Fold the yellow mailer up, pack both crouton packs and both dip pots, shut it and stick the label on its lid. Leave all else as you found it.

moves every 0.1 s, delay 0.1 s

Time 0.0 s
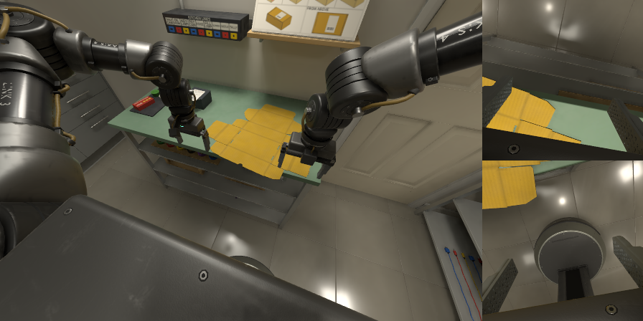C551 R544606323500600500594500466110e580495288 L453616359500600500406500534110e399527341 E520552

hold
R500498500 L500498500
R500493500e500493500 L500493500e500493500
R500486500e500486500 L500485500e500485500
R500479499e500480500 L500479500e500480500
R500474499e500476498 L501474499e500477499
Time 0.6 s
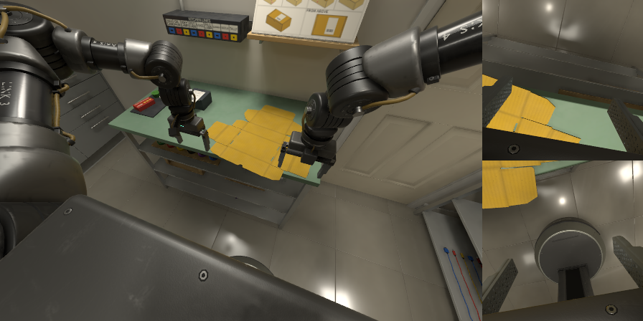C551 R544605323500600500594500466110e580495288 L453615359500600500406500534110e399526340 E520552

R500473500e500475498 L501474499e500476499
R500477500e500477499 L500477500e500477500
R500480500e500479500 L499480500e500479500
R500480500e500479500 L500479500e500480500
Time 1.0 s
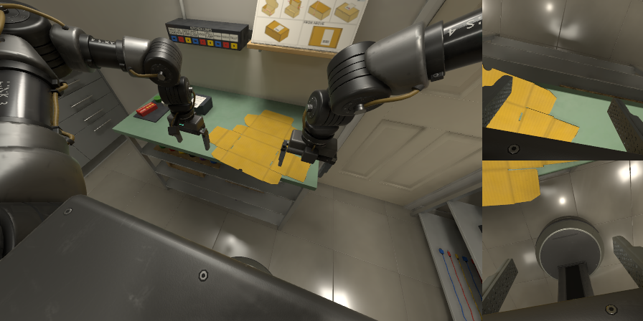C551 R544604323500600500594500466110e580494287 L453614359500600500406500534110e399526341 E520552

R500478500e500479500 L500478500e500479500
R500478500e501479500 L500479499e500479500
R500479500e500480501 L500480499e500479500
R500480499e500480501 L500480500e500480500
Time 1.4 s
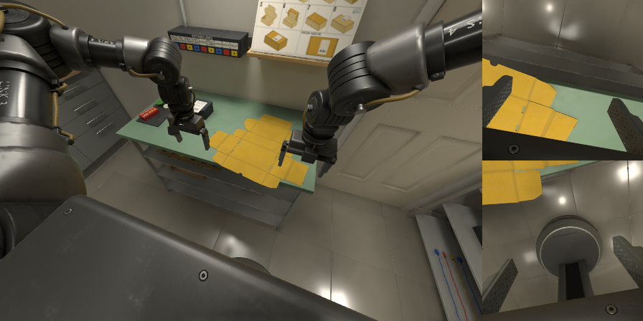C551 R544604323500600500594500466110e580494287 L453614359500600500406500534110e399526340 E520552

R501479500e500479500 L500479500e500479500
R501480500e500479500 L500479500e500479500
R500481500e500480501 L500481500e500480501
R500486499e499484504 L500486500e501483502
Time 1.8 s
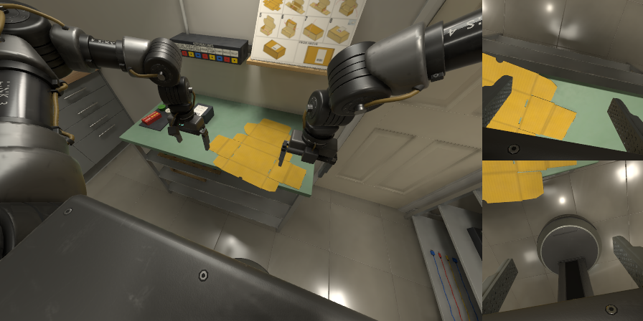C551 R545604323500600500594500466110e580494287 L453614359500600500406500534110e398526340 E520552

R500493500 L500493500
hold
hold
R500499500
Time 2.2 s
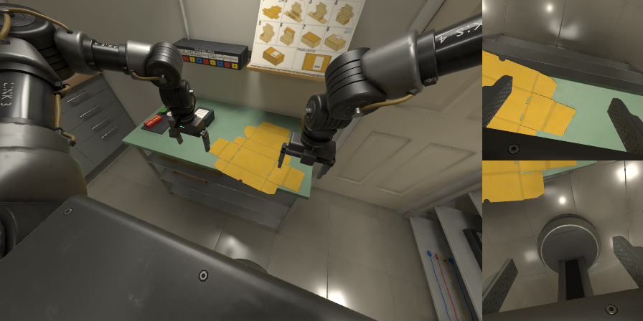C551 R545606323500600500594500466110e580495288 L453616359500600500406500534110e399527341 E520552

hold
hold
hold
R500501500500502500500
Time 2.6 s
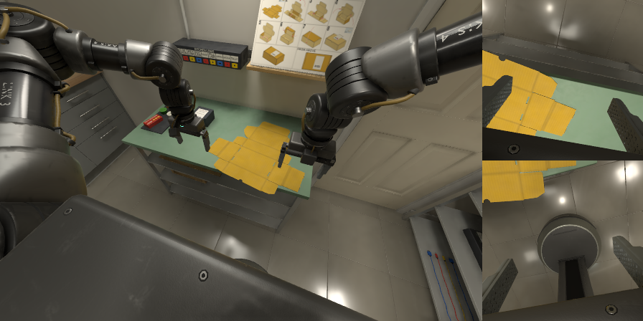C551 R544606323500600500594500466110e580495288 L453616359500600500406500534110e399527341 E520552

R500502502500505501500
R500504503501509501500
R500505504502514502500
R500507505502519503500
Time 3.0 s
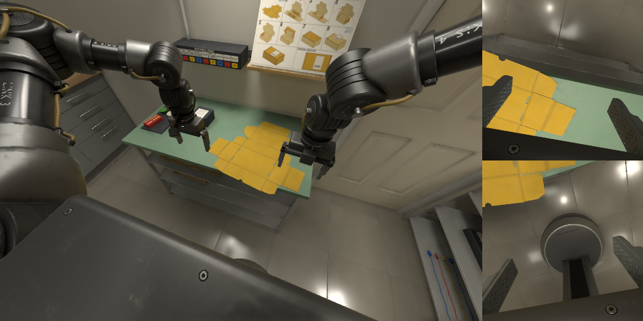C551 R544607323499600500591501459110e581496289 L453616359500600500406500534110e399527341 E520552

R500509507501523504500
R500511508501526504500
R501513508501530504500e516520508
R502514509501534505500e519523508
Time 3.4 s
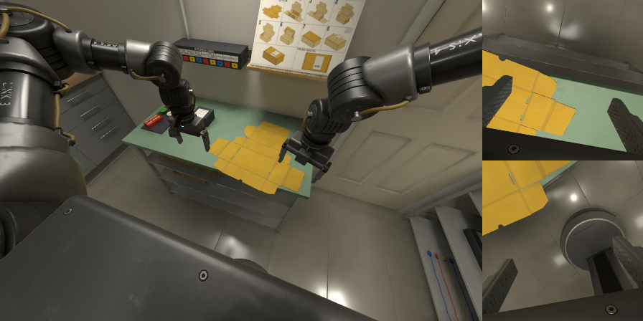C551 R544610326495600503574506433110e585501291 L453616359500600500406500534110e399527341 E520552

R503516509501537506500e520525507
R504517510501540506500e520526506
R505518509500542506500e520528506
R508519509499544507500
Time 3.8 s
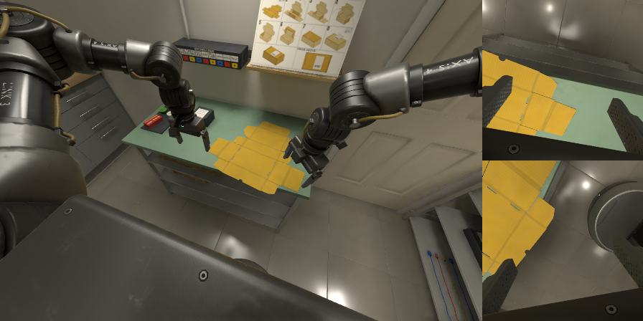C551 R545617330490599508530511405110e593511294 L453616359500600500406500534110e399527341 E520552

R509521509499546507500
R511522508498547507500
R512522507498547508500e520532501
R514523505498547508500e522534499
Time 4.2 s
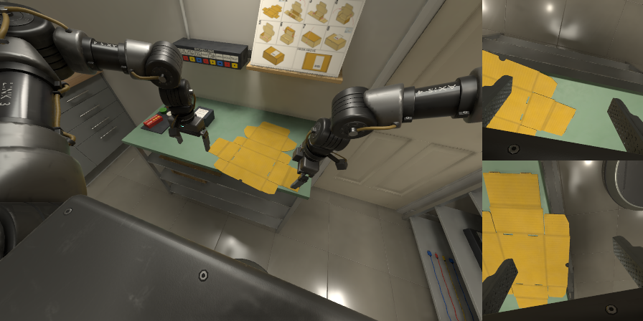C551 R550627334488598514457508410110e603526296 L453616359500600500406500534110e399527341 E520552

R515523504498546507500e520533498
R516522502497544507500e517531497
R516522501497542506500e516529496 L500500499
R516521500497540506500
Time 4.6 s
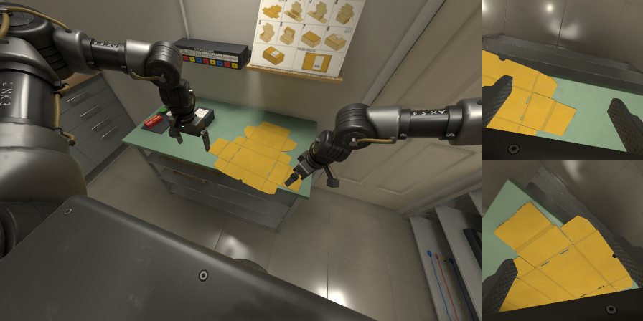C551 R555635335488598518415499448110e609537295 L453616359500600500406500534110e398527341 E520552

R516520498498538505500
R515519498498534505500
R514517497498530504500
R513515497498526503500e509519496
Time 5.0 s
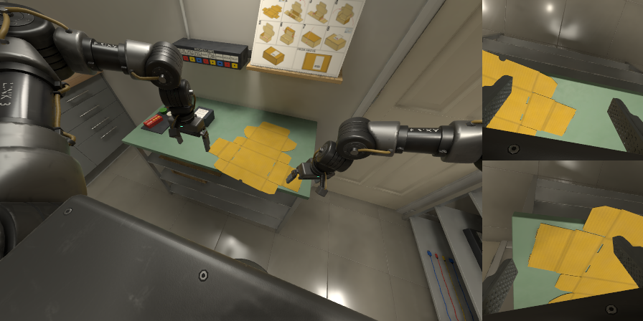C551 R562645335491597521401490505110e615549292 L453616359500600500406500534110e399527341 E520552

R511512497499522503500
R509510497499518502500
R506507497500513501500
R504504498500508501500
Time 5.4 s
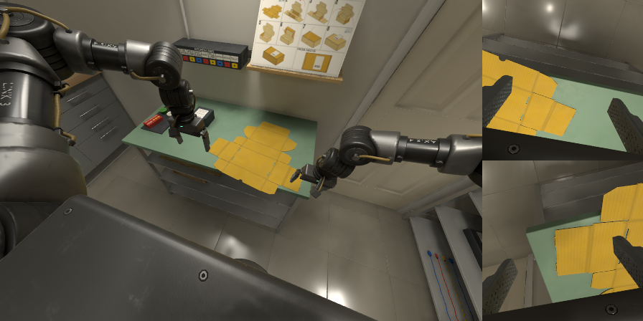C551 R566649334493598521406487532110e617554291 L453616359500600500406500534110e399527341 E520552

hold
hold
R500500500
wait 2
L506506496501507499497
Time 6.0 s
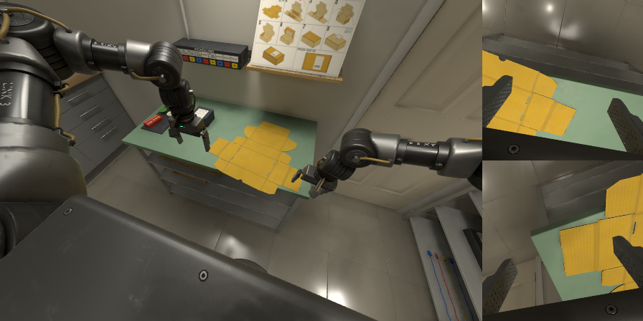C551 R567650334494597521409486539110e618555290 L453616359500600500406500534110e399527341 E520552

L512512491502515498493
R500500500 L515515488502519498500
L515514489502519498496
L515514489502519498500
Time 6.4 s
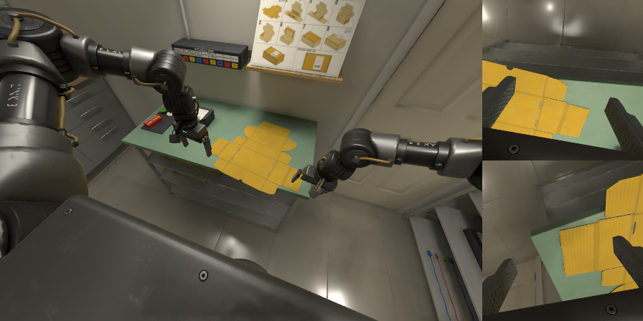C551 R567650334494597521409486539110e618555290 L458621355503600502415501553100e401530343 E520552

L515514489502518498497
L515515489502518498500
L515515489502519498497e510508506
L515515489502519498500e510508506
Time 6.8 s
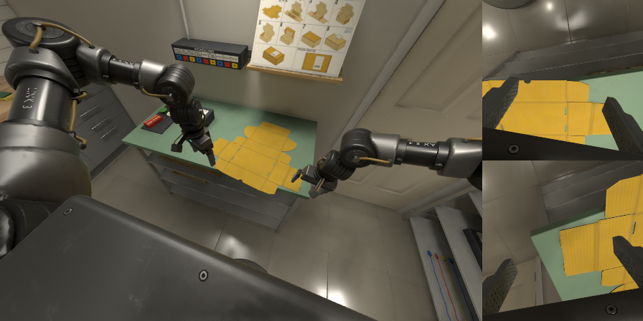C551 R567650334494597521409486539110e618555290 L464627351506600504432501573094e405534345 E520552

L515514489502519498496e510507505
L515514488502518498500
L515514488502518497497
L515514489502519497500
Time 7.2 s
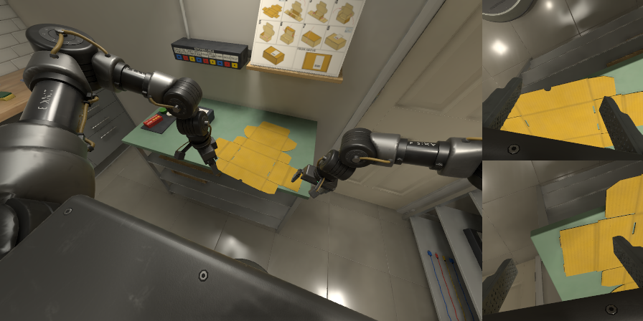C551 R567650334494597521409486539110e618554290 L469632347509599504452501587090e409536347 E520552

L515515489502519498497
L515514489502519498500
L515514489502518498496
L515515488502518498500
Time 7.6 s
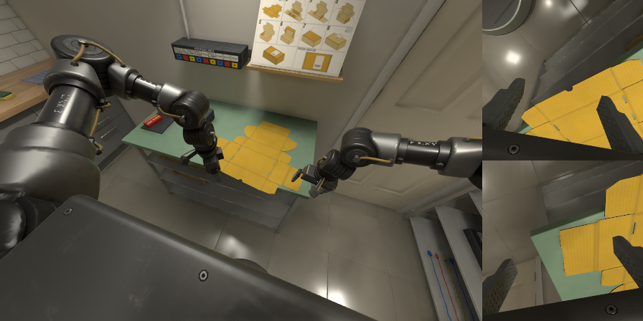C551 R567650334494597521409486539110e618554290 L476638342514599504477499597084e413541349 E520552

L515514488502518498497
L515514488502519497500e513512504
L515514488502519497497
L515515488502518498500
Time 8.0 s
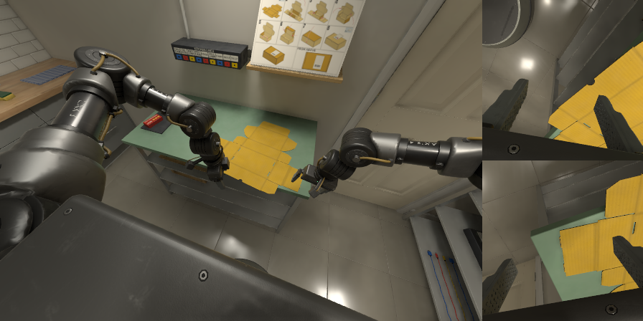C551 R567650334494597521409486539110e618555290 L482644338518598503504496600077e418547351 E520552

L515515488503518498496
L515514489503518498500
L514513489502518498500
L508508493501511498500
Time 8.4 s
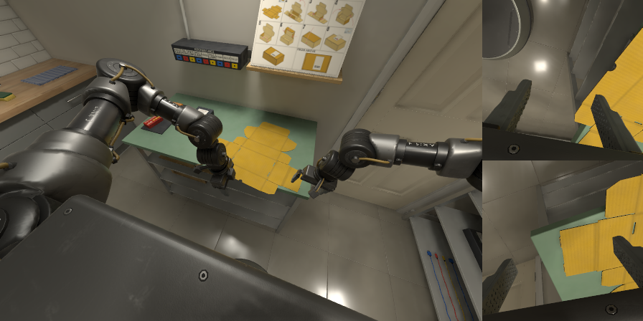C551 R567651334494597521409486539110e618555290 L488651333521598501530492595070e424553352 E520552

L503503497500504499500
hold
hold
hold
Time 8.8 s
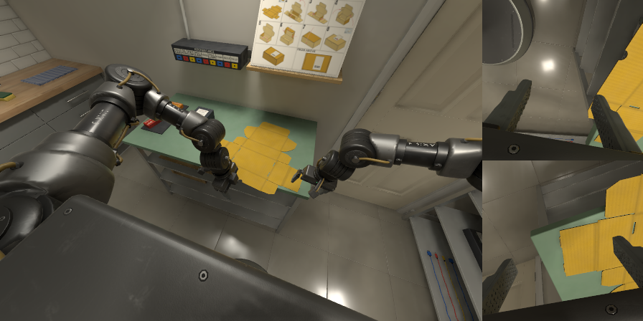C551 R567651334494597521409486539110e618555290 L491653331522597500539491592070e425556352 E520552

B500500502
B500500510
B500500521
L498500500 B500500532
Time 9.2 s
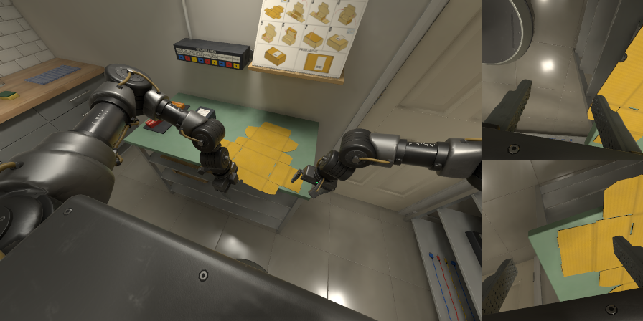C551 R567651334494597522409486539110e618555289 L490653331522597500539491592070e426556353 E520552

R498500501 B500500542
R498500501 B500500551
L499500500 B500500559
R499499500 B500500565
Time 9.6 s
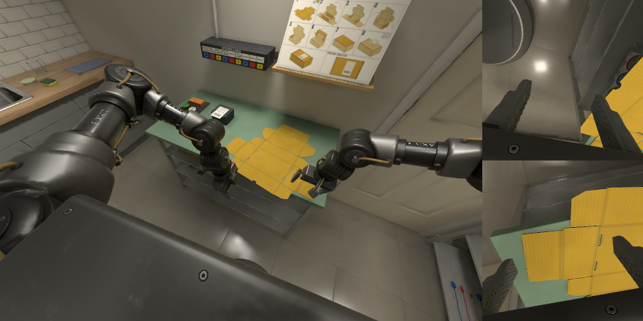C551 R567651334494597521409486539110e619555288 L490653331522597500539491592070e428556354 E520552

B500500571
L499499500 B500500576
R499500500 B500500578
R499500500 L499500500 B500500581
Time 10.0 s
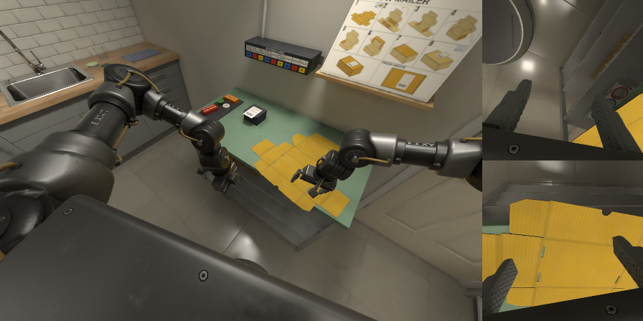C551 R567651334494597521409486539110e620555287 L490653331522597500539492592070e429556354 E520552

B500500580
B500500578
B500500575
B500500572
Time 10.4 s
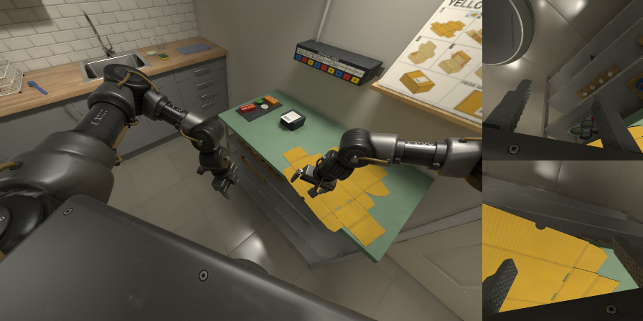C551 R567651334494598521409486539110e620555287 L490653331523597500539491592070e428556354 E520552

B500500566
B500500558
B500500550
R501500499 L501499499 B500500540
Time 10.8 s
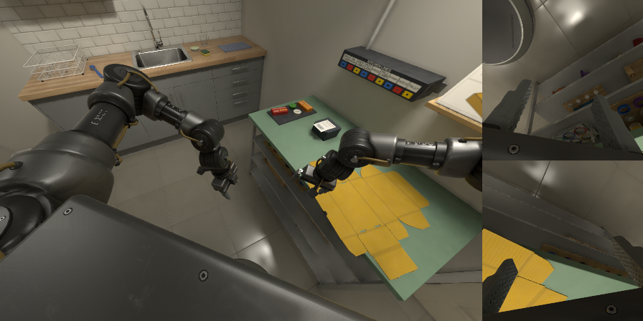C551 R567651334494598521409486539110e618555291 L490653331523597500539491592070e425556352 E520552

B500500530
R502500499 B500500520
R502500499 L502500500 B500500509
L502500500 B505500501
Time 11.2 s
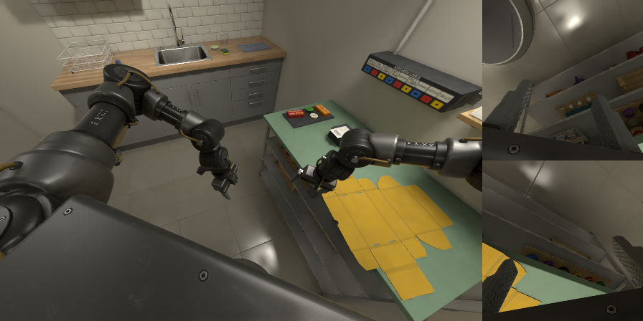C551 R567651334494598521409486539110e618555290 L490653331523597500539491592070e425556353 E520552

B515500499
B528500499
B539500499
B549500499
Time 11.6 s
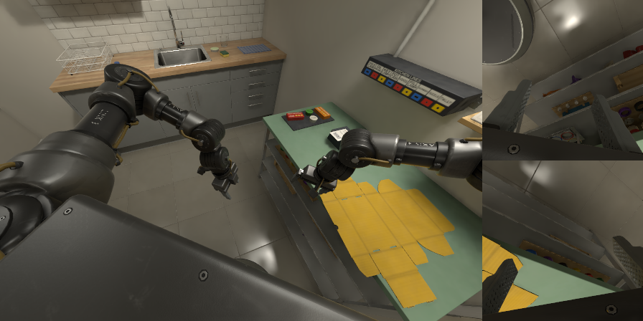C551 R567650334494597522409486539110e618555290 L491653332523597500539491592070e425556352 E520552

B556500499
R501500500 B562500499
R501500500 B562500499
B562500499
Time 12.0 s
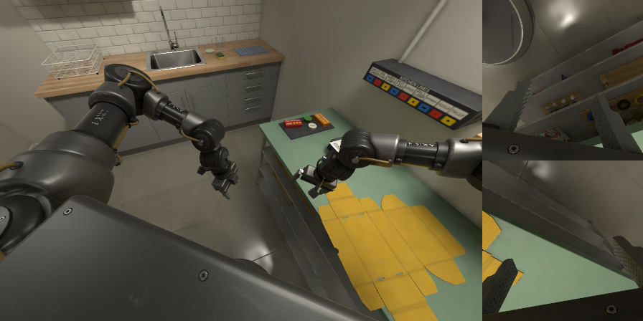C551 R567651334494597521409486539110e617555287 L490653331522597500539491592070e424556349 E520552

B558500499
B552500499
B544500499
B533500499
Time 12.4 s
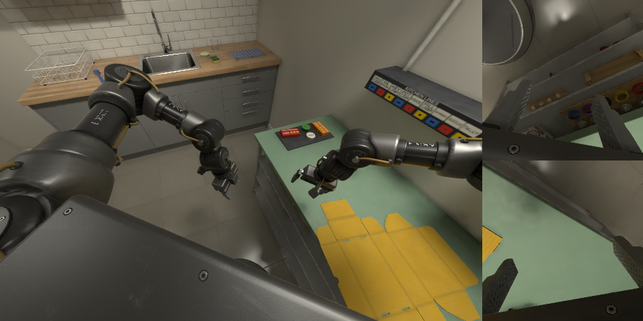C552 R567651333494598521409486539110e617555287 L490653331522597499539492592070e424556349 E520552

B521500500
B509500499
B501500495
B499500487
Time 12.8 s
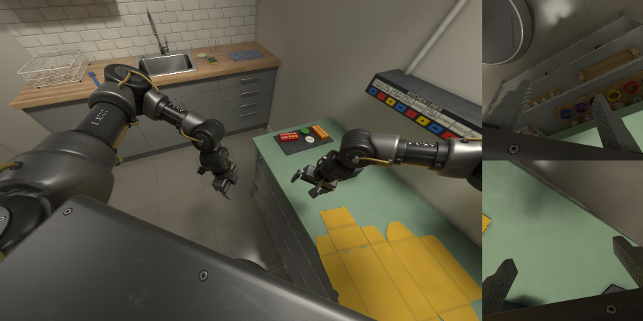C552 R567651333494598521409486539110e618555290 L490653331522597499539492592070e424556351 E520552

B500500477
B500500466
R503501501 B500500457
L502500500 B500500449
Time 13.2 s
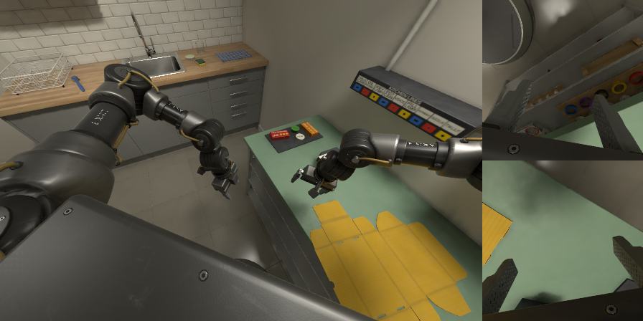C551 R567651333494598521409486539110e617555292 L490653331523597500539491592070e423556351 E520552

R501499498 B501500442
B500500435
L501500500 B500500429
B500500425
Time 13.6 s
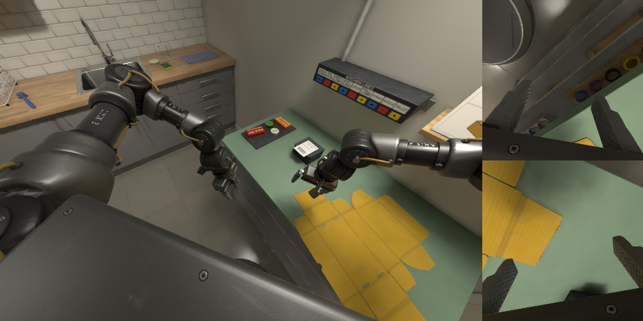C551 R568651333494597521409486539110e617555293 L491653331523597500539491592070e422556351 E520552

R501500499 B501500421
R501500499500501500500 B500500419
B500500417
B500500419
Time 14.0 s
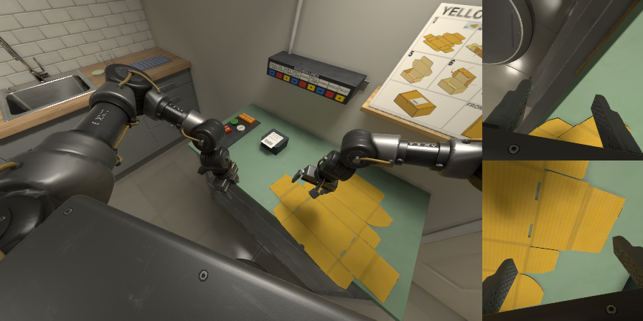C551 R568651333494598521409486540110e618555290 L491653331522597499539492592070e425556352 E520552

L500499499 B501500420
B501500422
B500500427
B500500432
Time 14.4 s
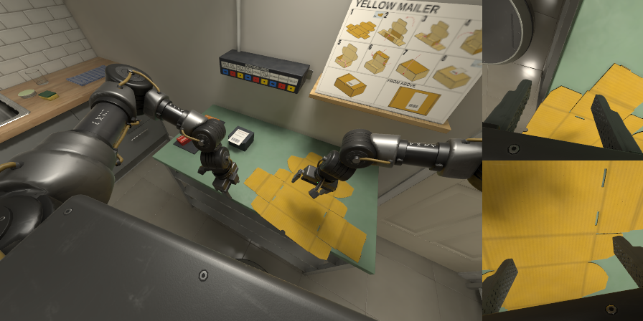C551 R568651333494597521409486540110e616555293 L491653331522597499539492592070e422556350 E520552

B500500438
B500500445
L498500500 B500500452
R498500501 B500500461
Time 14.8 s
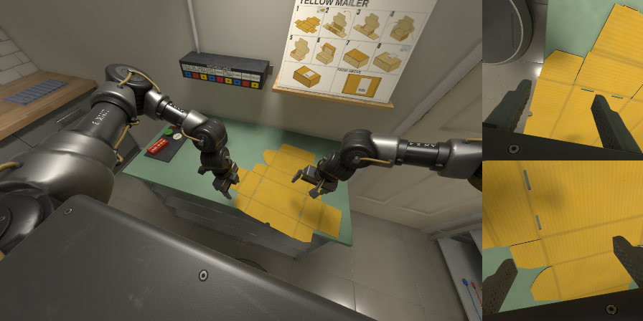C551 R568651333494597521409486540110e617555292 L491653331522597500539491592070e423556351 E520552

B500500470
B500500480
B500500490
R499499500500499500500 L498500500
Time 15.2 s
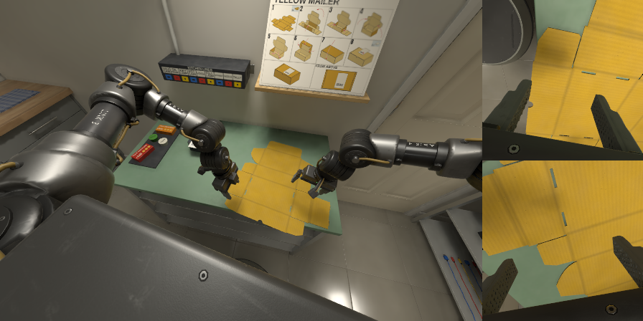C551 R567651334494597521409486539110e617555291 L490653331522597500539491592070e424556352 E520552

hold
hold
hold
R500500500
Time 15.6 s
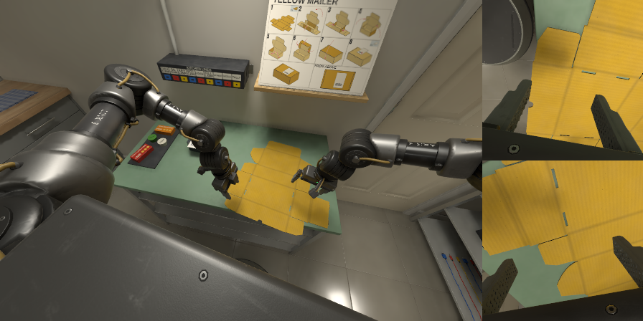C551 R567651333494597521409486539110e618555290 L490653331522597500539491592070e425556352 E520552

hold
hold
hold
E490502
E466506
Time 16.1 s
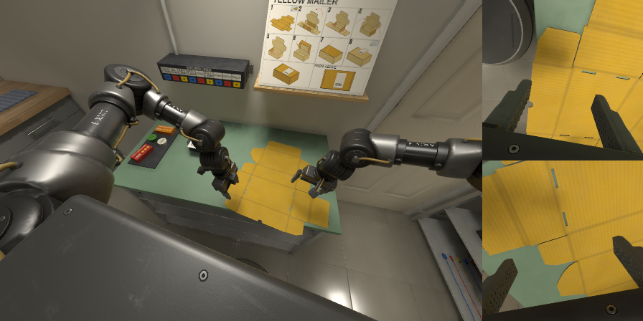C551 R567651334494597521409486539110e618555290 L490653331522597500539491592070e425556352 E520552

E439511
E424514
E432513
hold
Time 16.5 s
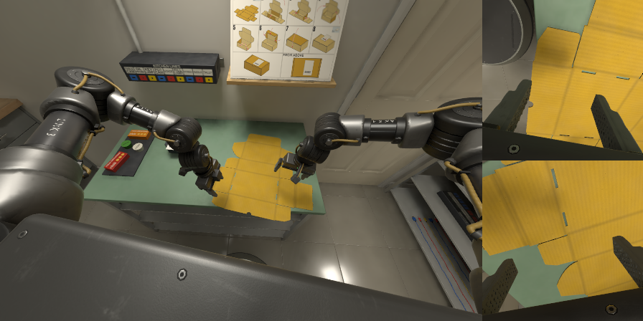C554 R541650348489597519402486516110e600554318 L467652327522597505516491598070e398555332 E506554

hold
hold
hold
hold
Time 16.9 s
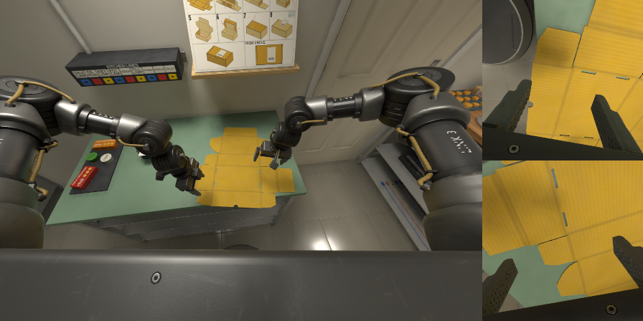C555 R529650352487597518401486505110e591554328 L457652323521597507505491599070e388555321 E500556

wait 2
R485511500500500497493 L508507493499499502485
R469523499500499494486 L516514486498498505471
R460530498500499493500 L520518482497498506500
R461530499500500493495 L519518483498498506460
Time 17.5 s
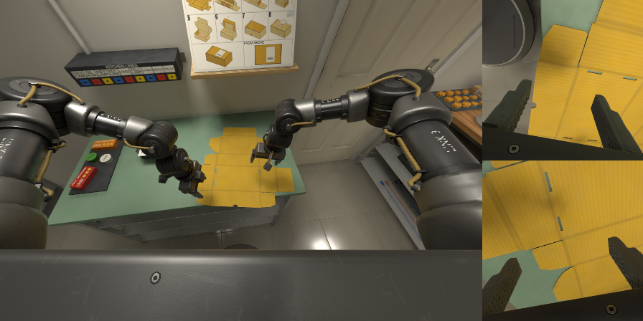C555 R522654352491598518401490505096e582557331 L460654320518598506504493600066e394557324 E500556

R465532499500500494500 L520518482498498507500
R469535498500499495500 L521517481498498507474
R481540498500499496500 L521517481498498506500
R492543499 L520518482497498506488
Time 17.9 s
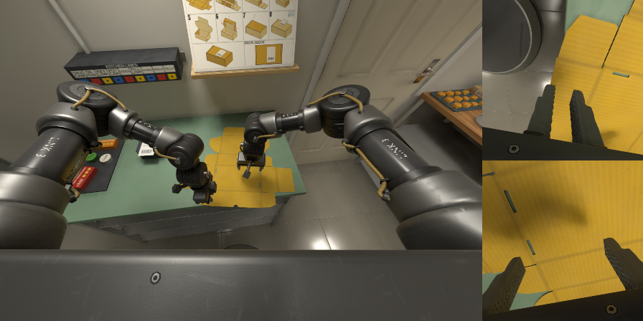C555 R507670351500599517400499504091e556570330 L470663312508600503501497600011e417565330 E500556

R498534500 L517521485497498506500
R501521500 L514524488498498505500e532518500
R502512498 L509527493
R503513496 L504528498
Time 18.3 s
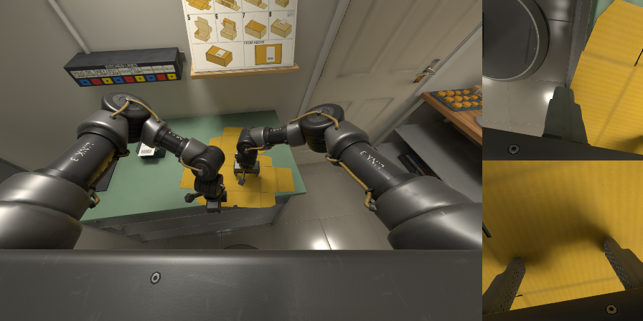C555 R505680351501598517400500504090e553577328 L476672306500600500499500600000e429573330 E500556

R503514496 L500520502
L499508503
hold
hold
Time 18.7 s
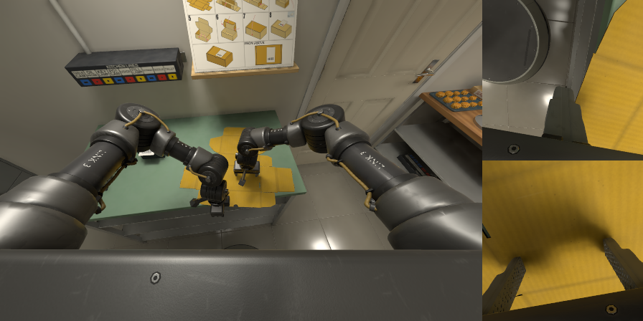C555 R506681352501598519400500504090e554577329 L476679307500600500499500600000e430577330 E500556

hold
hold
L501500502
L501500503
hold
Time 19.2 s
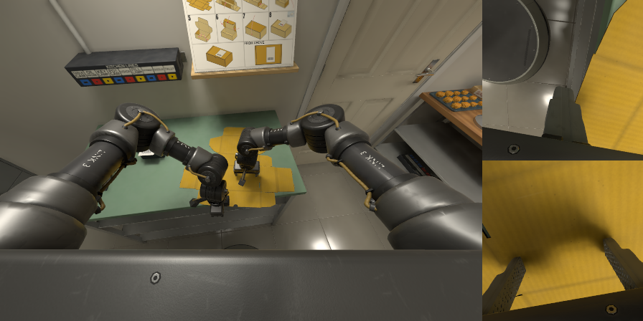C555 R506680352501598519400500504090e554577329 L477678307500600500499500600000e430577330 E500556

hold
hold
L500506503
L500512505
L500510508
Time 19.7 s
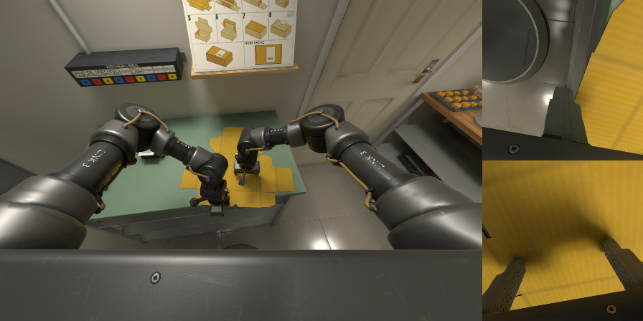C555 R506680352501598519400500504090e554577329 L477679307500600500499500600000e429577330 E500556

L501504510
L501501509500501500500
L501500506500501499500
L501498505500500492500
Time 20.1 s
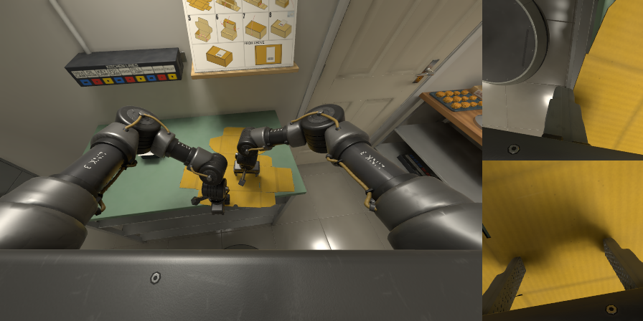C555 R506680352501598519400500504090e554577329 L477682309500600500499500600000e429579329 E500556

L501496505500500485500
L501494506500500481500e446501490
L501493506500501481500e446501487
L501493506501502481500e447505482
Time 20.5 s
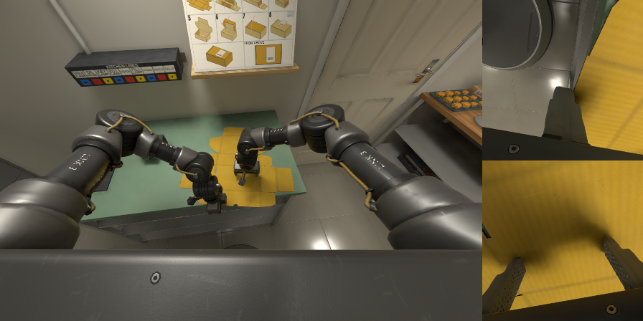C555 R506680352501598519400500504090e554577329 L477680309517599498501502600000e415579327 E500556

L501492507501502482500e451505480
L501487509501502487500e466499486
L501482511501501492500e480489495
R500501502500500500500 L501504500500499502500e506501502
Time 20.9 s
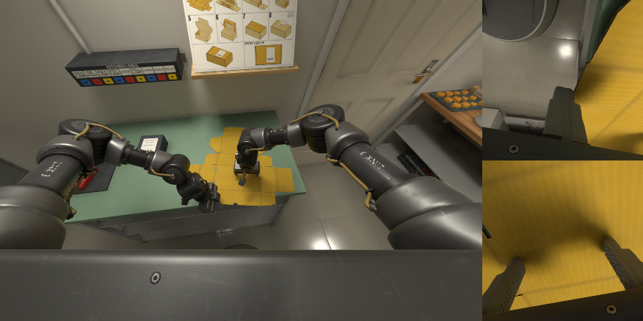C555 R506681352501598519400500504091e555577329 L477676311540591497505501600000e395579320 E500556

Le511506503
hold
R501501500 L500499501500500500500
hold
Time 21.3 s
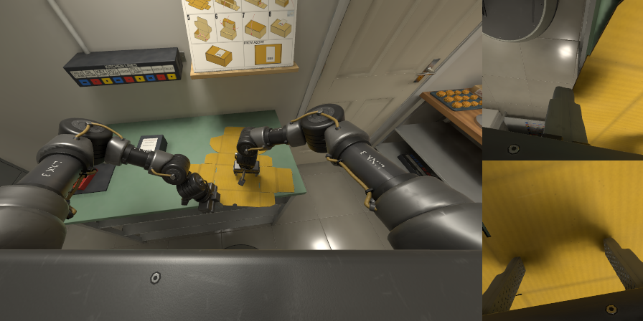C555 R505680352501598519400500504091e553577328 L476678309538593497504502600000e397580320 E500556

R501504498
R502510496499499500500 L501500501501500499500
R502515494498499500500 L501498502501500497500
R502516493 L500491504501501496500
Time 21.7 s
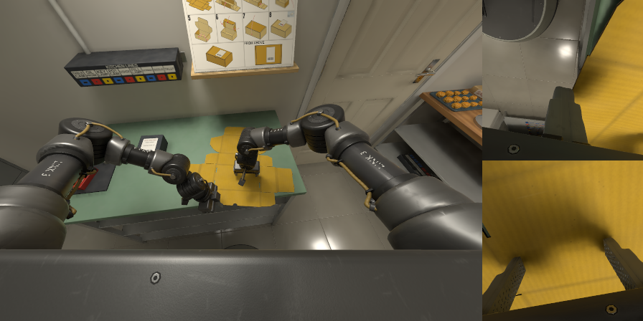C555 R505681352501598519400500504091e554577329 L477678310539592498504501600000e396581320 E500556

L500485507500501497500
L501481511
L502480513500500502500
L501481516501500505500
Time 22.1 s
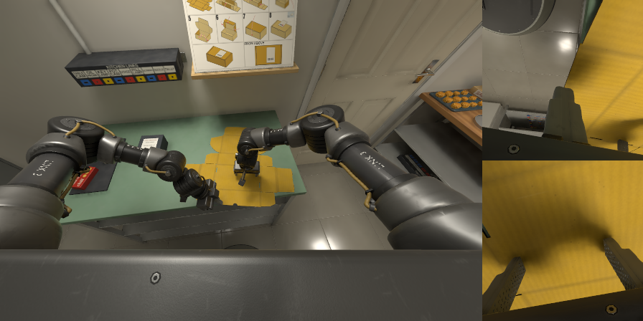C555 R506681352501598520400500504091e554577329 L477673312542591498505500600000e394577320 E500556

L501484521502500508500
L501490529505500510500
L502497534509499511500
L502504536512499512500e535491513
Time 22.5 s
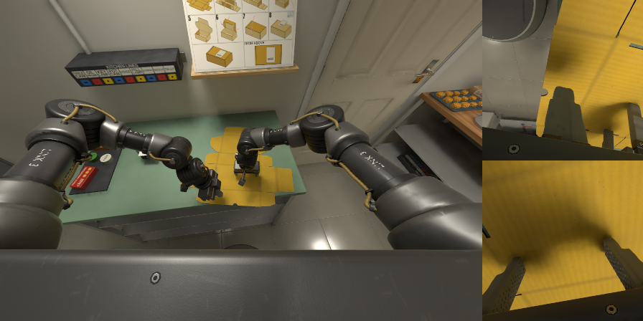C555 R506681352501598520400500504091e554577329 L477666322531595503505495600000e404568327 E500556

L502510534511499511500e535495511
L502512529507499507500
L501511521503499503500
L499506512
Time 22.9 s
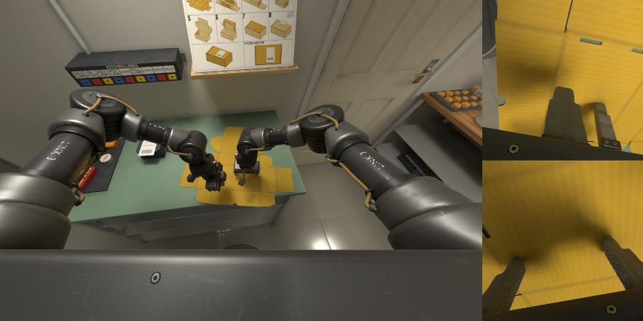C555 R505681352501598520400500504091e553577329 L477669335519597516505483598000e413567330 E500556

L499501500499500499500
L499495484497501497500
L498492470498501495500
L493495462503501496500e481506494
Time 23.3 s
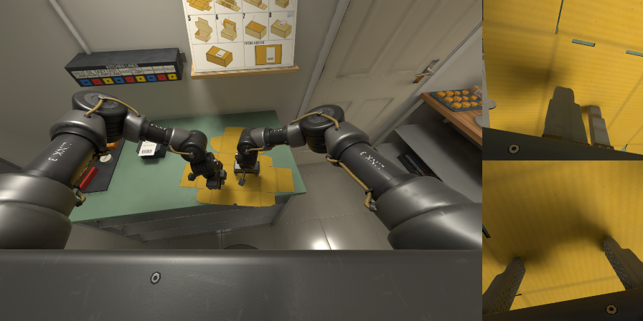C555 R505681352501598520400500504091e554577329 L477669332521597514505485599000e409568328 E500556

L487502461508500497500e484513492
L482508467512500499500
L476512478515499502510
L471515491516498504508e475536479
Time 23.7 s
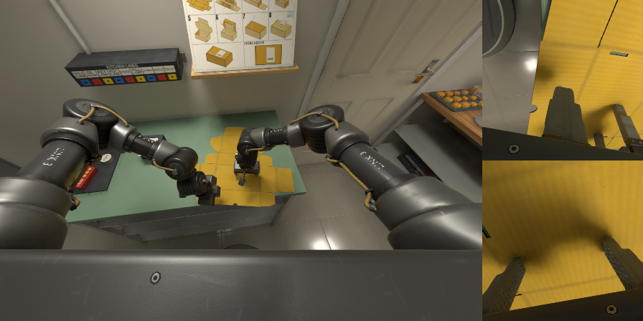C555 R506681352501598520400500504091e554577329 L473669318524594524504474597000e405573326 E500556

L468516503515498505512e464534472
L465516510512498504500e454524467
L466514514510499503500e451516464
L476509513507499502500e464511472
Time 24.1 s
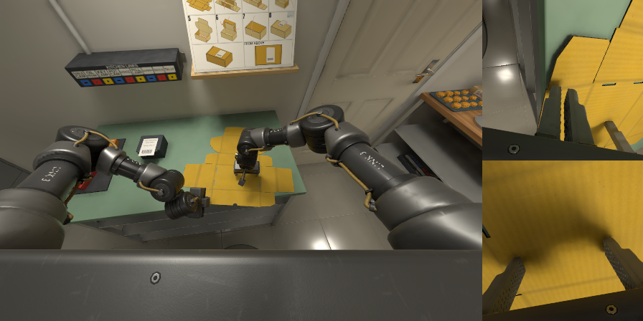C555 R506681352501598520400500504091e554577329 L458676318517588545504454589012e386586312 E500556

hold
L501500504
hold
hold
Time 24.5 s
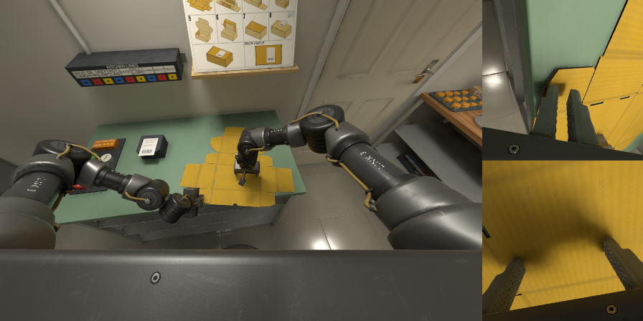C555 R505681352501598520400500504091e554577329 L454678320516586549504450586012e382588309 E500556

hold
hold
hold
hold
hold
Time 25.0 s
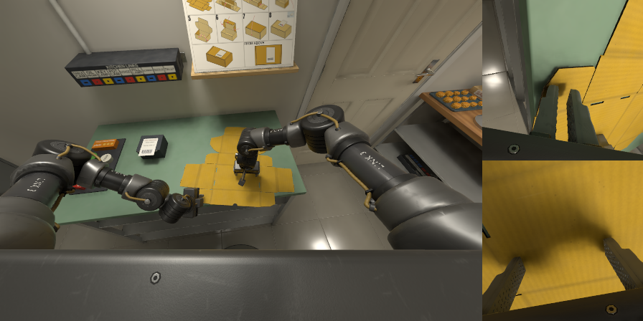C555 R506681352501598520400500504091e554577329 L454678320516586549504450586012e382588309 E500556

hold
L500501501
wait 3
L514499489499502497496e499513492
L529497477498503495488e502523489
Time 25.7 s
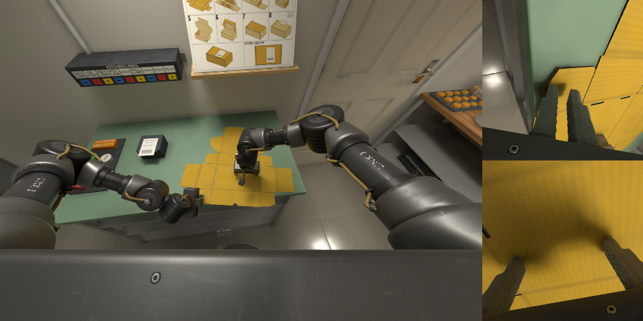C555 R506681352501598520400500504091e554577329 L454678319517586549504450586012e382588309 E500556

L536496471498504494500e510525492
L537499475499504494500e512527491
L536511486499504495500e515530489
L533522499498502496500
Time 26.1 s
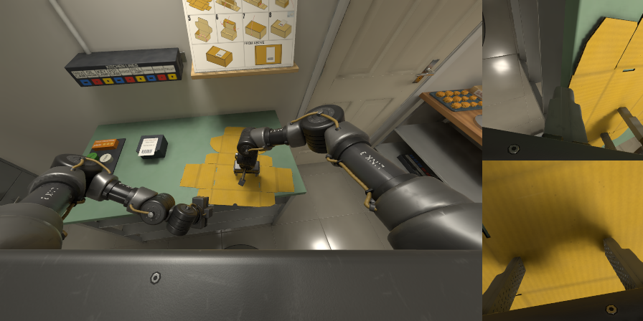C555 R505680352501598520400500504091e554577329 L468677308526585545505452587000e385597305 E500556

L526522510498501497500
L518514514498501498500
L510498512496502496500
L504484508493503494500
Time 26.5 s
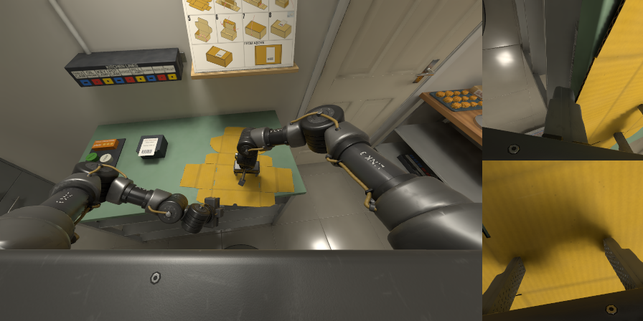C555 R505681352501598520400500504091e554577329 L478684311531585543505454589000e392605304 E500556

L501477507488503493500
L500478510484503494500
L500479513482502497500
L500480515482500499500
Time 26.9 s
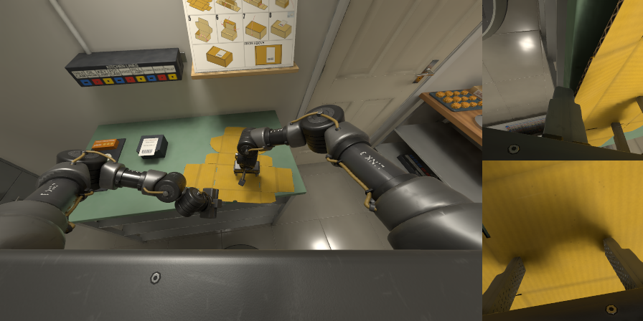C555 R506681353501598520400500504091e554577329 L479676313540588525506471595000e389596309 E500556

L500481518483499502500
L500484521486499505500
L498486529492499509500e524470524
L497491535500499511500e528473522
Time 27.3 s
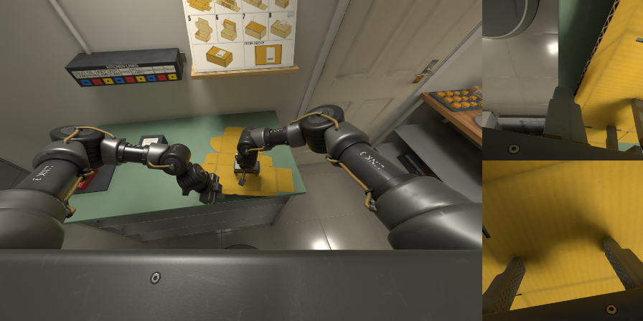C555 R506681353501598520400500504091e554577329 L479668319536593504506493600000e394583318 E500556

L496500540507498512500
L496509539511498512500
L498513533509499509500
L499513527
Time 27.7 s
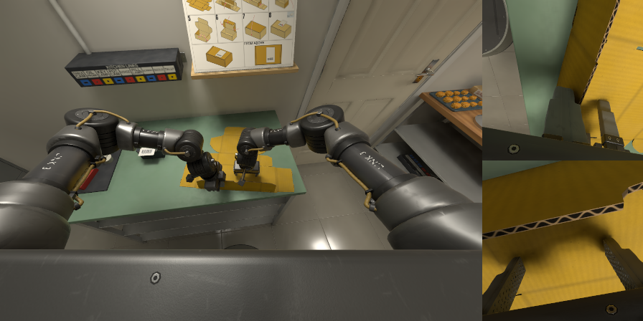C555 R505681352501598520400500504091e554577329 L478668333521597514506485599000e405576325 E500556

L499510517
L499505506
L498498489498500498500
L496494473497500496500
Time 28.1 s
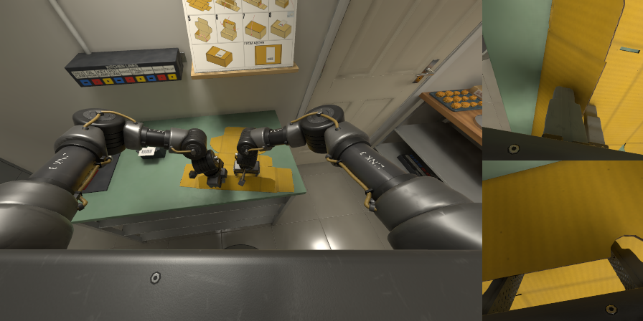C555 R505681352501598520400500504091e554577329 L478669336520597515506484599000e407577326 E500556

L492496463501501496500e478506491
L488501461508501497500e478511489
L482507466512500499500e479517486
L477511475514499501510e479522483
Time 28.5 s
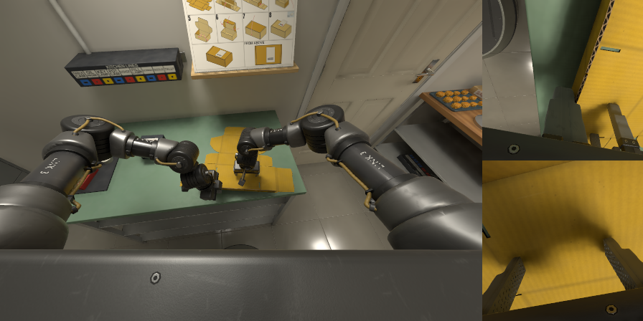C555 R506681352501598520400500504091e554577329 L473669321524594523505475597000e399581321 E500556

L472515488515498503508e477523479
L469516500515498504512e471522474
L465517510514498504500e459517467
L464516515511499503500e453514460
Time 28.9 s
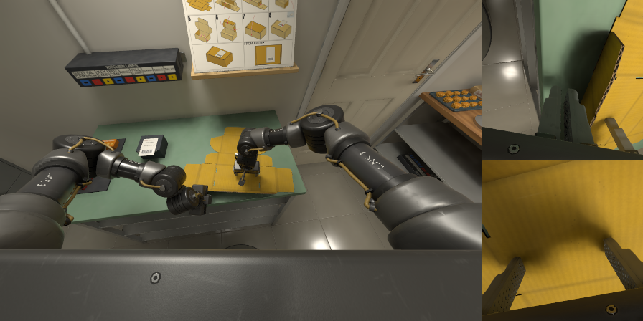C555 R505681352501598520400500504091e554577329 L460675318519589543505456590006e387590311 E500556

L473509513507499502500e465509468
L489503507
L500500504501500500500
hold
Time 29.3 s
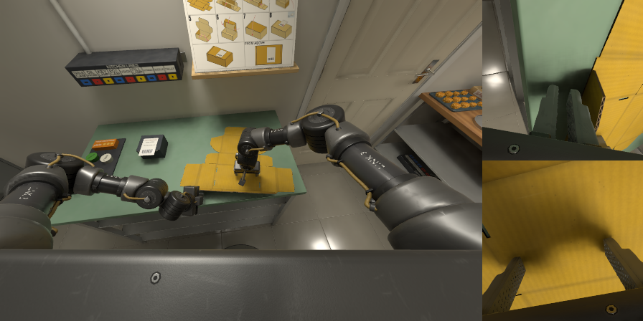C555 R506681353501598520400500504091e555577329 L454678322517586548505450587012e378592303 E500556

hold
hold
hold
hold
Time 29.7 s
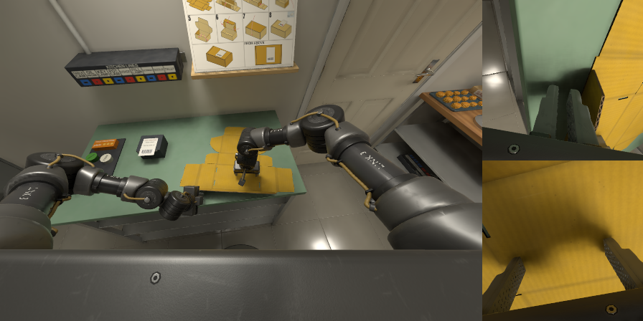C555 R506681352501598520400500504091e554577329 L454678322517586548505450587012e378592303 E500556

L502498504493501500511e508488514
L500496508487501500527e515478524
L498494512483500501500
L497495511481499502536
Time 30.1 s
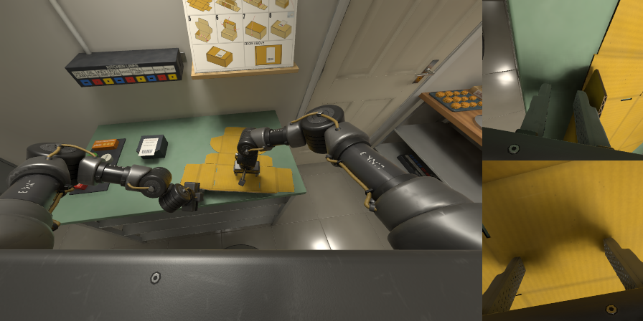C555 R506681352501598520400500504091e554577329 L454676323518591538506460592035e381588307 E500556

L500494513481499502500
L504494515482499502529
L511494515485500502500
L517496514490500501509
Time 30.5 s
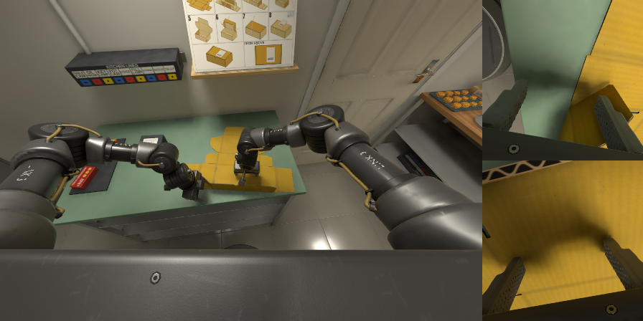C555 R506681352501598520400500504091e554577329 L454674328515598514506485599081e387579316 E500556

L521498511495500498500
L524499510498500495487
L525499509499501493500
L526500508500501493464
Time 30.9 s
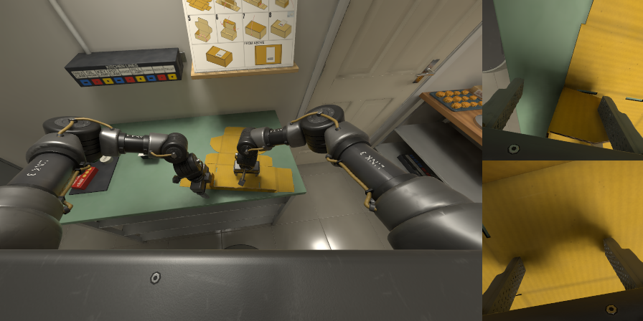C555 R506681352501598520400500504091e554577329 L464673332520598507506491599081e395578320 E500556

L525500506501501494500
L523500504501500496460e511503504
L520500501501500498473e512501505
L517500497500500499474
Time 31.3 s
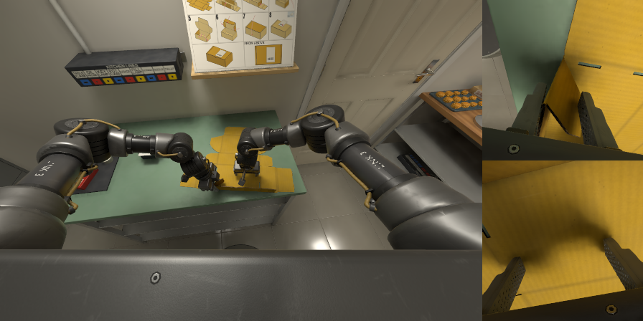C555 R506681352501598520400500504091e554577329 L473673333526596508505490599031e398580321 E500556

L510501496
hold
hold
hold
hold
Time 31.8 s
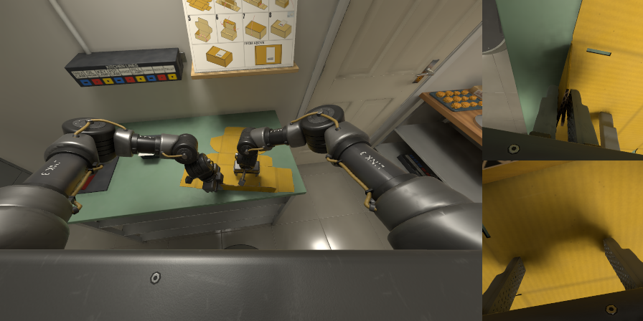C555 R506681352501598520400500504091e554577329 L476673332527596508506490599012e401581322 E500556

L499501502500500500536
L494499503
L486495505500500501540
L483486503501500502540
L483477499502500502537
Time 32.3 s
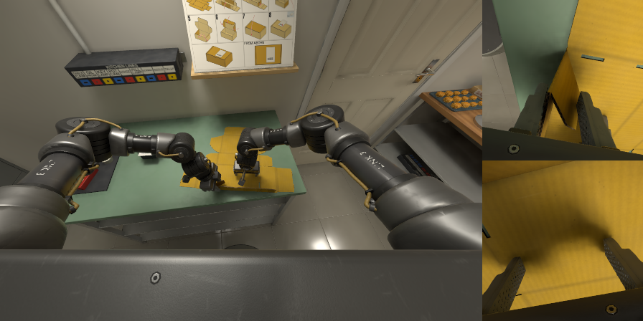C555 R505681352501598520400500504091e554577329 L472671333526596509506489599042e399580322 E500556

L484473498502502503500
L484473501503505505500
L485481507504510505493
L485491514504514505485
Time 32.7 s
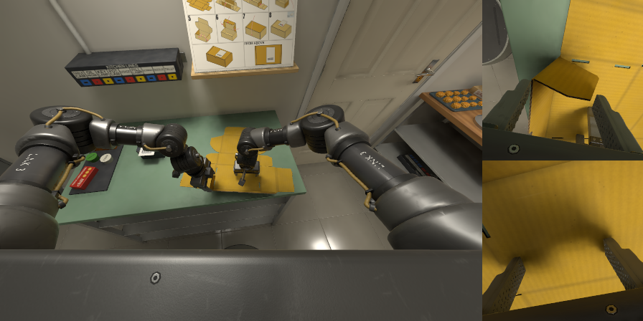C555 R506681352501598520400500504091e554577329 L466660332521597513511485598072e394572322 E500556

L485498517504517506500e498487502
L487499519505518506483e498488502
L488499518505518505500e498489501
L487499519505517505492e497491500
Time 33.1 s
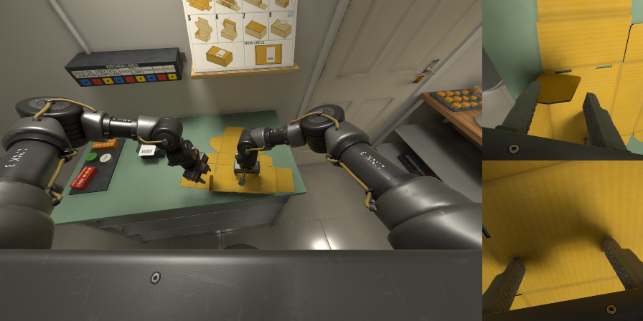C555 R506681352501598520400500504091e554577329 L460658338517597514535480591049e392566322 E500556

L486499519504517506500
L487499519504518506493
L488500519504518505500
L488502519504518505493
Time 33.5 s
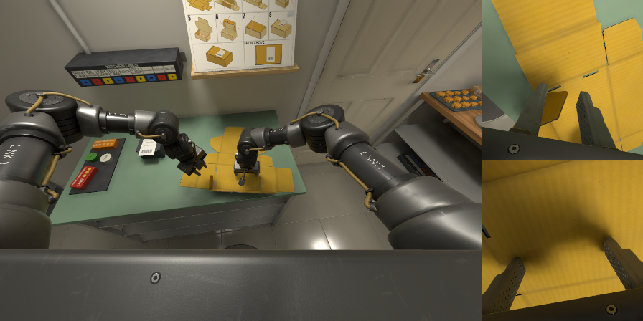C555 R506680352501598520400500504091e554577329 L454657346514598517559479578034e391562322 E500556

L489503520503518505500
L491505520502518505495
L494507521501518504500
L496510521499518504495
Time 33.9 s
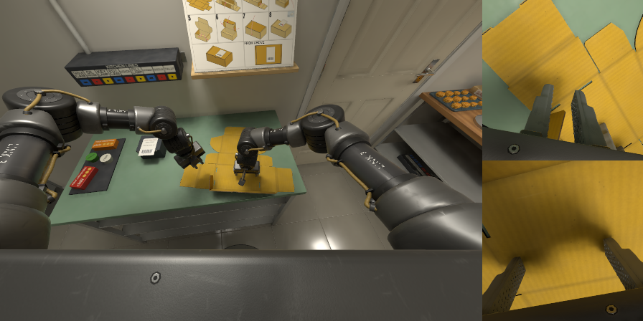C555 R506680352501598520400500504091e554577329 L450659353511598517578480559022e392561323 E500556

L497512521498518505500
L498513521498518505495
L498513521498518505500
L498513521498518505497
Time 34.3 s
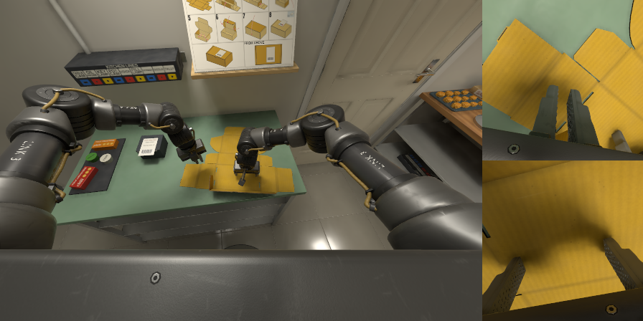C555 R506680352501598520400500504091e554577329 L448664363508599511593488534012e400562326 E500556

L498513521498518505500
L498514521497518504500
L497513522497518504500
L497513522498518505491
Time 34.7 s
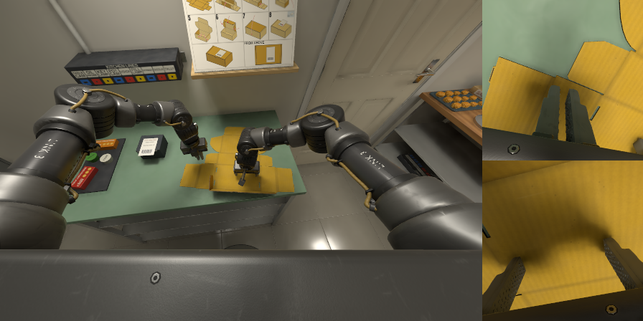C555 R506680352501598520400500504091e554577329 L447669370505600506599494512009e408563329 E500556

L498520520499516504500
L500529516499514504500
L500525510499509502500
hold
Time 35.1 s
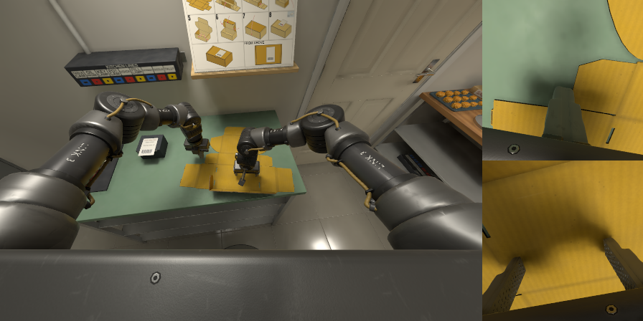C555 R506680352501598520400500504091e554577329 L447677377501600503599500490000e422570331 E500556

hold
hold
hold
L500508501
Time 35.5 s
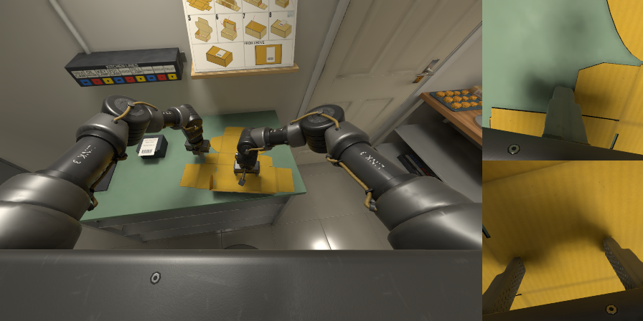C555 R506680352501598520400500504091e554577329 L447678377501600503599500489000e424572331 E500556

L501514501
L505513500
L509505501
hold
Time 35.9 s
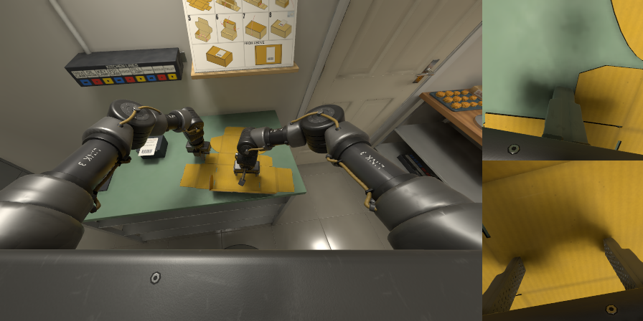C555 R506681352501598520400500504091e554577329 L447682378500600504599500489000e426575330 E500556

L506503501501500500500
L504501501507500499500
L505498501514500498500
L505495501519499497500
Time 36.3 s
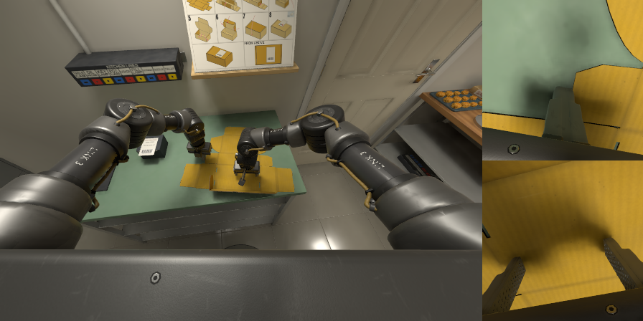C555 R506680352501598520400500504091e554577329 L448681377500599514599502489000e420573330 E500556

R502516494 L506492501519498497500
L507488501515497497500
L509485500511497497500
L511483500
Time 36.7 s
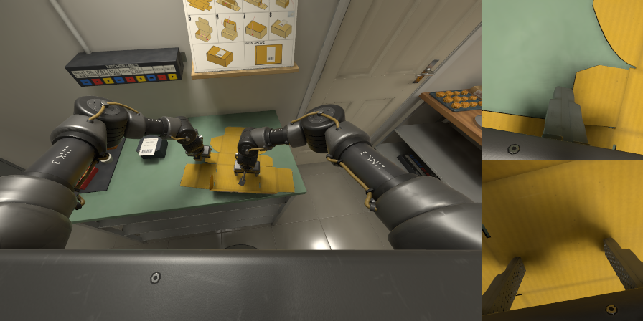C555 R506680352501598519400500504091e555577329 L449677377501593536600501494000e410570328 E500556

L513483500502500498500
L517484500499500496500
L522486500499500493500
L531489500499500489500
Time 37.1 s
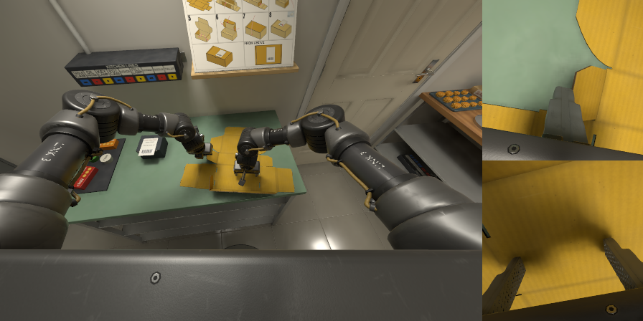C555 R506681352501598519400500504091e554577329 L453670377504593537600498495000e409567329 E500556

L538494499499501486500
L539500499499500486500
L536505500499500487500
L532514500499500491500
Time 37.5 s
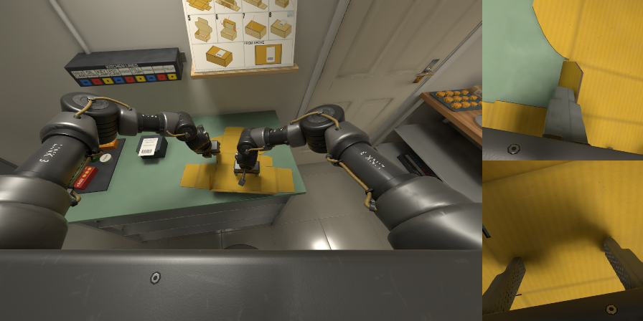C555 R506680352501598519400500504091e554577329 L467668376520591537598481495000e408568328 E500556

L527520500500500495500
L520524500500500498500
L513523500
L506515501
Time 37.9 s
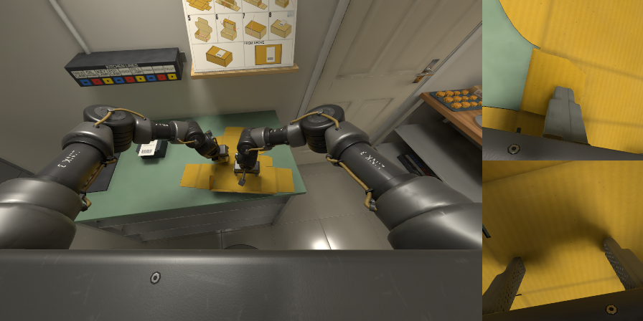C555 R506680352501598519400500504091e554577329 L477676376526590536596474495000e413576328 E500556

L501504501
L494490502
L489479502
L483476502500500502500
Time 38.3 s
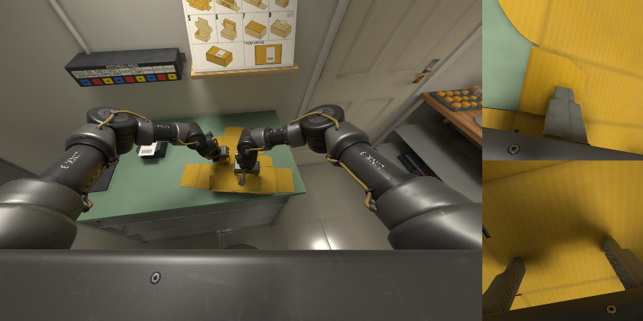C555 R506680352501598519400500504091e554577329 L476674376526589536596474495000e412575328 E500556

R503513495498499500494 L481480500499500504510
R506498499498500500500 L490485490496501504500
R512482504498501500473 L502489479494502505520
R525476513501501501500 L511492472493502505500
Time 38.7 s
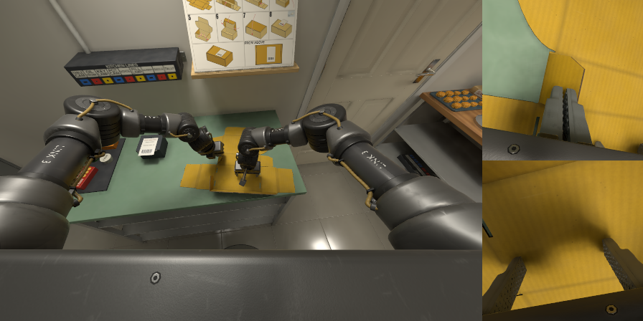C555 R508678351501598518400500505074e557575329 L472666371521592532598479495018e409568327 E500556

R539480516503500500468 L515492470492501505515
R547489515504500500500 L515495470492501505500e520491506
R549491517504500500471 L516498472493501505524e523492506
R547494519 L515504476495501506500
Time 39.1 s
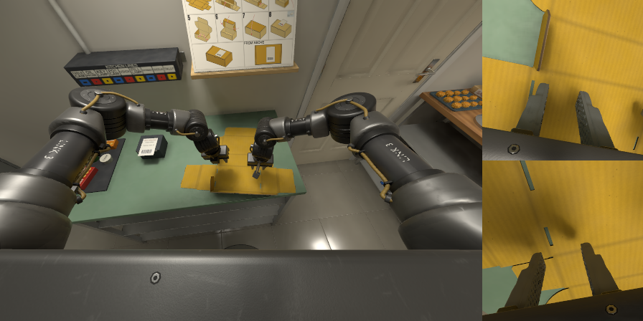C555 R525672358501597523400500505028e573569330 L477664359515596522599485495047e416565330 E500556

R545496521498499500480 L516509479496501508536
R538501522492498500500 L516513481497500509500
R531507522488497500493 L516517484498500508520
R521517519487497500500 L512529489499500506500
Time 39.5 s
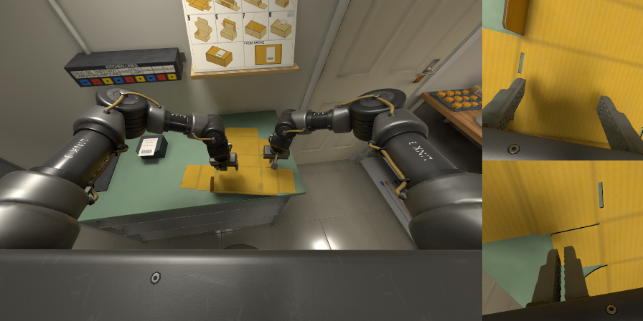C555 R540671366500599516400500503000e582567329 L483668352506598518600495495089e426566331 E500556

R512525514489497500500 L506538494499500504500
R505520507 L501533497
L500520499
R500500500500500500500 L500512499
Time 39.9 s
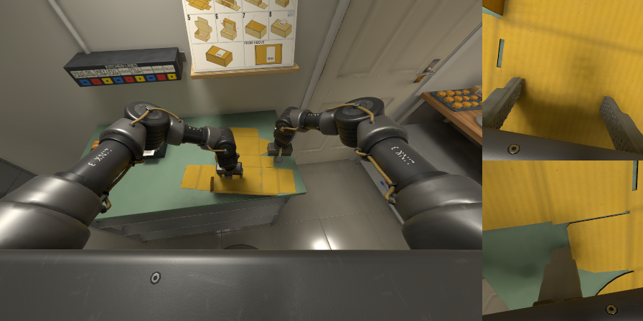C555 R545679371500600503400500500000e576573329 L486681349501599517600500495090e436575329 E500556

L501514499
L501515499
hold
hold
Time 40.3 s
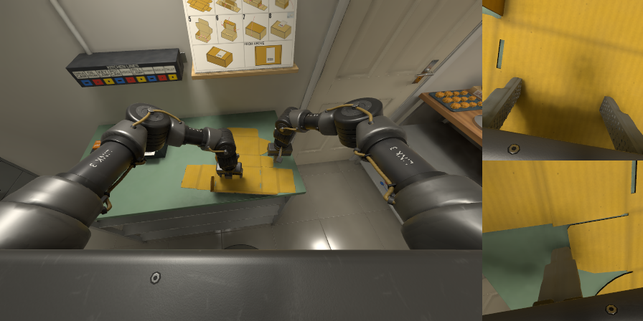C555 R545679372500600504400500500000e575573330 L486681351501598518600500495090e437577330 E500556

hold
hold
hold
hold
R501502503
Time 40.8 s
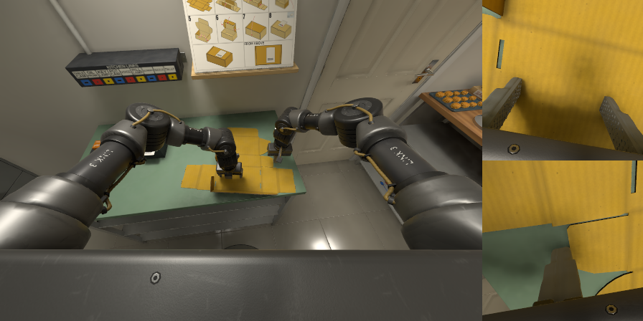C555 R545679372500600504400500500000e575573330 L486681351501598518600500495090e437577330 E500556

R501503504
hold
hold
hold
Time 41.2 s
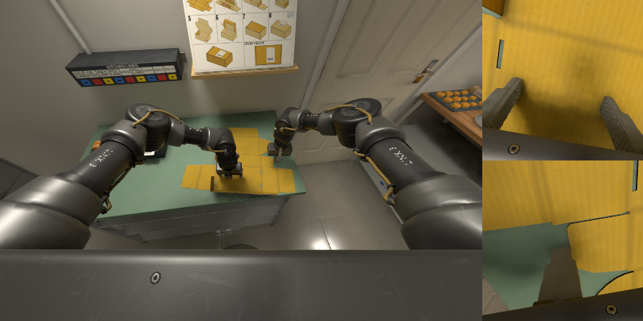C555 R545679372500600504400500500000e575573330 L486681351501598518600500495090e437577330 E500556

R503509501
R504515499
R500513499
R494506501
R493505501
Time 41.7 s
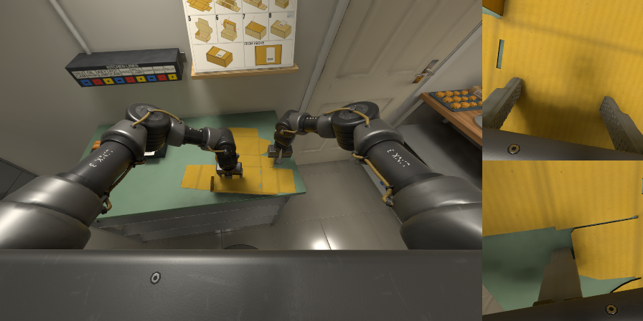C555 R546682372500600504400500500000e574576330 L486681351501598518600500495090e436577330 E500556

R494505501501500500500
R496502502507500500500
R496499502514500500500e523492499
R497496502518501501500
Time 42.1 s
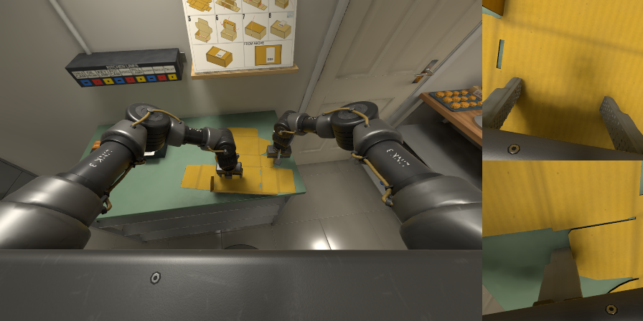C555 R545682372502599511400502500000e578574330 L486681351501598518600500495090e437577330 E500556

R496493502518502501500
R494490501515503502500
R493487501511503502500
R491484502506502502500
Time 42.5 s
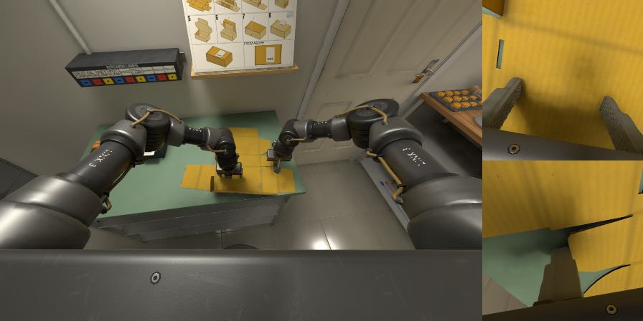C555 R544679372503595532400502503000e584573329 L486681351501598518600500495090e436577330 E500556

R488484502
R484485502500499504500
R478486502500499507500
R470490503500500511500
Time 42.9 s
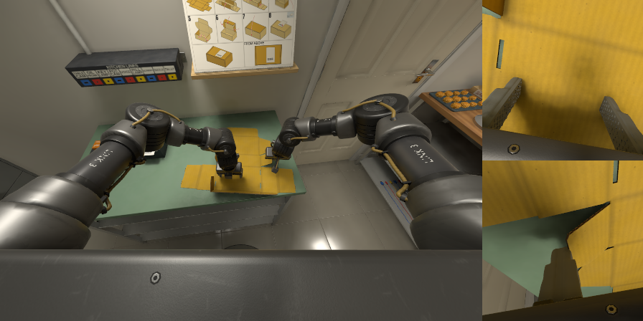C555 R541671372501592538400499505000e586569329 L486681351501598518600500495090e436577330 E500556

R462495503499500514500
R462502504500499514500
R464506504500499513500e495510499
R469514504500500509500
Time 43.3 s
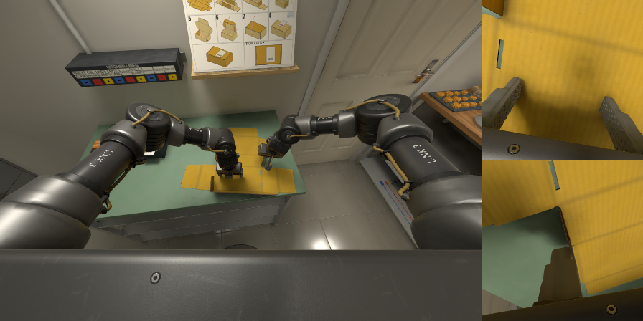C555 R526669372484591539402480505000e586571329 L486681351501598518600500495090e437577330 E500556

R473520503500500505500
R481525503
R488524503
R494516502
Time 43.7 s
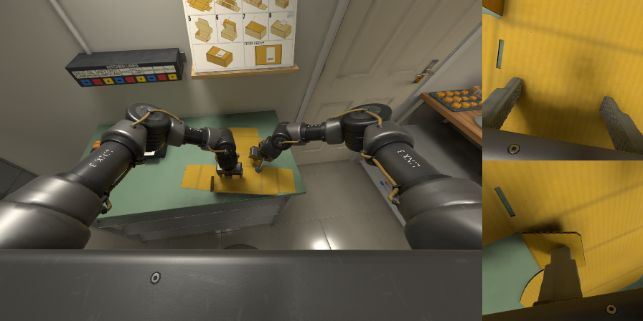C555 R516676373478590539403474505000e578579328 L486681351501598518600500495090e437577330 E500556

R499505502
R505490501
R512479501
R521475501499501498500
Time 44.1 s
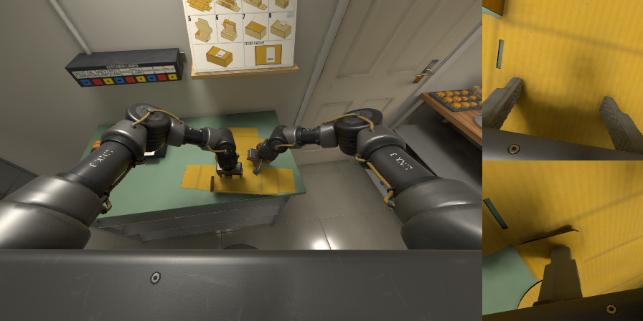C555 R515677373478590539403474504000e579578328 L486681351501598518600500495090e437577330 E500556

R527479498499502497500
R528487490497507499500
R527493480495513502510e525492495
R524497474494517505507e526496493
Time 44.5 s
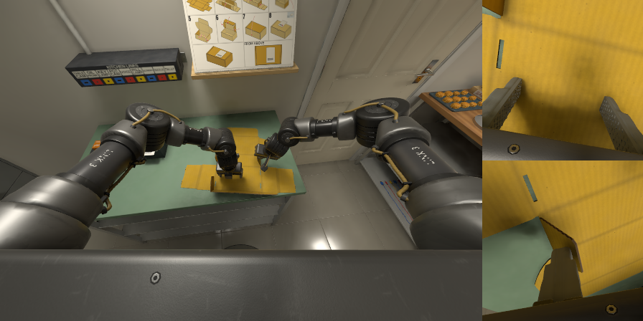C555 R526667369482591538404476512000e591570328 L486681351501598518600500495090e437577330 E500556

R521499473494518506500
R520501472494517506500
R519501473494517506504
R520500473494518506500
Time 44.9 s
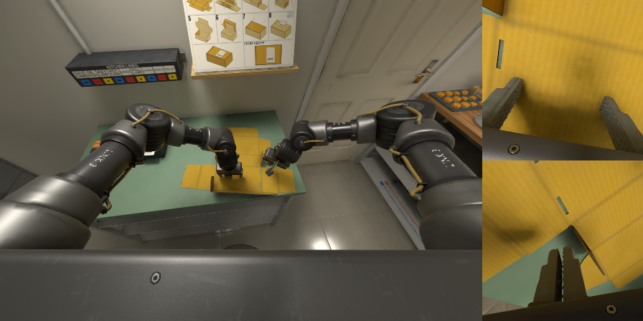C555 R534666358484592536411471534004e599570325 L486681351501598518600500495090e437577330 E500556

R519500473495517506500
R518501473495517506500
R516503473495517506500
R513504475497518507500
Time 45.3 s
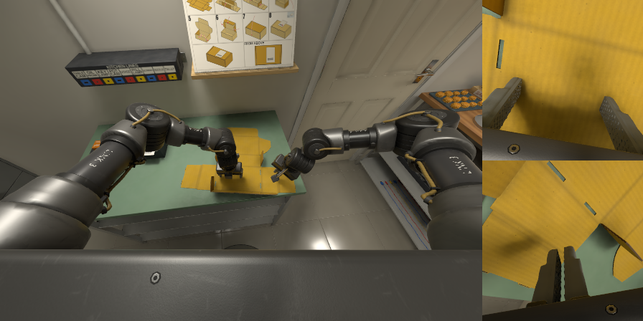C555 R542665346484593533425467557006e609572319 L486681351501598518600500495090e437577330 E500556

R510506475498518507503e515508488
R507508476499518507500
R504510477500517507500
R503511477501517506500
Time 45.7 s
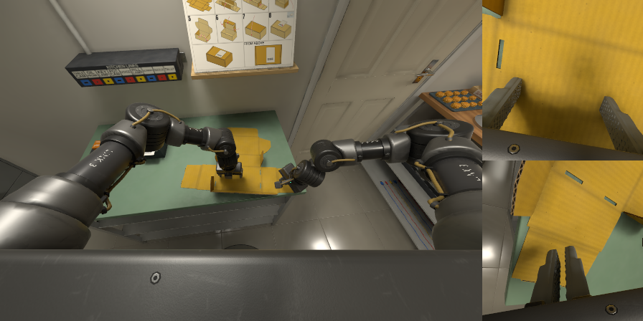C555 R546667335484592535446462575008e616576314 L486681351501598518600500495090e436577330 E500556

R503511478501518506500
R503511478501518507500
R503511478501518507500
R502510477501518507500
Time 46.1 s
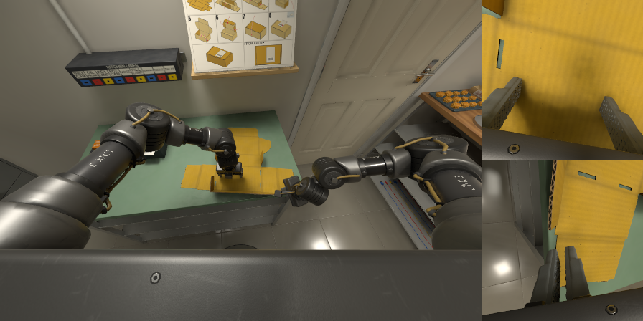C555 R548671324485590541471456585008e619584308 L486681351501598518600500495090e437577330 E500556

R500510478501517507500e504520484
R491511480502516506500
R480512485502513505504
R467511501502508503500e466537500
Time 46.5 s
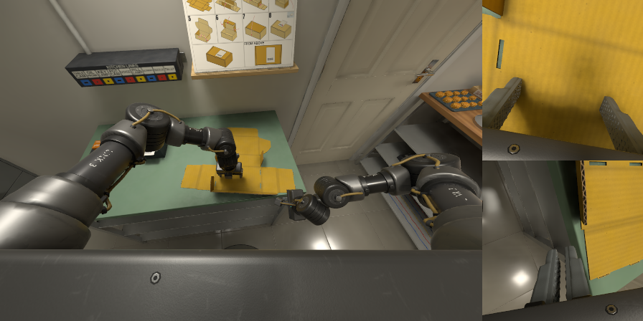C555 R547675314487588546497453588008e620593302 L486681351501598518600500495090e436577330 E500556

R463509515502503501500e461534503
R474506515e472521503
Re489508501
hold
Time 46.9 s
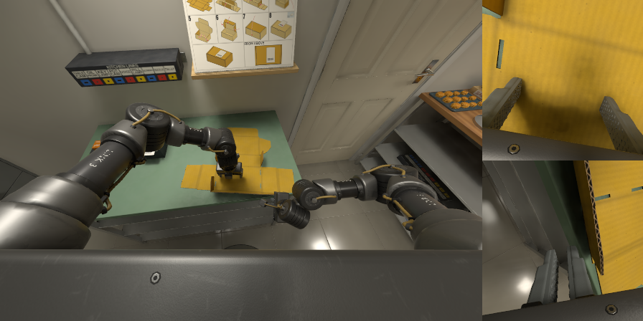C555 R534678316488586550505450587012e607606303 L486681350501598518600500495090e437577330 E500556

R501501502500500500500
hold
hold
hold
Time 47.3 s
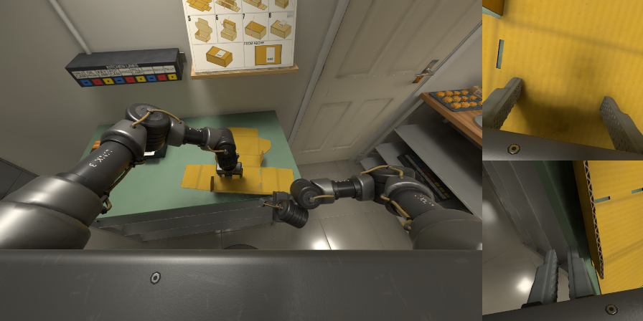C555 R534678316488586550505450586012e606606303 L486681351501598518600500495090e436577330 E500556

hold
R501499505494499501511e498507493
R502497509487499501527e496502501
R505496511483500500500e495487515
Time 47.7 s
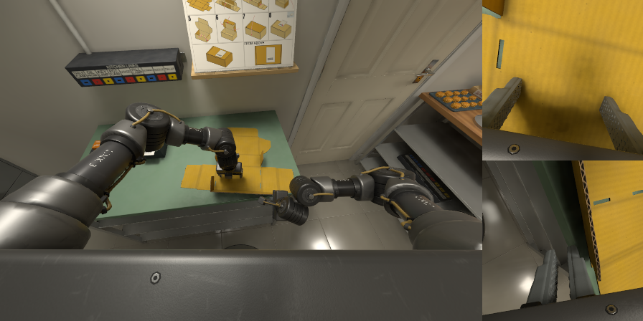C555 R534677317487588545504455589020e606607302 L486681351501598518600500495090e436576330 E500556

R504495512482501500536e495472525
R501495513481501500500e495467527
R497495516482500501529e493468525
R491495517485500501500e488476522
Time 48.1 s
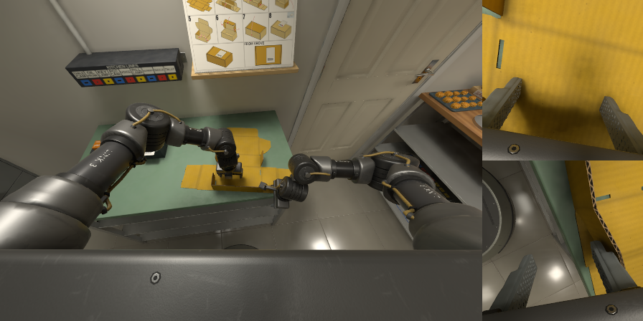C555 R535675321487597522505478598070e604599309 L486681351501598518600500495090e437577330 E500556

R485496517490500501509e483483519
R480498514494500502500e484491513
R478500513498500505487e490497506
R477501512500499507500
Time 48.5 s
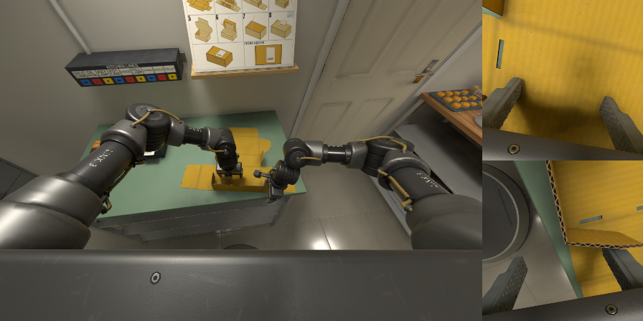C555 R528673326485598509505491599086e599592317 L486681351501598518600500495090e437577330 E500556

R476501511501499507464
R476501509501499506500
R478500508501500504460
R481500505501500503470
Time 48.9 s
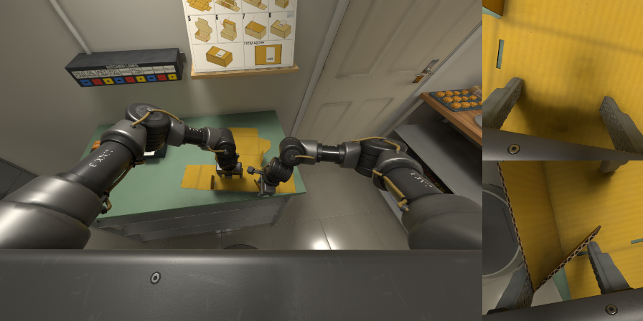C555 R519673329476597511505490599048e595593318 L486681351501598518600500495090e436576330 E500556

R483500500501500502471
R489502498
hold
hold
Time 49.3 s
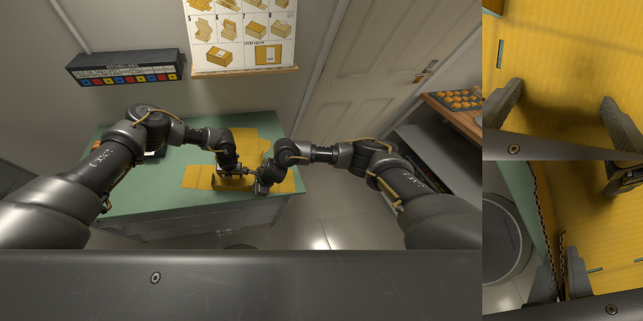C555 R513673329474596512505489599012e591595318 L486681351501598518600500495090e437577330 E500556

hold
R501502502
R501502502499500500536
R507500503
R514495505500500499540
R518487503501500498532
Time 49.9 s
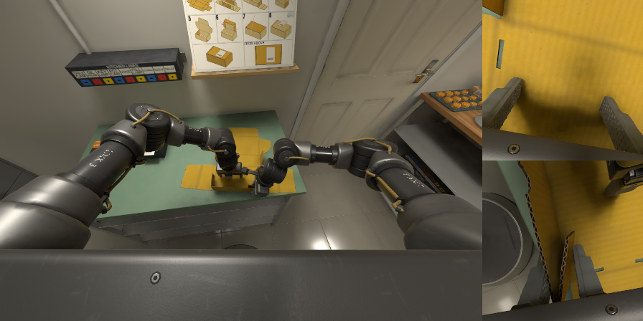C555 R514673329474596512505489599032e592595318 L486681351501598518600500495090e437576330 E500556

R517478499501500497531
R516473500501500497500e507476509
R516472506501500496509e505464514
R519478522501501496500e505464512
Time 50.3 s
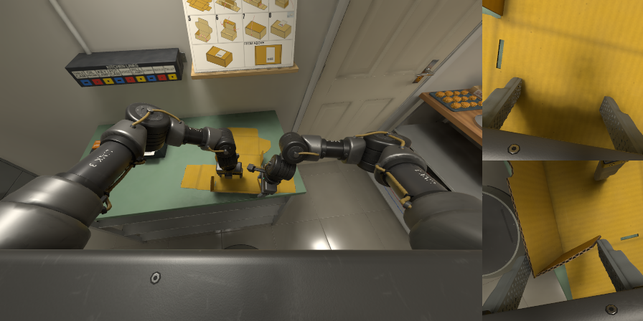C555 R521663329478597514505487599083e597584322 L486681351501598518600500495090e437576330 E500556

R521486540500501496507
R521493550499500496500
R521494554499500496503
R515497555498500497500
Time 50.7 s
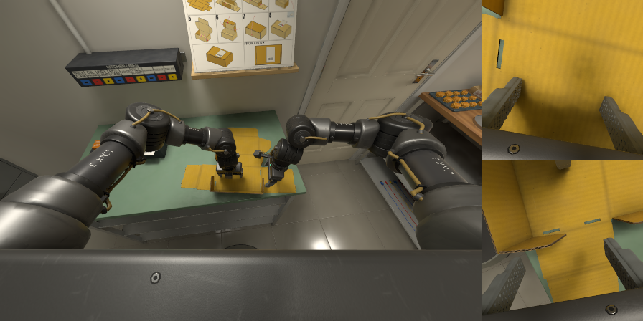C555 R529657341483598515505486599091e598576323 L486681351501598518600500495090e436576330 E500556

R507503556496501498500
R497510554495500499500
R490515551494500500500
R488523539494500500500
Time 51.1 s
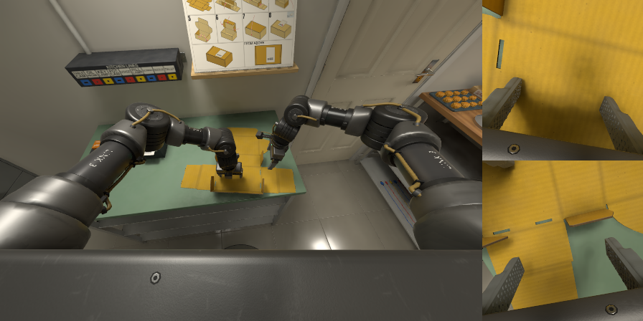C555 R532657363486599510505491599094e591573327 L486681351501598518600500495090e436576330 E500556

R490532523497500500497
R492539510499500500497
R495542504500500500497
R496532502
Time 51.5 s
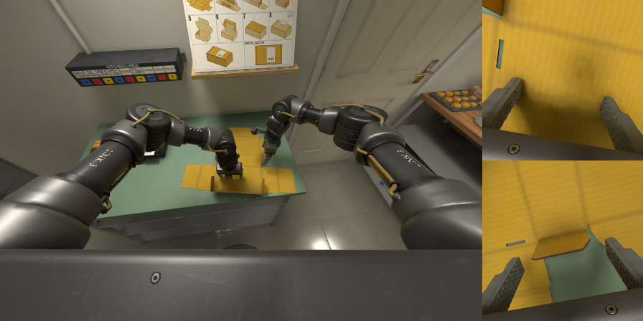C555 R528668374486599504505497600091e575577329 L486681350501598518600500495090e437576330 E500556

R498517502
hold
hold
hold
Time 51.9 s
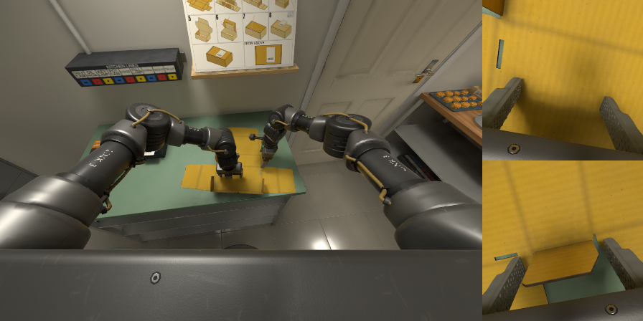C555 R527676374486599504504496600091e570582328 L486681351501598518600500495090e437576330 E500556

hold
R500502502500500500488
R500502502499500500475
hold
R500502503
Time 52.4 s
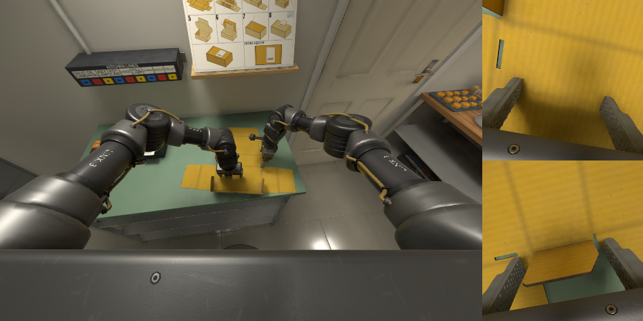C555 R527676374486599504505496600091e570582328 L486681351501598518600500495090e437576330 E500556

R501502503500500500500
R500502502501500500493
R501500500507500499500e519498499
R500497499515500499500
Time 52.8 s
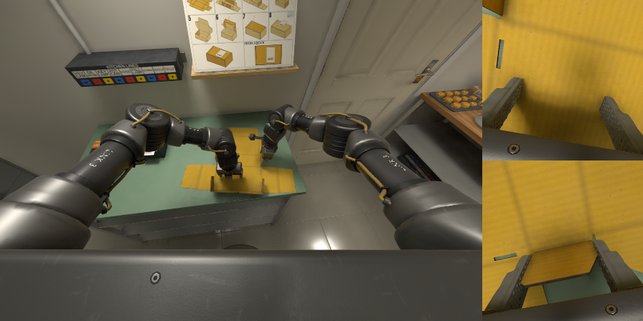C555 R527676374486599505505496600070e570582328 L486681351501598518600500495090e437576330 E500556

R500496497519500499500
R500496497518500500500
R500497496518500500500
R500497496518500500500
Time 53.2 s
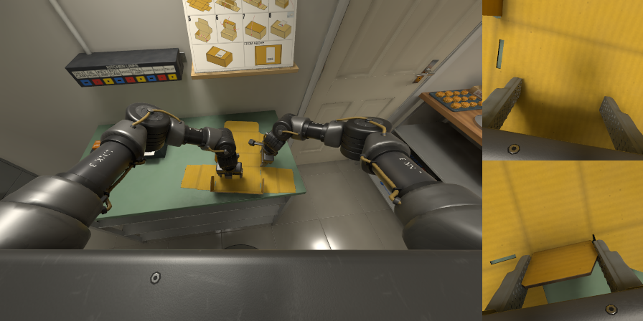C555 R526674373488595529505471596070e584583326 L486681351501598518600500495090e436577330 E500556

R500497494518499499500
R500497492515499499500
R499496486503500500500
R499495481489500501510
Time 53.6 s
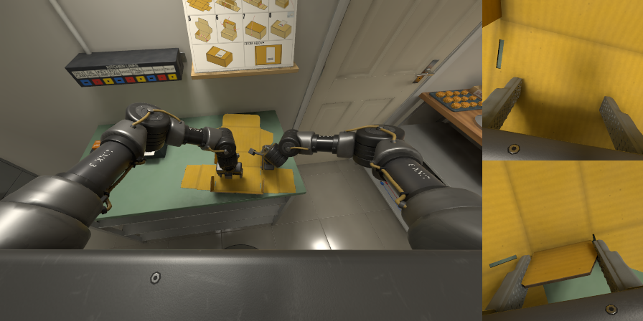C555 R526672370489584553504447585070e592586322 L486681350501598517600500495090e436577330 E500556

R497493478481498501500
R499496476478498500507
R498494479477498500500e490483510
R499495482477499500500
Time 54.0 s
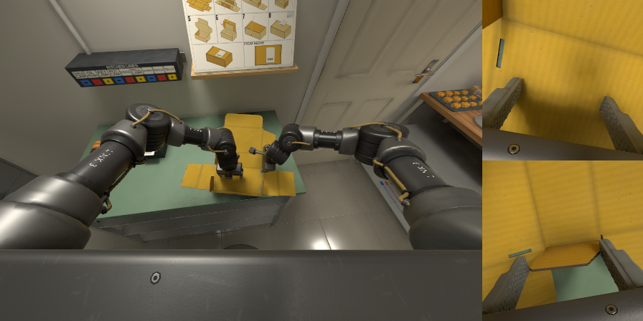C555 R526667362487593535505466594082e591581324 L486681350501599517600500493090e437577330 E500556

R499497482477499500503
R499498482476499501510
R499499480476499501500
R499499480477500501513e485492506
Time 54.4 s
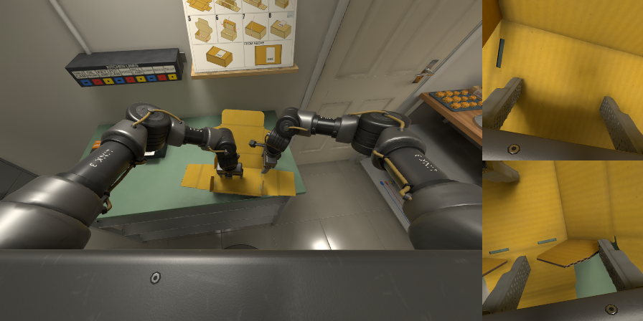C555 R526664357486598511505489599085e588577327 L486681350501599517600500493090e437577330 E500556

R499502476480500500500e488491505
R500505475484500500500e492493504
R501508481489500500500e495499502
R502510491
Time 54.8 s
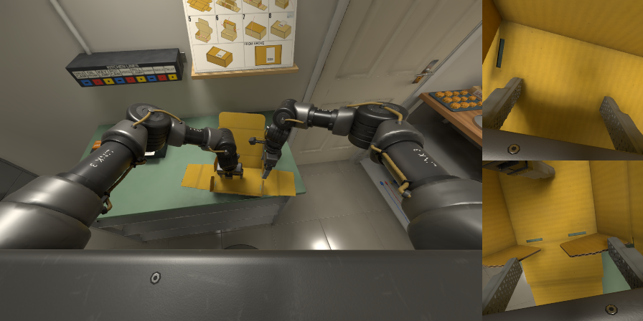C555 R525660349485598490505511599098e585573329 L487681350501598517600500493090e437577331 E500556

hold
hold
R501510497496502499508
R499511496498505499506
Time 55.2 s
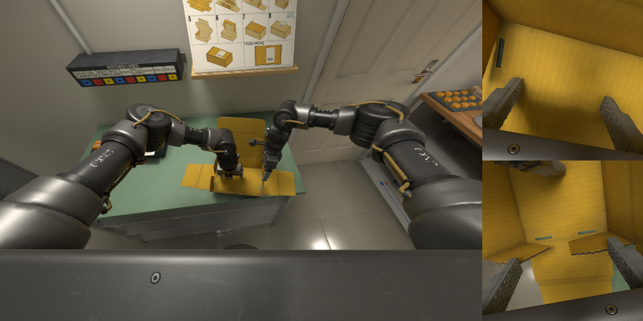C555 R525660347485598488505513599098e585573329 L486681350501598517600500493090e437577331 E500556

R499514497502504499500
R501516499504502499474
R502517503505500499500
R502517506507500499466 L499513501
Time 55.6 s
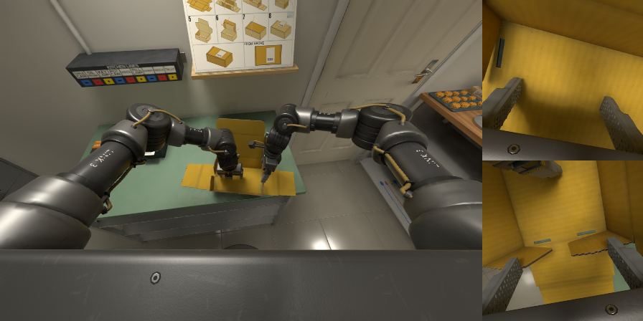C555 R524662346485599497509505599083e588574328 L486681350501598517600500493090e437577330 E500556

R501518507511500498500 L501504499500500500500
R501518506512500498500 L502491496500501500484
R501517503508500499500 L501472494502502500500
R502516500 L497455497506501500460e487466508
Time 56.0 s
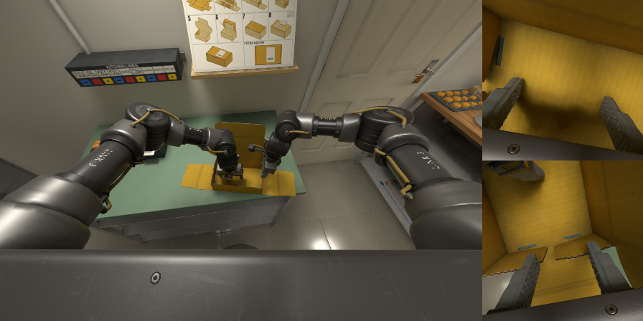C555 R525663348487598512510489599055e589575326 L487679348502598517600500492090e436576330 E500556

L492448498509501499500e485461507
L485450499509500499465e480462505
L469466503506500499500e466471501
L453485506502500500477
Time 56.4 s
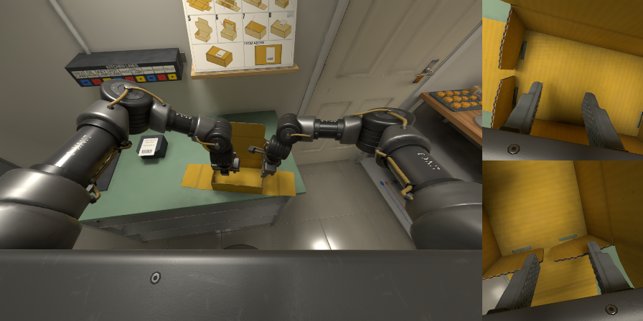C555 R524663349487598517510485598055e590576326 L484659347503596529600500490039e430561333 E500556

L443497507
L441501508499500500488
L443506508498500500500
L444510509496501501495
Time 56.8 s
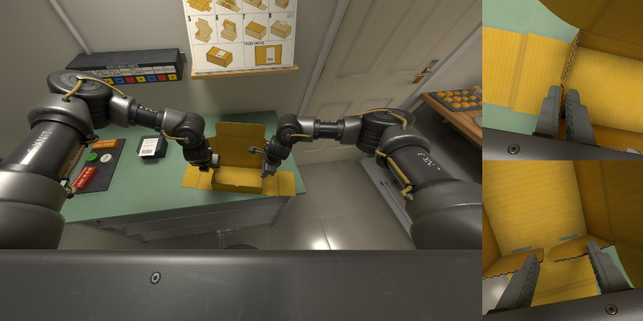C555 R525664349487598517510485598055e590576326 L462655348503595531600500490004e408557330 E500556

L446517510492501501500
L448523512489502501500e469503485
L450529513487502502500
L454531514487503502500
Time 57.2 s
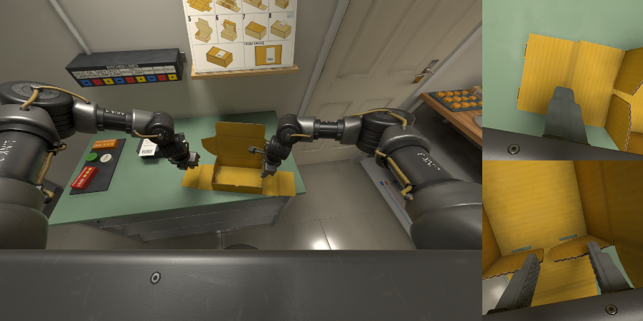C555 R525664349487598517510484598055e590576326 L440661352503598521599500489000e390558323 E500556

L463538511488502502500
L473541508491502501500
L486529505
hold
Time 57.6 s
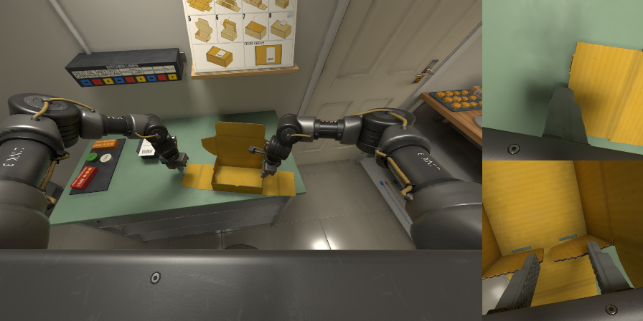C555 R525664349487598517510485598055e590576326 L423677356501600504599500485000e390567321 E500556

hold
hold
hold
hold
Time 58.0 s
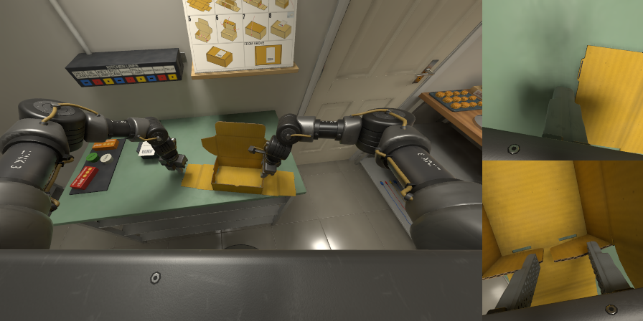C555 R525664349487598517510484598055e590576326 L422678356501600504599500485000e390567321 E500556

hold
L501502503
L501503503499500500500
hold
hold
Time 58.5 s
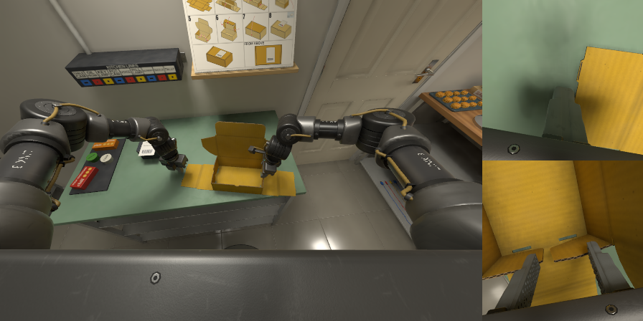C555 R525664349487598517510484598055e590576326 L422679356501600504599500485000e391567322 E500556

hold
L501509501
L503516500
L507514500
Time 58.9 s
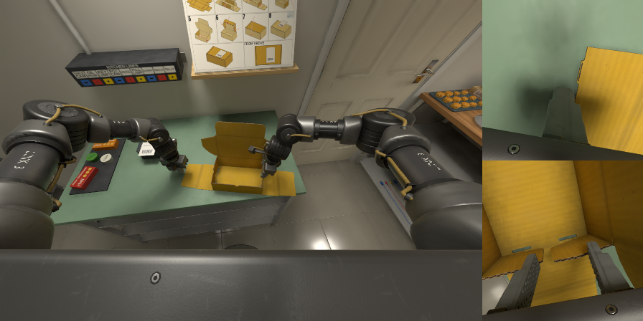C555 R525664349487598517510484598055e590576326 L422681356501600503599500485000e391568322 E500556

L509506501500499500500
R500501502500500500500 L500504501500500500510
L500502502500500500505
hold
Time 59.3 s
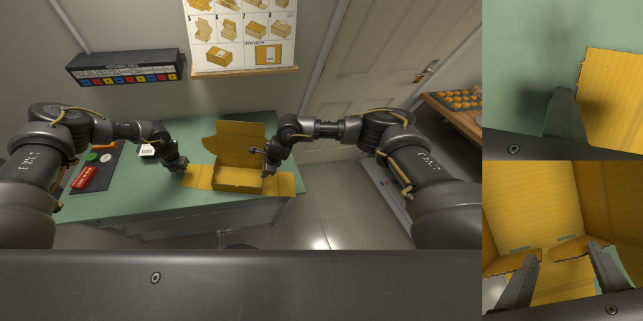C555 R524663349487597518510483598057e590576325 L423682355501600503599500485007e391569321 E500556

hold
hold
hold
hold
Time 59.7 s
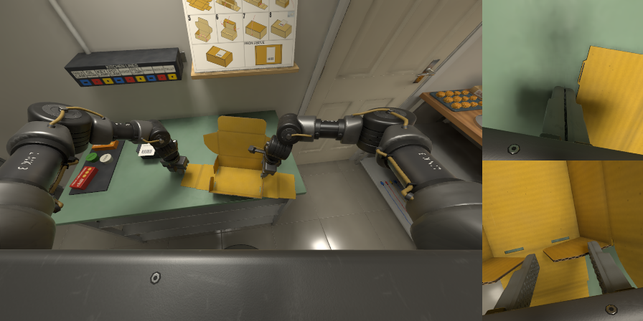C555 R525663349487597518510483598057e591576325 L423682355501600503599500485000e392570321 E500556

R501504499491500500500
R501504499484501501500 L500500500
R501504499480501501500 L499499500
R501505498480501501500 L498499501
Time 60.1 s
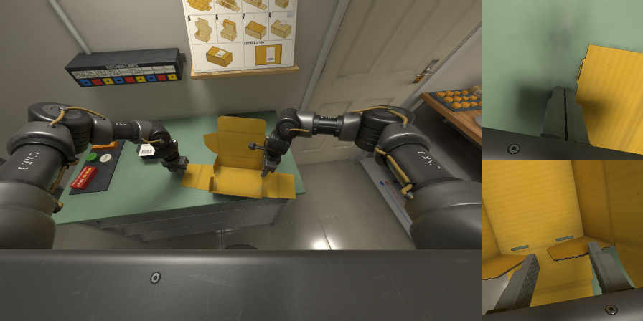C555 R524662349486599506511495599056e589575326 L423682355501600503599500485000e392570321 E500556

R501506497480501501503
R501507496481501501513e479498505
R501507492487501501500e488499503
R501510487494501500526
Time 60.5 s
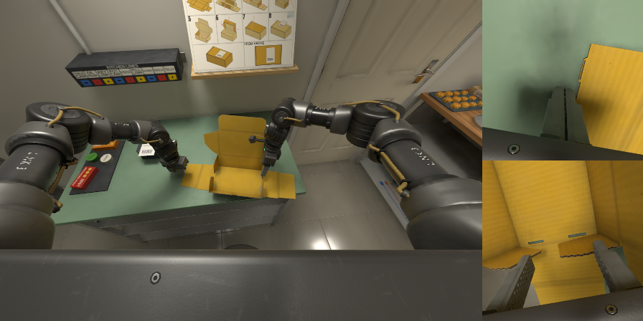C555 R524660348484597483512519598068e583572329 L422681356501600504599500485000e391569321 E500556

R500510483498500500500
R500511482499500499524
R501511487498500499500
hold
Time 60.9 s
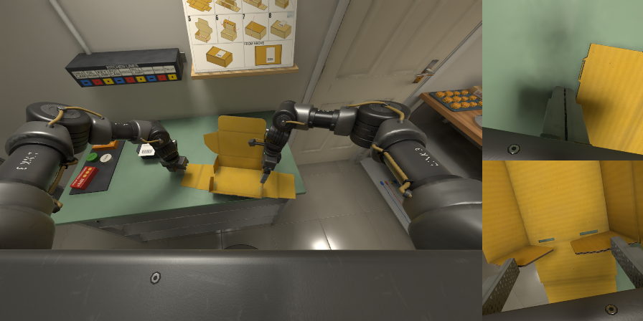C555 R523660343484598487512515598105e586572328 L422681356501600504599500485000e391569321 E500556

hold
R502511498496500500500
R502514498501500500500
R502517498506500499472
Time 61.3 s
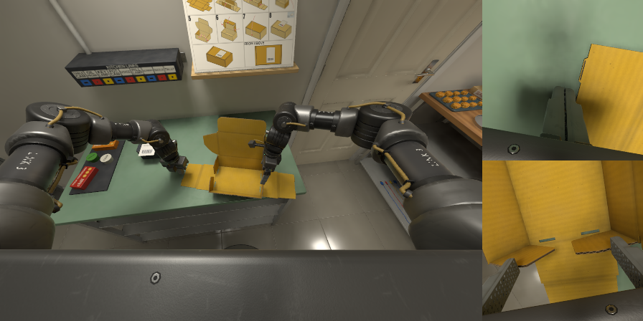C555 R524660343484598489512513598105e587573328 L422681355501600504599500485000e391569321 E500556

R502518501507500498500
R502518503506500498460
R501519502510500498468
R501519501512500498500
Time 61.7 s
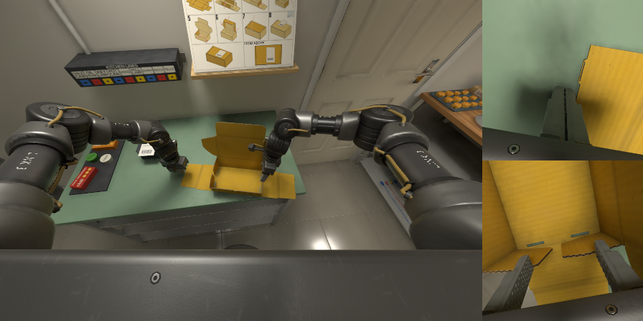C555 R524663344487599506513496599056e589575326 L422681355501600503599500485000e391569321 E500556

R501516499508500499500
R501514498502499499500
hold
hold
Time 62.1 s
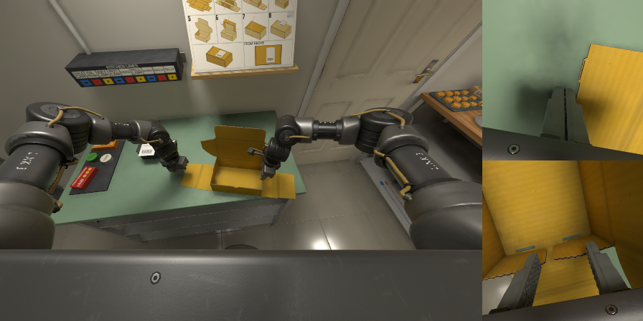C555 R524664345488598515513487598052e589576326 L422681355501600504599500485000e391569321 E500556

hold
hold
hold
L500500500
L500499500
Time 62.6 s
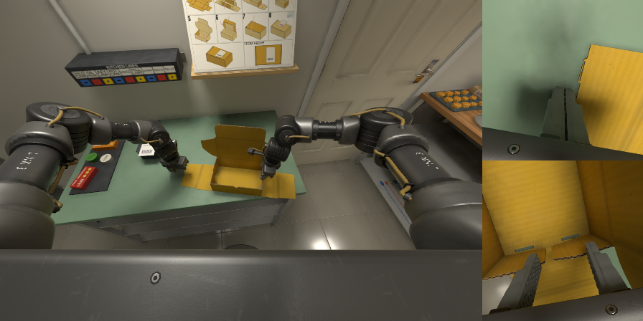C555 R524664346488598515513486598052e589576326 L422681355501600503599500485000e391569321 E500556

hold
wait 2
R501514495 L501502502
L501503503499501500500
L502504503499502500500
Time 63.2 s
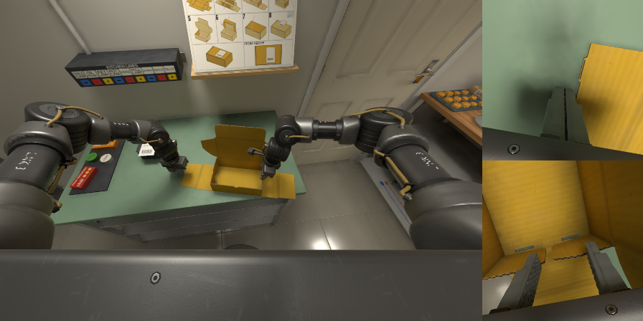C555 R524664346488598515513486598052e589576326 L422681355501600504599500485000e391569321 E500556

L502503503500502501500e502505500
L506502501e501507499
L508502500e502507499
L507502500
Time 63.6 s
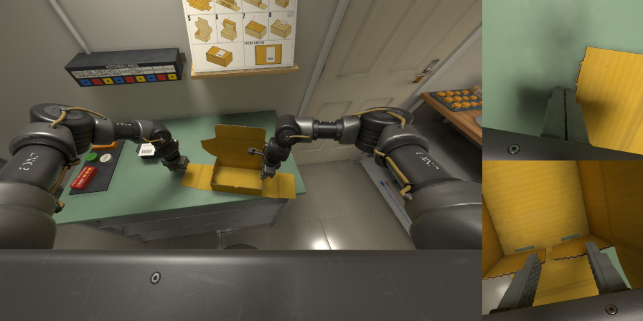C555 R524663346488598515513486598052e589576326 L423682356500600503599501483000e392571321 E500556

L505502500501500499500
L505500501508501498500
L505497501515501497500
L505494501519500496500
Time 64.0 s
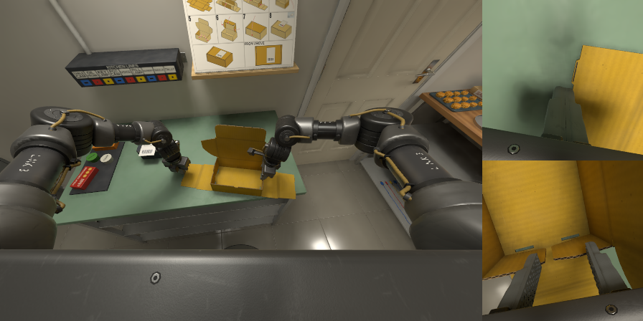C555 R524664345488598515513486598052e589576326 L424682356500600508599502483000e390572320 E500556

L506493500520499496500
L507492500520498495500
L507491500519497495500
L508486500513498496500
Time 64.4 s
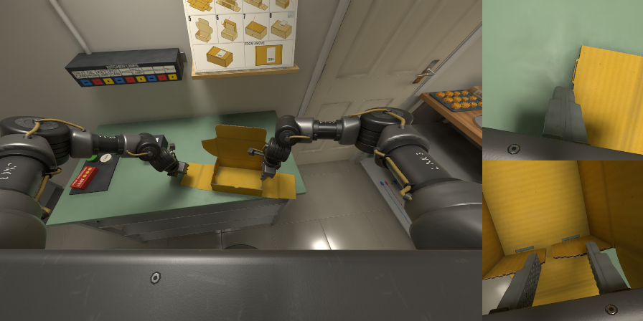C555 R524664345488598515512486598053e590576326 L425679356503594535599502485000e379573312 E500556

L510482500506499497500
L513480501502500496500
L516482500500500495500
L520484500499500492500
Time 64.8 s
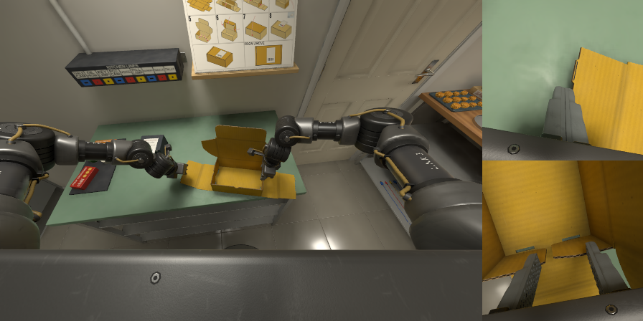C555 R524664345488598515512486598052e589576326 L427673356505589546599500488000e374572309 E500556

L524487500498500489500
L527491500498500487500e497499498
L530495501498500485519e498502498
L527492503498500484500
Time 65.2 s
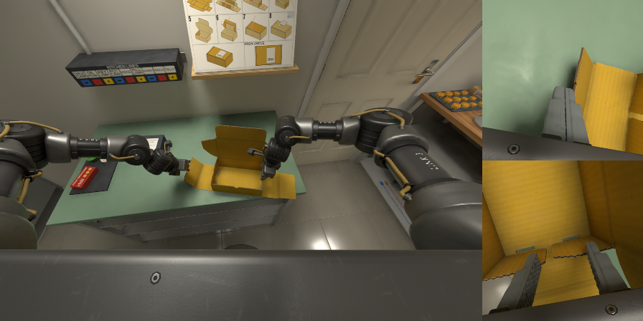C555 R524664345488598515512486598052e589576326 L435666355517588545598487489000e373570308 E500556

L523486504498500483540
L520486503498500481532
L518491502498500480539
L518499500498500480500
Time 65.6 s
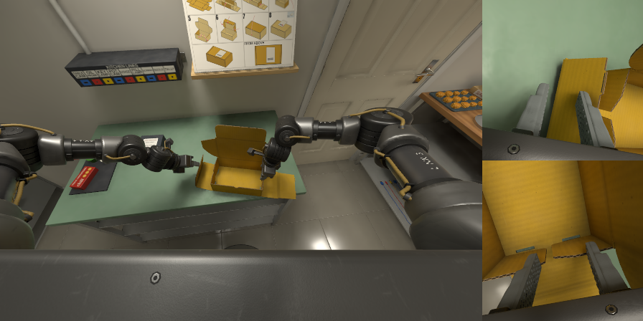C555 R524664345488598515512486598052e589576326 L444662355537583542593464489040e369570305 E500556

L520503500498500480523
L522506499498500481500
L524506499498500484500
L526505498498500489500
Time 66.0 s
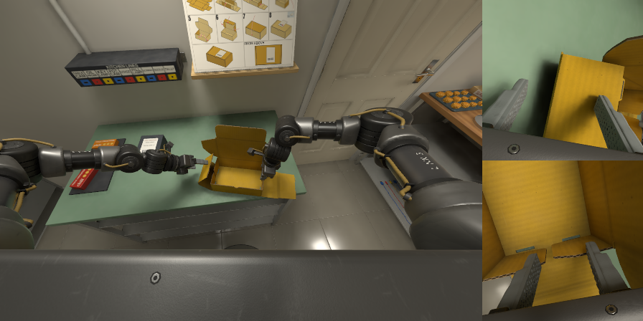C555 R524664345488598515512486598053e589576326 L454662354561568540577437491077e368580300 E500556

L527504498499500496488
L527503498500500504500e517502516
L525503498501500510485
L522504498501501513500
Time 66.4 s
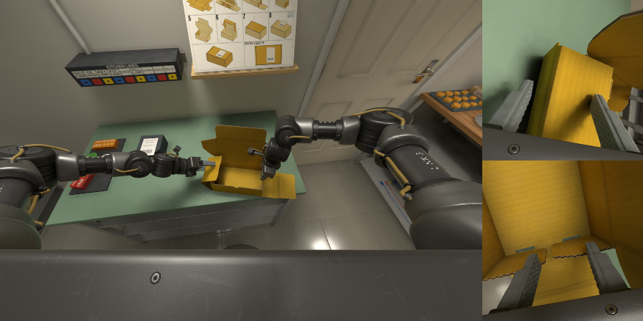C555 R524664345488598515512486598053e589576326 L463663353564566539574433492065e372582303 E500556

L518505499501501514494
L513508500502500516500
L509512500502500517490
L504515501502500519500
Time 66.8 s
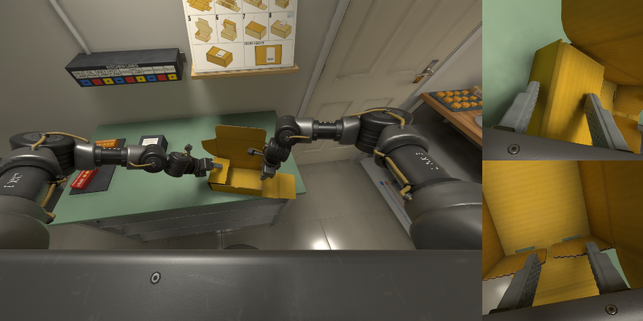C555 R524664345488598515512486598053e589576326 L470664352550576541585449490053e381581311 E500556

L500516501502500520490
L497517502502500521486
L497517502501500520490
L496516502501500520490e543498519
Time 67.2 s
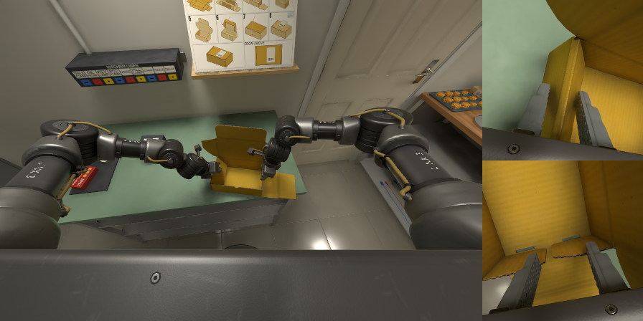C555 R524664345488598515512486598052e590576326 L470669352528585544596475488030e394579320 E500556

L495513503501500519484
L495511503501500512500
L497510503500500505493
L497509502499500501494
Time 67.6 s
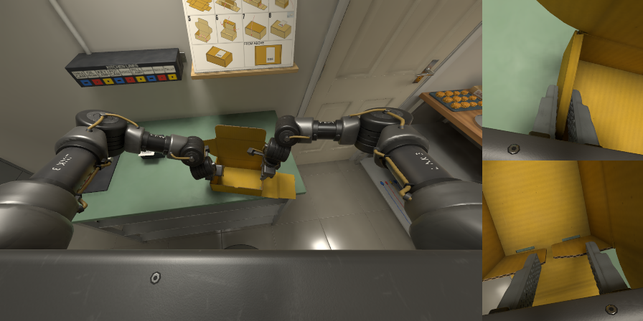C555 R524664346488598515512486598052e589576326 L468672353506588547599500488012e408578326 E500556

L498509502499500500495
L498509502
hold
hold
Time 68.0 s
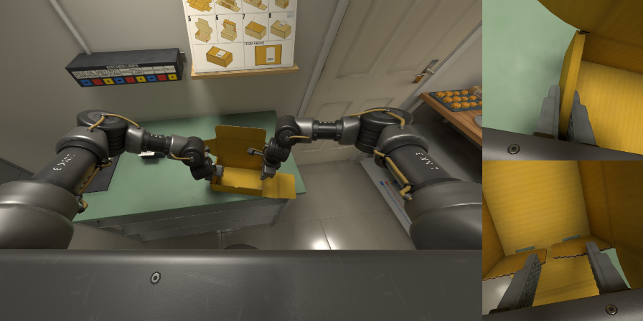C555 R524664346488598515512486598052e589576327 L468673353506588547599500487009e409578326 E500556

hold
hold
hold
hold
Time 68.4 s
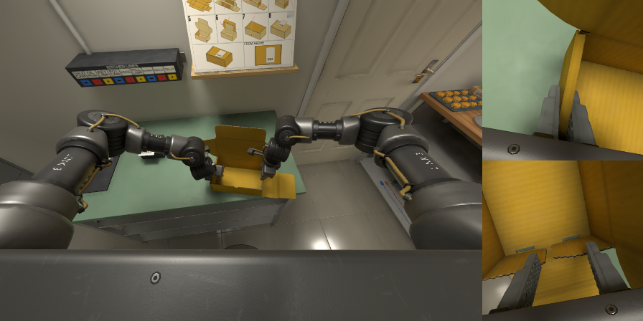C555 R524664346488598515512486598052e589576327 L468673353506588547599500487008e409578326 E500556

L498513502499499500507
L498517502
L498520502
L498521502499500500507
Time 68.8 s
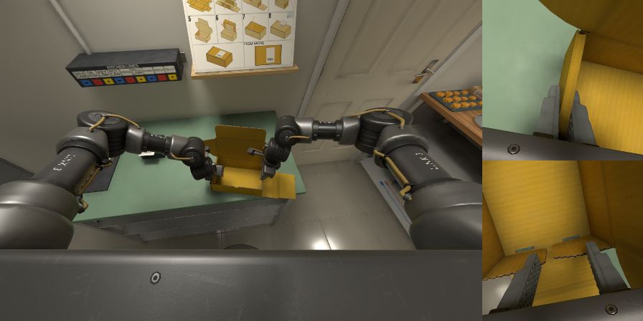C555 R524664346488598515512486598053e589576327 L468674353506588547599500487009e409580326 E500556

L498518502
L498519502
L498521503
L498521503502500500507
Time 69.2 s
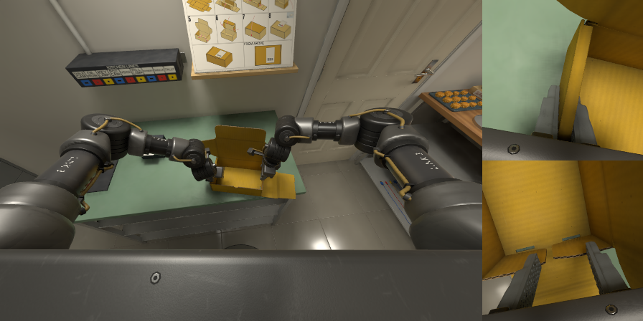C555 R524664346488598515512486598053e589576327 L467677353506589544599500488010e409581326 E500556

L499521504
L499519505
L499514506
L499510506
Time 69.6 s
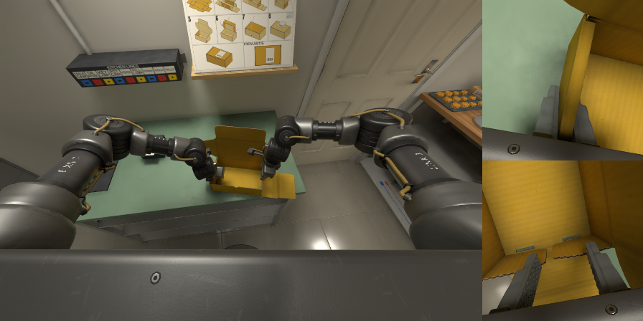C555 R524664346488598515513486598052e589576327 L467678353505591542599501488010e410581326 E500556

hold
L499509506
hold
hold
R503500494498500500507
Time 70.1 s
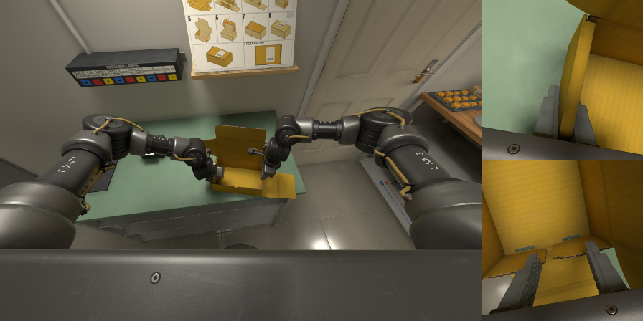C555 R524664346488598515512487598052e589576327 L467678352505591541599500488010e410581326 E500556

R508488490498499499500e509490500
R516483490500494498500e515482500
R525485492501488496484e522483497
R530492493502484495500e524488494
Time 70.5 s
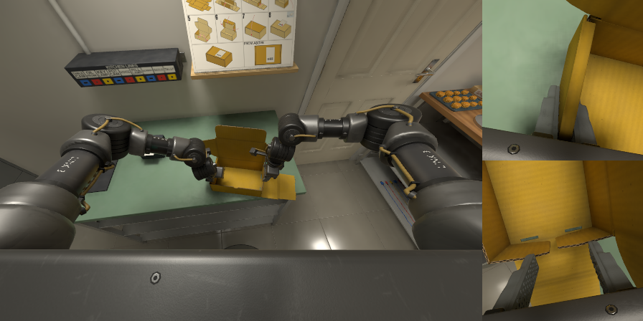C555 R527659342488598514509487599059e592572326 L467678352505591541599500487010e409581325 E500556

R532498494502482495475e524492492
R532501495502481495500
R531502495501481495485
R528503496501481495500
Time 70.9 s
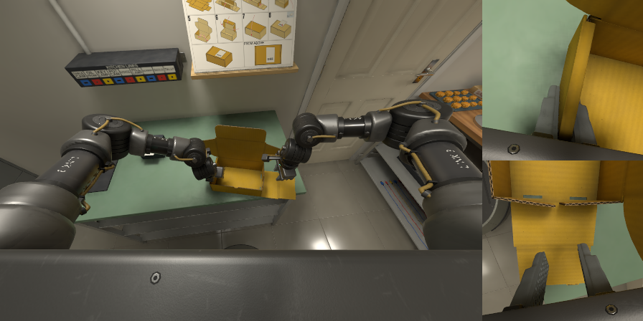C555 R540657338491598515484484597034e603568323 L467678352505591542599500487010e409581325 E500556

R526504497501481495494
R523505498501481495500
R520507499500481496496
R516508500499481497500
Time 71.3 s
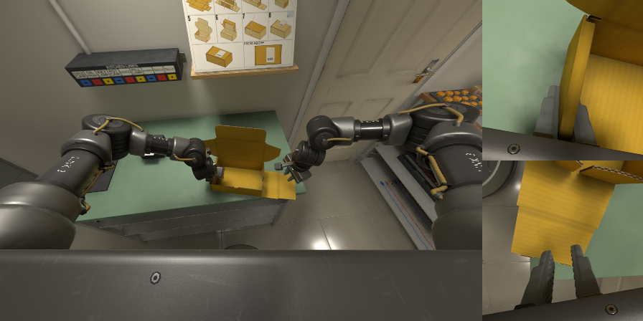C555 R551658336494599515456484589021e611567319 L467678352505591542599500487010e409581325 E500556

R515509501498481497496
R513509502498481497500
R513510502498481497500e505498497
R511510502498481497500
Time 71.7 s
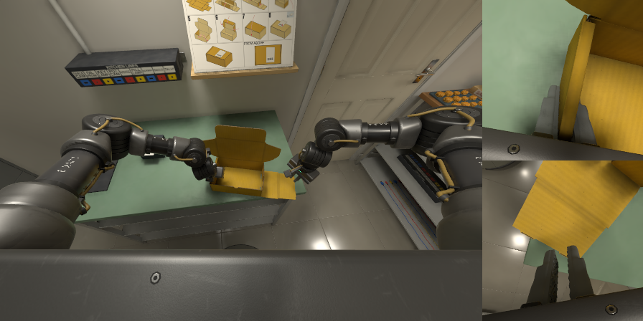C555 R558661336495599512433488574013e616567316 L467678352505591542599500487010e409581325 E500556

R510511503498480497496
R509511503498480497500
R510511503498481497500
R510511503498481497500
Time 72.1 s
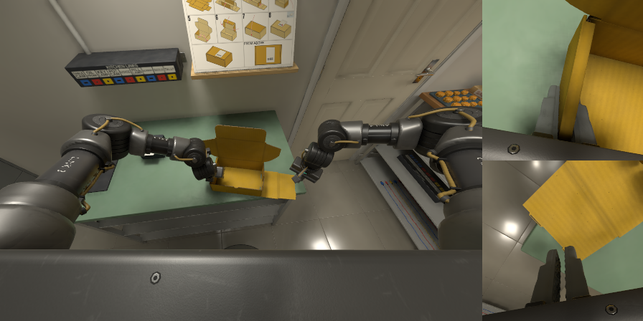C555 R563665336496600508415493552007e617567316 L467678352505591542599500487010e409581325 E500556

R510511502498481497493
R509511502498481497500
R509514503497481498500
R507522503498483498500
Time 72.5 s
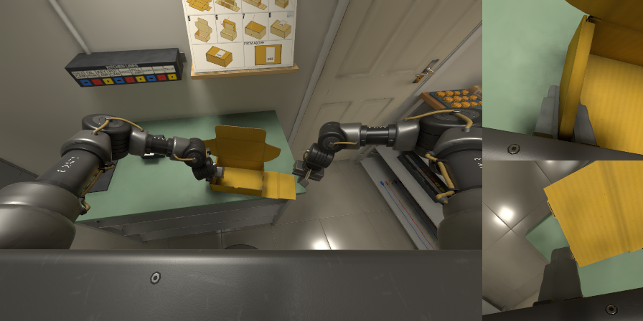C555 R567669336499600505404498527000e616568315 L467678352505591542599500487010e409581325 E500556

R506530502498486498500
R503528502499492499500
R500519502
R498512502e495504502
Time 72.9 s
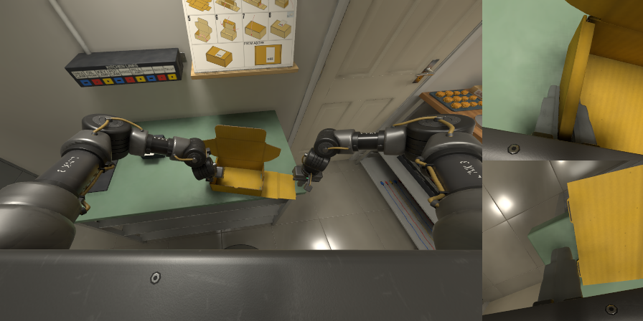C555 R569680337500600502400500508000e614574315 L467678352505591542599500487010e409581325 E500556

R497507501e494502503
R494503503
R491502503
R492502503500500500500
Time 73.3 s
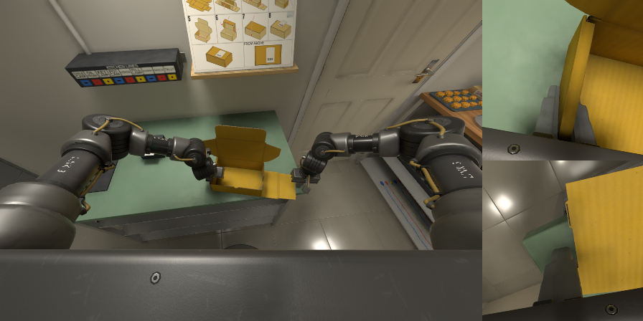C555 R568682337500600502400500508000e612575316 L467678352505591542599500487010e409581325 E500556

R495502502501500500500
R497499502508500499500
R496497503515500499500
R496494503520501498500
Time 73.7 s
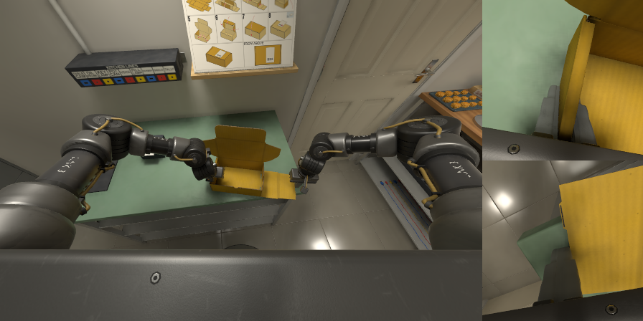C555 R567682337502600506400501508000e612575317 L467678352505591542599500487010e409581325 E500556

R496493502520501499500
R495493502520502499500
R494492503519503500500
R492487503513502500500
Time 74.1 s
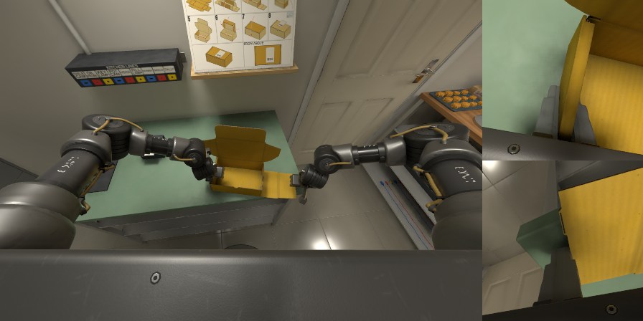C555 R567679337506594533401502510000e616578313 L467678352505591542599500487010e409581325 E500556

R490482503507501501500
R487480504503500503500
R485482504501500504500
R481485504500500507500
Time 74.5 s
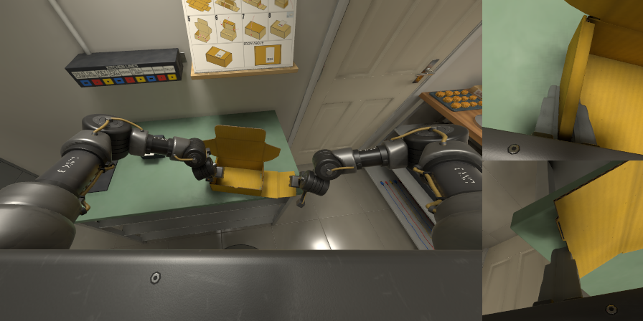C555 R565672338506589546401500513000e616577313 L467678352505591542599500488010e409581325 E500556

R477487505501500511500e507493497
R474492506501500514500
R471495508501500515519
R475491510502500516500
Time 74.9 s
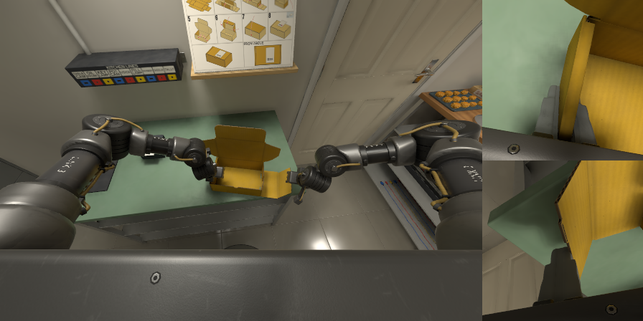C555 R557667339495588547402487513000e618575313 L467678352505591542599500488010e409581325 E500556

R479486510502500517540
R482487508502500519537 L499510504
R482492506503500520540
R481498505503500521529
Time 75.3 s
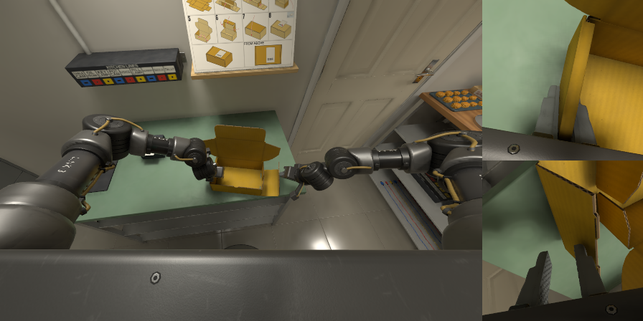C555 R547662342472582549409461513042e628578302 L467678352504591542599500489010e410581325 E500556

R480502505503501521528
R478505506503501519500
R476506506502500516500
R474506506501500511500e489517502
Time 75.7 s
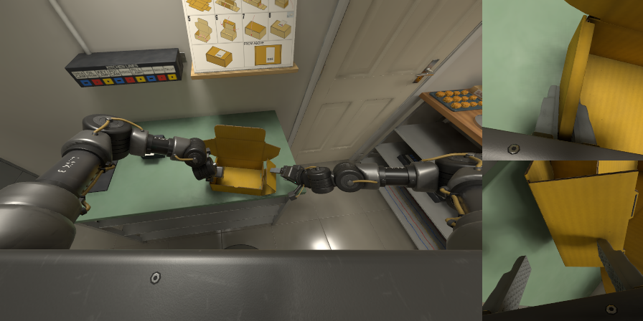C555 R540662343453571552421439511077e631585296 L467678352504591542599501489010e409581325 E500556

R473504505501500505488e483512511
R472503505500500496500e477506520
R474503505498500490481
R478503505498500487500
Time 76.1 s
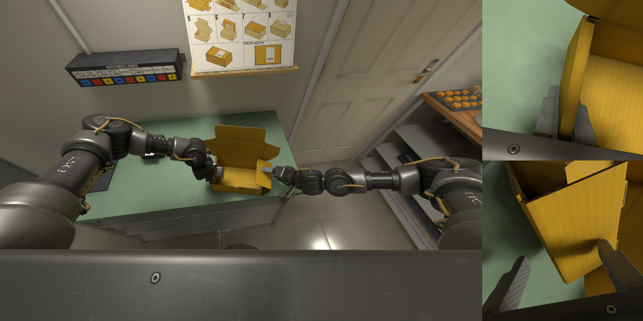C555 R529663344448566553426433510072e625590299 L467678352504591542599501488010e409581325 E500556

R483506504498500486494
R487509503497500484500
R491512503497500483491
R496515503497500481500
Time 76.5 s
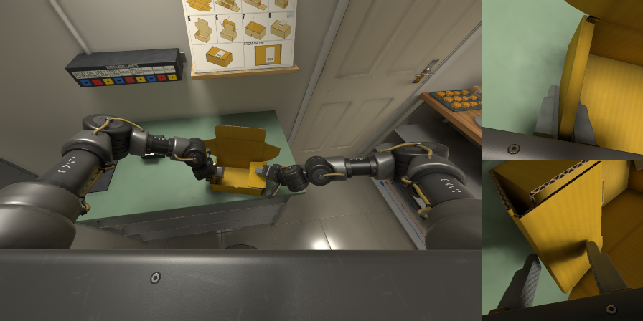C555 R522665345461577551415449512053e612589311 L467678352504591542599501488010e409581325 E500556

R501516502497500479485
R504516501497500479500e450496523
R503516501496499480490
R505515501496500479490
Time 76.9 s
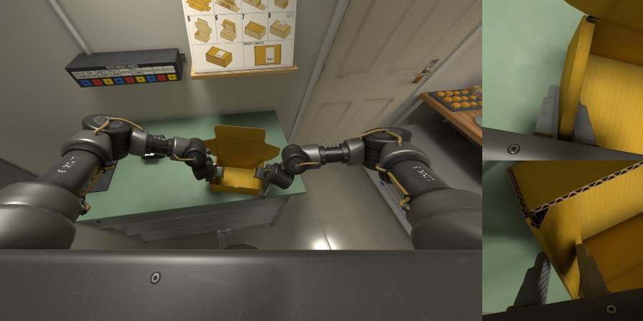C555 R522671345487587548403478513024e588586323 L467678352504591542599501488010e409581325 E500556

R505513501497500481490e449499511
R506512501498500488490e469498506
R504510501498500495492
R504509501498500499493
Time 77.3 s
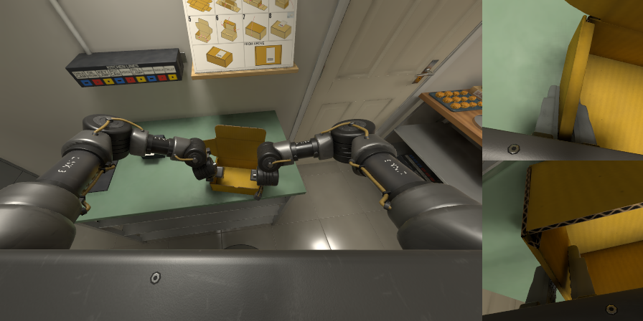C555 R524673345505588546401499513014e575585326 L468678353505591542599500488010e410581326 E500556

R503508501499500500495
R503508501499501500495
hold
hold
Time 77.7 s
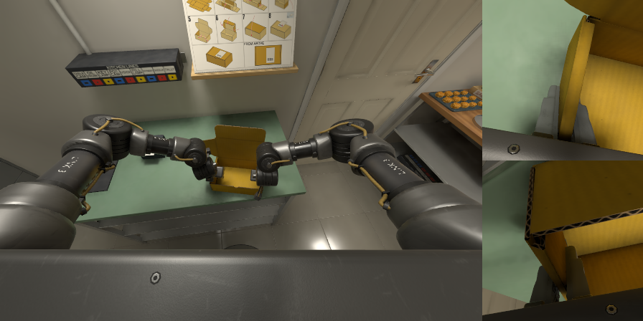C555 R524673345506589546401500512008e575585326 L467678353505591542599500488010e410581326 E500556

hold
hold
hold
hold
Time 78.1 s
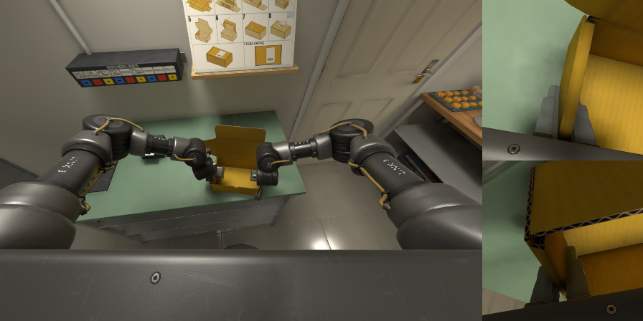C555 R524673345506589546401500513008e575585326 L467678353505591542599500488010e410581326 E500556

R503512501499500500507
R503515501
R503519501
R503523501
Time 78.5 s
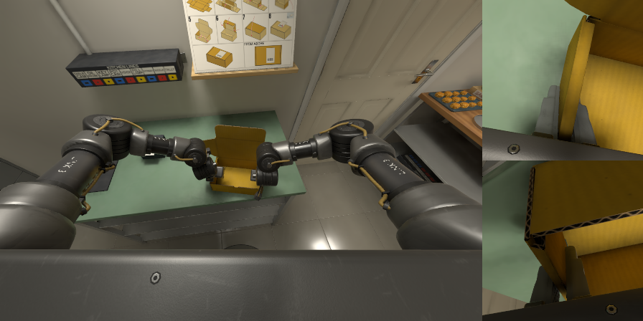C555 R525674346506588546401500512009e575586327 L467678353505591542599500488010e410581326 E500556

R503520501498501500507
R503520501
R503521502
R503522503
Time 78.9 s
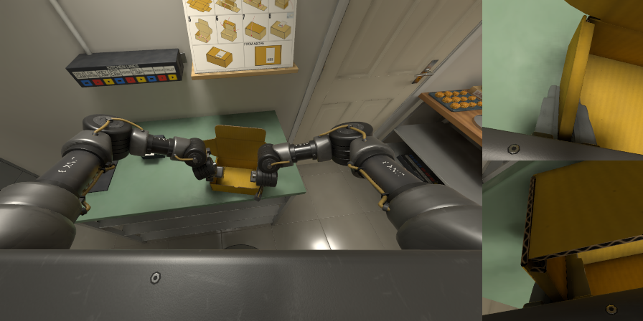C555 R524677345505590543401500513010e576587326 L467678353505591542599500488010e410581326 E500556

hold
hold
R503515505
R503511505
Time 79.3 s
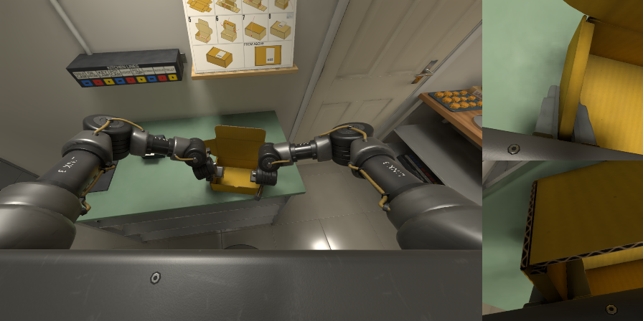C555 R524678345505591540401500512009e576588326 L467678353505591542599500488010e410581326 E500556

R503510505
hold
hold
R503506505 L499507504
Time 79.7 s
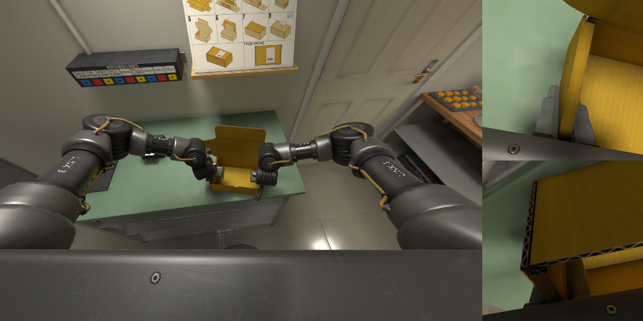C555 R524678344505591541401500513009e576588325 L467678353505590542599500488010e410581326 E500556

R502503506 L498504505
R498503509 L494503507
R492504513504500499500 L488504510
R483505517503500499500 L480505514503499500500
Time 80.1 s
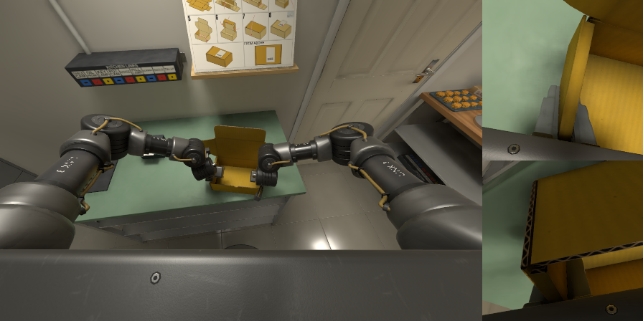C555 R524677345505590543401500512009e575587325 L467677353505590544599500488010e408581325 E500556

R475505522502499499500 L472505518
R468506527502499500500 L465505523502498500500
R465506529502499500500 L461506525
R466506529502499500500 L462506525502498500500e478494493
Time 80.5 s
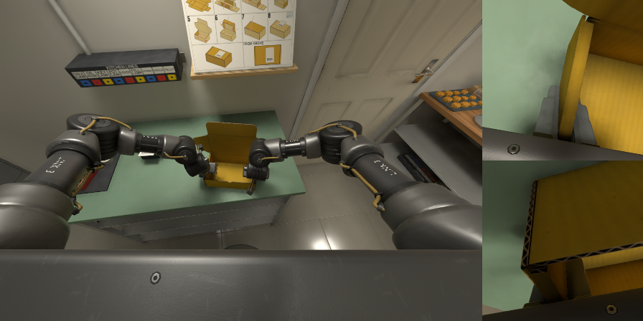C555 R514677352505590543400501509009e566587326 L457677359504589545600500491010e401579323 E500556

R468506527503499500500 L464505523502498500500e481496493
R475506523 L471505520e485498494
R482506517503500500500 L478505515502499500500e489500495
R491506511 L487505509e494500497
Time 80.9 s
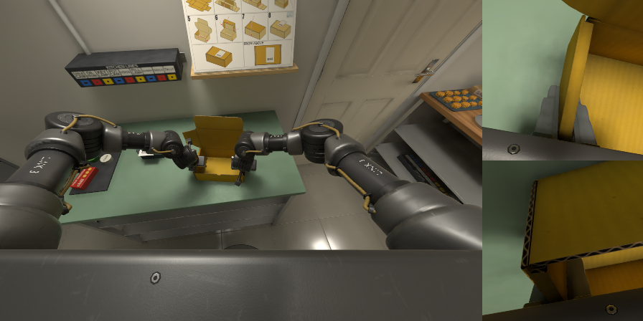C555 R502677362503590543400501507009e554586326 L444677367503590544600500493010e394575321 E500556

R497506506503500500510 L494505505502499500510
R500503504503501500506 L497503504502500500505
R500501504503501500521 L498500504503500500518
R500499504 L498498503
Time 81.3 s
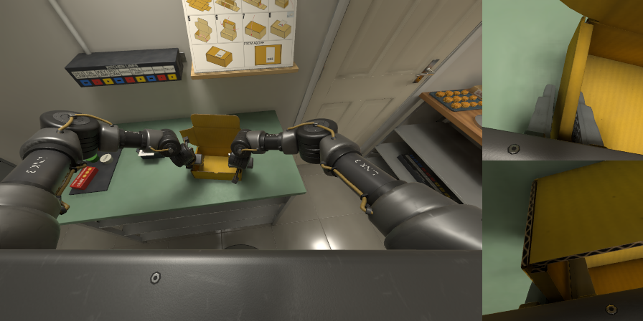C555 R499677364503590543400500506019e551585326 L442677369503589545600500494020e393575321 E500556

R500494502502500500518 L499493501501500500520
R502478494499500500500 L497478493498500500500
R504461484496500501504e510477509 L495461484496500500507
R507453478494501501500e512465512 L492453478494500500500
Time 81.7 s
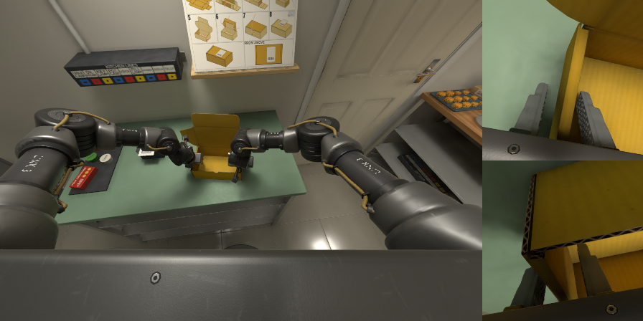C555 R500673363503590544400500506034e553583326 L442672367503589545600500494035e392572320 E500556

R511455474493503502497e512456513 L490455473493500500507
R520466470492507505500e519455511 L485466466491499500500
R528477465491511507500e531459509 L479475459491497500508
R534487462491513509497e540473504 L476484454490496501500
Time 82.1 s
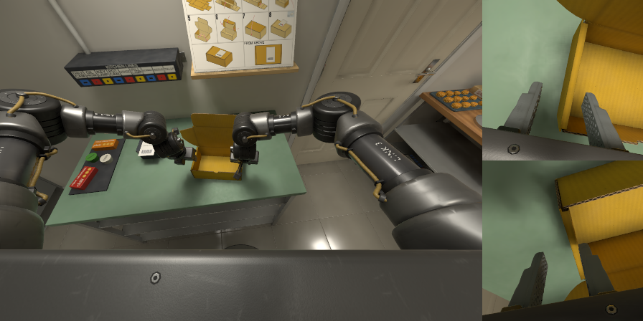C555 R506654351500594535401495513035e563563332 L436654355502594535600499494053e382556317 E500556

R536493462492514510500e542481500 L476489452490496501508
R536495462492515510497e545489497 L475492451491496501500
R535496463492514510500e548496493 L474493450491496500507
R534496463492514510497 L473493450491496500500
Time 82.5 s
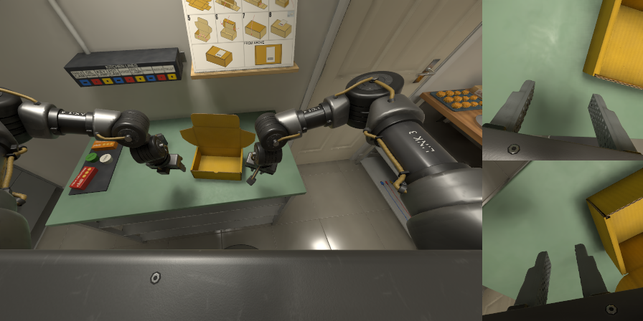C555 R518651338494596527406485530029e575558331 L427649338500597525600500499063e374553312 E500556

R535495463492514510500 L476493454491496500500
R535495463492514510497 L485496470
R535495464492514510500 L495499488497499501500
R534495465492514510497
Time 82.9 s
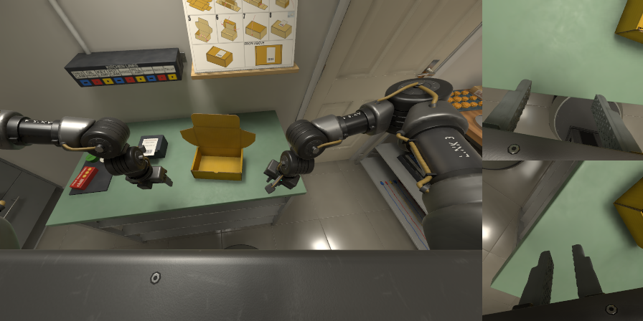C555 R534649321483597518418476553023e604560324 L418647320500599514600500504070e365551303 E500556

R532495468493513510500
R519497480496508506497 L500500500
R507499492
R499500499499501500497
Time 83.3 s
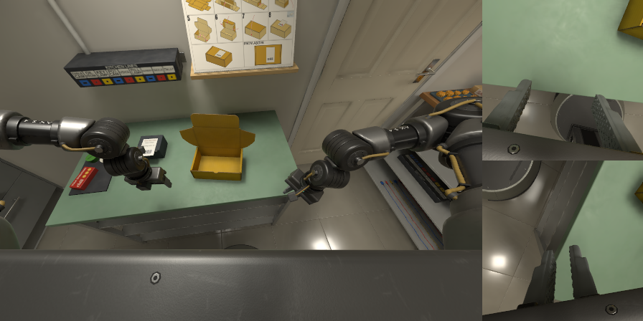C555 R544647311475596514430472566017e618561314 L418647320499599513600501504070e365551304 E500556

hold
hold
B500500502
B500500507
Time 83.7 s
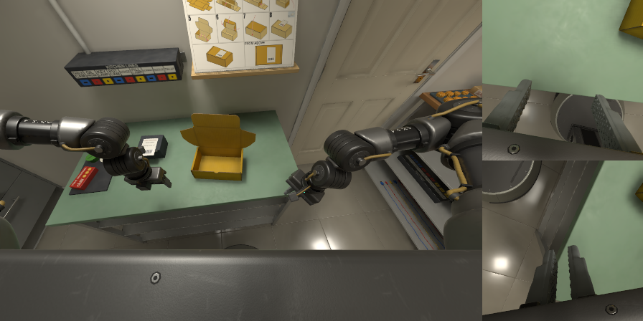C555 R544647310475596513431472567014e619561314 L418647320499599513600501504070e366551303 E500556

B500500516
R499500500500500500497 B500500526
R498500500 L498501500 B500500534
B500500542
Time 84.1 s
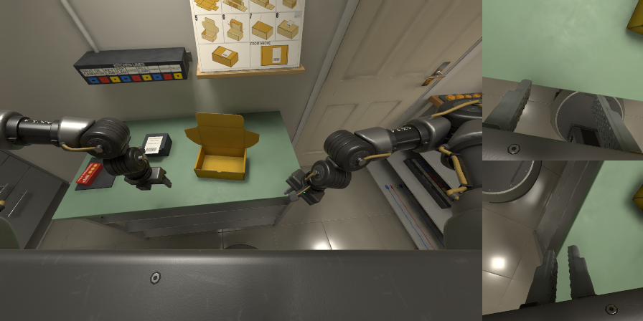C555 R544647311474596513431472567014e619562314 L418647320499599513600501504070e365551304 E500556

R499500500 L499500499 B500500549
B500500556
R499499500500499500500 B500500562
B500500568
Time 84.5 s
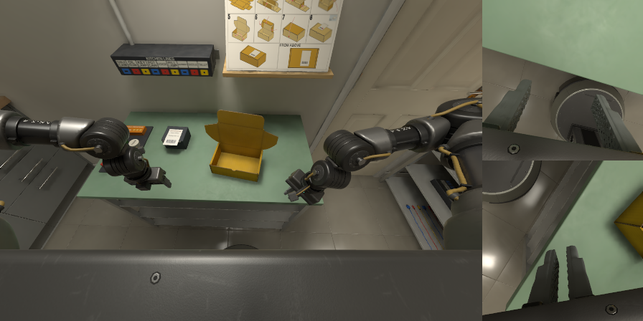C555 R544647311474596513431472567011e616562317 L418647320499599513600501504070e363551300 E500556

L499500499 B500500573
B500500577
B500500578
B500500581
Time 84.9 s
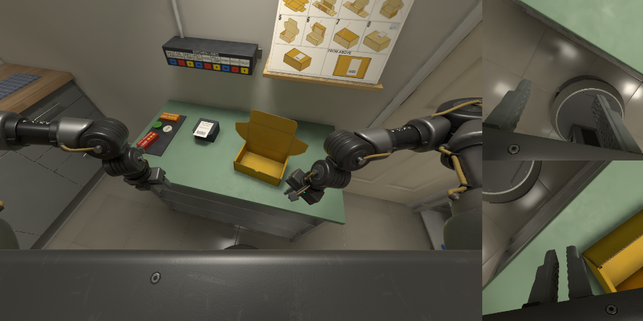C555 R544647311474596513430472566011e619561314 L418647320499599513600501504070e365551303 E500556

L500500500500499500500 B500500583
B500500584
B500500583
B500500581
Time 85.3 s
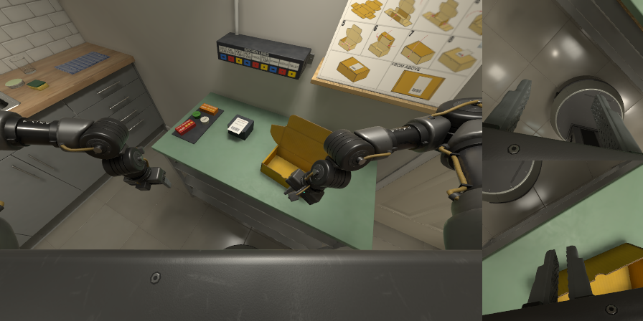C555 R544647311474596513430472566011e619561314 L418647320499599513600501505070e365551303 E500556

B500500579
B500500577
B500500572
B500500566
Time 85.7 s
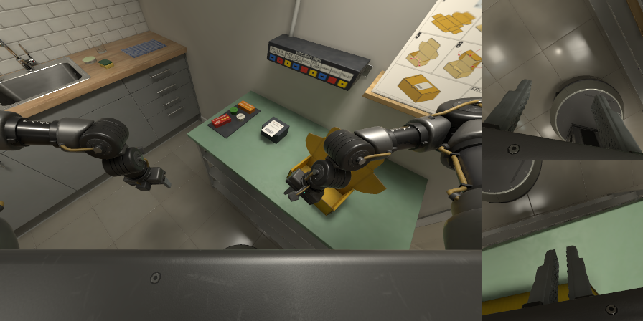C555 R544647311474596513430472566011e619561314 L418647320499599513600501505070e365551303 E500556

B500500562
B500500555
L501499500 B500500548
B500500540
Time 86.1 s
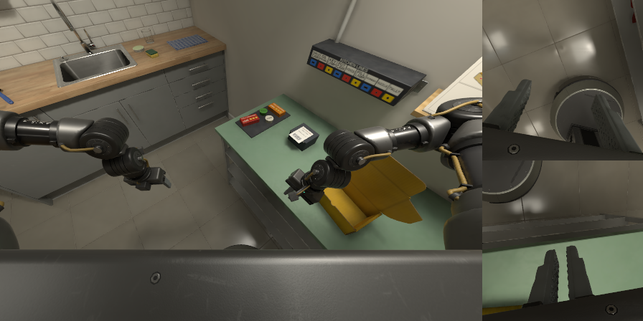C555 R544647311474596513430472566011e619561314 L418647320499599513600501505070e365551303 E500556

B500500533
R501501500 L501500500500501500500 B500500524
B500500516
R502500499 L502500501 B501500507
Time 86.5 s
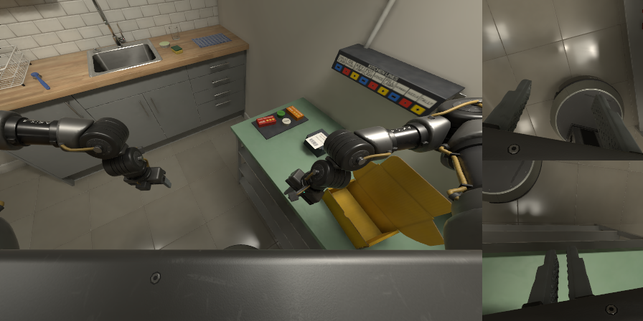C555 R544647311474596513430472566011e619562315 L418647320499599513600500504070e365551303 E500556

B506500502
B517500499
B532500499
B545500499
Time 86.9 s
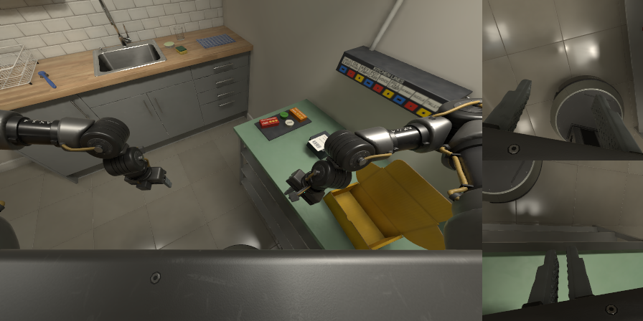C555 R544647311474596514430472566011e619562316 L418647321499599514600500504070e365551305 E500556

B554500499
B559500499
B560500499
B556500499
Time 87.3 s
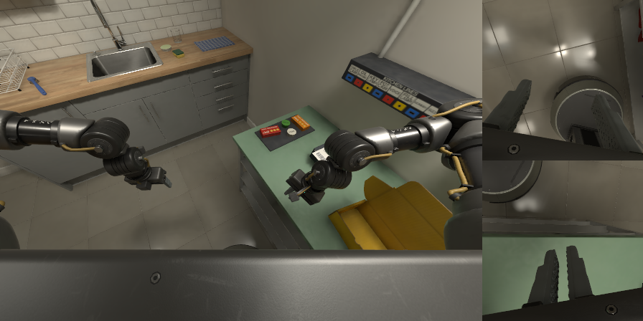C555 R544647310474596513430472566011e619562313 L418647320499599513600500504070e366551303 E500556

R500499498 B549500499
B538500500
B525500500
hold
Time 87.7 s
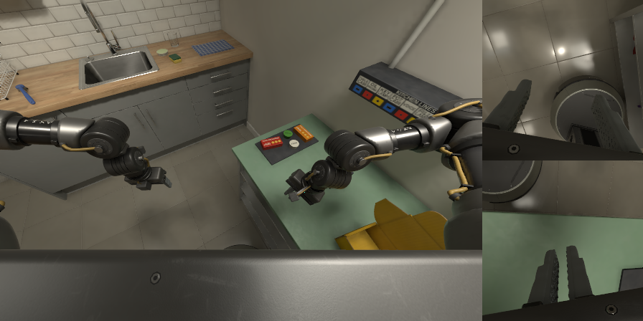C555 R544647310474596513430473566011e619562313 L418647320499599513600501504070e365551302 E500556

B501500496
B499500489
B500500480
R501501502500501500500 B500500472
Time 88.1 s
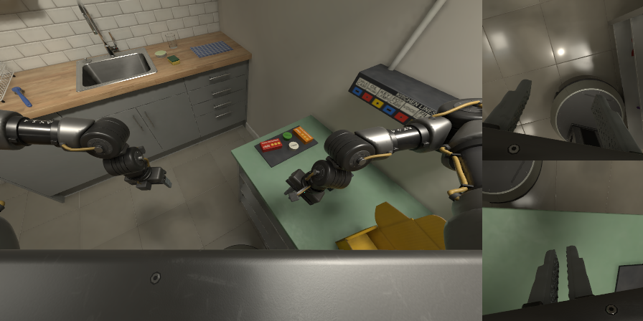C555 R544647311474596513430472566011e620562315 L418647321499599513600500504070e366551304 E500556

B500500464
L501500501 B500500457
R501499498 B500500451
B500500444
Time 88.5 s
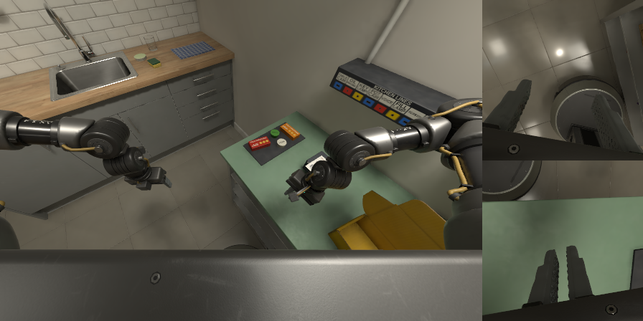C555 R544647310475596513431473567011e619562313 L418647320499599513600500504070e366551303 E500556

L501500500 B500500438
R501501501 B500500433
L501500501 B500500428
B500500424
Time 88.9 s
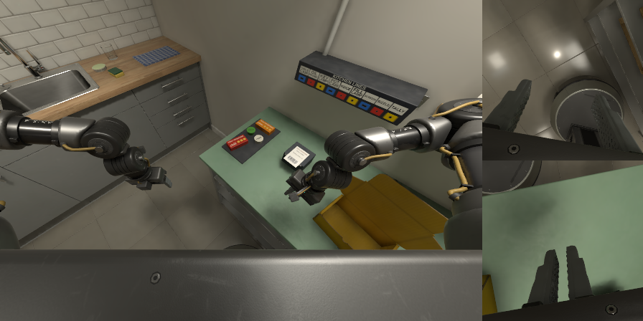C555 R544647310475596513431472567011e619562314 L419647320499599513600500504070e366551304 E500556

B500500421
B500500419
L500500500 B500500417
B500500416
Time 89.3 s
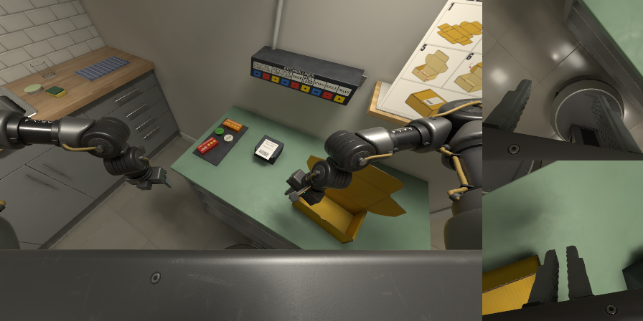C555 R544647310474596513431472567011e622562310 L419647320499599513600501504070e368551308 E500556

B500500415
B500500417
B500500418
B500500420
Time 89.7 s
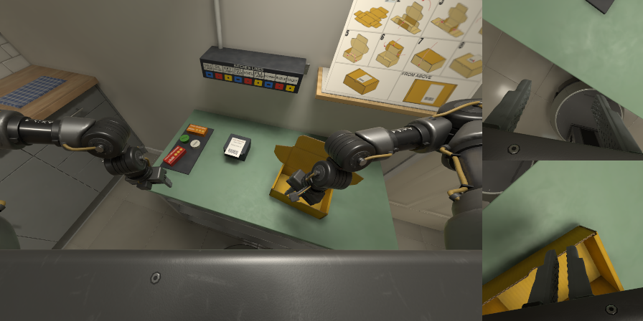C555 R544647310474596513431472567011e619562313 L419647320499599513600501504070e366551304 E500556

B500500425
B500500427
B500500432
B500500437
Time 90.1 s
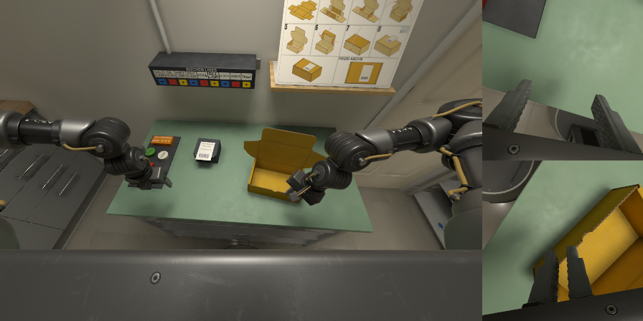C555 R544647310474596513431472567011e619562314 L419647320499599513600501504070e366551304 E500556

B500500444
B500500449
B500500455
L499500499 B500500463
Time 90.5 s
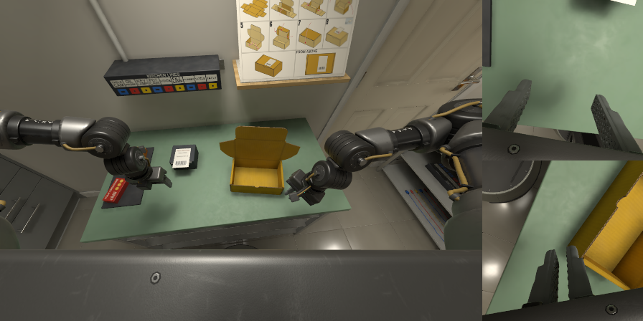C555 R544647310474596513431472567011e619562314 L418647320499599513600501504070e366551304 E500556

B500500471
R499499500 B500500479
B500500486
R498500500 L498500499
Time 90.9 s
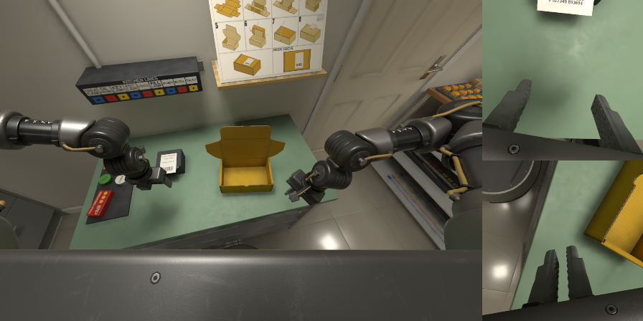C555 R544647310474596513431472567011e619562313 L418647320499599513600501504070e366551304 E500556

hold
hold
hold
hold
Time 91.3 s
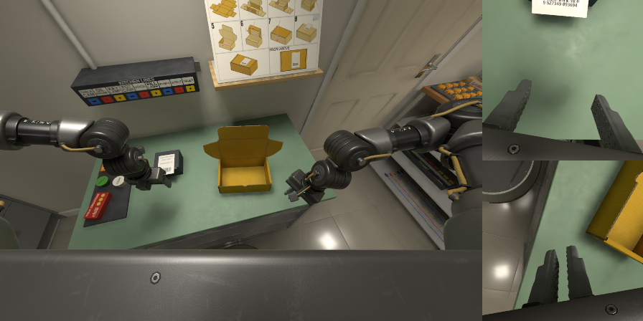C555 R544647310475596513431472567011e619562314 L418647320499599513600501504070e365551303 E500556

hold
R503499508496504504500 L479502498498500500500
R506497516492508508500 L458504496495501500503
R508496521490511511500 L446504494494501500500
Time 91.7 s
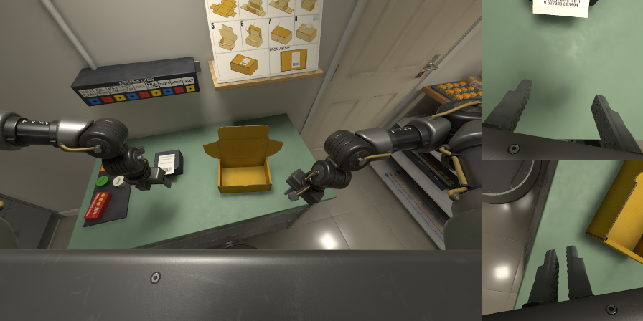C555 R545647312472595511434473570011e624562310 L412648319499599511600501504070e359551296 E500556

R507495520490511511500 L447503494494501500504
R507495521490510511500 L448504494494500500500
R508496522490510511500 L449504495494500500500e483499469
R508496523490510511500 L448505495494501500500e486497474
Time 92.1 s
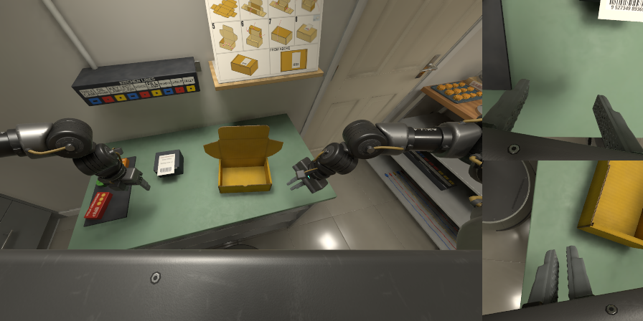C555 R548645321458591502450475583011e633562302 L391649317499600502600501503074e349551281 E500556

R508496522490511511500 L447504495494501500503
R507495521491511511500 L447504495494501500500
R507495521491510511500 L449504495494501500500
R508495522490510511500 L448504495494500500500
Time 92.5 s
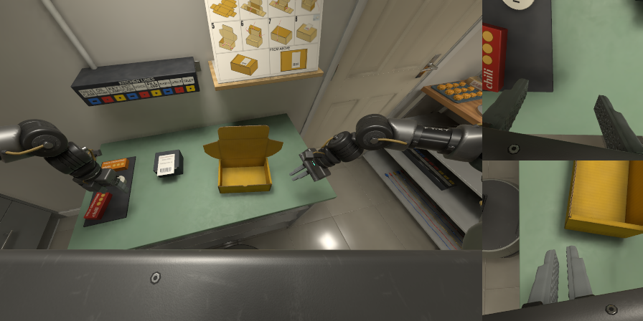C555 R551644329446584498465480591011e636563298 L372651316500600495600500502077e346551274 E500556

R509496522490510510500 L448504495494500500503
R508496522490511510500 L448504495494501501500
R508495522490511511500 L451504495494501501500
R508495522490510511500 L470502497
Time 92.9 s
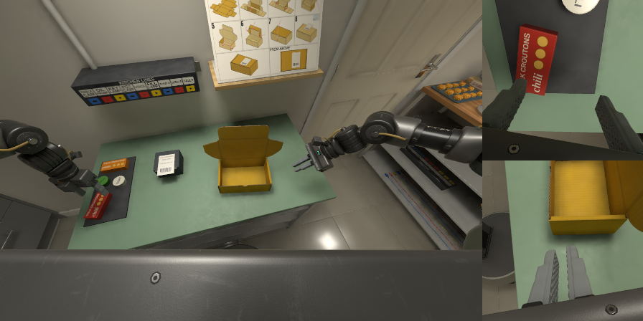C555 R554641340432573495484491598011e637566296 L347653313500599485600500501080e346552273 E500556

R507495521491509510500 L489501499
R505497514494506506500
hold
hold
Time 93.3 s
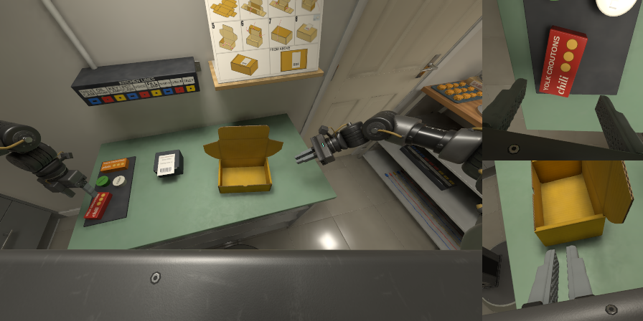C555 R557640347424564495495501600011e636568296 L342653312500599483600500501080e346552273 E500556

R499499499501500500500
hold
R500500500
hold
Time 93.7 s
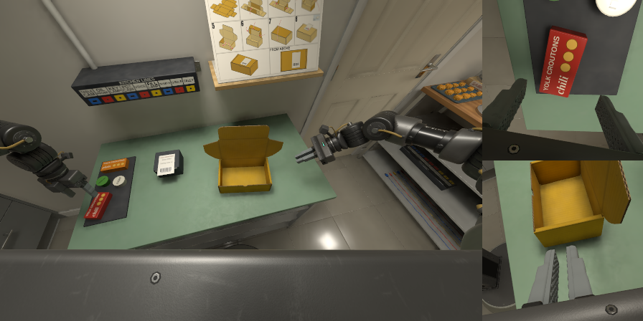C555 R557639346424564496495500600011e637568296 L342653313500599483600500501080e346552273 E500556

hold
R500500498 L500499499
R499499497 Le500496501
hold
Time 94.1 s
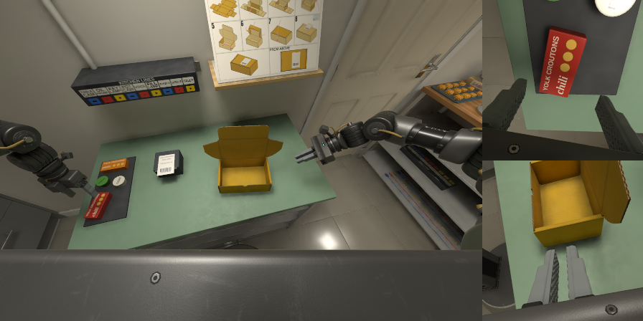C555 R557640346424564496495500600011e637568296 L342653312500599483600500501080e346552273 E500556

hold
R501501500
hold
L500506500e500506500
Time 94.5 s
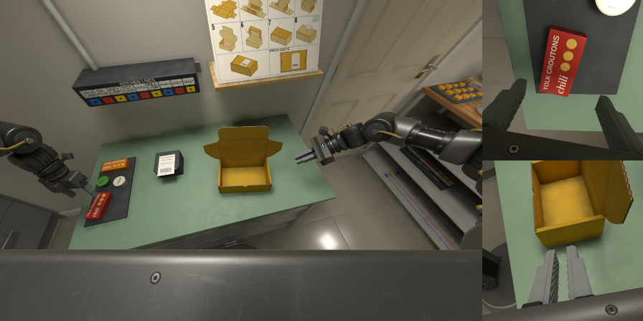C555 R557640346424564496495500600011e637568296 L342654312500599483600500501080e346552273 E500556

L499524498
L497540496500501500497
L497544496
L497540497500501500497
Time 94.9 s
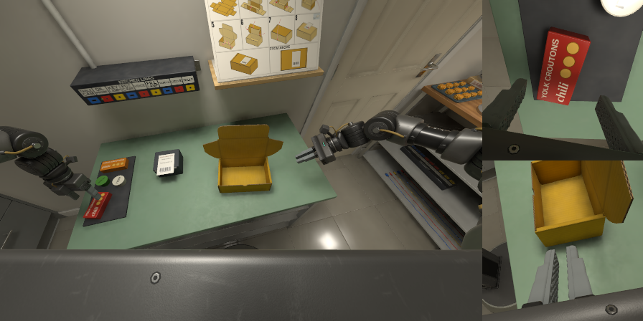C555 R557639346424564496495500600011e637567296 L342661312500598483600500500077e347555276 E500556

L499532498
L500524498501500500497
L500513499
L500505499500500500497
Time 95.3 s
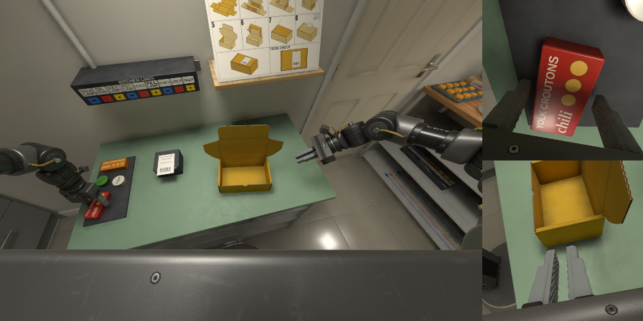C555 R557639346424564496495500600011e637567296 L341675310500598482600500499071e350563280 E500556

L500501500500500500500
L500501500500500500497
L500501500
L500501499500500500497
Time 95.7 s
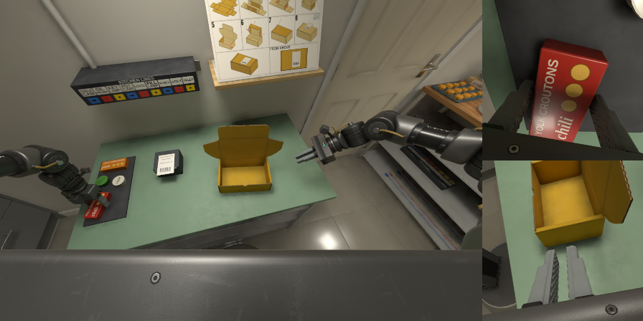C555 R557639346424564496495500600011e637567296 L341677310500598483600500499065e350564280 E500556

L500501499
L500501499500500500497
L500501500
L500500500500500500497
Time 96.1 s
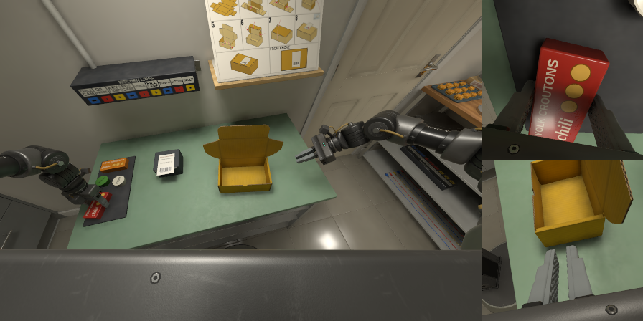C555 R557639346424564496495500600011e637567296 L341678310500598483600500499059e350564280 E500556

hold
L500500500500500500497
hold
L500499500
L500483502
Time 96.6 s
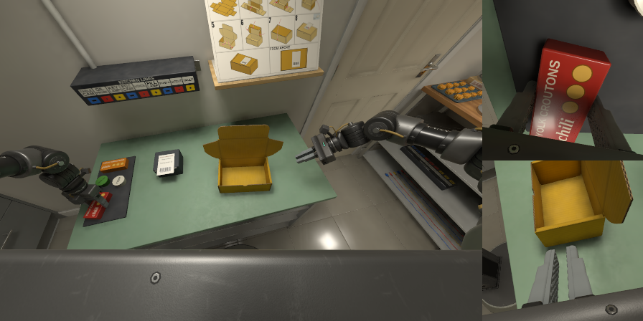C555 R557639346424564496495500600011e637567296 L341678310500598482600500499055e350564281 E500556

L500461504
L504446505500499500500
L509443505500497500500
L523456508500493500500
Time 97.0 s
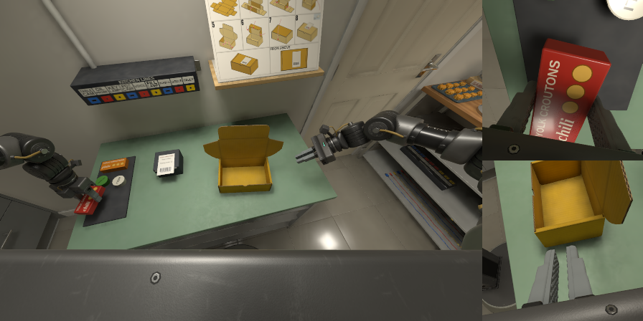C555 R557639346424564496495500600011e637567296 L342662312500599483600500500055e348557276 E500556

L540472512500488500500
L553487514499484500500
L557496514499483500500
L559500513499483500500
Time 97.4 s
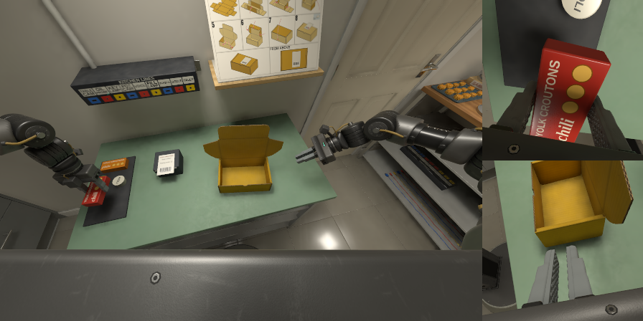C555 R557639346424564496495500600011e637567296 L359651317503599483598500518055e347553276 E500556

L558500513500483499500e511501525
L558500513500482499500
L557500513500482499500
L557500514500483500500
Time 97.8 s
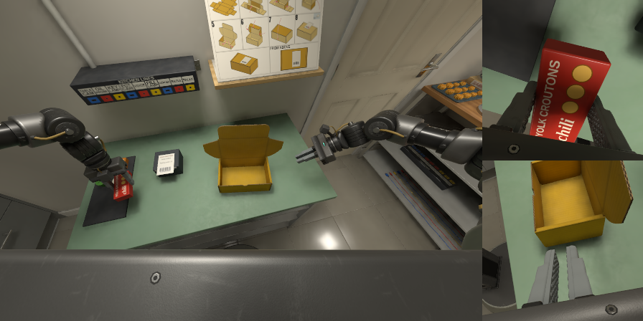C555 R557638346424564496495500600011e637567296 L383651322507599484591500542055e352553285 E500556

L558500514500483500500
L557500514500482499500
L557500513500482499500e524505529
L556500513500483500500e528504531
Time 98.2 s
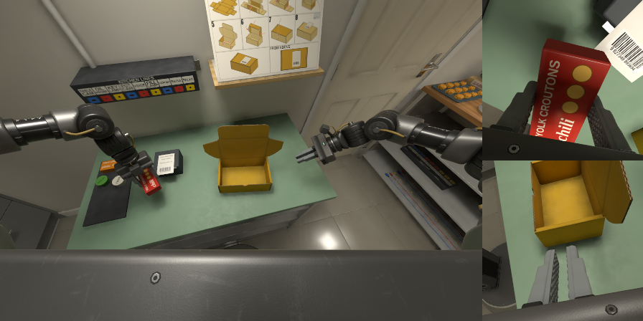C555 R557638346424564496495500600011e637567296 L406651328511599487577500563055e360556297 E500556

L557500513500483500500e529506529
L557500514500482499500e531509528
L557500514500482500500e533508527
L557500513500483500500e538508528
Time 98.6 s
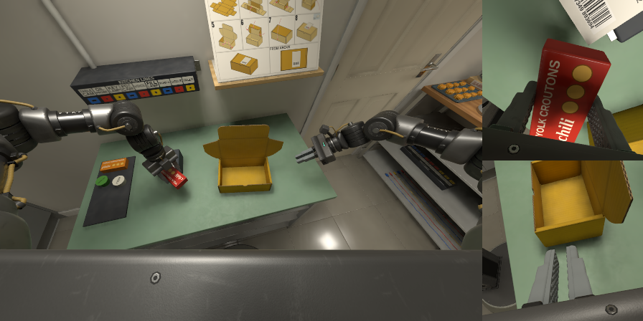C555 R557639346424564496495500600011e637567296 L430652334514598490559500580055e372559309 E500556

L557500512500484500500e538508525
L557500511501484500500e541506524
L557501509500485500500
L558501508500486499500
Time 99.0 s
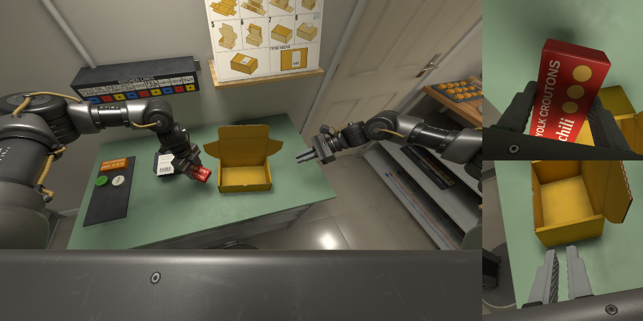C555 R557639346424564496495500600011e637567296 L454652339515599493539500592055e388562320 E500556

L557501507500487499500
L558501506500487500500
L558501507501486500500
L557502506501487500500
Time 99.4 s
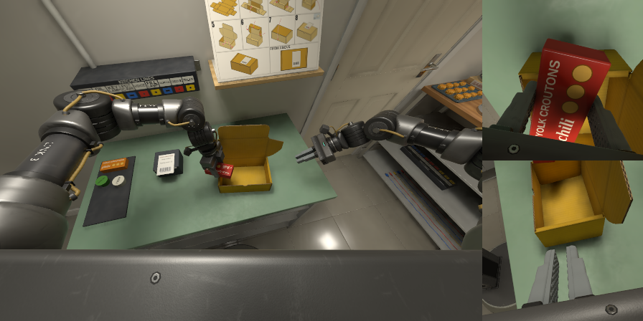C555 R557639346424564496495500600011e637567296 L478653342517599496520501598055e409566328 E500556

L557501506500487500500
L557501506500487500500
L556502506501487500500e556501501
L542501504501490499500
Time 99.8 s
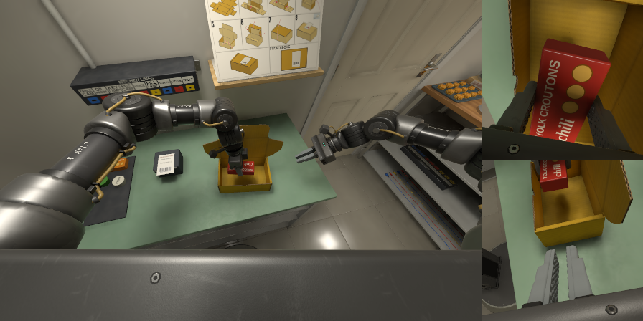C555 R557639346424564496495500600011e637567296 L502654344517599499501500600055e431569331 E500556

L519499502
hold
L497500500
L498500500
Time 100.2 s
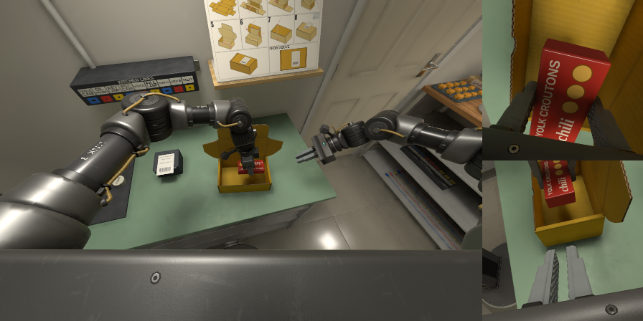C555 R557639346424564496495500600011e637567296 L509654345517598501495500600055e441569331 E500556

L500506500
L500522500
L499539500
L498547501
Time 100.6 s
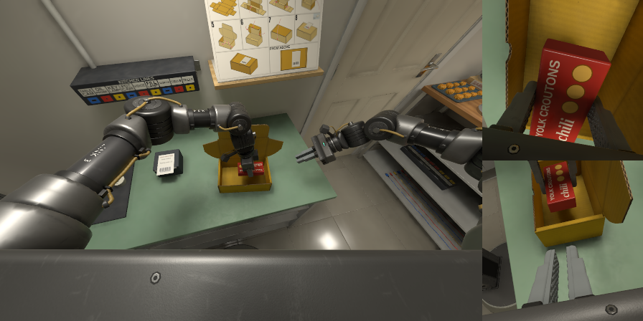C555 R557639346424564496495500600011e637567296 L509660345517598501495500600055e441571330 E500556

L498545501500500500500
L499536500
L500524499500500500515
L500511499
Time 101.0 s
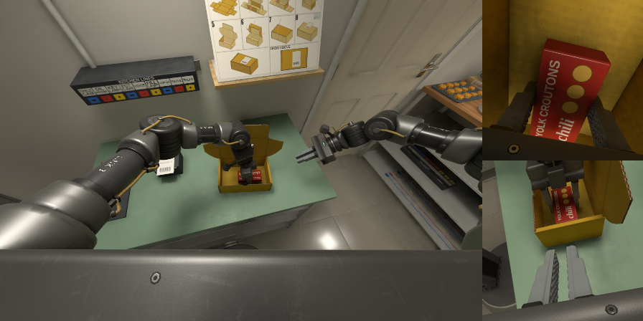C555 R557639346424564496495500600011e637567296 L509677345517599501495500600055e445583326 E500556

L500503500
hold
L499493500
L499473500
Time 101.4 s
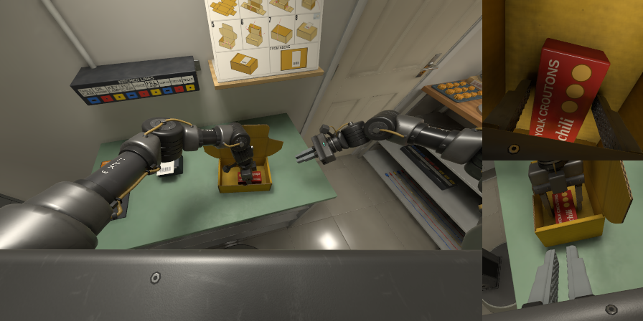C555 R557638346424564496495500600011e637567296 L509678345517598501495500600070e445584326 E500556

L498453500e489470511
L494444499e487463513
L484451498500500502500
L466468496499500503500
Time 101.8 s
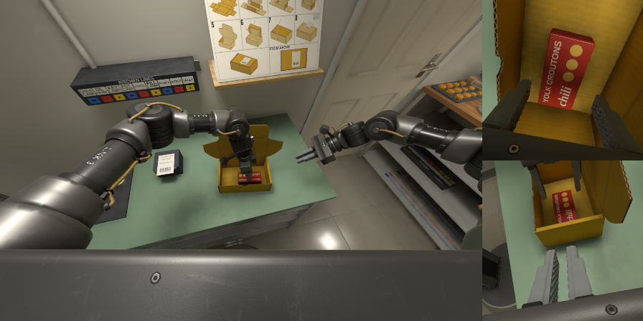C555 R557639346424564496495500600011e637567296 L507660345517599501495500600070e441574329 E500556

L451484495499500504500
L443494494499500505500e458484501
L441497494499501505500e458482499
L442498493499500505500e457486496
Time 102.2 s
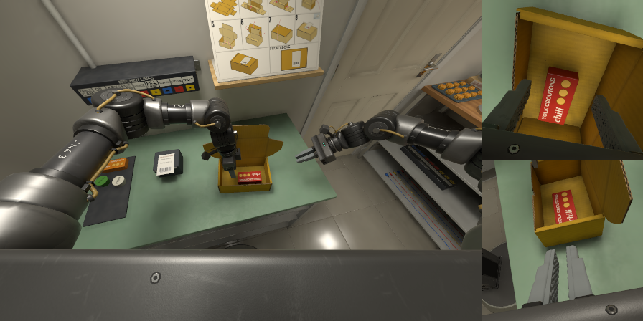C555 R557639346424564496495500600011e637567296 L487653343511599501495500600070e426567331 E500556

L443498493499500505500e457491493
L443498493500500505500e458492491
L442498494500500505500
L442499495500500504500
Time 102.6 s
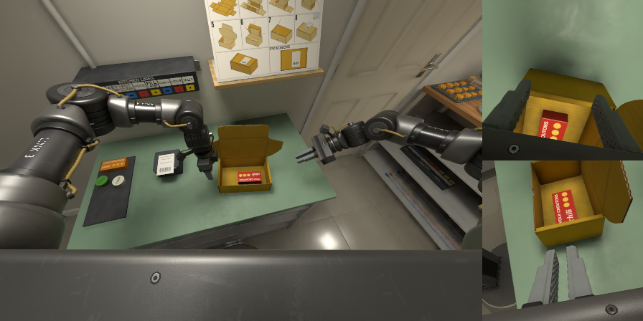C555 R557639346424564496495500600011e637567296 L460652340504600500495500600070e403561327 E500556

L442499497499500503500e458489484
L443500497499500502500e459487482
L444499498
L444500500500500501500
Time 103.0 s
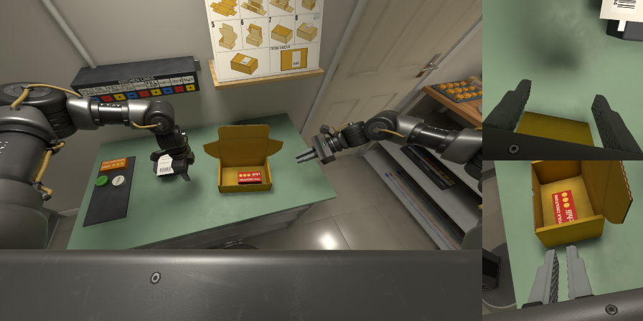C555 R557638346424564496495500600011e637567296 L440652339501600500495500600070e390558322 E500556

L444500501500500501503
L442501501
L443500500
L443500500e470494473
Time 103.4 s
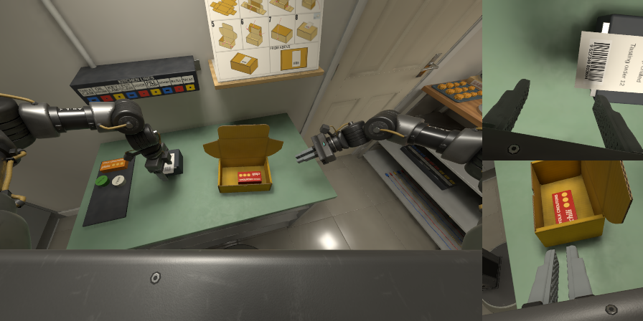C555 R557638346424564496495500600011e637567296 L413652339500600500495500600073e370556307 E500556

L443500501
L444501501
L443501501
L443501501500500500503
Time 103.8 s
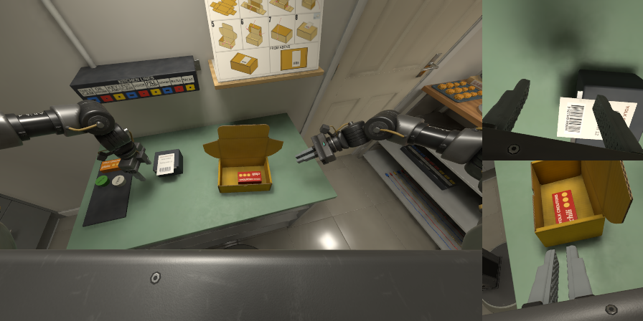C555 R557638346424564496495500600011e637567296 L393652340500600500495500600073e361554299 E500556

L443500501
L443500501e488497483
L444500501e491497488
L444500501e494498489
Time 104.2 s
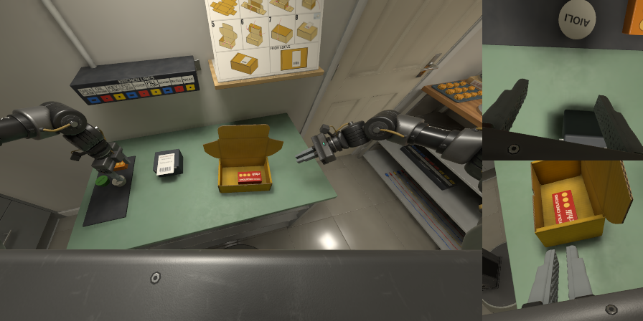C555 R557638346424564496495500600011e637567296 L369653340501600499495501600076e355554290 E500556

L450501501e497500492
L470500500
L490500500
hold
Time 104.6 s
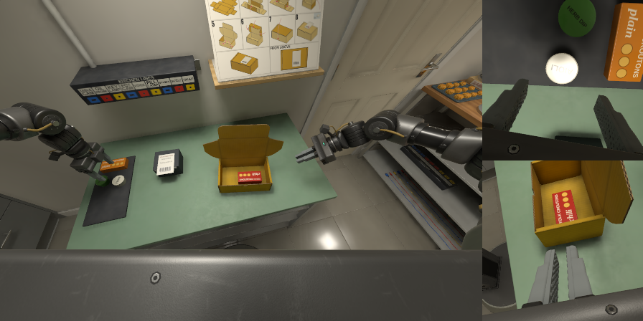C555 R557638346424564496495500600011e637567296 L353653340501600500495500600076e353553287 E500556

hold
hold
hold
L500520499
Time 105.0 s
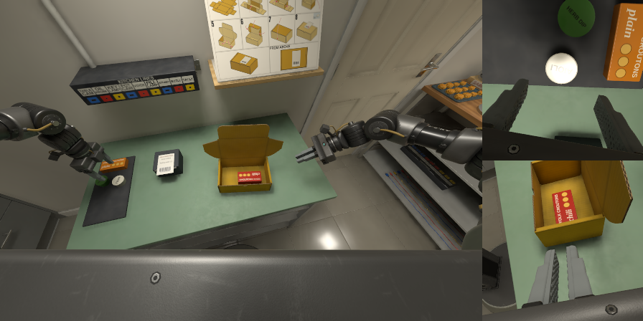C555 R557638346424564496495500600011e637567296 L353653340500600500495500600076e353553287 E500556

L500539499500500501497
L499547498
L499542499
L500534499
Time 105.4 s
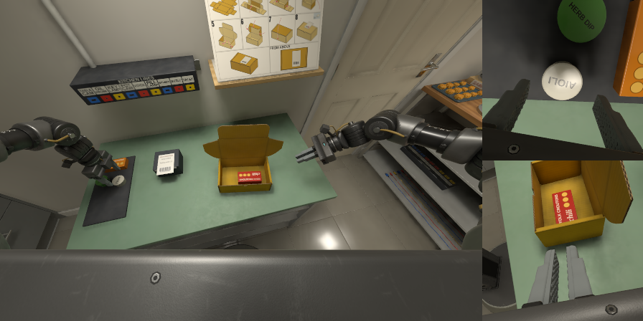C555 R557638346424564496495500600011e637567295 L352669340499600499495501600073e356563291 E500556

L501526500501500500497
L500515500
L500506500501500500497
L500502500
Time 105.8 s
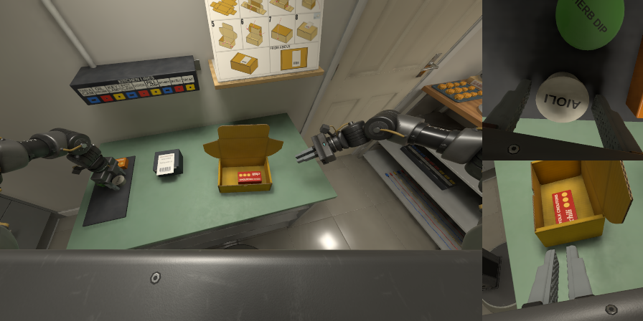C555 R557638346424564496495500600011e637567296 L352677340500600500495500600067e358567293 E500556

L500501500500499500497
L500501500
L500501500500500500497
hold
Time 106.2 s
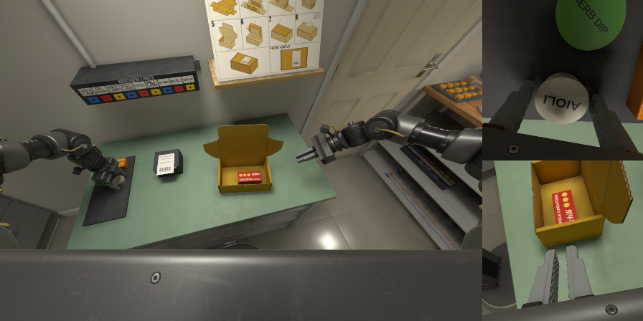C555 R557638346424564496495500600011e637567296 L352677340500600500495500600061e358568293 E500556

L500501500500500500497
hold
L500500499500500500497
hold
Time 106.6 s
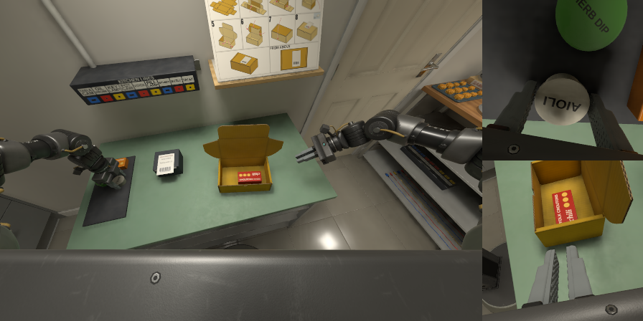C555 R557638346424564496495500600011e637567296 L352678340500600500495500600055e359568293 E500556

L500500500500500500497
hold
L500500500500500500497
L500487500
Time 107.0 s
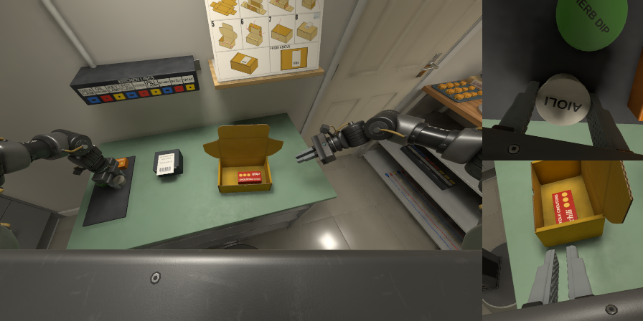C555 R557638346424564496495500600011e637567296 L352678340500600500495500600052e359568293 E500556

L500465500e490475492
L503449500
L508443499
L521453499
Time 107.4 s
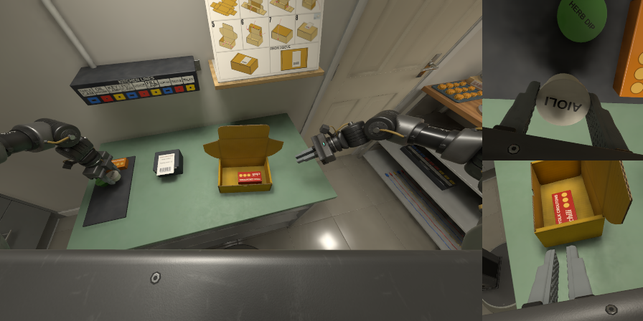C555 R557638346424564496495500600011e637567296 L354660340500600500495500600052e354557288 E500556

L538469499
L551486499
L557495500e509496515
L559500500
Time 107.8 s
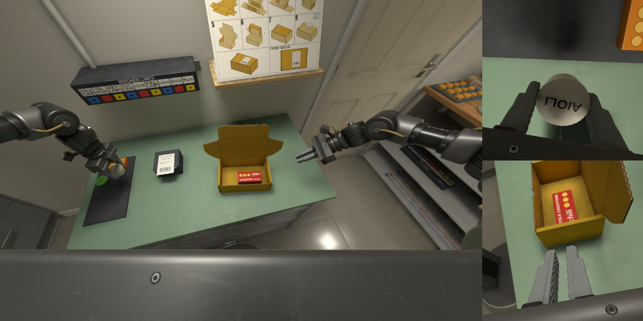C555 R557639346424564496495500600011e637567296 L372652339499600500495500600052e354553289 E500556

L559500499
L558501498
L558500500
L558500500e525502529
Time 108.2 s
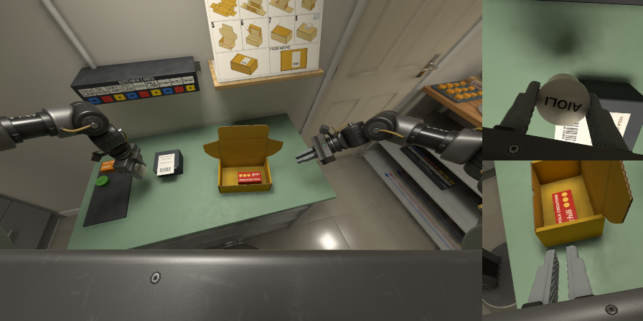C555 R557639346424564496495500600011e637567296 L394653339499600500495500600052e359554296 E500556

L557500499e528501530
L557500499
L558499499
L558500499
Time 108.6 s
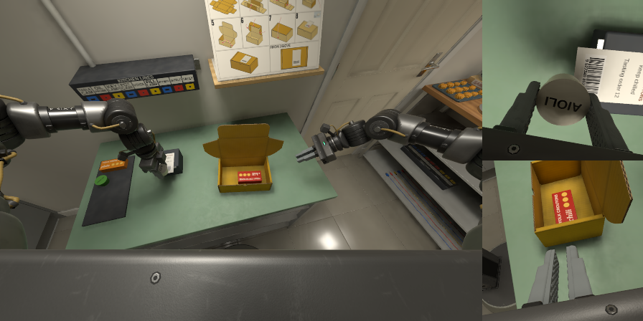C555 R557637346424564496495500600011e637567296 L420651339499600500495500600052e374555311 E500556

L558501499
L558501500
L558501502e547504525
L557501503e550502523
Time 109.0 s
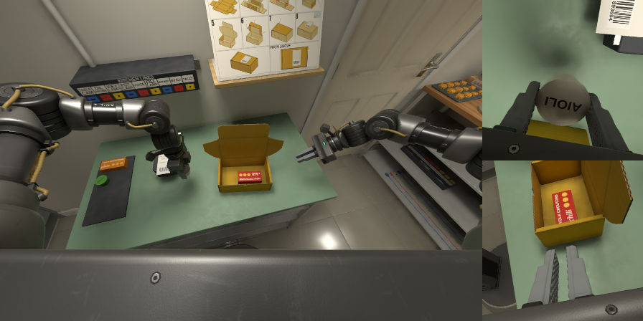C555 R557638346424564496495500600011e637567296 L442652339499600500495500600052e388557320 E500556

L557502505
L558503506
L557503508e555500514
L557503508e560494512
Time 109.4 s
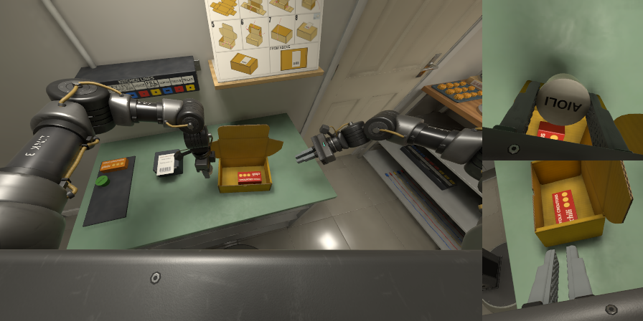C555 R557639346424564496495500600011e637567296 L469654342500600500495500600052e415560330 E500556

L556503508e559496508
L545502506
L523501503
hold
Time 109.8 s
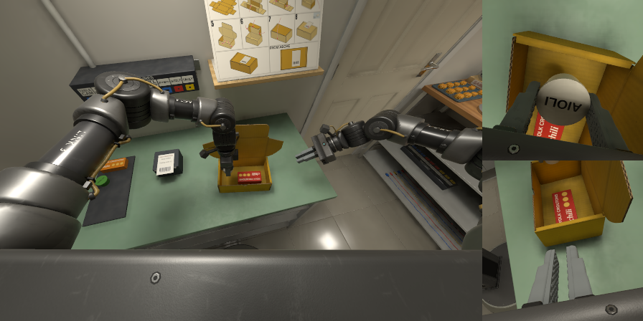C555 R556638346423564496495500600011e636567296 L485654344499600500495500600052e431559332 E500556

hold
hold
hold
hold
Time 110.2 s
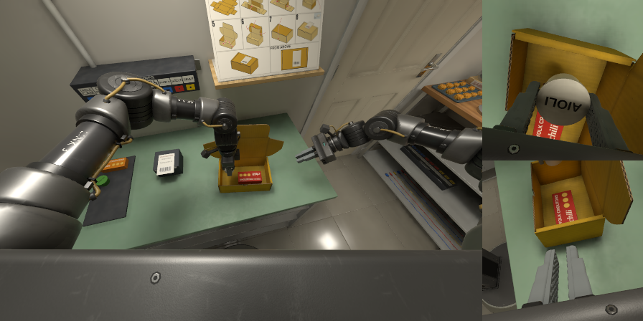C555 R557638346424564496495500600011e637567296 L486655344500600500495500600052e433559332 E500556

L501518500
L500536500
L499547500
L499544501
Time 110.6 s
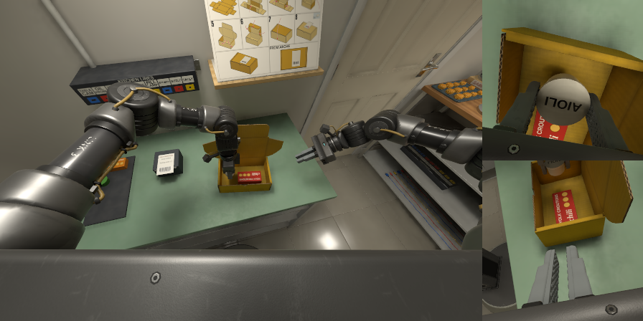C555 R557638346424564496495500600011e637567296 L486666344499600500495500600052e435568331 E500556

L500537500
L500525500501500499515
L500513499
hold
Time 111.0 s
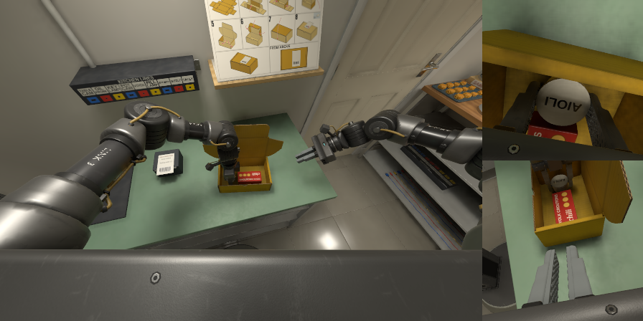C555 R557638346424564496495500600011e637567296 L486678344500600500495500600065e437576329 E500556

hold
L500496500
L500477500e499482505
L499457500
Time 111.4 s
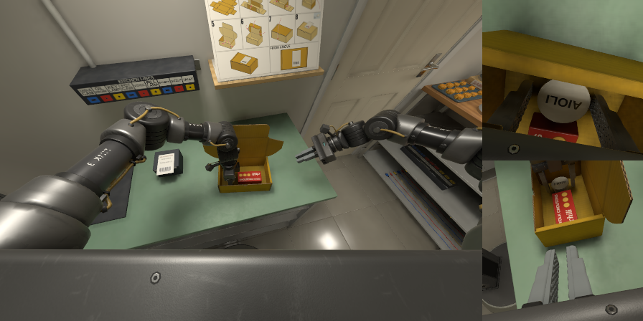C555 R557638346424564496495500600011e637567296 L486675344500600500495500600067e436573330 E500556

L495446500500501500500
L488448498500503500500
L471463495500506500500
L455479493499509501500
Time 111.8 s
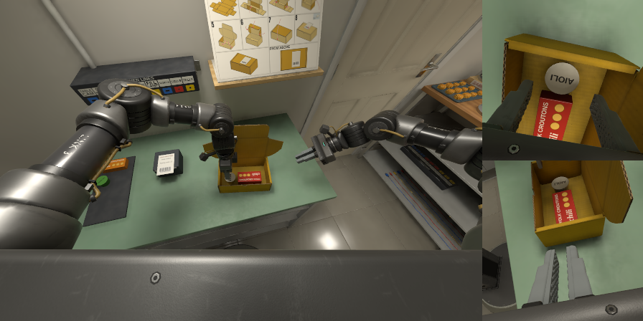C555 R557639346424564496495500600011e637567296 L483657344500600501498499600067e431562332 E500556

L446491492499510500500e449486494
L444495492499511500500e450489491
L444497492500511500500e448490487
L444498493500510500500
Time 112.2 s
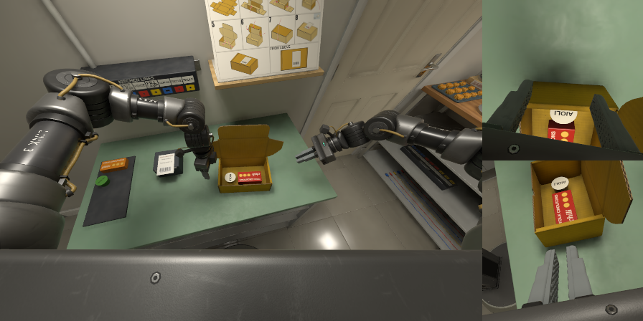C555 R557638346424564496495500600011e637567296 L461653341500600500513500599067e411556330 E500556

L445498495500510500500
L445498497500510500503
L443500498499509501500
L443501500499508501500e461493476
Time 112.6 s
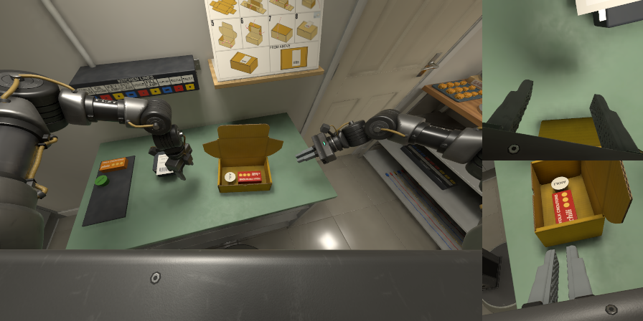C555 R557638346424564496495500600011e637567296 L435651339500600500528500596069e385552319 E500556

L444500501500508500500e462491475
L445500501501509500500
L444501500500509500500
L444500501500508500500
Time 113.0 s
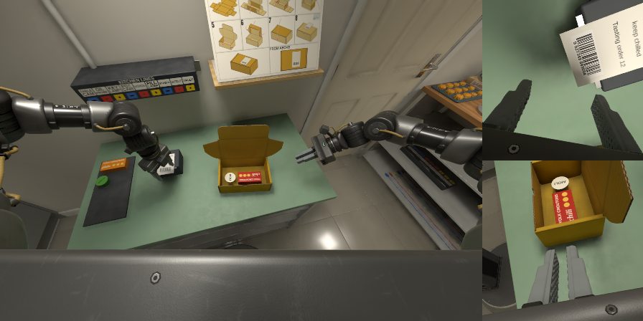C555 R557639346424564496495500600011e637567296 L415652339500600500539499592070e374551311 E500556

L443501501500508501503
L444501500500509501500
L445500501500509500500
L445500501500508500500
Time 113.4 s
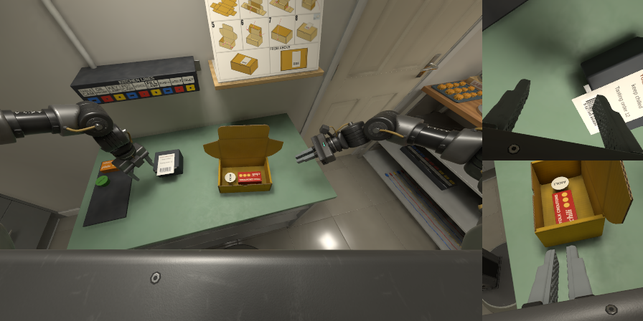C555 R557639346424564496495500600011e637567296 L391653339500600500550500587073e362550300 E500556

L444500501500508500500
L445500500500509501500
L444500501501509501500
L444501501501509500503
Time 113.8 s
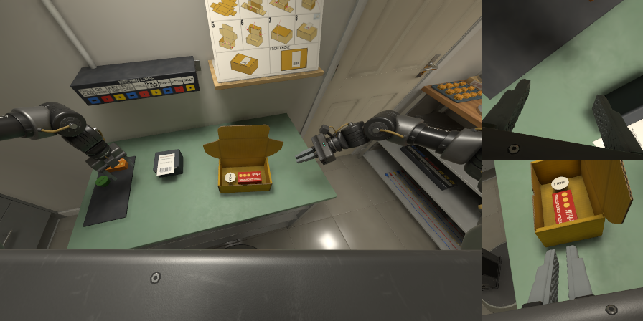C555 R557639346424564496495500600011e637567296 L368653340500600500560500580073e355550291 E500556

L443501501500508500500
L445500501500508501500e497508498
L445500501500509501500e501510501
L447500500500508501500e504511504
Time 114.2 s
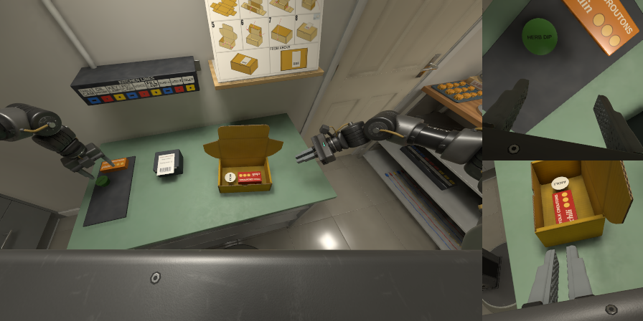C555 R557639346424564496495500600011e637567296 L342653340500600500570500571076e353553288 E500556

L467500500500505500500e504508506
L488500500
L500500501501501501500
L501499501
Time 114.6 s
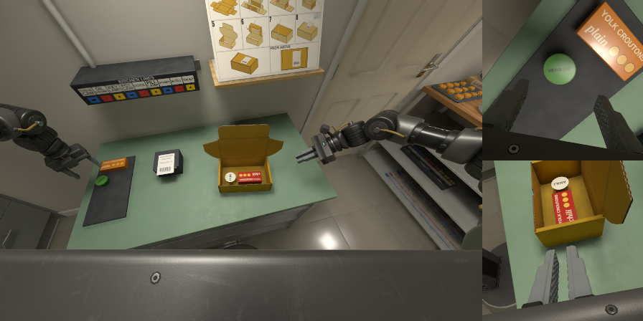C555 R557638346424564496495500600011e637567296 L333653340501600500573500568076e354555289 E500556

hold
hold
L499520499
L498539499
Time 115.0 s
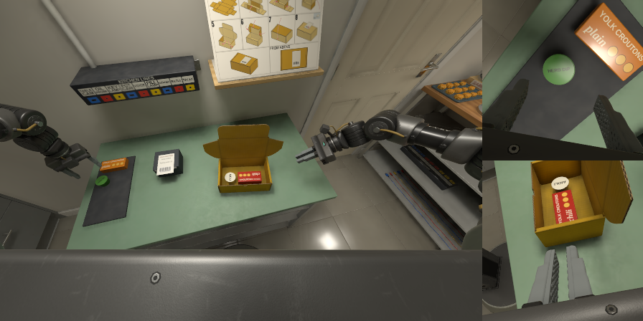C555 R557638346424564496495500600011e637567296 L333653340500600501574499568076e354555289 E500556

L498547498499500500500
L498542499500500500497
L499534499
L500526499
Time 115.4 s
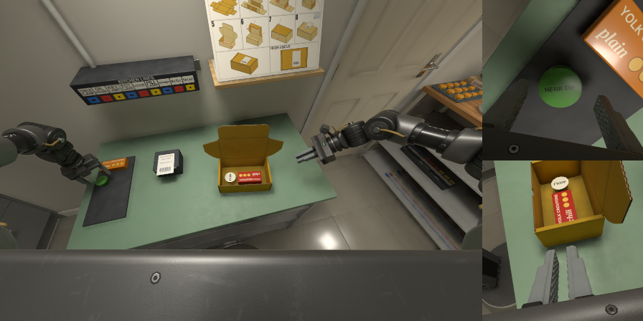C555 R557638346424564496495500600011e637567295 L333671339500600500574500568073e358566293 E500556

L501515500500500500497
L500506500
L500502500500500500497
hold
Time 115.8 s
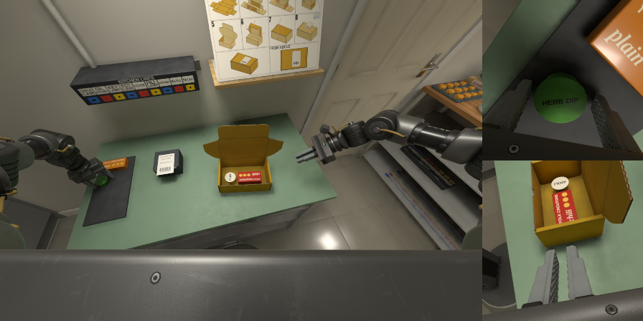C555 R557638346424564496495500600011e637567296 L333677340500600500574500568067e362572295 E500556

L499501500500500500497
L500501500
L500501500500500500497
L500501500
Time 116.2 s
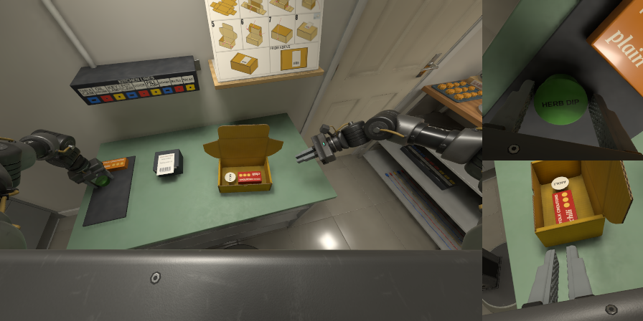C555 R557638346424564496495500600011e637567296 L333677340500600500574500568061e362572296 E500556

L500501500500500500497
hold
L500500499500500500497
hold
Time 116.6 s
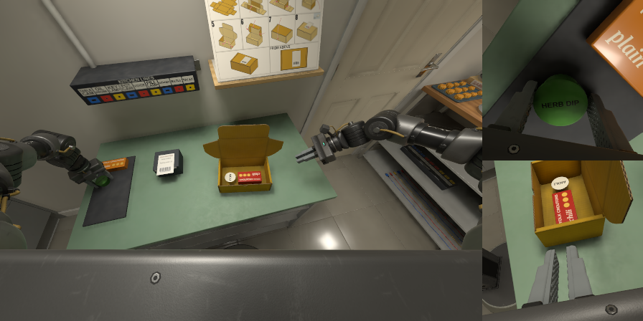C555 R557638346424564496495500600011e637567296 L333678340500600500574500568055e362573296 E500556

L500500500500500500497
hold
L500500500500500500497
L500487500
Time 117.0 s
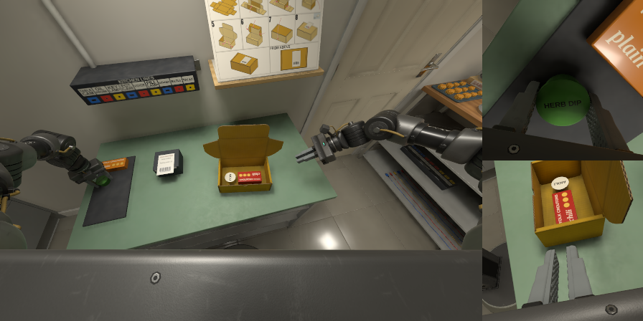C555 R557638346424564496495500600011e637567296 L332678340500600500574500568052e362573296 E500556

L500466500
L502448500
L507444499500499500500
L519452499500497500500
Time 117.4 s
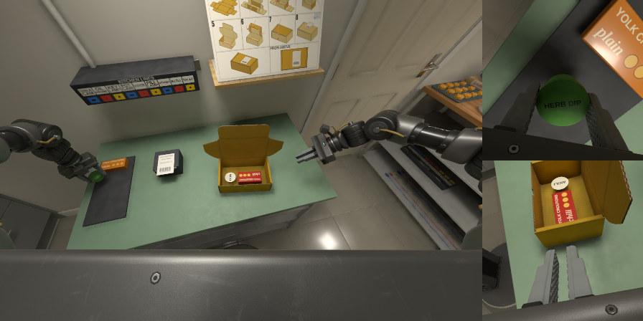C555 R557638346424564496495500600011e637567296 L333663340500600500573500568051e357563292 E500556

L536469499500494500500
L549484499499493500500
L556494500499492500500e499494498
L558498500500491499500e501496505
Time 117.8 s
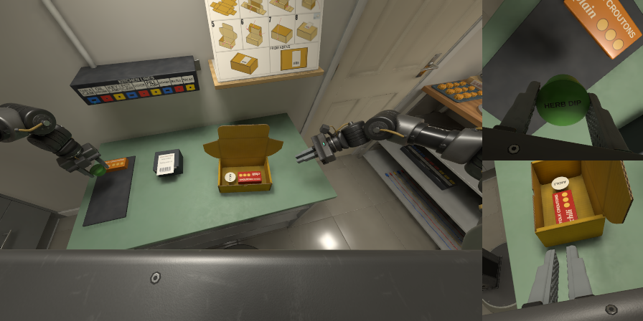C555 R557638346424564496495500600011e637567296 L348651339499600500568500574051e352554285 E500556

L558500500500491499500
L557500499500492499500
L557501499500492500500
L556500499500491500500
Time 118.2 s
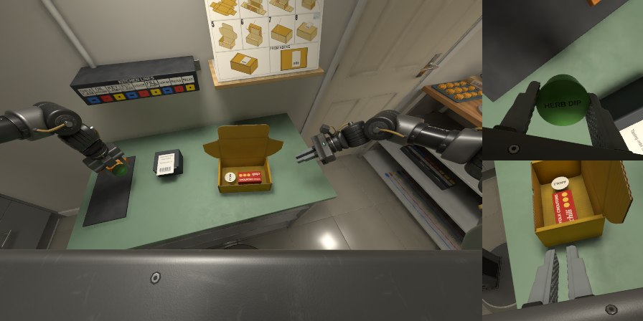C555 R557638346424564496495500600011e637567296 L372652339500600501558500581051e353553288 E500556

L557500500500491499500
L557500499499491499500
L556500499499491500500e522502527
L557500500500492500500e526501530
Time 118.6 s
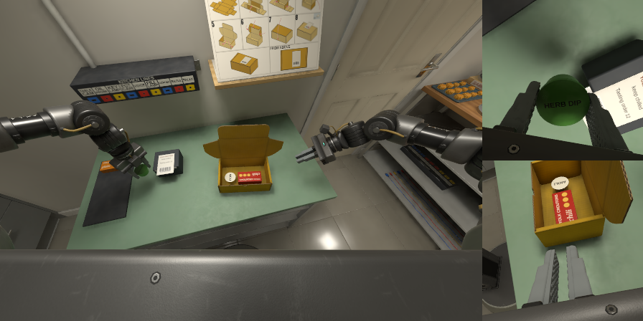C555 R557638346424564496495500600011e637567296 L398652339500600500546500589051e362556299 E500556

L557500500500492500500
L557500499500491499500
L557499499500491499500
L557500499500491500500
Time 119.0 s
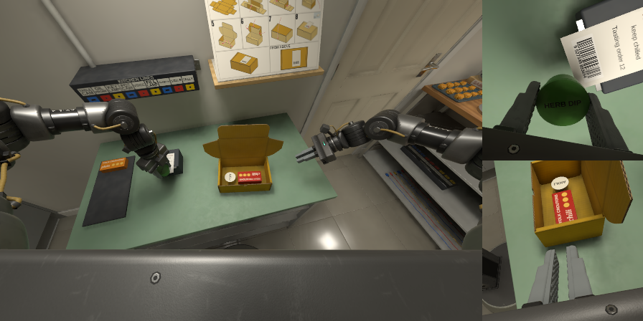C555 R557638346424564496495500600011e637567296 L419651339500600501536500593051e371557308 E500556

L557500499500492500500e543500530
L557500501500493499500e546493529
L556500502500494499500e548496526
L555501503499495500500e548503522
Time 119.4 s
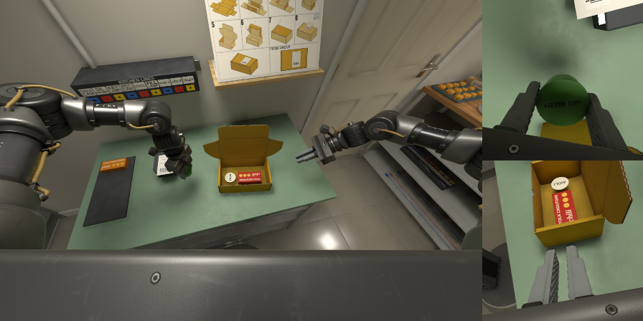C555 R557639346424564496495500600011e637567296 L443652339500600501526499597051e388557321 E500556

L556502505500497500500e553507520
L555503507500498500500e551505516
L556503508
L556502508
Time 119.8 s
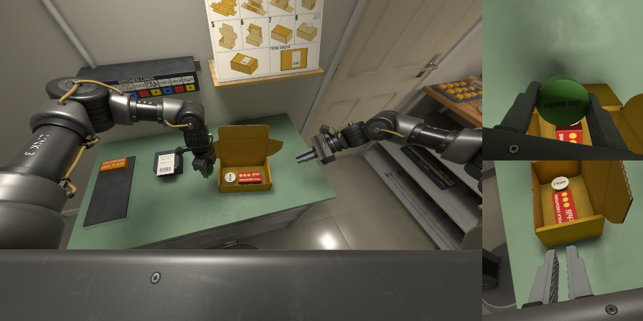C555 R557639346424564496495500600011e637567296 L466653341500600500521500598051e409559329 E500556

L556503508
L544502506
L522501502
hold
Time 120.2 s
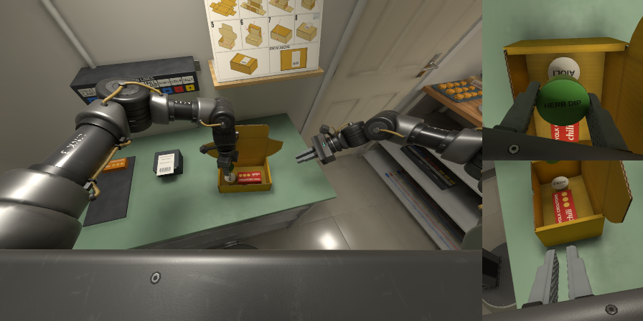C555 R556639346424564496495500600011e636567296 L486654344500600500521500598051e430562332 E500556

hold
hold
hold
hold
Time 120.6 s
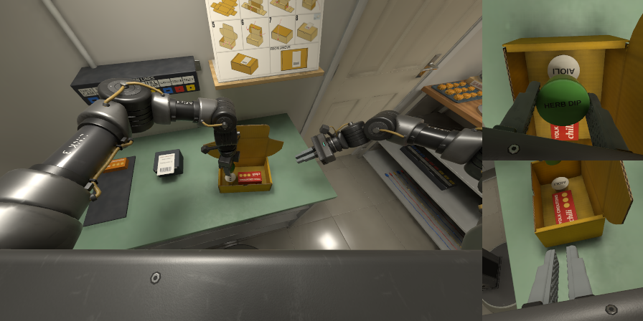C555 R557639346424564496495500600011e637567296 L486654344500600500521500598051e432562332 E500556

L500500500
hold
hold
hold
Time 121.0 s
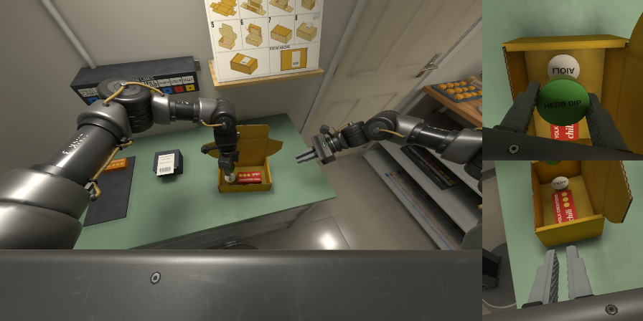C555 R557639346424564496495500600011e637567296 L486654344500600500521500598051e432562332 E500556

hold
L500514500
L500529500
L500537499
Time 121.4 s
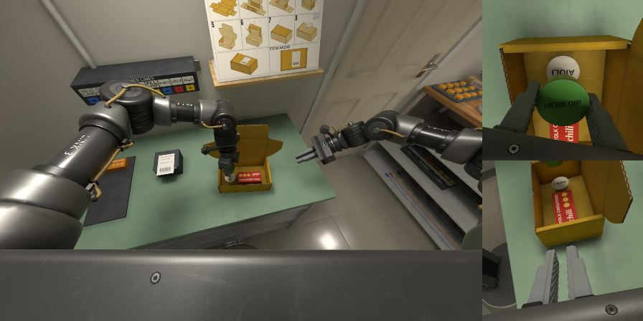C555 R557639346424564496495500600011e637567296 L486658344500600500521500598051e432563332 E500556

L499534500
L499527500
L500517500501500500516
L500508500
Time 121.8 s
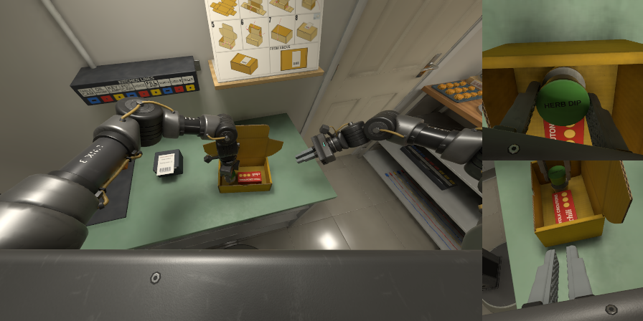C555 R557639346424564496495500600011e637567296 L486671344500600500521500598051e434573330 E500556

hold
L500500500
L500496500e499494501
L500477500e496481504
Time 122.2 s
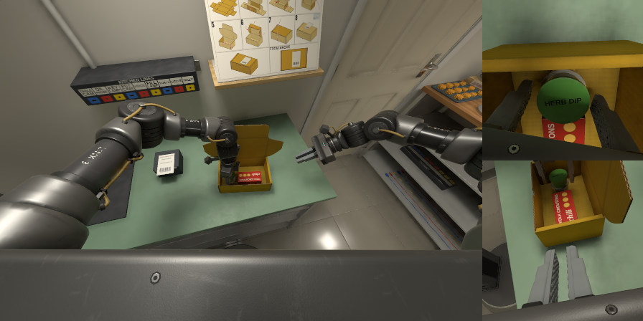C555 R557639346424564496495500600011e637567296 L486672344500600501521499598067e434574330 E500556

L497457499500499500500
L483454497500496500500
L466464495499492500500e463470502
L452479493499489500500e454475498
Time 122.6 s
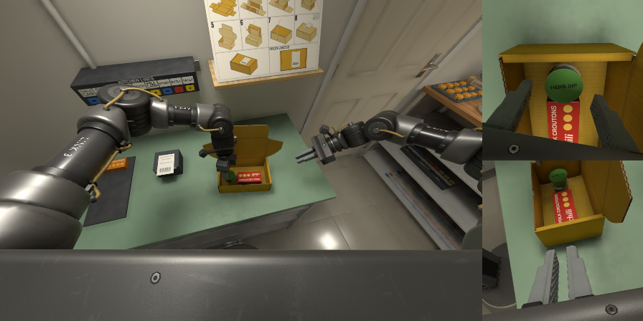C555 R556639346423564496495500600011e636567296 L479656343500600501516499599067e425562332 E500556

L445491492499487500500e451485494
L443497492500487500500e447494489
L443497494500488500500e446496485
L444497497500490500500e447494482
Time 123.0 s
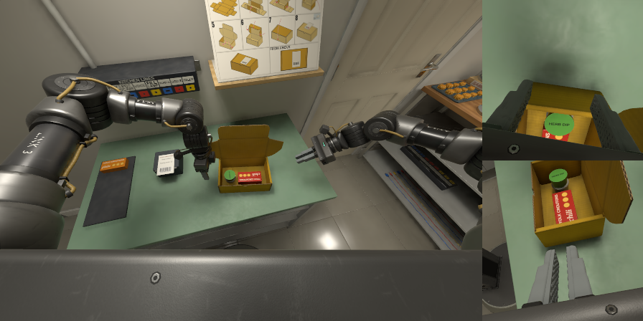C555 R557639346424564496495500600011e637567296 L456653340500600501498499600067e403557327 E500556

L444498500501492500500
L444499504502494501500
L443499508502496501503
L443500510502497501500
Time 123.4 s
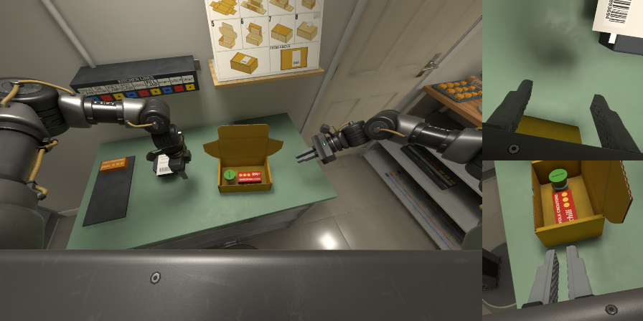C555 R557638346424564496495500600011e637567296 L433651342500600503488497599070e384555318 E500556

L444500511502498500500e464494475
L444500511502498500500
L445500511503498501503
L445500511503498501500
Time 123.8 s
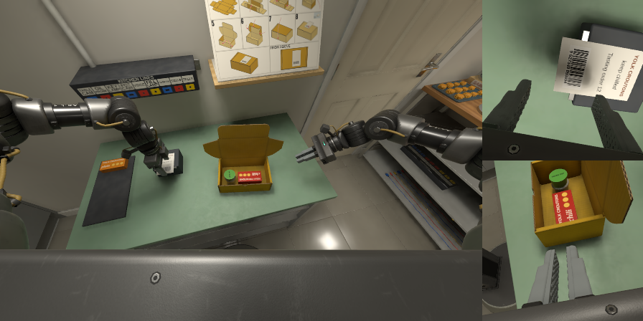C555 R557638346424564496495500600011e637567296 L413651346500600505486495599073e373553310 E500556

L444500512503498501500
L444500512502498501500e481497479
L444500511503498501500e483497481
L445500511503498500500e486496484
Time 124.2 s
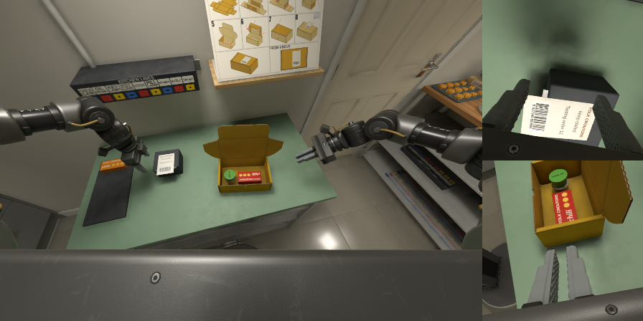C555 R557638346424564496495500600011e637567296 L390652351498600509483491598073e363553301 E500556

L445500511503498501504e488501484
L444499512503498501500e491502489
L444501511503498501505e494501491
L444500512503498501500
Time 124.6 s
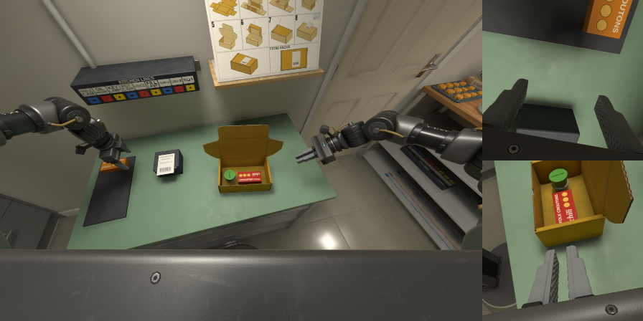C555 R557639346424564496495500600011e637567296 L366652355498599513480487597078e358553294 E500556

L445500512502498501500
L445499511502498501500
L449500510503498501500
L467500507
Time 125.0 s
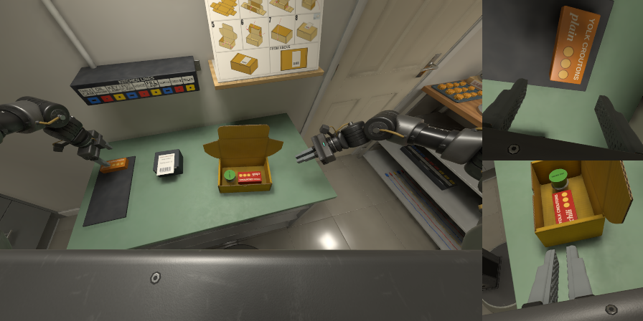C555 R557639346424564496495500600011e637567296 L343652360496599516478484596078e358555295 E500556

L488500503
L499499501
hold
hold
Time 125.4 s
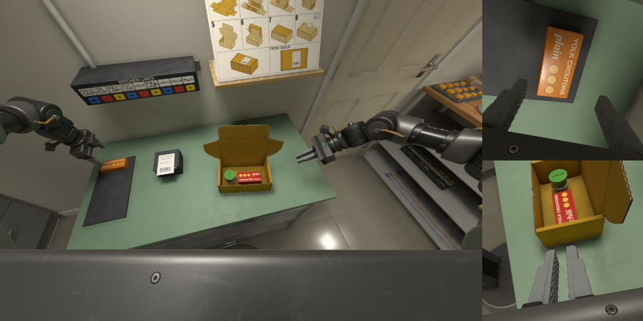C555 R557639346424564496495500600011e637567296 L337652361496598517477482596078e359556296 E500556

hold
hold
L500501500
hold
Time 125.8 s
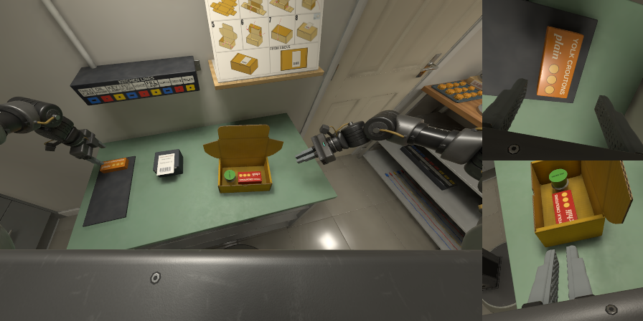C555 R557639346424564496495500600011e637567296 L338652361496598517477482596078e359556296 E500556

hold
hold
L501518502
L501536504
L500545504
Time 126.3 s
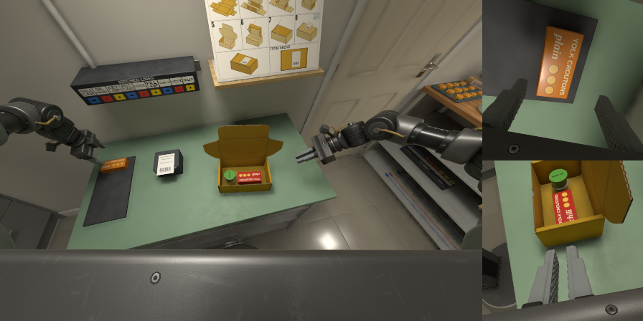C555 R557639346424564496495500600011e637567296 L338654362496598517477482596078e360558297 E500556

L500540505500500500497
L500533503
L500525502500500500497
L500513500
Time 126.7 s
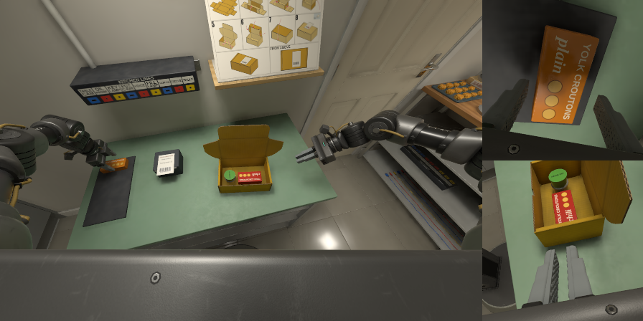C555 R557639346424564496495500600011e637567295 L338673363496599517477483596074e371574304 E500556

L500505501501500500497
L499502500
L499502500500500500497
L500501500
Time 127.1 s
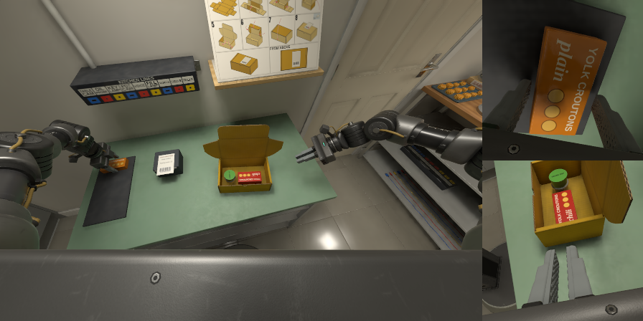C555 R557639346424564496495500600011e637567296 L338675364496598517477482596068e372576305 E500556

L501501501500500500497
hold
L500501500500500500497
hold
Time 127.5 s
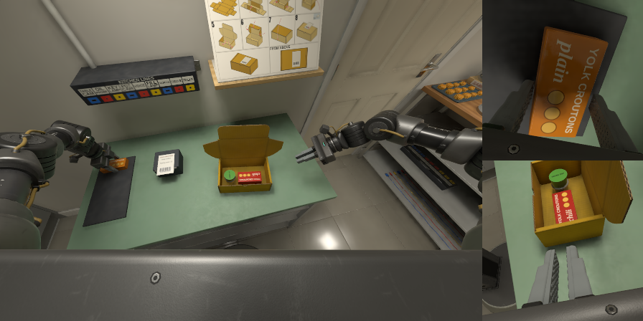C555 R557639346424564496495500600011e637567296 L338676364496598517477482596062e372577305 E500556

L500500500500500500497
hold
R500500500 L500500500500500500497
hold
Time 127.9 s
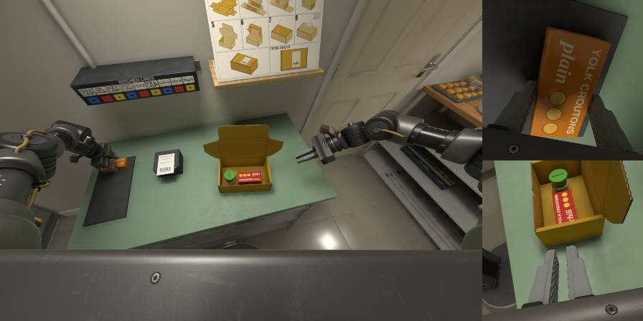C555 R557639346424564496495500600011e637567296 L338676364496598517477483596058e373577305 E500556

hold
L500476498
L502453496
L507442493e465447478
L517448490e473453479
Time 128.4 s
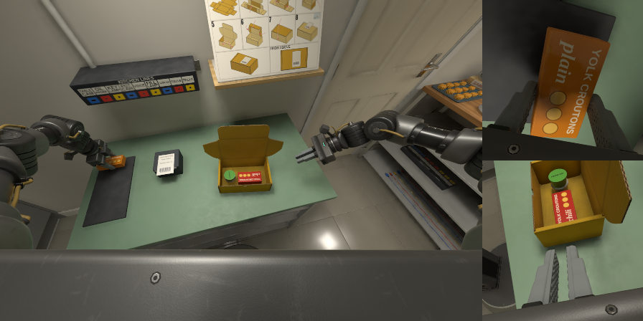C555 R557639346424564496495500600011e637567295 L338667363496598517477482596058e366568301 E500556

L534463489498501500500e482468482
L549481489497502499500e490482488
L556494489497502499500e495492495
L557498488497502499500e500493500
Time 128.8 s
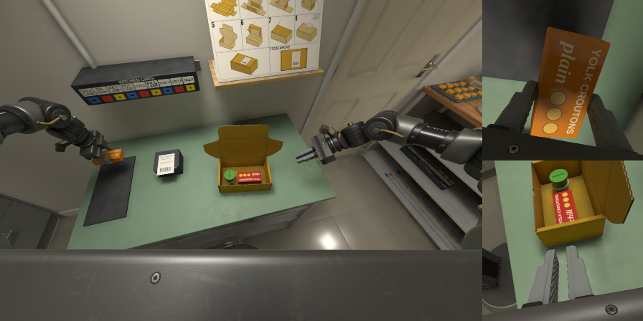C555 R557639346424564496495500600011e637567296 L350652359496599516479484596058e357554294 E500556

L559500487497502499500
L558500487497502499500
L558501487497502499500
L558500489497502499500
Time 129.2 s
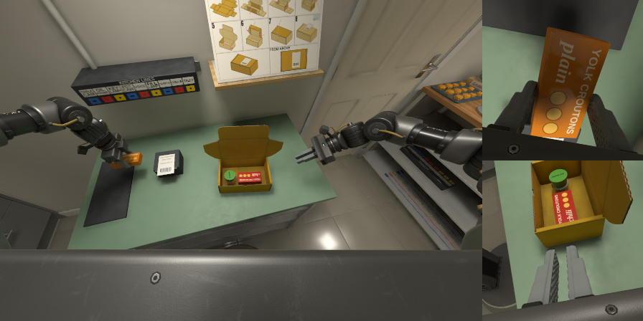C555 R557639346424564496495500600011e637568296 L374652354497599512481488597058e358554295 E500556

L558500488497502499500
L558500488497502499500e520500523
L557500488497502500500e522499523
L557500488497502500500e527502526
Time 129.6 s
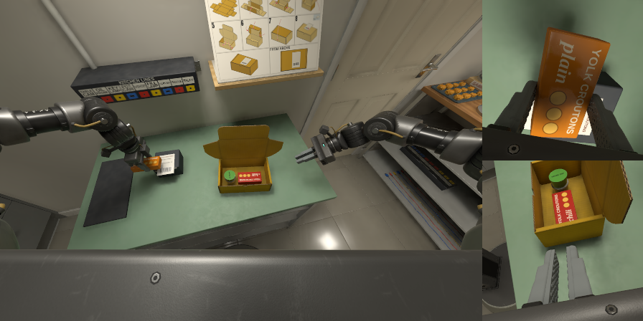C555 R557639346424564496495500600011e637567296 L398652349499600508483492598058e365554302 E500556

L558500488497502499500e528503525
L557501488497502499500e532503526
L557500488497502499500e535503526
L558499489498502499500
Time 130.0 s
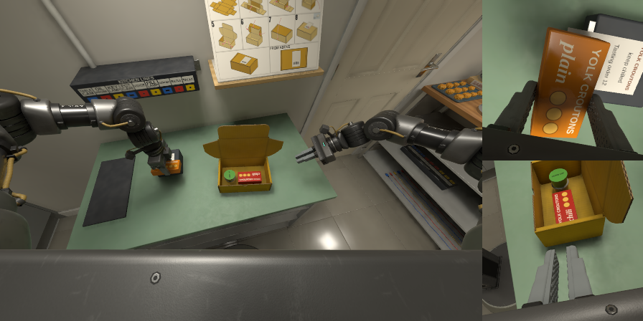C555 R557639346424564496495500600011e637567296 L425652343499600504486496599058e380555316 E500556

L558501489498503500500
L558500492
L558500496499502500500
L558500500500502499500e551503519
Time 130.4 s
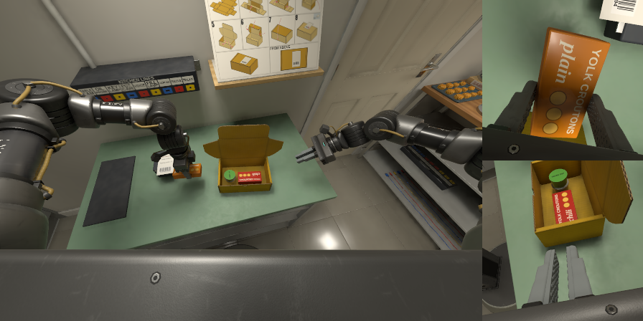C555 R557638346424564496495500600011e637567296 L446652340499600502489498599058e394557324 E500556

L558501503501502499500e552503516
L557500506503501500500e554503513
L559500506503501500500e556503510
L559500506503502500500e558501507
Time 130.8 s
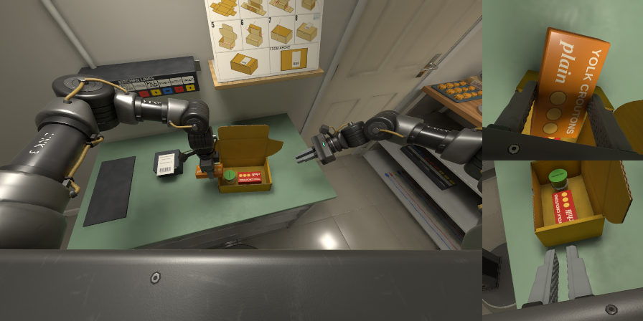C555 R557639346424564496495500600011e637567296 L473652341500600504492496600058e422559331 E500556

L558500506502502500500
L558500507503502500500
L558499507
L554500506503501500500
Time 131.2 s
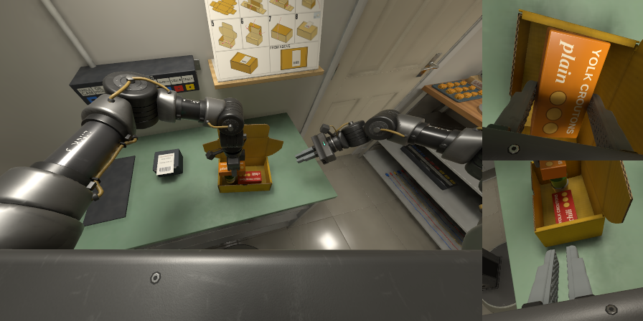C555 R557638346424564496495500600011e637567296 L494652344499600506494493600058e440559332 E500556

L534499503502501500500
L513499501
hold
hold
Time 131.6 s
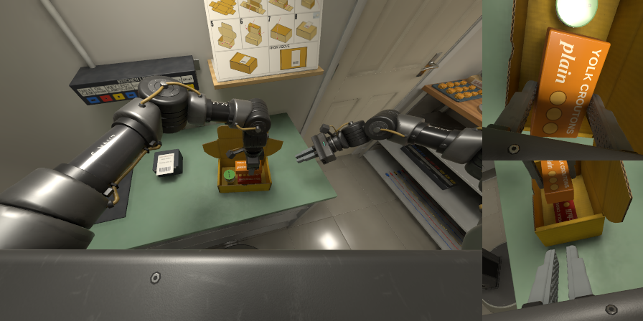C555 R556638346423564496495500600011e636567296 L509652345499600509495491600058e454560330 E500556

L498500500
hold
hold
L500500499
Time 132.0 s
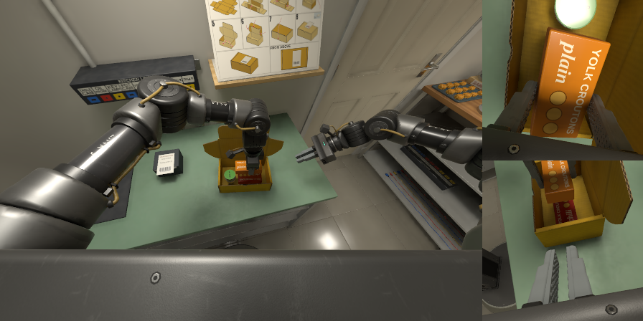C555 R557638346424564496495500600011e637567296 L509652345500600509495491599058e455560330 E500556

hold
hold
L500499500
hold
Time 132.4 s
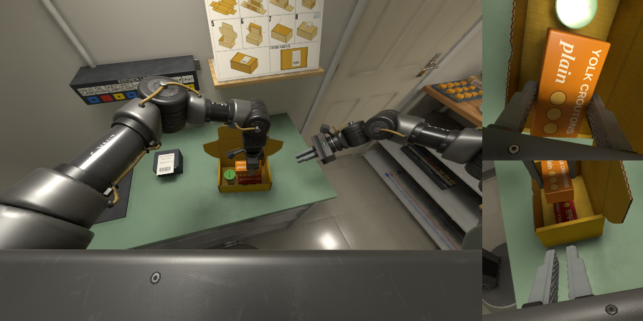C555 R557638346424564496495500600011e637567296 L509652345500600509495491599058e455560330 E500556

hold
L500514500
L499528500
L499536499
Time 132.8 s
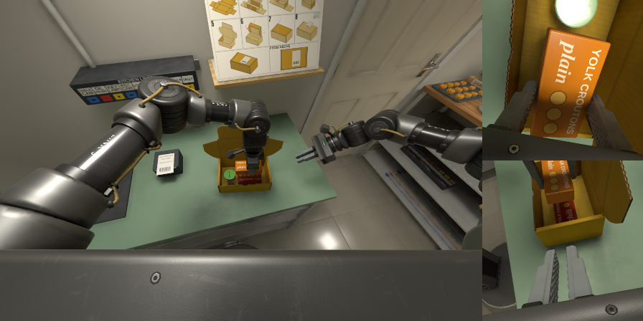C555 R557638346424564496495500600011e637567296 L509656345499600509495491600058e455564329 E500556

L500533500
L500525500
L500516500501500500512
L500508499
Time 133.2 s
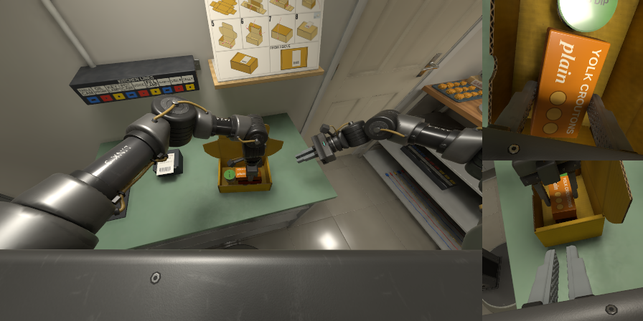C555 R557638346424564496495500600011e637567296 L509667345499600509495491600058e457571327 E500556

hold
hold
L500497500e500495500
L499480500e497483504
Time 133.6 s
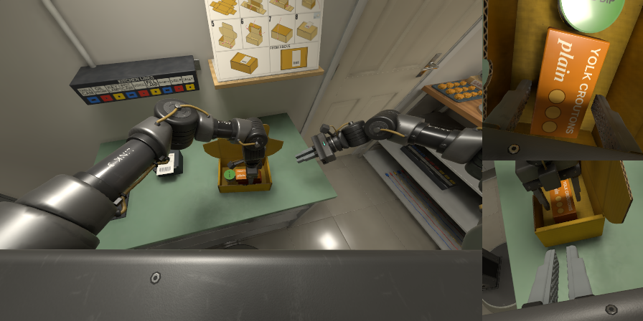C555 R557638346424564496495500600011e637567296 L509669345499600509495491599070e457572327 E500556

L497463500500500499503
L488459499499500498500
L476465497498500497504
L464480496497500496500
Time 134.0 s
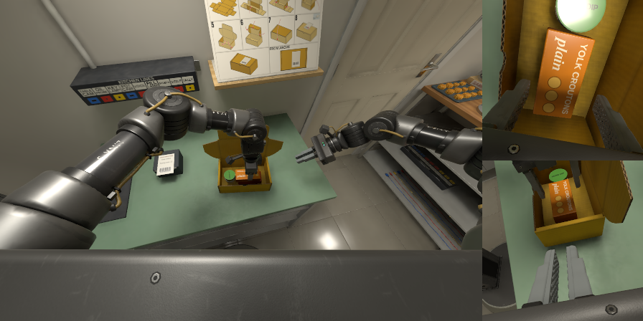C555 R556639346423564496495500600011e636567296 L507658345501600509495491599073e452564330 E500556

L457493496497501495504
L453501496496501495500
L452502495496500495504e441501497
L453502494497500495500e443498494
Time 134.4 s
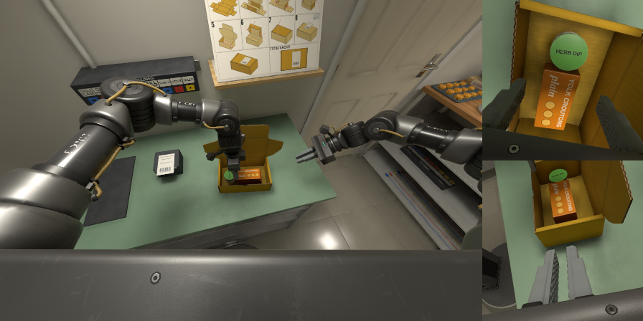C555 R557639346424564496495500600011e637567296 L491653343507600505495495600081e431562332 E500556

L457501495497500495500
L472501497
hold
L500500499
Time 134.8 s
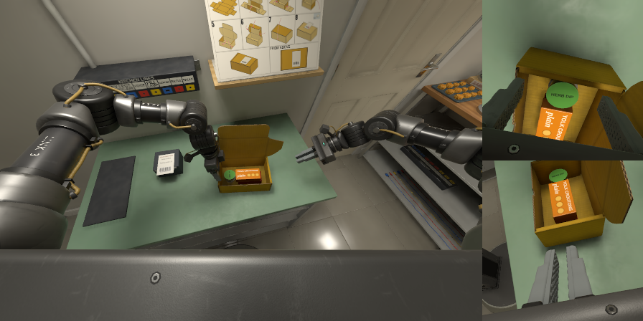C555 R557638346424564496495500600011e637567296 L474654342514599501495499600085e410561329 E500556

L502500500500500500500
hold
L499500500
R497502512500502502500 L498506500
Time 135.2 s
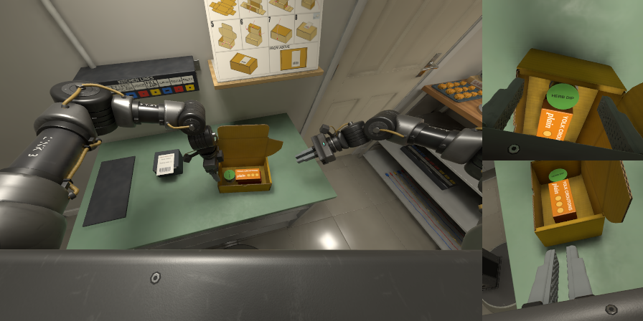C555 R556639346424564496495500600011e636567296 L474654341514599501495500600085e409561329 E500556

R495507535500506506500 L498518500
R493511553500509509500 L499524500
R493512559500510510500 L500520501
R484511553500510509500 L500511501
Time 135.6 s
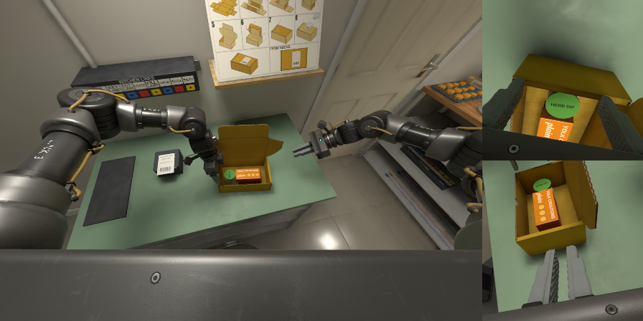C555 R555641358419559501502500600011e631572301 L474659342514599501495500600085e410566329 E500556

R469511538501508507500 L499507500
R463509518501504504513
R470506495500498501500
R479503481500493500531
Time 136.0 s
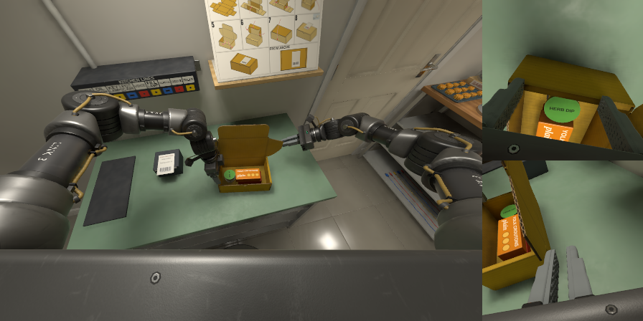C555 R543645374414550510511500599023e619581309 L474661342514599501495500600085e410567329 E500556

R481502476500489500500
R475502477499488500514 L499507500500500500500
R469500482499492500500e491498507
R468499488500496500493
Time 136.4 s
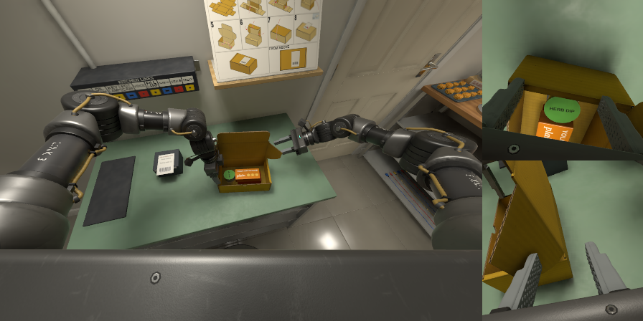C555 R535646365413550497497500600051e616580311 L473661342514599501495500600085e409567329 E500556

R469500493
R472500498500500500481
R476500504
R482500506500500500484
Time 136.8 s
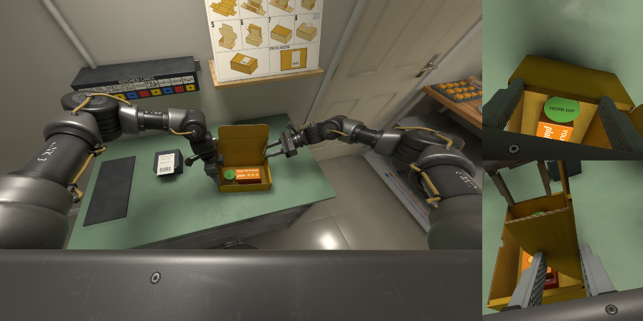C555 R525646362414550496495500600033e613582313 L474661342514599501495500600085e410567329 E500556

R490501506
R496501506500500500490
R499501506500500500489
hold
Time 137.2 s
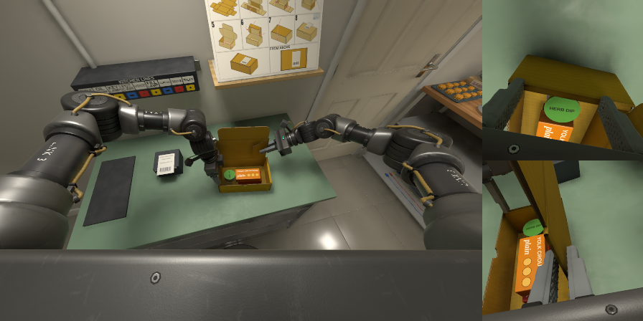C555 R520645364414550496495500600010e610582315 L474661342515599501495500600085e410567329 E500556

hold
hold
R500501502499501500497
hold
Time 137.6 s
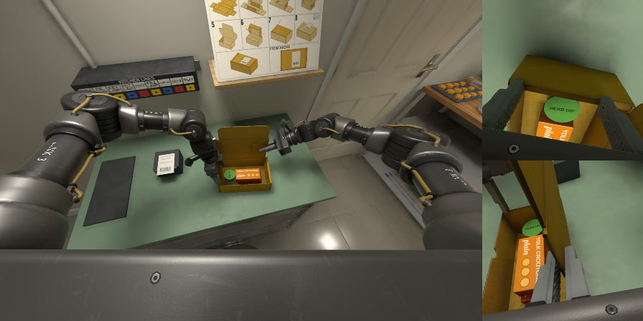C555 R520645365414550495495500600007e609582315 L474661342515599501495500600085e410567329 E500556

hold
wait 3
R500501503
hold
hold
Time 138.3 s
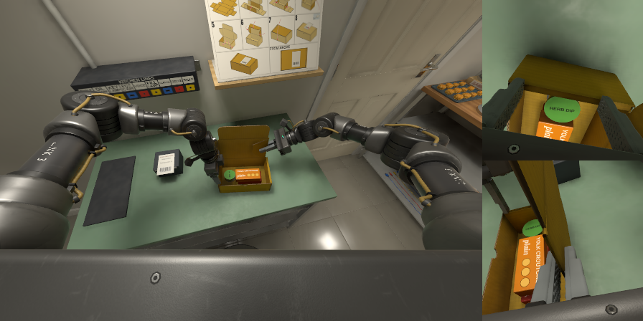C555 R520645365414550495494500600007e608582316 L474661342515599501495500600085e410567329 E500556

hold
L493485500501500494477
L488464501502500486465
L488453505504500481500
L491456506505501481462e447485477
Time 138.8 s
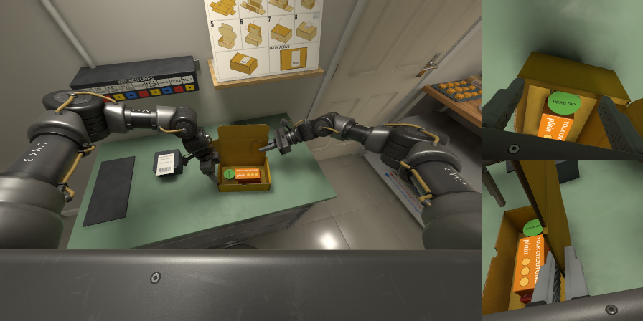C555 R520645365413550495495501600007e608582315 L471654342523597502495499600078e400564325 E500556

L495460508506502481500
L498461509506502481481
L498462509506502481500
R500501500500500500500 L496462510507502480491
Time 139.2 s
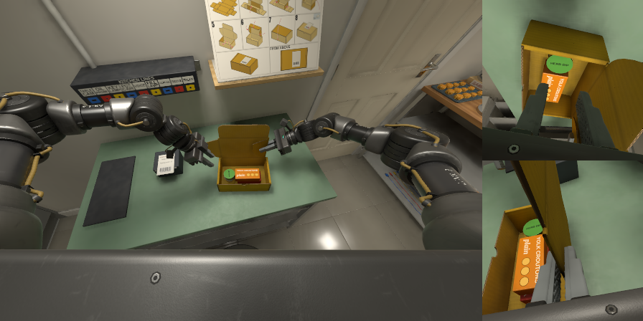C555 R520645365413550496495500600007e609582315 L469637345548587509496492600030e381560316 E500556

L495462515507502481500
L496462521506502481494
L499466534505502484500e491499491
L500472545504501487497e504498504
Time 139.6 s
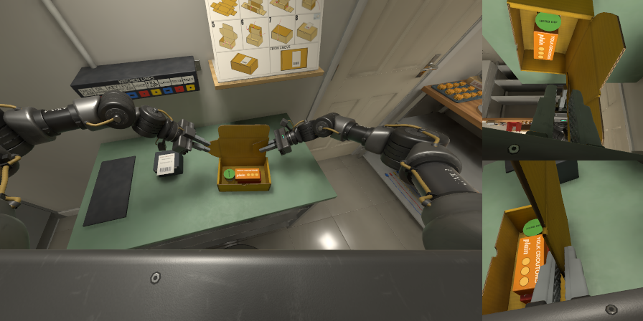C555 R520645365413550496495500600007e609582315 L468621351570570514496484599015e369561306 E500556

L507477551503501490500e516496515
L515484547502501492500
L532493531500501495500
L545502512497500498509
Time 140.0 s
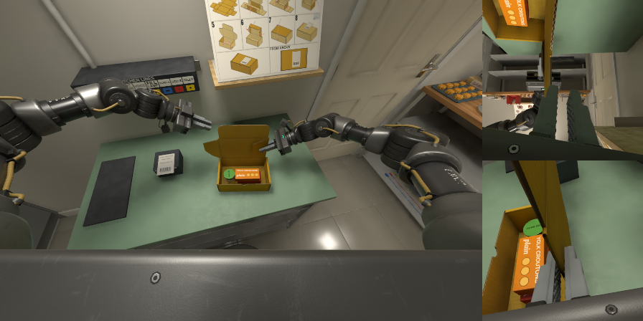C555 R520645365413550496495500600007e609582315 L470611370580557516495480598012e374560311 E500556

L537506491495500500500
L519505478494500500534
L505508474493499500500
L501514475491500499526
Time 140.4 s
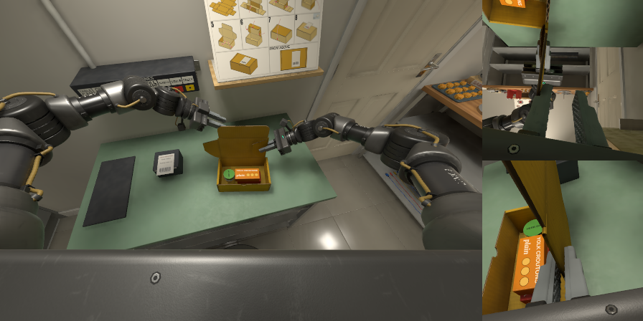C555 R520646365413549495495500600007e608582315 L483612369581557512495486599032e381562316 E500556

R500501502500501500504 L501523480491500500500
L501530486491500500500
R500500503498502500490 L501534488
L500534490498500501487e502515498
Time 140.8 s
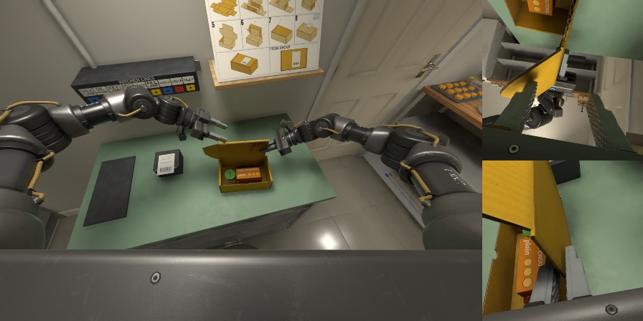C555 R520646365413550495494499600009e609582315 L484618362582556506494498600058e381567315 E500556

L500531495e503511499
L499529499500500502474
R500500501500501500497 L499524505
L499523504500501501500
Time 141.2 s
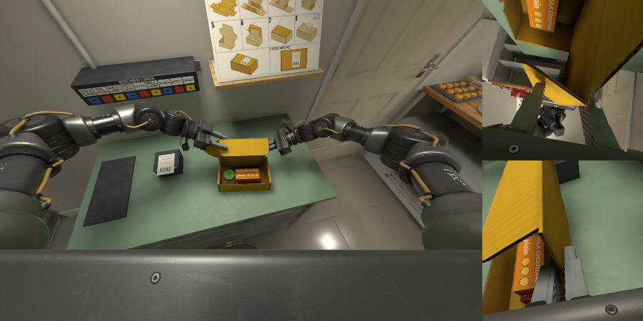C555 R520646365413550495494500600007e608583315 L484629360583556505494500600034e382572315 E500556

L499516503
R500500501 L499508502500500501500
hold
hold
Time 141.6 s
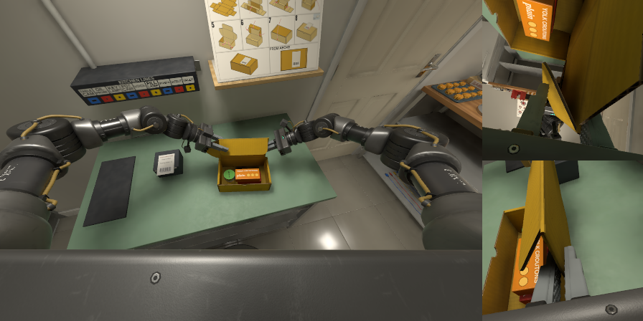C555 R520646365413549495495500600007e608583315 L484635360582557504495500600032e384575315 E500556

hold
L499502500
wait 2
L487494499500498500503
L476486498500496499506
L468481498501495499500
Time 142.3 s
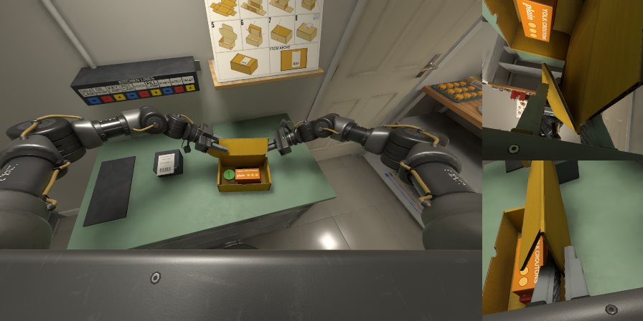C555 R520646365413549495494500600007e608583315 L483634360582557504495501600033e383574314 E500556

L468481499501495498495
L469484504501494498500
L474488512500493497478
L480496523500491497500
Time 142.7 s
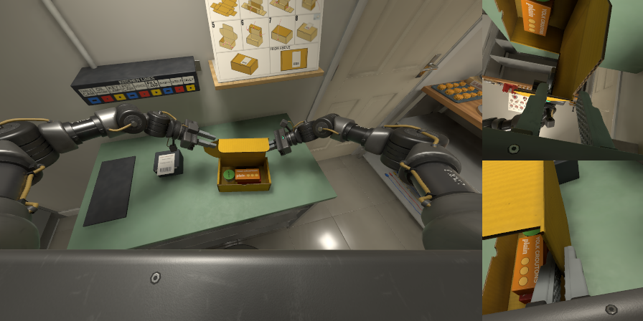C555 R520646365413549496495500600007e609583315 L471627360583554511487500599033e372571307 E500556

L485506529501491496493
L489524522501494497500
L492540511e509519502
L495548501500501499500e511520502
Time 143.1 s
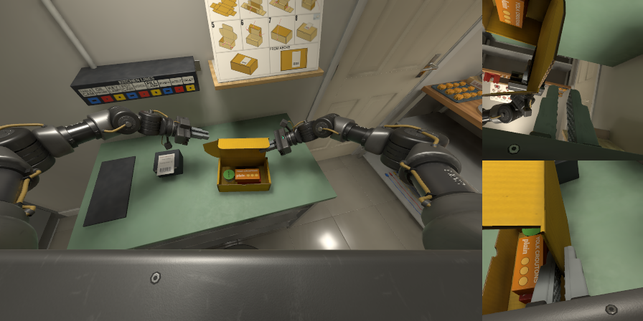C555 R520646365413549496495500600007e609583315 L463629370584550521476500597012e371575304 E500556

L497542495500503500522
L502526485500506500500
L508510476500509500538
L516501477501511500500
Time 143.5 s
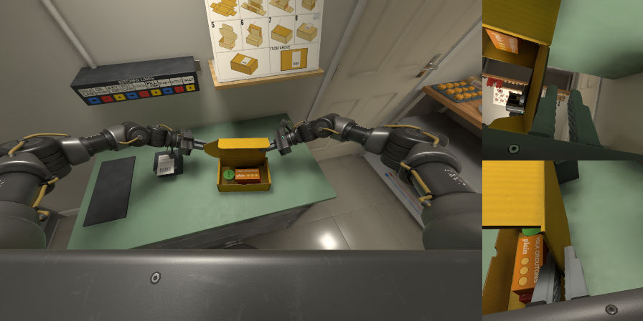C555 R520646365413549495495500600007e609583315 L462645368585550517480500598021e375581305 E500556

L523501481500511500516
R501500503500502500504 L528500486500508500500
L529500489500504501493
L529500494
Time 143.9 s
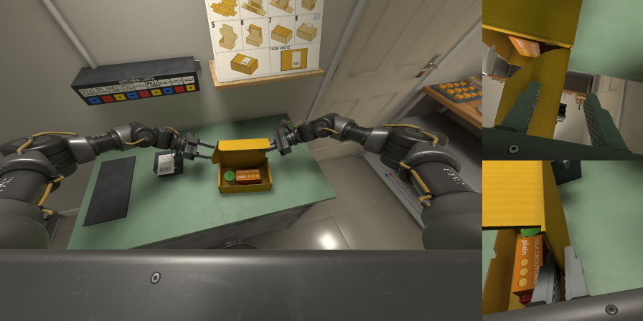C555 R520646364413549494493500600007e608582315 L470646361587549506494500600051e378582308 E500556

L527500500500500500481
L524499505
L520500505500500500484
L512499506500500500500
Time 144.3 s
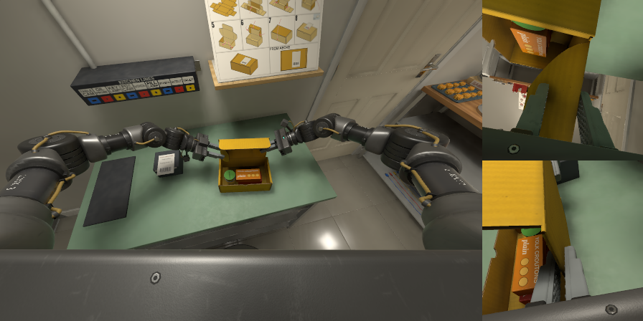C555 R521646365413549495495500600007e609582315 L481646360587550504495500600033e383584311 E500556

L506499503500500500490
L502499503500500500491
L501499502500500500495
R498500501 L501499502
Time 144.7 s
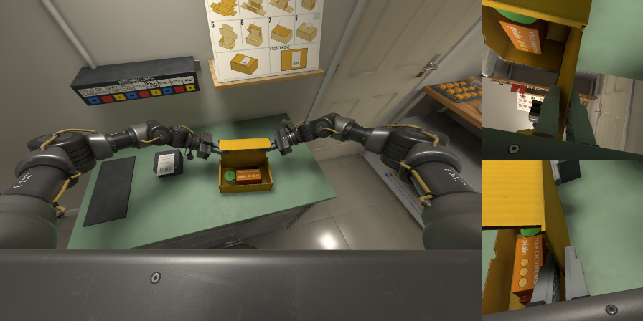C555 R521646364413549494494500600007e608582315 L483646362586550505494500600009e386584312 E500556

hold
L501500501500500499500
R498500500500501499510 L501500500500500499509
R498500499500501499508 L501500499
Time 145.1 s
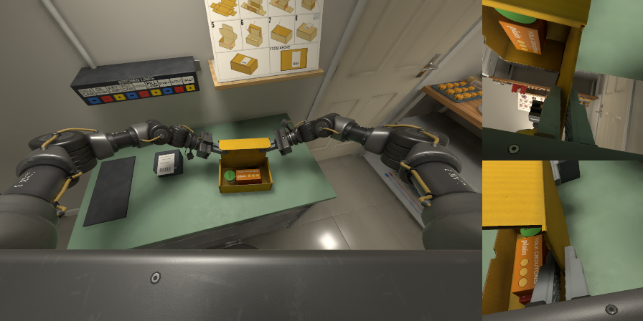C555 R521646365413549495494500600007e608582315 L483646362586550504495500600007e386584313 E500556

R499500498500501500521 L500500497500499500521
R501500496 L499499495
R504500495500501499528 L497499495500500501524
R512499494501500495500 L488498494500500505500
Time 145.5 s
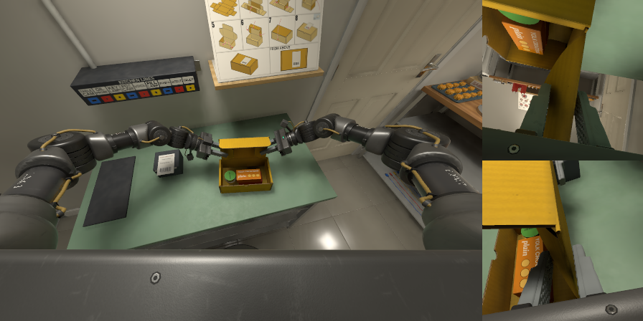C555 R521646363413550495495500600035e610583314 L483646361587550504495500600035e385584312 E500556

R522497493501500491521 L478497491500500510523e484481497
R527495493501500488500 L472496489499500513500e482475497
R527495492500500486523 L472498487499500514515e485476498
R522493492500500484500 L480504485499500516500e493479502
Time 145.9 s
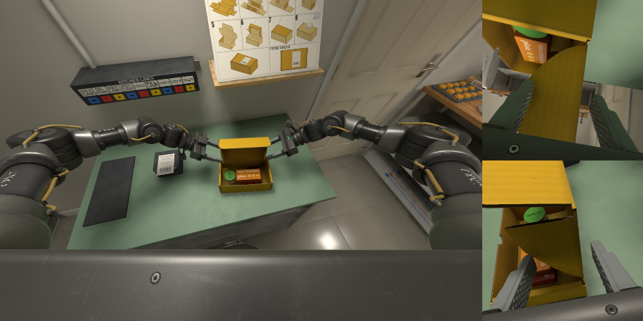C555 R528645361419559496495500600063e615577313 L476645358580560504495500600065e380578311 E500556

R516490491501500482522 L489511483499500519507
R509488491501500480500 L497517481499500520500
R503487491501499480513 L501520480498500521507
R491488492501499481500 L502521480498500520500
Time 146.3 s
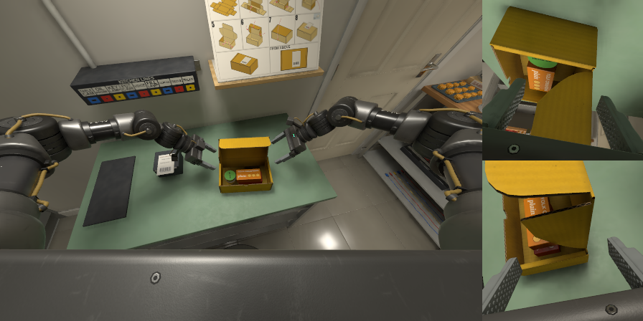C555 R535641358436577497496500600099e618567314 L470648351563578504495500600082e380571313 E500556

R479490493501500483500e469476523 L501521481499500519500
R463494495500500486500 L501520487500501514500
R450497496500500490500 L502519494500501507500
R444499497500500492500 L503518498
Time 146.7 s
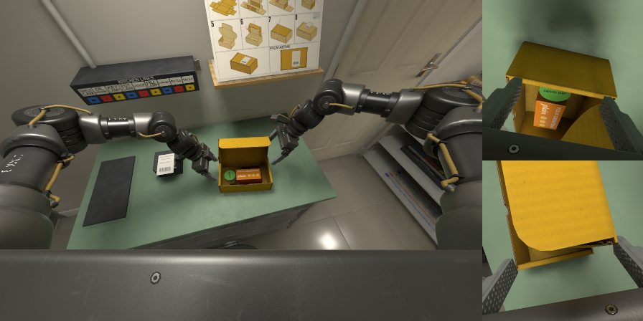C555 R527637355456590498495500600110e606557322 L470657344541591502495500600089e389569320 E500556

R447500497500500493500 L502517499
R466500498500500495500 L502510500
hold
R501500501
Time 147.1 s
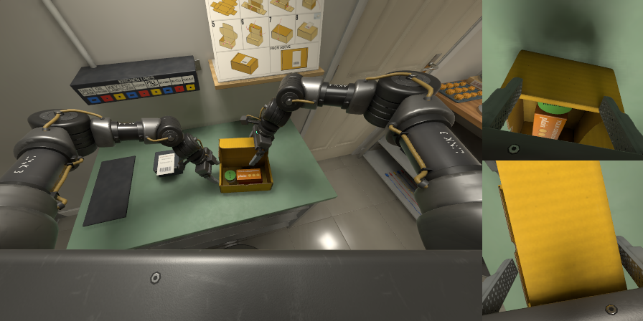C555 R508637354466594498495500600110e586556330 L472662344540591503495499600089e393573320 E500556

hold
hold
R499500500 L500505499499500501500
R499500498
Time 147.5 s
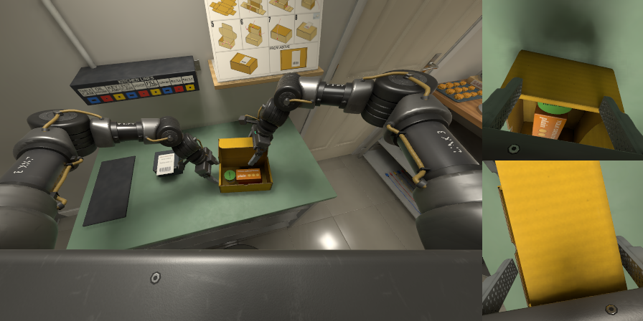C555 R507636354466594498495500600110e585556330 L472662344540592503495499600089e392573320 E500556

R502499489500499500500
R504499478500498500500
R504502472500498500500e513500496
R503505471499499500500
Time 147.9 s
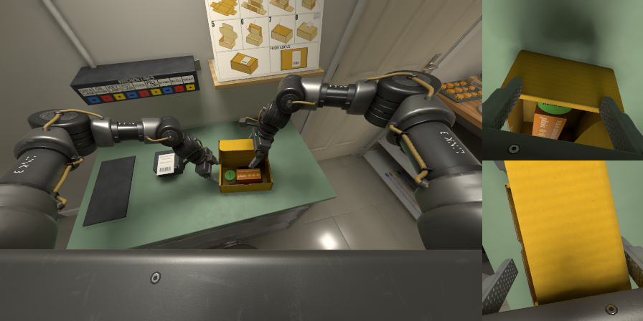C555 R508636349466594498494500600110e587556330 L472662344540592503495499600089e392573320 E500556

R502509471496500500500
R501513472494500500500
R501517477493499499500
R501519482493499499500
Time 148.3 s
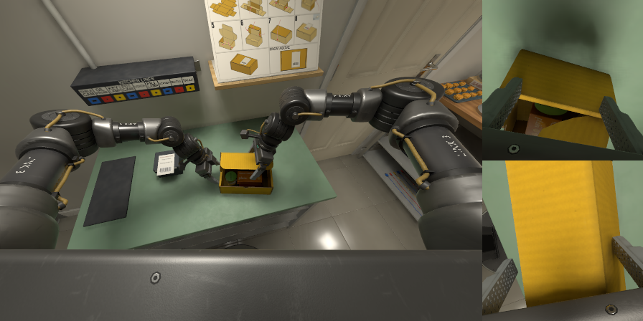C555 R509640338466594495494503600110e590559328 L472663344540592502495500600089e392573320 E500556

R501514489495500500500
R501507496497500500485
R501504504500500500500
R500504509502500500471
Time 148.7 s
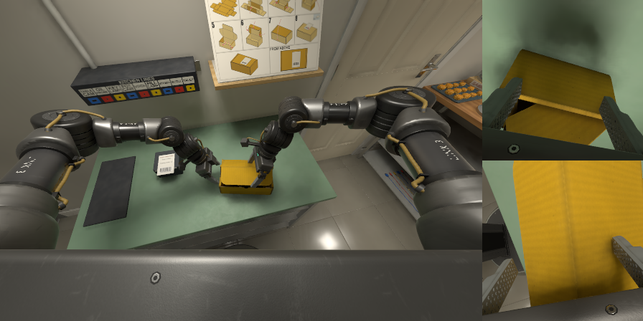C555 R509645333466594489493509599102e590564328 L472663343540592501495501600089e393573320 E500556

R499505510503500500500
R498505510504500500483
R499505512504500500500
R499505511504500500490
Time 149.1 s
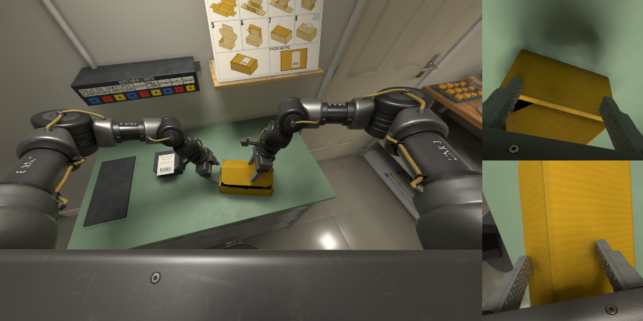C555 R509646336466594494493504600065e590564328 L472663344540592501495501600089e393573320 E500556

R499505512504500500485
R499505512504500500500
R499506510
R499507506500501500500
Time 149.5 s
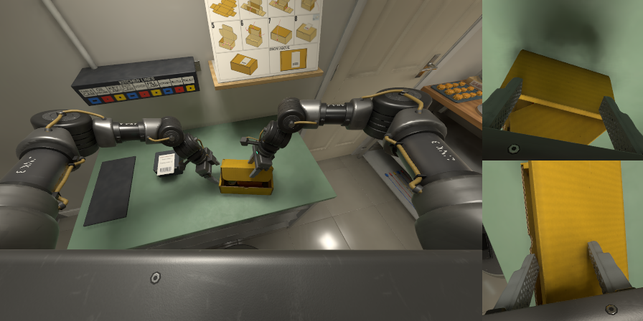C555 R509647340466594498492499600057e589565329 L472663344540592502495500600089e393573321 E500556

hold
R499506503498502500490
R499505503498501500500
hold
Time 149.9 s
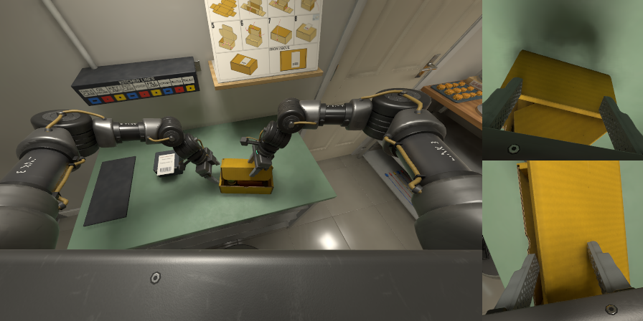C555 R509648341466594499492499600056e589565329 L472663344540592502495500600089e393574321 E500556

hold
R499506502499502500500
R499506500499504500500
R499507498498506500500
R499507497498506500500
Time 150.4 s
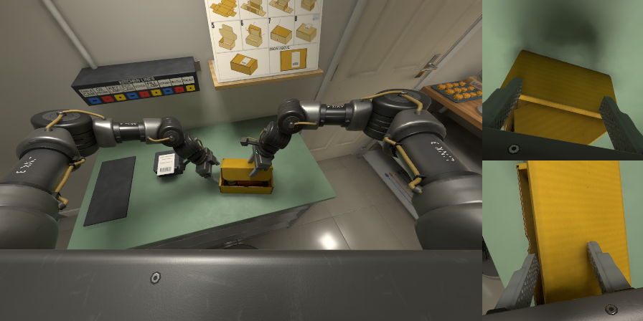C555 R509648340466594500495498600056e590566328 L472663344540592502495500600089e393573321 E500556

R500507497498506500504
R500507497
R501508497498503500500
R501509497498502500507
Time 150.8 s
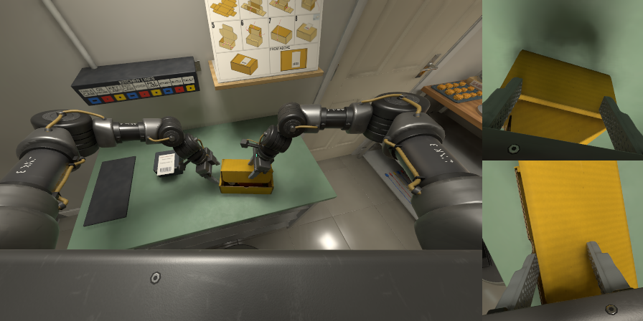C555 R509649338465594502500498600055e590567328 L472663344540592502495501600089e393573321 E500556

R501509497e499503500
R501509498
R502508497
R502508497
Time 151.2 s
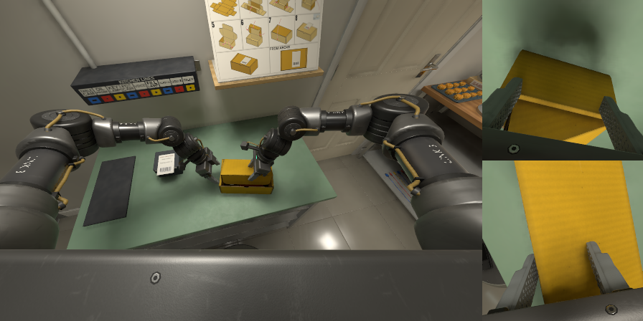C555 R508651337465594502501499600054e591568327 L472662344540592502495501600089e393573321 E500556

R502508496498500499510
R502507496498500499503
R501505496
R501504494
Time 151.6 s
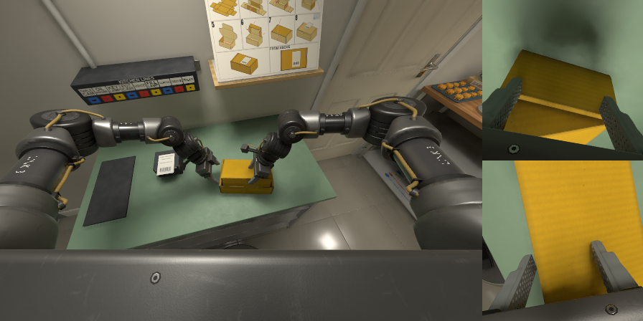C555 R509653335465594501501499600064e591570327 L472662343540592501495501600089e393573320 E500556

R500503493500500499506
R500504493
R500504495499500500510
R500504495
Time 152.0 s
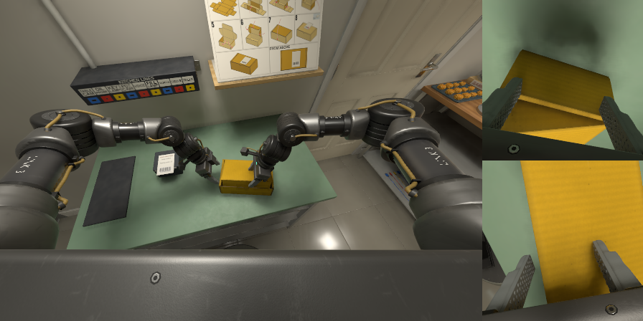C555 R509654333466594502501499600069e591570327 L472662344540592501495501600089e393573320 E500556

R501504495
R501505495
R500506496
R500506497
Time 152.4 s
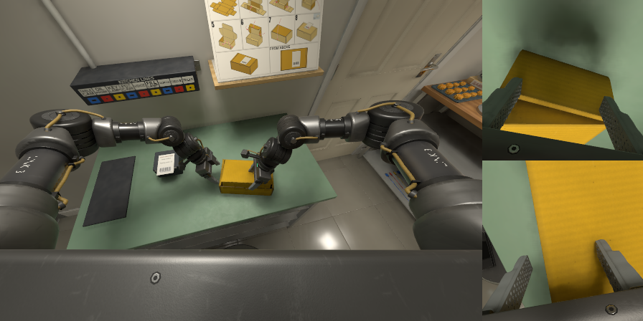C555 R509656331466594501501499600074e591572326 L472662343540592501495501600089e393573320 E500556

R500506497
R500506498
R500506498
R500507499
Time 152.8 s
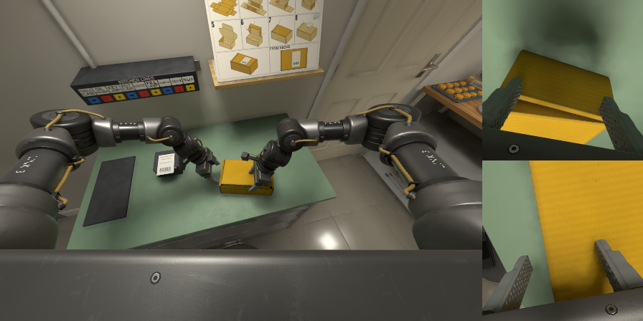C555 R509658330466594501501500600074e591573326 L472662343540592501495501600089e393573320 E500556

R500507499
R500507499
R500507499
R500507499
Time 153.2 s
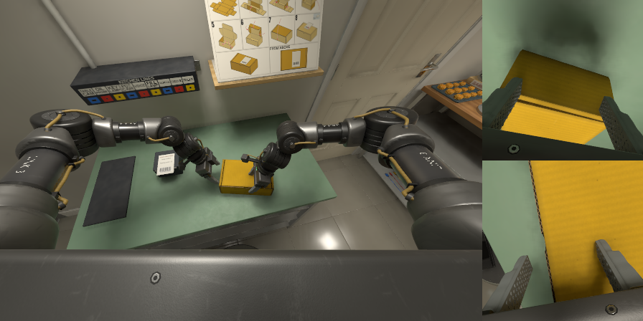C555 R509660329466594501501500600074e591576325 L472662343540592501495501600089e393573320 E500556

R500505499
hold
hold
R516495506498502500506 L494489499506505499491
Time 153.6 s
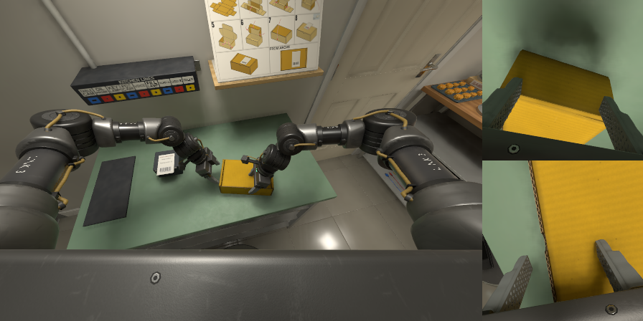C555 R509661329466594502501498600074e591576325 L472662344540592502495501600089e393573321 E500556

R532487513498504499500e528484495 L487477497511509498483e475483490
R542487523500504500500e534481492 L475475491516507499500e462482481
R541495526501502500500 L464482482518502500490
R530506521 L455490477518497501500
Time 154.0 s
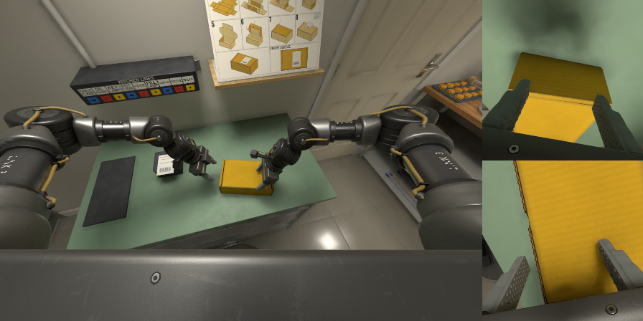C555 R522658335466594503506499600080e603570321 L465655341542590513503484599066e378568312 E500556

R516513513 L452493477518495501492
R505517505 L451495478518495501500
R501515502 L452494478517496500493
R501514500 L454494478517496500500
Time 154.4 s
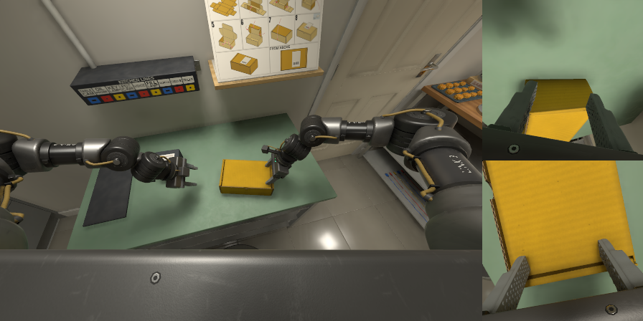C555 R528661341466594504506498600079e606572320 L448652333539585535498462593057e362570297 E500556

R501514500 L454495479517495501493
L453495480517495501500
L453494481518495501492
L452493481519495501500
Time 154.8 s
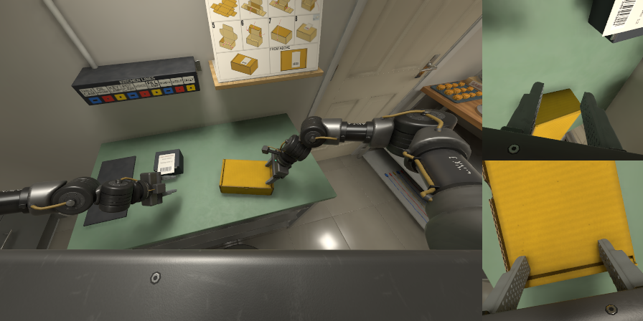C555 R529661341465594505506497600079e607573321 L426649322535572560493439579037e344571260 E500556

L453494483519495501495
L461499492519496501500
L471506503519497502497e503515498
L484515518519497503500
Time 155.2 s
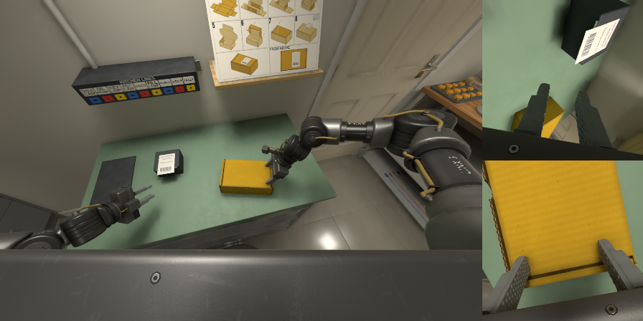C555 R529661342465594505506497600079e606573321 L410647316530557576490422562030e341568249 E500556

L496521531519498503500
L507527540518499503500
L511527542517500503500
L510519529511500502500
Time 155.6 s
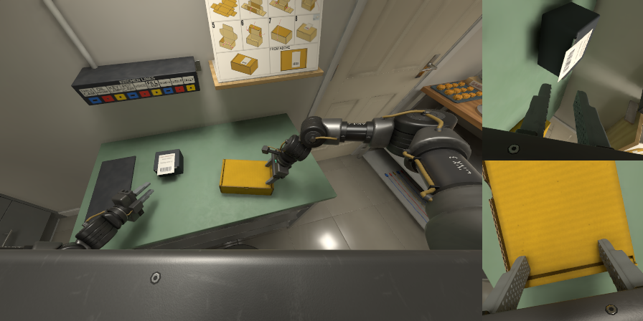C555 R529661342466594505506497600079e607573321 L406654325525536590492408539027e347584256 E500556

L506508513
hold
hold
hold
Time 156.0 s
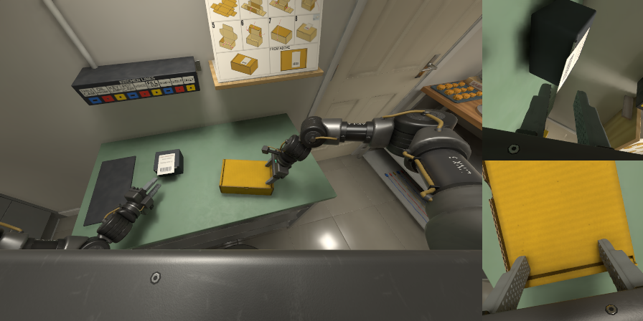C555 R528661342465594505506497600079e606573321 L408659332525528593494405530027e352594260 E500556

hold
L501502504
L500502505
L500502506
hold
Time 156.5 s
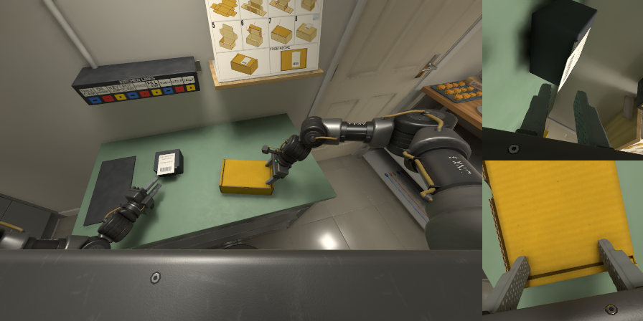C555 R529661342465594505506497600079e606573321 L408659332525528593494405530027e352594260 E500556

L501502504
hold
hold
hold
L504505515506500501500
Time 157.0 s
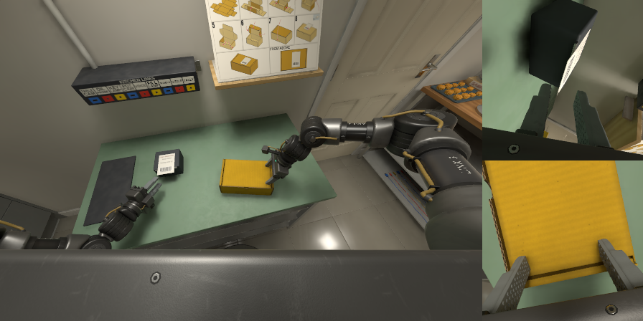C555 R529661342465594505506497600079e606573321 L408659333525528593494405530027e352594261 E500556

L507509527512501502497
L508509530510501502500
L506505526505500501500
L505503523502499501500
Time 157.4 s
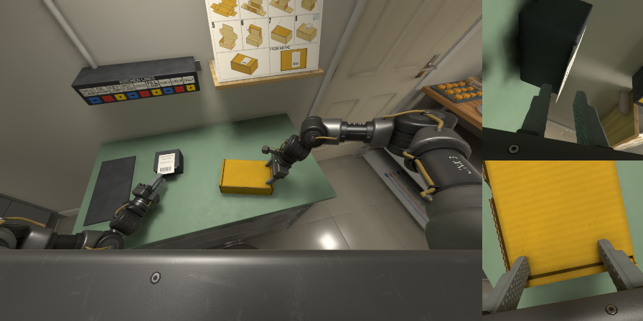C555 R529661341466594505506497600079e607573321 L410662341525516595496402518024e359602265 E500556

L505502520e506503512
L503502513
hold
hold
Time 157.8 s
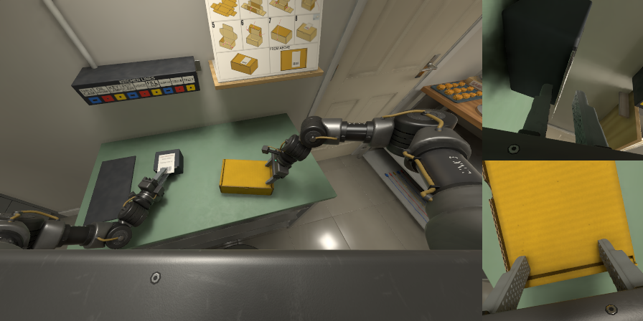C555 R528661341465594505506497600079e606572321 L412662348524515596496401516024e361603268 E500556

L500501502500500500476
hold
hold
hold
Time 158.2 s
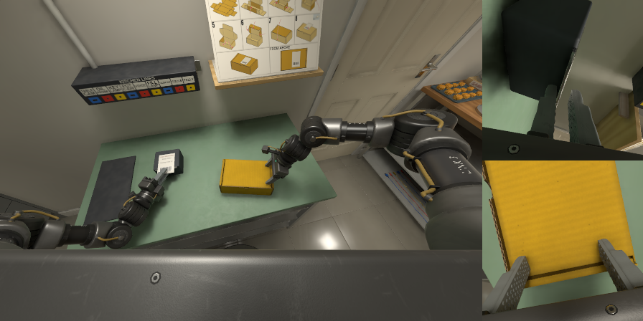C555 R528661342465594505506497600079e606572321 L411662348524515596496401516008e361603268 E500556

hold
hold
L500502501
L499497495497500499500
L497492488496500499500
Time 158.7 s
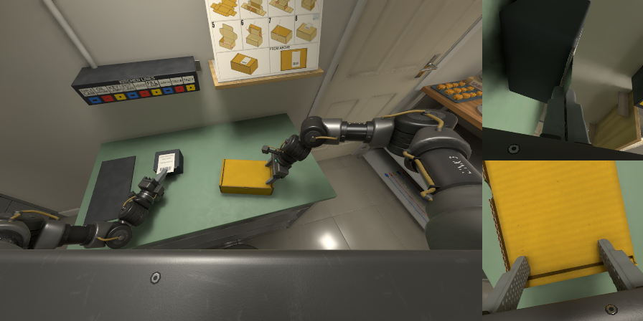C555 R528661341465594505506497600079e607572321 L411661347525516596496402517000e360602267 E500556

L495487484496500499500
L495486483496500499500
L494482479494500499500
L494477473492501499500
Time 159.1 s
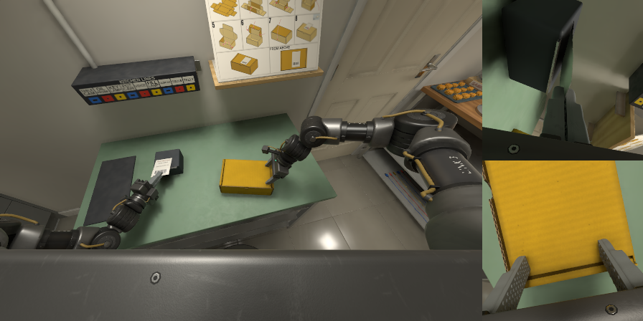C555 R528661342465594505506497600079e606572321 L409654338524522595495403523000e353594262 E500556

L496471468491501498500
L503469468490501498500
L522475480492502498500
L542485495494503499500e504506510
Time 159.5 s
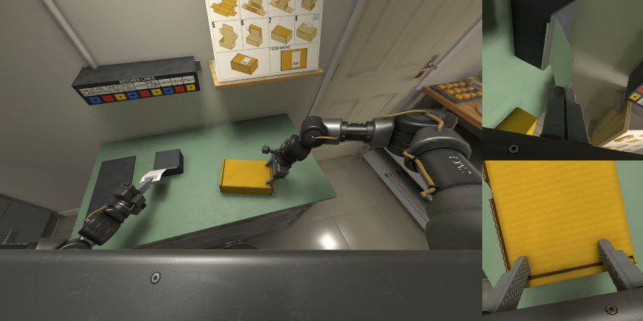C555 R529661342466594505506497600079e607572321 L409643326526532591493406535000e347583256 E500556

L553494506497504500500e514525522
L556498510498504500500e522535526
L555499511498504500500
L555499511498504500500
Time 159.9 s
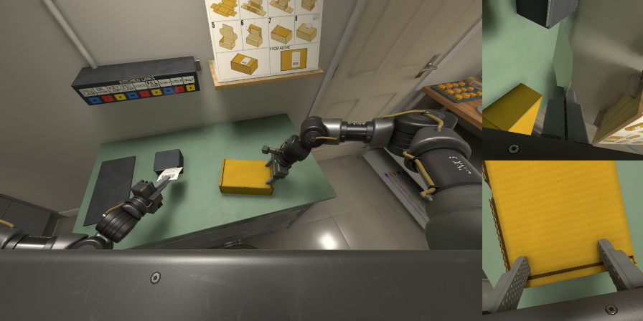C555 R528661341466594505506497600079e606573321 L433640327531536588495408540000e354595264 E500556

L556499511498504499500
L555499510498503499500e539539525
L555499511499504500500e543536524
L556499511499504500500e546537518
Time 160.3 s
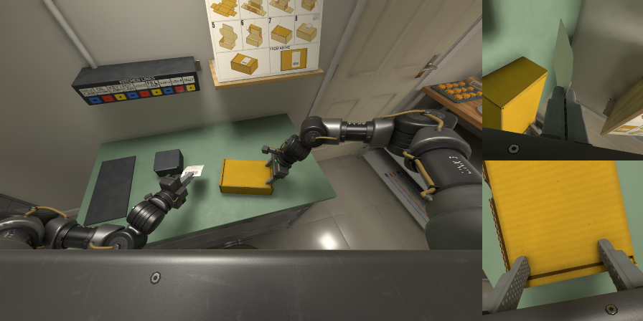C555 R529661342466594505506497600079e607572321 L453639330536538586496409542000e365607272 E500556

L555499511498503500500e547535512
L555499510497503500500e550532513
L555499511498504500500e550525516
L556499511498504500500e550519519
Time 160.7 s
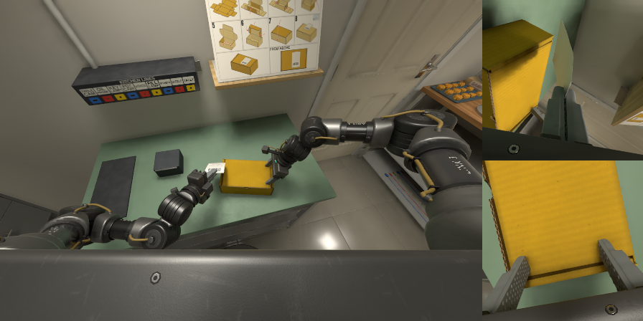C555 R529661342465594505506497600079e606573321 L476639334540540583498410544000e385621279 E500556

L555499511498504500500e550513520
L555499511498503500500e550509520
L555500510498503500500e547506519
L552499510498504500500e542501518
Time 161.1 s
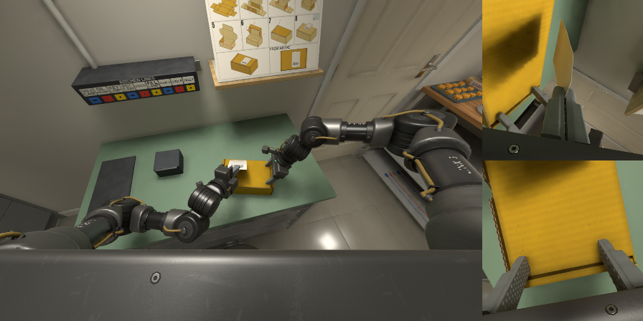C555 R528661342465594505506497600079e606573321 L502638338544541580501411546000e411628289 E500556

L532500507e524499512
L511501504
hold
L499501502
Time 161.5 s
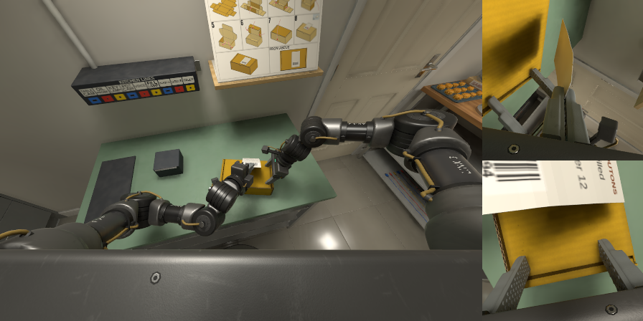C555 R528661342465594505506497600079e606573321 L510637339546542578502412547000e417628291 E500556

hold
L501507503
L500517503
L500524502
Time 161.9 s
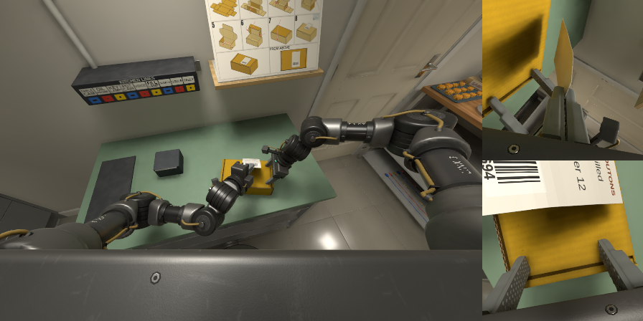C555 R528661342465594505506497600079e606573321 L510639339546542578502411546000e417628291 E500556

L500525500
L500522498
L500517497
L500514496e499502495
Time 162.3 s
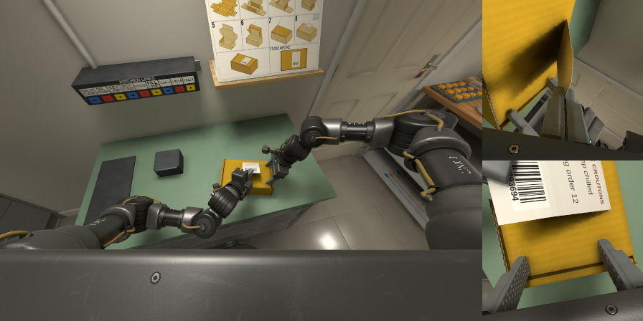C555 R528661342465594505506497600079e606572321 L510648337546542578502411546000e415630288 E500556

L500514495e500502496
L500514496
L500514497
L500514498
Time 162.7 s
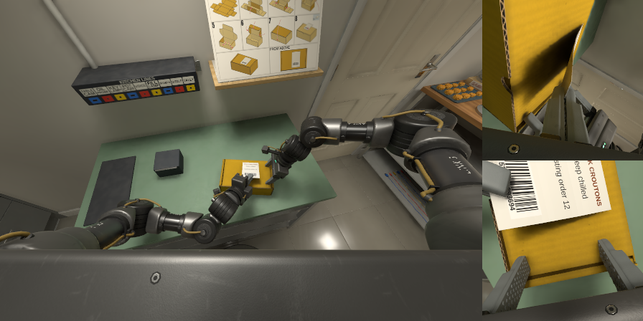C555 R528661342465594505506497600079e606573321 L510653335546542578502411546000e415630286 E500556

L500514498
L500511499500500500510
L500505501500500500508
L501500502499500500512
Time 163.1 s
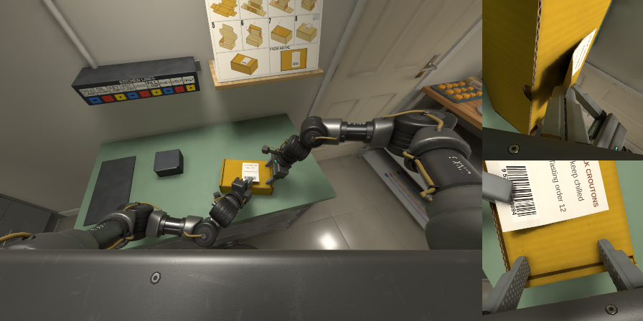C555 R528661342465594505506497600079e606573321 L510657334546542578502411546006e414632284 E500556

L501498502
L500497498
L499496491
L499493487499500500497
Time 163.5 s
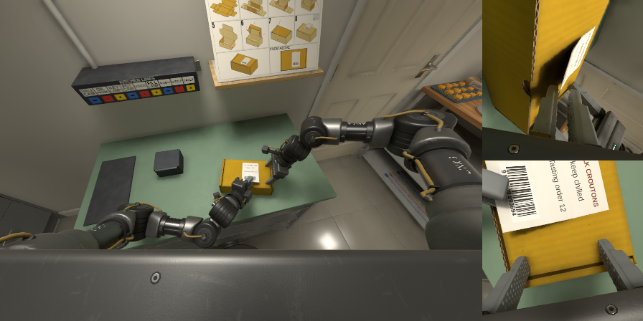C555 R528661341465594505506497600079e606573321 L510656331546542578502412547012e415632283 E500556

L500491490496500500500
L501490502492500500500
L503490516487500500490e493481531
L503492526486501501500e483469542
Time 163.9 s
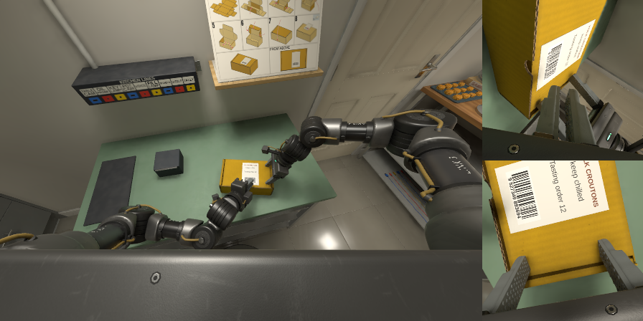C555 R528661342465594505506497600079e606573321 L510652329547548574502415553002e415633282 E500556

L501498527489503502500e476471533
L499504524493504502500e477481516
L499507520494505501500e485491506
L500506520494506500500
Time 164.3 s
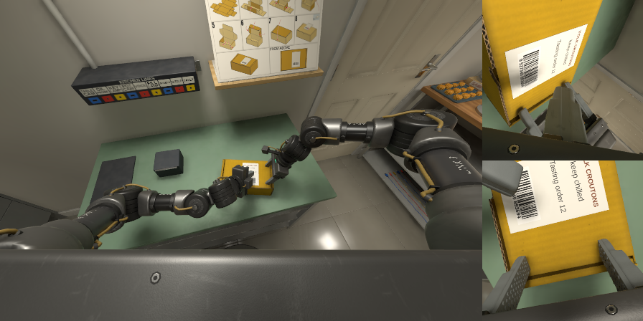C555 R529661341465594505506497600079e607573321 L511651339548558566506423564000e409623295 E500556

L500508521493506501500
L501510530491508502500
L502512538489511502500
L500515535490510502500
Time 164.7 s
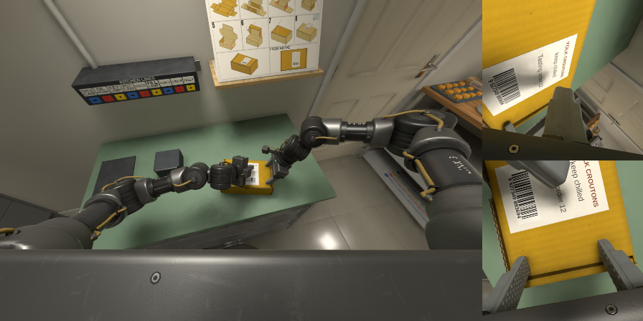C555 R529661342465594505506497600079e606573321 L511653349553565555513430570000e408620298 E500556

L500520521494506501500
L500518503
L499510488499500500500
L499504480
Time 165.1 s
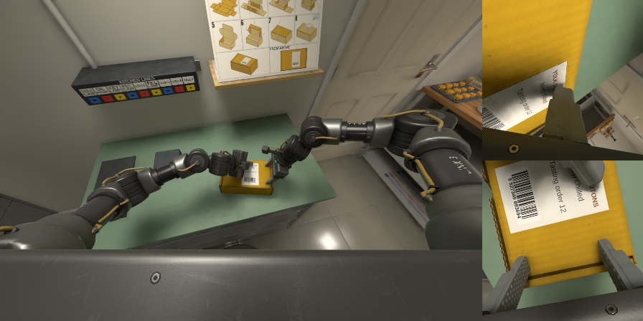C555 R528661341465594505506497600079e606572321 L511659354556569546519435574000e410617303 E500556

L499503477
L500503478
L500503478e494504492
R501514500498500499500 L499503478
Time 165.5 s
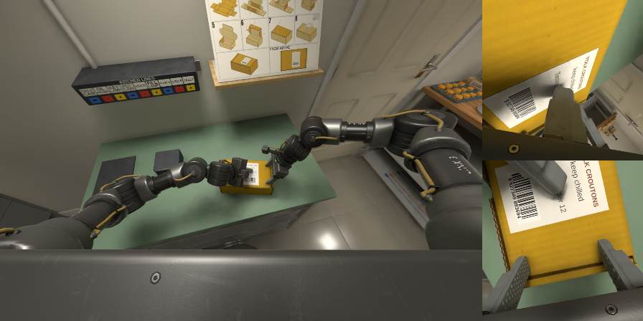C555 R528661342465594505506497600079e606573321 L511659344556569546519435574000e408620298 E500556

L499503478
L499503477
L500503477499501500510
L495494485499501501508
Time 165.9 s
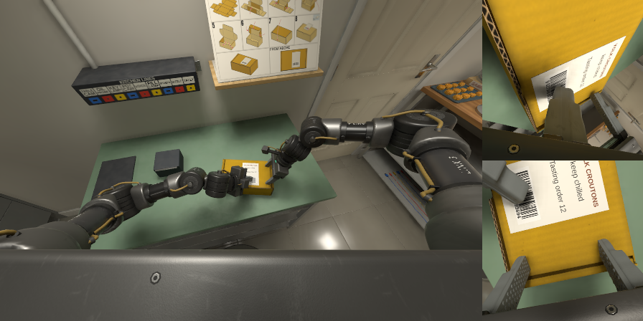C555 R529661342466594505506497600079e606573321 L510660333556569546519435574000e404623293 E500556

L488479498499500501519
R503502499 L476475509
R507483497499499499500 L465482515500500500525
R517470493 L458490516
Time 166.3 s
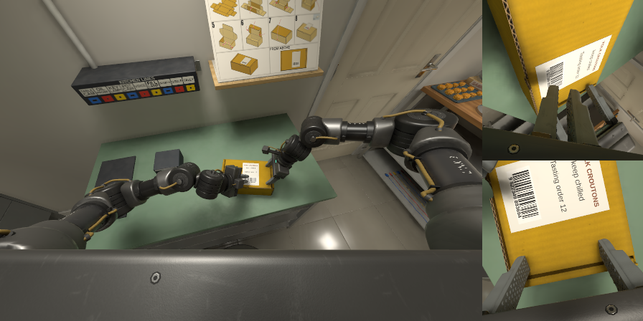C555 R529660340466594504506498600080e606572320 L503652332556569546519435574019e400619294 E500556

R529466485502499500500 L455490513500500500521
R539473477504499500500e541479477 L455489511
R542477477504500500500 L456490513500500500514
R532484484502500500500 L457492514
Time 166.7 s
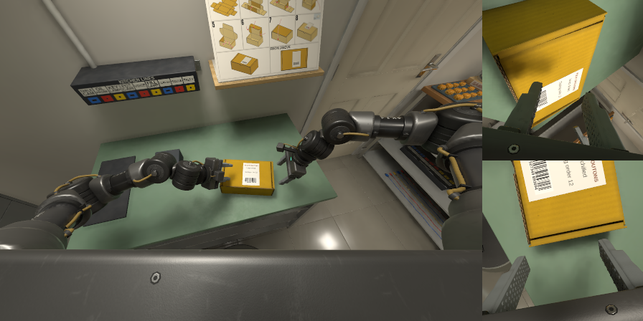C555 R544646333466594508504493600080e623562311 L482647339556569546519435574060e381608292 E500556

R514493494 L456492515e466474488
L466495511
R498501500 L482498506
hold
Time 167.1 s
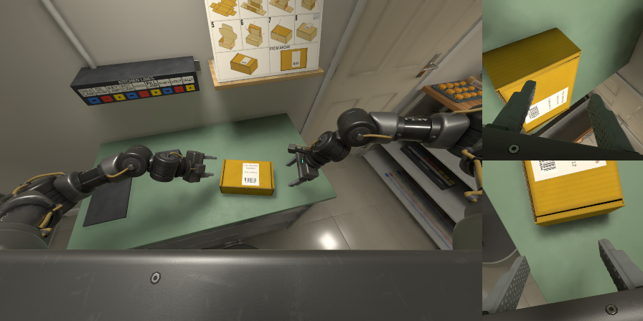C555 R548645331466594508504493600080e627560308 L469645343556569546519436574060e371601288 E500556

hold
hold
hold
hold
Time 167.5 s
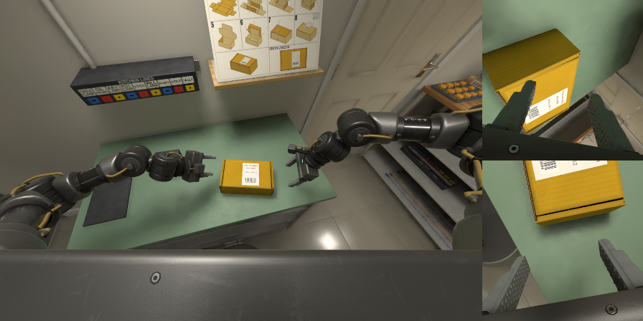C555 R547645331466594508504493600080e626561308 L469645343556569546519435574060e370601288 E500556

L498500499
R499499499 L499500497
L499500497
hold
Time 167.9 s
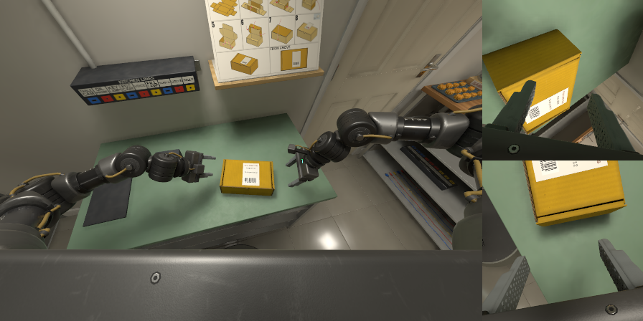C555 R547645331466594508504493600080e627560308 L469645342556569546519435574060e371601288 E500556

hold
R499500500 L500500500
hold
hold
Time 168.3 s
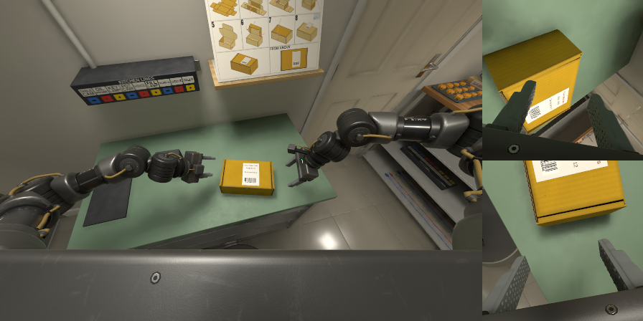C555 R547645331466594508504493600080e627560308 L469645342556569546519436574060e370601287 E500556

hold
hold
hold
hold
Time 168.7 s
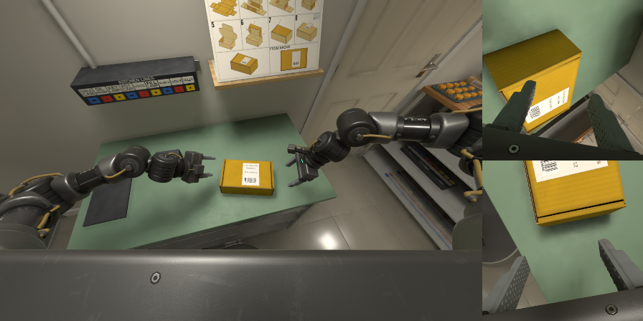C555 R547645331466594508504493600080e626560308 L469645342556569546519435574060e370601287 E500556

hold
hold
hold
hold
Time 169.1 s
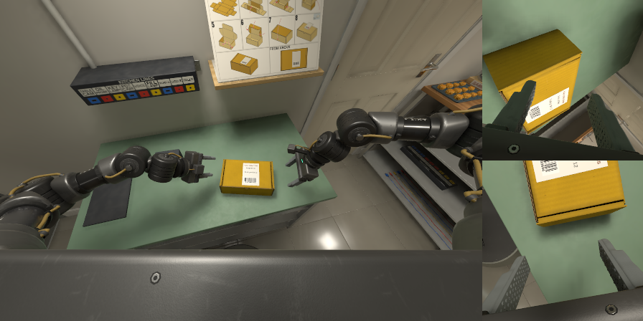C555 R547645331466594508504493600080e626560308 L469645342556569546519435574060e370601287 E500556

done
